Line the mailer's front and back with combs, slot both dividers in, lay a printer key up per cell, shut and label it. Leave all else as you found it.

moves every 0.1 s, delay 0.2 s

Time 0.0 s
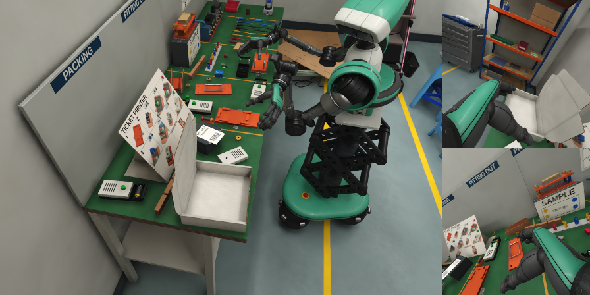C547 R538712620459543419410495543096t515488623i521606624m504606625r487607622l472604602e657730649 L532681467421555473467499594096t515512623i521394624m504394625r487393622l472396602e587736514

hold
R500496500e502493505 L501497500e501496508
R501488499e505479511 L501490499e505486520
R501479500500500501500e507465514 L502481499500500501500e509474528
R502472500e507458513 L502473500e509466529
R502471500e505459511 L502471500e507463525
R501475499e504464506 L500475500e508467519
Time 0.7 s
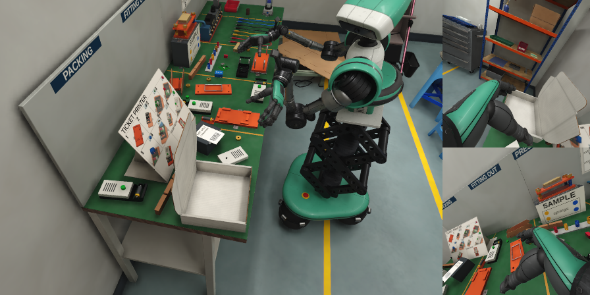C547 R538704620459543419410494543096t515488623i521606624m504606625r487607622l472604602e659719654 L532674466420554473467499594096t515512623i521394624m504394625r487393622l472396602e589728523

R499478499e503467503 L499478500e510470514
R499480500e503468502 L499481500e511472512
R500480501e503469502 L500481500e511472511
R500482500e503470501 L500481500e511471513
R500485500500500499500e503471501 L499483501500500499500e513472513
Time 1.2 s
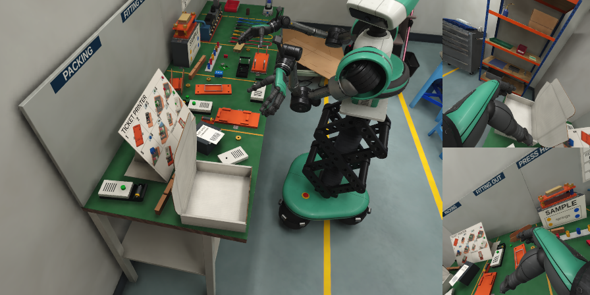C547 R539692620459542419410495543096t515488623i521606624m504606625r487607622l472604602e660702656 L532661466420554473467499594096t515512623i521394624m504394625r487393622l472396602e594712531

R499492500e503477501 Le513478513
Re502488501
R500502500
hold
hold
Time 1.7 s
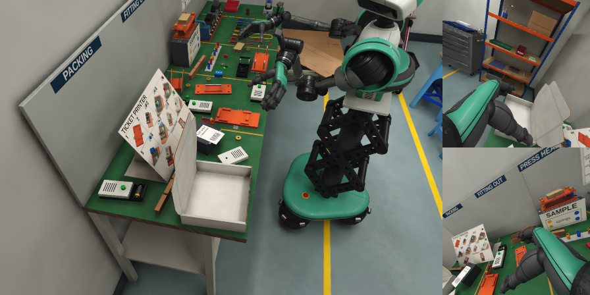C547 R538689620459543419410495543096t515488623i521606624m504606625r487607622l472604602e662693657 L532659467421555473467500594096t515512623i521394624m504394625r487393622l472396602e599704535

hold
hold
R501498500498500500500
R502496501494501499500
R504493502487503498500
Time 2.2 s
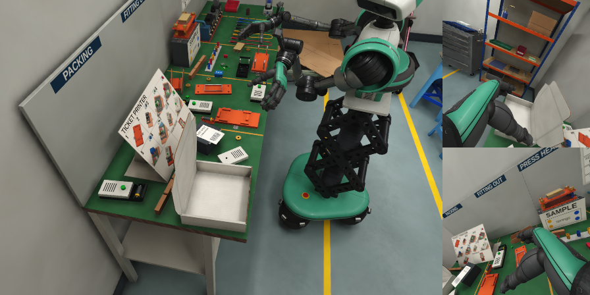C547 R539689620459542419410496543096t515488623i521606624m504606625r487607622l472604602e662693657 L532658467421555473467499594096t515512623i521394624m504394625r487393622l472396602e598704535

R507489504481504498500
R510485506474505497500 L500499500
R513481510468506496500
R515478514462507495500e522506502
R518476519456507495500e525505502
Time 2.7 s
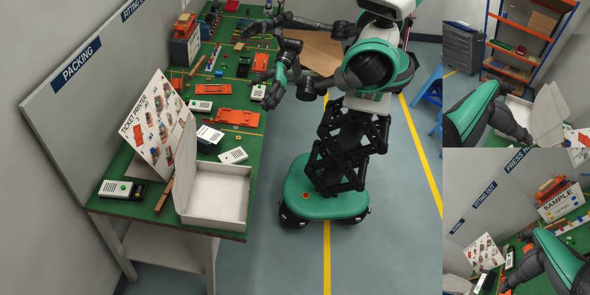C547 R543681623453508412414520548096t515488623i521606624m504606625r487607622l472604602e667695656 L532658467421555473467499594096t515512623i521394624m504394625r487393622l472396602e598704535

R520475524451507494500
R523474530446506493500
R525475536443505492500
R527477540439505492500
R529481543437504492500
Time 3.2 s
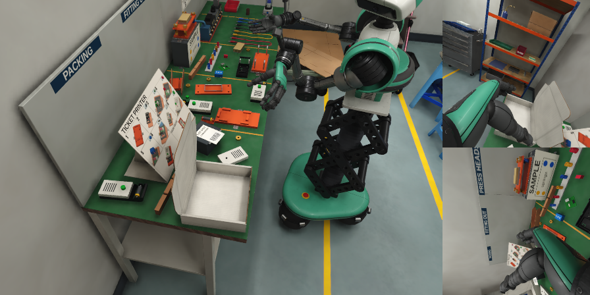C547 R553666638440445442424563518096t515488623i521606624m504606625r487607622l472604602e681698657 L532658467421555473467499594096t515512623i521394624m504394625r487393622l472396602e598704535

R530486543434502492500
R530490542433500493500
R529495538432499494500
R528500532432498494500
R526505525432497494500
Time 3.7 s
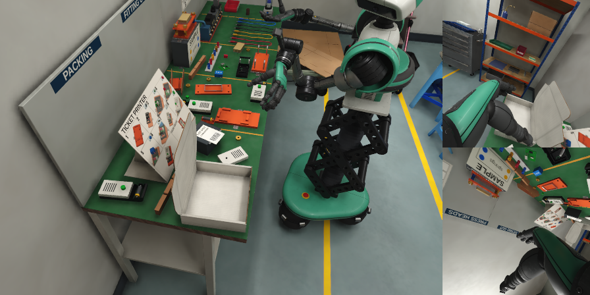C547 R567660662430433523433551446096t515488623i521606624m504606625r487607622l472604602e699695657 L532658467421555473467499594096t515512623i521394624m504394625r487393622l472396602e598704535

R523509517433497494500
R521513509435497495500
R518515500437497495500e522484499
R515517492439497494500e519481501
R513517485441498494500e516479502
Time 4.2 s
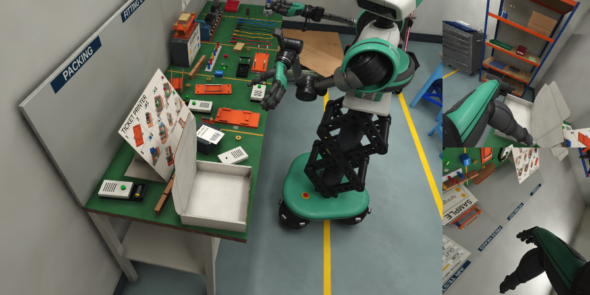C547 R578668669423496564438477425096t515488623i521606624m504606625r487607622l472604602e712687656 L532658467421555473467499594096t515512623i521394624m504394625r487393622l472396602e598704535

R512518480445499493500e513481502
R511517477449500493500e510482502
R509517474453500492500e507483503
R508514474458501492500e505483503
R508513474463501492500e504485503
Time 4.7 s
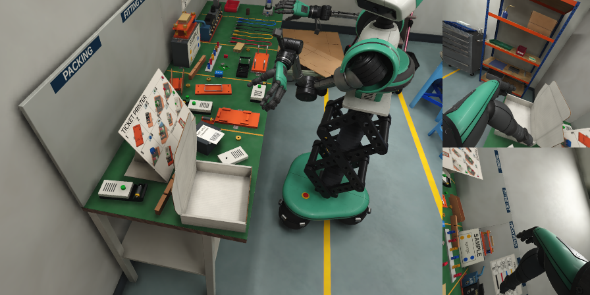C547 R583678659426552543434435463096t515488623i521606624m504606625r487607622l472604602e718678657 L532658467421555473467499594096t515512623i521394624m504394625r487393622l472396602e598704535

R508512476469502493500e504486503
R507511479474502493500e501491502
R505507483480501494500e501492502
R503505488485501496500e500494502
R502503492491501498500e499496501
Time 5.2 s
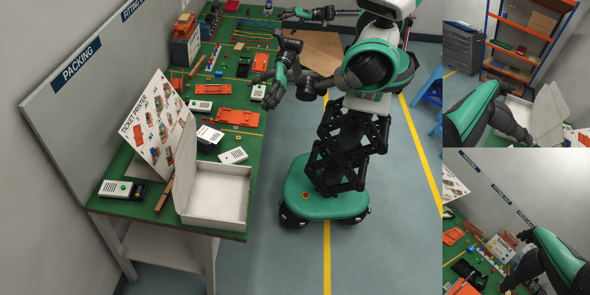C547 R587685645435575509425434502096t515488623i521606624m504606625r487607622l472604602e720672658 L532658467421555473467499594096t515512623i521394624m504394625r487393622l472396602e598704535

R501501497496500499500
hold
hold
R500500500
hold
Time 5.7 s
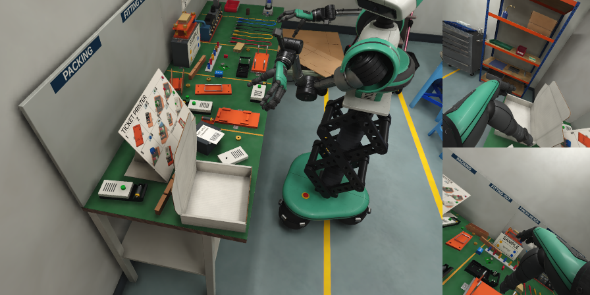C547 R588686644436577505424436506096t515488623i521606624m504606625r487607622l472604602e720671659 L532658467421555473467499594096t515512623i521394624m504394625r487393622l472396602e598704535

hold
Li499500500m500513500r500505501
Li496500500m500539491r500528499l501515506
Li495500500m501556468r501560477l505546502
Li495500500m502546454r502559452l507563477
Lm502523460r504534448l506547454
Lm501506479r502508467l504519458
Ll500500480
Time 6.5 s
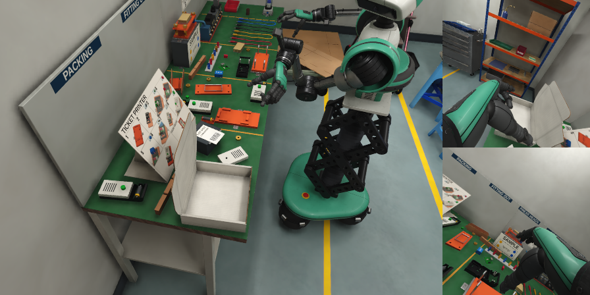C547 R588686644436577505424436506096t515488623i521606624m504606625r487607622l472604602e720671659 L532658467421555473467499594073t515512623i516395624m505454587r490458588l477454594e598704535

Lr500499497l501500496
Ll501500498
Ll501500498
Ll500499497
Ll500500499
Ll500500499 B502499499
B507498497
B514496495
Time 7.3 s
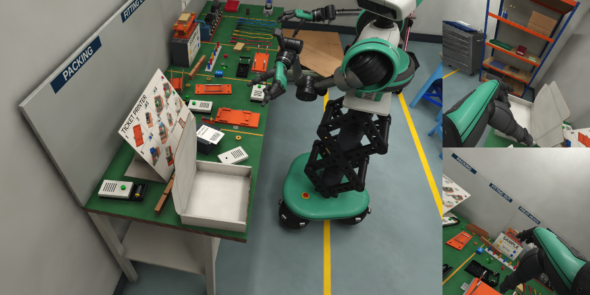C547 R588686644436577505424436506096t515488623i521606624m504606625r487607622l472604602e720671659 L532658467421555473467499594072t515512623i515395624m506457575r490460566l479461560e598704536

B522494492
B529491489
B535489487
B539487486
B542487484
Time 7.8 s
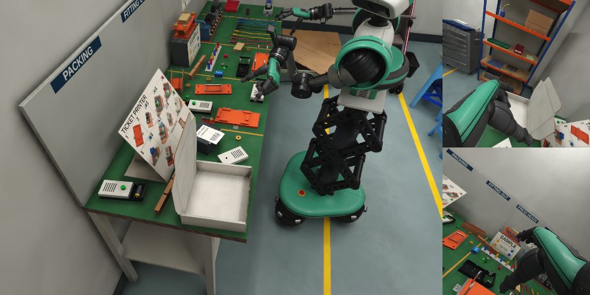C547 R582686654436576507424436508096t515488623i521606624m504606625r487607622l472604602e714671665 L521658478420555475470499595072t515512623i515395624m506457575r490460566l479461560e589704546

B544486483
B545486482
B546485483
B544486483
B541487485
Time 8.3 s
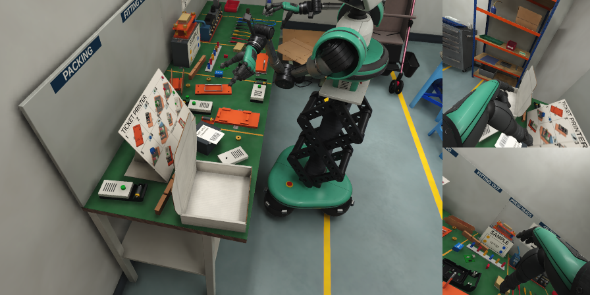C547 R572686672436576510424436512096t515488623i521606624m504606625r487607622l472604602e705671678 L502658500419555480475499597072t515512623i515395624m506457575r490460566l479461560e572704566

B536489486
B531490488
B525492490
B519494493
B511497496
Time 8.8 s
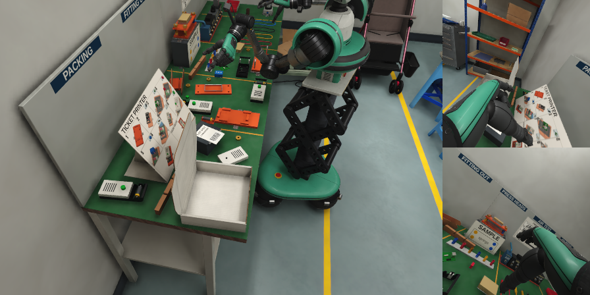C547 R564686691437577513425436516096t515488623i521606624m504606625r487607622l472604602e697671688 L486658522418555483480500598072t515512623i515395624m506457575r490460566l479461560e560704582

hold
hold
hold
hold
hold
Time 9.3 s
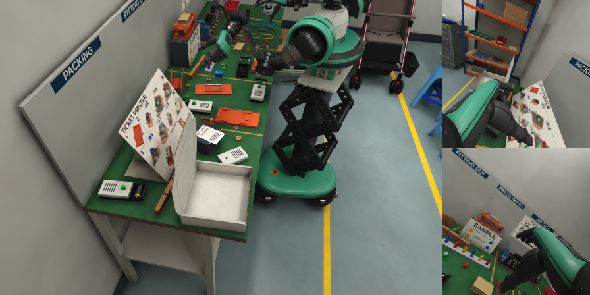C547 R563686694437577514425436517096t515488623i521606624m504606625r487607622l472604602e696671690 L483658526418555484481499598072t515512623i515395624m506457575r490460566l479461560e558704585

hold
hold
hold
hold
hold
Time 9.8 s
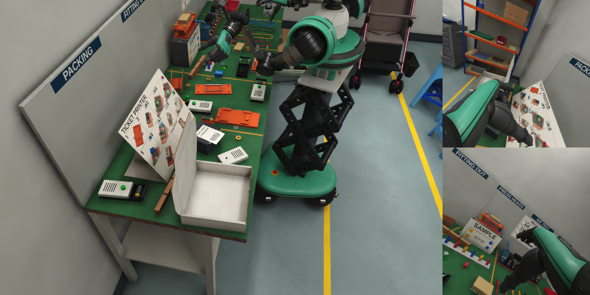C547 R563686694437577514425436517096t515488623i521606624m504606625r487607622l472604602e696671690 L483658527418555484481500598072t515512623i515395624m506457575r490460566l479461560e558704585

hold
hold
hold
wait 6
L497511517498509498500t500496501i500510502e509516487
L494522534496518496500t500490502i500516502e517531471
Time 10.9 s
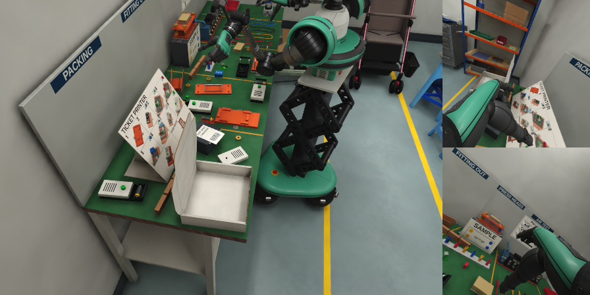C547 R563686694437577514425436517096t515488623i521606624m504606625r487607622l472604602e696671690 L483658527418555485481500598072t515512623i515395624m506457575r490460566l479461560e558704585

L492530544494523495500t500489501i500516501e521537460
L492529544494524495500t500487500i500511500e517532456
L491530545494525494500t500490500i500511500e513527453
L491529546495525494500t500489500i500512500e508521450
L491530546495525494500t500488500i500511500e504515450
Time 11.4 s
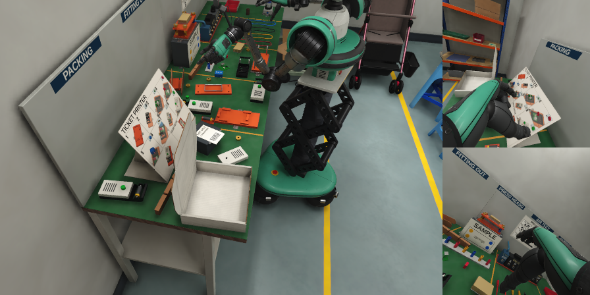C547 R563686694437577514425436517096t515488623i521606624m504606625r487607622l472604602e696671690 L479671547421561507516509598045t515496624i515415626m506457575r490460566l479461560e566719567

L491530546495524494500t500490500i500511500e499510450
L490530546494524494500t500490500i500506500e494505450
L490529546494525495500t500491500i500505500e490500454
L490529545495525494500t500498500e493498469
L491529546495525494500t500494499i501511498m500500499r500500499l500500499e497499485
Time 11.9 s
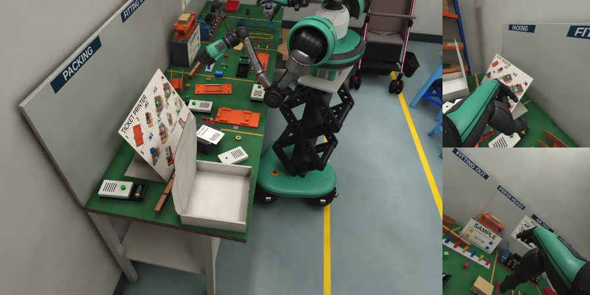C547 R563686694437576514425436517096t515488623i521606624m504606625r487607622l472604602e696671690 L474688573437571532558516580022t515480625i515430626m506457574r490460566l479461560e565723543

L490529547495524494500t500498500i500501500m500499500r500501500l500499500e497498495
L490530547495524495500t500497499i500502499m500499500
L489529547495524495500t500498500i499496500m500500501
L490529547495525495500
L489529547495525495500i500498501r500499500l500501500
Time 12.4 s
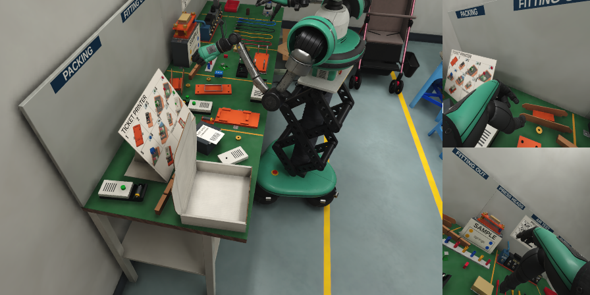C547 R563686694437576514425436517096t515488623i521606624m504606625r487607622l472604602e696671690 L471702594458579545584515552017t515476624i515434625m506456574r490460566l478460560e563722539

L489529547495524495500
L489528547494524495500
L489528548494524495500l501500500
L489528548495524495500
L489529548495524495500
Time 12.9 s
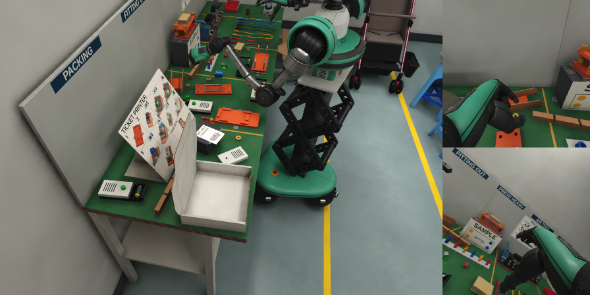C547 R563686694437577514425436517096t515488623i521606624m504606625r487607622l472604602e696671690 L467717617485587547599510512017t515475624i516431626m506456575r490460566l478461560e554717544

L490528547496523495500
L490526546496521496500
L492522540497517497500
L493518532497513498500e482480520
L496510519499507499500e486485509
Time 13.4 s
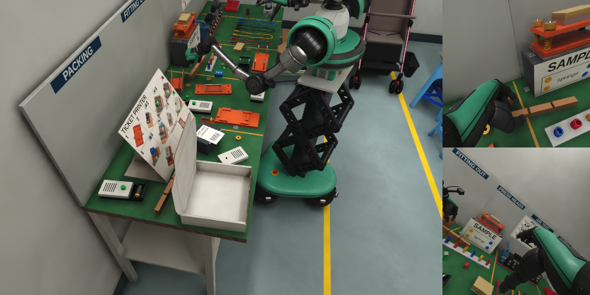C547 R563686694437577514425436517096t515488623i521606624m504606625r487607622l472604602e696671690 L462732641511591540596500473017t515475624i516431626m506456575r490459566l479461560e543708556

L497504508500503500500e491491501
hold
hold
hold
hold
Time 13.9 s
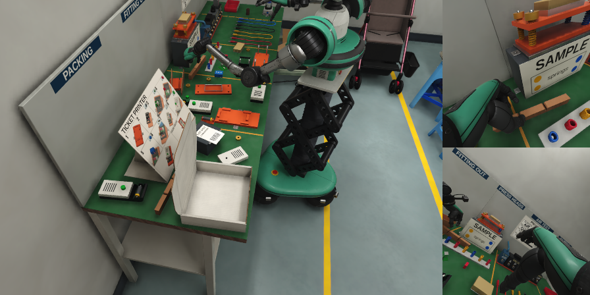C547 R563686694437576514425436517096t515488623i521606624m504606625r487607622l472604602e696671690 L462734644513591539595500469017t515475624i516431626m506456575r490459566l479461560e539704558

L502507504
L503515508
L505520511e501500504
L504518510e498497501
L503516506e498498500
L502514504
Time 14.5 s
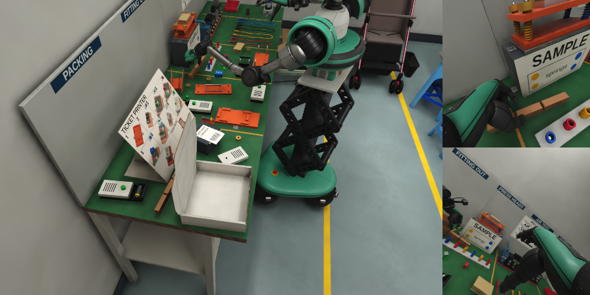C547 R563686694437577514425436517096t515488623i521606624m504606625r487607622l472604602e696671690 L463740648513591539595500469017t515475624i516432626m506456575r490459566l479461560e539703559

L502513503500500500500
L501512502
L500508501
hold
hold
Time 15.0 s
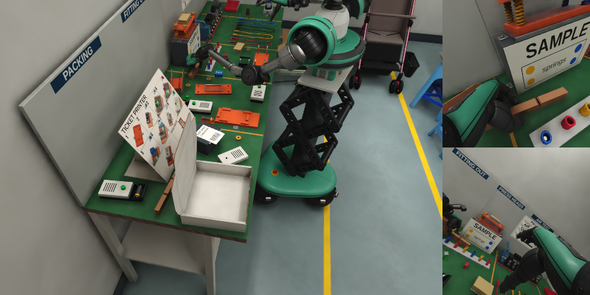C547 R563686694437577514425436517096t515488623i521606624m504606625r487607622l472604602e696671690 L464747649513591539595500469017t515475624i516432626m506456575r490459566l479461560e540703561

Lt500498500i500504500
Lt500492500i500509500
Lt500493500i500505499
Lt500494499i500506498m500500499r500500499l500500499
Lt499501500i500503500r500501500l500499500
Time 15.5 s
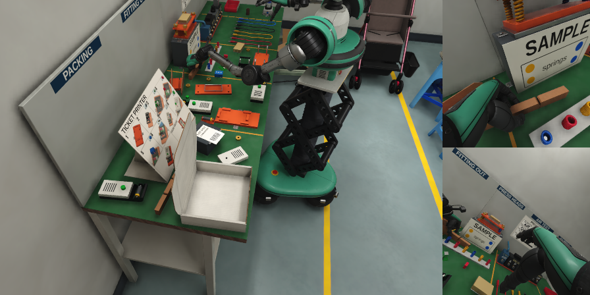C547 R563686694437577514425436517096t515488623i521606624m504606625r487607622l472604602e696671690 L464747649513591539595500469007t515469624i516438625m506456575r490459566l479461560e540703561

Lt500496499i501506499r500500499
Lt501489497i502511497m500500497r500500497l500500498
Lt502483494i503516494m500500497l500500497
Lm500500497r500500497
Lt501484495m500500497r500500497l501499498
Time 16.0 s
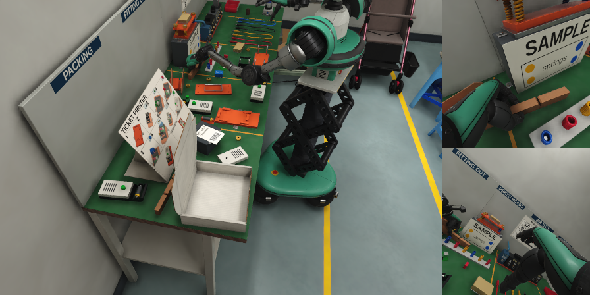C547 R563686694437577514425436517096t515488623i521606624m504606625r487607622l472604602e696671690 L464747649513591539595500469005t515468624i516441625m506456571r490460563l479460557e540703561

Lm500500497l501499498
Lm500500497r500500497l501499498
Lt502484495m500500497l500500498
Lm500500497r500499497l500500498
hold
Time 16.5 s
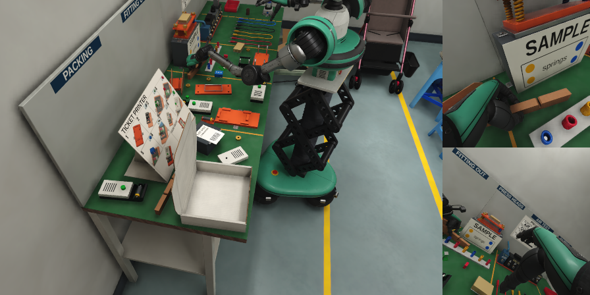C547 R563686694437577514425436517096t515488623i521606624m504606625r487607622l472604602e696671690 L464747649513591539595500469005t515468624i517440625m506456567r490460560l479459554e540703561

Lm500500497r500499498l500499498
L501495500
L500487500
L502475500t503485495m500499499r499499499l500499499
L504465500
L515460501500499500500
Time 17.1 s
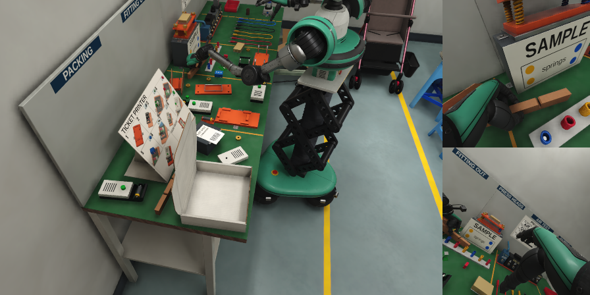C547 R563686694437577514425436517096t515488623i521606624m504606625r487607622l472604602e696671690 L464742649513591539595500469005t515468624i517440625m506456564r490459557l478458552e539703560

L530462503500498500500
L543467504499497500500
L548468504499497500500
L549468504500497499500
L549468504500497499500
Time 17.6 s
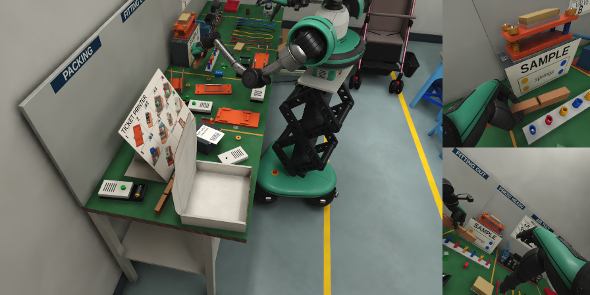C547 R563686694437577514425436517096t515488623i521606624m504606625r487607622l472604602e696671690 L479724651510592539596501473005t516468624i517440625m506455563r490458556l478458551e542707556

L549469505500497499500
L549468505500497499500e500500503
L549469505499497499500e494495502
L548468504499497500500e493493507
L549468505499497499500e492490511
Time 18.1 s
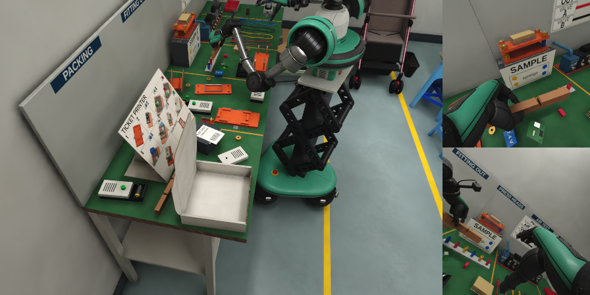C547 R563686694437577514425436517096t515488623i521606624m504606625r487607622l472604602e696671690 L500710652509591540598501478005t516468624i517441625m506455563r490458556l478458551e545709557

L550468505500498499500e488485513
L550468505500498499500e482477514
L550468505500497499500e480472517
L549469505499497499500e479466521
L548471505499497499500e482463524
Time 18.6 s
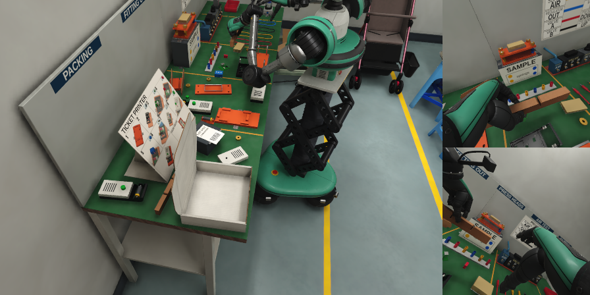C547 R563686694437577514425436517096t515488623i521606624m504606625r487607622l472604602e696671690 L527693655506591541599500484005t516468624i517440625m506455563r490458556l478458551e538701563

L544484504499498500500e486468519
L537505503499498500500e491479510
L526517502e495490503
L512512501e498497500
L503503500500500499500e499499499
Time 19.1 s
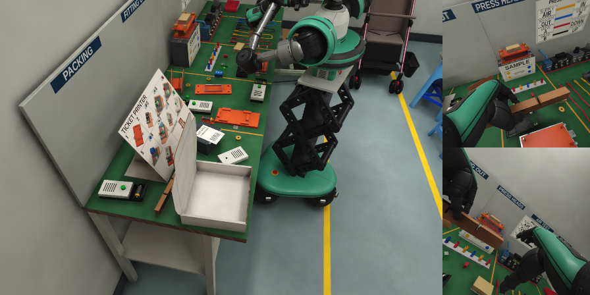C547 R563686694437576514425436517096t515488623i521606624m504606625r487607622l472604602e696671690 L547690656504591540599501489005t516468624i517440625m506455563r490458556l478458551e532689570

hold
hold
hold
B499501500
B498504500
B497508500
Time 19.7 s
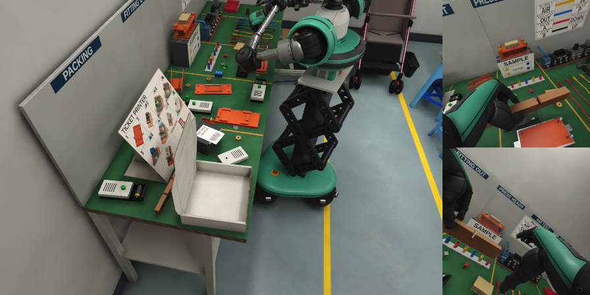C547 R563686694437577514425436517096t515488623i521606624m504606625r487607622l472604602e696671690 L547691656505591540599500489005t516468624i517440625m506455563r490458556l478458551e532688570

B496511500
B495514500
B493517500
B492520500
B490523500
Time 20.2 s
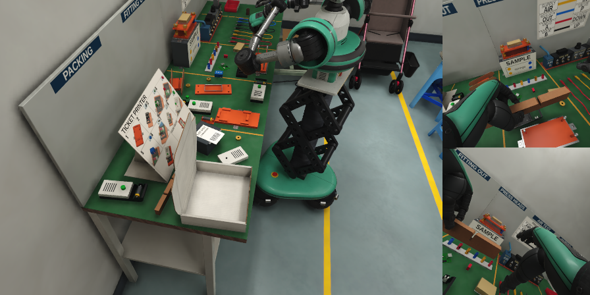C547 R561686687437577514425436517096t515488623i521606624m504606625r487607622l472604602e695671684 L546691649505591540599500489005t516468624i517440625m506455563r490458556l478458551e531688564

B489526499
B488529499
B488531500
B486534500
B485537500
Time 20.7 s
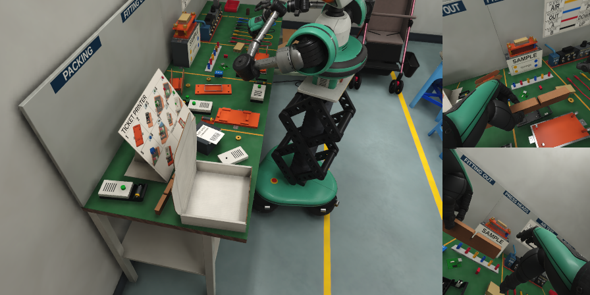C547 R559686674437576514425436517096t515488623i521606624m504606625r487607622l472604602e692671669 L544691636505591540599500489005t516468624i517440625m506455563r490458556l478458551e528688550

B484540499
Lt503485495r500499499 B483542500
B482544500
B481546500
B480548499
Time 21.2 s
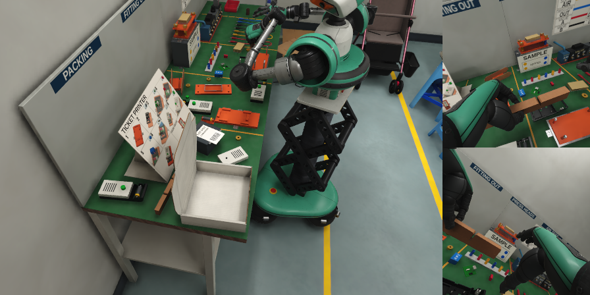C547 R555686653437577514425436517096t515488623i521606624m504606625r487607622l472604602e689671648 L540691615505591540599500489005t517468624i517441625m506455563r490457556l478458551e524688528

B479550499
B479552499
B478554500
B477556500
B477557500
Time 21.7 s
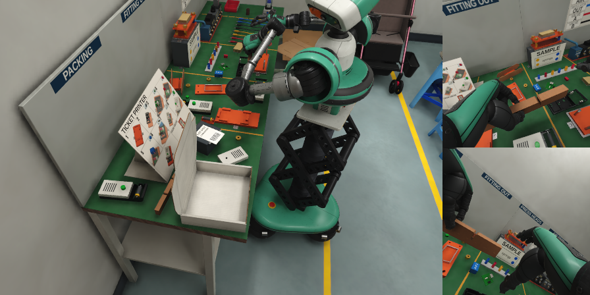C547 R550686623437577514425436517096t515488623i521606624m504606625r487607622l472604602e684671621 L534691586505591540599500488005t517468624i517440625m506455563r490457556l478458551e519688502

B477557499
B476558499
B476559499
B476560500
B475560500
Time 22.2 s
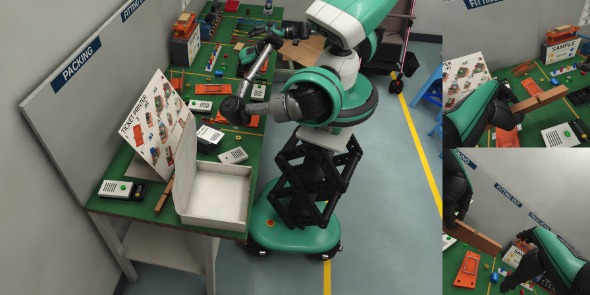C547 R545686596437577514425436517096t515488623i521606624m504606625r487607622l472604602e678671590 L529691558505591540599500488005t517468624i517440625m506455563r490457556l478458551e513688471

B475561500
B475561499
B475561499
B475561499
B476561499
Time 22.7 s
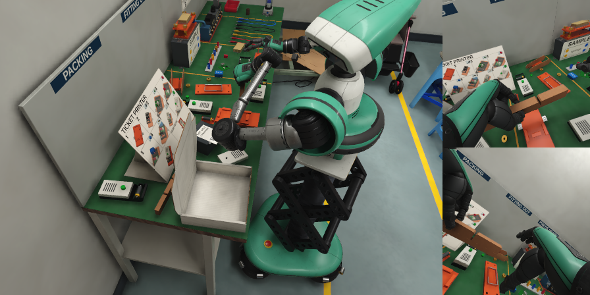C547 R539686560437577515425436517096t515488623i521606624m504606625r487607622l472604602e672671558 L523691523505591540599500488005t517468624i517440625m506455563r490457556l478458551e507688439

B476560499
L499500500 B476559500
B476558500
B476557500
Lt501485496i502516494 B477556499
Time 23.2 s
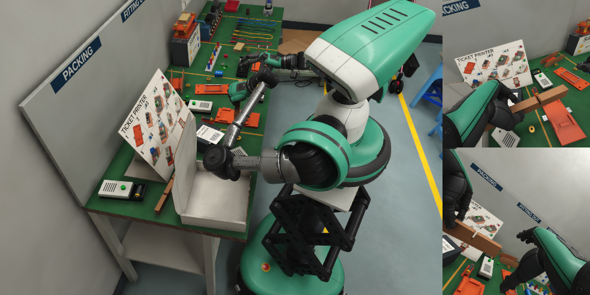C547 R532686529437577515425436517096t515488623i521606624m504606625r487607622l472604602e666671526 L516691491505591540599500488005t517468624i517440625m506455563r490457556l478458551e501688408

B478554499
B479553499
B479551500
B479550500
B480547500
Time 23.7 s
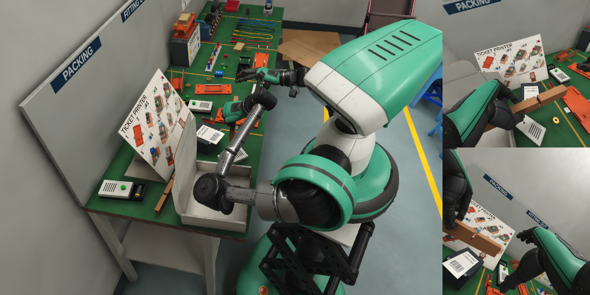C547 R528686503437577515426436518096t515488623i521606624m504606625r487607622l472604602e661671497 L511691466505591540599500488005t517468624i516441625m506455563r490457556l478458551e495688379

B481546499
B483543500
B483541500
B484538500
B485536499
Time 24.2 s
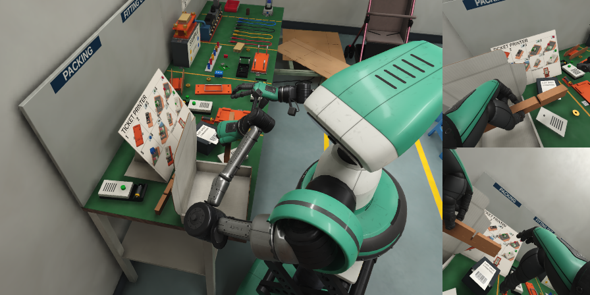C547 R523686477437577515425436517096t515488623i521606624m504606625r487607622l472604602e656671474 L506691440505591540599500488005t517468624i516441625m506455563r490457556l478458551e491688355

B487534499
B488531500
B489528500
B490524500
Lt500485495 B491522500
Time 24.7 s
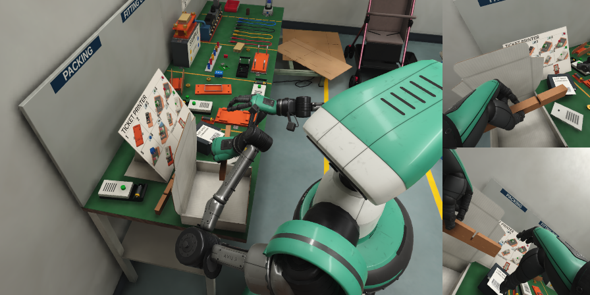C547 R520686462437577515426436518096t515488623i521606624m504606625r487607622l472604602e653671456 L503691424505591540599500487005t517468624i516441625m506455563r490457556l478458551e487688338

B492519500
B493516500
B495512500
B496509500
B498506500
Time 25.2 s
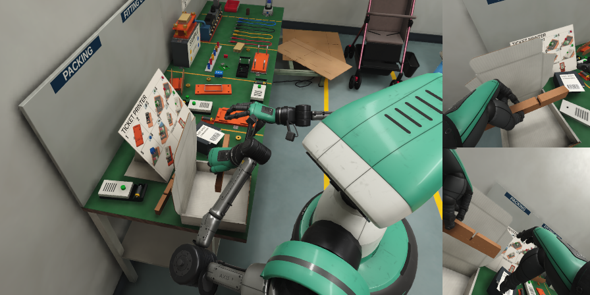C547 R518686452437576515426436518096t515488623i521606624m504606625r487607622l472604602e651671446 L502691414505591540599500487005t516468624i516441625m506455563r490457556l478458551e485688329

hold
hold
hold
L494520504
L487539507
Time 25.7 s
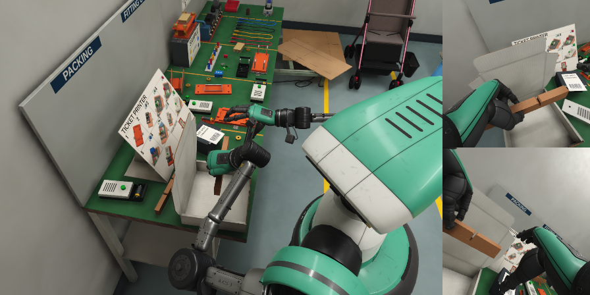C547 R518686451437577515426436518096t515488623i521606624m504606625r487607622l472604602e651671445 L501691414505591540599500487005t516468624i516441625m506455563r490457556l478458551e485688327

L483552508
L483551508501501499500e502515480
L484551508e502513481
L485548508e503511485
L487541507501500500500e504510490
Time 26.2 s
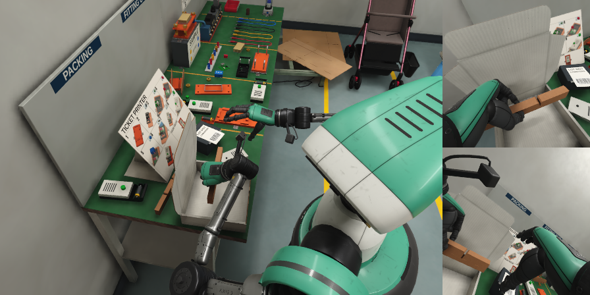C547 R517686451437577515426436518096t515488623i521606624m504606625r487607622l472604602e651671445 L494713418506591540599499486005t516468624i516441625m506455563r490457556l478458551e486695319

L490533505
L494520503
hold
L499501500
L500500500
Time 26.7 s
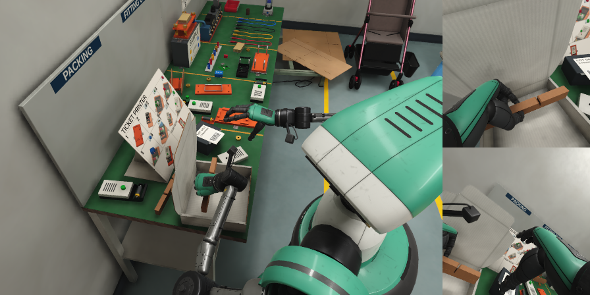C547 R517686451437577515426436518096t515488623i521606624m504606625r487607622l472604602e651671445 L489727420506591541599499486005t516468624i516441625m506455563r490457556l478458551e488699316

hold
hold
L498505501500500501500
L495512503500501502500
L494522502
L495529501500500501500
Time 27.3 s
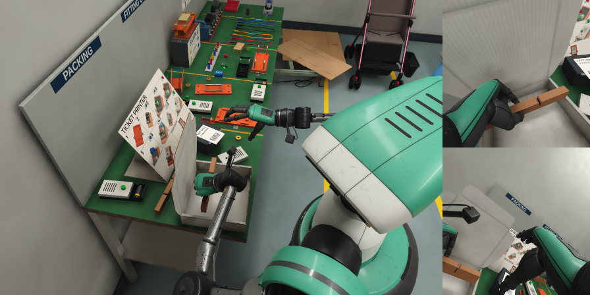C547 R518686451437577515426436518096t515488623i521606624m504606625r487607622l472604602e651671445 L488729421505591541599500486005t516468624i516441625m506455563r490457556l478458551e488699316

L496534500e505507496
L496532501e504505497
L497521500
L499509500
hold
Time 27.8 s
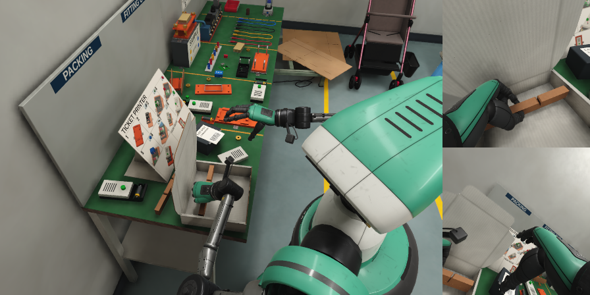C547 R518686451437577515426436518096t515488623i521606624m504606625r487607622l472604602e651671445 L486743421505591541599501486005t516468624i516441625m506455563r490457556l478458551e490702314

hold
hold
hold
L499503500
L499505500
L499506500
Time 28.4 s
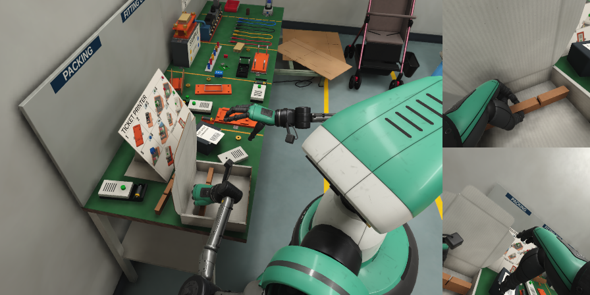C547 R518686451437577515426436518096t515488623i521606624m504606625r487607622l472604602e651671445 L486744421505591541599501486005t516468624i516441625m506455563r490457556l478458551e490703314

L500504500t501488496i501512496
L500503500t500496499i500504499
Lt500501500i500499500
Lt500501500i501499500
Lt500502500i500498500
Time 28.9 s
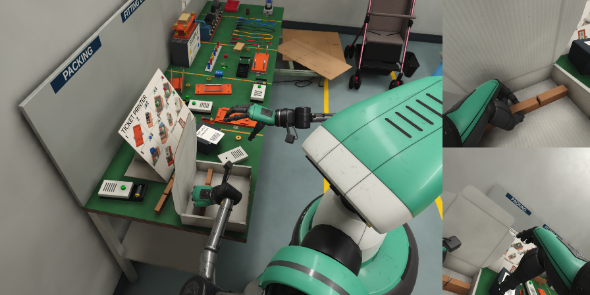C547 R518686451437577515426436518096t515488623i521606624m504606625r487607622l472604602e651671445 L486747421505591541599501486008t516470624i516439625m506455563r490457556l478458551e491703314

Lt500502500i500498500
Lt500506500i500494500m500500502r500501501l500501501
Li500493500m500499504r500501502l501502504
Li499494500m500500505r500500505l500501503
Lt499502500m500500506r500501504l501502505
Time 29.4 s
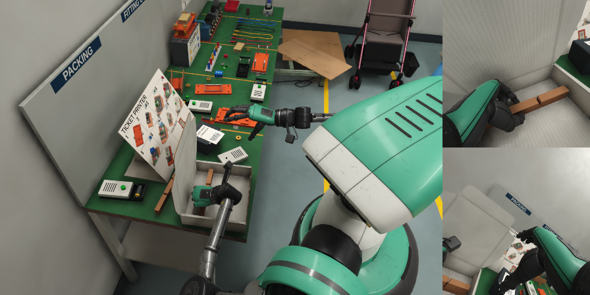C547 R518686451437577515426436518096t515488623i521606624m504606625r487607622l472604602e651671445 L486747421505591541599501486017t516475624i516432625m506455566r490458557l478459553e491703314

Lm500501505r500501507l500500503
Lm500500503l500500503
Lm500500502r500501504l500500502
Lm500500502
Lr500500501
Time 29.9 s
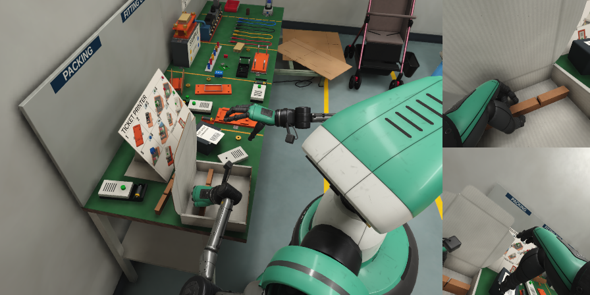C547 R518686451437577515426436518096t515488623i521606624m504606625r487607622l472604602e651671445 L486747421505591541599501486019t515477624i515430625m507456572r490460565l478460558e491703314

Ll501500501
Lm500501501
Ll501501501
L500492500500500501500t500503500i500497500
L500480500
L501475501498504503500t500504500i500496500
L503482501495510507500
L505491502492517511500
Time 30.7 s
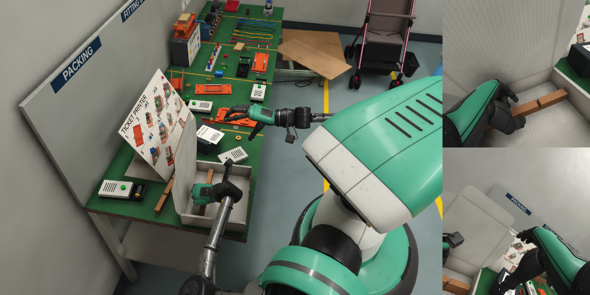C547 R518686451437577515426436518096t515488623i521606624m504606625r487607622l472604602e651671445 L486741421504592540599503484023t515479624i515427625m507457574r490460566l479461559e490702314

L507498503490520513500m500500501e490486505
L508500503489522514500
L508500503488522515500
L508500503489522515500
L508500503489522515500
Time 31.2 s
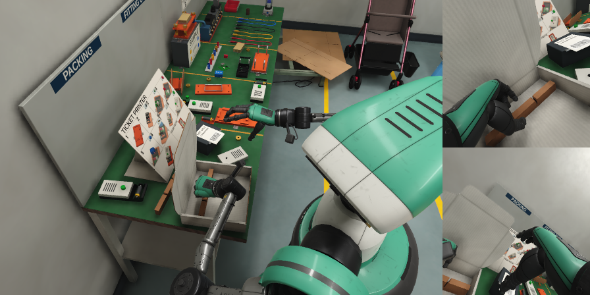C547 R518686451437577515426436518096t515488623i521606624m504606625r487607622l472604602e651671445 L489739422493597524586518451025t515481624i515425625m507457575r490460566l479461559e486696317

L508501502489522514500
L508501502489522514500e493485507
L509501502489522514500
L509501502489522515500
L509501502489522515500
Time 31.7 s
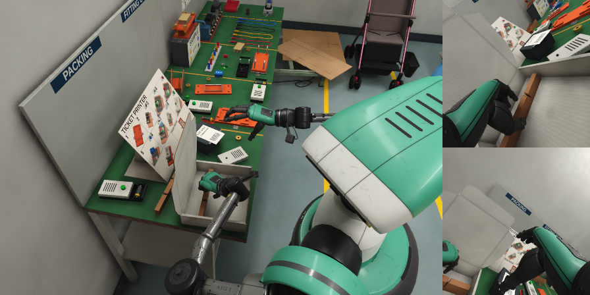C547 R518686451437577515426436518096t515488623i521606624m504606625r487607622l472604602e651671445 L492739423472596509552523417025t515481624i515425625m507457575r490460566l479461559e482689320

L508501502489522515500
L508501502489522514500
L508502501489522514500e496483509
L508502501489522514500
L508501501489521514500
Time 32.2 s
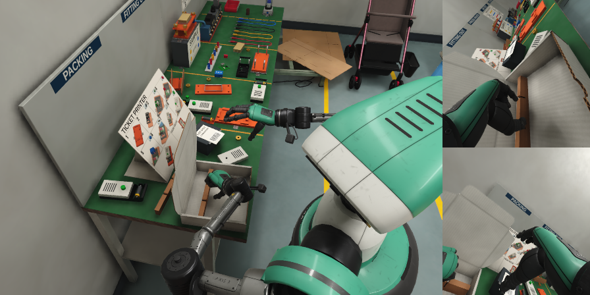C547 R518686451437577515426436518096t515488623i521606624m504606625r487607622l472604602e651671445 L495740424451587506512513402025t515481624i515425625m507457575r490460566l479461559e480683324

L506506501490518512500
L502511501493513509500
L497518501496508505500
L494522500
L490520501
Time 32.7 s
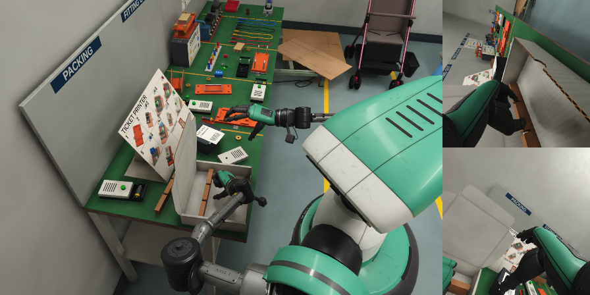C547 R518686451437577515426436518096t515488623i521606624m504606625r487607622l472604602e651670445 L496745424439579508487500401025t515481624i515425625m507457575r490460566l479461559e480678327

L487511502e499501499
L483503502e497495498
L482499502
L483499502
L483500502
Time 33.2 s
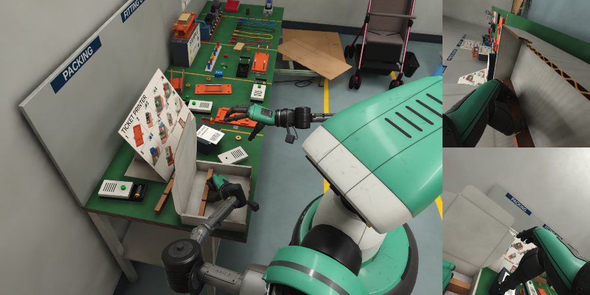C547 R518686451437576515426436518096t515488623i521606624m504606625r487607622l472604602e651670445 L489749425439579508487500401025t515481624i515425625m507457575r490460566l479461559e480679326

L482500502
L483499502
L484499502
L487499502
L491500501
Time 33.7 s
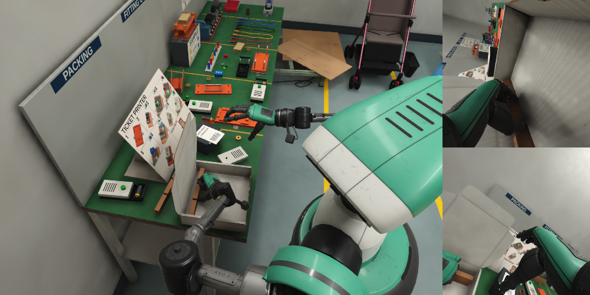C547 R518686451437577515426436518096t515488623i521606624m504606625r487607622l472604602e651670445 L481749426439579508487500401025t515481624i515425625m507457575r490460566l479461559e479678325

hold
hold
hold
R500504521500505500500 L500500500
R502508542500511500500 L499500500
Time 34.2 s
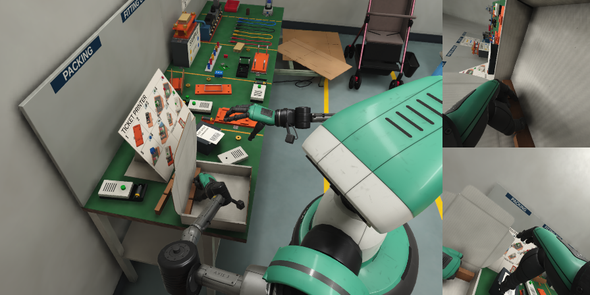C547 R518686451437577515426436518096t515488623i521606624m504606625r487607622l472604602e651670445 L479749427439579508487500401025t515481624i515425625m507457575r490460566l479461559e479678324

R510512553500516500500 L498500501
R519514550500518500500 L499498500t500497500i500503500
R529515544500519500500e512523479 L507491499t500495500i500505500
R535516539500520500500e514525474 L515481497i500505500e496490500
R540516535500521500500e514526469 L518466496e494482499
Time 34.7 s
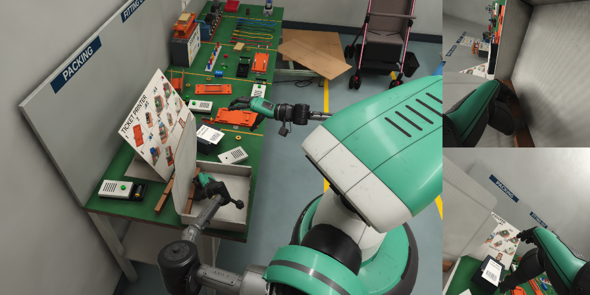C547 R524692474443577530432436536096t515488623i521606624m504606625r487607622l472604602e653677440 L479748427439579508487500401021t515479624i515428626m507457575r490460566l479461559e479677324

R542515531500521500500e512527466 L516454493500499500500t501491498i501509498m500500498r500500498l500500498e492477495
R545515520500520500500e513526460 L516458482500498500500t500499500i500502500m499500500r500501500l500499500e491480488
R547516510500519499500e513525455 L517469469500496499500t500495499i500507499m500500499r500500499l500500499e490487482
R543514507501517499500e511519458 L518481456500494499500t499503501i499496501m500500501r500500501l500500501e491494475
R536512509501514499500 L519487449500492498500e492498471
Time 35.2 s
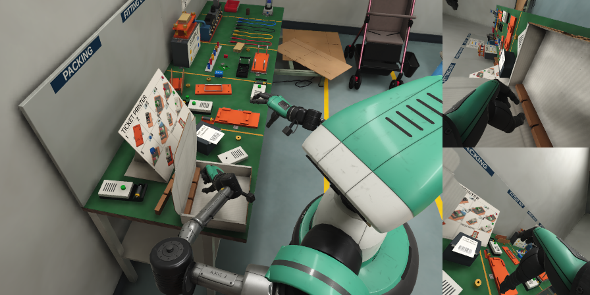C547 R546700487456577547449436557096t515488623i521606624m504606625r487607622l472604602e660690422 L488731420439579507489501401012t515473624i516435625m506457574r490460565l479461559e475669320

R522507508500508500500 L519492445500492498500t500503501e494500470
R510504505 L517494446500492498500e495501469
R502501502500501500500 L509495449501491495500e496501464
L497495453502489491500e498499456
L479497457503487487500e500495443
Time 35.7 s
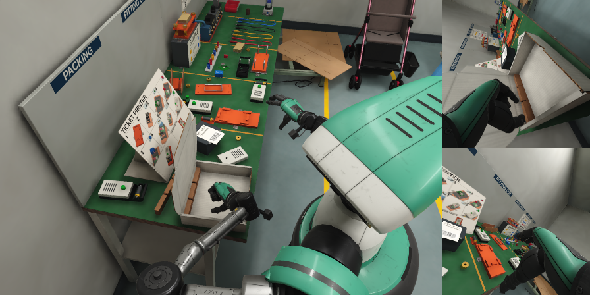C547 R557704491463577553457436563096t515488623i521606624m504606625r487607622l472604602e662693413 L496726391444583501504503400016t515475624i515431626m506457574r490460566l478461559e471668304

L465498462504485483500e505490434
L453501466506484479500e512487431
L447502469507484477500
R500500500 L444503470507484476500
L444502470508483476500
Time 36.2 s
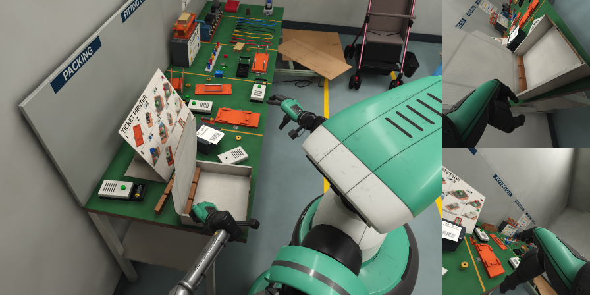C547 R557704490463577553457436563096t515488623i521606624m504606625r487607622l472604602e661694413 L477726373474597498531507405016t515475624i515431626m506457574r490460566l478461559e475664273

L444501470508483476500
L445502469508483476500
L445502469508483476500
L446503470508483477500
L451503478508484478500
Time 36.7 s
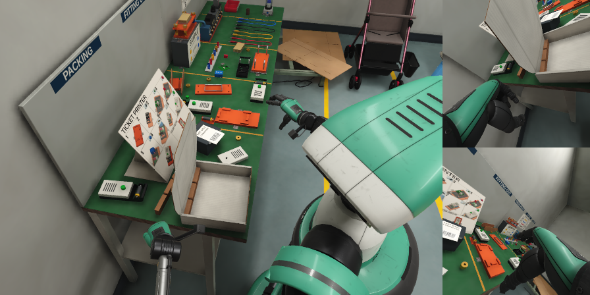C547 R557704491463577553457436563096t515488623i521606624m504606625r487607622l472604602e661694413 L452728358514598510558500419016t515475624i515431626m506457574r490460566l478461559e484659256

L459503489507486480500
L473505507505488484500e488503518
L486505525503489488500e485504524
L498505542502490492500e483504530
L505505553502492494500e481505538
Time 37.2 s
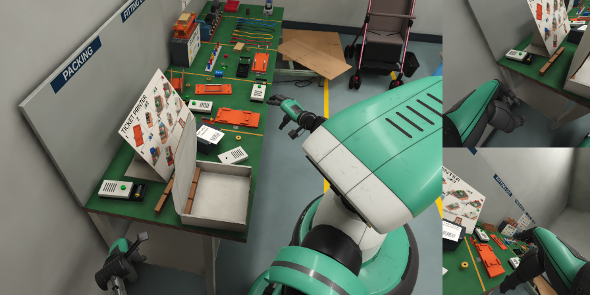C547 R557703490463577553456436563096t515488623i521606624m504606625r487607622l472604602e661694413 L437729358536590525572489432016t515475624i515431626m506457574r490460566l478461559e480661261

L508505558502492495500
L509505558501492495500
L509505558501492495500
L509505558501492495500
L509506558501492495500e493504550
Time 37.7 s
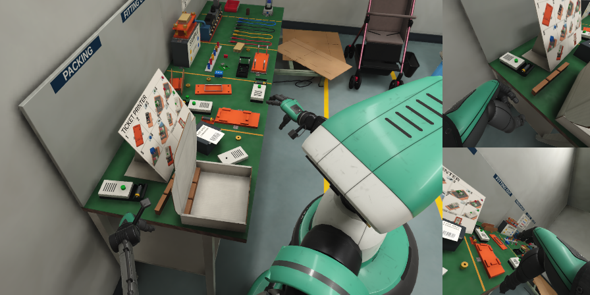C547 R557704491463577553457436563096t515488623i521606624m504606625r487607622l472604602e661694413 L440731386542585532580483442016t515475624i515431626m506457574r490460566l478461559e472664281

L509505557501492495500e496504551
L508505556501493496500e500505551
L508505553502493496500e504508549
L507504546502494497500
L505503536501495497500
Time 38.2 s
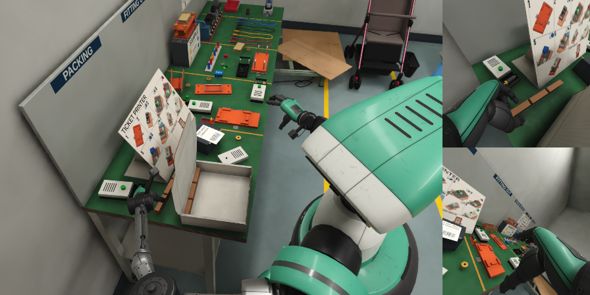C547 R557704491463577553456436563096t515488623i521606624m504606625r487607622l472604602e662694413 L445734417545580540585476453016t515475624i515431626m506457574r490460566l478461559e471667307

L503502521
L501500509500498500500
hold
hold
hold
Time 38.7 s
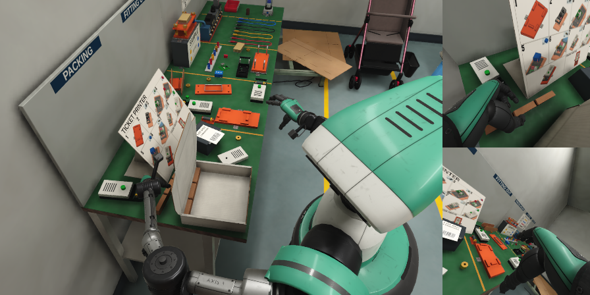C547 R557704491463577553457436563096t515488623i521606624m504606625r487607622l472604602e661694413 L446735425544579542586475456016t515475624i515431626m506457574r490460566l478461559e473669316

hold
L501509503
L503517505501499500500
L504522507
L504520506500499501500
L503517505500499501500
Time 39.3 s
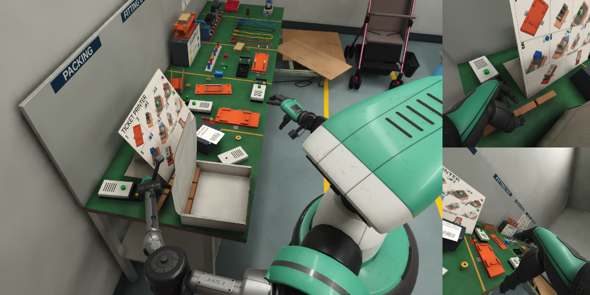C547 R557704491463577553457436563096t515488623i521606624m504606625r487607622l472604602e662694413 L447739427544579543587476456016t515475624i515431626m506457574r490460566l478461559e475672319

L504514504
L503512503
L503511503
L502508501
hold
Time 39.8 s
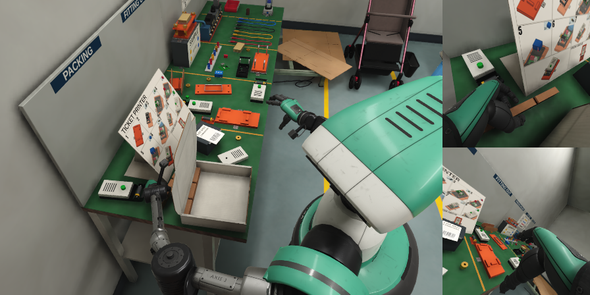C547 R557704491463577553457436563096t515488623i521606624m504606625r487607622l472604602e661694413 L448747429543579543587476457016t515475624i515431626m506457574r490460566l478461559e477676322

hold
Lt500496500i500503500
Lt500490500i501509500
Lt500497499i500503499
Lt501492498i501508498m500500498r500500499l501500499
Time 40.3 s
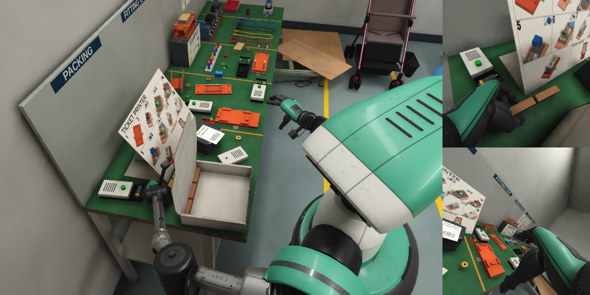C547 R557704491463577553457436563096t515488623i521606624m504606625r487607622l472604602e661694413 L448748429543579543587477457011t515471625i515434626m506457574r490460565l478461559e477676322

Lt501486496i502513496m500500497r500500497l501500497
Lt501482495i502516495m500500497
Lt501486496i502512496m500500497r500500497l501500497
Lt501485495i502514495m500500497r500500497l501500498
L500501500t501484495m500500497l500500498
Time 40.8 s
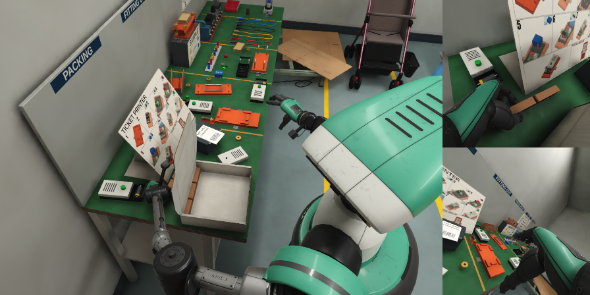C547 R557704491463577553457436563096t515488623i521606624m504606625r487607622l472604602e661694413 L448748429543579543587476457005t515468624i516439625m507456570r490460561l479461556e477676322

Li502515495m500500497r500500497l500500498
Lm500500497l500500498
hold
Lm500500497r500499498l500499498
hold
L500496500
L499489500m500499498r499499499l500499499e496490499
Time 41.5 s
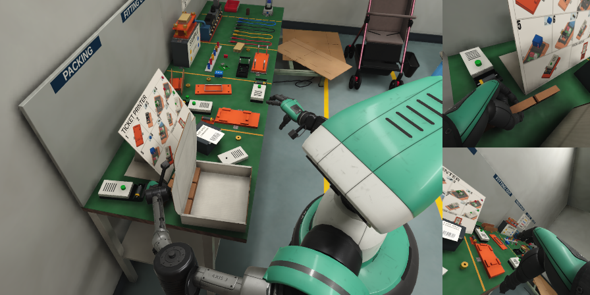C547 R557704491463577553457436563096t515488623i521606624m504606625r487607622l472604602e661694413 L448748429543579544587477457005t515468624i515439625m507456565r490460558l479460552e477676322

L498477500t501487496i502512496
L497466499t501493498i501508498r500499499l500499499
L496459498t501495498i501506498r500498499
L495457498
L496465498r500499500
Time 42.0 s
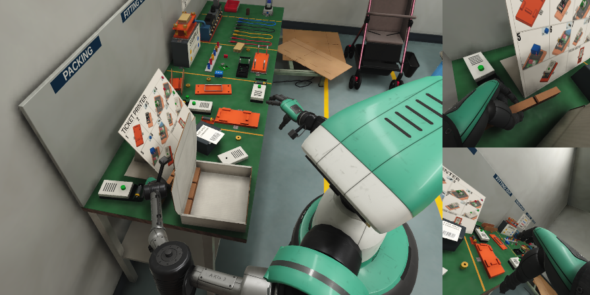C547 R557704491463577553457436563096t515488623i521606624m504606625r487607622l472604602e661694413 L448738429543579544587476457006t515467624i515438625m507455563r490459556l478459551e474669319

L497480499t500494499l500500501
hold
hold
hold
hold
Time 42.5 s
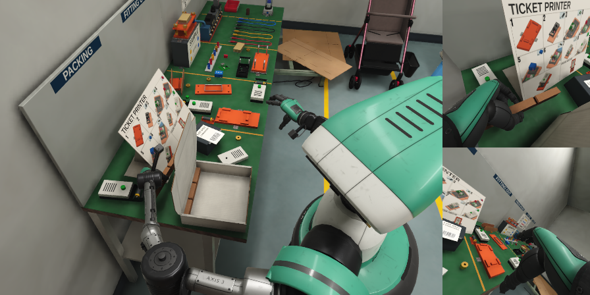C547 R557704491463577553457436563096t515488623i521606624m504606625r487607622l472604602e662694413 L446727428543579543587476457006t515468624i515438625m507455563r490457556l478458551e473665317

L501473497e496484493
L502446494e494471485
L502427493t501493498i501507498l501500500e494464483
L503429492500499500500t501491498i501509498e496468486
L503430493t502490497i502511497e498470489
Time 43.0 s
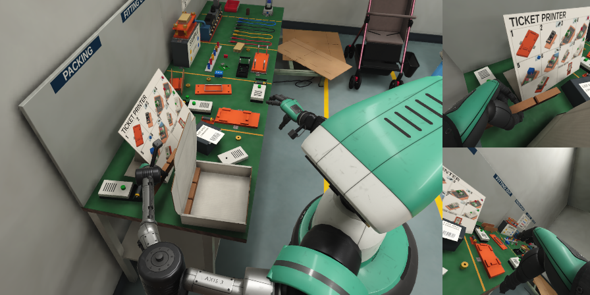C547 R557703491463577553456436563096t515488623i521606624m504606625r487607622l472604602e661694413 L447710427542579544587477458006t515468624i515438625m507455563r490457556l478458552e471656313

L502431493t502488496i502513496e500471491
L503430494500500500500t501487496i502514495l500500499e502470493
L505431493t501486495i502516494
L512432494500499501500t501489496i502514495
L519435495500498501500t501490497i502512496
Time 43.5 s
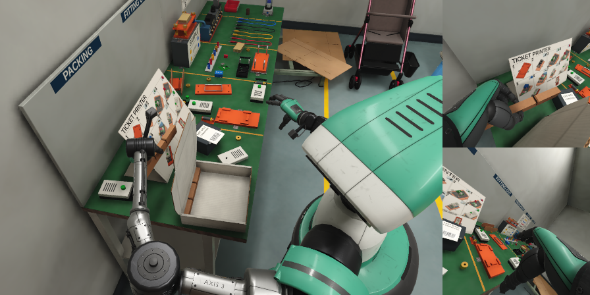C547 R557704491463577553457436563096t515488623i521606624m504606625r487607622l472604602e661694413 L448676423542579545588477459005t515466624i515438625m507455563r490457556l478458551e471642308

L531446495500496501500t501488497i502513496
L542459494500496501500t501486496i502514495e507473491
L554479492500496502500i503515495
L561496491500496502500t502485495i503516494
L561516492500496501500
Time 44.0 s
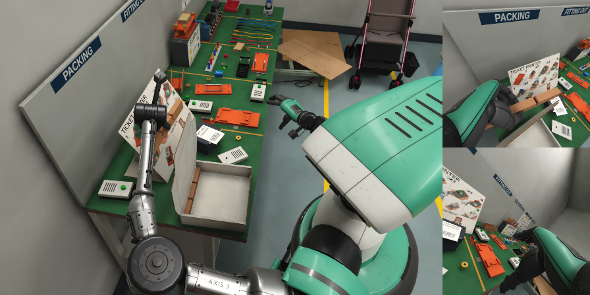C547 R557704491463577553456436563096t515488623i521606624m504606625r487607622l472604602e662694413 L465652420536580548591480465005t515467624i515438625m507455563r490457556l478458551e474629305

L554530495500496500500
L546545498500497500500e499503504
L540554500500498500500t501488496i501514495e498507509
L536559500500498500500t501493498i501509498e497512514
L532561500500498500500t501495499i501507499e497515518
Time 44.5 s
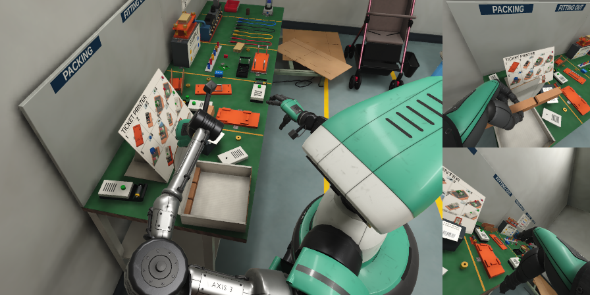C547 R557704491463577553457436563096t515488623i521606624m504606625r487607622l472604602e662694413 L491668418532580551594482470005t515467624i516438625m507455563r490457556l478458551e474628304

L526562500500498500500i501507498l500500501e497519520
L522565501500498500500e497525523
L519566501500498501500t500493498e498530524
L518567501500498501500e499532524
L516562501t500491498i501508498e501533522
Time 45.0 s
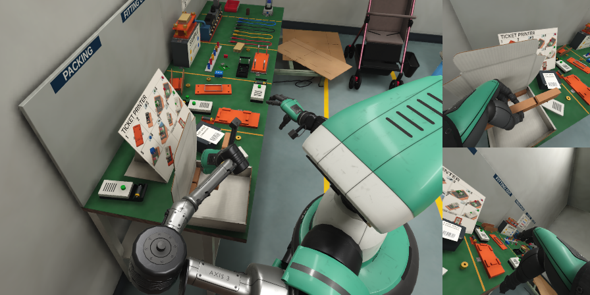C547 R557704491463577553457436563096t515488623i521606624m504606625r487607622l472604602e662694413 L504700419529580552595482473006t515468624i515438625m507455563r490457556l478458551e473639315

L514557500501498500500t501490497i502511497e503533520
L511547499t501488497i502512496e504529516
L508536499t501487496i502514495e503529509
L503520500t502489497i502513496l501500499e501524501
L501509499t501494498i501507498e500517497
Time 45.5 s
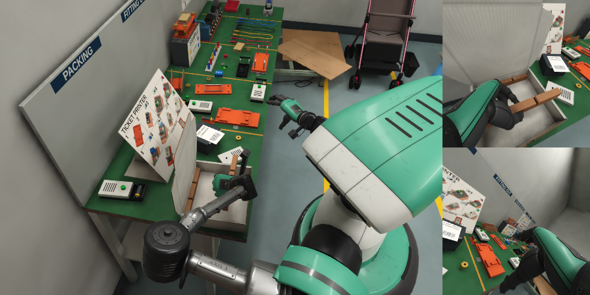C547 R557704491463577553457436563096t515488623i521606624m504606625r487607622l472604602e662694413 L510727419528580553595483475005t515467624i515438625m507455563r490457556l478458551e474655324

Le500507498
L500500500
Ll500500501
hold
hold
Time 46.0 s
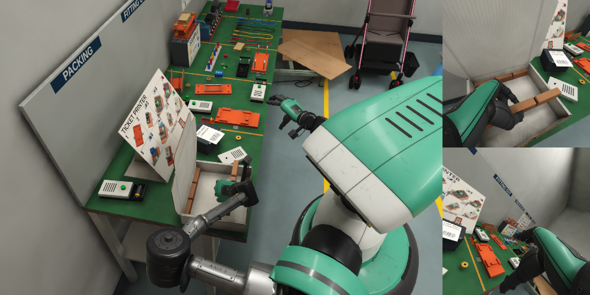C547 R557704491463577553457436563096t515488623i521606624m504606625r487607622l472604602e662694413 L510729419528580553595483475006t515468624i515438625m507455563r490457556l478458551e474659323

Le500503499
Le499511495
hold
hold
hold
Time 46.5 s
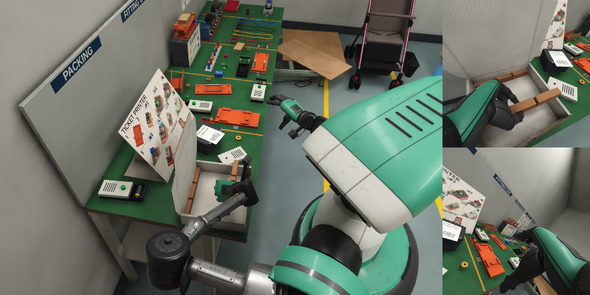C547 R557704491463577553457436563096t515488623i521606624m504606625r487607622l472604602e662694413 L510729419528580553595483475006t515468624i515438625m507455563r490457556l478458551e474662322

hold
L500507499500499503500
L500515498499497505500
L500523498499498504500
L500527499500499502500
L500529500e505523500
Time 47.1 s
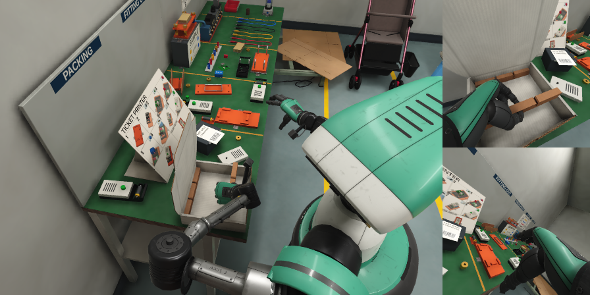C547 R557704491463577553457436563096t515488623i521606624m504606625r487607622l472604602e662694413 L510734419523582553597487478006t515468624i515438625m507455563r490457556l478458551e475665324

L501526500e506526497
L500517500e504519496
Le502509498
R500500500 L499501500
hold
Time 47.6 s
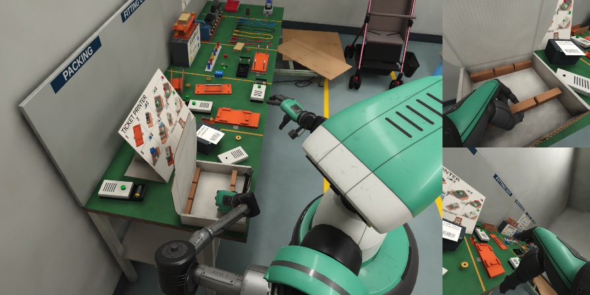C547 R557704491463577553457436563096t515488623i521606624m504606625r487607622l472604602e662694413 L510745419523582553597488477006t515468624i515438625m507455563r490457556l478458551e477674323

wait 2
L501503500
L501506500500499501500
L501506500
L500504500t500495499i501506498m500500501
Lt500498500i500502500m500500501
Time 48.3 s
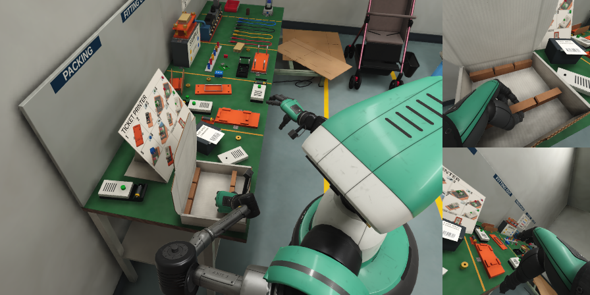C547 R557704491463577553457436563096t515488623i521606624m504606625r487607622l472604602e661694413 L510746419522582553597489478006t515468624i515438625m507455563r490457556l478458551e478676324

Lt500501500i500499500m500500499
Lt500501500i500499500m500500499
Lt500502500i500498500
Lt500502500i500498500
Lt500506500i500495500m500500502r500501501l500501501
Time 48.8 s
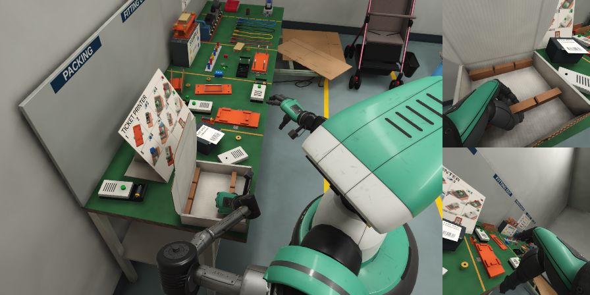C547 R557704491463577553457436563096t515488623i521606624m504606625r487607622l472604602e661694413 L510747419521582553597489478009t515469624i515436625m507455562r490457556l478458551e478676324

Li500495500m500500504r500502504l500502504
Lt501505500i500496500m499500507r500501503l500501503
Li500498500r500501507l501502504
Lt500502500m500500506l501502503
Lm500500502l501501503
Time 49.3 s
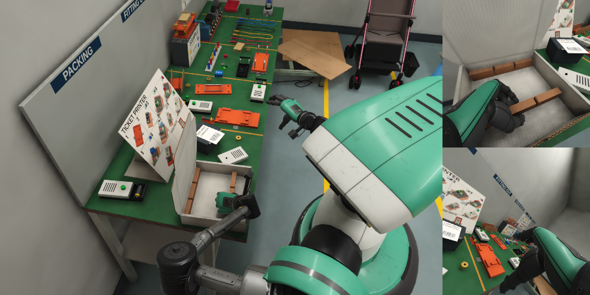C547 R557704491463577553457436563096t515488623i521606624m504606625r487607622l472604602e661694413 L510747419521582553597489478018t515476624i515431625m506456568r490459560l478460555e478676324

Lm500500502r500500502
Lm500500502l500500501
Lr500500501l500500501
Lm500500502l500500501
hold
Ll500499501
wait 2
L500486500500501500500t500503500i500497500
L499475500500503500500e494484497
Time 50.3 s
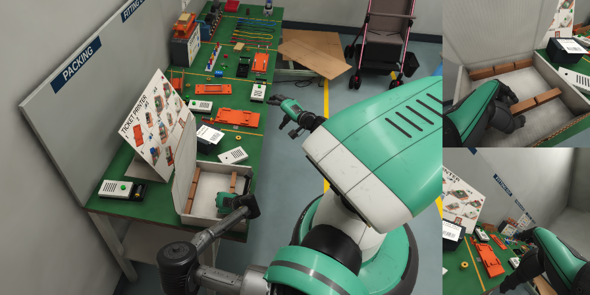C547 R557704491463577553457436563096t515488623i521606624m504606625r487607622l472604602e661694413 L510747419521582553597489478019t515477624i515430625m506456574r490459566l478461560e478676324

L497476502499511503500t500503500i500496500
L495488503498519506500t500502500
L493496504497526508500
L492499504497528509500e494477494
L493499504497529509500e495474497
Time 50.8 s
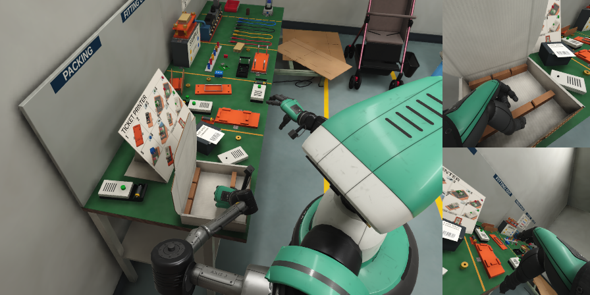C547 R557704491463577553457436563096t515488623i521606624m504606625r487607622l472604602e661694413 L509740419526584547592493462025t515480624i515426626m506456574r490459566l478461560e474668321

L493500504498529509500e497474501
L494500505498529509500
L494500505497529509500
L494499505497529508500
L495500505497529508500
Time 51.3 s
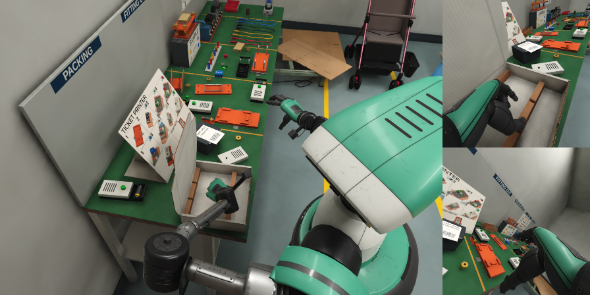C547 R557704491463577553457436563096t515488623i521606624m504606625r487607622l472604602e662694413 L506740421531591528562503422025t515481624i515425626m506456574r490459566l478461560e473655322

L495500505497529509500
L496500505497529509500
L496500504498524508500
L497500503498519506500
L497500502499516505500
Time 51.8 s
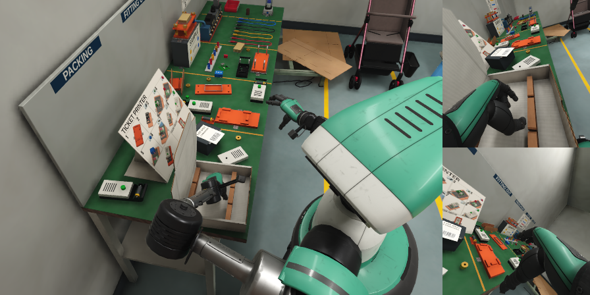C547 R557704491463577553457436563096t515488623i521606624m504606625r487607622l472604602e661694413 L502740423524597506514503401025t515481624i515425626m506456574r490459566l478461560e482637336

L498503502498516504500e513496516
L501509501498514504500
L504517499498510503500
L508523499
L510521499500502501500
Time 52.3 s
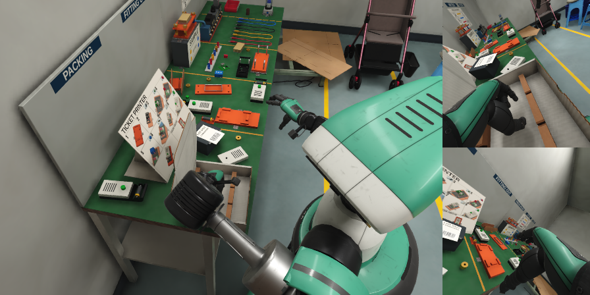C547 R557704491463577553457436563096t515488623i521606624m504606625r487607622l472604602e661694413 L502744423518598498489500401025t515481624i515425626m506456574r490459566l478461560e488636344

L514512498
L516503498
L517500497
L517499497
L517499497
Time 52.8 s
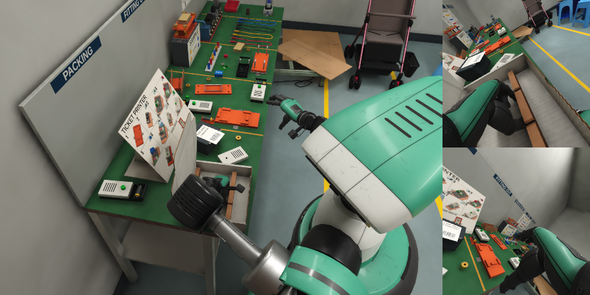C547 R557704491463577553457436563096t515488623i521606624m504606625r487607622l472604602e661694413 L507750422517599498487500401025t515481624i515425626m506456574r490459566l478461560e488640345

L517499498
L517500498
L516499498
L513500498
L509499498
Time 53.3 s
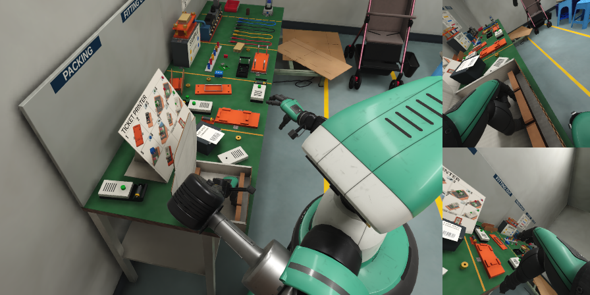C547 R557704491463577553457436563096t515488623i521606624m504606625r487607622l472604602e661694413 L516749421517599498487500401025t515481624i515425626m506456574r490459566l478461560e488640346

L505500499
hold
hold
hold
L493487501t500495500i499505500
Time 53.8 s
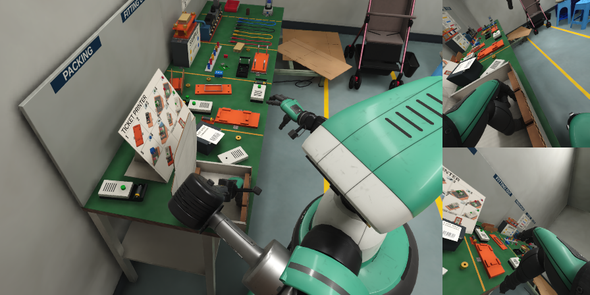C547 R557704491463577553457436563096t515488623i521606624m504606625r487607622l472604602e661694413 L519749421517599498487500401025t515481624i515425626m506456574r490459566l478461560e488640346

L486474501
L481460500500498500500t500498500i500502500
L482457493499496500500t501495499i501506499
L481461481498490502500t500499500i500502500
L480472467497483503500t500497499i500505499
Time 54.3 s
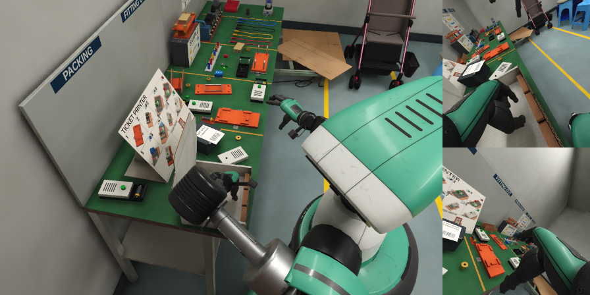C547 R557704491463577553457436563096t515488623i521606624m504606625r487607622l472604602e661694413 L513736420517599498489500401019t515476624i515430625m506456574r490459566l478461560e491627342

L477482455496478504500t501493499i501509498m500501498r500500498l501500498e499467468
L475487450495475504500t500501500i500499500m500500501r500501500l501500500e499471466
L475489448495473505500m500500501r500500501e495478462
L475491447495473505500t499504501l500500501e489487456
L475491446495473505500e486494451
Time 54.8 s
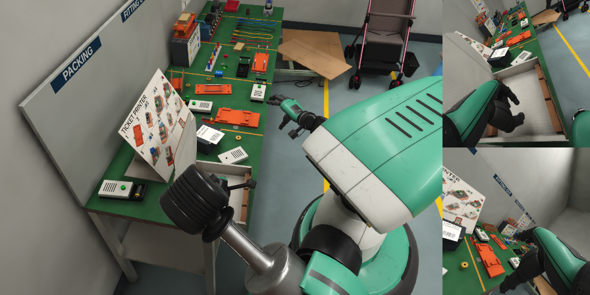C547 R557704491463577553457436563096t515488623i521606624m504606625r487607622l472604602e661694413 L502726400511599498527495404014t515474624i515433625m506456574r490460566l479461559e489612326

L475491446494474504500e485501448
L477491448494477504500e485508445
L479491454495481504500e487513446
L487495470497488503500e492512464
L494499488
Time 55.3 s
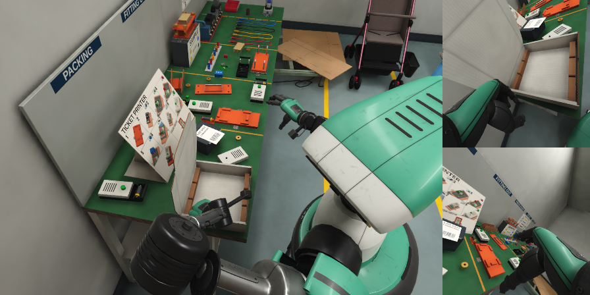C547 R557704490463577553457436563096t515488623i521606624m504606625r487607622l472604602e662694413 L489721372506600495566492425017t515475624i515431625m506456574r490459566l479461560e482614299

L498501499
L499501501499500500500
hold
hold
hold
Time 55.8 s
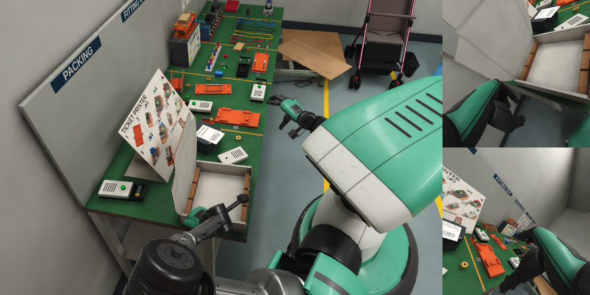C547 R557704491463577553457436563096t515488623i521606624m504606625r487607622l472604602e662694413 L488721371505600494567492427017t515475624i515431625m506456574r490459566l479461560e481615295

hold
L500499500
hold
hold
hold
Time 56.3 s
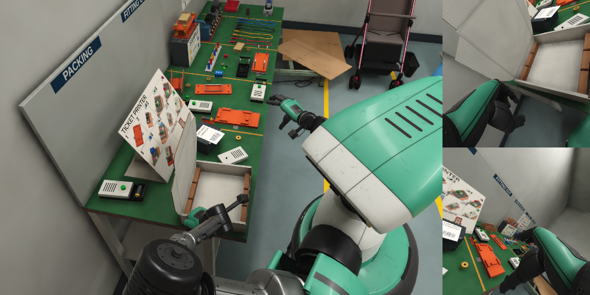C547 R557704491463577553457436563096t515488623i521606624m504606625r487607622l472604602e661694413 L488721371505600494567492427017t515475624i515431625m506456574r490459566l479461560e481615295

B500499500
B502496500
B504492500
B506487500
B507481500
L500500502 B509476500
B511472500
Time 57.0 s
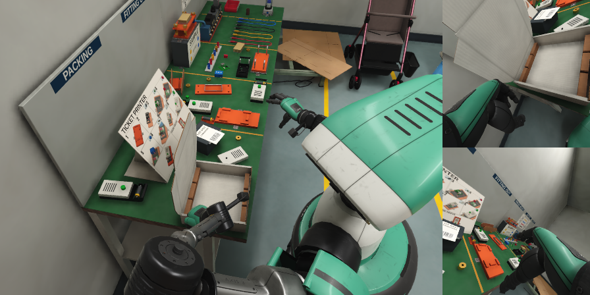C547 R557703494463577553456436563096t515488623i521606624m504606625r487607622l472604602e662694418 L489721374505600494567492426017t515475624i515431625m506456574r490459566l479461560e482615300

B513468500
B515463499
B517459499
B518455500
B520451500
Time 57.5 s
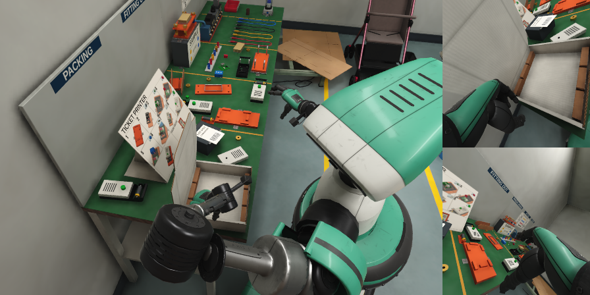C547 R561703511464576553457436563096t515488623i521606624m504606625r487607622l472604602e666694435 L492721391505600494567492426017t515475624i515431625m506456574r490459566l479461560e485615318

B521448500
B523444499
B524441500
B525438500
B526436500
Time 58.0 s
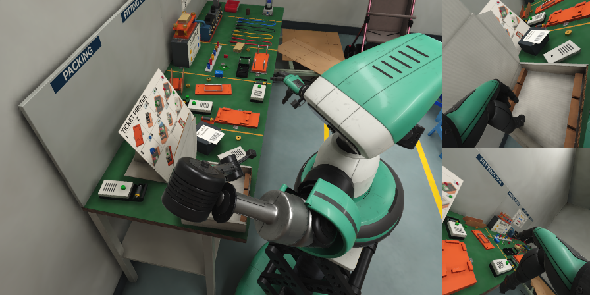C547 R567703541464576553457436563096t515488623i521606624m504606625r487607622l472604602e672694464 L499721421505600494567492426017t515475624i515431625m506456574r490459566l479461560e491615346

B527433499
B528430499
B529428499
B529427500
B530426500
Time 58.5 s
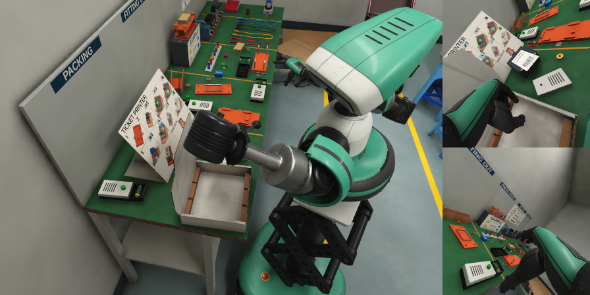C547 R574703573464577553457436563096t515488623i521606624m504606625r487607622l472604602e680694499 L505721454505600494567492426017t515475624i515431625m506456574r490459566l479461560e498615382

B530425500
B531425499
B531425499
B531424499
B530424500
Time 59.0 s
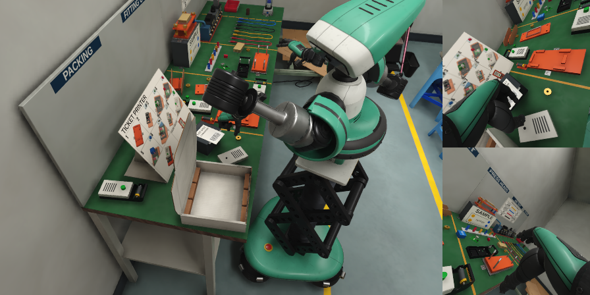C547 R584704617464577553457436563096t515488623i521606624m504606625r487607622l472604602e688694538 L514721497505600494567492426017t515475624i515431625m506456574r490459566l479461560e506615421

B530425500
B530426500
B530427499
B529429499
B528431499
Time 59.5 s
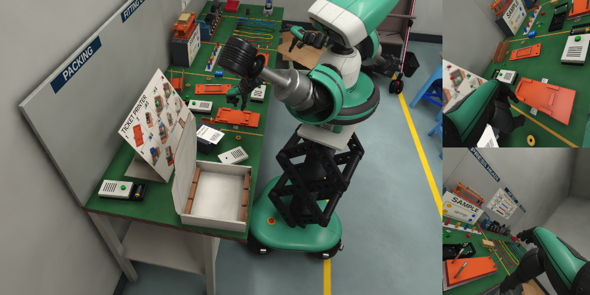C547 R592704656464577553457436563096t515488623i521606624m504606625r487607622l472604602e696694578 L523721537505600494567492426017t515475624i515431625m506456574r490459566l479461560e515615461

B527433500
B526435500
B525438500
B524441499
B523444500
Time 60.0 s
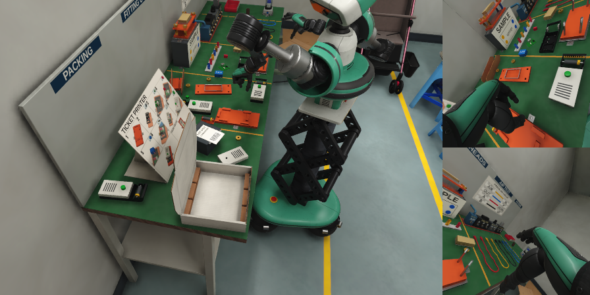C547 R599704688464577553457436563096t515488623i521606624m504606625r487607622l472604602e704694613 L529721569505600494567492426017t515475624i515431625m506456574r490459566l479461560e522615496

B521447500
B520451500
B518455499
B517459499
B515463500
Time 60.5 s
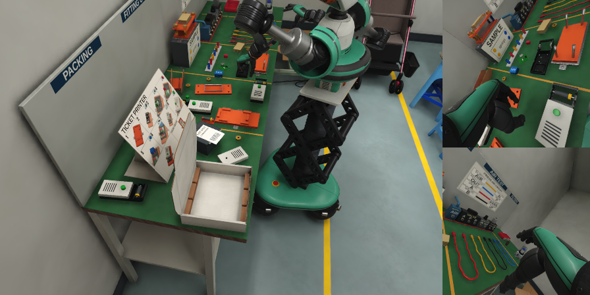C547 R605704717464577553457436564096t515488623i521606624m504606625r487607622l472604602e710694640 L535721598505600494567492426017t515475624i515431625m506456574r490459566l479461560e528615524

B513468500
B511472500
B509477500
B508481500
B506487500
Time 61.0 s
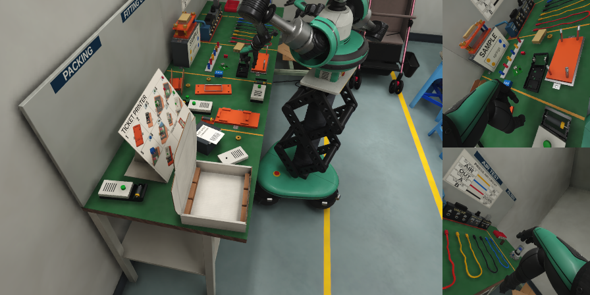C547 R609704735464577553457436564096t515488623i521606624m504606625r487607622l472604602e713694657 L539721615505600494567492426017t515475624i515431625m506456574r490459566l479461560e531615540

B504491500
hold
hold
hold
Lt500501500i500498500
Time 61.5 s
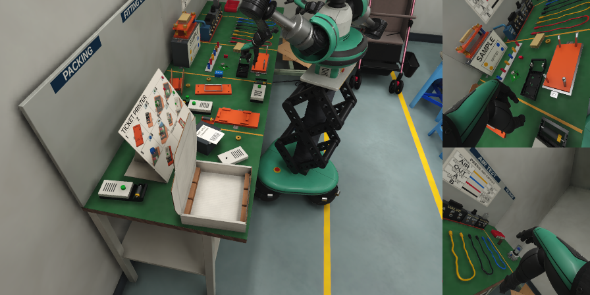C547 R610704740464577553457436564096t515488623i521606624m504606625r487607622l472604602e714694661 L540721621505600494567492426017t515475624i515431625m506456574r490459566l479461560e532615545

Lt500508502i501492502m499501509
Lt500518502i503477502m498488532
Lt500529500i503471500m497459547
Lt501528498i506476498m498446539
Lt500520497i506486497m502454518
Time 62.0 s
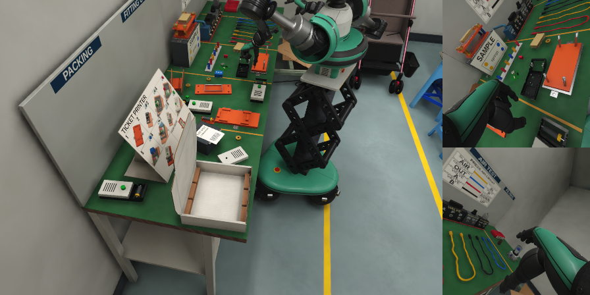C547 R610704740464577553457436564096t515488623i521606624m504606625r487607622l472604602e714694661 L540721621505600494567492426050t515492626i518409628m505445607r490459566l479461560e532615544

Li505493498m503474503
Lm502487500
hold
hold
hold
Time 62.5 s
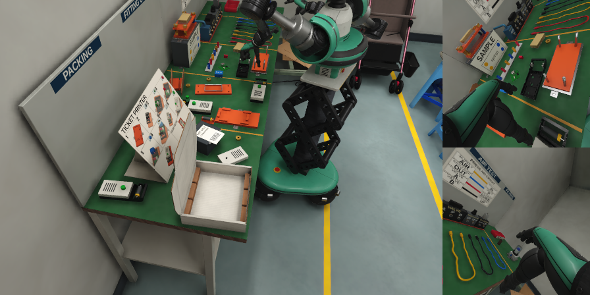C547 R610704740464577553457436563096t515488623i521606624m504606625r487607622l472604602e714694661 L540721620505600494567492426096t515512623i524396625m506395626r490459566l479461560e532615544

hold
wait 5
L479501499499494501500t500490502i500505501m500505500e495509492
L458502498498489502500t500485502i500511501m500510500e489522482
L445503496498485502500t500485501i500510500m500511500e486532477
L444504495498485503500t500490500i500506499m500511500e487534479
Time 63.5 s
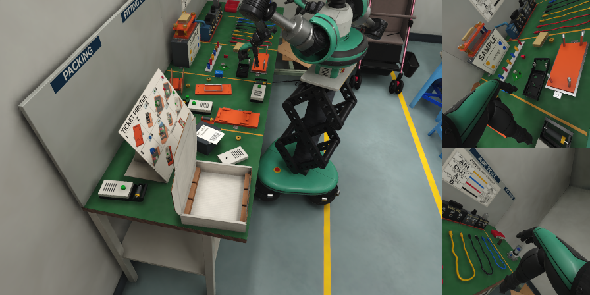C547 R610704740464577553457436564096t515488623i521606624m504606625r487607622l472604602e714694661 L533721620504600493572492431089t515504625i524402627m506399626r490459566l479461560e530619541

L445504496498485503500t500491500i500507499m500511500e489533484
L446504497498485503500t500488500i500510500m500511500e490534488
L446502497498485503500t500488500i500511500m500512500e491534491
L445503496498485503500t500491500i500511500m500512500e492533497
L445503496498486503500t500492500i500511500m500512500e493527502
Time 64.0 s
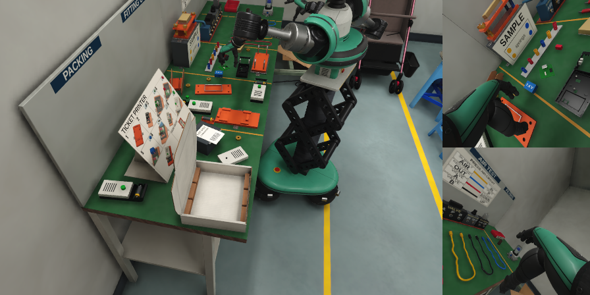C547 R610704740464577553457436563096t515488623i521606624m504606625r487607622l472604602e714694661 L505723618503599490587493452054t515486625i524417626m506417626r490459566l479461560e525636534

L446505496498486503500t500491500i500512500m500513500e495520510
L446504497498485504500t500490500i500513500m500513500
L446502498498485504500t500490499i500506499m500506499
L446502497498485503500t500495499i500507499m500505499
L446504496497486503500t500499499i500502499m500502499
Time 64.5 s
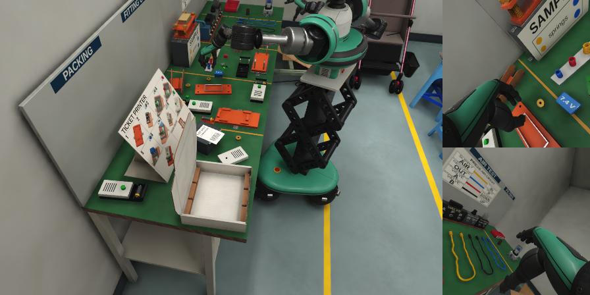C547 R610703740464577553457436563096t515488623i521606624m504606625r487607622l472604602e714694661 L478724616501599487597495476022t515472625i524434626m506435626r490459566l479461560e522645539

L447503497498486503500t501497499i500503500m500504499r500500499l500500499e498508532
L450503498498487504500t500500501i500501500m500501500r499500500l500501500
L456502498499489503500t500499500i500499500l500501500
L465503499499492502500t500493498i499503499m500503499r500500498l500500499
L479501500499496502500t500498499i500499500m501500500r501500500l500499500
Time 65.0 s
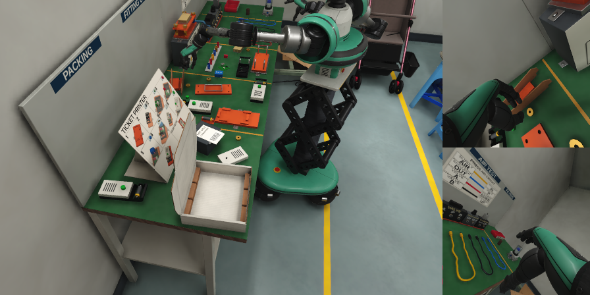C547 R610704740464577553457436564096t515488623i521606624m504606625r487607622l472604602e714694661 L451726613502599483600498501017t515469624i524437625m506438625r490460566l479461560e521650553

L492500501t500494499i500503500m500502499r500500499l501499499
Lt501491498i500504499m500504499r500500497l501500497
Lt501489497i499506499m499505498l501500497
L500499500t500506502i500498501m500497502r500500502l500500502
Lt499510503m500495502r500500502l500500502
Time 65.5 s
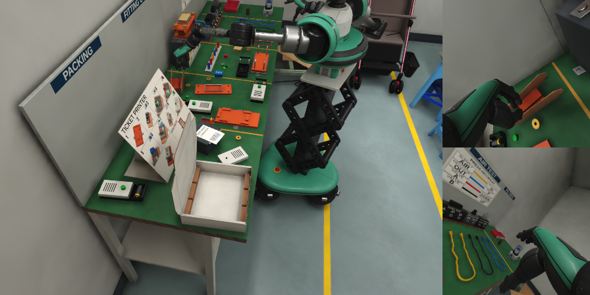C547 R610704740464577553457436563096t515488623i521606624m504606625r487607622l472604602e714694661 L447726613501598482600500503001t516458621i523442624m506443623r490460563l479461557e522652558

Lr500500502
L500499501r500500501l500500501
L500499501
hold
hold
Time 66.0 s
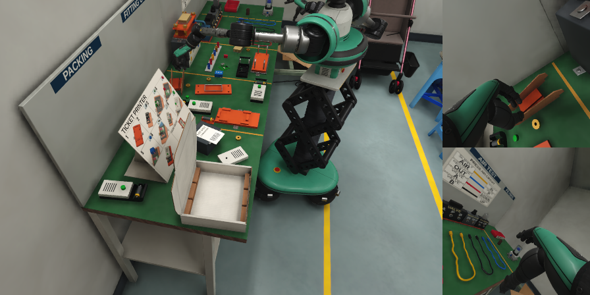C547 R610704740464577553457436563096t515488623i521606624m504606625r487607622l472604602e714694661 L447726614500598482600500503015t515468624i523438625m506438625r490460566l479461560e522652558

hold
Le499507497
Le499515494
Le499521492
Le500521493
Le501523494
L499499500e503522495
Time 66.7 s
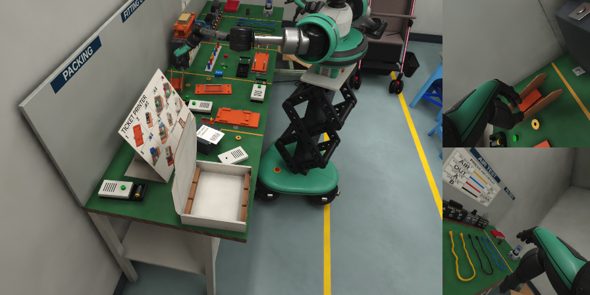C547 R610704740464577553457436563096t515488623i521606624m504606625r487607622l472604602e714694661 L447726614500598482600500503015t515468624i523438625m506438625r490460566l479461560e521659555

Le503521498
Le504521499
Le505522499
L500500500e506523500
Le506521502
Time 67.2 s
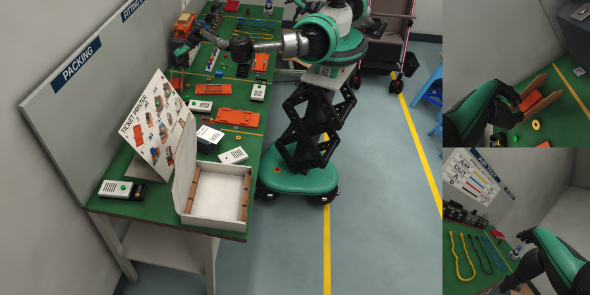C547 R610704740464577553457436563096t515488623i521606624m504606625r487607622l472604602e714694661 L447726614501598482600500503015t515468624i523438625m506438625r490460566l479461560e523670554

Le507521503
L500500500e508521505
Le509522506
Le510520508
L500500500e511519509
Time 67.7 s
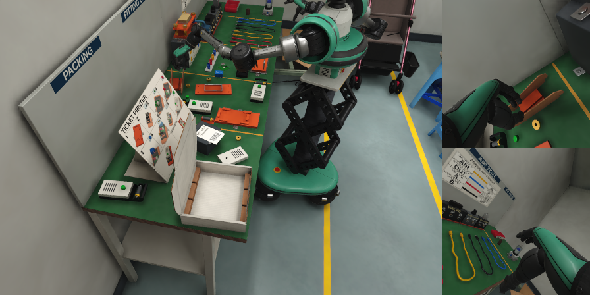C547 R610704740464577553457436563096t515488623i521606624m504606625r487607622l472604602e714694661 L447726614501598483600500503015t515468624i523438625m506438625r490460566l479461560e526680556

Le510516511
L500500499
hold
L499499499500500501500
hold
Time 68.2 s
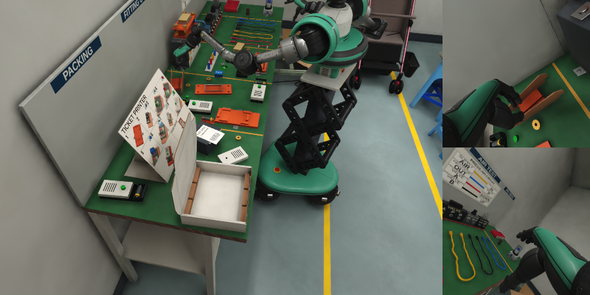C547 R610704740464577553457436563096t515488623i521606624m504606625r487607622l472604602e714694661 L447726614501598482600500503015t515468624i523438625m506438625r490460566l479461560e530687560

L500500500
hold
L500508499500499500500
L499519498
L499527497
L498528498500499500500
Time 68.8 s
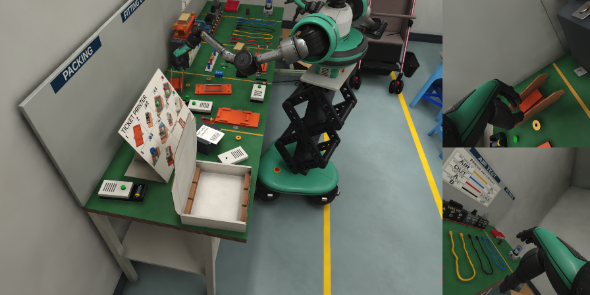C547 R610704740464577553457436563096t515488623i521606624m504606625r487607622l472604602e714694661 L447728613500598483600500503015t515468624i523438625m506438625r490460566l479461560e530688560

L499524498
L500520498
L500517498
L500516499
L500511499
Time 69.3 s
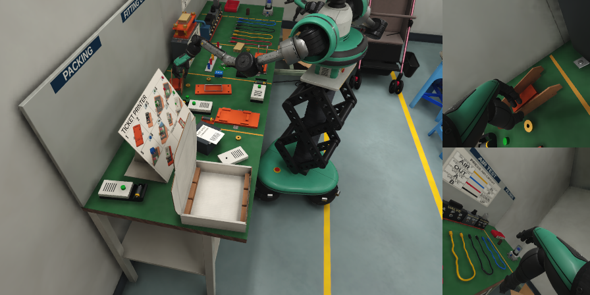C547 R610704740464577553457436563096t515488623i521606624m504606625r487607622l472604602e714694661 L446741612501598482600500504015t515468624i523438625m506438625r490460566l479461560e532690561

hold
hold
Lt500498500i500502500m500502500
Lt500495500i500505500m500505500
Lt500495500i500505500
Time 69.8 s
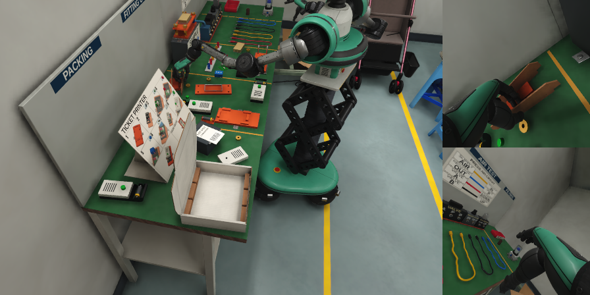C547 R610704740464577553457436563096t515488623i521606624m504606625r487607622l472604602e714694661 L446744612501598482600500504014t515468624i524438625m506438625r490460566l479461560e533691562

Lt500495500i500506500m500505500
Lt500496500i500506500m500505500
Lt500496500i500506500m500505500
Lm500505500
Lt500495498i499502499m500501499
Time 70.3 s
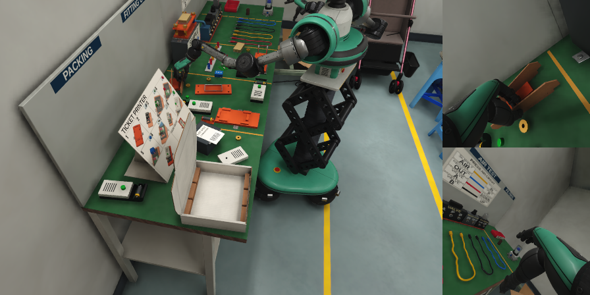C547 R610704740464577553457436563096t515488623i521606624m504606625r487607622l472604602e714694661 L446744612501598482600500504001t515462625i524446626m506446626r490460566l479461560e533691562

Lt501490496i499503498m500502498r500500497l500500497
Ll501500497
Lt501490497i499505498m500505498r500500497
Lt501492498i499506498r500500497l501499498
Ll501500498
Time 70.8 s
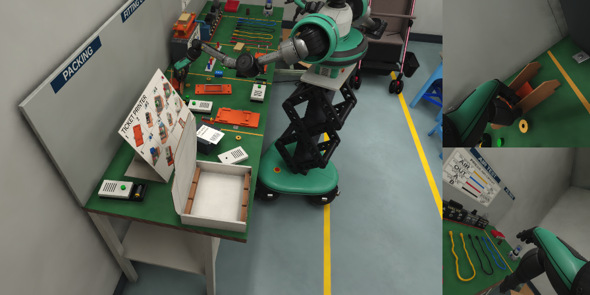C547 R610704740464577553457436563096t515488623i521606624m504606625r487607622l472604602e714694661 L446744612501598482600500504000t515460624i524446626m506446625r490460563l479461557e533691562

Lt501491497r500500497l500500498
Lr500500497l500500498
hold
Lr500499497l500499498
L501500500
hold
Lr499499499l500499499
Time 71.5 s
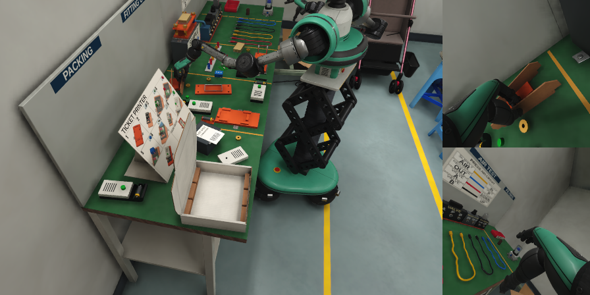C547 R610704740464577553457436563096t515488623i521606624m504606625r487607622l472604602e714694661 L446744612501598482600500504000t515460624i524447626m507446626r490459558l479460553e533691562

hold
hold
R491479502500498500500 L500492500r500499499l500499499
R482459504500495500500 L500483500
R476446505500493500500 L499470500
R476448505500494500500e491472543 L500463499
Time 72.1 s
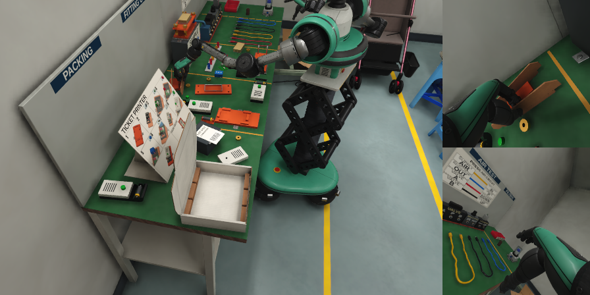C547 R605693741462577552455436562096t515488623i521606624m504606625r487607622l472604602e713691667 L447740612501598482600500504000t515460624i524447626m507446626r490458556l478458551e532691561

R478449505500495500500e488472540 L503454497
R480454504501496500500e488475534 L506451496
R488471502501497500500 L508449494
R495488500 L509448494
L508447494
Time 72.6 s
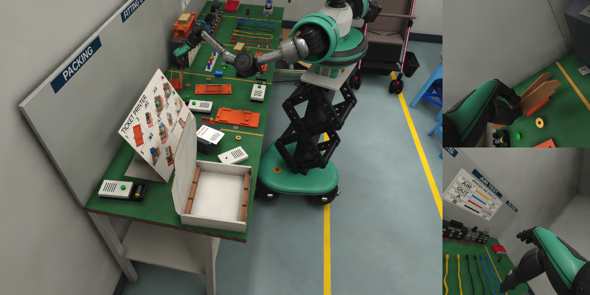C547 R596674742458576549450436558096t515488623i521606624m504606625r487607622l472604602e708678685 L449719611500598483600501504000t515460624i524447626m507446626r490458556l478458551e529687556

L509447494
L509447494
L508448494
L508448494
L508448494
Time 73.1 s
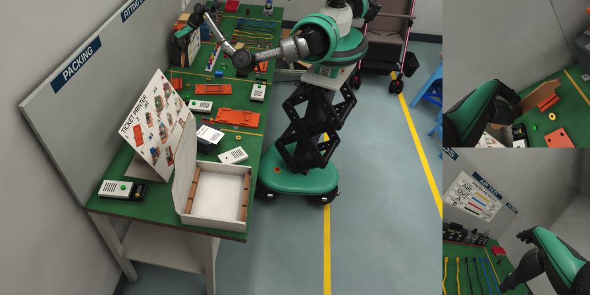C547 R596673742458576549450435558096t515488623i521606624m504606625r487607622l472604602e708678685 L453693608500599483600500505000t515460624i524447626m507446626r490458556l478458551e526680555

L508450495t502491497m499505497r500499500
L507456495e494477503
L505472497
hold
hold
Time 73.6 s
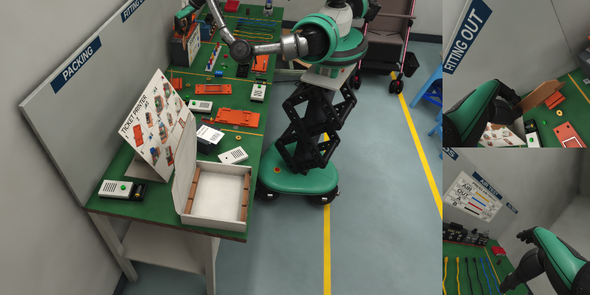C547 R596673742458576549450435558096t515488623i521606624m504606625r487607622l472604602e708678685 L457671605501598483600500505000t515461624i524447626m506446625r490457556l478458551e523669556

hold
hold
hold
B500504504
B500512510
B501522518
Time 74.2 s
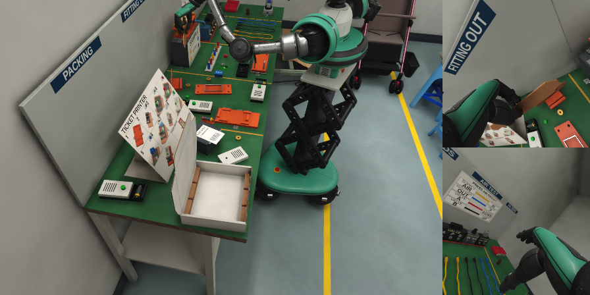C547 R596673742458576549450435558096t515488623i521606624m504606625r487607622l472604602e708678685 L457671605501598483600500505000t515461624i524447626m506446625r490457556l478458551e523669556

B501532525
B500541532
B499549538
B499554543
R501498498500500500500 B499559547
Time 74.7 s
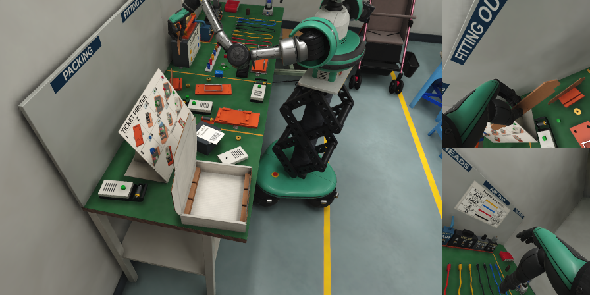C547 R576674728454576545446436554096t515488623i521606624m504606625r487607622l472604602e690678678 L448671580502598482599500513000t515461624i524447626m506446625r490457556l478458551e517669532

R500499499 B499563550
B499566552
B499567553
B499566553
B499564551
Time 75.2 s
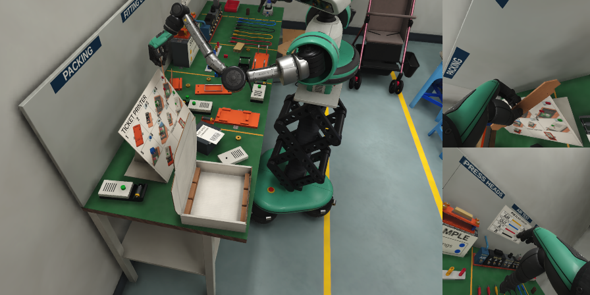C547 R538673690447577537437436544096t515488623i521606624m504606625r487607622l472604602e657678660 L437671522505598483596500529000t515461624i524447626m506446625r490457556l478458551e513669486

B499561549
B499557545
B499551540
B500543534
B500535528
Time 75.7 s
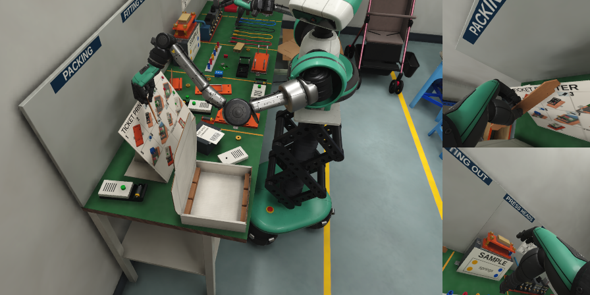C547 R504673642441576527430436532096t515488623i521606624m504606625r487607622l472604602e630678637 L435671459508599485589500546000t515461624i524447626m506446625r490457556l478458551e516669443

B501526521
B500517514
hold
hold
hold
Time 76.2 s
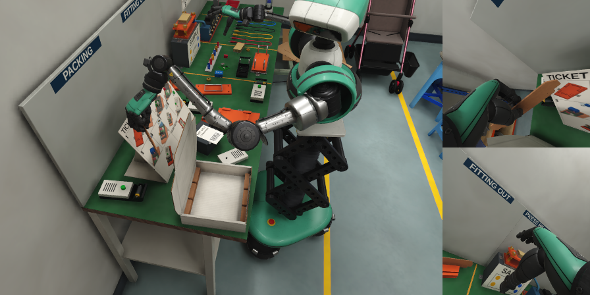C547 R494673623440576523428436527096t515488623i521606624m504606625r487607622l472604602e620678627 L438671436509599486585500552000t515461624i524447626m506446625r490457556l478458551e520669425

hold
hold
hold
hold
hold
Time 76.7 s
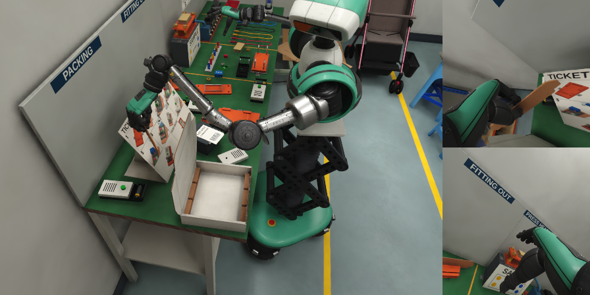C547 R495673624440576523428436527096t515488623i521606624m504606625r487607622l472604602e620678627 L438671437509598485585500552000t515461624i524447626m506447625r490457556l478458551e520669426

hold
hold
Rr500499500
Ri501500500m501500500r500480501l501492504 Lm500504498
Ri502500500r501448487l503463506
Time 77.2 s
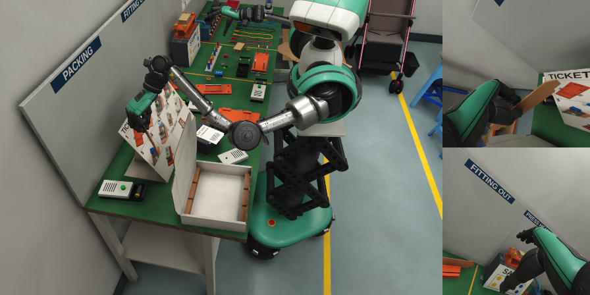C547 R495673624440576523428436527096t515488623i521606624m504606625r487607622l472604602e620678627 L438671437509598485585500552000t515461624i524447626m506447625r490457556l478458551e520669426

Ri502500500m502500500r502437457l507439486
Rr502458447l506447460
Rr502486461l505473456
Rr501499487l501496474
Rr500500498l500500491
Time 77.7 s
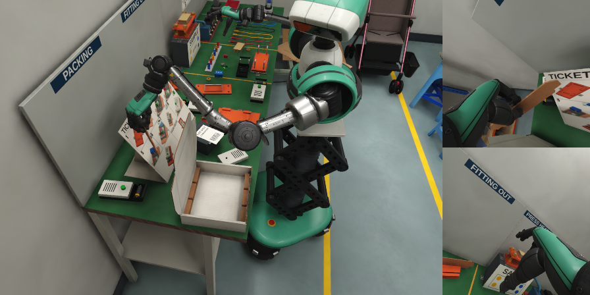C547 R495673624440576523428436527096t515488623i523606624m506606625r490540576l479539579e620678627 L438671437509598485585500552000t516460624i524447626m506446625r490457556l478458551e520669426

Rr500500498
Rr500501497l500500498e498511497
Rr500500498l500500498e493524492
Rr500500498e489532489
Rr500500499l500500498e487533487
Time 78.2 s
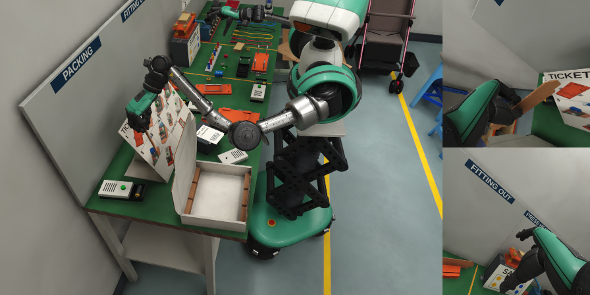C547 R495673624440576523428436527096t515488623i523606624m506606625r490540567l479539562e619683626 L438671437509598485585500552000t516460624i524447626m506446625r490457556l478458551e520669426

Re485534485
Re483535482
Re481535479
Re479534476
Re477532474
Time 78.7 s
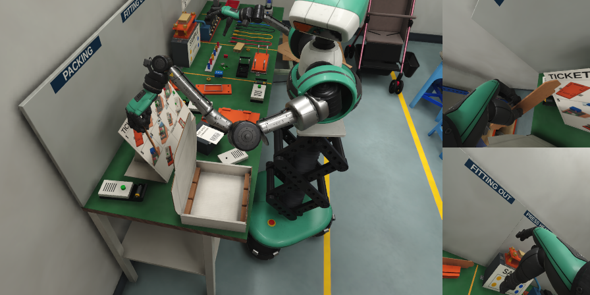C547 R495673624440576523428436527096t515488623i523606624m506606625r490540566l479539560e611699618 L438671437509598485585500552000t516460624i524447626m506446625r490457556l478458551e520669426

Re482523480
hold
hold
hold
R484513495504498495500t500502501i500495501m500498500
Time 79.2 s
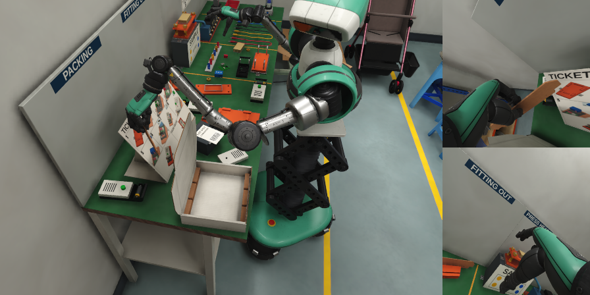C547 R494673624440577523428436527096t515488623i523606624m506606625r490540566l479539560e604709610 L438671437509598485585500552000t516460624i524447626m506446625r490457556l478458551e520669426

R467527490508496489500t500507501i501489501m500492500
R456537487510495486500t500511501i501486501m500488500
R456537487510495485500t500512501i500488500m500488500
R456537487510495486500t500512500i500489500m500488500
R457536487510495486500t500512500i500489500m500488500
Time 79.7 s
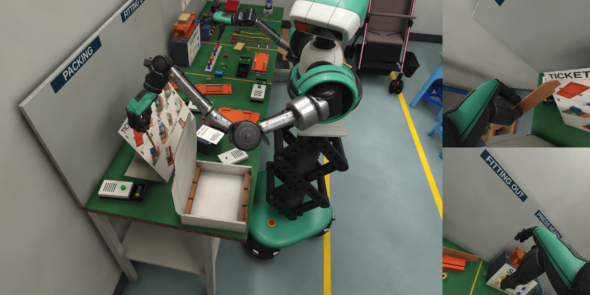C547 R480686620452583529417446515079t515499624i524591626m506595625r490540566l479539560e596702617 L438671437509598485585500552000t516460624i524447626m506446625r490457556l478458551e520669426

R457537486509495486500t500512500i500488500m500488500
R457537486509495486500t500512500i500488500m500488500
R457537486510495486500t500511500i500488500m500488500
R457537486510495486500t500510500i500487500m500488500
R457537486510495486500t500509500i500492500m500488500
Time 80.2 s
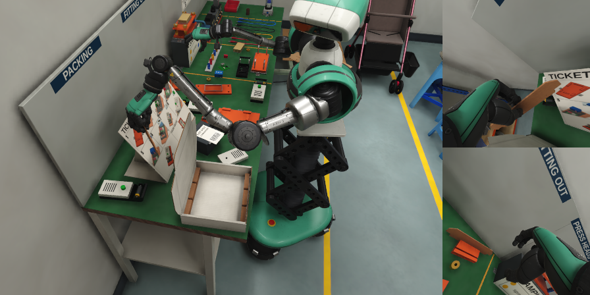C547 R462703615469587539406465502046t515515625i524574626m506578625r490540566l479539560e574699616 L438671437509598485585500552000t516460624i524447626m506446625r490457556l478458551e520669426

R457538486510495486500t500510500i500494500m500490500
R458537486510495487500t500510500i500496500m500495500
R460535486509495488500t500503499i500496499m500498499
R465530488507496490500t501511497i499493498m500493498r500500498l501501498
R472524490505497493500t499500500i500499500m501500500r499500500l500500499
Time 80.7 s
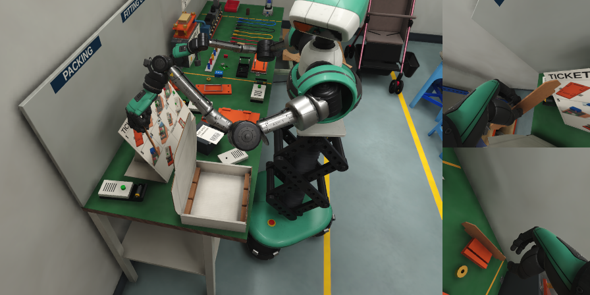C547 R442722609487584552401490491018t515529625i524562626m506563625r490540566l479539560e551696601 L438671437509598485585500552000t516460624i524447626m506446625r490457556l478458551e520669426

R483514494503498496500t500507498i499498499m500497499r500500499l500500499
R493506497t499497501i500503501m500502501r500500501l500500501
hold
hold
R500500500t500499501
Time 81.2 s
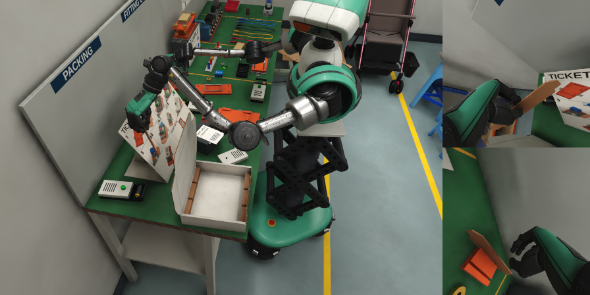C547 R432730606493582557401500487013t515533624i523560625m506561625r490540566l479539559e543693593 L438671437509598485585500552000t516460624i524447626m506446625r490457556l478458551e520669426

hold
hold
R501508503500501500500
R502517506
R502522508500502500500
R501520507
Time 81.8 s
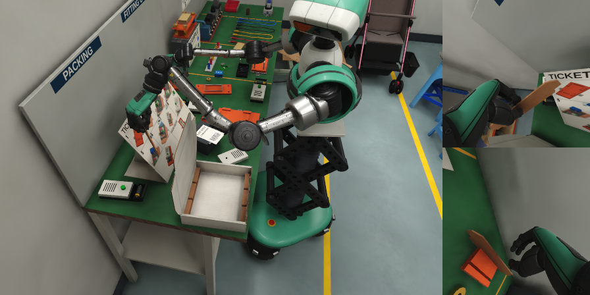C547 R432733607493582557401500488014t515532625i523561625m506561625r490540566l479539560e543693593 L438671437509598485585500552000t516460624i524447626m506446625r490457556l478458551e520669426

R500517506
R500515505
R500513504
R500511503
R501507502
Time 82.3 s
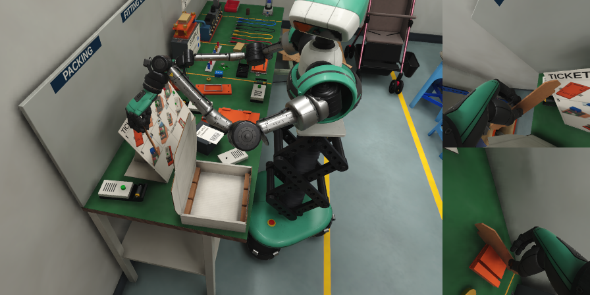C547 R433741610494582557401500489014t515532625i523561625m506561625r490540566l479539560e543694592 L438671437509598485585500552000t516460624i524447626m506446625r490457556l478458551e520669426

hold
hold
R500500501t500503500i500497500m500497500
R500500501500501500500t500506500i500495500m500495500
Ri500495500m500495500
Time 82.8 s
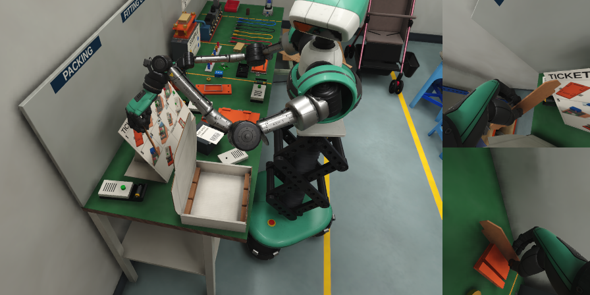C547 R433744611494582557401500489013t515532625i523561626m506561625r490540566l479539560e543695591 L438671437509598485585500552000t516460624i524447626m506446625r490457556l478458551e520669426

Rt500505500i500494500m500495500
Rt500505500i500494500m500495500
Rt500505500i500495500m500495500
Rt500503499i500498499m500499499
Rt501507497i499497498m500498498r500500498l500500498
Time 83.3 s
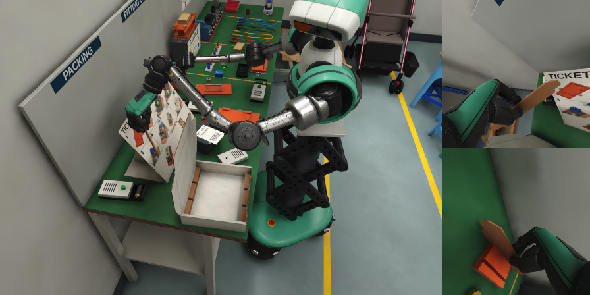C547 R433744611494582557401500490000t515538625i524553626m506554626r490540566l479539560e543695591 L438671437509598485585500552000t516460624i524447626m506446625r490457556l478458551e520669426

Rt501510496i499496498m500497498r500500497l501500497
hold
Ri499495498m499496498r500500497l501501497
Ri499494498r500500497
Rl500500498
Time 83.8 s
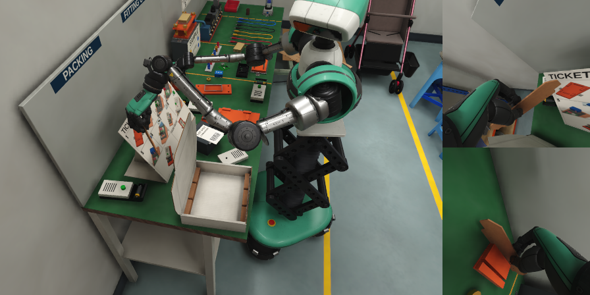C547 R433744611494582557401500490000t515540624i524553626m506554625r490540563l479539557e543695591 L438671437509598485585500552000t516460624i524447626m506446625r490457556l478458551e520669426

Rr500500497l500500498
hold
Rr500501497l500501498
R500495500 L507503510500504500500
R500486500 L518509528500512501500
R503474499500499500500r500501498l500501498 L527514544501518501500
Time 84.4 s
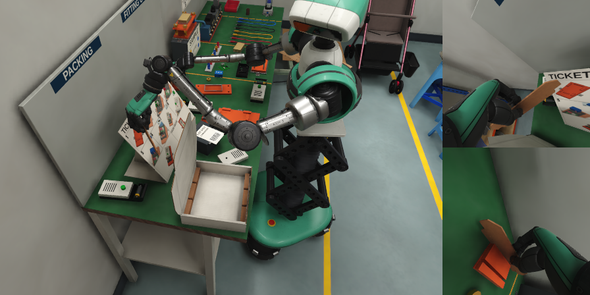C547 R433743611494582557401500490000t515540624i524553626m506554625r490541558l478541553e543695591 L439671438509598485586500551000t516460624i524447626m506446625r490457556l478458551e520670426

R507463498500497500500 L531515549501520501500
R518459496500494500500 L531515550501520500500
R533461493499489500500r499502499 L531516550501520500500
R545465490499486500500 L531516550501520500500
R550467489500484500500 L531516550501520501500t502490497i498506498m500503499
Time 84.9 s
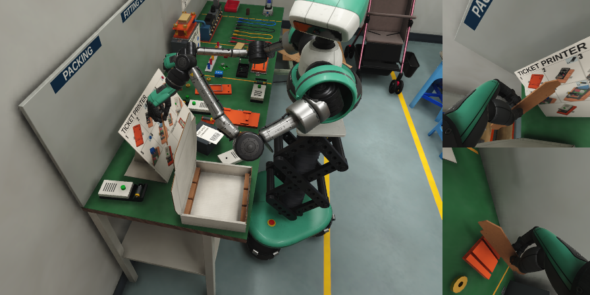C547 R439727609489582556402499482000t515539624i524553626m506554625r490542556l478542551e550696600 L452679461502599484598501520000t516460624i524447626m506446625r490457556l478458551e524682425

R550468488500484500500 L531516549501521501500e507516504
R547469488500486500500 L531518547501522500500
R536476490500490499500 L532519543501523500500
R519488495 L533520542502525500500
L534521540502527501500
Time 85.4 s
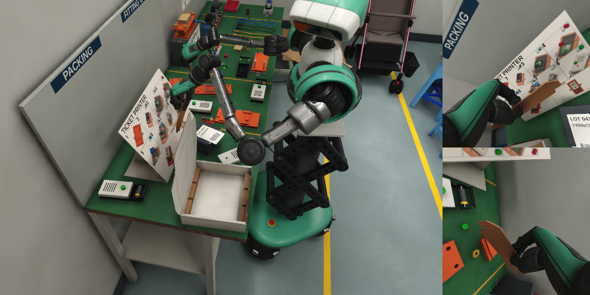C547 R461712603475582552409498458000t515539624i524553626m506554625r490543556l478542551e570695617 L467688485495599485599503483000t516460624i524447626m507446626r490457556l478458551e528691428

L534522537502529501500
L535522535501530501500
L536523534501530501500
L535522534502528501500
L533521535502524500500
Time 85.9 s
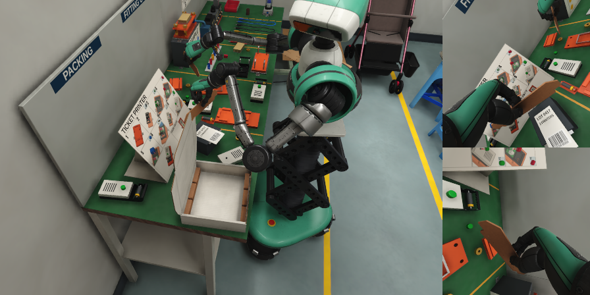C547 R462711603475582552409499458000t515539624i524553626m506554625r490543556l478542551e570694618 L486700506486599492575505434000t516460624i524447626m507446626r490457556l478458551e535699427

L524515528501517500500
L513508515
L503502504
L500500500501500500500m499505498
hold
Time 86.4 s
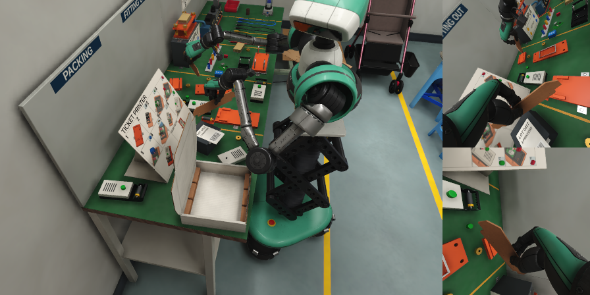C547 R462711603475582552409499458000t515539624i524553626m506554625r490543556l478542551e570694618 L494706515485599496561506421000t516460624i524447626m507446626r490457556l478458551e537703428

hold
hold
hold
Rt502509497i498494498 L499499499
hold
hold
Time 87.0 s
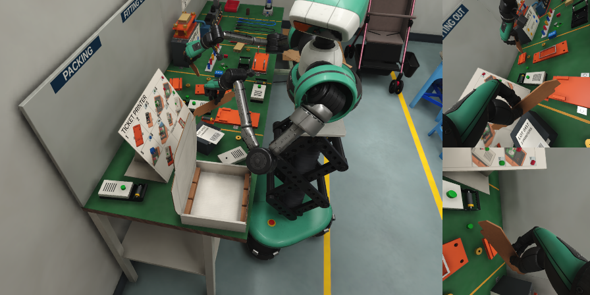C547 R462711603475582552409499458000t515539624i524553626m506554625r490543556l478542551e570694618 L494706515485599496561506421000t516460624i524447626m506446626r490457556l478458551e538703428

hold
hold
B497504501
B491511503
B483521505
B477528506
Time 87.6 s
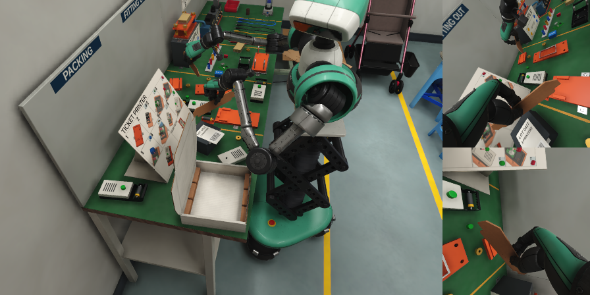C547 R462712602475582551410499457000t515539624i524552626m506554625r490543556l478542551e571694616 L495706514485599496561506421000t516460624i524447626m506446626r490457556l478458551e539703426

L504498495 B472535508
B468538509
B466541510
L500500500 B465541509
B467541509
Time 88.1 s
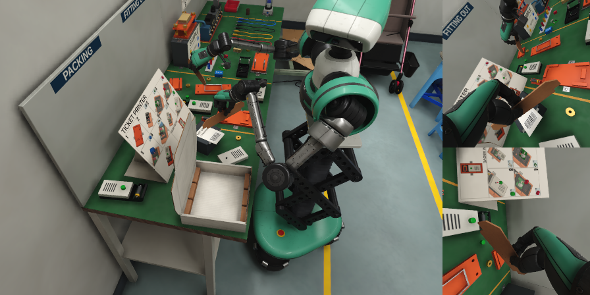C547 R473711579474582551411499455000t515539624i524552626m506554625r490543556l478542551e581694597 L508706492485599496563506423000t516460624i524447626m506446626r490457556l478458551e554703406

B469538509
B473533508
B478526506
B485518504
B492510503
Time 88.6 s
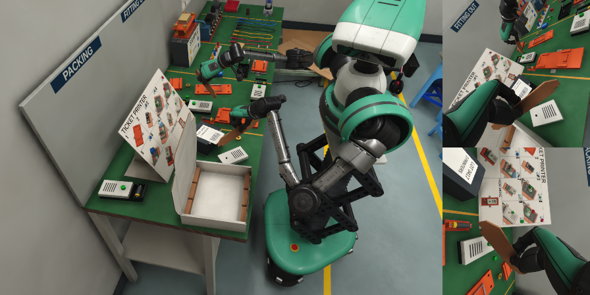C547 R485710554472582550412499452000t515539624i524552626m506554625r490543556l478542551e591694577 L522705468485599496565507425000t516460624i524447626m506446626r490457556l478458551e570703386

Rm500497499
hold
hold
hold
hold
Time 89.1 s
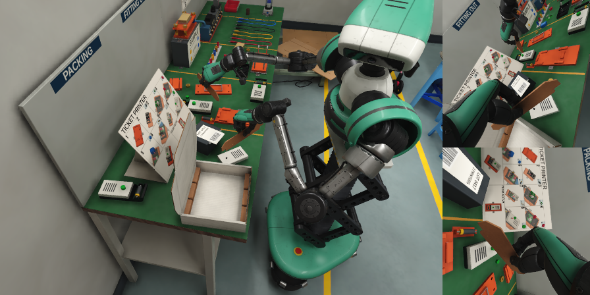C547 R485711553472582550412499452000t515539624i524552626m506554625r490543556l478542551e592694575 L523706467485599495566506425000t516460624i524447626m506446626r490457556l478458551e572703383

hold
hold
hold
L492507482500509501500
L484514462501518501500
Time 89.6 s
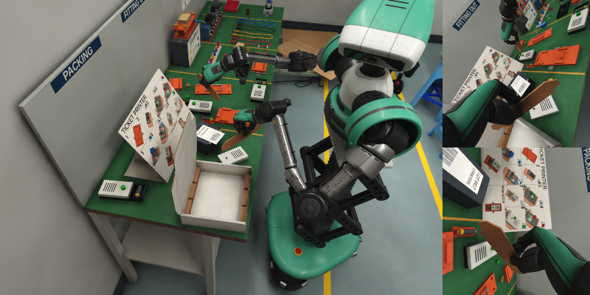C547 R485711553472582550412499452000t515539624i524552626m506554625r490543556l478542551e593694574 L523706467485599495566506425000t516460624i524447626m506446626r490457556l478458551e572703383

L478518449501522501500
L478518449501523501500
L478518451501523502500
L478518452501523502500
L478518452501523501500t501491497i499505498
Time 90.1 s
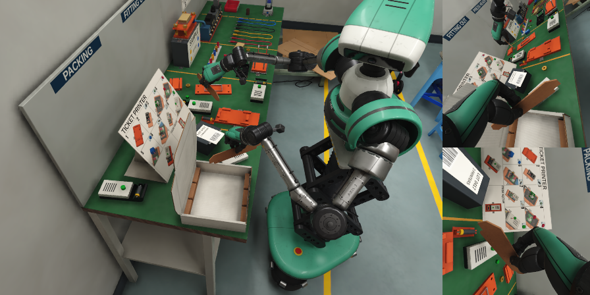C547 R485711553472582550412499452000t515539624i524552626m506554625r490543556l478542551e593694574 L512715443482598503532508406000t516460624i524447626m506446626r490457556l478458551e582698365

L478518452501523501500
L479517453501522502500
L480516455500521502500
L483515462500517501500
L486512470500513501500
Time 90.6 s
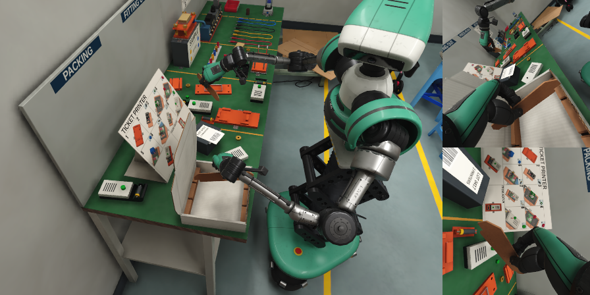C547 R485711553472582550412499452000t515539624i524552626m506554625r490543556l478542551e593694574 L502723420483598511495510401000t515460624i524447626m506446626r490457556l478458551e582694362

L492507482
L497503492499503501500
hold
hold
hold
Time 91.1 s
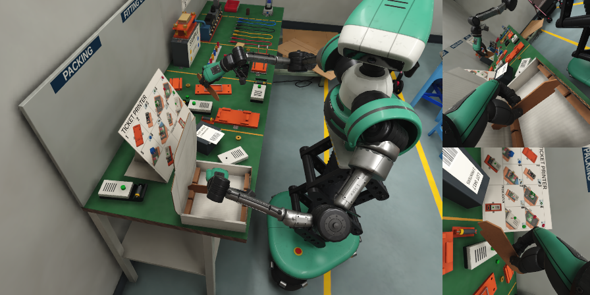C547 R485711553472582550412499452000t515539624i524552626m506554625r490543556l478542551e593694574 L499726414483598512486510401000t515460624i524447626m506446626r490457556l478458551e579693363

hold
L499504498
L498509496500499501500
L498515496
L499517498
L500519500
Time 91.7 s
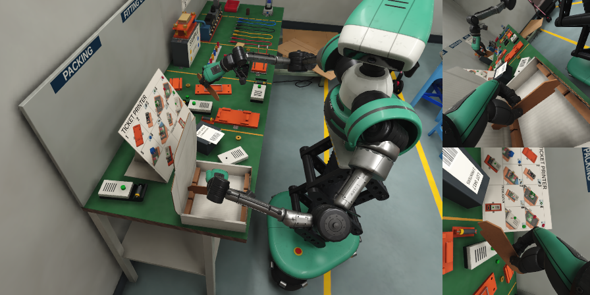C547 R485711553472582550412499452000t515539624i524552626m506554625r490543556l478542551e593694574 L498728413483598512487510401000t515460624i524447626m506446626r490457556l478458551e580694363

L501518501
L501512501
L500505500
L500501500
L500500500
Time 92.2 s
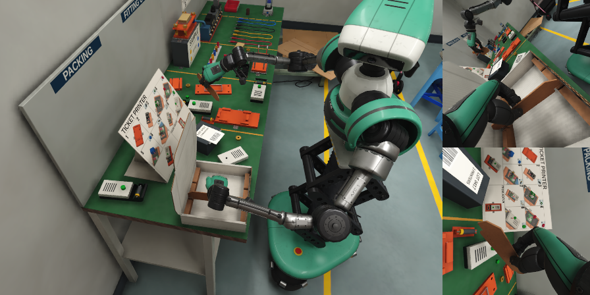C547 R485711553472582550412499452000t515539624i524552626m506554625r490543556l478542551e593694574 L498736413482598512487509401000t515460624i524447626m506446626r490457556l478458551e580696365

hold
hold
L501502500
L501506500
L501511500
L501513500
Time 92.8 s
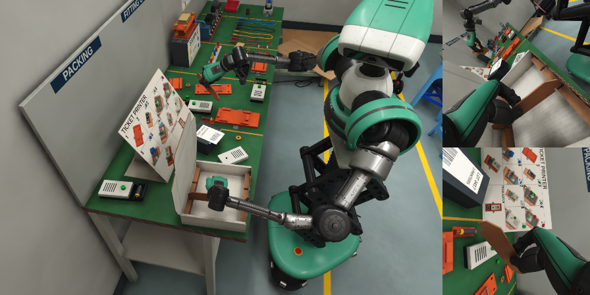C547 R485711553472582550412499452000t515539624i524552626m506554625r490543556l478542551e593694574 L498737413482598512487509401000t515460624i524447626m506446626r490457556l478458551e581696365

L500513500
L500512500
L500512500
L500512499500500500500
L499510499
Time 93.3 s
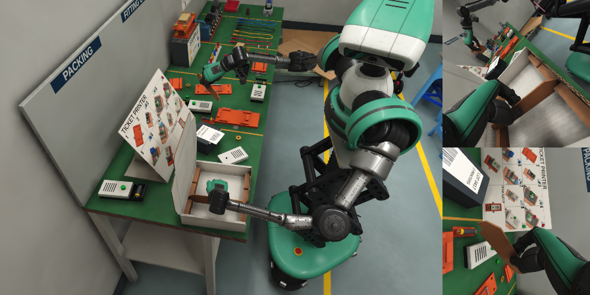C547 R486711553472582550412499452000t515539624i524552626m506554625r490543556l478542551e593694574 L498742413482598512487510401000t515460624i524447626m506446626r490457556l478458551e581698366

L499507500
L498504500
hold
hold
Lm500505497
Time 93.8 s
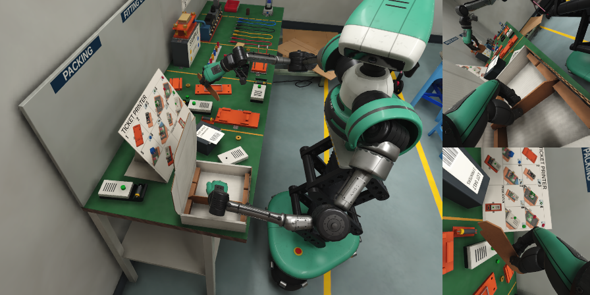C547 R486711553472582550412499452000t515539624i524552626m506554625r490543556l478542551e593694574 L498743413482598512487510401000t515460624i524447626m506446626r490457556l478458551e581698366

L499502500
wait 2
Lt502485494i498508497m499508496r500500501l501501501
Lt503477490i497512495m498512494
L500503500t503475489i496513495m498513493
L500504500500500499500r500500499
L501505499l500500499
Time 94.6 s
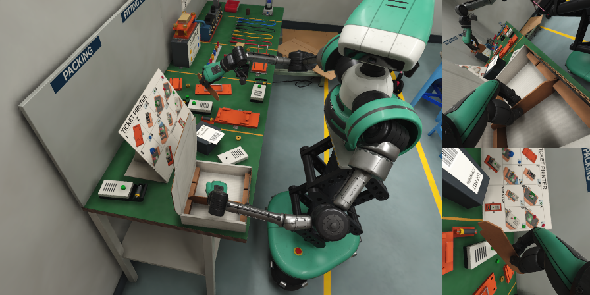C547 R486711553472582550412499452000t515539624i524552626m506554625r490543556l478542551e592694574 L498744413482598512487510401000t515459624i524447626m504447625r490457557l479459552e581698366

hold
Rm500495498 L500505499
L500505499500500499500
hold
hold
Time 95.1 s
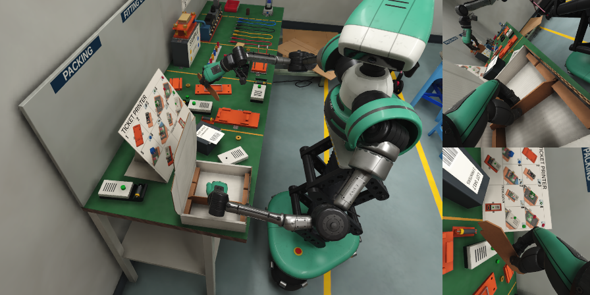C547 R486711553472582550412499452000t515539624i524552626m506554625r490543556l478542551e593694574 L498744413483598513486510401000t513459624i522448626m503447625r490457556l478459551e581698366

hold
L499503500
hold
L498503500
L497503500
L496503500
hold
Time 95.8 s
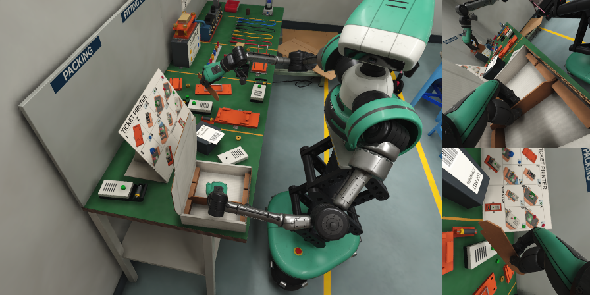C547 R486711553472582550412499452000t515539624i524552626m506554625r490543556l478542551e593694574 L498744413484598513486510401000t514459624i522448626m503447625r490457556l478459551e580698367

L497503499
hold
hold
hold
R510501479500495500500 L500503500
R520502459500491500500 L500502500
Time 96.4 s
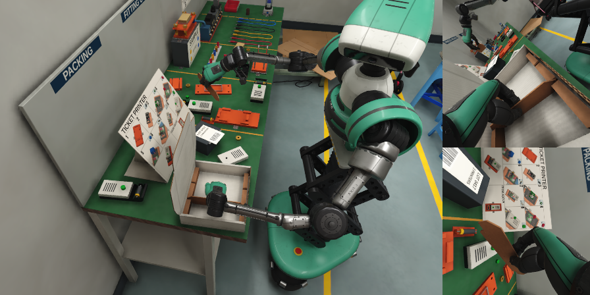C547 R486711553472582550412499452000t515539624i524552626m506554625r490543556l478542551e593694574 L497744413484598513486510401000t514459624i522447626m503447625r490457556l478459551e580698367

R526503446499488500500 L501502499t503476489i499513494
R526502446499488501500
R526502446499488500500
R527503447499488500500
R526502447499488500500
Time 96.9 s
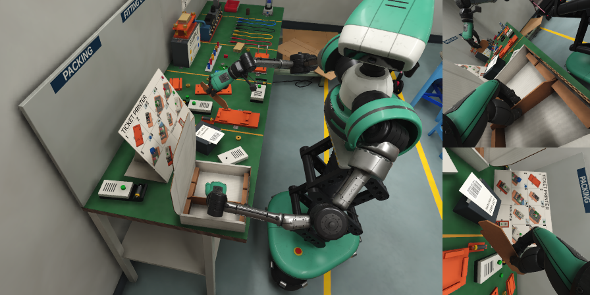C547 R496712532463582544421498438000t515539624i524552626m506554625r490543556l478542551e595698573 L497744413483598513486510401000t514460624i524448625m503447625r490457556l478459551e580698367

R525502446499488500500
R522502446499488500500 Li495513494
R518502446499488500500
R513503446499487500500
R508503445499487501500
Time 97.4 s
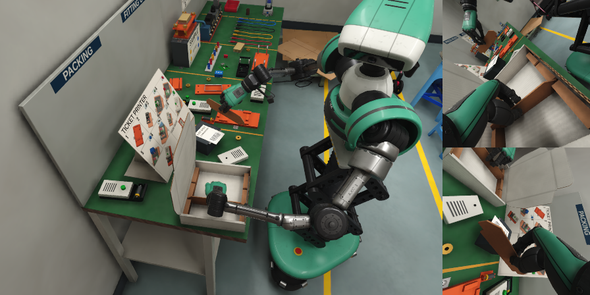C547 R507713505455582534436497424000t515539624i524552626m506554625r490543556l478542551e593703566 L497744413483598513487510401000t513460624i522448625m503447625r490457556l478459551e580698367

R503503445499486501500
R499502445499486500500
R494503444499486500500
R490503444498486500500
R488503444498485501500
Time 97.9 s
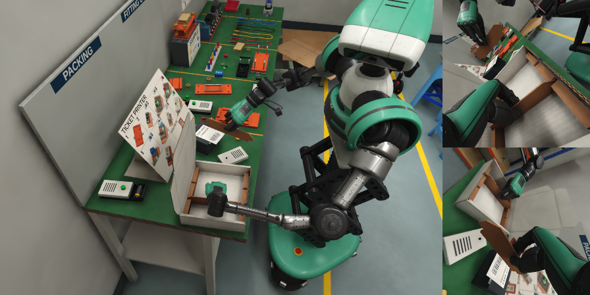C547 R509715474448582521457496410000t515539624i524552626m506554625r490543556l478542551e583707552 L498744413483598513486510401000t513459624i520448625m503447625r490457556l478459551e580698367

R487503445498485501500
R488506448499486501500
R491511454499488500500
R495517466499491500500
R499521477499494500500
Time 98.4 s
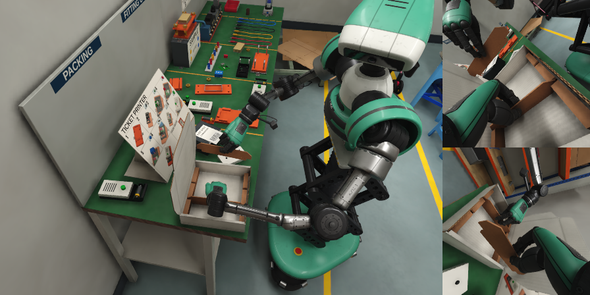C547 R504717449444582508478494403000t515539624i524552626m506554625r490543556l478542551e573706535 L498744413483598513486510401000t513459624i520448625m503447625r490457556l478459551e580698367

R500517488499497501500
hold
hold
hold
R500501500
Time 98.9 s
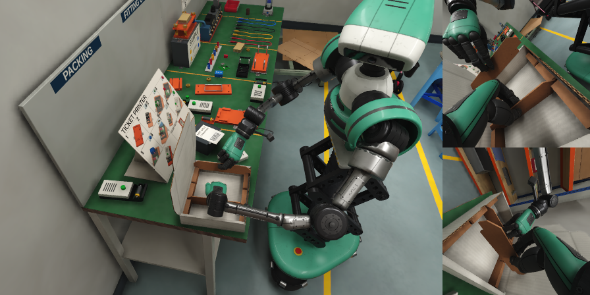C547 R503724440443582503485493401000t515539624i524552626m506554625r490543556l478542551e573707532 L498744413483598513486510401000t513459624i520448625m503447625r490457556l478459551e580698367

hold
hold
hold
R498505502499500500500t501511496i498493497r500500501 Lt503476489m503513492
R497511504498499500500t502518494i497490496m499492496l500500501
R496518505497499500500t503521492i497489495m499491495 Lm501512493
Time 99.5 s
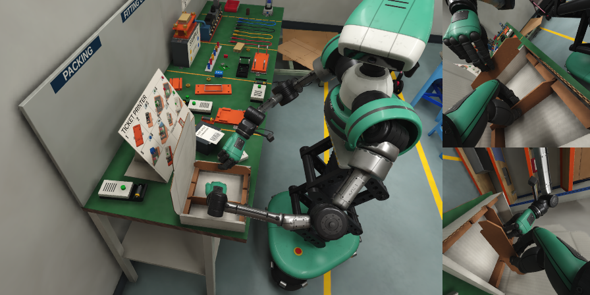C547 R503724440443582503485493401000t515539624i524552626m506554625r490543556l478542551e573707532 L498744413483598513486510401000t513459624i520448625m505447625r490457556l478459551e580698367

R497522503m499490495 Li500513494m497508496
R498525501r500500499l501500500
R499524500
R498516500 Li497514494m498511495
R499507500
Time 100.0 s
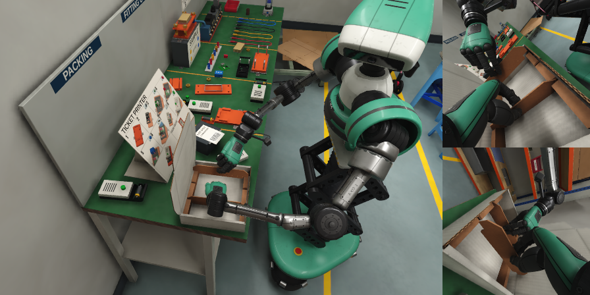C547 R502734442443582500486490401000t515540624i523552625m506553625r490543556l478542551e577710534 L497744413483598513487510401000t514459624i524448625m507447625r490457556l478459551e580698367

hold
L500502499500500500500
R500500500
hold
Lt503476490m498511494
R501502500
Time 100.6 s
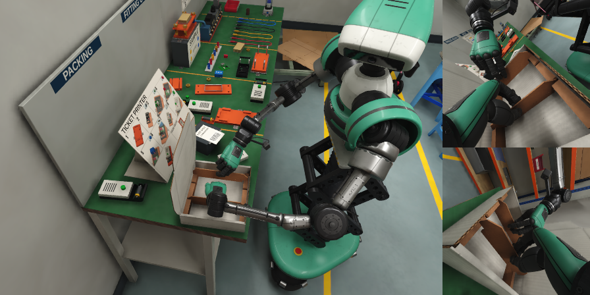C547 R502737442443582500486490401000t515540624i523552625m506553625r490543556l478542551e577710534 L497744413483598513487511401000t514459624i525448625m507447625r490457556l478459551e580698367

R502506499501500500500
R502508499
R501508499501499500500
R500505500
L501501500
R499503501 L500501500
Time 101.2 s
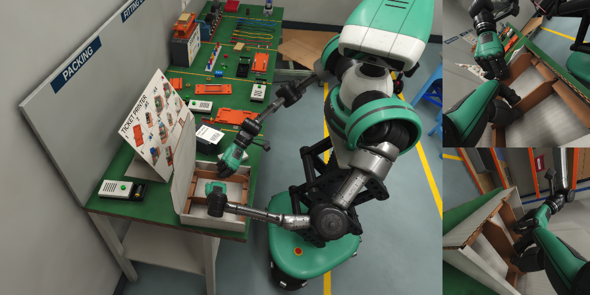C547 R502740441442582500487491401000t514540624i523552625m506553625r490543556l478542551e578710534 L497744413483598513487511401000t514459624i525448625m507447625r490457556l478459551e580698367

L499501500t504476489
L498501500
L497501500
L497501500
hold
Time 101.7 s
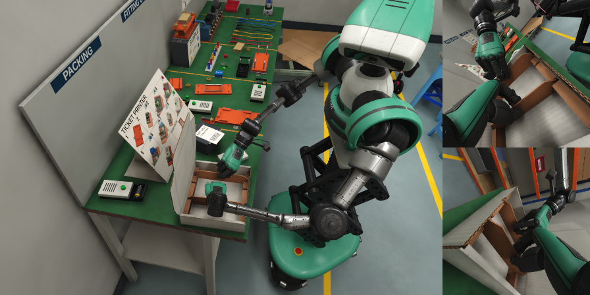C547 R502740441442582500487491401000t514540624i523552625m506553625r490543556l478542551e578710534 L497744413483598513487511401000t515459624i525448626m507447625r490457556l478459551e580698367

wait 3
R499505500 Lt504476489i495515493
L498501500
L497501500
L496501501
hold
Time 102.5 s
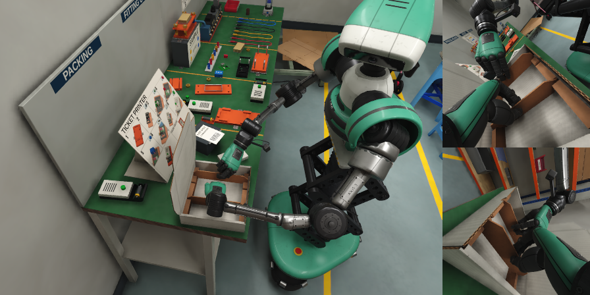C547 R502740441442581500487491401000t514540624i523552625m506553625r490543556l478542551e578711534 L497744413483598513487511401000t515459624i523447626m507447625r490457556l478459551e579698368

hold
R500504501
hold
hold
hold
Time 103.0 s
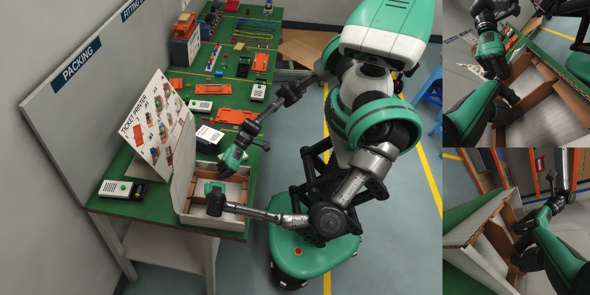C547 R502740441442581500487491401000t514540624i523552625m506553625r490543556l478542551e578711534 L497744413483598513487511401000t515459624i523447626m507447625r490457556l478459551e579698368

L499501501
L500502500t503482492i498511495m499509495
Lt501494498i499504499m500503499
Lt501500500i500499500m500499500
Lt500501500i500498500m500498500
Lt500501500i500498500m500498500
Lt500502500i500498500m500498500
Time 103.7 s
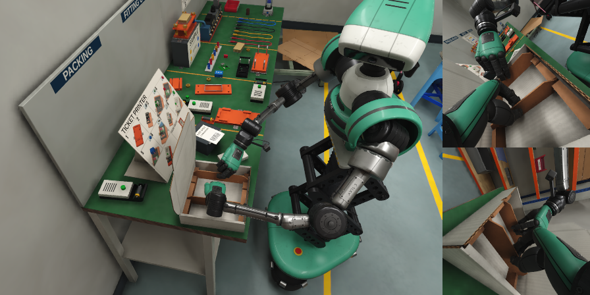C547 R502740441442582500487491401000t514540624i523552625m506553625r490543556l478542551e578711534 L497744413483598513487511401001t514461624i523446626m507445625r490457556l478459551e579698368

Lt501506500i500494500m500495500r500501501l500501501
Lt501507500i500493500m500494500r500503503l501502503
Lt500505500r500502506l500502505
Lt500502500i501498500r500501504
Lr500500503l500500502
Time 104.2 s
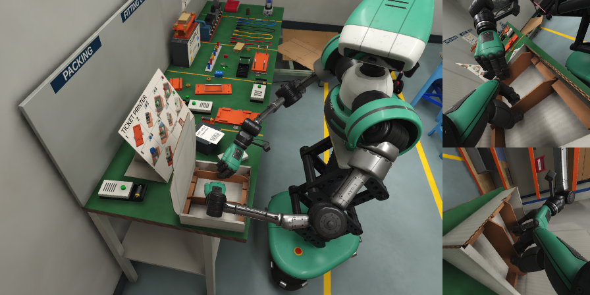C547 R502740441442582500487491401000t514540624i523552625m506553625r490543556l478542551e578711534 L497745413483598513487511401015t515468624i523438626m507438625r490460560l478461555e579698368

Lm499500500r500500502l500499503
hold
Lr500500502l501500502
L500499500r500500502l501500501
L500493500r500500502
L500484500r500500502l500501501
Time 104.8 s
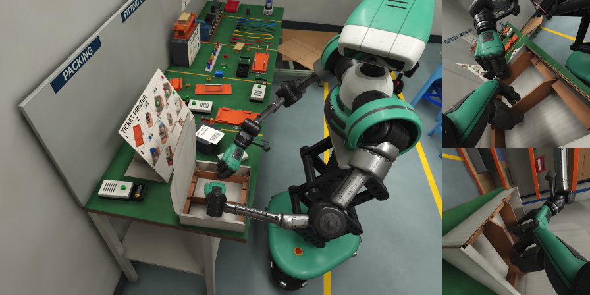C547 R502740441442582500487491401000t514540624i523552625m506553625r490543556l478542551e578711534 L497745413483598513487511401015t515468624i524438626m506438626r490460563l478460558e579698368

R499499501 L499474500
R499495501 L499468497
R498492498500501499500 L499470486
R498491494 L499477472
R499494488 L499488457
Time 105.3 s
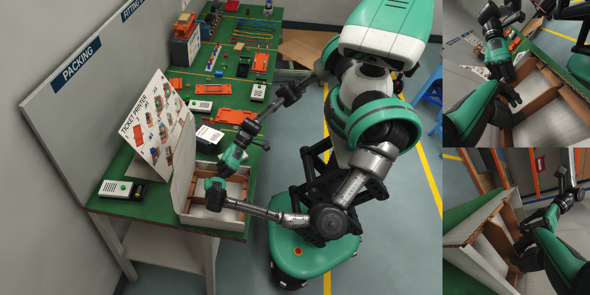C547 R502738441443582501486491401000t514540624i523552625m506553625r490543556l478542551e577710533 L496733411483598513487510401015t515468624i524438626m506438626r490460566l479461559e579695365

R499498485 L498496447
R498500483 L498500443
R497500484 L498500444
R498499489 L499500447
L499500454
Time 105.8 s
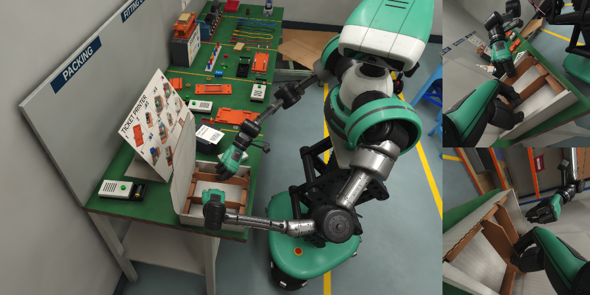C547 R501737435443582501486491401000t514540624i523552625m506553625r490543556l478542551e575709527 L496730389483598513487511401015t515468624i524438626m506438626r490460566l479461559e579690360

L500500470
L500500487
hold
hold
hold
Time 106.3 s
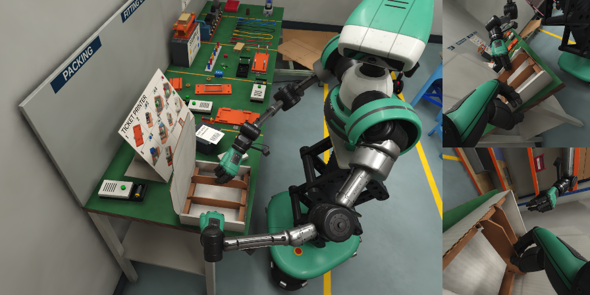C547 R500737433443582501486491401000t514540624i523552625m506553625r490543556l478542551e575709526 L495730373483598513487511401015t515468624i524438626m506438626r490460566l479461559e577686360

L500500500
R500501500
R500503500500500501500
R501507500500499501500
R501510500500499501500
R500512500
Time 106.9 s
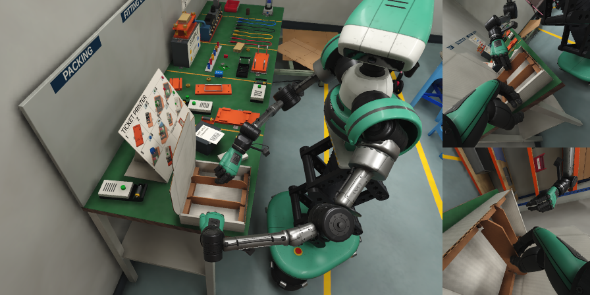C547 R500738433442582501486491401000t514540624i523552625m506553625r490543556l478542551e575709526 L495730373484598513487511401015t515468624i524438626m506438626r490460566l479461559e577686360

R499512500
R499512500
R499513501
R499512501
R499512502
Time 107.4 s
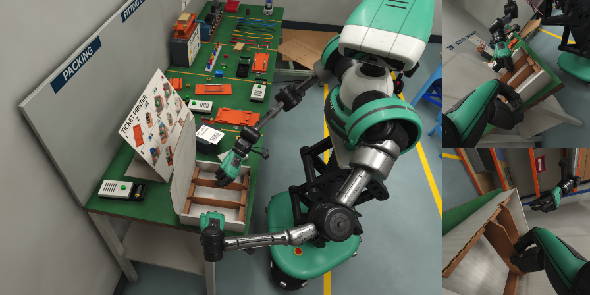C547 R500742433441581500487490401000t514540624i523552625m506553625r490543556l478542551e576710526 L496730373483598513487511401015t515468624i524438626m506438626r490460566l479461559e577686360

R499513502
hold
hold
Rt505521491m500490494
hold
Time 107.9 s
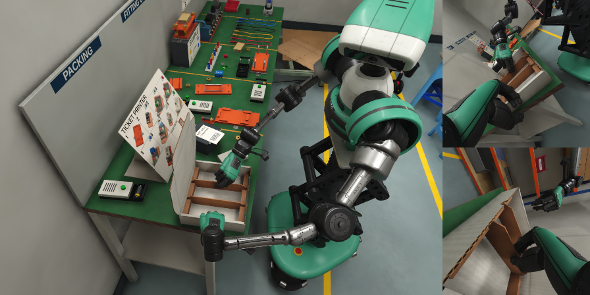C547 R500743433441581500487490401000t513540624i523552625m506553625r490543556l478542551e576711526 L496730373483598513487511401015t515468624i524438626m506438626r490460566l479461559e577686360

hold
R500508502499500501500t505524490i498488495m499489494
R501509502498500502500t506524489
R500510502498501502500t505525489
R500511502t505525489
R500511502
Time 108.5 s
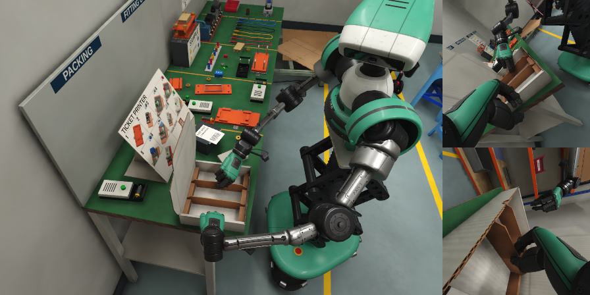C547 R500744433438579498487487402000t514541624i524552625m508553625r490543556l478542551e578712527 L496730373483598513487511401015t515468624i524438626m506438626r490460566l479461559e577686360

R500511501
R500511501
hold
hold
R500510502501500497500
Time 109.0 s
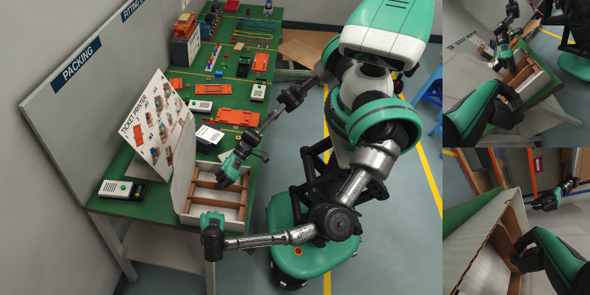C547 R500745433438579498487487402000t514541624i524552625m508553625r490543556l478542551e579712527 L496730373483598513487511401015t515468624i524438626m506438626r490460566l479461559e577686360

R499510502501500496500t506524489i496487494m497488494
R499510502500500495500
R500510502500500496500
hold
R499509502501500498500
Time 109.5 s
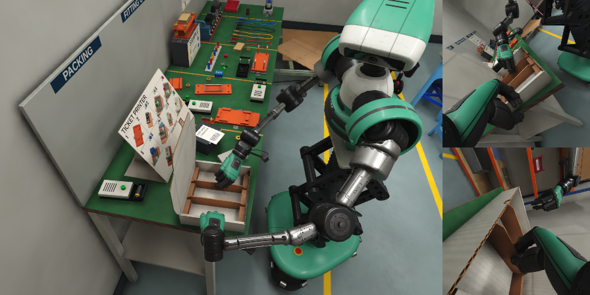C547 R500745433442581497487486402000t513541624i523552625m503553625r490543556l478542551e578712527 L496730373483598513487511401015t515468624i524438626m506438626r490460566l479461559e577686360

hold
hold
R499505502 L503495511505489502500e522506487
R499502502t506519493i499491496m502489495 L507489523510478503500
R499501502t502506498i500497499m501497499 L511485530513472504500
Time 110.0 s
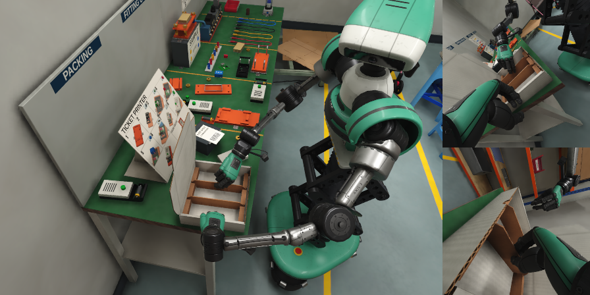C547 R500745433442582497487487402000t513541624i523552625m503553625r490543556l478542551e577711527 L496729375482597514491512401015t515468624i524438626m506438626r490460566l479461559e579687358

Rt499500500i499500500m499500500 L511484531514472504500
Rt499499500i499501500m498501500 L511484532515472504500
Rt500498500i499502500m499502500 L511484532515472504500
Rt500498500i500502500m500502500 L511485532514472504500
R500500500t501494500i500507500m500506500r500499501l500499501 L511486532514473504500
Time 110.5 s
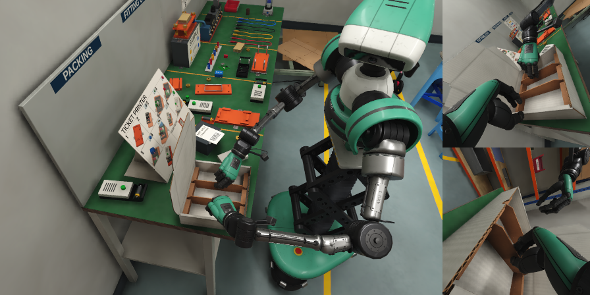C547 R500745434443582497486487402002t513538624i522554626m503556625r490543556l478542551e577711527 L501721392465590524539537416015t515468624i524438626m506438626r490460566l479461559e605691349

R500494500i501507500m501507500r500500503l500500503 L510486530513475504500
R500489500t502496500m502505500r500499504l500498505 L510487527512476504500
R500484500t501498500m502501500r500497504l500499503 L509488526511479504500e522503502
R501481500t501499500m502500500r500498505l501498504 L509489526511481504500e523537524
R500478500r500500504 L508489524510481503500e523562547
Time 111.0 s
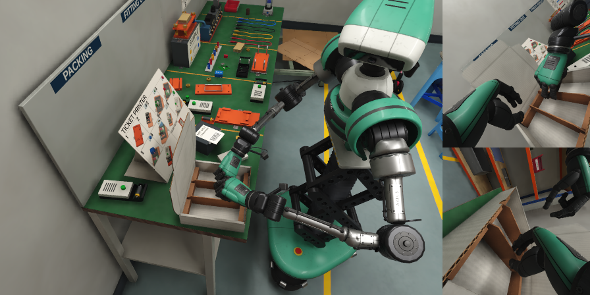C547 R500741434443582497486487402014t514532624i523562626m505562625r490540561l478540556e576710527 L505714406449582524564555447015t515468624i524438626m506438626r490460566l479461559e621689346

R502476505501499498500m501500500r500500504l501499503 L508490525509480503500
R506471512501498496500 L508487528509479503500
R512473523501497493500l500500501 L507489523507484502500
R517478535502495489500r500500501 L504493512504491501500
R520483542502494487500
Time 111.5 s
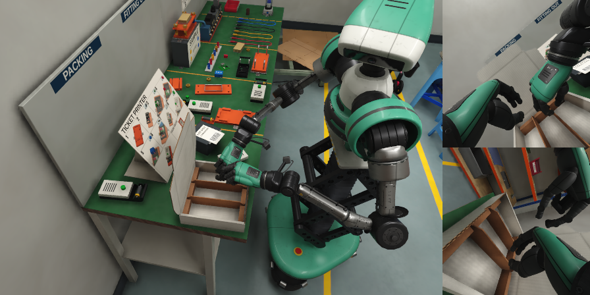C547 R503730438447585497488489401015t515532624i523562626m506562625r490540565l479539559e574707532 L509709417439577519573564476015t515468624i524438626m506438626r490460566l479461559e630717376

R522485543502493486500
R522486542502494487500
R521486541502495488500
R515490531502497491500
R508495515
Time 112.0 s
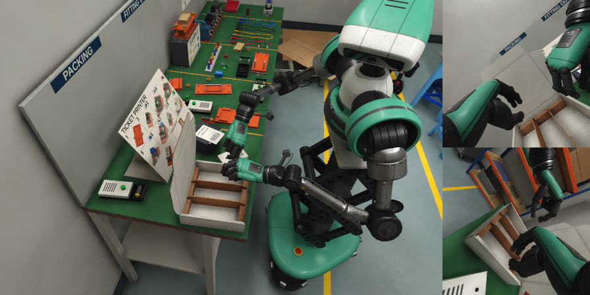C547 R514722458466594495496493400015t515532624i523562626m506562625r490540566l478539559e575703549 L509708418438576519573564479015t515468624i524438626m506438626r490460566l479461559e631719378

hold
hold
hold
R500500501 B500499499
R500500501 B500494496
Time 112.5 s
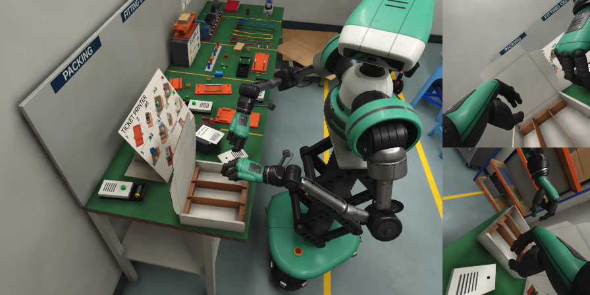C547 R516721462470595496497495400015t515532624i523562626m506562625r490540566l478539559e576702551 L509708418438576519573564478015t515468624i524438626m506438626r490460566l479461559e631719378

B501485491
B501473484
B501462478
B501453472
B501446468
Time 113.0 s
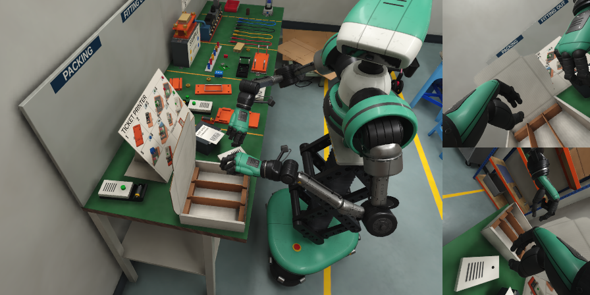C547 R516721479470595498492495400015t515532624i523562626m506562625r490540566l478539559e579702562 L507709435439576522572564475015t515468624i524438626m506438626r490460566l479461559e628718387

B501440465
B501437463
B501436461
B501437461
B501439463
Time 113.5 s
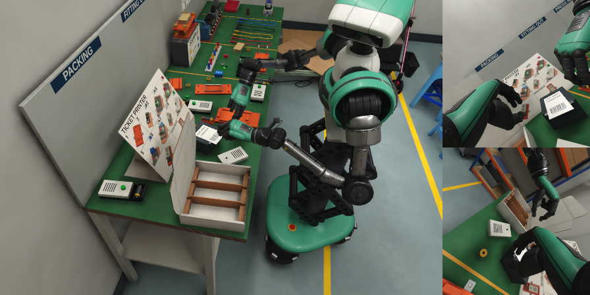C547 R519721519470595501481495402015t515532624i523562626m506562625r490540566l478539559e593702597 L505709477442577528569564467015t515468624i524438626m506438626r490460566l479461559e619719418

B501444467
B500450471
B501459475
B501468481
B501479487
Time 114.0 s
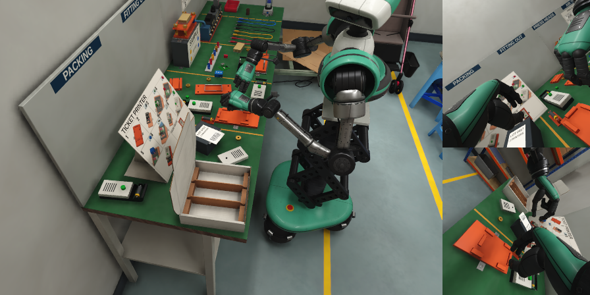C547 R527721558470595504470494405015t515532624i523562626m506562625r490540566l478539559e609702627 L509708518446577534565564459015t515468624i524438626m506438626r490460566l479461559e615719446

hold
hold
hold
hold
hold
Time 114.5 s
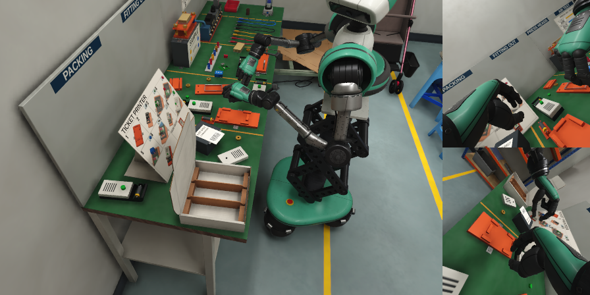C547 R529721565470595505468495405015t515532624i523562626m506562625r490540566l478539559e613702633 L509708525446576536564564458015t515468624i524438626m506438626r490460566l479461559e615719451

hold
hold
hold
hold
Lt500502501i500497500
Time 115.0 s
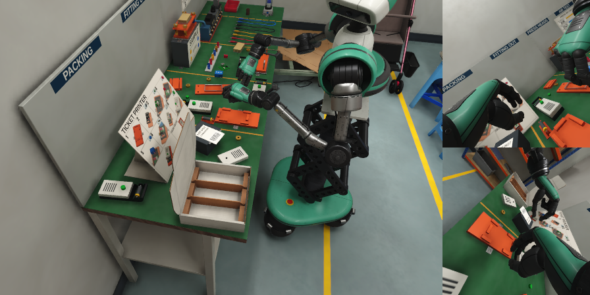C547 R529721565470595505468495405015t515532624i523562626m506562625r490540566l478539559e613702633 L509708525446576536564564458015t515468624i524438626m506438626r490460566l479461559e615719451

Lt500515503i501481501m501490501r499500503l500500501
Lt499537500i500456496m500468500r498493526l501501512
Lt499554489i498443485m499449492r496461547l497482539
Lt499551481i497453481m498448485r495419537l493441541
Lt498532483i497474485r499418511l488418513
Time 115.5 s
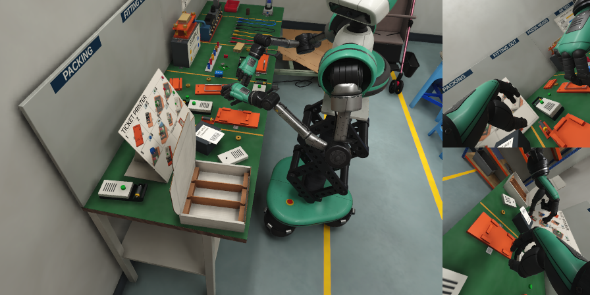C547 R529721565470595505468495405015t515532624i523562626m506562625r490540566l478539559e613702633 L509708525446576536564564458085t514502625i524397622m506408626r489453594l479462576e615719451

Lt501515489i498489492r500447491l491435488
Lm499491494l498468480
Lt502503497r501494497l501490490
Ll502495495
Rt500498500i501503500
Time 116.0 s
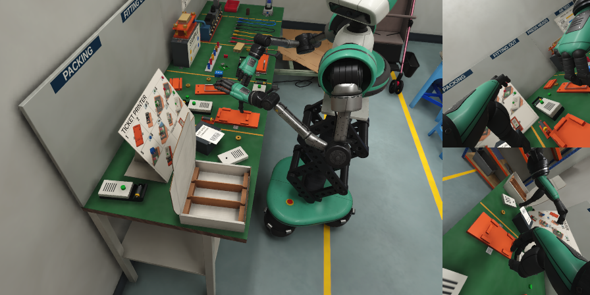C547 R529721565470595505468495405015t515532624i523562626m506562625r490540566l478539559e613702633 L509708525446576536564564458096t515536607i521370607m504371609r488370605l469377586e615719451

Rt500485503i501519501m501510501r500500503l501500501
Rt499463500i500544495m500532500r499505523l501499512
Rt499445489i498557485m499551492r495540547l497517539
Rt499448481i497548481m498552485r494581537l492558541
Rt499468484m498533486r496582514l488582513
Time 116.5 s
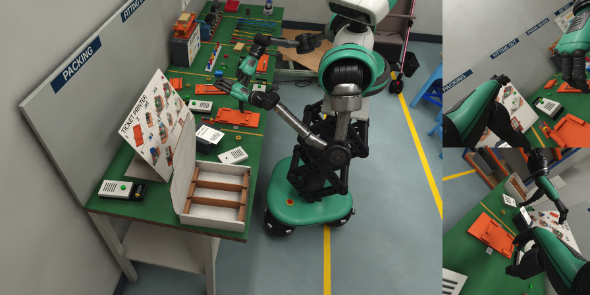C547 R529721565470595505468495405085t514498625i524603622m506592625r489546592l479538576e613702633 L509708525446576536564564458096t515536606i521370607m504369608r488369605l469375583e615719451

Rt501485489r502547495l491565489
Rm499509494r504515493l498531483
Rt502497496r502508495l502510491
Rl502505495
R506502506500499498500t500505505i500494505m500495504r500498503l503497503 L494503506499498497500t500495505i500505505m500506505r500506505l501503504
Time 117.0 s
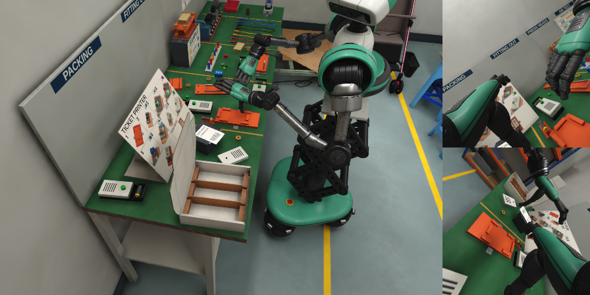C547 R529721565470595505468495405096t515464606i521630607m504630609r487628606l469623586e613702633 L509708525446576536564564458096t515536606i521370607m504369608r488369605l469375583e615719451

R517507518499497493500t500505505m500495504r500496504 L482511518496494490500
R526512530498495489500i500494505m500495504r500495504l502495505 L471517530494490485500i500505504m500506504r500506505l501503504
R530515535498494486500t500503503i500495504m500495504r500495504l500499501 L467518536493488483500t500497502i500506504m500505503r500505504l501504505
R530515535498494486500t500503502i500497502r500496503 L467518537493488483500t500497502l501504504e450503554
R530514532498494487500t500503502 L467519536493488482500t500497502m500502502e446493543
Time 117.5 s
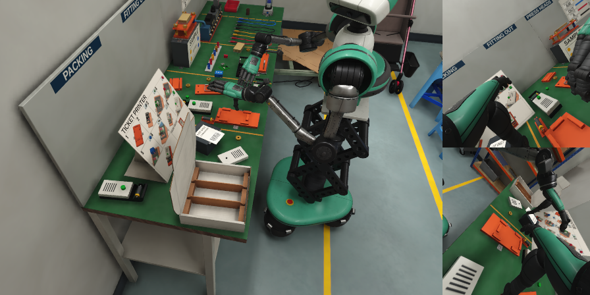C547 R540725576484599501474497404096t515470612i521622614m504623614r488623611l472616593e619701639 L499715536459588523581547463096t515531612i521377613m504377614r488377611l471380589e601724469

R527512528499495489500t500501500i500498501m500501500 L467519535494488482500t500497502e442484532
R523510524499496491500t500503502i500496502m500499500 L466519535494488483500i500501501e439475526
R516507518500498494500t500501501i499500500m500500501 L467519534493488483500t500501499i501500500e441469525
R509504510500499497500t500502501i500499500m500498500 L467519532493489484500t500499500m500501500e447464527
R504502503t500506503i500497501m500497501 L471517529495491486500t501500500m500501500e457464528
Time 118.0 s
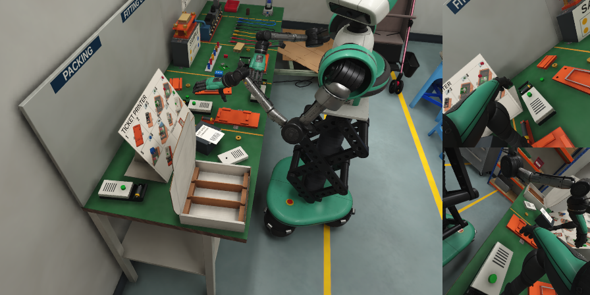C547 R551730588498600498480498402096t515473614i521618616m504621616r488622612l472617593e628698645 L485724551482598508595519476096t515528614i521380615m504378616r488378612l471382591e573715486

Rt500499500i500502500m500501500 L476514524497493490500t500499500m500500501e468467525
Rt500498499i500503499m500502500 L483511517498495494500t501500500m500499500e479475518
L491506508499497497500e488485508
L497502503t501501500e494493501
hold
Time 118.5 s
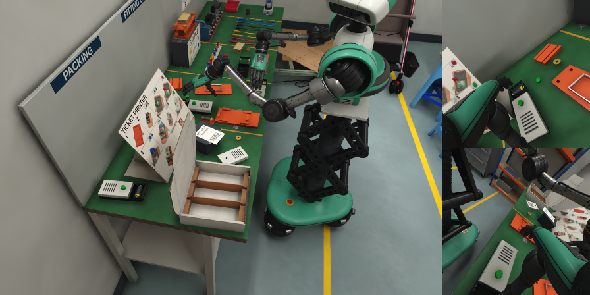C547 R552731589499600499480498402096t515473614i521621615m504622616r488622612l472617593e629698645 L475731562498600500599502487096t514527614i522379614m504378616r488378612l471382591e558701497

R500499500
hold
hold
R502510501 L501510501
R504521501500501500500 L501520502500499500500
R505528501 L502526503
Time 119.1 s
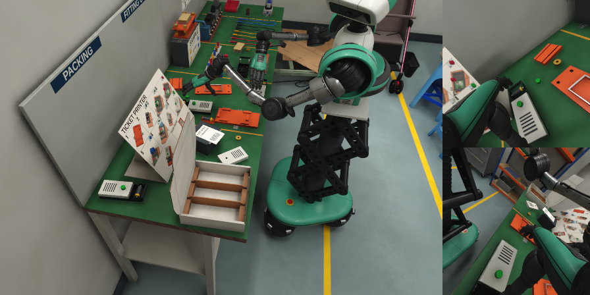C547 R553732589499600499480498402096t515473614i521621615m504622616r488622612l472617593e630698645 L474732562498600501599502487096t515527614i522379614m504378616r488378612l471382591e557701496

R504526501500501499500 L501523503
R503523501 L501521502
R501519500 L501518500
R500517500 L501516500
R500515500 L500514500
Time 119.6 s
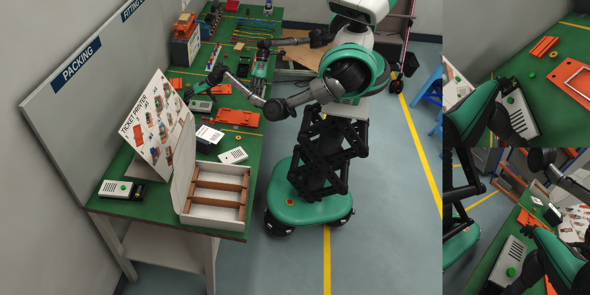C547 R554745589500600499479499402096t515473614i521621615m504622616r488622612l472617593e633701644 L475744563498600500599502488096t515527614i522379614m504378616r488378612l471382591e560703498

R501509500 L500509500
hold
R500500500
Rt500503501i500497502m500497502r500497502l500497503 Lt501497502i500501501m500503502r500503502l500501501
Rt500508505i500491506m500491506r500492506l500491507 Lt501491505i500507505m500509506r500509506l501506505
Rt500512507i500488508m500487508r500488508l500488509 Lt500488507i500510507m500512508r500512508l501509508
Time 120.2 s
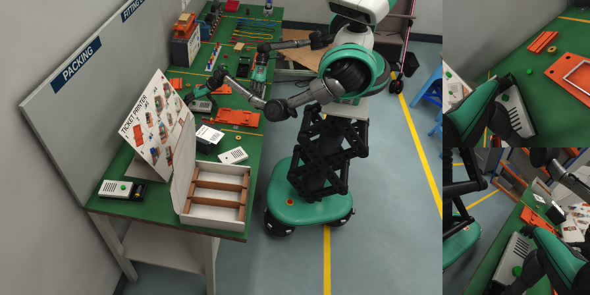C547 R554748589500600499479499402096t515473614i521620615m504621616r488621612l472616593e634702643 L475747563498600500599502488096t515527615i522379614m504379616r488379613l471382591e560704498

Rt500510506i500488507m500487507r500488507l500490507 Li500511507m500512507r500512507l500510508
Rt500505503i500497501m500494503r500494503l500496503 Lt500496502i500506504m500505502r500501500
Rt500504501i500493502m500499499r500499500 Lt500495501i499502500m500501499r500503501l500502501
Rt499515503i500489503m500497499r500498501 Lt500483504i499506501m500502499r500503501
Rt500525505i500485505m500494500r500497501 Lt500476506i499511503m500506500r500503501
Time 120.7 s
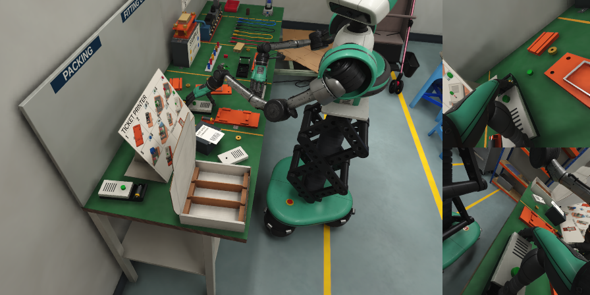C547 R554748589500600498479498402096t516479619i521612621m504611624r487611620l472604602e634702643 L475747563497600501599503488096t516521619i521386620m504388623r488388619l472393601e561704498

R501500500500500500500t500522505i499485505m500493501 Lt500478505i500511503r500504501
Rt498519504i499482505m500491501r500494502 Lt499476505i500517506m500512503r500506502l500504503
R500500499 Lt498475505r500505501
hold
Li500516505
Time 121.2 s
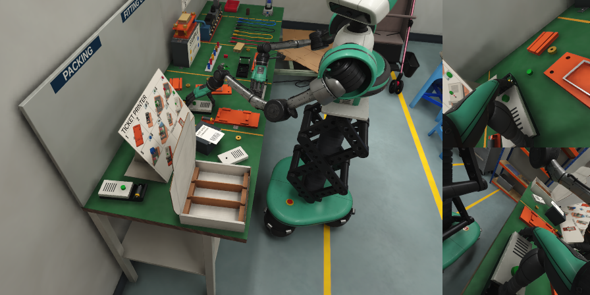C547 R555748589500600498479498402096t516483620i521612621m504611622r487611620l472605602e634702643 L475747563497600500599503488096t516517620i521387620m504388622r487388619l472395602e561704498

Lr501503501
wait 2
R500492500t497520504i500483505m501492502r501495501 L500492500
R499481500500501500500 L500482500t497476504m501512502
R497467502500503500500 L502468499
R493459504500506500500t496520504r501497501 L508461496e491494488
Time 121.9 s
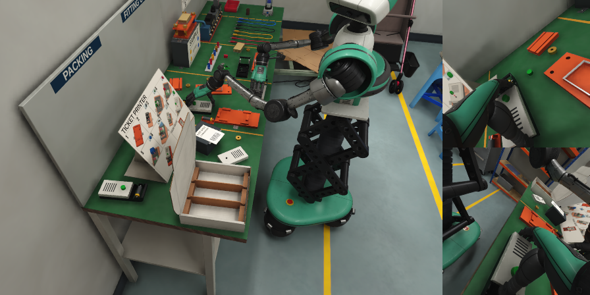C547 R555747589500600498479498402096t516483620i521612621m504611622r487611619l472605602e633701644 L475746563498600500599502488096t516516621i521387620m504388622r488387618l472396603e560704497

R482457511500515500500 L523463490500501500500e495499474
R470459517500524500500 L538471485499502499500e503508467
R463461522500529500500 L548477481499503499500e512514466
R462463522500530500500 L550478480500503499500e514514469
R464465521500526500500t499519504r500495501 L551477480500503500500e515511470
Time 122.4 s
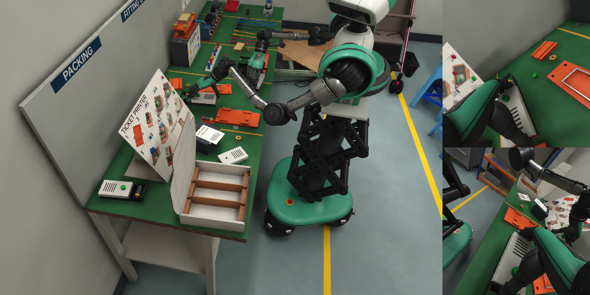C547 R544726595500600498451498413096t514483620i521612621m504612622r488612619l472605602e629697647 L488729558498600500599502486096t516516621i521386620m504387622r488387618l472396603e560706486

R469469518500521501500 L551478480500503499500t496477504r500505502
R480479512500513501500 L551478480499503499500
R491490505500506500500r500497501 L550478480499503499500
L547479482t498477504r500506502
L542482484500502499500
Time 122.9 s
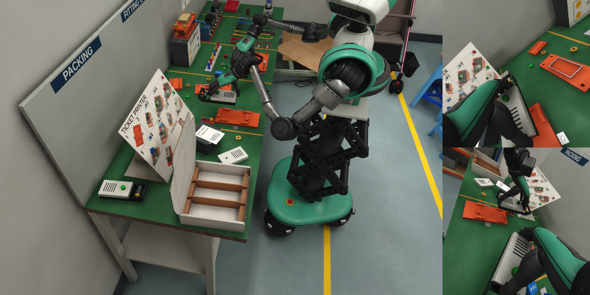C547 R531713603499600498427498432096t514483620i521612621m504612622r488612619l472605602e622693646 L511719549498600500598502482096t515516621i521386620m504387622r488387618l472396603e568710472

R501500500501500501500 L527488489
L513494495
Rt500519504
hold
hold
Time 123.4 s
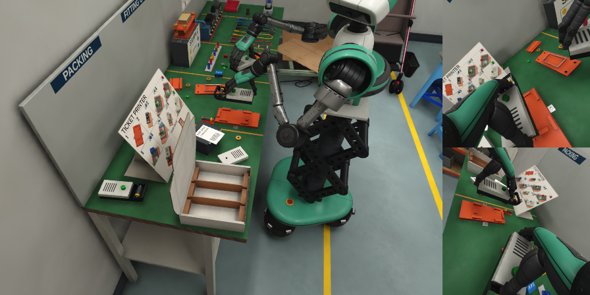C547 R531713603499600499426498432096t515483620i521612621m504612622r488612619l472605602e622693646 L525713543499600501598502480096t515516621i521386620m504387622r488387618l472396603e571711468

hold
hold
hold
R500499500 B500501500
B499506502
B498514504
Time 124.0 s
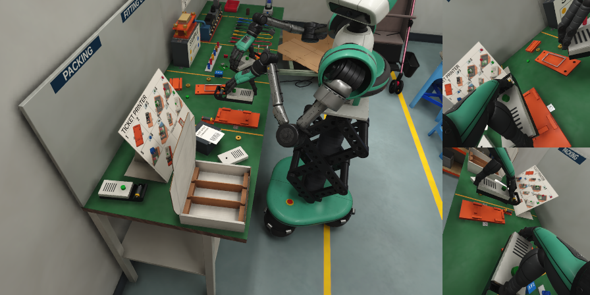C547 R531713603499600499426498432096t515483620i521612621m504612622r488612619l472605602e622693646 L525713543499600501598501480096t515516621i521386620m504387622r488387618l472396603e571711468

B496522507
Lt499478504r501507502 B495529510
B494535512
B493541514
B492547515
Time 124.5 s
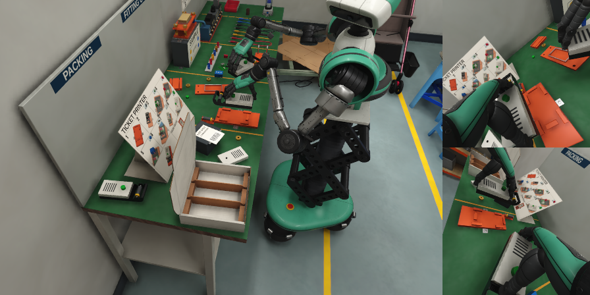C547 R527713586499600499428498430096t515483620i521612621m504612622r488612619l472605602e617693635 L523713527499600500598501483096t516516621i521386620m504387622r488387618l472396603e571711456

B491552517
Rt499518504m500491502r500496501 B491555518
B490558519
B490560520
Lt497478503 B489562520
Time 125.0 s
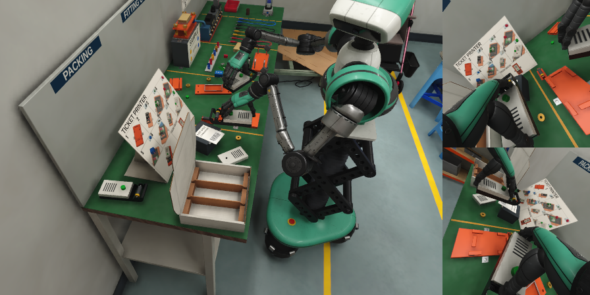C547 R520713553499600499433498426096t516483620i521612621m504612622r488612619l472605602e608693607 L519713492499600500599501489096t516516621i521386620m504387622r488387618l472396603e572711426

L501499499 B489561521
B489561520
B490559520
B490556518
B491552517
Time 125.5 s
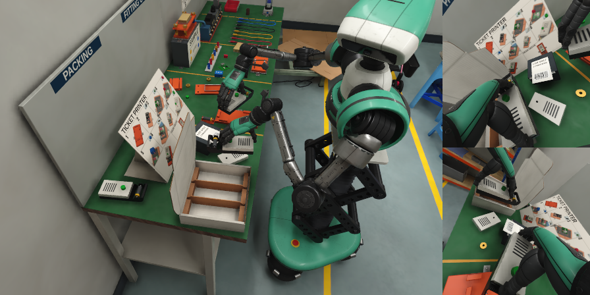C547 R515713517499600499438498422096t516483620i521612621m504612623r488612619l472605602e598693574 L519713457499600500600501495096t516516621i521386620m504387622r488387618l472396603e575711391

B492548516
Lt496480504i500517506m500513503 B493543514
B494536512
B495530510
Rt498517503 B496523508
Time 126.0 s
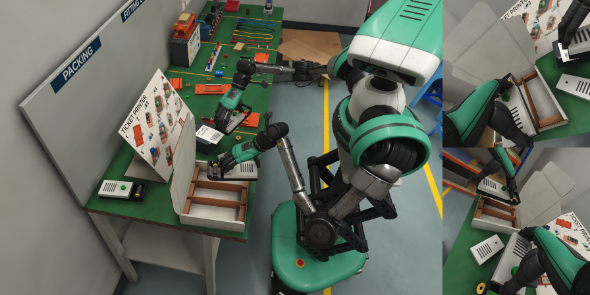C547 R513713487499600499442499419096t516483620i521612621m504612623r488612619l472605602e593693549 L519713427499600501600501500096t515516621i521386620m504387623r488387618l472396603e580711364

B497515505
Lt498477504m500510502r500506502 B499507502
hold
L500499503499500500500
hold
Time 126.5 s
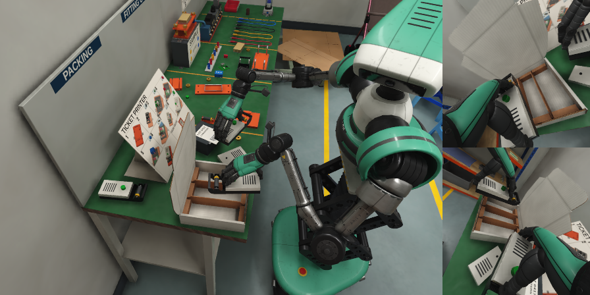C547 R512713479499600499443498418096t516483620i521612621m504612623r488612619l472605602e591693541 L520713419499600500600501502096t514517620i522387620m504388623r488388619l472396603e581711357

hold
hold
L489511489501503500500
L476523481502507501500
L469530474502508501500
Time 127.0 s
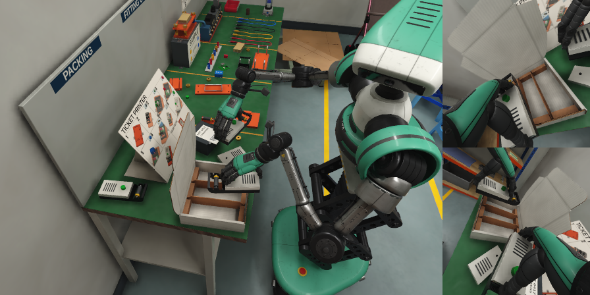C547 R512713479499600498443498418096t516483620i521612621m504612623r488612619l472605602e592693542 L517716417499600501600501499096t515516621i521386620m504388623r488387619l472396603e582711356

L470529474502508501500t499479504i500516505m501512502r500508503
L474525477501507501500
Rt497516503i500482505 L480519482501505501500
L488511489
L494504495
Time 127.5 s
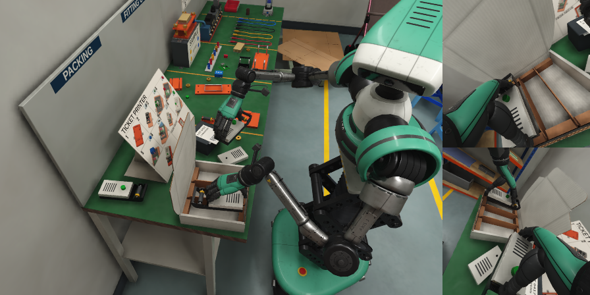C547 R512713479499600499443498418096t516483620i521612621m504612623r488612619l472605602e592693542 L505728407499600503599502488096t516517621i521387620m504388623r488388619l472396603e588710346

L498501499500500501500
L500499500
Lt497478504m500511502r500509503
hold
hold
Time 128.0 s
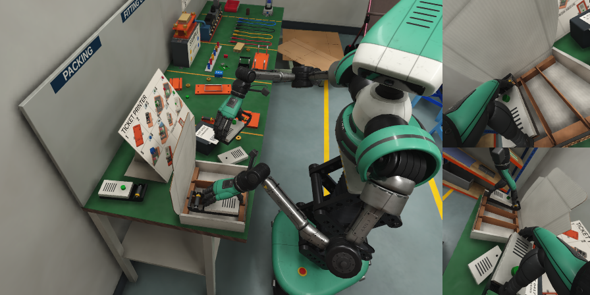C547 R512713479499600498443498418096t515483620i521612621m504612623r488612619l472605602e592693542 L504729406498600503599503487096t516517621i521387620m504388623r487388619l472396603e588710346

hold
hold
L501499500
Rt497515503r501495502 Lt496478504r501509503
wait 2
L499508502499501501500
L498515503498501501500
L499514502
L499506500
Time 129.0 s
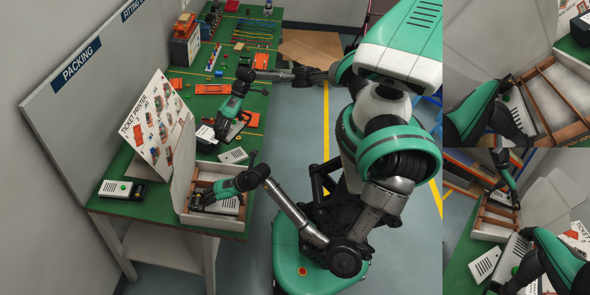C547 R512713479499600499443498418096t515483620i522612621m504612623r488612619l472605602e592693542 L503732407497600502599503486096t515517621i521387620m504388623r488388619l472396603e589710346

hold
hold
hold
L501502501
L500506501499501500500
L500511500
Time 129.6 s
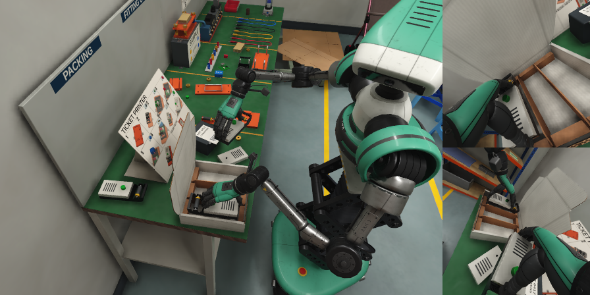C547 R512713479499600499443498418096t515483620i522612621m504612623r488612619l472605602e592693542 L503734407497600502599503486096t515517621i521387620m504388623r488388619l472396603e589711346

L500513499t495478504r501510503
L501515500
L501515500
L500512500500500498500
L499508500500500496500
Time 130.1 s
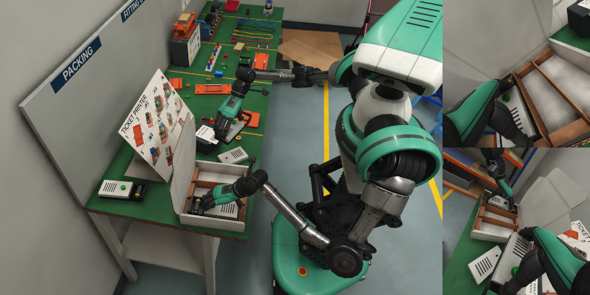C547 R512713479499600499443498418096t515483620i522612621m504612623r488612619l472605602e592693542 L503740407497600501599503485096t514517620i521387620m504388623r488388619l472396603e591712347

L498504501499500495500
L498504501499500495500
hold
Lt498477504
hold
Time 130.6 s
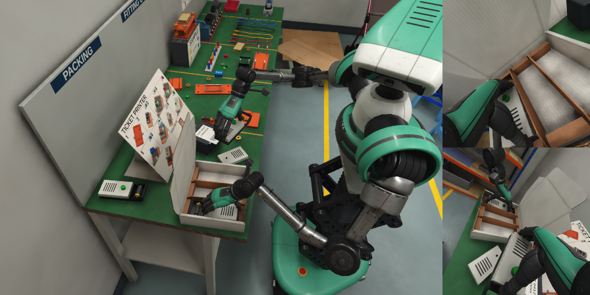C547 R512713479499600499443498418096t515483620i522612621m504612623r488612619l472605602e592693542 L502744407505600500599495485096t514517620i521387620m504388623r488388619l472396603e589712349

hold
L500500500500500500500t499489503i500508503m500505501r500505502
Rt497514503i499481505m501490501r500494502 Lt500501500i500501500m500501500r500501500
Lt500501499i500499499m500499499r500499499l500499499
Lt500501499i500499499m500499499r500498499l500498499
Lt499501499i500498499m500498499r500498499l500497498
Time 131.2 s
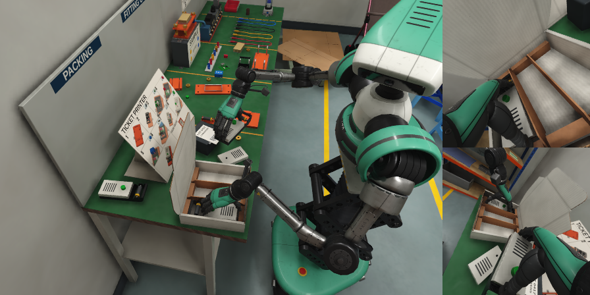C547 R512713479499600498443498418096t515482620i521611621m505611622r488611619l472605602e592693542 L502744407505600500599495485096t514519620i521386619m504387623r488387619l472396603e589712349

Lt499502498i500498498m500497498r500497498l500497498
Lt500505497i500497497m500495496r500495496l500493494
Lt499503498i500499499m500497497r500497497
Lt501502499l500492494
Ll499494496
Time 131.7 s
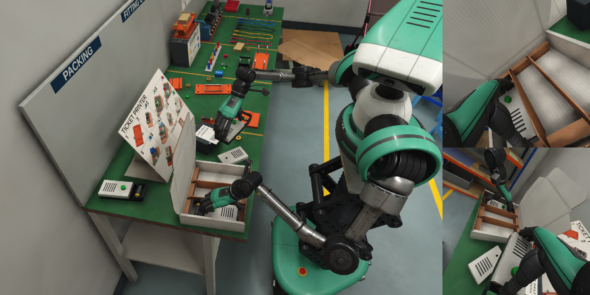C547 R512713479499600498443498418096t515482620i521611621m505611622r488611619l472605602e592693542 L502744407505600500599495485096t514523617i521382617m504382619r488382615l472391599e589712349

Ll500497497
Lm500501500l499498498
Ll500499499
hold
R497502493500506500500 L500496499
R491508482500517500500 L500490499
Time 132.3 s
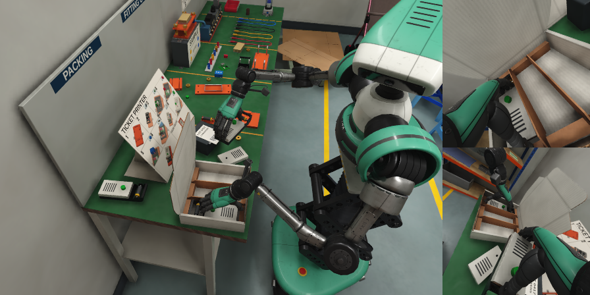C547 R512713479499600498443498418096t515482620i521611621m505611622r488611619l472605602e592693542 L502744407505600500599495485096t515523617i521383617m504383618r488382615l472386595e589712349

R486512471500525500500 L500482500
R484513467500528500500 L500476500
R484513466500529500500 L502470497
R484513467499529500500 L505466493
R484513467499529501500 L512467485
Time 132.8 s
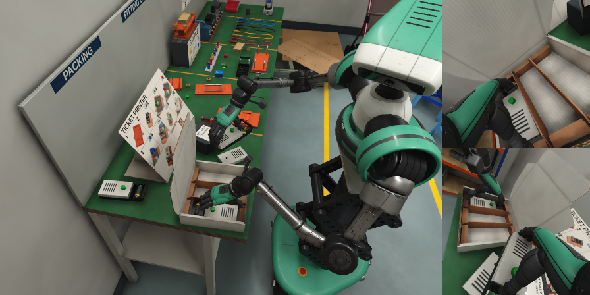C547 R507718468499600499419499441096t515482620i521611621m505611622r488611619l472605602e587698533 L502737407504600500599496485096t515523617i521383617m504383618r488382615l472386595e587710348

R484513467500529501500 L520470476
R484512467500529501500t498514503i499482505m500491502 L526474468
R484512467500528500500 L528476465
R485512469500525500500 L527478466e523483469
R486512472500521500500 L525479469
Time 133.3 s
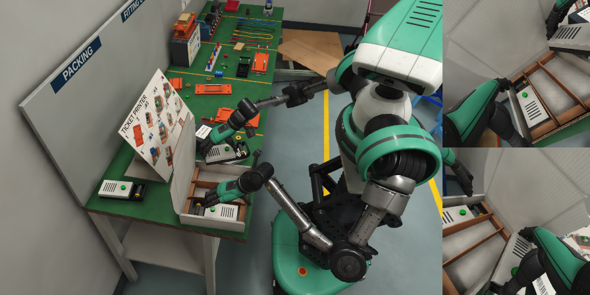C547 R498726450499600498400498491096t515482620i521611621m504611623r488611619l472605602e579702513 L512721394504600500599496486096t515523617i521383617m504383618r488382615l472386595e593705337

R489509479500515501500 L519484477
R494504488 L511491488
L504497496
R500499500500501500500
hold
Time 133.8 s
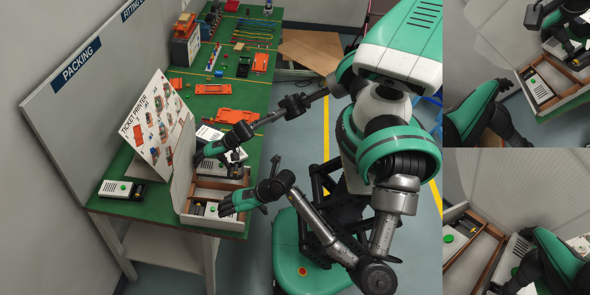C547 R493730441498600499401498513096t516482620i521611621m504611623r488611619l472605602e575702501 L520714385504600500599496485096t515523617i521383617m504383618r488382615l472386595e600700329

hold
hold
R500509502501500499500
R500517503502500498500
R501516503
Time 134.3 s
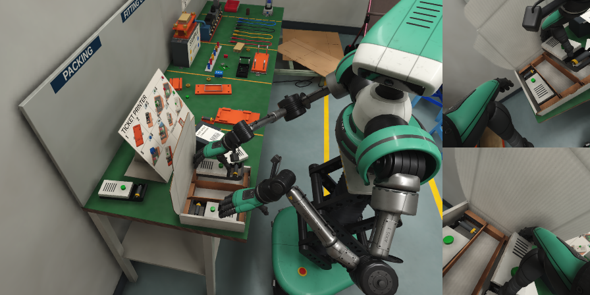C547 R493731442498600499401498514096t516482620i521611621m504611623r488611619l472605602e575702500 L520714385505600500599495485096t515523617i521383617m504383618r488382615l472386595e600700329

hold
R500500500
hold
R500499500
hold
hold
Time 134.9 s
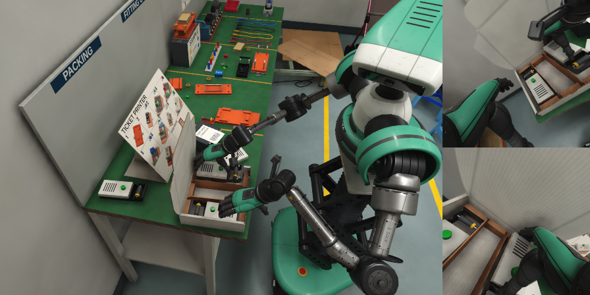C547 R493735442500600501401500514096t516482620i521611621m504611623r488611619l472605602e576703500 L520714385505600500599495485096t515523617i521383617m504383618r488382615l472386595e600700329

hold
R501502500499499501500
R501506500
R501511500
R500514500
R500516499
R500515500500500501500
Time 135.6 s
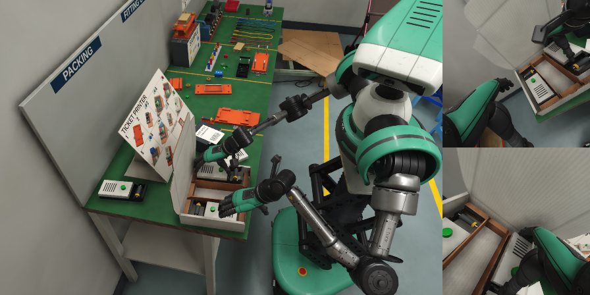C547 R494739442499600500401499513096t516482620i521611621m504611623r488611619l472605602e577704501 L520714385505600500599495485096t515523617i521383617m504383618r488382615l472386595e600700329

R501511500500500503500
R502507500500500505500
R503505500500500506500
R503505500501500505500t496514503i500482505r500496501
R502503500501500503500
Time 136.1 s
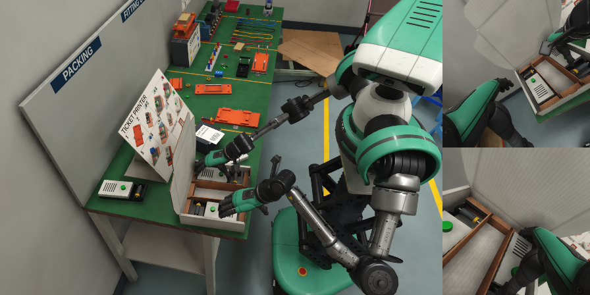C547 R494744442493600500401493513096t516482620i521611621m504611623r488611619l472605602e580707502 L520714385505600500599495485096t515523617i521383617m504383618r488382615l472386595e600700329

hold
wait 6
R499499500t498514503
R498499499500501500500
R498499498
R498499498500501500500
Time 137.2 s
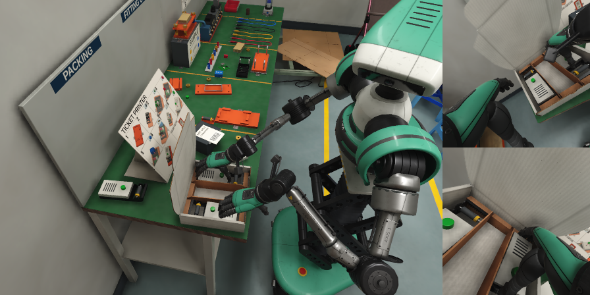C547 R494745442491600501401490513096t515482620i521611621m504611623r488611619l472605602e581708502 L520714385505600500599495485096t515523617i521383617m504383618r488382615l472386595e600700329

R498499498500501500500
R498499498
hold
hold
hold
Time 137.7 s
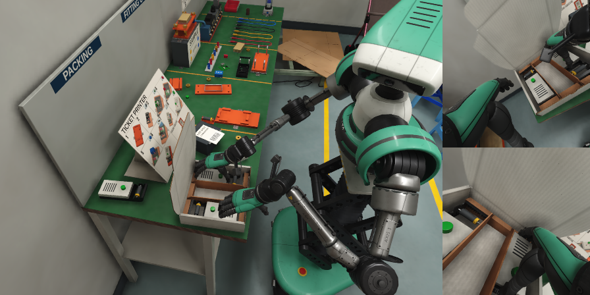C547 R493745441491600501401490514096t515482620i521611621m504611623r488611619l472605602e580707500 L520714385505600500599495485096t515523617i521383617m504383618r488382615l472386595e600700329

hold
R499499500500501500500t499514503i499482505
R498499500
hold
R499499501
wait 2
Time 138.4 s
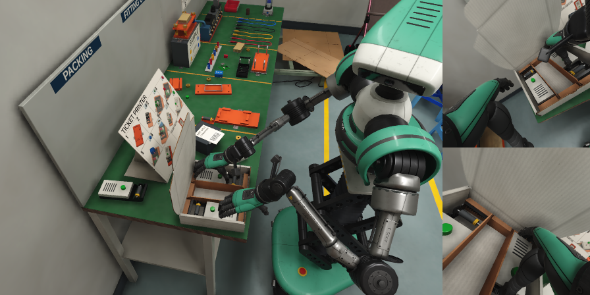C547 R492745441491600501402491515096t516482620i521611621m504611623r488611619l472605602e580707500 L520714385505600500599495485096t515523617i521383617m504383618r488382615l472386595e600700329

hold
R501499501 L496498491500498511500t500503498i500497498m500497498r500497498l500497497
R502499502 L492496483501496522500t498504497i500496497m500496497r500496497l500496497
R504499503 L492496477502495528500t499503498
R504500503500499500500t502511503i500487504m500493501r500497501e501499507 L492496477502495529500t501501499
Rt498504501i500496501m500498500r500499500 L491496477502495529500
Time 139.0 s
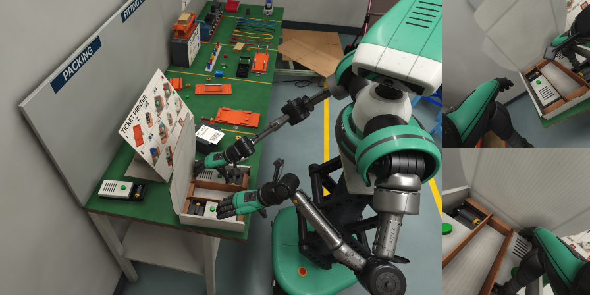C547 R493745442491600501402491515096t516482620i521611621m504611623r488611619l472605602e580707500 L517714381486599501598514489096t514527614i521380615m504380616r488379613l472383592e613701327

Rt499500500i500501500m500501500r500501500 L489497477502495529500
Rt498499499i500501499m500501499r500502499l500502499 L489498476501496527500
Rt499498498i500501499m500501499r500502499l500503498 L490498477501496523500
R501499499t499497498i500501499m500502498r500502498l500504497 L493498485500497514500
R501498500t501495497i500504497m500505497r500504497l500506496
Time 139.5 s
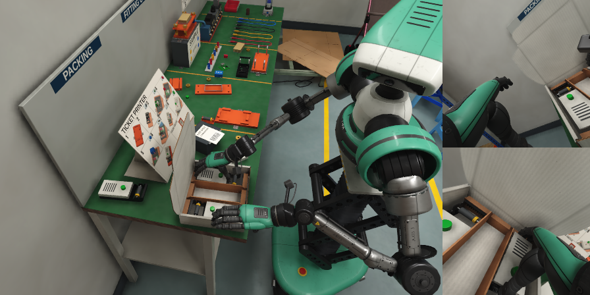C547 R493745442491600501401491514096t516480619i521613620m504613622r487613619l472605602e580707502 L511711369442582502582558496096t515527614i521379614m504379615r488378612l472382591e636708337

R501492500t498497498i500503498r500504497l500507495 L499500499500500501500
R500485501t499499499 L500500500
R500473500l500504496
R501466503500500501500r500501500
R506466514501500503500
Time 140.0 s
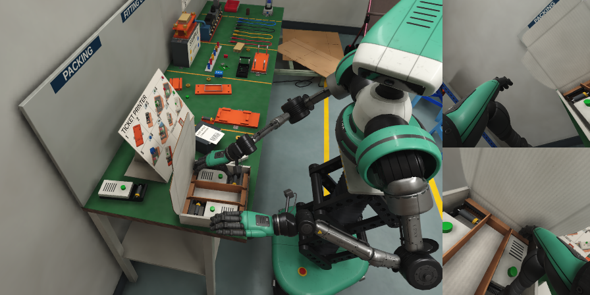C547 R494741442491600501401491514096t515476616i521617617m504618619r487617615l472613596e579706502 L509711366436577501576564498096t515527614i521379614m504379615r488378612l472382591e638709339

R511473528501500505500
R517481541501501507500l499503497e517504541
R520487549501501509500e525504549
R521489553502501510500e531501551
R521489554502501510500e535498550
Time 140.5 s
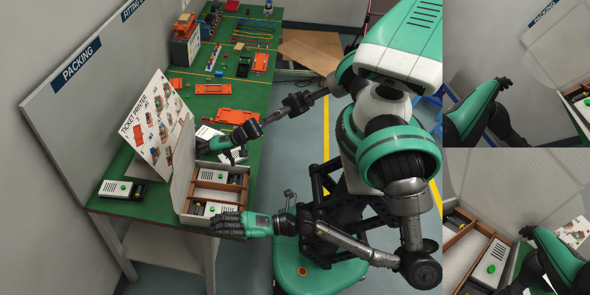C547 R499727457481598502403480515096t515476617i521617617m504618619r487618615l472612597e585706517 L509711367436577501577564498096t515527614i521379614m504379615r488378612l472382591e638709339

R522489553502501510500e538493549
R522491553502501510500e540489548
R521490553502501510500e542482547
R521490553502501509500e544475545
R521489553502502510500e546467543
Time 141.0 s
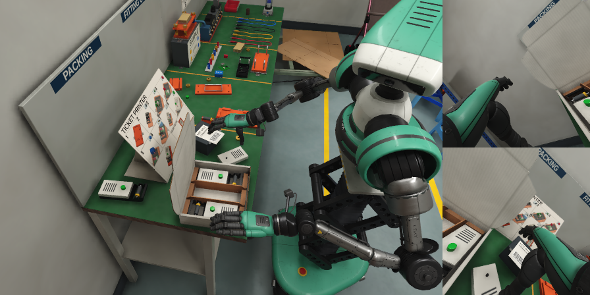C547 R508722481465593505408464515096t515476617i521617617m504618619r487618615l472612597e604702542 L509711367436577501577564498096t515527614i521379614m504379615r488378612l472382591e638709339

R521489553502502510500
R521490553502501510500
R521490554502501510500
R521490554502501510500
R521490552502501509500
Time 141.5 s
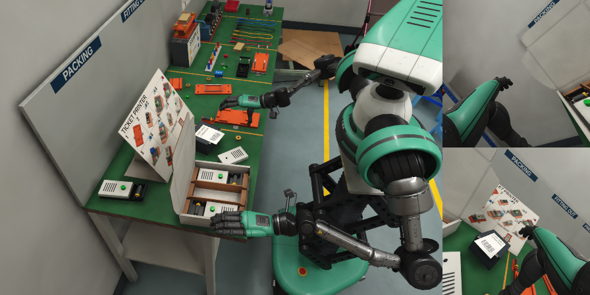C547 R518716508449586509416448515096t515476617i521617617m504618619r487618615l472612597e627679561 L509711367436577501577564498096t515527614i521379614m504379615r488378612l472382591e638709339

R520490549502501508500e506405506
R517491544501501507500
R511493530
R505497513
hold
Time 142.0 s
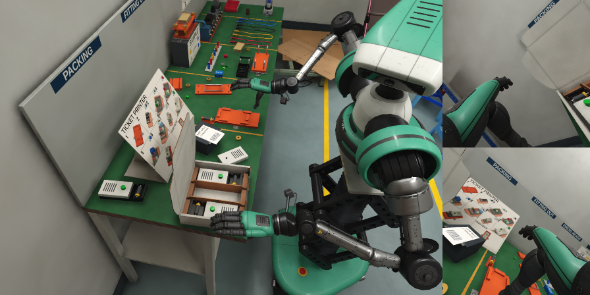C547 R527711532437577512424436514096t515476617i521617617m504618619r487618615l472612597e632640565 L509711366436577501577564498096t515527614i521379614m504379615r488378612l472382591e638709339

hold
hold
B500501498
B501507494
B503515486
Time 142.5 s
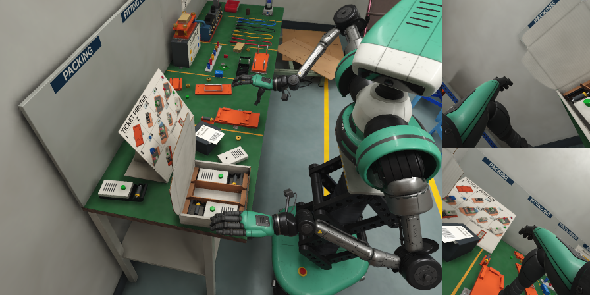C547 R528711533437577512425436515096t515476617i521617617m504618619r487618615l472612596e632639565 L509711367436577501577564498096t515527614i521379614m504379615r488378612l472382591e637709339

B505524478
R498499496501500500500 B506532471
B508540464
B510547458
R500499499 B512552452
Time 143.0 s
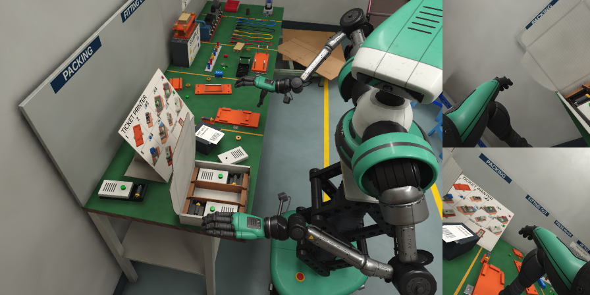C547 R533711528439577518426436522096t515476617i521617617m504618619r487618615l472612596e638640552 L498711364436577507576564491096t515527614i521379614m504379615r488378612l472382591e626709326

B512558447
B514562442
B515566439
B516568437
B516571435
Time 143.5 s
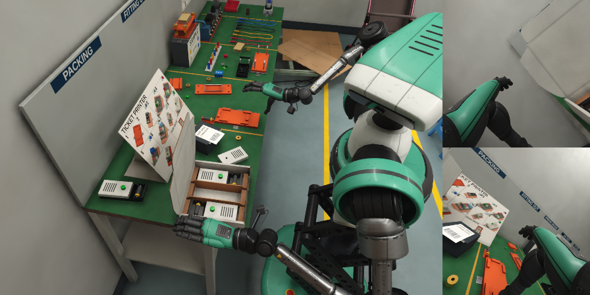C547 R541711516443577530432436536096t515476617i521617617m504618619r487618615l472613596e649640521 L476711362439576519573564476096t515527614i521379614m504379615r488378612l472382591e594709302

B516571434
B516571435
B516569436
B516567439
B514563442
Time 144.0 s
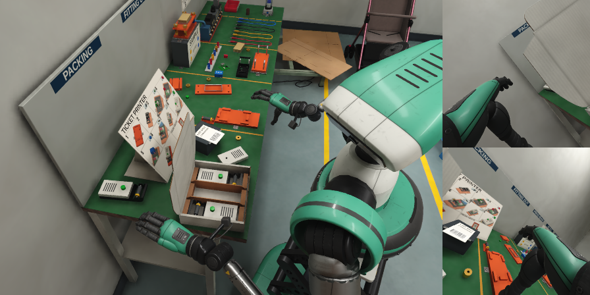C547 R548710501451577542442436550096t515476617i521617617m504618619r487618615l472613596e654640481 L449711365445577533566564461096t515527614i521379614m504379615r488378612l472382591e552709280

B513558446
B511553450
B510548456
B508541463
B507534469
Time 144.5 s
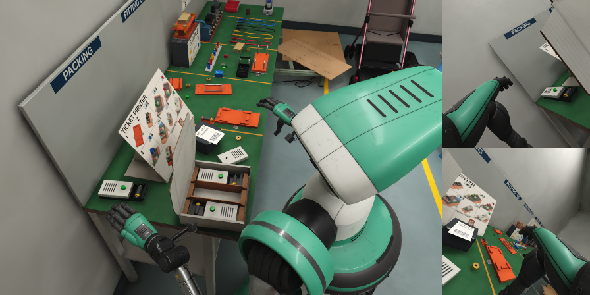C547 R550711489459577549450436559096t515476617i521617617m504618619r487618615l472613596e651640449 L431711372451577541559564451096t515527614i521379614m504379615r488378612l472382591e514709270

B505525476
B503517484
B502508492
hold
hold
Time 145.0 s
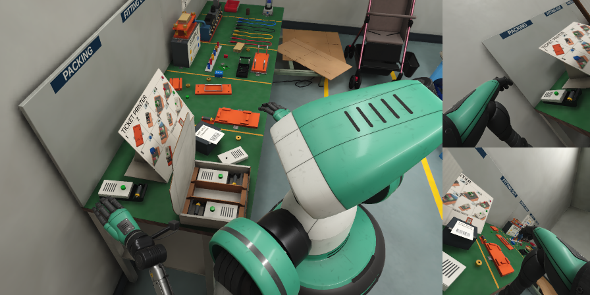C547 R550711484463577552455436562096t515476617i521617617m504618619r487618615l472613596e648640436 L423711376454577545555564446096t515527614i521379614m504379615r488378612l472382591e498709268

hold
Rl500501499
hold
hold
hold
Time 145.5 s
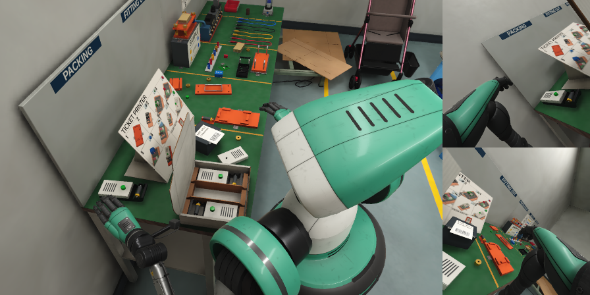C547 R551711484463577552455436562096t515476617i521617617m504618619r487618615l472613596e648640436 L423711376454577545555564446096t515527614i521379614m504379615r488378612l472382591e498709268

hold
L480499506496498489500
L460499512493496478500
L451499517491494474500
L458503519492493477500
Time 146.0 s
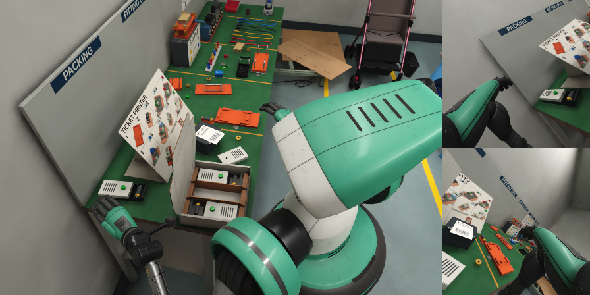C547 R551711484462577552455436562096t515476617i521617617m504618619r487618615l472613596e648640436 L414711379467586539567550445096t515527614i521379614m504379615r488378612l472382591e485706271

L471505524494491483500
L483508530496490487500
L492511535497490491500
L495513537498490493500
L496514538498489494500
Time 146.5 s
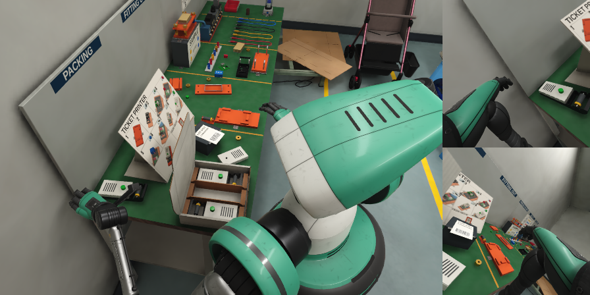C547 R551711484463577552455436562096t515476617i521617617m504618619r487618615l472613596e648640436 L403714390485595528584527452096t515527614i521379614m504379615r488378612l472382591e464703291

L496514538498489494500
L496513538498489495500
L497513537498489495500
L497513537498489495500
L496513537498490494500
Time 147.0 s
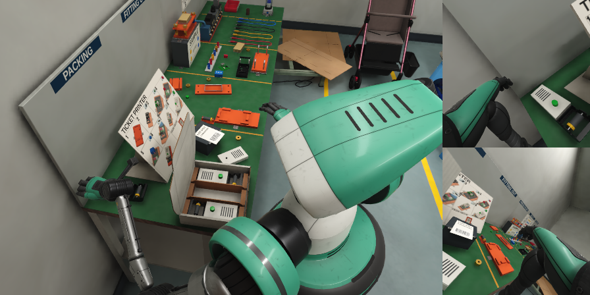C547 R551711484463577552455436562096t515476617i521617617m504618619r487618615l472613596e648640436 L401721409491597522594516468096t515527614i521379614m504379615r488378612l472382591e463706316

L496513538498490494500
L496514537498489494500
L496514536498489495500
L497512533498490495500
L498507522499494497500
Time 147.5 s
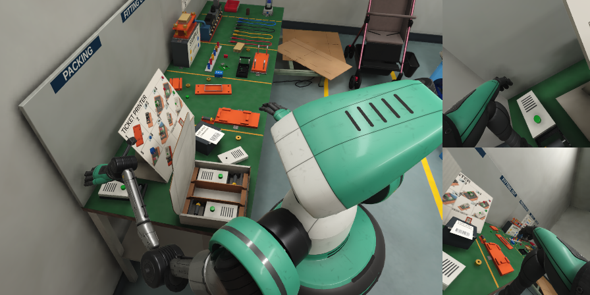C547 R551711484463577552455436562096t515476617i521617617m504618619r487618615l472613596e648640436 L399729429498599517599504487096t515527614i521379614m504379615r488378612l472382591e464701340

L499503510
L499501501500499500500
hold
hold
hold
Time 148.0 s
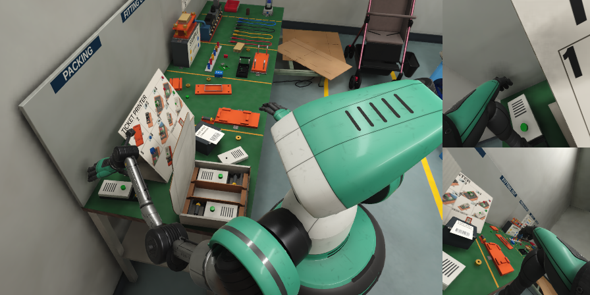C547 R551711484463577552455436562096t515476617i521617617m504618619r487618615l472613596e648640436 L399730433500599516600502492096t515527614i521379614m504379615r488378612l472382591e465696348

L500510501
L499520501500499500500
L499526500
L499524500
L500521500500499500500
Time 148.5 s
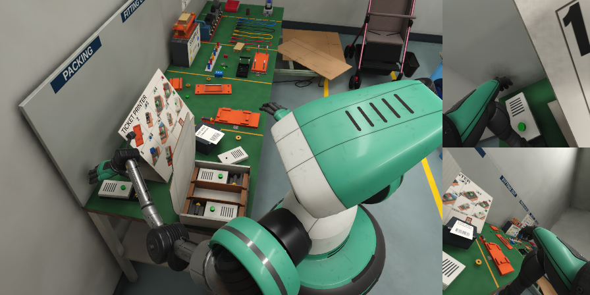C547 R551711484463577552455436562096t515476617i521617617m504618619r487618615l472613596e648640436 L398737433500599515600502493096t515527614i521379614m504379615r488378612l472382591e466697349

L500517501
L500515501
L500513501
L500509500
hold
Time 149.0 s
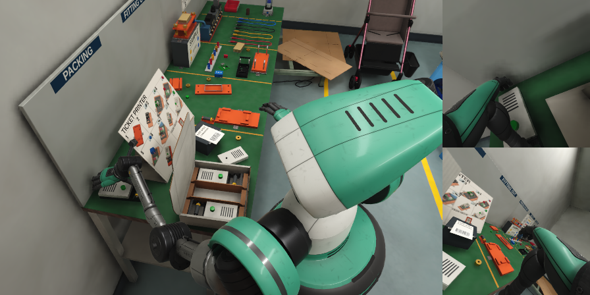C547 R551711484463577552455436562096t515476617i521617617m504618619r487618615l472613596e648640436 L398746434500599515600502493096t515527614i521379614m504379615r488378612l472382591e468697350

L500500500
Lt500497502i500503502m500502502r500503502l500502502
Lt500492506i500508506m500508506r500509506l500507506
Lt500488507i500512508m500511508r500512508l500511509
Li500512507m500512507r500512507l500511508
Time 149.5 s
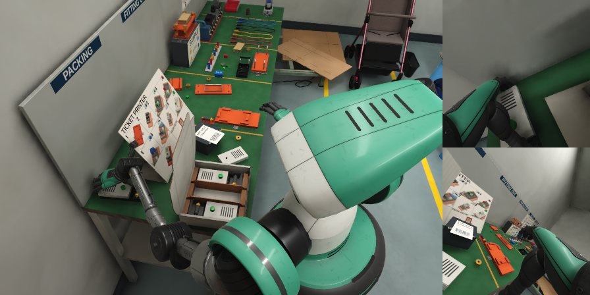C547 R551711484463577552455436562096t515476617i521617617m504618619r487618615l472613596e648640436 L398746434499599516600502493096t515524616i521382617m504381618r488381614l472385594e468697350

Lt500496502i500505502m500507503r500507503l500506504
Lt500496500i499505501m500501498r500502501
Lt500484504i499509502m500502498r500502501
Lt500475506i499513504m500504500r500503501
Lm500506501r500505501
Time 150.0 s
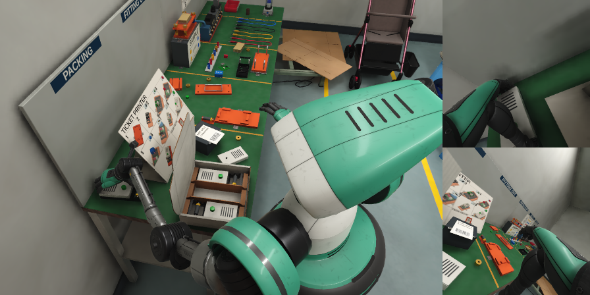C547 R551711484463577552455436562096t515476617i521617617m504618619r487618615l472613596e648640436 L398746434499599516600502493096t515519619i521389621m504388621r488388619l472395601e468697350

Lt499475505i500518506m500510503l500502502
Lr500505501
Lr501504501
Lr501503501
hold
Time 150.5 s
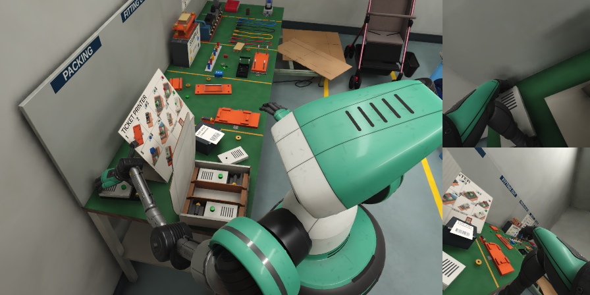C547 R551711484463577552455436562096t515476617i521617617m504618619r487618615l472613596e648640436 L398746434499599516600502493096t516517621i521387621m504388622r488387618l472396603e468697350

hold
L499493500t497476504
L499483500
L499470501
L500464500
L501472500
hold
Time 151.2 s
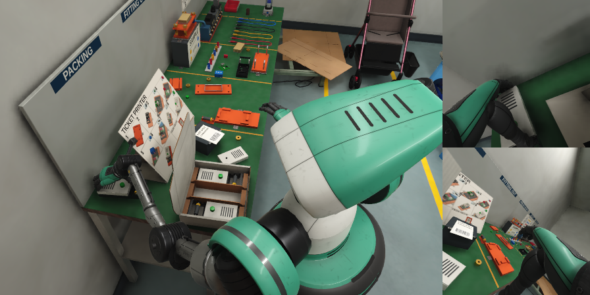C547 R551711484463577552455436562096t515476617i521617617m504618619r487618615l472613596e648640436 L398739434499599516600502493096t516516621i521387621m504387622r488387618l472396603e467696350

Lt496477504i500520506m501511502r501505502l500501501
L499500500
hold
L504486498502504500500
L513463494504511498500e492507479
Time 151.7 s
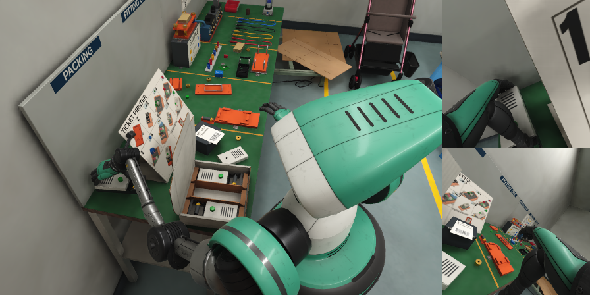C547 R551711484463577552455436562096t515476617i521617617m504618619r487618615l472613596e648640436 L398734434499599516600502493096t515516621i522387621m504387622r488387619l472397603e466696350

L520444491506517497500e488507473
L522437489507520497500e488502477
L523437489507521496500e490498483
L522436490507520496500
L522437491507520496500
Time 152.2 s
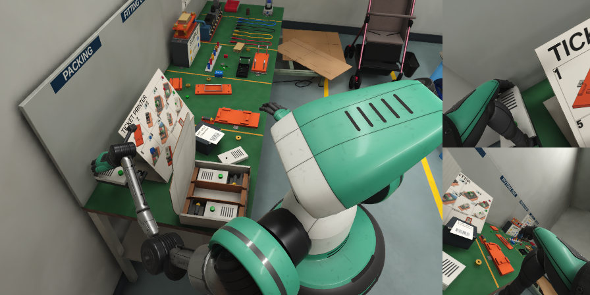C547 R551711484462577552455436562096t515476617i521617617m504618619r487618615l472613596e648639436 L406713431507597523596500471096t515517621i522388621m504388622r488387619l472397603e462698340

L522437491507520496500
L524438492508520496500
L527439495509519496500
L533443499512517496500
L538447504516514496500
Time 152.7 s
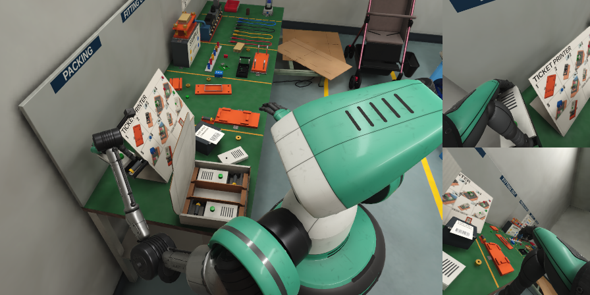C547 R551711484463577552455436562096t515476617i521617617m504618619r487618615l472613596e648640436 L418682427522593530581500441096t515517621i522388621m504388622r488387619l472397603e457692340

L542451507518512495500
L544452509519511495500
L544453509519511495500t499476504i499518505m500510502r500505502l500501501
L543454509520511495500
L543455509519511496500e504500508
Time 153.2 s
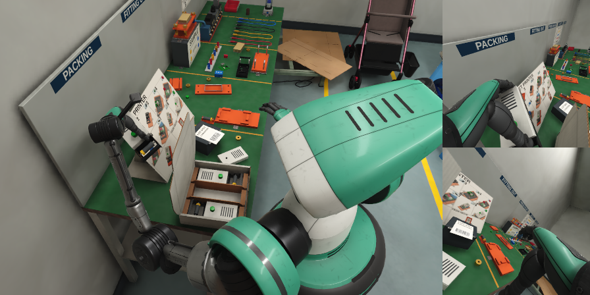C547 R551711484463577552455436562096t515476617i521617617m504618619r487618615l472613596e648640436 L441654430538578550564517425096t515517621i522388621m504388622r488387619l472397603e461692346

L544457509519510496500e502499505
L545468508517506500500e500503496
L547486506514499506500e506513493
L550507503510491513500
L553523501507484517500
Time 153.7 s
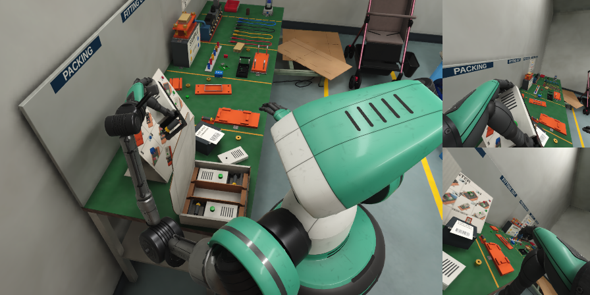C547 R551711485463577552455436562096t515476617i521617617m504618619r487618615l472613596e648640436 L464637435545561566555539426096t515516621i521387621m504387622r488387619l472397603e463694347

L554531500506480520500
L554535500505479521500
L553535500505479521500
L553535500505479521500e513510500
L549536500504479519500t497478504i500519506r501506502l499502501e512505506
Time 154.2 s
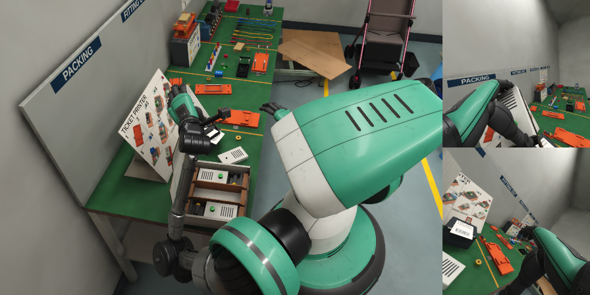C547 R551711484463577552455436562096t515476617i521617617m504618619r487618615l472613596e648640436 L486650436505561579558563448096t515516621i521387621m504387622r488387619l472398603e473708342

L540539500501480515500e517505511
L526543499495482506500e526511511
L510548497489484495500e527513506
L497551495485485486500e529515499
L489554494483485481500e533517494
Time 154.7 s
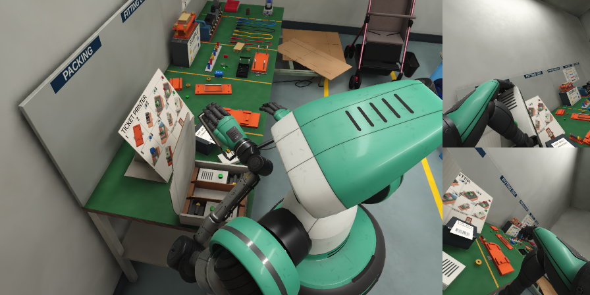C547 R551711484463577552455436562096t515476617i521617617m504618619r487618615l472613596e648640436 L504669435466557575556576468096t515517621i521387621m504388622r488387619l471398604e483712345

L486555493482485479500e532516493
L486556493482485479500e527512494
L486554494483485479500
L485554494483485479500e516505498
L487551494484487481500e506502500
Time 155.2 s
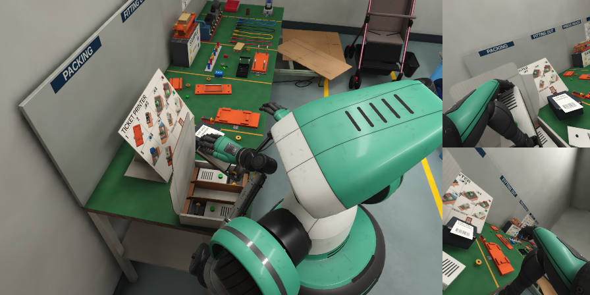C547 R551711484463577552455436562096t515476617i521617617m504618619r487618615l472613596e648640436 L499698431474585546585543469096t515517621i521388621m504388623r488387619l471398604e497719342

L488544495486489484500e497499502
L490536496489490486500e499499502
L490531496490491488500e499499502
L493524496492494491500e498499501
L496513498496497495500e495498501
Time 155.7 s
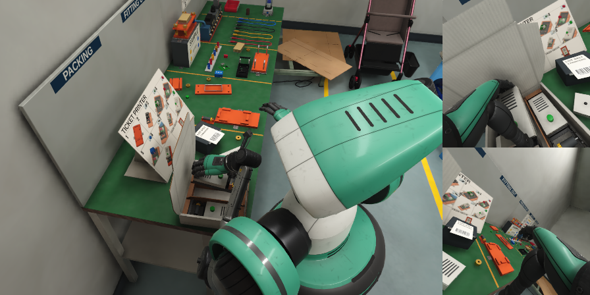C547 R551711484463577552455436562096t515476617i521617617m504618619r487618615l472613596e648640436 L494721428495598521598509482096t515517621i521388621m504388623r488387619l471398604e499719342

L499504499498499498500e495498501
hold
L500499500
hold
hold
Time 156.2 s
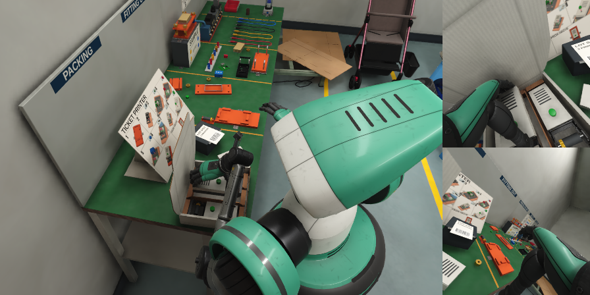C547 R551711484463577552455436562096t515476617i521617617m504618619r487618615l472613596e648640436 L492726427500599515599502486096t515517621i521388621m504388623r488387619l471398604e497719343

Lt496476504r500504501l500502501
hold
L498503501501499500500
L497508503502499501500
L497514502502499501500
L498515501
L499511500
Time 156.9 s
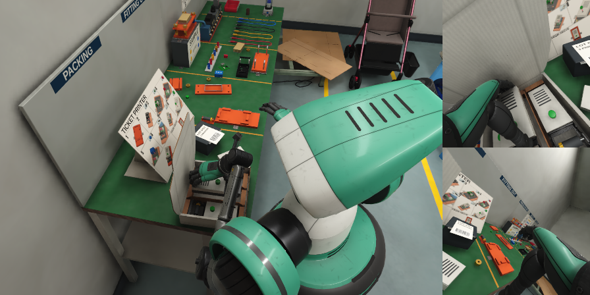C547 R551711484463577552455436562096t515476617i521617617m504618619r487618615l472613596e648640436 L491729428499599517599503487096t514517621i521387621m504388623r487387619l471398604e497719341

L500505500
hold
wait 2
L500501501500499499500t498477504
L500504501
L500506501
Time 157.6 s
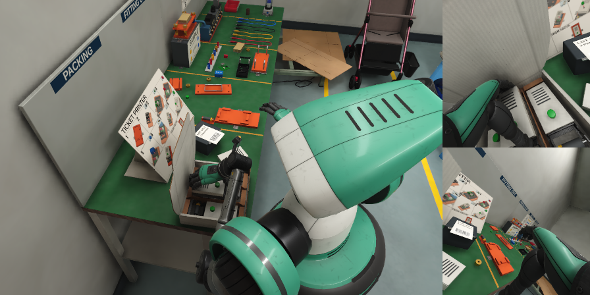C547 R551711484463577552455436562096t515476617i521617617m504618619r487618615l472613596e648640436 L491733428499598517599503488096t514517621i521387621m504388623r487387619l471398604e498720340

L500506500499500499500
L500508500
L500511500
L500514500
L501514499
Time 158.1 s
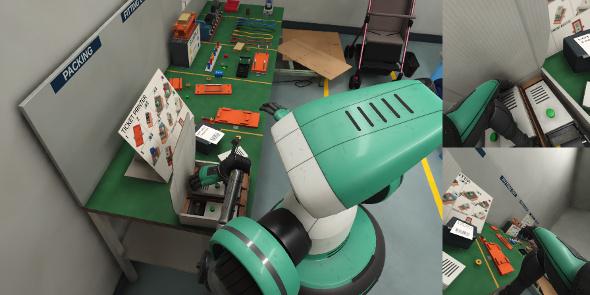C547 R551711484463577552455436562096t515476617i521617617m504618619r487618615l472613596e648640436 L491737429501599517599501488096t514517621i521387621m504388623r487387619l471398604e498721339

L501512499
L501509500501500501500
L501506500501500503500
L501505499500500504500
L501505499500500504500
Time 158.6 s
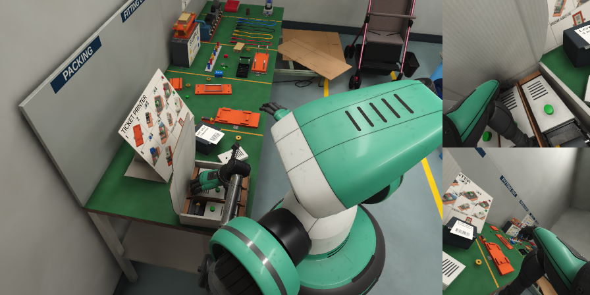C547 R551711484463577552455436562096t515476617i521617617m504618619r487618615l472613596e648640436 L491742429500598517599502488096t514517621i521387621m504388622r487387619l471398604e499722337

L501505500500500503500t499477504r501504501l500503502
L501504500
L501503500500500500500
hold
hold
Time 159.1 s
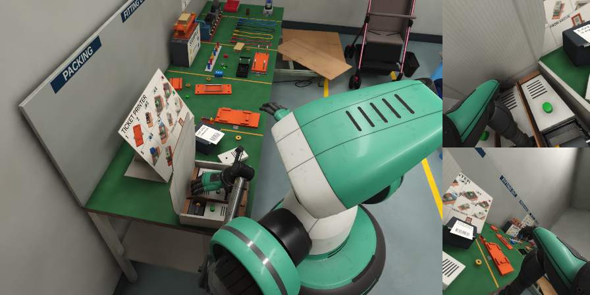C547 R551711484463577552455436562096t515476617i521617617m504618619r487618615l472613596e648640436 L492743429493598518599509488096t515516621i522387621m504387622r488387619l472399604e499722337

hold
L500501501
L500501502
L500501503
L500500503
hold
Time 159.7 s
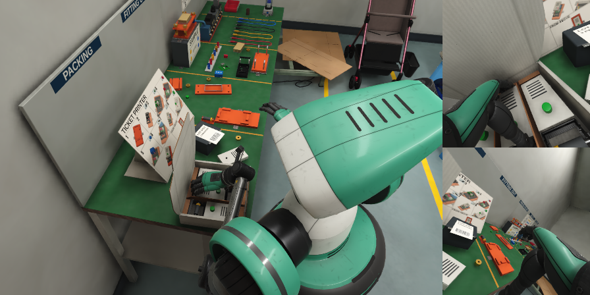C547 R551711484463577552455436562096t515476617i521617617m504618619r487618615l472613596e648640436 L492743429493598518599509488096t515516621i522387621m504387622r488387619l472399604e499722337

hold
hold
L500501500500500499500
L500502499t499484504i500514505m501508502r500503501l500502501
L500502498t499494502i500505502m500503501r500501500l500501500
Lt500501500i500499500m500499500r500499500l500499500
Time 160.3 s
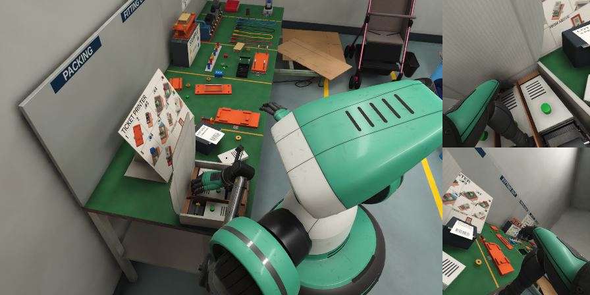C547 R551711484463577552455436562096t515476617i521617617m504618619r487618615l472613596e648640436 L492743430493598518599509489096t515517621i522387621m504387622r488387619l472399604e500721338

Lt500501499i500499499m499499499r500498499
Lt500500499i500498499m499498499r500498498
Lt500501498i500498498m499497498r500497498l500498499
Lt500504497i500498497m499494496r500495497l500494496
L499500500500499499500t499505497i500494495m500495496r500497498l501493495
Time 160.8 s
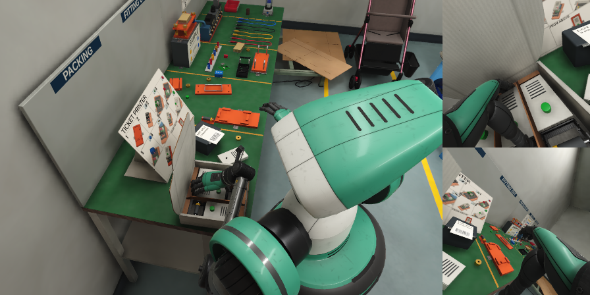C547 R551711484463577552455436562096t515476617i521617617m504618619r487618615l472613596e648640436 L492744429493598518599509488096t515519619i521386621m504385621r488385617l472398604e500722337

Li500496496m500498498r500499499l500489492
Lt500501500i500498499m500501501r500501500
Lm500502501
Li500502501
hold
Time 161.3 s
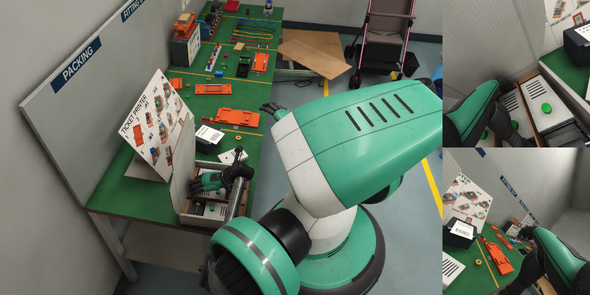C547 R551711484463577552455436562096t515476617i521617617m504618619r487618615l472613596e648640436 L492744429494598518599508489096t515524617i521382617m504381618r488382615l472386595e500722337

hold
L500499500
L500493500e496498502
L500486500e495497505
L500476500
L501470499
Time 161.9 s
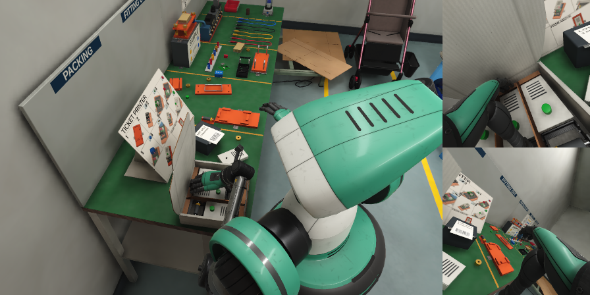C547 R551711484463577552455436562096t515476617i521617617m504618619r487618615l472613596e648640436 L492741429494598518599508489096t515524617i521383618m504382618r488382615l472385595e499721338

L505465494
L511464488e511500505
L519466479e537508496
L522472474e555510489
L516483480e542507490
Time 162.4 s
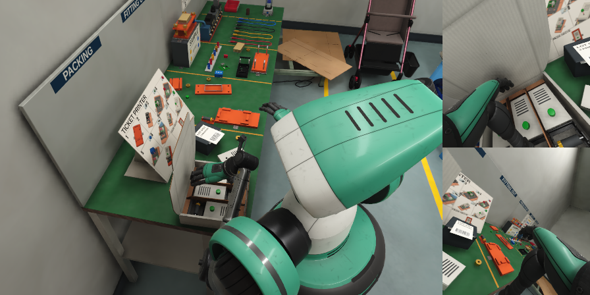C547 R551711485463577552455436562096t515476617i521617617m504618619r487618615l472613596e648640436 L496725425494598518599508489096t515524617i521383618m504382618r488382615l472385594e504721341

Le518502495
hold
hold
hold
hold
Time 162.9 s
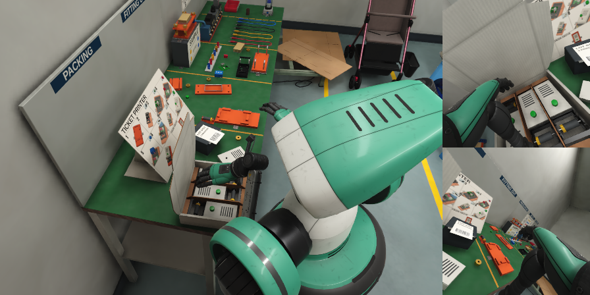C547 R551711484463577552455436562096t515476617i521617617m504618619r487618615l472613596e648640436 L500721420494598518599508489096t515524617i521383618m504382618r488382615l472385594e515723338

L501499499
B499498502
B497495506
B495490511
B493485515
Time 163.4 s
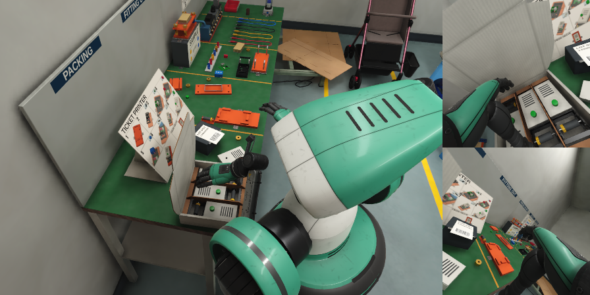C547 R550711485462577552454436562096t515476617i521617617m504618619r487618615l472613596e649640437 L500721419494598518599508490096t515524617i521383618m504382618r488382615l472385594e516723338

B490481520
B488477524
B487474528
B486470532
B484467536
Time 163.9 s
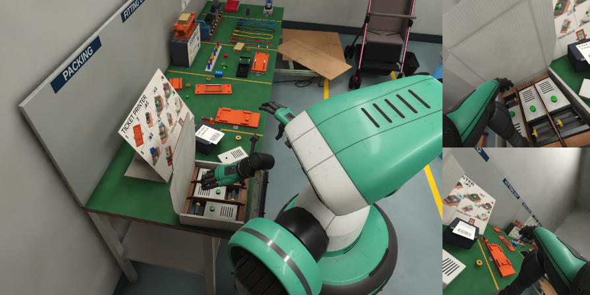C547 R551711486458577548450436558096t515476617i521617617m504618619r487618615l472613596e652640446 L506721418493598517600508498096t515524617i521383618m504382618r488382615l472385594e527723338

B482464539
B481461541
B480459543
B479456546
B479455548
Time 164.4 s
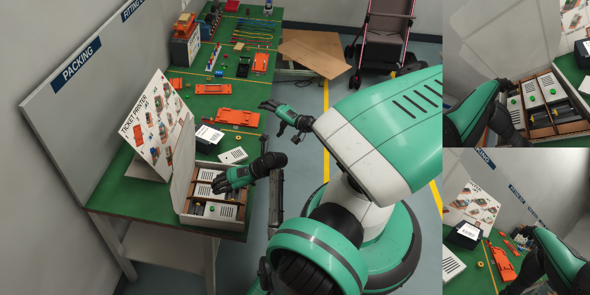C547 R552711489452577543443436551096t515476617i521617617m504618619r487618615l472613596e657640463 L515721415491598516599508511096t515524617i521383618m504382618r488382615l472385594e547723339

B478454549
B478454549
B478453550
B478453550
B478453549
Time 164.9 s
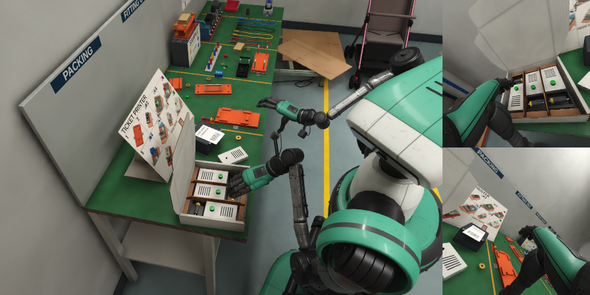C547 R551711494445577533434436540096t515476617i521617617m504618619r487618615l472613596e659640486 L529721415488598514595508529096t515524617i521383618m504382618r488382615l472385594e572723344

B478454548
B479456546
B480458545
B481460542
B482463540
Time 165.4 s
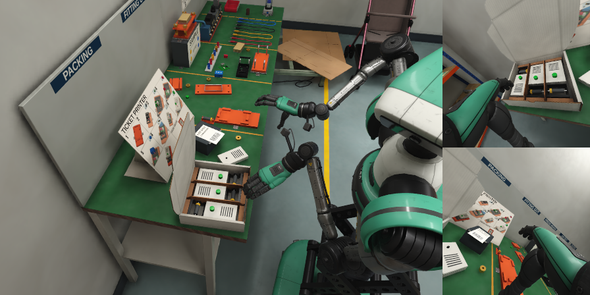C547 R550711498440577524429436529096t515476617i521617617m504618619r487618615l472613596e658640508 L542721416486598512589508544096t515524617i521383618m504382618r488382615l472385594e596723354

B483466537
B485469534
B486472530
B488476525
B489480521
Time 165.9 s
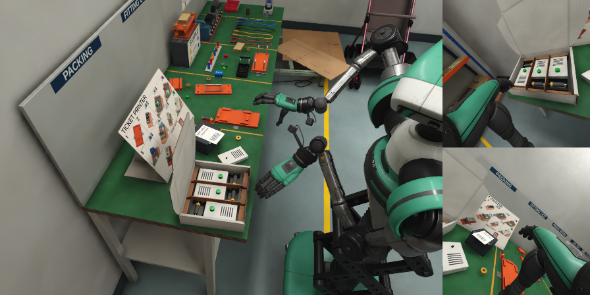C547 R549711501438577517426436521096t515476617i521617617m504618619r487618615l472613596e655640524 L550721418484598510584508554096t515524617i521383618m504382618r488382615l472385594e612723364

B492484517
B494488513
B496492508
hold
hold
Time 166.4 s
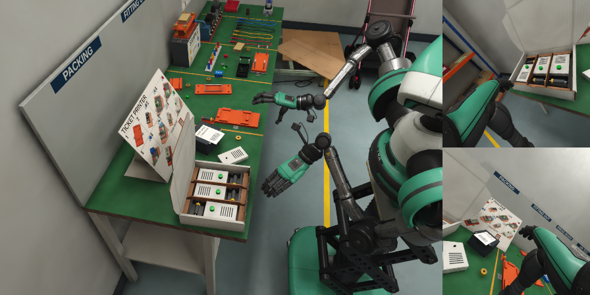C547 R548711502437577513425436516096t515476617i521617617m504618619r487618615l472613596e653640531 L554721420484598509581508558096t515524617i521383618m504382618r488382615l472385594e619723369

hold
hold
hold
hold
R500499500 L500499500
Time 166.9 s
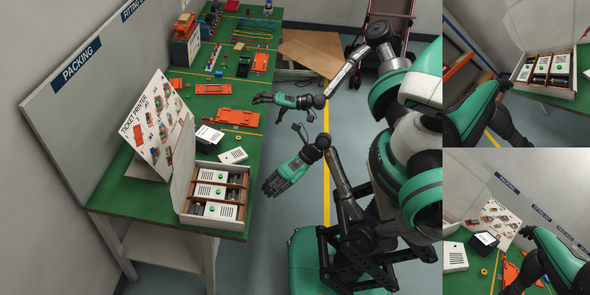C547 R548711502437577514425436516096t515476617i521617617m504618619r487618615l472613596e653640531 L554721420484598509581508558096t515524617i521383618m504382618r488382615l472385594e619723369

R500494500e508504501 L500494500e501495500
R500487499e513503502 L500487499e500487500
R500482499e513500502 L500483500e500482499
R501487500e508499501 L501487500e501485498
R500495500
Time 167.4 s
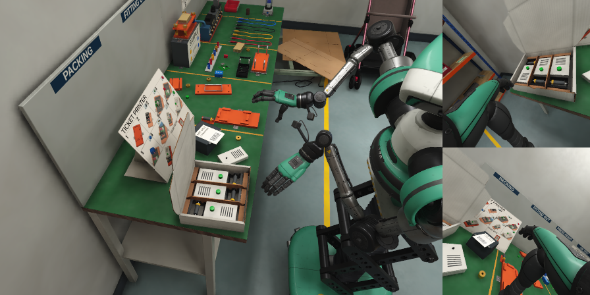C547 R548706502437577514425436516096t515476617i521617617m504618619r487618615l472613596e657640532 L554716420484598509581508558096t515524617i521383618m504382618r488382615l472385594e619719369

L500501500
hold
hold
hold
hold
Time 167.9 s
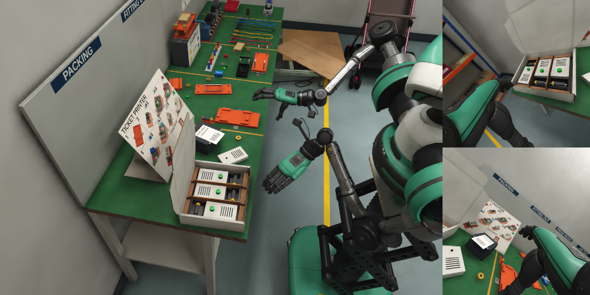C547 R548705502438577514425436516096t515476617i521617617m504618619r487618615l472613596e658640532 L554715420484598509581508558096t515524617i521383618m504382618r488382615l472385594e620717369

R500499500
R496498501500502501500
R491497503500504501500
R485495505500506502500
R480494506500508502500
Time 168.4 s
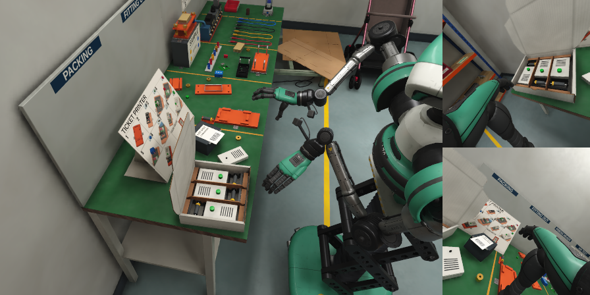C547 R546704503437576516426435519096t515476617i521617617m504618619r487618615l472613596e657642532 L554715420484598509581508558096t515524617i521383618m504382618r488382615l472385594e620717369

R476494506500510501500
R473494503499512499500
R470494499498512497500e474541496
R467494492496510495500e466537493
R465493483496507492500e460535489
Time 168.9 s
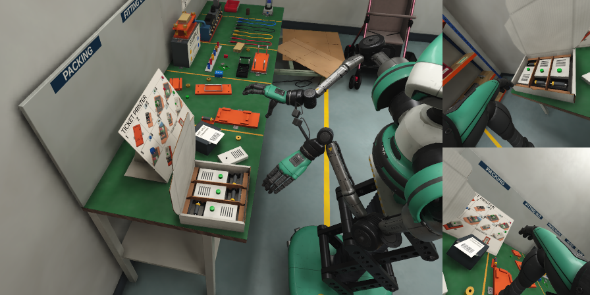C547 R533702505442578525430437534096t515476617i521617617m504618619r487618615l472613596e649659532 L554715420484598509581508558096t515524617i521383618m504382618r488382615l472385594e620717369

R466493473495504488500
R467489462494500485500
R467483451493494484500
R468474441494488485500
R473468434495483486500
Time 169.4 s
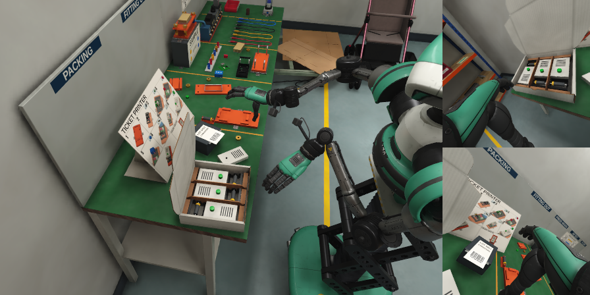C547 R518698490460590519420456540096t515476617i521617617m504618619r487618615l472613596e626674523 L554715420484598509581508558096t515524617i521383618m504382618r488382615l472385594e620717369

R480463431496480487500
R488462432497479488500
R495463437498479490500
R500467445499480492500
R503472455500483494500
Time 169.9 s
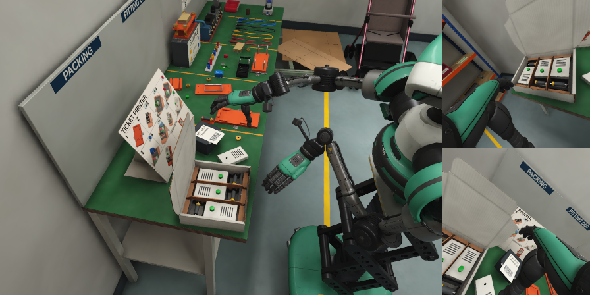C547 R510681456478598502403478513096t515476617i521617617m504618619r487618615l472613596e601672507 L554715420484598509581508558096t515524617i521383618m504382618r488382615l472385594e620717369

R504478467501487497500e483486486
R503486480500492498500
R501494491500496499500 L500499500
hold
R500500500
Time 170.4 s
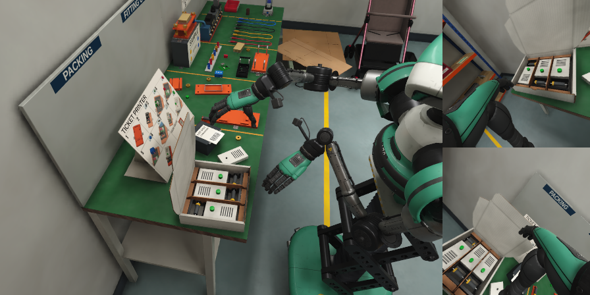C547 R511672441485599499401485494096t515476617i521617617m504618619r487618615l472613596e593667500 L554715420484598509581508558096t515524617i521383618m504382618r488382615l472385594e620717369

hold
hold
R488501497 L485501504498511505500e481499481
R478503494499500501500 L469502509497521510500e466497465
R480503494 L459504510496527513500e462494458
R490502496 L458504510496528513500
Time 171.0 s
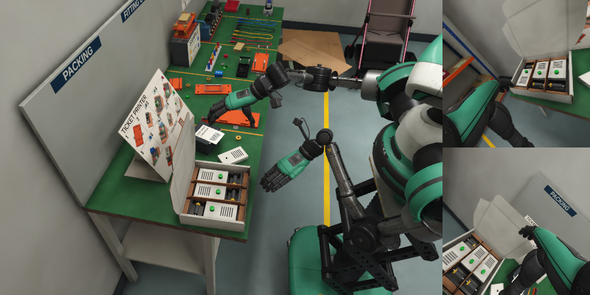C547 R506673440484599498401484493096t515476617i521617617m504618619r487618615l472613596e591666498 L546716422477597509589517543096t515524617i521383618m504382618r488382615l472385594e613716362

L459503510496528514500
L460502511496528514500
L460503511496528514500
L459503510497528513500
L458503509497528513500
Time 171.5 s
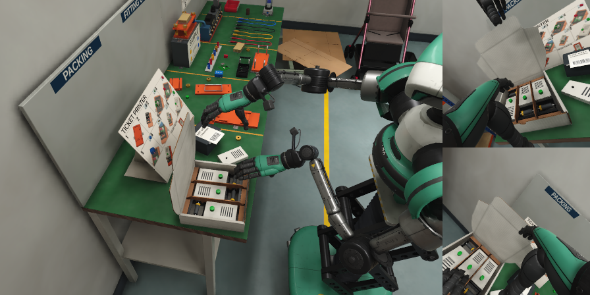C547 R505673439484599498402484494096t515476617i521617617m504618619r487618615l472613596e590666497 L527717427464592515593537501096t515524617i521383618m504382618r488382615l472385594e602713347

L458503509497528514500
L458503510497526513500
L461503509498522511500
L474500506499514507500
L489500502
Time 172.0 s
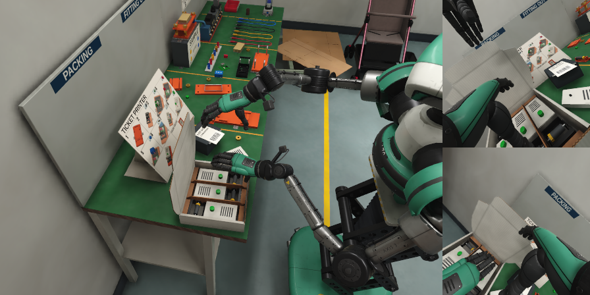C547 R505673439484599498402484494096t515476617i521617617m504618619r487618615l472613596e590666497 L506719433455585527575553459096t515524617i521383618m504382618r488382615l472385594e591704337

hold
R501499500
hold
hold
hold
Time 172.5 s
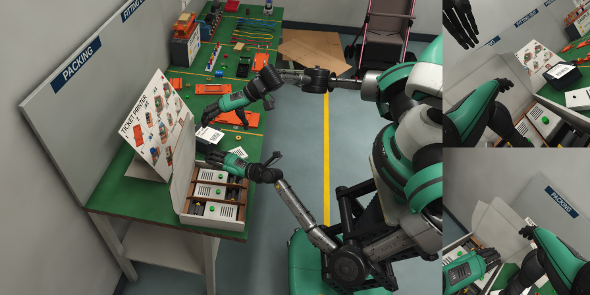C547 R505673439484599498402484493096t515476617i521617617m504618619r487618615l472613596e590666497 L503719433454584529571554455096t515524617i521383618m504382618r488382615l472385594e589702336

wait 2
L500499500t505497502i500498499
Lt532477505i501491495m500495500r500498499
Lt557446496i503482488m500484497r498490496l498498499
Lt557417476i504480484m501474491r497483491l494496496
Lt524406459i504486488m501471484r496482489l491494494
Lt486422459i503491492r497485488l490491490
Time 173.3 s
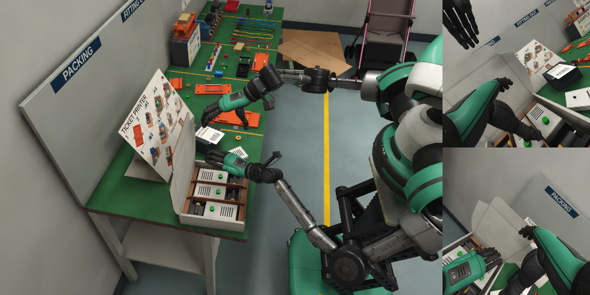C547 R505673439484599498402484494096t515476617i521617617m504618619r487618615l472613596e590666497 L503719433454584529571554455094t572475614i524367607m504366615r486372611l470385594e589702337

Lt473454476i501495495r498490491l494494493
Lt479481491l497498496
Li500499498
Rt505503502i500502499 Lt496498500
Rt533524506i501509495m500506499r500502499 Ll499500500
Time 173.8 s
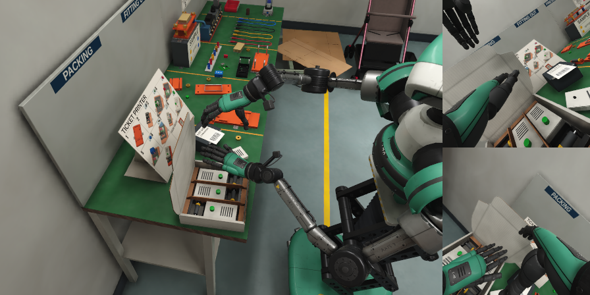C547 R505673439484599498402484494096t515476617i521617617m504618619r487618615l472613596e590666497 L503719433454584529571554455030t557397574i526357597m504347602r483356598l461379588e589702337

Rt558555496i503514492m500516496r499510496l498502498 Ll500500499
Rt557583476i504518487m500526491r497517491l494505496
Rt523594458i504517485m500528485r496518489l490508492 Lt501500500
Rt485578459r496515488l490509490
Rt473546476i502507493r498510491 Ll499496495
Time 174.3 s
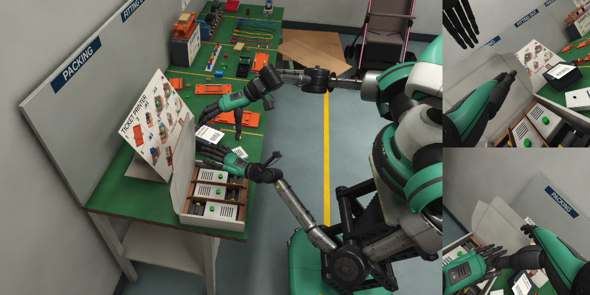C547 R505673439484599498402484494080t580542607i525634607m504640613r485631609l469615595e590666497 L503719433454584529571554455029t556396574i527357597m504347602r483356598l461381590e589702337

Rt480518492i501503497m500503497l497504495 Lt499500500
Rt490505499
R496500501r500501499l499503497 L496500501t499500500
R488500502 L488500503
R481500502500501500500l499502497 L481500505
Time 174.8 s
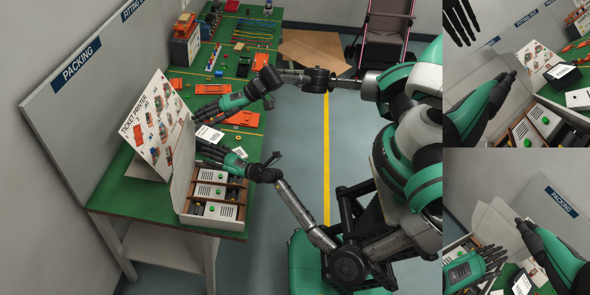C547 R505673439484599498402484494030t556604574i527644597m504654602r483644598l461620589e590666497 L503719433454584529571554455030t556396574i527357597m505347602r483356598l461380589e589702337

R478500502l499502497 L478500506
R479501502l500501499 L480500505
R480500503 L485499504
R483504502 L491499502
R487512502 L496499501
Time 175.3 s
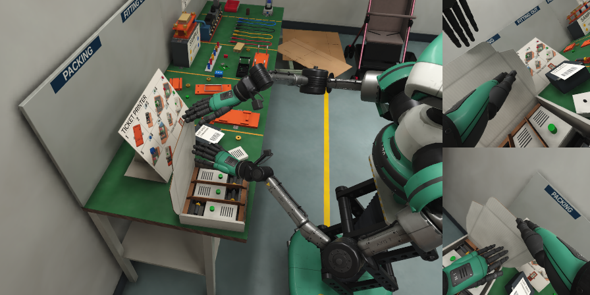C547 R494673441484599499401484494030t555604574i527644597m504654602r483645598l460624585e587664492 L494719436454584529571554455030t556396574i527357597m505347602r483356598l461380589e584699342

R495518500500500502500
R504519499500500506500
R512518498500500510500
R517520498499500512500i500499500
R518522497499500512500i500498502
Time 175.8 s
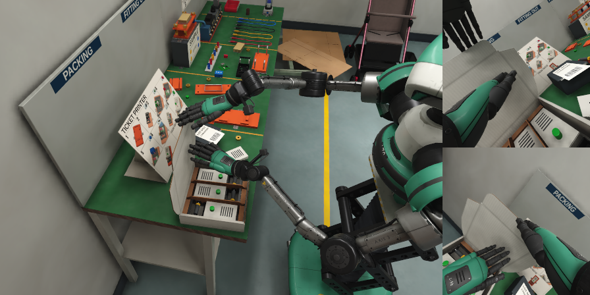C547 R492680441479598499402479494031t555604574i527645595m504654602r483645598l460623585e589669493 L492719436454584529571554455030t556396574i527357597m505347602r483356598l461380588e584698343

R515525497499500511500i500496504
R511528497499500509500i500497504m501499501e519519513 Lm499499499r499499499
R508532498499500508500m501498502l500497503e518517510 Lm498499498
R507533499499500505500i501496505m501497503r500497504l500497503 Lm498498498r499498498
R507532499i500495507m500496505l500498502
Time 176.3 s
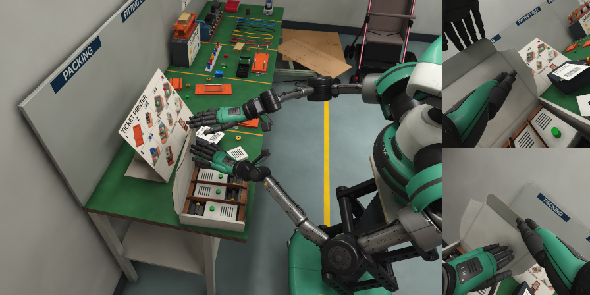C547 R498688439457590497410457495033t555604574i527648591m504656598r483647594l460624584e599680501 L493719436453583529570555455029t556396574i527357597m505348603r483356598l461379588e584699343

R506529500500500496500i500495507r499495505l500501498 Lm501500500r500501500
R506524500500500494500i500494507m500497504 Lm501501501r500501501
R503513501i500493508m500496504r499496505
R497498501500500498500
R492485501i499496505m500495505r499496505
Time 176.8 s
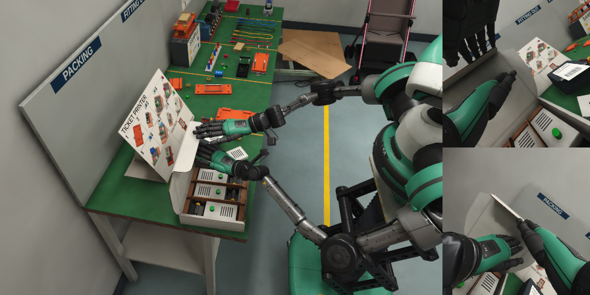C547 R502699439454589497411454495030t555604574i527643597m505655600r482646596l460622585e604684502 L493719436454584529571555455030t556396574i527357597m504347602r482355597l461379588e584698343

R490479501500500498500i499497503r499498502
R494475502500501495500i499497503m500499502r500498502
R501474504500501492500m500502498r500501498
R512474507498500492500m500503497r501502497
R523478513494499494500i499499501r500503497e509489519
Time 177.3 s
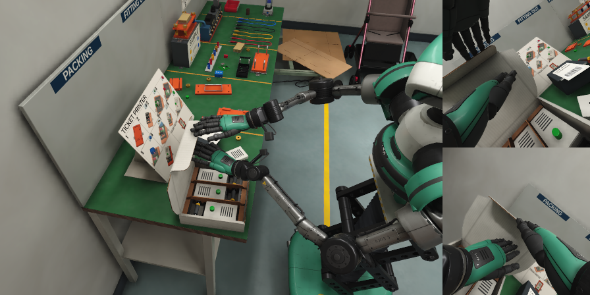C547 R499691439457590497410457495026t555604574i527640601m505651605r482642601l460623585e599679501 L492719436454584529571554455030t556396574i527357597m504346602r482355597l461379588e584698343

R528486518486498494500i500502497
R525495523478498493500i500504495
R520501525473497492500i501504495
R518504526472497492500
R517504525472498492500
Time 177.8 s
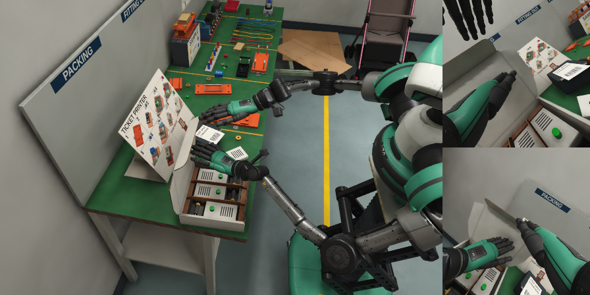C547 R510684446468592476405468501028t555604574i526641599m505653602r482645598l460623585e610678512 L493719436454584529571554455030t556396574i527357597m505346602r482355597l461379588e584698343

R515505524472498491500i500501500
R511505523473498491500
R504505522475499491500
R497505519478500490500
R490505516480500489500 Ll500501500
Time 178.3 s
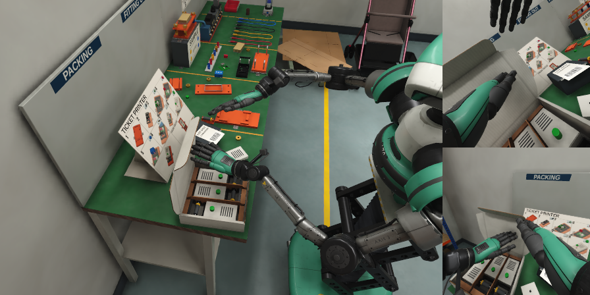C547 R518685457482574435402484509030t555604574i527644597m505653602r482645598l460623585e625679521 L493719436454584529571554455030t556396574i527357597m505346602r482355597l461379588e584698343

R484505514482500488500i500500499
R479505513484501488500
R477504513485501488500i500500499 Ll499496495
R478504513485501488500
R478505513485501488500i500500501
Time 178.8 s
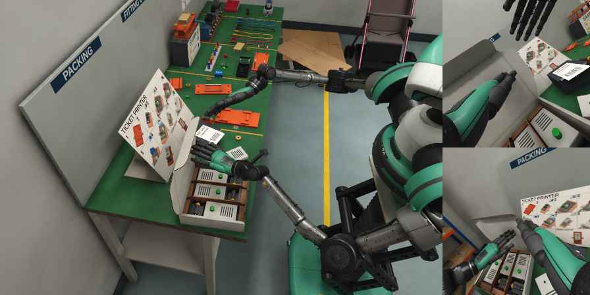C547 R510687465494550413401509511029t555604574i527644596m505653602r482645598l460623585e618683515 L492719436454584529571554455030t556396574i527357597m505346602r482355597l461381590e584698343

R478505512485502488500
R477505509486502489500
R476504504488501491500
R476503495492501494500i500500499
R475501486i500501499
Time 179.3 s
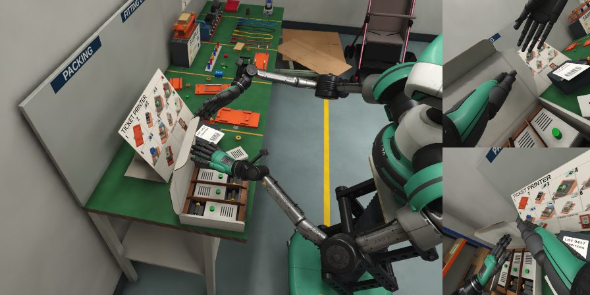C547 R500689469500529404405529509030t555604574i527644597m505653602r482645598l460623585e606682506 L492719436454584529571554455030t556396574i527357597m505346602r482355597l461379588e584699343

R481500481i500500499
R491499481501500500500
R499500486
hold
hold
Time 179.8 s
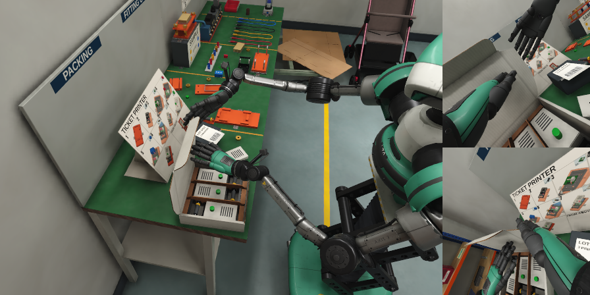C547 R491689462501524403406533508029t555604574i527643597m505653602r482645598l460623585e598680500 L492719436454584529571554455030t556396574i527357597m505346602r482355597l461379588e584698343

hold
hold
hold
hold
R507500498500501500500e510503508
R513500495500503500500e518507515
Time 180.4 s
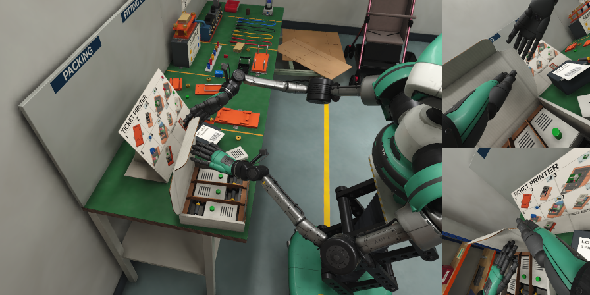C547 R492689461500524403406533508029t555604574i527643596m505653602r482645598l460623585e599681500 L492719436454584529571554455030t556396574i527357597m505346602r482355597l461379588e584698343

R517501493500506500500
R516502490500508500500r500501499
R513502487500509499500
R511502484499511499500r499499500 Ll500501500
R509502482499511499500i499499502r499498502
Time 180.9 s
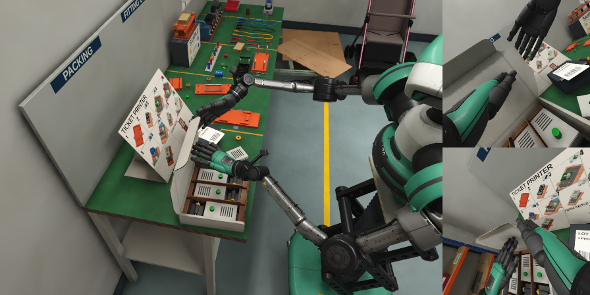C547 R498690458490525404407532518030t555604574i527644596m505654601r483648594l460623585e609685507 L493719436454584529571555455030t556396574i527357597m505347602r482355598l460379588e584699343

R507503482499510499500
R501502492500503499500m499499501r499497504 Lm499500499l499496495
R496501502500496499500r499496504
R492500510499492499500i499497503r499496504
R491499511499491499500 Lm499500500
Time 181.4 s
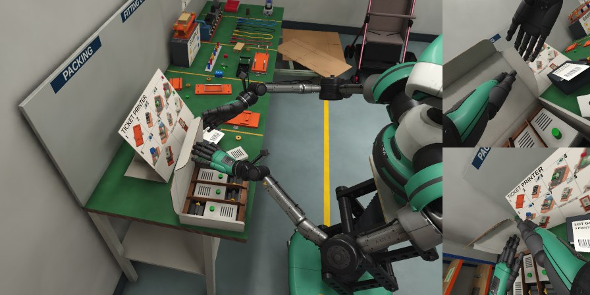C547 R499690454480525405409532528030t555604574i527644596m504653602r483646596l460623585e613686510 L493719436453584529571555455029t556396574i527357597m504347602r482355598l461380589e584699343

R491499512499491500500i499498502r499496504 Lm499501501
R493498513500492500500r498498503 L501500499
R500499517500495500500i500501500 L509500498
R510499519i501502499 L517499496501500499500m500499500
R524500515r501501498 L521495491504500496500
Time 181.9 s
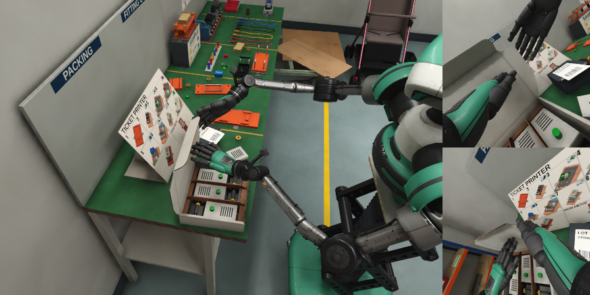C547 R497690461493525403407533515029t555604574i526643598m504653602r481643600l460623585e607684506 L494719435454584529571554455029t556396574i527357597m503348603r482355597l461379588e584699342

R535499505r501502497e532502522 L519491484507500492500
R542500494i500500499e539501524 L514487475512499486500m501500500
R544501486501500501500 L510484468516498481500
R536506478506499504500i500500499 L508482463518498478500
R525510472512499508500i500499500 L509481463519499477500
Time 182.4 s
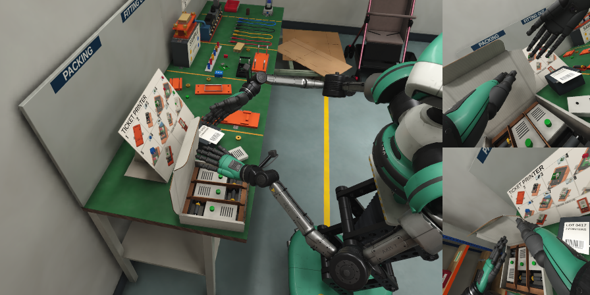C547 R513690462492525404407532516028t555604574i527642600m504653602r482644597l460623585e623685516 L502715427468585542580548464030t556396574i527357597m504347602r482355597l460379588e588699330

R513514467517499512500i500499500 L509482463519499477500e506484462
R506517464520499514500i500504495 L509483464519499478500
R501518462522499515500 L508483464519498478500
R498518462523499516500 L506483464519498477500
R494517464524498516500 L500481463518498477500
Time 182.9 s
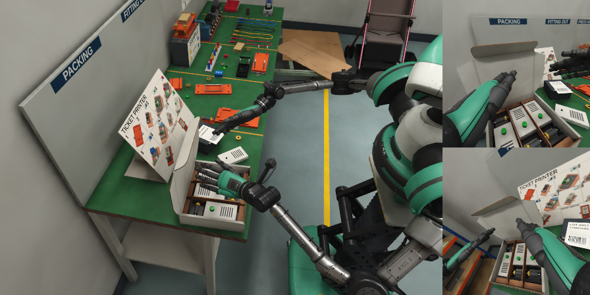C547 R520698446486550414402508520028t555604574i526640601m504653602r482644597l460623585e627685518 L508706410498574568595523479030t556396574i527357597m505347602r482355597l460379588e592693312

R490517467524498516500i500499500 L494481463517499477500
R484516469524497515500 L487480463517499477500
R481517471524497515500i501503496 L482479463517499476500
R478516472524496515500i501505494 L480479463516498476500
R478516473524496515500 L478481465515498478500
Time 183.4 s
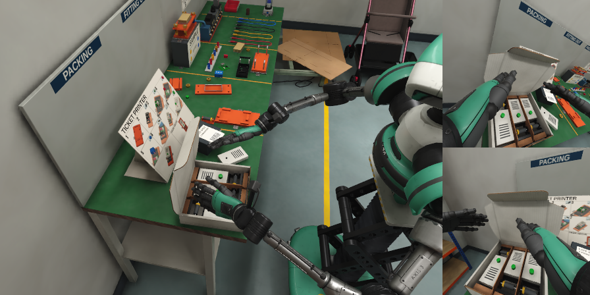C547 R513707430473575439404475512027t555604574i526638603m504653602r482644597l460623585e617692507 L505695392520547586598489484030t556396574i527357597m505347602r482355597l460379588e593688306

R477516473524496514500 L471486470512499483500
R478516473524497514500 L463491479508500489500l500501500
R477516474523497514500i500499500 L459495492504500495500
R477516476521496514500i500503496 L461499504
R477513482517497511500e482499475 L470501516l499496495
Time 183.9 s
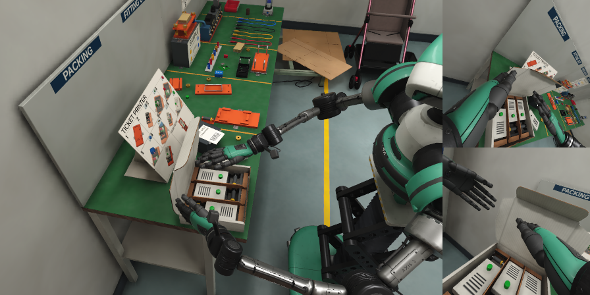C547 R502716418457585470413452489028t555604574i526640601m504653602r482644597l460623585e606696492 L490688379528524593593467481030t556396574i527357597m505347602r482355597l461381590e582683315

R477509488512498508500 L480501523
R479504496507499504500 L492500522
R483501500 L500500517499499500500
R490498502i500499500 L503501509
Ri500503496 L502500504
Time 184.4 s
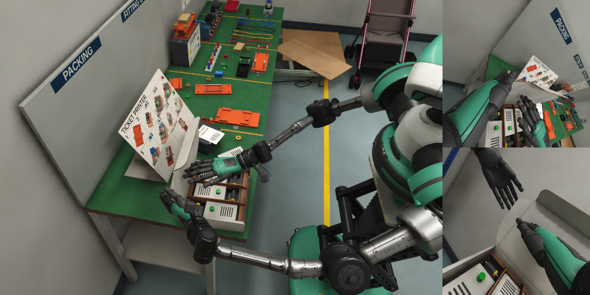C547 R490720413448584485420446476028t555604574i526641601m504653602r482644597l460623585e599694483 L481688389528524593593467481030t556396574i527357597m505347602r482355597l460379588e575679326

R500499500
hold
Ri501503496
hold
Ri500499500
R500500499i500503496
hold
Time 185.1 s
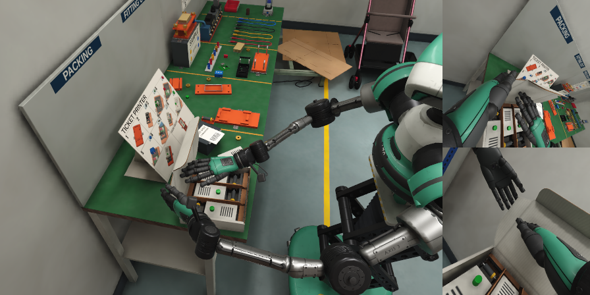C547 R489720413448584484420445476028t555604574i526640602m504653602r482644597l460623585e598694482 L482688389527524593593467482030t556396574i527357597m505347602r482355597l460379588e575680325

hold
hold
L507500500500499500500
Ri500499500 L513501500500497500500
Ri501503496 L517501502500495500500
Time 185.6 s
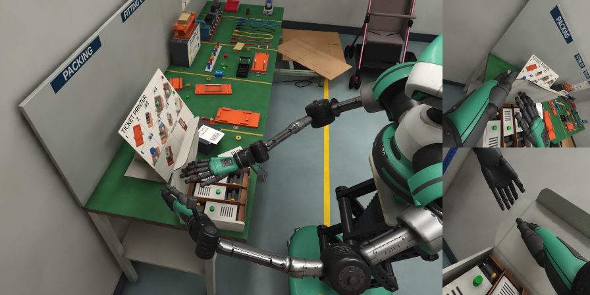C547 R489720413448584484420445476028t555604574i526641601m504653602r482644597l460623585e598694482 L482688389527524593593467482030t556396574i527357597m505347602r482355597l460379588e576680325

L517501506500493500500e519511477
L517501510500491499500i500500501
L516502513500489499500r499502503
Ri500499500m500501499 L514502515500489499500r499503503
Ri500503496r500499501 L512502515500490499500r499502503
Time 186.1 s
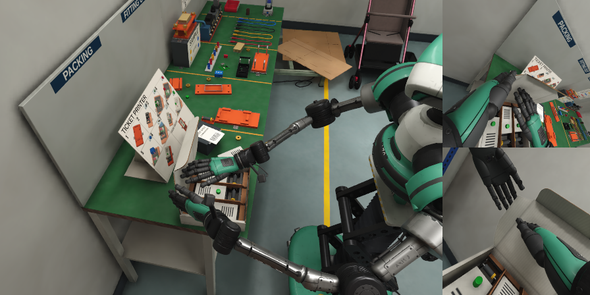C547 R489720413447583484420445476028t555604574i527641601m505652603r482644597l460623585e599695482 L490689392511525596595468497031t556396574i527354595m505346602r483353596l460379588e585686314

Rr500501500 L504502508500497499500i499503503r499503503
L495501499501504499500r498502502
L489501493501508499500r498501501
Rm499501499 L488500491501509499500r498502502
Ri500499500m499501499r500499501 L489499491500509499500r498503503l500501500
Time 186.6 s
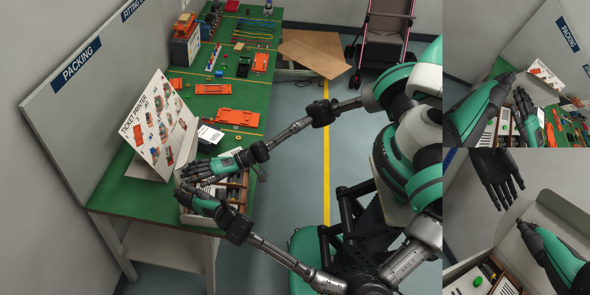C547 R489720413447584484420445476028t555604574i526641600m505653602r482645598l460623585e598694482 L490689393510525596595468499030t556396574i527357597m505346602r483354597l460379588e586686313

R502499500i500503496r500499500 L489498491500508500500
R513498500498501499500r500500499 L492499495500503500500
R523497501496502498500r500501499 L496499500500497500500i500499499r500501500l499496495
R526493509489503495500 L499499503500494500500r501499499
R522487518482505492500i500499500m500499501 L500498503500494500500r501498498
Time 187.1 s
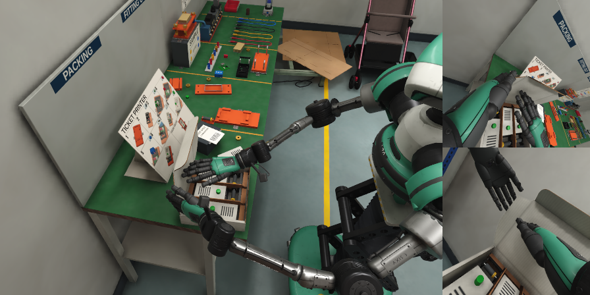C547 R495720413449584482418446480029t555604574i526641600m504654601r482645597l460623585e601696484 L485689390516524596594467492030t556396574i526357597m505346602r481358599l461381590e581684318

R517483526476507489500i501503497 L499499503500494500500
R515482528474507487500e517497526 L499500503500494500500
R514482529473507486500e517496526 L499500503500493500500
R515482528473507487500i500500499e518496524 L499499503500493500500
R516483527473507487500i500500499 L499500503500494500500
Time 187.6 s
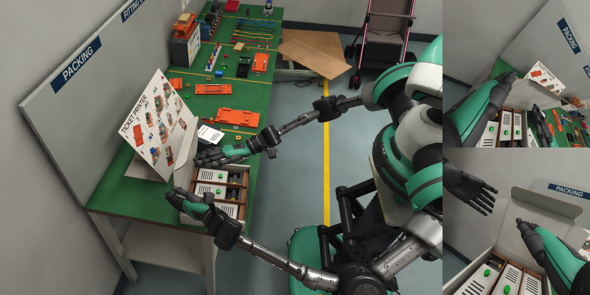C547 R504711425461579452408461510029t555604574i527643598m504653602r483645598l460623585e610697496 L484688392506524597594467503030t556396574i527356597m505346602r482356598l460379588e583685315

R515482527474507487500i500500499 L499499503500494500500
R515483528474507487500i500503496 L499500503500494499500
R514484528474508487500 L499499503500494500500l500498497
R512484530473509489500 L499499503500494500500
R509484533473510490500 L499499503500494500500
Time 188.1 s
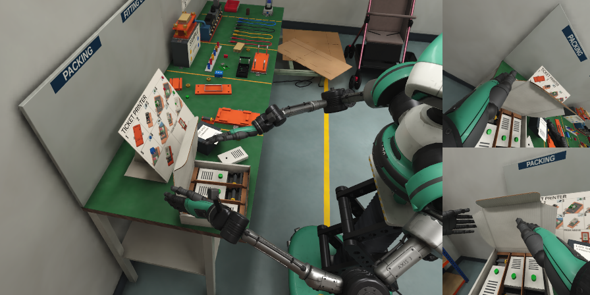C547 R511703436468561427406489533028t555604574i526640601m504653602r483645598l460623585e621696506 L483688393497524597594467512030t556396574i527356597m505346602r482356598l460379588e585685314

R505484536473511492500 L499500504500494500500e501498496
R500483537474512493500 L499500504500494500500
R494485535476512494500e512500505 L499499503500494500500
R487485531480511494500e502500501 L499499503500494500500
R470489520488508494500e480498493 L499500503500496500500
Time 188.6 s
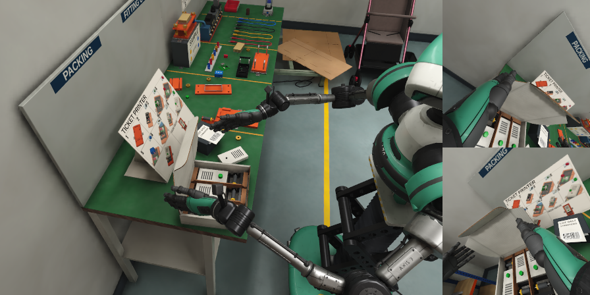C547 R511693454457526414416523549028t555604574i526640601m504653602r482645598l460623585e631696511 L482688395485524596592467522030t556396574i527356597m505346602r482356598l461380588e585685312

R454492509495503495500 L500500504
R450494499500500496500 L499500504500499500500
R457496493502500496500 L500500504500499500500
R474498486 L501500504500498500500
R489499483 L502499504
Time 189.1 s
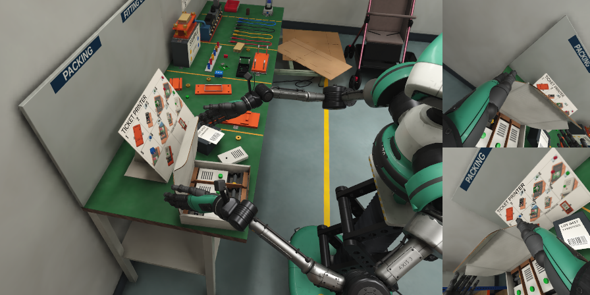C547 R491689457455524414421533551028t555604574i526640601m504653602r483645598l460623585e615693505 L482688397482525595591467526030t556396574i527356597m505346602r482356598l461380588e585686313

R498500487
Ri501503496
R500500497500500500500 Lr501500501
hold
Ri501502496 L500499500
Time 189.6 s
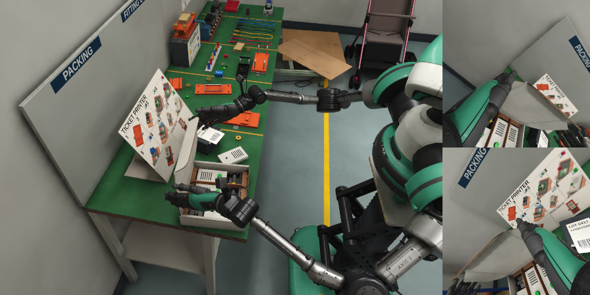C547 R490689453454524415421533552029t555604574i526642599m504653602r483645598l460623585e611694501 L482688398481525595591467527030t556396574i526356596m505346602r482354596l461379588e585686314

R501500496i501502497 L503500502500498500500r501503503
R501500491i501501496 L508500505500495500500r501504504
R502500487500500500500 L511500508501494500500r501503503
R504500485500502500500i501499499 L511499510501494500500r500501501
R505500484500504500500 L509499512501494500500e503507505
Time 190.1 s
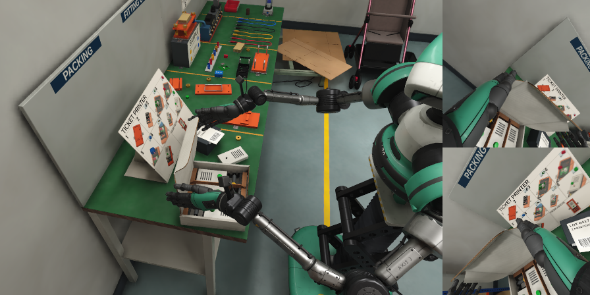C547 R490689451453524415421533552030t555604574i527644595m504653602r482647595l460623585e611694500 L484688399475525594589467532030t556396574i526356596m505346602r483355597l461379588e586688313

R505500483500504500500i499498503m501499501r500496504 L508499514500494500500
R504499483499504500500i499499502 L508499515501495500500i501501502
R503499482498503500500m501498502r500495505 L507499516502496499500i501502502r501503503
R503499483497503500500i499498503m501498502r500496504 L507499515503497499500
R503498483496502500500i499498504r500497504 L506498515503498499500i500501501
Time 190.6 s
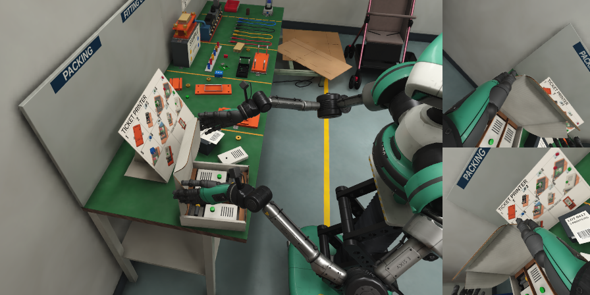C547 R492689445446525420427533559030t555604574i527644595m504654601r482647594l460623585e611698496 L487688404465524591585467542031t556396574i527355595m505346602r482355597l461379588e588692317

R502498484496501500500i499499502m501498502r501497504 L505498514504498499500i500501502r501503504
R501498483495500500500m500500501r501496505 L505497514504499499500r500503504
R501499487496500500500m500501500r501496505 L504498512504499499500i499502502r500503504
R501499492 Li499504504r500504505
Rm499500500r501495506 L502499505
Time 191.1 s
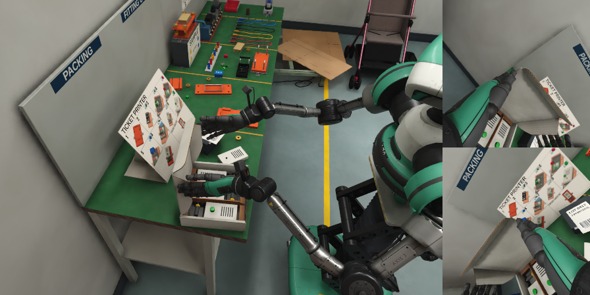C547 R492688439442520421429537561030t555604574i526644597m505654602r482646595l460623585e611701490 L489687409461520590582464544031t556396574i527355596m505345601r483354596l461379588e588695322

Li499503502
R500500497i500499501r501495506 Li499502502m499502502
Rr501495506 Lr500503503
Ll500501500
Li499503504
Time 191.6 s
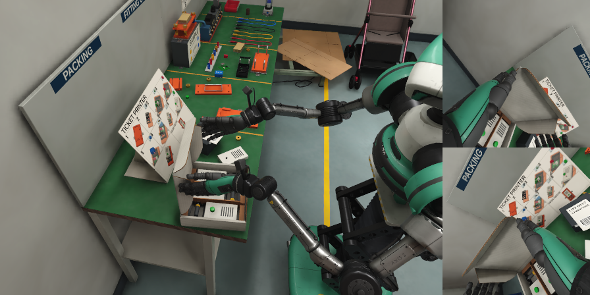C547 R492688438442520421430537561029t555604574i526643597m504654602r482645597l460623585e611701490 L489687410461520590582463544031t556396574i527356596m504346601r483355597l461379588e588696322

Ri501500501 Lr500504504
Lm500502503l499496495
Lm500503503
Ri499500500 Lr500503503
Ri499497503r500496504 Lm500502502
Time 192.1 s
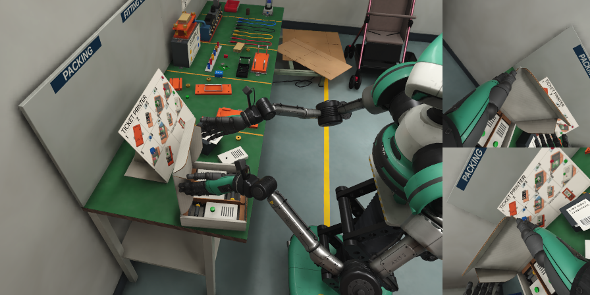C547 R492688438443520421430537561030t555604574i527643597m504654602r482645598l460623585e611701490 L489687409461520590582464544030t556396574i527356597m504346602r482356598l461380589e588696322

Ri500500499 Lm500502502r500503503
Ri500497502 Lm500502503r500503504
Ri500502497
R507501497499497500500i500502496r501498502e504499507 L508501503r500503503
R517503497499495500500i500503495r501499501 L519503502
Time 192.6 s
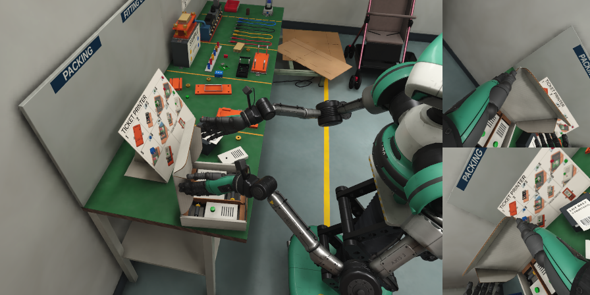C547 R492688438443520421429537560029t555604574i526642599m504654602r482643599l460623585e611701490 L489687409461520590582464544030t556396574i527357597m504346602r482356598l461379588e588696322

R526506497499494500500i500502496 L528505500m500502502r500502502
R529507497i500502496 L531506500502501499500m500501501e517507486
R529508497498496500500i500501496 L531507500503502499500
R528509497497497500500i501501495r500499502 L530509500504502498500m499502502
R527511497496497500500i501500497r500498502 L529511499504502498500r500501502
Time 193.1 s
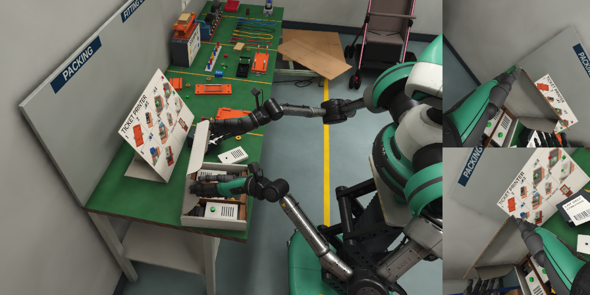C547 R503690438447519417426538556030t555604574i526644596m504654601r483645598l460623585e620704496 L501689409461519590582463544030t556396574i527357597m505346602r482356598l461379588e595699317

R527513497496498499500 L528513499504502498500
R527515497495498499500i500502500m500499501r499499501e526505508 L527515499504502498500r500501501
R526517497495498499500m499499501r499497503 L526517499505502498500i499502502
R523518497i500499502r499496504 L523518500
R519517498497499499500i500497504m498497503r499495505 L520517500503502499500i499502501e518503491
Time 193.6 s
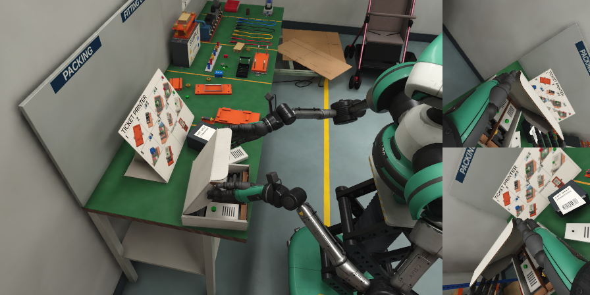C547 R517698437449514415425542552032t555604574i527646593m506656599r482646596l460623585e632707499 L515696407462514592582458540030t556396574i527357597m505347602r482358602l461379588e606703312

R515515498m498497504 L517517500r500497496
R513515498i500499502m497495505r501498502 L514516501502502499500
R512515497i500498502m497495506r501502498 L513516501i498503503m498503503
R511515497m496495506 L512516501
R511516497i500498503 L511516502i499502503
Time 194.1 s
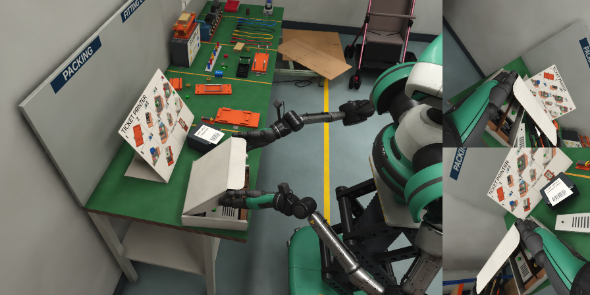C547 R524704437449513415426543551031t555604574i527645595m506656599r482642600l460623585e642709499 L521703406463513592582458539030t556396574i527357596m505346601r483359602l461379588e614705309

R510516497i500498503m496494507r500502499 L510516502
R508513497 L508513502m498503504
Rm496494506 Ll500501500
Rm496494506
Rm496494506 Lm498504504
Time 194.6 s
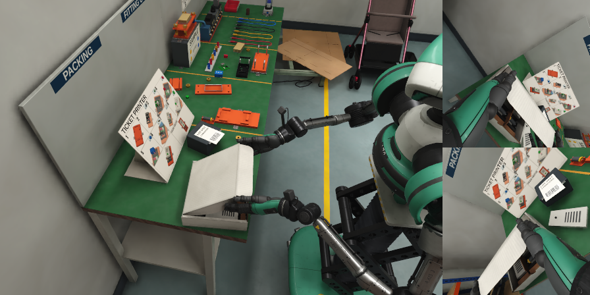C547 R528710436449513415426543551030t555604574i527644597m505654601r482645597l460623585e647710499 L525709406463513592582458539030t556396574i526357597m505346601r483359602l461380589e620707309

Ll499496495
Rm497494506
L501500501i500502503
Rm497494506 L501498493
Rm497494507 L501495485500503499500e497484479
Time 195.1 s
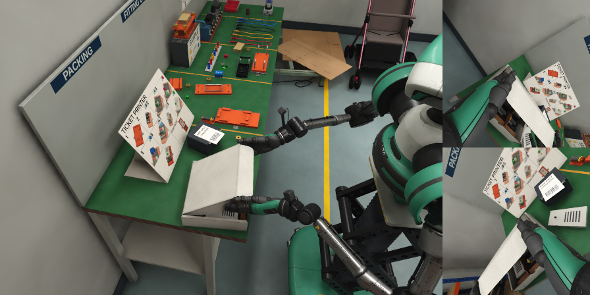C547 R528710436449513415426543551029t555604574i526644597m504653602r482645598l460623585e647710499 L525709406463513592582458539030t556396574i526357597m504347602r483359602l461380588e620707309

Rm497494507 L499494481496505500500e491475473
L496493483491507500500i501499499e482469473
Ri500501499m498496504 L492494488484511501500i501498497m501499499
R500502500m498497503 L489495493478514501500m502498498
L487496495474516501500m502497497r500496496
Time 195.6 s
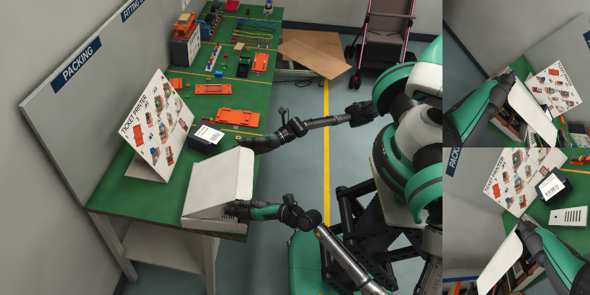C547 R528710436449513415425543551028t555604574i527643598m504650606r482645598l460623585e647710499 L524707398474527593586464535028t556396574i527358598m503349604r482359602l461379588e614696298

Rm498498502 L487496495474516501500m501498498
Rm498501499 L488496496474516501500
Rm499502498 L487497497474516501500r500497496
R500499500m499502497 L484502501474517502500r500498497
Rm500499500 L478510504475517503500
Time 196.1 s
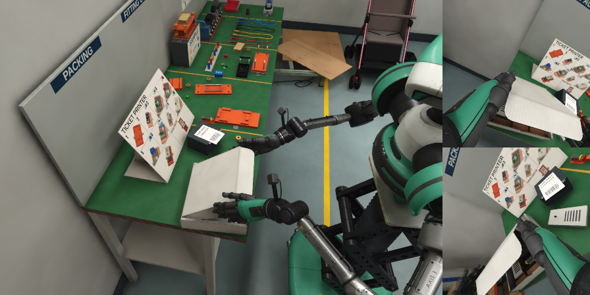C547 R528711436449513415425543551028t555604574i527644597m503650605r482645598l460623585e647710499 L519707396494562578594477525030t556396574i527357597m505347602r482356599l461379588e598682297

Rm501502498 L473520509476518503500
Rm502503497 L469526512477519502500
R499500501 L467530515477519502500
R499500502 L466531515477519503500
L466531515476519504500t499499500
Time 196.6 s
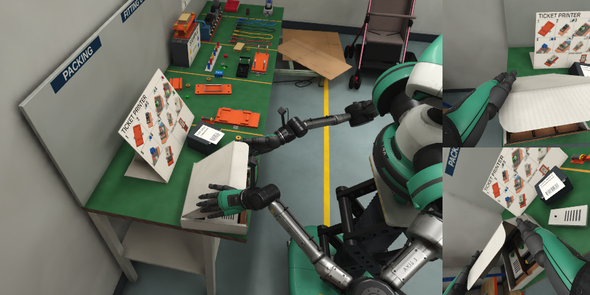C547 R528711436450512414425544550029t555604574i527644597m504653602r482645598l460623585e647709499 L506717398511588546599487502030t556397574i527357597m505347602r483357600l460379588e582680313

L468531515478517504500
L474530517483513503500
L480533518489508502500
R499499500 L487532517495504501500t501501500r500499498
Rm502497504 L494529513r500500499
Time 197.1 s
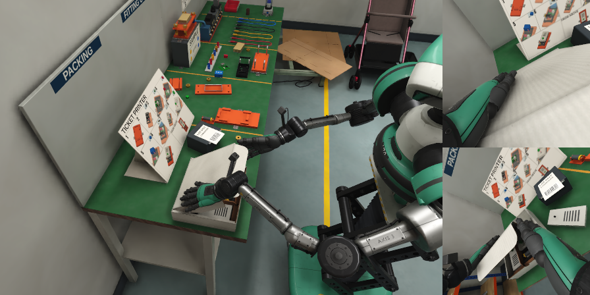C547 R528711437449512415426544551031t555604574i526644597m503655599r482645598l460623585e647709499 L491732406514598511597488480029t556396574i527357597m505347602r482355598l460379588e571678336

L502526507t500500501r501504504
R500500501m502497504 L507524502r501502501
R501500507r500497502 L507521501m500502502r501505504
R502498512m502497503r502497503 L506518501m500503503r501505505l501498497
R503499515r502500499 Lr501505504
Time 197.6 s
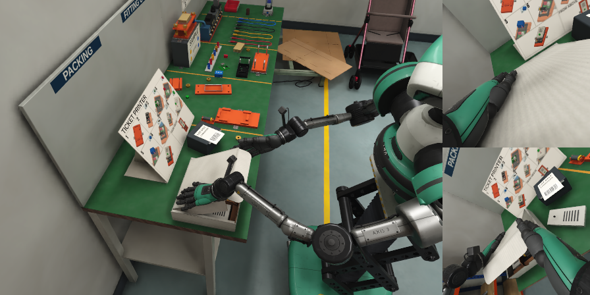C547 R529710438449512415425544550029t555604574i526644597m505653603r482643599l460623585e647709500 L490738408508599510598494480032t556396575i527355595m505343597r482351592l459378586e572681340

R505500515502499499500m499501499e506487518 Lm500504505r501504503e499499504
R509499511510495495500m499502498r500502498e498476528 L504515500500501495500m499503505r501505505l502499497
R513498508518490491500e488466535 L504516499501502498500m499504505r501506507l502499497
R515498507522487488500 L504517499502502499500m499506508r501507508l502499496
R515500506523486487500 L503517499502502499500i499502503r501507509
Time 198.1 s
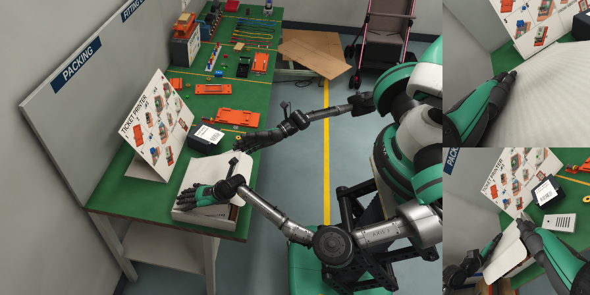C547 R534710443456525414425542551030t555604574i527644597m504653602r483645597l460623585e647699511 L490739408505599511598497479033t555396575i527355594m505342597r482351590l460378586e572681338

R515499505523486487500 L503516499501502499500m499508509r502508510l502501498
R515499505523486488500 L504516499501502500500t500500499i499503504r502508511l501497495
R516499505523486488500 L504517498501502500500i500504505m500508509l501498498
R517499504523485488500 L504516498502502499500i500504505m500509510r502508510
R521499501521483488500 L504514499501502497500t501500500m500509510r502508510l500501503
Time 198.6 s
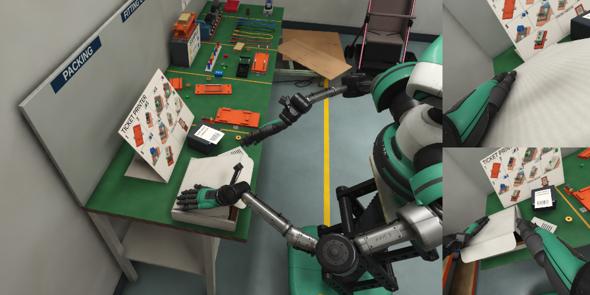C547 R543711447485564425422539549030t555604574i527644597m504654602r483645597l460623585e638686520 L489742407496599515597508477032t555396574i527355595m504344598r482352592l461376581e574684335

R525498498519481489500 Lm500510511r502508510l499501503
R529498497518479490500 Lt499500500i499504504m500511511l499501503
R532497496517478490500 L505512500t499500500m500511511r502510511
R532497495516477490500 Li499503503m500511511r502511513
R529496491514477491500 Li499503503r502512513
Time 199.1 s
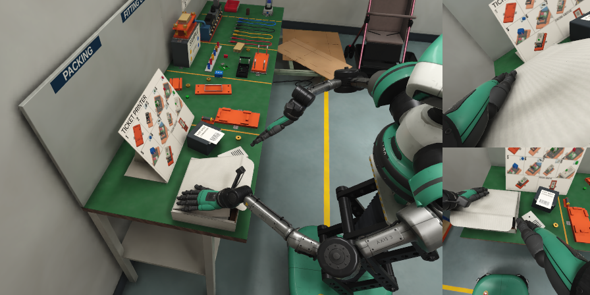C547 R560710447522586454414540533030t555604574i527644597m504654602r483645597l460623585e629682521 L489742407492598516596511476030t555396574i527357597m504346601r482353595l460377585e575685334

R518491483509476494500 Lm500511511
R505485474502475498500 Lr503513513
R492480466496474501500 Lm500511511
R485481465492476502500
R483493475493484502500
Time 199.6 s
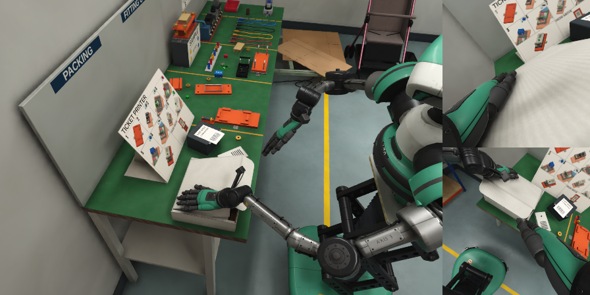C547 R566704436541588475409542498030t555604574i527644597m504654602r483645597l460623585e617683514 L488742407492598516596512476029t555396574i527358598m504347602r482354596l460377585e575685334

R484506489496492501500
R490510498 Lm500510511
R495505500 Li500501502
Lr502513512
Lm500509510
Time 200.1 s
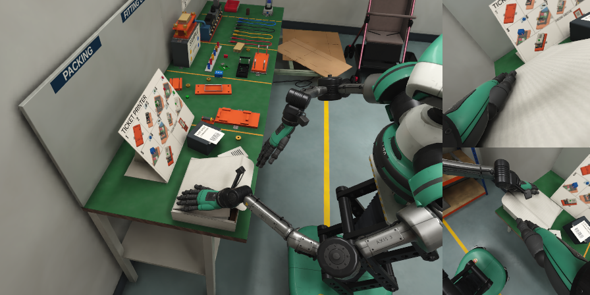C547 R561705432543587475410541485030t555604574i527644597m504654602r483645597l460623585e611685509 L488742407492598516596512476029t555396574i527357598m504346602r482354596l460377585e575685333

Lr502514513
Li499503503m500510510
hold
Li499502502m501510510r503514514
R498501500 Li499500500m501509509
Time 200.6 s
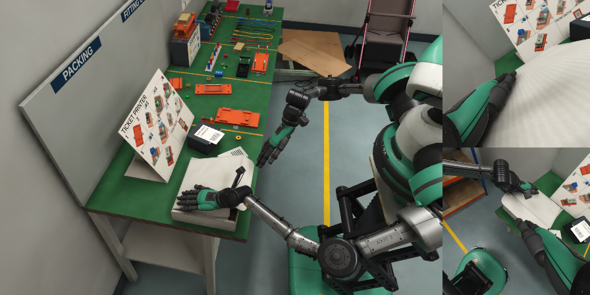C547 R561705432543587475410540486030t555604574i527644597m504654602r483645597l460623585e611685509 L488742407492598516596512475029t555396574i527358598m504347602r482354596l460377585e575685333

R497501501
hold
Li500500499m500509508r503515514
hold
R499501500 Lm500510509
Lr502516515
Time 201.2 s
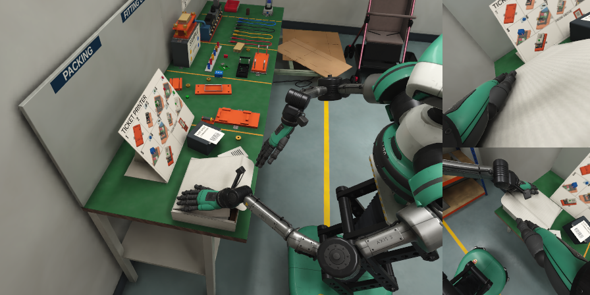C547 R560705432543587475410540486030t555604574i527644597m504654602r483645597l460623585e611685509 L488742407492598516596512475030t555396574i527357597m504347602r482354596l460377585e575685333

R497504498500501500500 Li500499500m500511510
R492508495500504500500
R489512493500505499500 Lm500510510
R488512492500506499500 Lr503517515
R489512492500506499500 Li500500499
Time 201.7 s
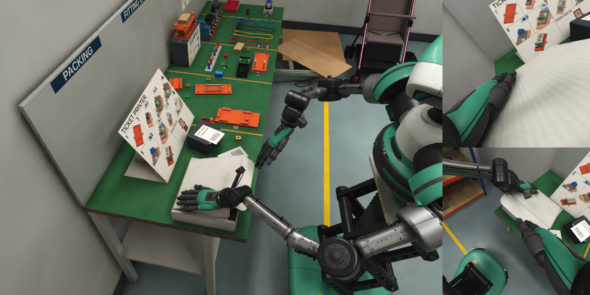C547 R558708430542587474409541490030t555604574i527644597m504654602r483645597l460623585e610686508 L488742407492598516596512475030t555396574i527356597m504347602r482354596l460377585e575685334

R489513492499506499500 Lr503517516
R489514495499504500500 Li500501500m500511511r502517516
R490515498500502500500 L507515500500500494500
R491515501 Li500500501
R490515502 L506515500500500494500m500510510
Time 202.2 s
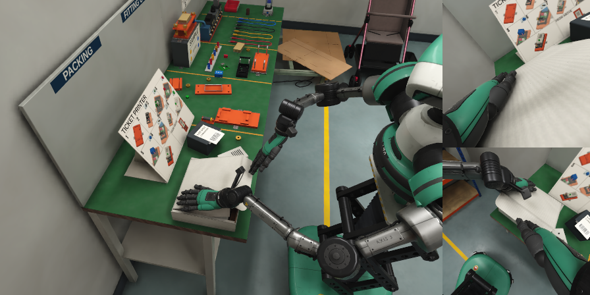C547 R554713427541586470409542496030t555604574i527644597m504654602r483645597l460623585e609688504 L488742407492598516596512475029t555396574i527357597m504347602r482355597l460377585e575685333

R489513503 L506514500m500509509
R487512503 L506515500500501494500
R486511503 L506515500500501494500i500500499
R485509503 L506515500500500495500
R488506502 Li500500499m500508508r502515513
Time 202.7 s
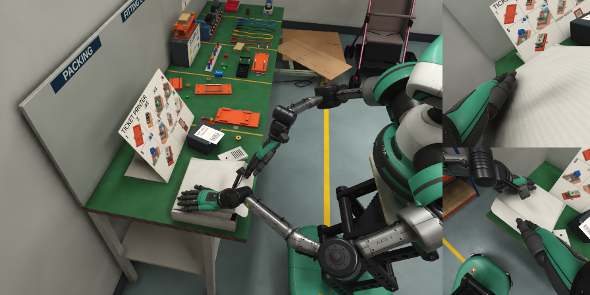C547 R548721428541586470409542496030t555604574i527644597m504654602r483645597l460623585e609690503 L488743407490598516596514475029t555396574i527357597m504348603r482356599l460377585e576686333

R493503502
hold
Lm499507508r502514513
hold
R499501500 Lm499507507r502514512
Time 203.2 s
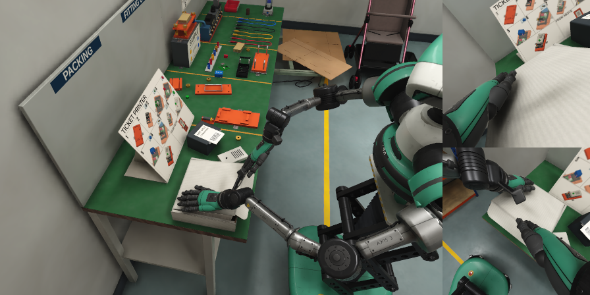C547 R545722429541586470409542496030t555604574i527644597m504654602r483645597l460623585e608690502 L488744407489598516596515476029t555396574i527357596m505347603r482356598l460377585e576686333

hold
Lm500507507
Lr503514513
R508501498501500503500 L505508500
R522501494503501508500 L504501500
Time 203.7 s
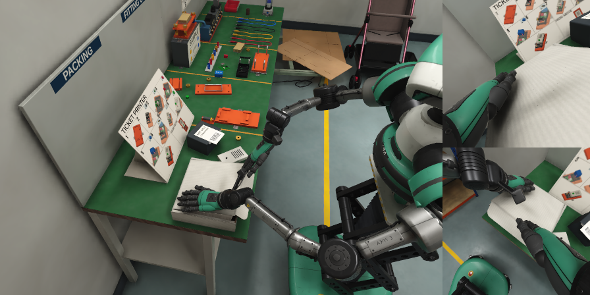C547 R545722429541586470409542497030t555604574i527644597m504654602r483645597l460623585e608690502 L488744407489598516596515476030t555396574i527357596m504347602r482356598l460377585e576686333

R532507492504501511500 L501496502500502493500r503513513
R534512491504501511500 L498493503500503492500r502512511
R532519492504501510500 L494493505500504492500m500506505
R529521492504502510500e519506507 L489494508499505491500r503507506
R523526494504501510500 L487497509499506492500r504504503
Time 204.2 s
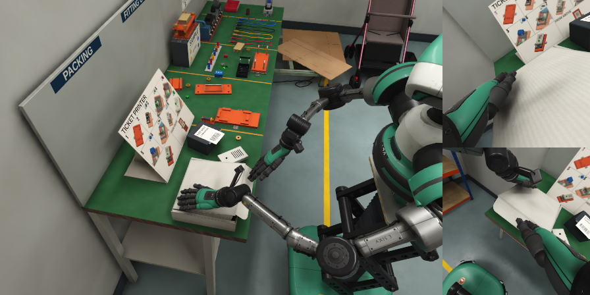C547 R560728425524594476403525501030t555604574i527644597m504654602r483645597l460623585e617693507 L486740407496599515596508472026t555396574i527357596m504354610r482364606l460377585e574683335

R514530496503501509500 L487500508499506493500
R506535498503501508500 L491505505499504495500m500495495r502500500
R501536498503501508500 L496509503500503496500m500493493r501497497
R497532499503500507500 L500514501m500493493r501496497
R492524501502500505500 L501514500m500496496r500497497
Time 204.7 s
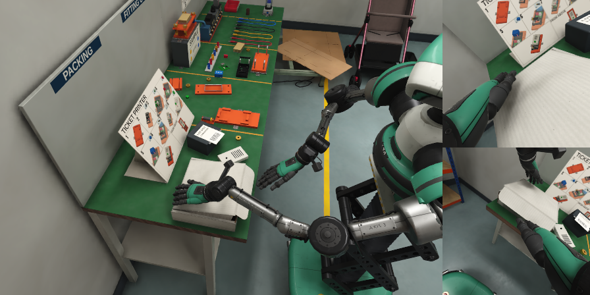C547 R564742423510598481401510503030t555604574i527644597m504654602r483645597l460623585e625697507 L482740410505599512594500466027t555396574i527357596m504351606r484363605l460377585e570679346

R490514502501501503500 L502511500m500498498
L502507500r499500500
R498501500500500501500 Lr498501501
Li500501502
Li500501502r498501501l500502502
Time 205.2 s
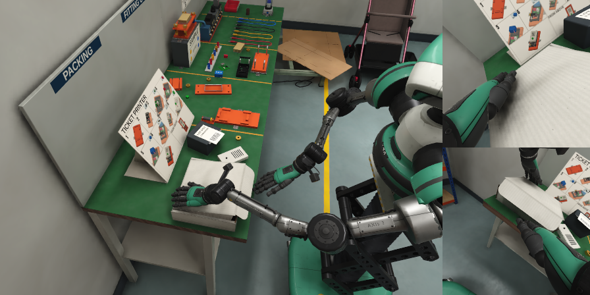C547 R561749424504598483400505503030t555604574i527644597m504654602r483645597l460623585e627699506 L482743410505599513594500465030t555396574i527356596m504347602r484356599l460376584e571680347

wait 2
Lr498501501l501502503
hold
Lr498500501
R500500500
Ll500502502
hold
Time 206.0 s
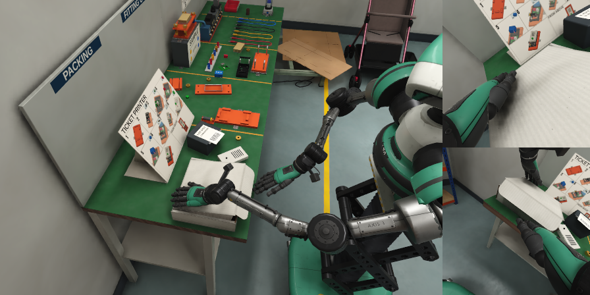C547 R562749424504598483400505503030t555604574i527644597m504654602r483645597l460623585e627699506 L482743410504599513594500465030t555396574i527356596m504347602r482355597l460376584e571680347

Lr500501501l500502502
Ll501503503
R498500500 Li500502502
R490501502 Lr500501500l501503503
R483500504 Lr500502501l500503504
R484494504 Lr500501500l500503504
R491486502e491494502 Lr501501501
R496479501 Lr501500499l501503503
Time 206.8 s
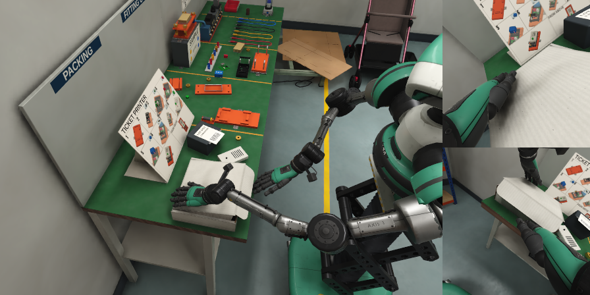C547 R557749425504598483400505503030t555604574i527644597m504654602r483645597l460623585e625699505 L482743410504599513594501465029t555396574i527357597m504347602r482355598l460377585e571680347

R498476501 Li501500500l500502502
R497475500 Lr500500498
R498476500 Lr500500498
R496477500 Lr500500498
R496479501 Lr500500497
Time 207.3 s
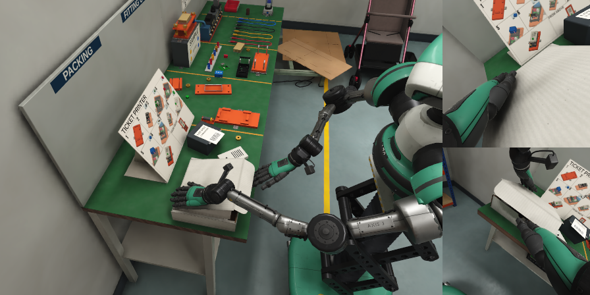C547 R555738425504598483400505504030t555604574i527644597m504654602r483645597l460623585e621696507 L482743410504599512594501465029t555396574i527357597m504347602r482355598l460377585e571680347

R495480501 Lr500498495
R495480501 Li499500500r500497494
R495481501 Lr500499500l500504504
R498483501 Lr500502504
R509488498 Lr500502504l501505505
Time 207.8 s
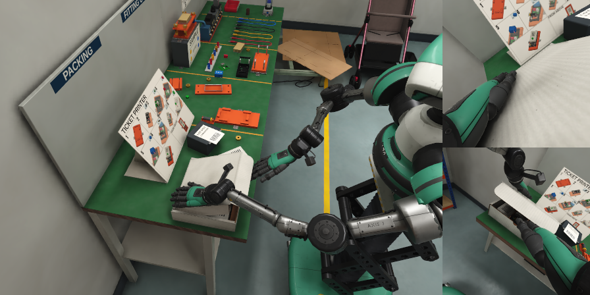C547 R553727426504598483400505504030t555604574i527644597m504653602r483645597l460623585e618694507 L482743410504599512594500465030t555396574i527356596m504347602r482352593l460376583e571680347

R519491496499500499500e502497504 Lr500502502
R520487497498499496500
R513479499497498492500 Ll500504505
R506472501496497489500
R500470502495497488500
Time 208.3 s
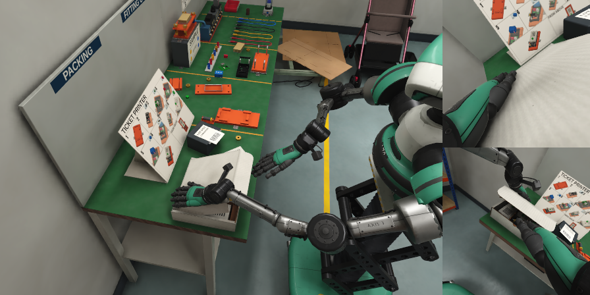C547 R560720425509598480401510502030t555604574i527644597m504653602r483645597l460623585e617692508 L482743410505599512594500465030t555396574i527356597m504347602r482355597l460376583e571680348

R493473504495498487500 Ll501505506
R487477504495499486500 Lt501500501l501506506
R483481505495499486500 Ll501506507
R483484504496499487500
R489491503498500491500
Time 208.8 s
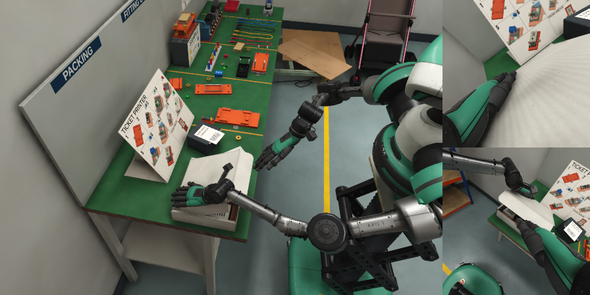C547 R558708426529592473405530498030t555604574i527644597m504654602r483645597l460623585e610688506 L482743410505599512594500465030t556396574i526357597m504347602r482355597l460376584e571680348

R495496501499500496500
Ll501505506
hold
R500500500 Lt499499500l501505505
Ll501506506
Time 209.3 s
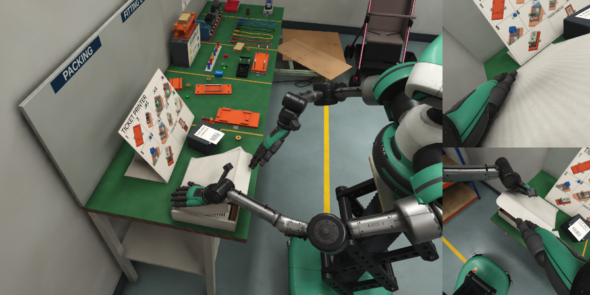C547 R554704427539587470408539496030t555604574i527644597m504654602r483645597l460623585e607686504 L482743410504599512594500465030t556397575i526357597m504347602r482355597l460376585e571680347

hold
R499503500 Lt498499500l501506506
R497507501500500501500 Lt500500499
R497512501 Ll501506506
R498515500500500499500
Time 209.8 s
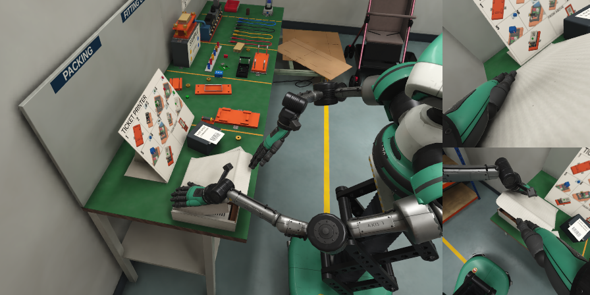C547 R554705427538587470408539497030t555604574i527644597m504654602r483645597l460623585e607687504 L482743410504599512594500465029t555396575i526357597m504347602r482355597l460377585e571680347

R500518500500500498500 Lt500500501l501507507
R499518500500500498500 L502505499501499499500t500500501
R498517501500500498500 L502506499501499500500
R497517501 L502506499502500500500
R496517501499500499500 L503506499502500500500t501500500l500507507
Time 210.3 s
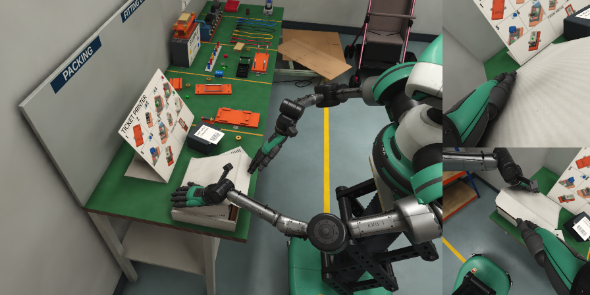C547 R553713427540587471409541496029t555604574i527644597m505653603r483645597l460623585e609689504 L481743410503599512594502465029t555396575i526357597m504347602r482355597l461377585e571680347

R494516501 L503506499
R494511501m499502497 L502506499501499499500t499500500l500507507
R496506500 Lt497499500
R498502500m499504495 Ll500507508
Rm499505494 Lt499499500
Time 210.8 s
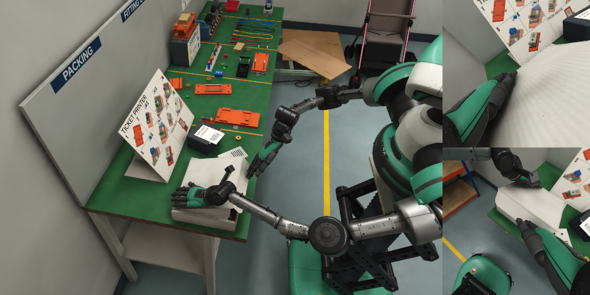C547 R552720427541586470409542496028t555604574i527644597m505650605r483645597l460623585e611691503 L481744410501599514593504464030t556396575i526357597m504347602r482355597l460377585e571681346

Lt501500500l500507507
Rm499506494 Ll500507507
Lt499500500l500507507
Lt500500499l500506506
Rm499507491 Lt501500500
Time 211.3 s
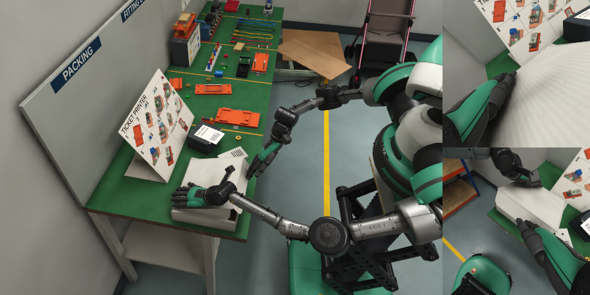C547 R552720427541586470409542496029t555604574i527644597m504652604r483645597l460623585e611691503 L481744410500599514593505464029t555396575i526357597m504347602r482355597l460378586e571681346

L502506499501500498500
R496501501 L502508498502500500500
R494503501 L501510498503501503500l500506506
R492504501m501504494 L501511497504501504500
R491503501m501504494 L501511497504501503500l500506506
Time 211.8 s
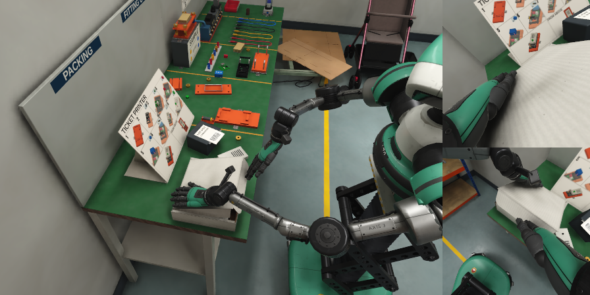C547 R551721428541586470409542496030t555604574i527644597m504654602r483645597l460623585e610691503 L481744410497599515593509463029t556396574i526357597m504347602r482355597l460377585e572683344

R491502501m501505493 L501510498503500501500
R491501501m501505493 L501509498502500500500
R491500502 L501508498e500500498
R491500502 L501508498501500499500e500499498
R492500501m501505494
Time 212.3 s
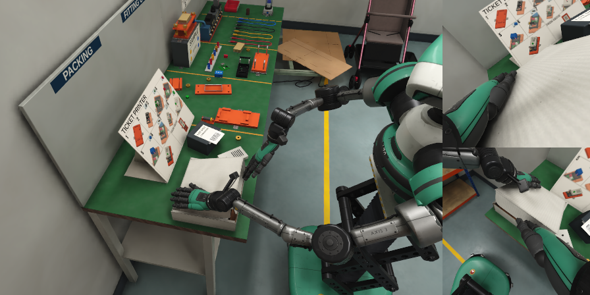C547 R548722428541586470409542496029t555604574i527644597m504651604r483645597l460623585e609691502 L481746410490598518591516461029t556396574i526357597m504347602r482355597l460377585e573685342

R494499500500500500500
Li501500501l499507506
hold
Rm503506493
Li500502502l499506506
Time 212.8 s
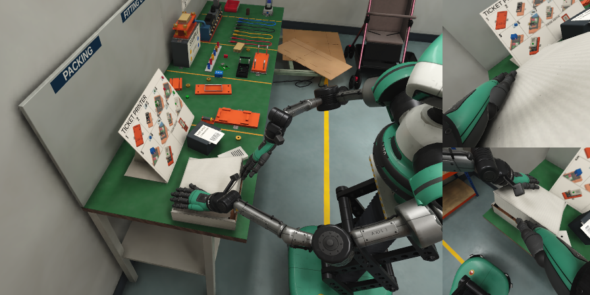C547 R547722429541586470409542497028t555604574i527644597m503651604r483645597l460623585e609691502 L480746409489598518590518461030t556396574i527356596m504347602r482355597l460377585e573684341

Li500503503
R497501501m503506493 L501507499502499498500i500502502
R496503503500498501500 L500509499502499500500i500501500
R495506505m503507493 L500510499503499502500
R494507505500497500500 L500511498503499502500l500506507
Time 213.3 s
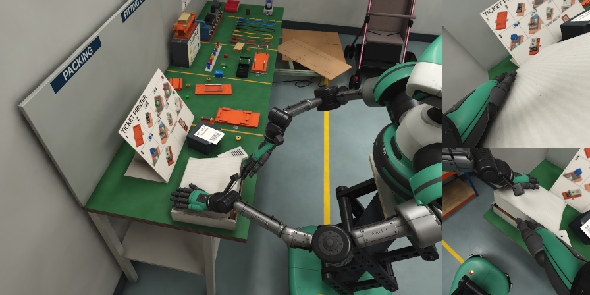C547 R547723429541586471409542496028t555604574i527644597m505651604r483645597l460623585e609691502 L480747410486597519590520462029t556396574i527357597m504347602r482355597l460377585e574685341

R495507503m502507492 L500511498503499502500
R497507501m502508490 L500511498503500502500i500499500l501507508
R499508500m502509488 L500512497503501503500i500500501
R499508500 L500513497503501503500
R498506499m502508489 L500512498i500501500
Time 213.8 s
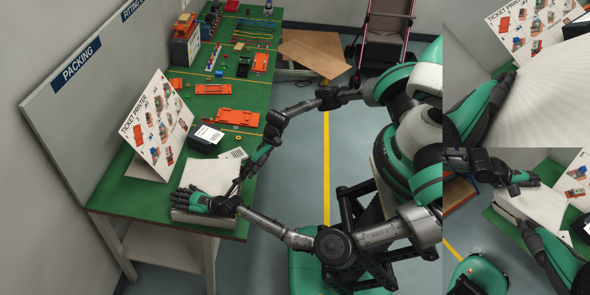C547 R547727431543586471410543494029t555604574i527644597m505652604r483645597l460623585e610692502 L479748410479595522588528462030t556396574i527356596m504347602r482355597l460377586e575687341

Rm502506492 L501511498502500499500
Rm501506492
R496499500 Li500499500l499506506
hold
R498499500 L503507498t499500500
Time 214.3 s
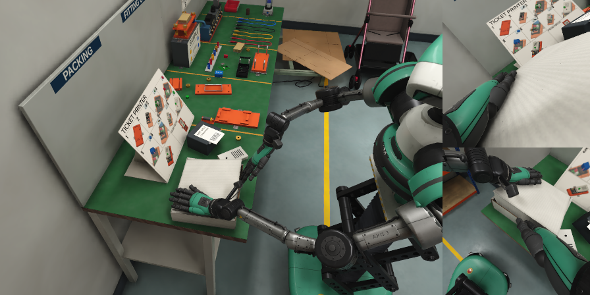C547 R547729431543586471410543494030t555604574i527644597m505654602r483645597l460623585e611692502 L478749409476594523587532462030t556396574i527356596m504347602r482355597l460377585e576689341

R502498499 L504499498
R507497498 L508490497501501497500
R513494498m501505492 L522483493500503495500
R516492500500500502500m501504493 L537479488498506494500t501500500l500505504
R516490505502502505500m499499501 L548478485496508494500l500501501
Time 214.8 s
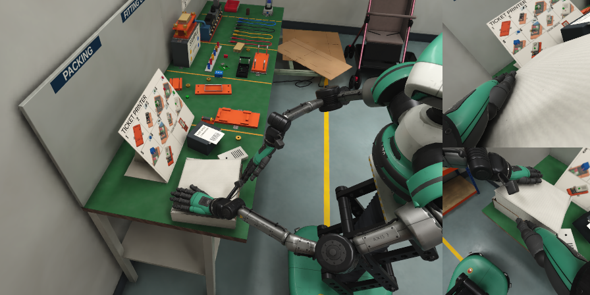C547 R549728430542586471410542494032t555604574i527644597m506658596r483645597l460623585e612692504 L482746408479595523587529460029t555396574i527356597m504347602r482355597l459382590e577688335

R512490511504504509500m499497504e513492517 L552478484495509494500l501497497e512486453
R504490520508507514500m499497504 L553480484495509493500l500494494
R497491527510510519500 L551481484495509493500
R494491529512511522500 L548485486495509494500l500497497
R494492529512511523500m500500499 L541490488496507495500
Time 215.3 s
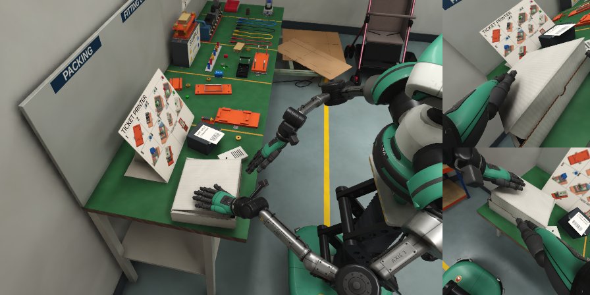C547 R553724438522595477403524506029t555604574i527644597m505653603r483645597l460623585e620689512 L507736400491598516583517446030t556396574i527356597m504347602r482355597l460378586e583683313

R495492528512511523500 L528501493498505498500
R494492529512511523500m499500500 L516511497499502501500
R493493529512511523500m500499500 L509517499499501503500
R493494526511510520500 L506516499500500503500
R496496516507507513500 L505516499500500502500i500499499
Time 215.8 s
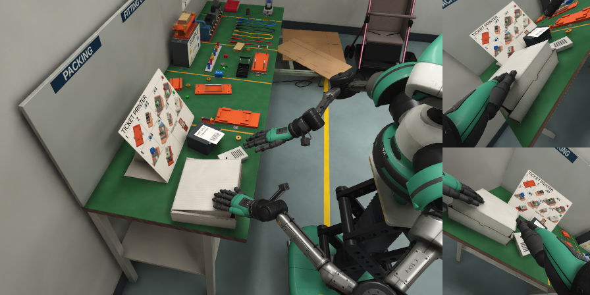C547 R547719454477597499406478526028t555604574i527644597m504649607r483645597l460623585e630686518 L520739397492599513579514440031t556396574i527356596m503345600r482355597l460377585e589682305

Rm500505494 L503515499499500503500m501502502
L502514500499500503500i500501500
Rm500506493 L502515500499500502500i500502502m502502503r500501502
L501517500499500501500m502505506r500501502
L502518499498500501500m502506508
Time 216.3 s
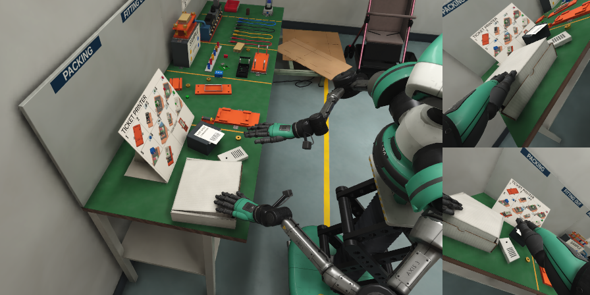C547 R547718457469595505409469529028t555604574i527644597m505650606r483645597l460623585e632686519 L520744397485598514578520441034t556396574i526353592m503342596r482352593l460377585e591685305

Rm500499500 L502516499i501504505m502507509r501504505
Lm502508511
Rm500499500 Li501505506m502507509r501505507
Rm500506493 Li501506507m503508510r501506507
Li501507508m503508510
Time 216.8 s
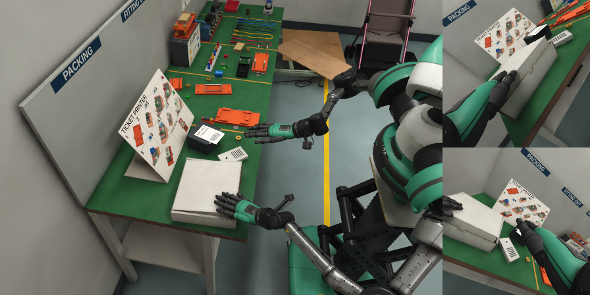C547 R547718457469595505409469529026t555604574i527644597m505647610r483645597l460623585e632686519 L520745397480597515577525441034t556396574i527352591m503342596r482352593l460377585e594688305

Rm500506493 Li501507508m503509511
Li501507508m503509511r501507508
R498501501m500499500 Li501507509m503510511
Li501508509m503510511r501507508
Rm500503495 Li501508509m503511512r500508508
R498500500 Li501510511m503511511r500507508
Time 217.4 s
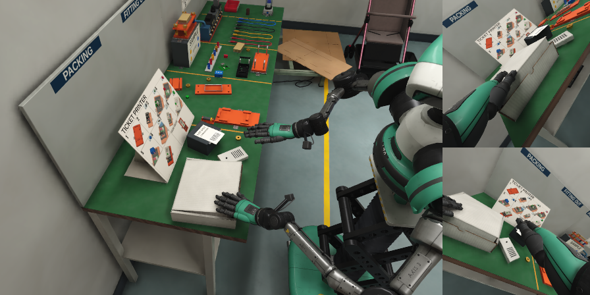C547 R547718457469595505409469529027t555604574i527644597m505648609r483645597l460623585e632686519 L519744397479597516577526441032t556396574i527354594m504344599r482354596l460377585e594688305

Lm503510509
L504515498495501493500m503511510r501507507
R496505494500494497500 Li500510511m503509508r501506507
R491513484500485492500 Li500511511m503510509
R487519476500479488500m500499500 Li500511512m503509508r501507507
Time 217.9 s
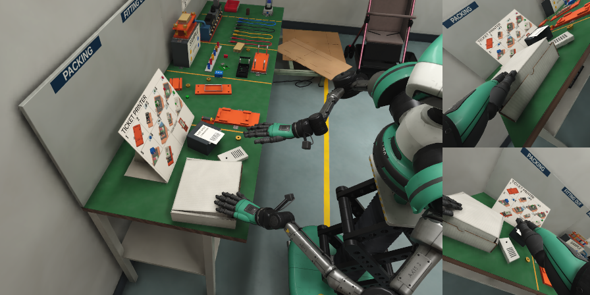C547 R546719457470595504408470527028t555604574i527644597m505650606r483645597l460623585e632686519 L519744397479596516576526441031t556396574i527355595m504345599r482355597l460377585e594688305

R485521473499477487500m500503496 Lm503512511r501506507
R486521473499477487500e480499492 Li501512512m503513512
R487521475499478488500 Lm503512511r501506506
R491521482499484491500 Li501513512m503512511r501507507
R496522490499491495500 Lm503511511r501507507
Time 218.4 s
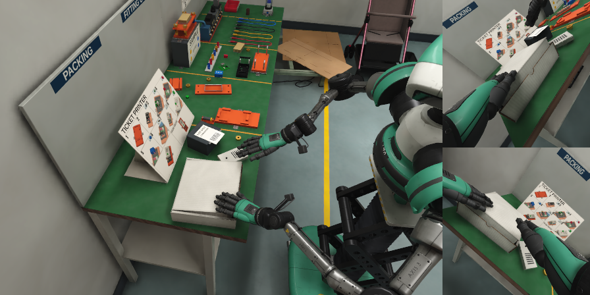C547 R542728445489599497401489495028t555604574i527644597m505650607r483645597l460623585e623687515 L519744397479596516576526441030t556396574i527355595m504346600r482355598l460377585e594687305

R500519497 Li500512512r500505505
R501514499 Lm503510511r500505504
R500511500 Lr500505504
R499510500 Lm503512512r500504503
R500509500m500503496 Lm503511511r500503502
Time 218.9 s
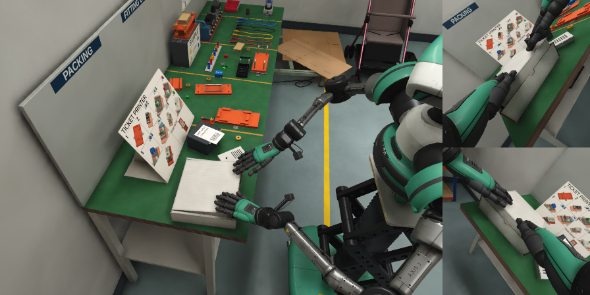C547 R541737441496600495402495483028t555604574i527644597m505650606r483645597l460623585e622689513 L519744397479596516576527441029t556396574i527356597m504347601r482356599l460377585e594688305

Rm500502497 Lm503511512r500502501
Rm500501497 Lr500501499
Rm500501498 Lm503510511r500500498
Rm500501497 Lr500500498
R498504500m500501497 Lr501501499
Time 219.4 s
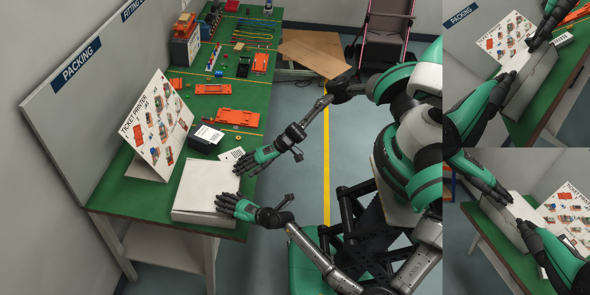C547 R541738441494600495402493483030t555604574i527644597m504653602r483645597l460623585e623689513 L519744397479596516576526441031t556396574i527356596m504345601r482355597l460377585e594688305

R499506500m500500497 Lm503512512r500499497
R499508500m500500497 Li500514513m503513513r500498497
R500509500 Lr500499500
R500509500i500501499m500499498 Lm503512512r500499500
Rm500499500 Li500515514m503512513r500500502
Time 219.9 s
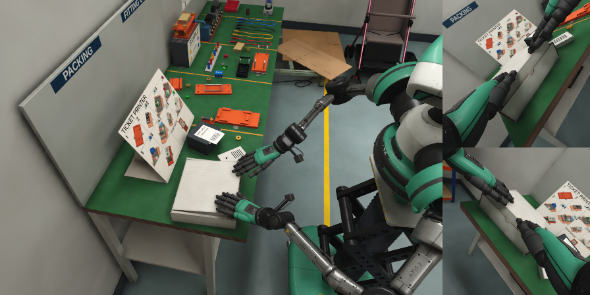C547 R541739441494600495402493483031t555604574i527644596m504655598r483646596l460623585e623690513 L519744397479596516576526441031t556396574i527355595m504345600r482354593l460377585e594687305

Ri501500500m500498502r500498503 Lm503513513r500501503
Rm500498504r500497504 Lr500502504
Ri501498502r500497503 Li500516515m503512512
R499506501i500497502m500497505 Lm503514513r500501501
R500507501m500497505 Lm503515514r500501501
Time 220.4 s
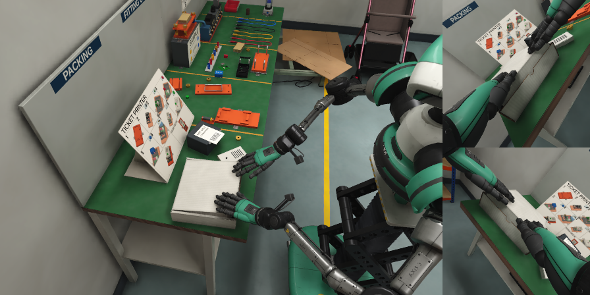C547 R541740441493600495402492483032t555604574i527645595m504656596r482647595l460623585e624690513 L519744397479597516576526441031t556396574i527355595m504345600r482354596l460377585e594687305

R500509501501500496500m500497505r500496504 Li501516515
R501511500i500497502 Li501517515m503515514
R501513500i501498501m500496505 Lm503515515
R502514500i501497502r500496505 Li500517515r500501501
R502515501i501499500m501496506r500497504 Li500517515
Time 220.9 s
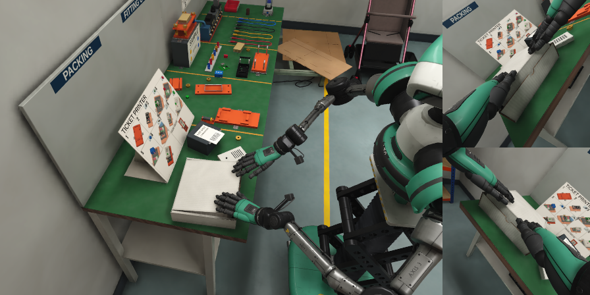C547 R541741441491599495402490483032t555604574i526645596m504656598r482646595l460623585e624690513 L519744397479596516576526441030t556396574i527356596m504346601r482354597l460377585e593687305

R502515501i501498501r500496505 Lm503515514
Ri501499498m501495507r500495506 Li500517515r500501501
Ri501499499m501492510 Lm503516514
Ri501500498m501490512r500493508 Li501517516
Ri501499499m501489513 Lm503516515
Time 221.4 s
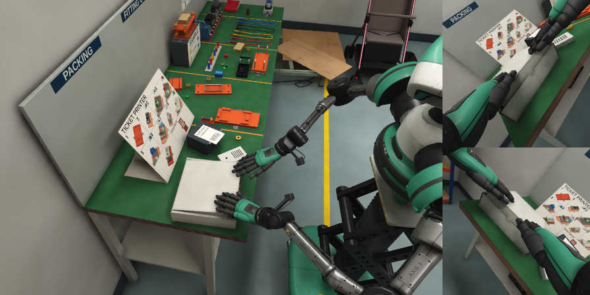C547 R541742441489599495402488483033t555604574i527646592m504658596r482648593l460623585e625691513 L519744397479596516576526441030t556396574i527357596m504346601r482355597l460377585e593687305

R501510501i501498501m501488514r500492509 L504514498
R501501500i500498503m501487514r500492510 L504504498e492492500
R502492500i499498504m501486515r500491510 L502495498i501516514e490488499
R505489497500501495500i499498504m501487514r500491509 L495490501i500515513
R508491494500502499500i499498504m501489511r500492507 L486490505496500494500i499514511
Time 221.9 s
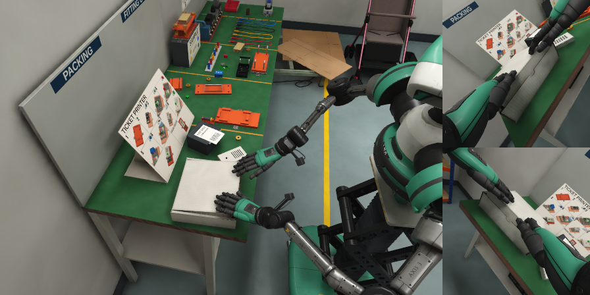C547 R541740441490599495402489483031t555604574i528645593m504655600r482645597l460623585e624690513 L520742397481597515577525441027t556396574i527359600m505349605r482355598l460377585e592685304

R513498488501505505500r500496504 L474494510497500494500m500510508
R515506483501507509500i500500501m500496504r500504497 L463499514498500494500i498505503m499505504
R516514478500508512500r500507493e511521486 L457502517499500495500i498499500m498500500
R514517477500509514500m501500500r500506493e511524482 L457502517500499496500i498496498m497498498
R510518477500508514500m500504495 L458501517500499496500i498495496m497495496
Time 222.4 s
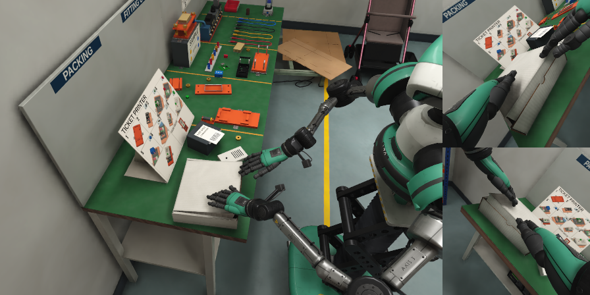C547 R546738436482598497402482491025t555604574i527643597m505645610r482640603l460623585e627695510 L509738401487598513578519440013t556396574i527374612m507362616r482356598l460377585e583683314

R506518478501508512500m500506493 L463501516500499497500i499491492
R500518480501507509500m499507492 L476507511i500490491m499492493
R495517481501507508500 L490515505i501491492m500491491
R492517482500506507500 L499517500500500500500i501494493m500491491
R492517481500506507500m500501499 L501515499m500496496
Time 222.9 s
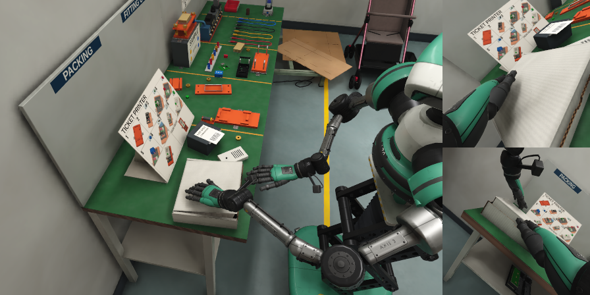C547 R548748425461592502408461504029t555604574i527643597m504652603r482644597l460623585e630707498 L492742408492599513579515441025t556396574i526360601m504352608r482356598l460377585e575683329

R492517482500506507500 L502514499m500498498
R493516484501505506500 L502514500
R495511491501503504500 L501513500i500501501r500501501
R497505496 Li500501502
Li500501502r500503503
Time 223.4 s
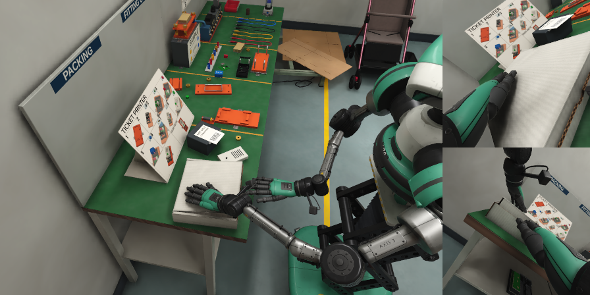C547 R545755416452587506413451512029t555604574i527643597m504653602r482644597l460623585e629713485 L493746408489598515579518441032t556396574i527355594m505343598r482353595l460377585e577685329

Lm499504505
Li500503504
Lm499505506r500502503
Li501504504m499506507r500503504
R498502501 L502509500i501504505
R498503502 L504512500m500506508r501504505
R497503502 L505514499i501504505m500507508r501505506
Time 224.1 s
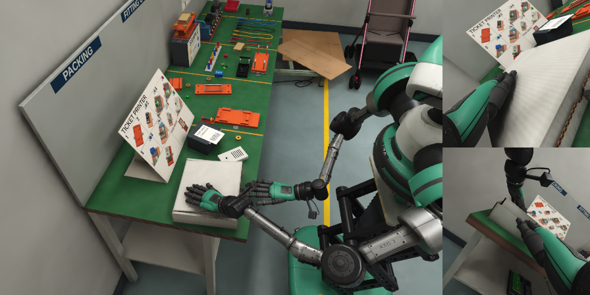C547 R544755416451587507414451512029t555604574i527643597m504653602r482644597l460623585e629713485 L493746408488598516579519441032t556396574i527355595m504344598r482353595l460377585e577685329

R497503502 L506516499i501505506m500508509
R496502502 L506516499i501506507m500510511r501506508
R496501501 Lm500509511r501507508
R495501501 Li501507508m500510511r501506508
R494501500 Lm500510512
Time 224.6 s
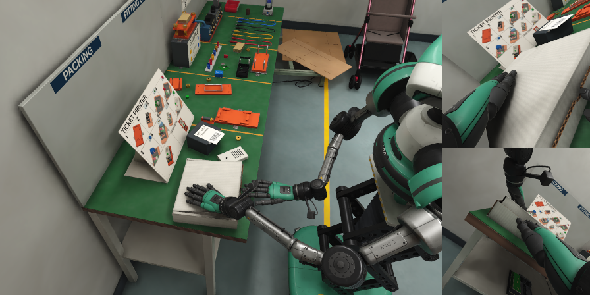C547 R543756417451587507414451512029t555604574i527643597m504653602r482644597l460623585e629713485 L493747408486598517578521442033t556396574i526354594m504343597r482352594l460377585e578686329

R494501501 L505515499i502508508m501510511
R493500501m501499502 Lm501511512r502507508
R493501501e494498500
R493501501 Lm501513514r502507508
Rm501502498 Lm501514514
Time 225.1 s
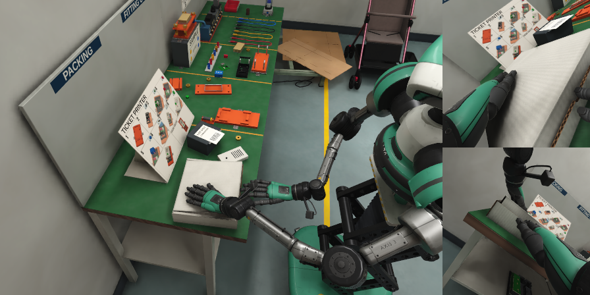C547 R542756417450586507415450512029t555604574i527643597m504652604r482644597l460623585e628713485 L493747409486598517579521442032t556396574i526355594m504343598r481353595l460377585e578686329

Li503508508m501515515r502507508
Rm502503497 Li503508509r503508508
Lm502515515
R493500501 Li503508509m502516516r503509509
R492500501m502503496 Li502509510r503510510
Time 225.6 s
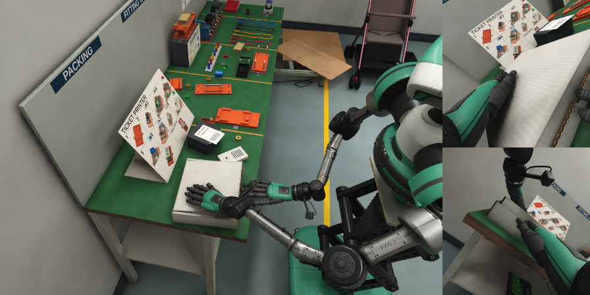C547 R542757417449586507415449512029t555604574i527643597m504652604r482644597l460623585e628713485 L493746409486598517579522442031t556396574i526355595m504344599r482354595l460377585e577686329

R491500502 Lm501517516
R491500502 Lm501517516
R491500502m502504495 Lm501517516r502510510
R490500502500500497500m502504494 Lm501517516r502510510
Li503508508m501518517r502511510
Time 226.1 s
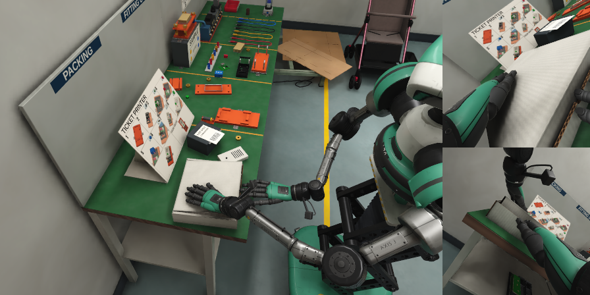C547 R541757417449586507415449512028t555604574i527643597m504651605r482644597l460623585e627713485 L493746409486597518579522442030t556396574i527356597m504345600r482355597l460377585e577686329

Rm502505493 Lr503511511
R491500502m502505492 Lm502518517
Rm502505492 Li503508508r503510510
Rm502506491 Lr503510510
R494500502m502506490 Lm502518517
R497500501m503507489 L506518498
R500500501m503507488 L505517498i502508507
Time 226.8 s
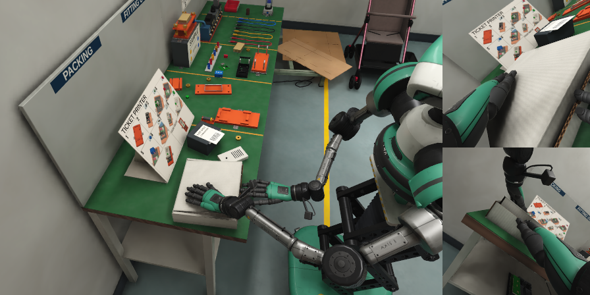C547 R541757417449586507415448513028t555604574i527643597m504651605r482644597l460623585e627713484 L493746409486597518579522442030t556396574i527357597m504346601r482356598l460377585e577686329

R503499500m502505490 Lm501518516
R505499499m501505491 L505517498m501517515r502509509
R506499499m500505493 L504516498i501507506r501508508
R511498503m498499504 Li500501501m500516514r501507507
R515493509m498497507 L504516498i499500500m500515513r500506506
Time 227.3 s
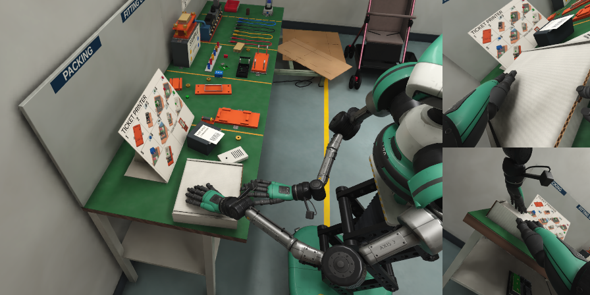C547 R544756417451587507414451512032t555604574i527643597m506658592r482644597l460623585e629713485 L492746409486597517578522442026t556396574i529362602m505348604r484358600l460377585e577686329

R513487516500501500500m499497507 L504518499i499499499r500505505
R508482522500503502500m499498504e507492520 L504519499i499499499m499515512e496497508
R502478527501504503500m500498504 L504520499i499498499m500515513r500505505
R498476530502505504500 L504520498m500515513
R496474532502506504500 L504520498i499499500m500516514
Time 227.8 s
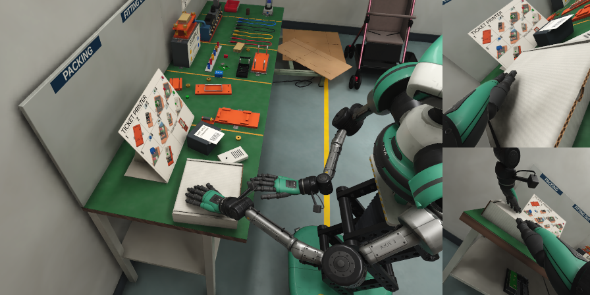C547 R549750424450586508415449514030t555604574i527643597m504655600r482644597l460623585e633710494 L492747409485597518578523442027t556396574i528360600m504347602r483356599l460377585e577686329

R496474532502506504500 Li499500500r501506506
R495473532502506504500 Li499500500
R495473532502505505500e503486520 Li499500500m500517516
R495474532501505505500e503485520 Li499500500
R495474533501506505500e504485519 Li499500500
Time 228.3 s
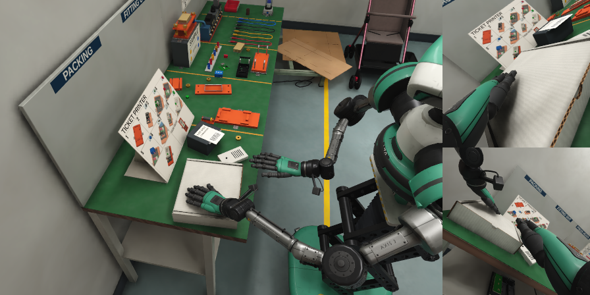C547 R548736439445582516421442520030t555604574i527643597m505654602r482644597l460623585e636705503 L492748409484597518578524442029t556396574i527358598m504346600r482355597l460377585e577686329

R495474533502506504500e505485517 Li499500500r501507508
R495473532502506504500e505484517 Li499500500m501518517
R496480524501504503500e503488513
R497491512e502494506 Li499500500m501519518r501508509
R497500503501501500500
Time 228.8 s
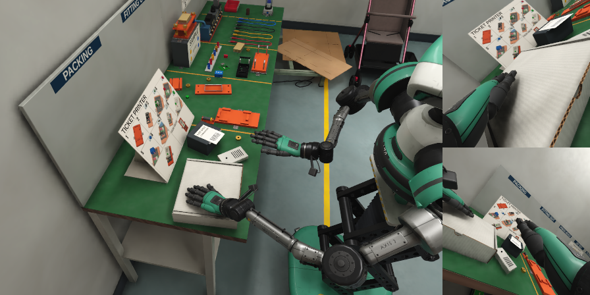C547 R547722456440576523428435526030t555604574i527643597m505654602r482644597l460623585e638697512 L493748409484597518578524442030t556396574i527357597m504345600r482354596l460377585e577686329

Li499500500r500508508
L503517499m500520518r500508508
Li501500500
hold
R496502501 Lm500520519
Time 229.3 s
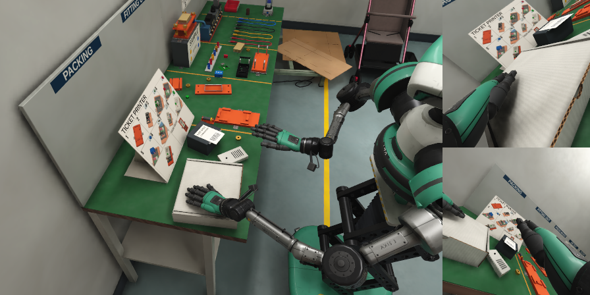C547 R547721457439576524429435526030t555604574i527643597m505654602r482644597l460623585e638697512 L492748409484597518578524442030t556396574i527357597m504346601r482355597l460377585e577686329

Lm501521519
Lr501508508
Lm501519517
hold
Lm501520517
Rt501500500 Lm501520518
Rt513490505i499495506m500497503r500498503 Lm501521518
Rt523465522i499485515m501489510r501473519l501490509
Rt512435539i498471523m501473518r505422516l507453519
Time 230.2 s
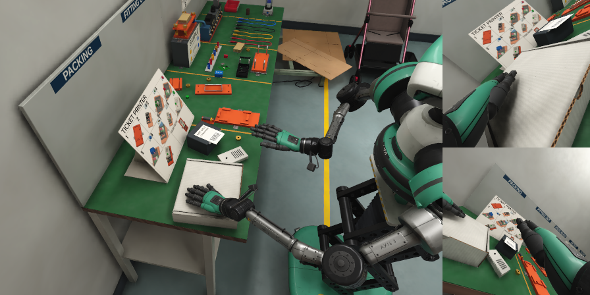C547 R547721457439576524429435526031t558602576i527642598m505653603r482644598l460623585e638697512 L492748409484597518578524442030t556396574i527357597m504346601r482355597l460377585e577686329

Rt475413545i498470520m502461519r507402479l516423498
Rt445418530m501469513r506429450l516432469
Rt447446511i499489505m501480505r503473453l519467458
Rt472472499r501497479l508495477
Rt488489497l501499491
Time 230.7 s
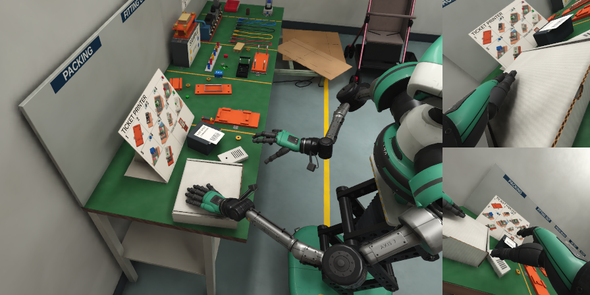C547 R547721457439576524429435526096t529499626i524608623m506610626r490540572l478540570e638697512 L492748409484597518578524442030t556396574i527357597m504346602r482356598l460377585e577686329

R494502504t494503500i500493502m500495500l500500496 L504516498
R480504513500502502500t495511501i500488502m500491500r500500499 L504510498m501521518
R465506522501504503500t497514501i500488501m500489500 L503502498
R457507527501505504500i500490499m500489499 L503496499r500506507
R456507527501505504500i500491499m500489500e484500495 L503492499r500505506
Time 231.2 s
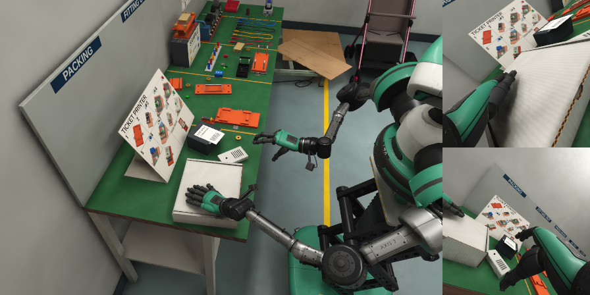C547 R542722460439575526431433527088t515495624i524597626m507600626r490540566l478539560e637697512 L492747409485597517578522442029t556396574i527357597m504347602r482356598l460377585e577685329

R458507527501505504500i500489500m500488500e483500494 L504488498
R459505526501505505500t500502498i500487500m500488500e482501493 L503486496497502496500m501517513r501503503
R461505526501505504500t500508499i500488500m500488500 L501488489498506498500r500497497
R464506524501504504500t500510500i500488500m500488500 L499492482499511500500m500507504r500494493
R468505521501503503500t500511500i500488500m500488500 L496494475500515501500m499501500r500494493
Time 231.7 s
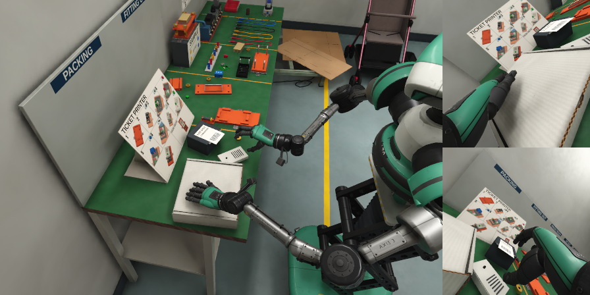C547 R519725476436569533439428532057t515507624i524577625m507580625r490540566l478539560e628698508 L493741407491599514577516438020t556396574i527357597m505365618r483362605l460377585e576682327

R475504515501502502500t500511500i500495500m500489500 L495495473500517502500m499494496r500496495
R485501509t500511500i500495500m500495500 L495496471500518502500m499486490
R495501503t500511500m500496500 L497498471500518503500m500487490
R500500501t500502499i500496499m500497499 L496497472500518503500m500490491
Rt501511497i499493498m499493497r500500498l501500498 L497498475500516503500m500492491
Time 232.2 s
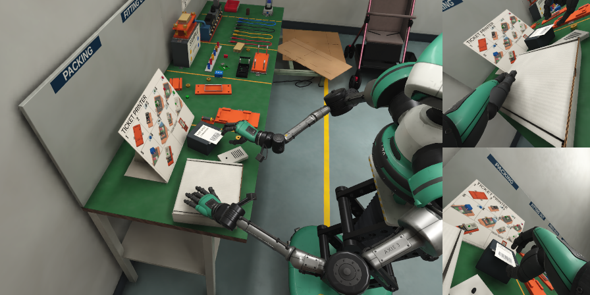C547 R508727483435567536442426533028t515523625i524566626m507567625r490540566l478539560e623699505 L491738394492598516556518419025t556396574i527357597m504355611r483355597l460377585e577681321

Rt500503500i499500500m499500500r500500501l501500500 L498498485500511502500m500494494
Rt501507499i500498500m500498500r500500499l500500499 L499500493
R500500500t501511497i500496499m500496499r500500497l500501498
Rt500499500i500501500m500501500r500500501l500500501
Rt499495502i500504501m500504501r500500502
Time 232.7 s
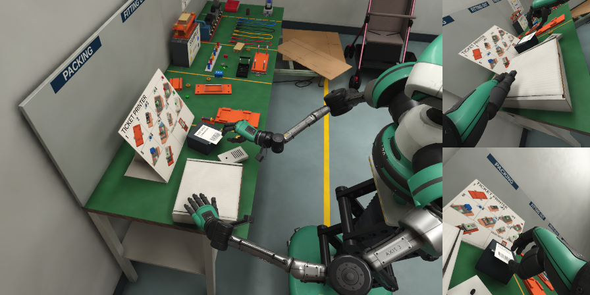C547 R508727483435567536442426533013t516533623i523561624m506562624r490540564l479539558e624699505 L490738387492598517542519411030t556396574i527357597m504347602r483355597l460377585e577681322

Rr500500502l500500502
hold
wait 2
R502499499
R503498499
hold
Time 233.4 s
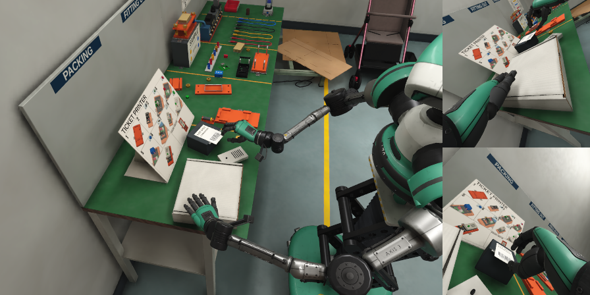C547 R509727482435567536442426533022t515528625i523565625m506565625r490540566l478539560e624699505 L490738387492598517542519411029t556396574i527357597m504347602r483355597l460377585e577681322

hold
hold
R497509504500501500500
R494517507
R492521508
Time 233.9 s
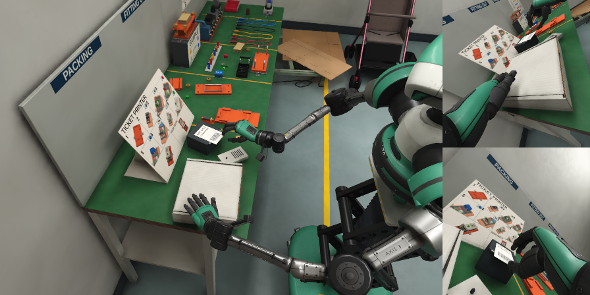C547 R509727482435567536442426533022t515528625i523565625m506565625r490540566l478539560e624699505 L490738387492598517542519411029t556396574i527357597m504347602r483355597l460377585e577681322

R491518507501500500500e493501494
R489512508
R487505508
R486502508
R487500508
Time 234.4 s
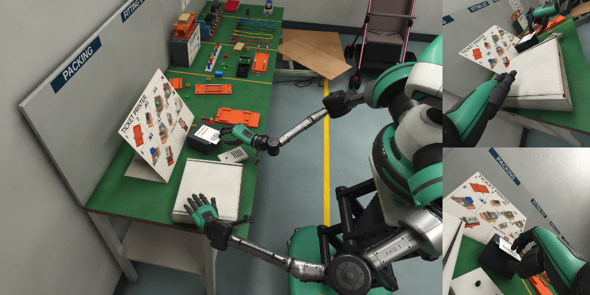C547 R504735487436567537442426533022t515528625i523565625m506565625r490540566l478539560e621699502 L490738387492598517542519411029t556396574i527357597m504347602r483355597l460377585e577681322

R492499505
R497499502
hold
Rt500504500i500497500m500498500
Rt500506500i500495500m500496500
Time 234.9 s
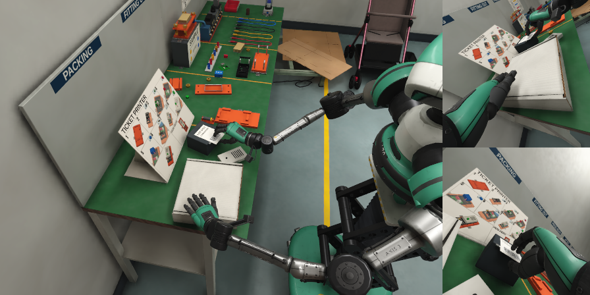C547 R500735489436567537442426533022t515528625i523565625m506565625r490540566l478539560e619699501 L490738387492598517542519411029t556396574i527357597m504347602r483355597l460377585e577681322

R500500500t500506500m500496500
Rt500505500i500495500m500495500
Rt500505500i500495500m500495500
Rt500505500i500495500m500495500
Rt500505500i500495500m500495500
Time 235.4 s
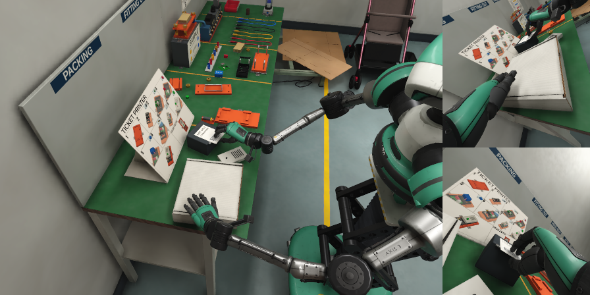C547 R500735489436567537442426533006t515537625i523557626m506558625r490540566l478539560e619699501 L490738387492598517542519411029t556396574i527357597m504347602r483355597l460377585e577681322

Rt500505500i500497500m500495500
Rt500503499i500498499m500499499
Rt501509497i499495498m500497498r500500499l501500499
Rt502515494i498492497m500494496r500500497l501500497
Rt502517493i498490496m499491496
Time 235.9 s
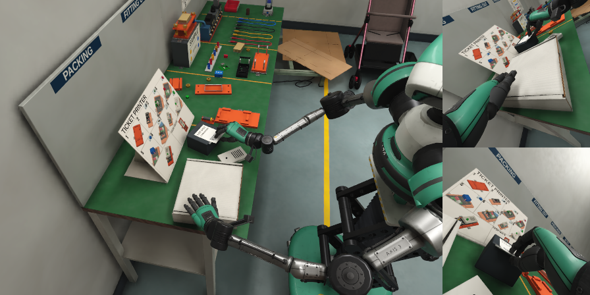C547 R500735489436567537442425533002t515539625i524556626m506557625r490540566l479539560e619699501 L490738387492598517542519411029t556396574i527357597m504347602r483355597l460377585e577681322

Rt501514494r500500497l501500497
Rt501512495i498489496m499491496r500500497l501500498
Ri498490496l500500498
Rr500500497l500500498
Rl500500498
Rr500501497l500501498
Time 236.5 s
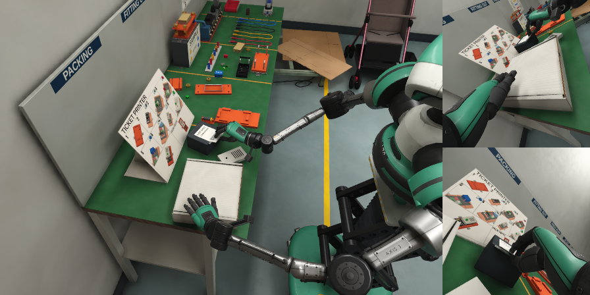C547 R500735489435566538442425533000t515542623i524555625m506556625r490540560l479539555e619699501 L490738387492598517542519411029t556396574i527357597m504347602r483355597l460377585e577681322

hold
hold
R502499499r499501498l500501498
R503495498
R506490496
R508484495500500500500r500502499
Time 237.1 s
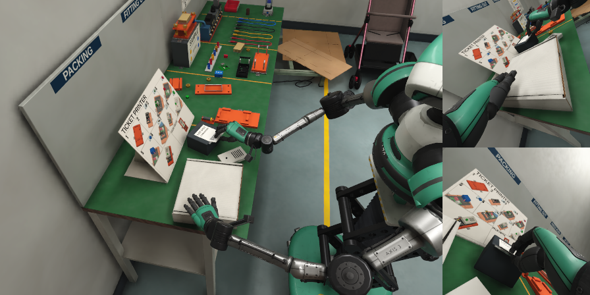C547 R500734489435567537442425533000t515543623i524555625m506555625r490541557l478541551e619699502 L490738387492598517542519411029t556396574i527357597m504347602r483355597l460377585e577681322

R509480495
R509477496
R508471496e503491511
R507463496e501489513
R506456494e499488511
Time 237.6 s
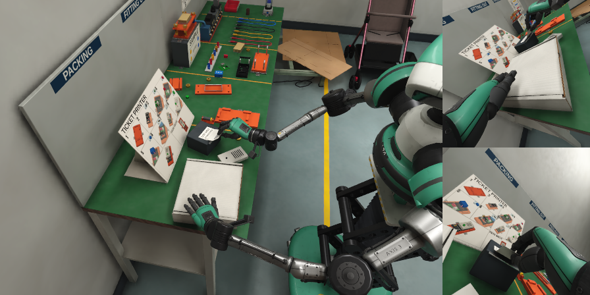C547 R504724487435567538442425533000t515543623i524554625m506554625r490543556l478541551e621697505 L490738387492598517542519411029t556396574i527357597m504347602r483355597l460377585e577681322

R505455491500499500500e498490508
R502462483500497500500e495493502
R499476473500495500500e491499496
R496488463500494500500e487504489
R493496457500492500500e486506485 L500500500
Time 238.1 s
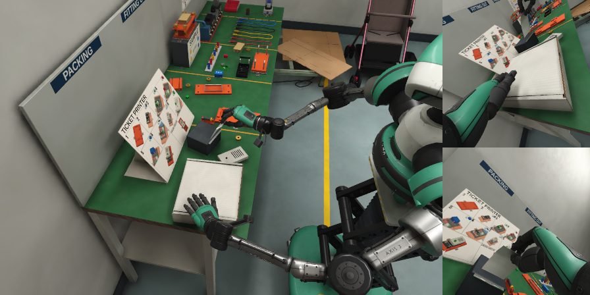C547 R506706481435567536441426532000t515543623i524554625m506554625r490543556l478541551e619693508 L490738387492598517542519411029t556396574i527357597m504347602r483355597l460377585e577681322

R492499454500491500500t501510497m500493496e486507482
R493500454500491500500e486506481
R494501454500492500500e485506480
R493500454500492501500e485505480
R492501454500492500500e485504479
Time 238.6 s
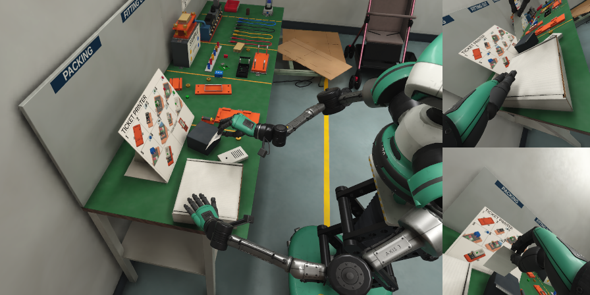C547 R502704460431567527437426523000t515543623i524554625m506554624r490543556l478541551e612696499 L490738387492598517542519411029t556396574i527357597m504347602r483355597l460377585e577681322

R492500454500491500500
R493500454500491500500
R493500456500491500500
R490501462499493500500
R486503471499495500500e487497482
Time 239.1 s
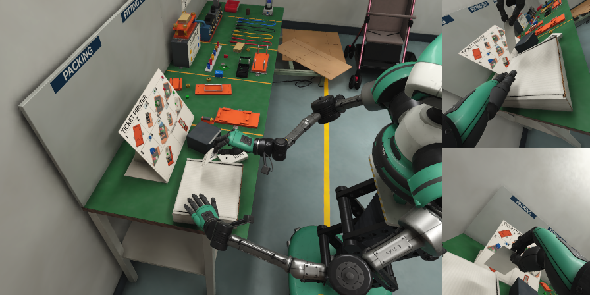C547 R498705434427567516435425513000t515543623i524554625m506554624r490543556l478541551e605698488 L490738387492598517542519411029t556396574i527357597m504347602r483355597l460377585e577681322

R481506485500497500500
R478507496500498500500
R485505501
hold
hold
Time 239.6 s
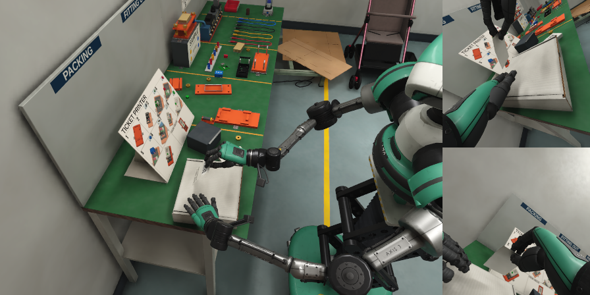C547 R489708426427567511434426510000t515543623i524554625m506554624r490543556l478541551e600696481 L490738387492598517542519411029t556396574i527357597m504347602r483355597l460377585e577681322

hold
hold
R500508501
R501517501
R503522500
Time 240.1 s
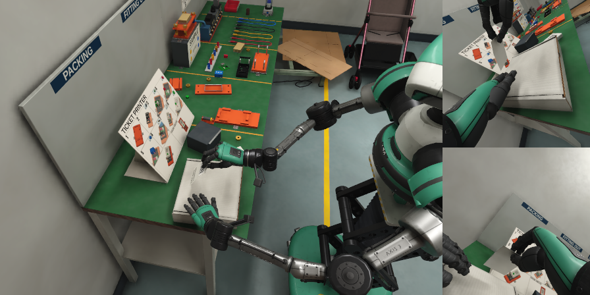C547 R489708426426567511434426510000t515543623i524554625m506554624r490543556l478541551e600696481 L490738387492598517542519411029t556396574i527357597m504347602r483355597l460377585e577681322

R505521500500501500500
R509518499
R512516499
R514516499e507505504
R514515499
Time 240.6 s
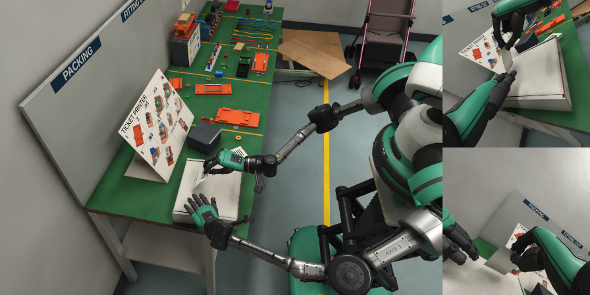C547 R492717426427567512434426511000t515543623i524554625m506554624r490543556l478541551e603700480 L490738387492598517542519411029t556396574i527357597m504347602r483355597l460377585e577681322

R514516499
R512515498
R510514499
R508512499 L500500502
R504508500 L501501511
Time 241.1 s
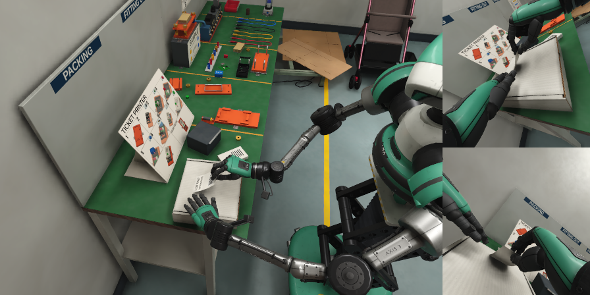C547 R498725426427567512434426511000t515543623i524554625m506554624r490543556l478541551e607703481 L490738387492598517542519411029t556396574i527357597m504347602r483355597l460377585e577681322

L503503522
R500500500 L504505528e495500512
Ri497491496 L504506528
L503507523500499500500
L503509518
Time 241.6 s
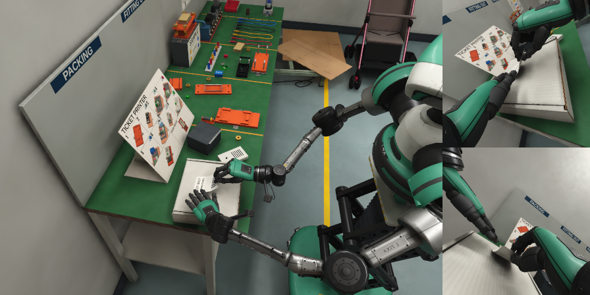C547 R500728426427567512434426511000t515543623i524554625m506554624r490543556l478541551e608703481 L491740396492598517542519411029t556396574i527357597m504347602r483355597l460377585e575681326

L501513509
L501516503
L500517500
L500515500
L500510500m499500500
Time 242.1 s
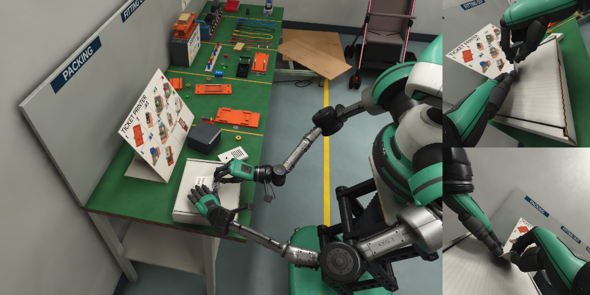C547 R500728426427567512434426511000t515543623i523553625m506554624r490543556l478541551e608703481 L492746401492598517543519412030t556396574i527357597m504347602r483355597l460377585e575684331

L501507499i499501501m499502502
Rt502511496m499492496 Lr500501501
Lm498504505
Li498502503r500502502
Rt501506498i499496499m500496498 Lm498505506
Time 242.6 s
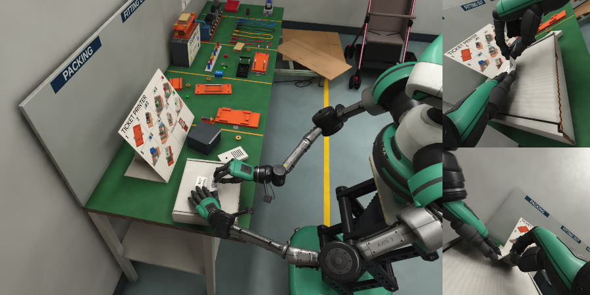C547 R500728426427567512434426511000t515543624i523553625m506554624r490543556l478541551e608703481 L492748401490598519543521412032t556396574i528355595m506344598r482354596l460377585e576686332

Rt501500500i501500500m501500500 Li498503503r500502503
Rt500499500i500501500m501501500 Li499502502m498505506
Rt500498500i500502500m500502500 Li499502502m498506506
Rt499498500i499503500m500503500 Li499502502m498506507
Rt500498500i500503500m500504500 Lm497507507
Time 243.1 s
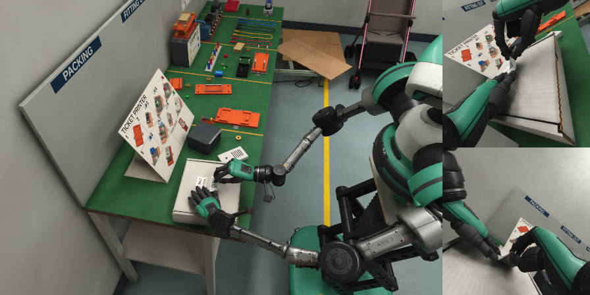C547 R500728426427567512434426511000t515540624i523554625m506555625r490543556l478541551e608703481 L492748401490598519542522412031t556396574i527356596m505345600r482355597l460377585e576686332

Rt500493499i500506500m500506500r500499504l500500502 Li499502502r501501501
Rt500492499i501505500l500499503 Lm498507508
Rt500492499r500498507l501498506 Li499502502r501501501
Ri501502501m500501501 Lm498507508r501502502
Rt500498500r500501503l500500503 Li499502503
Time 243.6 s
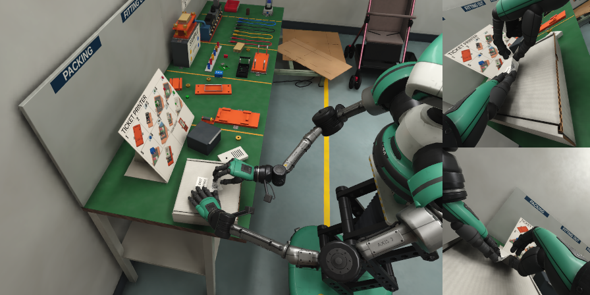C547 R500728426427567512434426511016t515530624i523561625m506562625r490542560l478540554e608703481 L492748401490598519542522412030t556396574i527357597m505345600r482355597l460377585e576686332

Ri500501500r500500502l500500502 Li499502503m498508508
Rr500500502l500500502 Li499501502
Rt500502501r500499503
R503501499r500499501 Li499501501m497508508r501501501
R508503499t500503500r500499501 Li500501500
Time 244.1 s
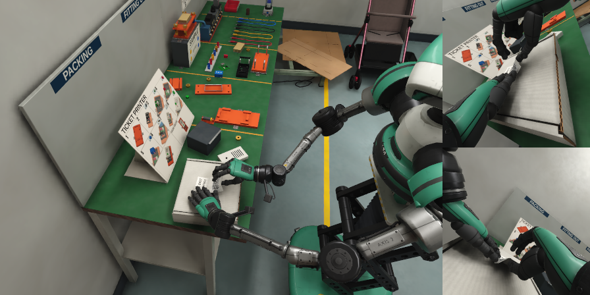C547 R500728426426567512434426511019t515528624i524562625m506562626r490541565l478539559e608703481 L492748402490598519542522412030t556396574i526357598m505346601r482356598l460377585e576686332

R513504499 Lm498508509
R515503498t499503499 Lm498509509
R519500501t499503499 Li499501502
R522497507t500501500e511501516 Li499501502m496509509
R526492516e515498526 L500500499i500500501m496509509
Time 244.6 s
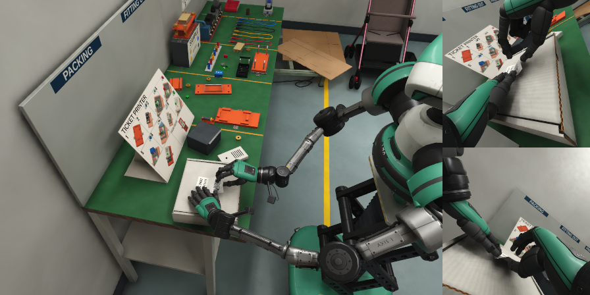C547 R505729425426567512434426511016t515531624i524562625m506562626r490540566l478539559e611705483 L492748402490598520542522412029t556396574i527357597m505346601r482356598l460377585e576686332

R531487524500500500500 L501491499m497509510
R533484531 L506487500498498498500i501500499r501500500
R531482537 L516490503498495498500r500499499
R526481541e525482541 L525496507499493499500i500499498m499502502r499499499e506494475
R522482544e524476541 L529499509499493500500i500499499m501499499
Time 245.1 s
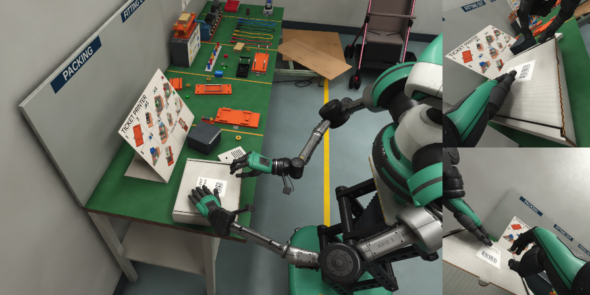C547 R519724435426567512434426511016t515532624i524562625m506562626r490540566l478539559e622703499 L493744402491598518544520412026t556396574i527358598m502353609r483356598l460377585e577684327

R520483546e525472540 L527501509500493500500m502498498
R519484546e527469538 L523503509500494499500m502494494
R519483546e528464535 L516509506500496499500m502494493
R518482546e528459533 L508514503m501495494
R515486536 L502515500
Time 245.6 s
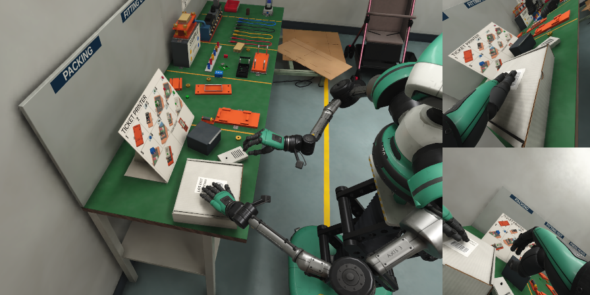C547 R530715457426567512434425511016t515532624i524562625m506562626r490540566l478539559e635688519 L506745406489598516554519418028t556396574i527357597m503350606r482355597l460377585e580683319

R508494519 Lm501500500
L500501500m501501502
L500493500
R498500500 L503488500m502503504
L509487499
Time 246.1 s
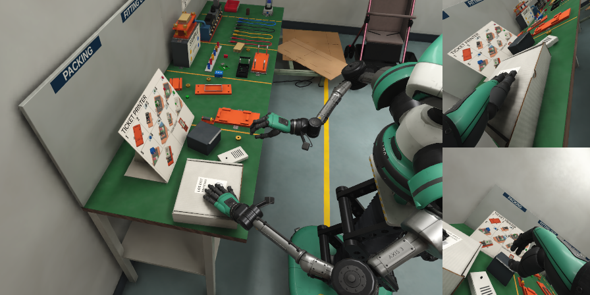C547 R535710469426567512434426511016t515532624i524562625m506562626r490540566l478539559e641679525 L507747406488598517555520419031t556396574i527356597m504345600r482355597l460377585e580684318

L516491498m500501501
L522496497
L521501497
L515506498
L508511500
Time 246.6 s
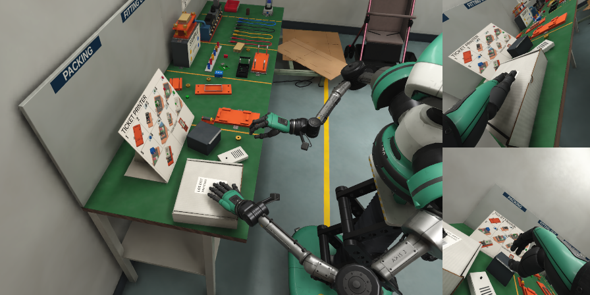C547 R535710469426567512434425511016t515532624i524562625m506562626r490540566l478539559e641679525 L515744405489598516555519418029t556396574i527357597m505347602r482355597l460377585e583682313

L504514500
L502513500
hold
hold
Lm500503504
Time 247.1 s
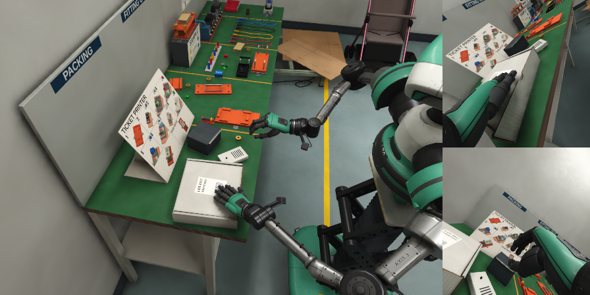C547 R535710469426567512434425511016t515532624i524562625m506562626r490540566l478539559e641679525 L517748405488598517554520419031t556396574i527356596m504344599r482354596l460377585e585684312

Lm501504504
L500503500r501502502
Lm501504505r501502503
Rt500497500i500503500m500503500 L500501500
Rt500491500i500508500m500509500 L500492500r501502503
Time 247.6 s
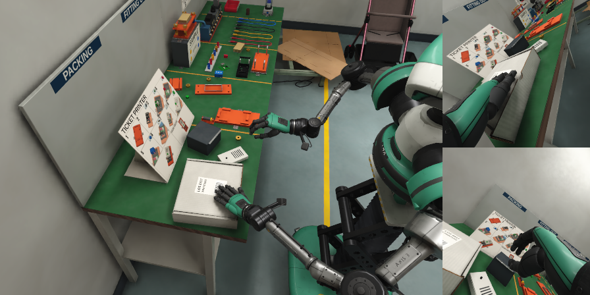C547 R535710469426567512434425511016t515532624i524562625m506562626r490540566l478539559e641679525 L517748405488598517554521419031t556396574i527356596m504344599r482354596l460377585e585685312

Rt500486500i500513500m500514500 L502481498m500505506r501501502
Rt500486500i500514500m500514500 L513473490r500501501e504484482
L525470480m500500499r499499499
L536471472m500498497r499498498
L540472469
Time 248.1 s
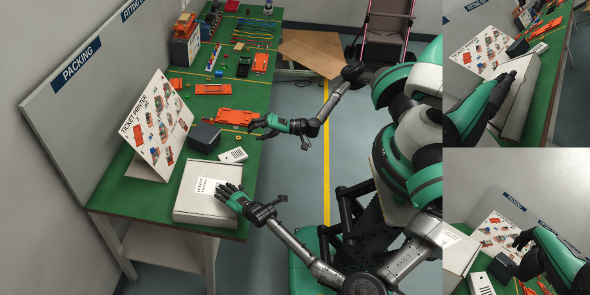C547 R535710469426567512434426511047t515516624i524578625m506578626r490540566l478539559e641679525 L521739401489598516555519419028t556396574i527357597m504349605r483357600l460377585e587679306

L540473469r500498497
L537475472
L525483482
L512492492r500499498
L503498498r500498497
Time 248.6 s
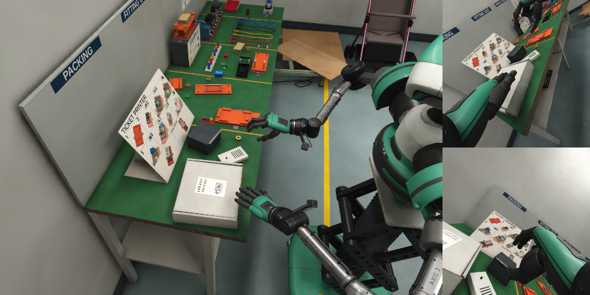C547 R535710469426567512434425511049t515515624i524579625m506579626r490540566l478539559e641679525 L539727387488598516555520419029t556396574i527357597m504347602r483356599l460377585e601669289

hold
Lr500497497
hold
Lr500497497
Lr500498497
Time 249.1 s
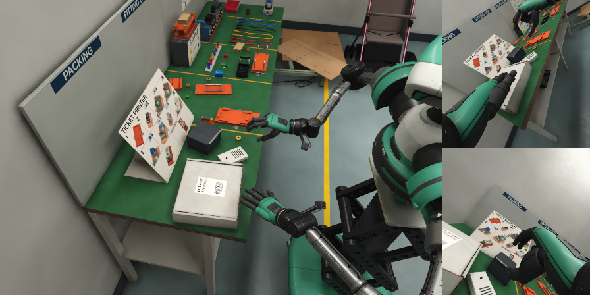C547 R535710469426567512434426511050t515515624i524579625m506579626r490540566l478539559e641679525 L540727387489598516555519419029t556396574i527357597m504347602r483355598l460377585e601669289

hold
hold
Lr500499498
Lr500499498
hold
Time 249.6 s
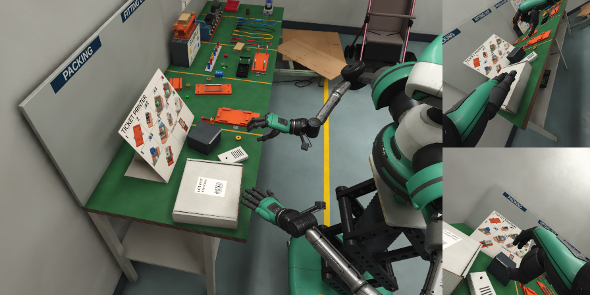C547 R535710469426567512434426511050t515515624i524579625m506579626r490540566l478539559e641679525 L540727387489598516555519419029t556396574i527357597m504347602r483356599l460377585e601669289

hold
hold
hold
hold
hold
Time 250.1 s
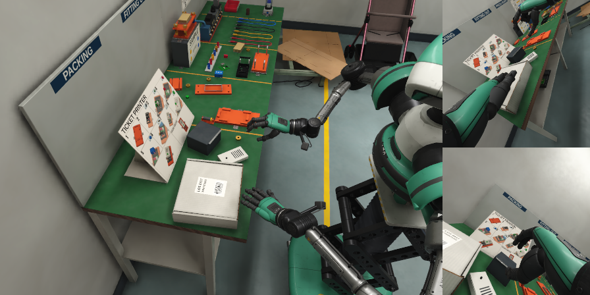C547 R535710469426567512434426511050t515515624i524579625m506579626r490540566l478539559e641679525 L540727387489598516555519419029t556396574i527357597m504347602r483358601l460377585e601669289

hold
hold
hold
hold
hold
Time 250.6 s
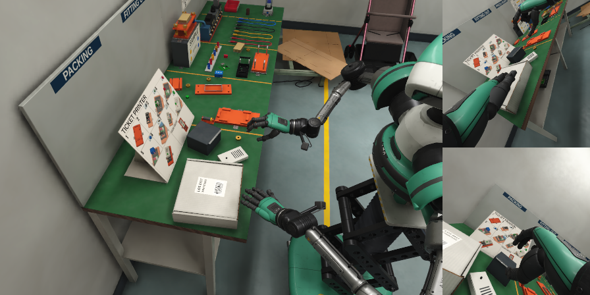C547 R535710469426567512434426511050t515515624i524579625m506579626r490540566l478539559e641679525 L540727387489598516555519419029t556396574i527357597m504347602r483358601l460377585e601669289

done
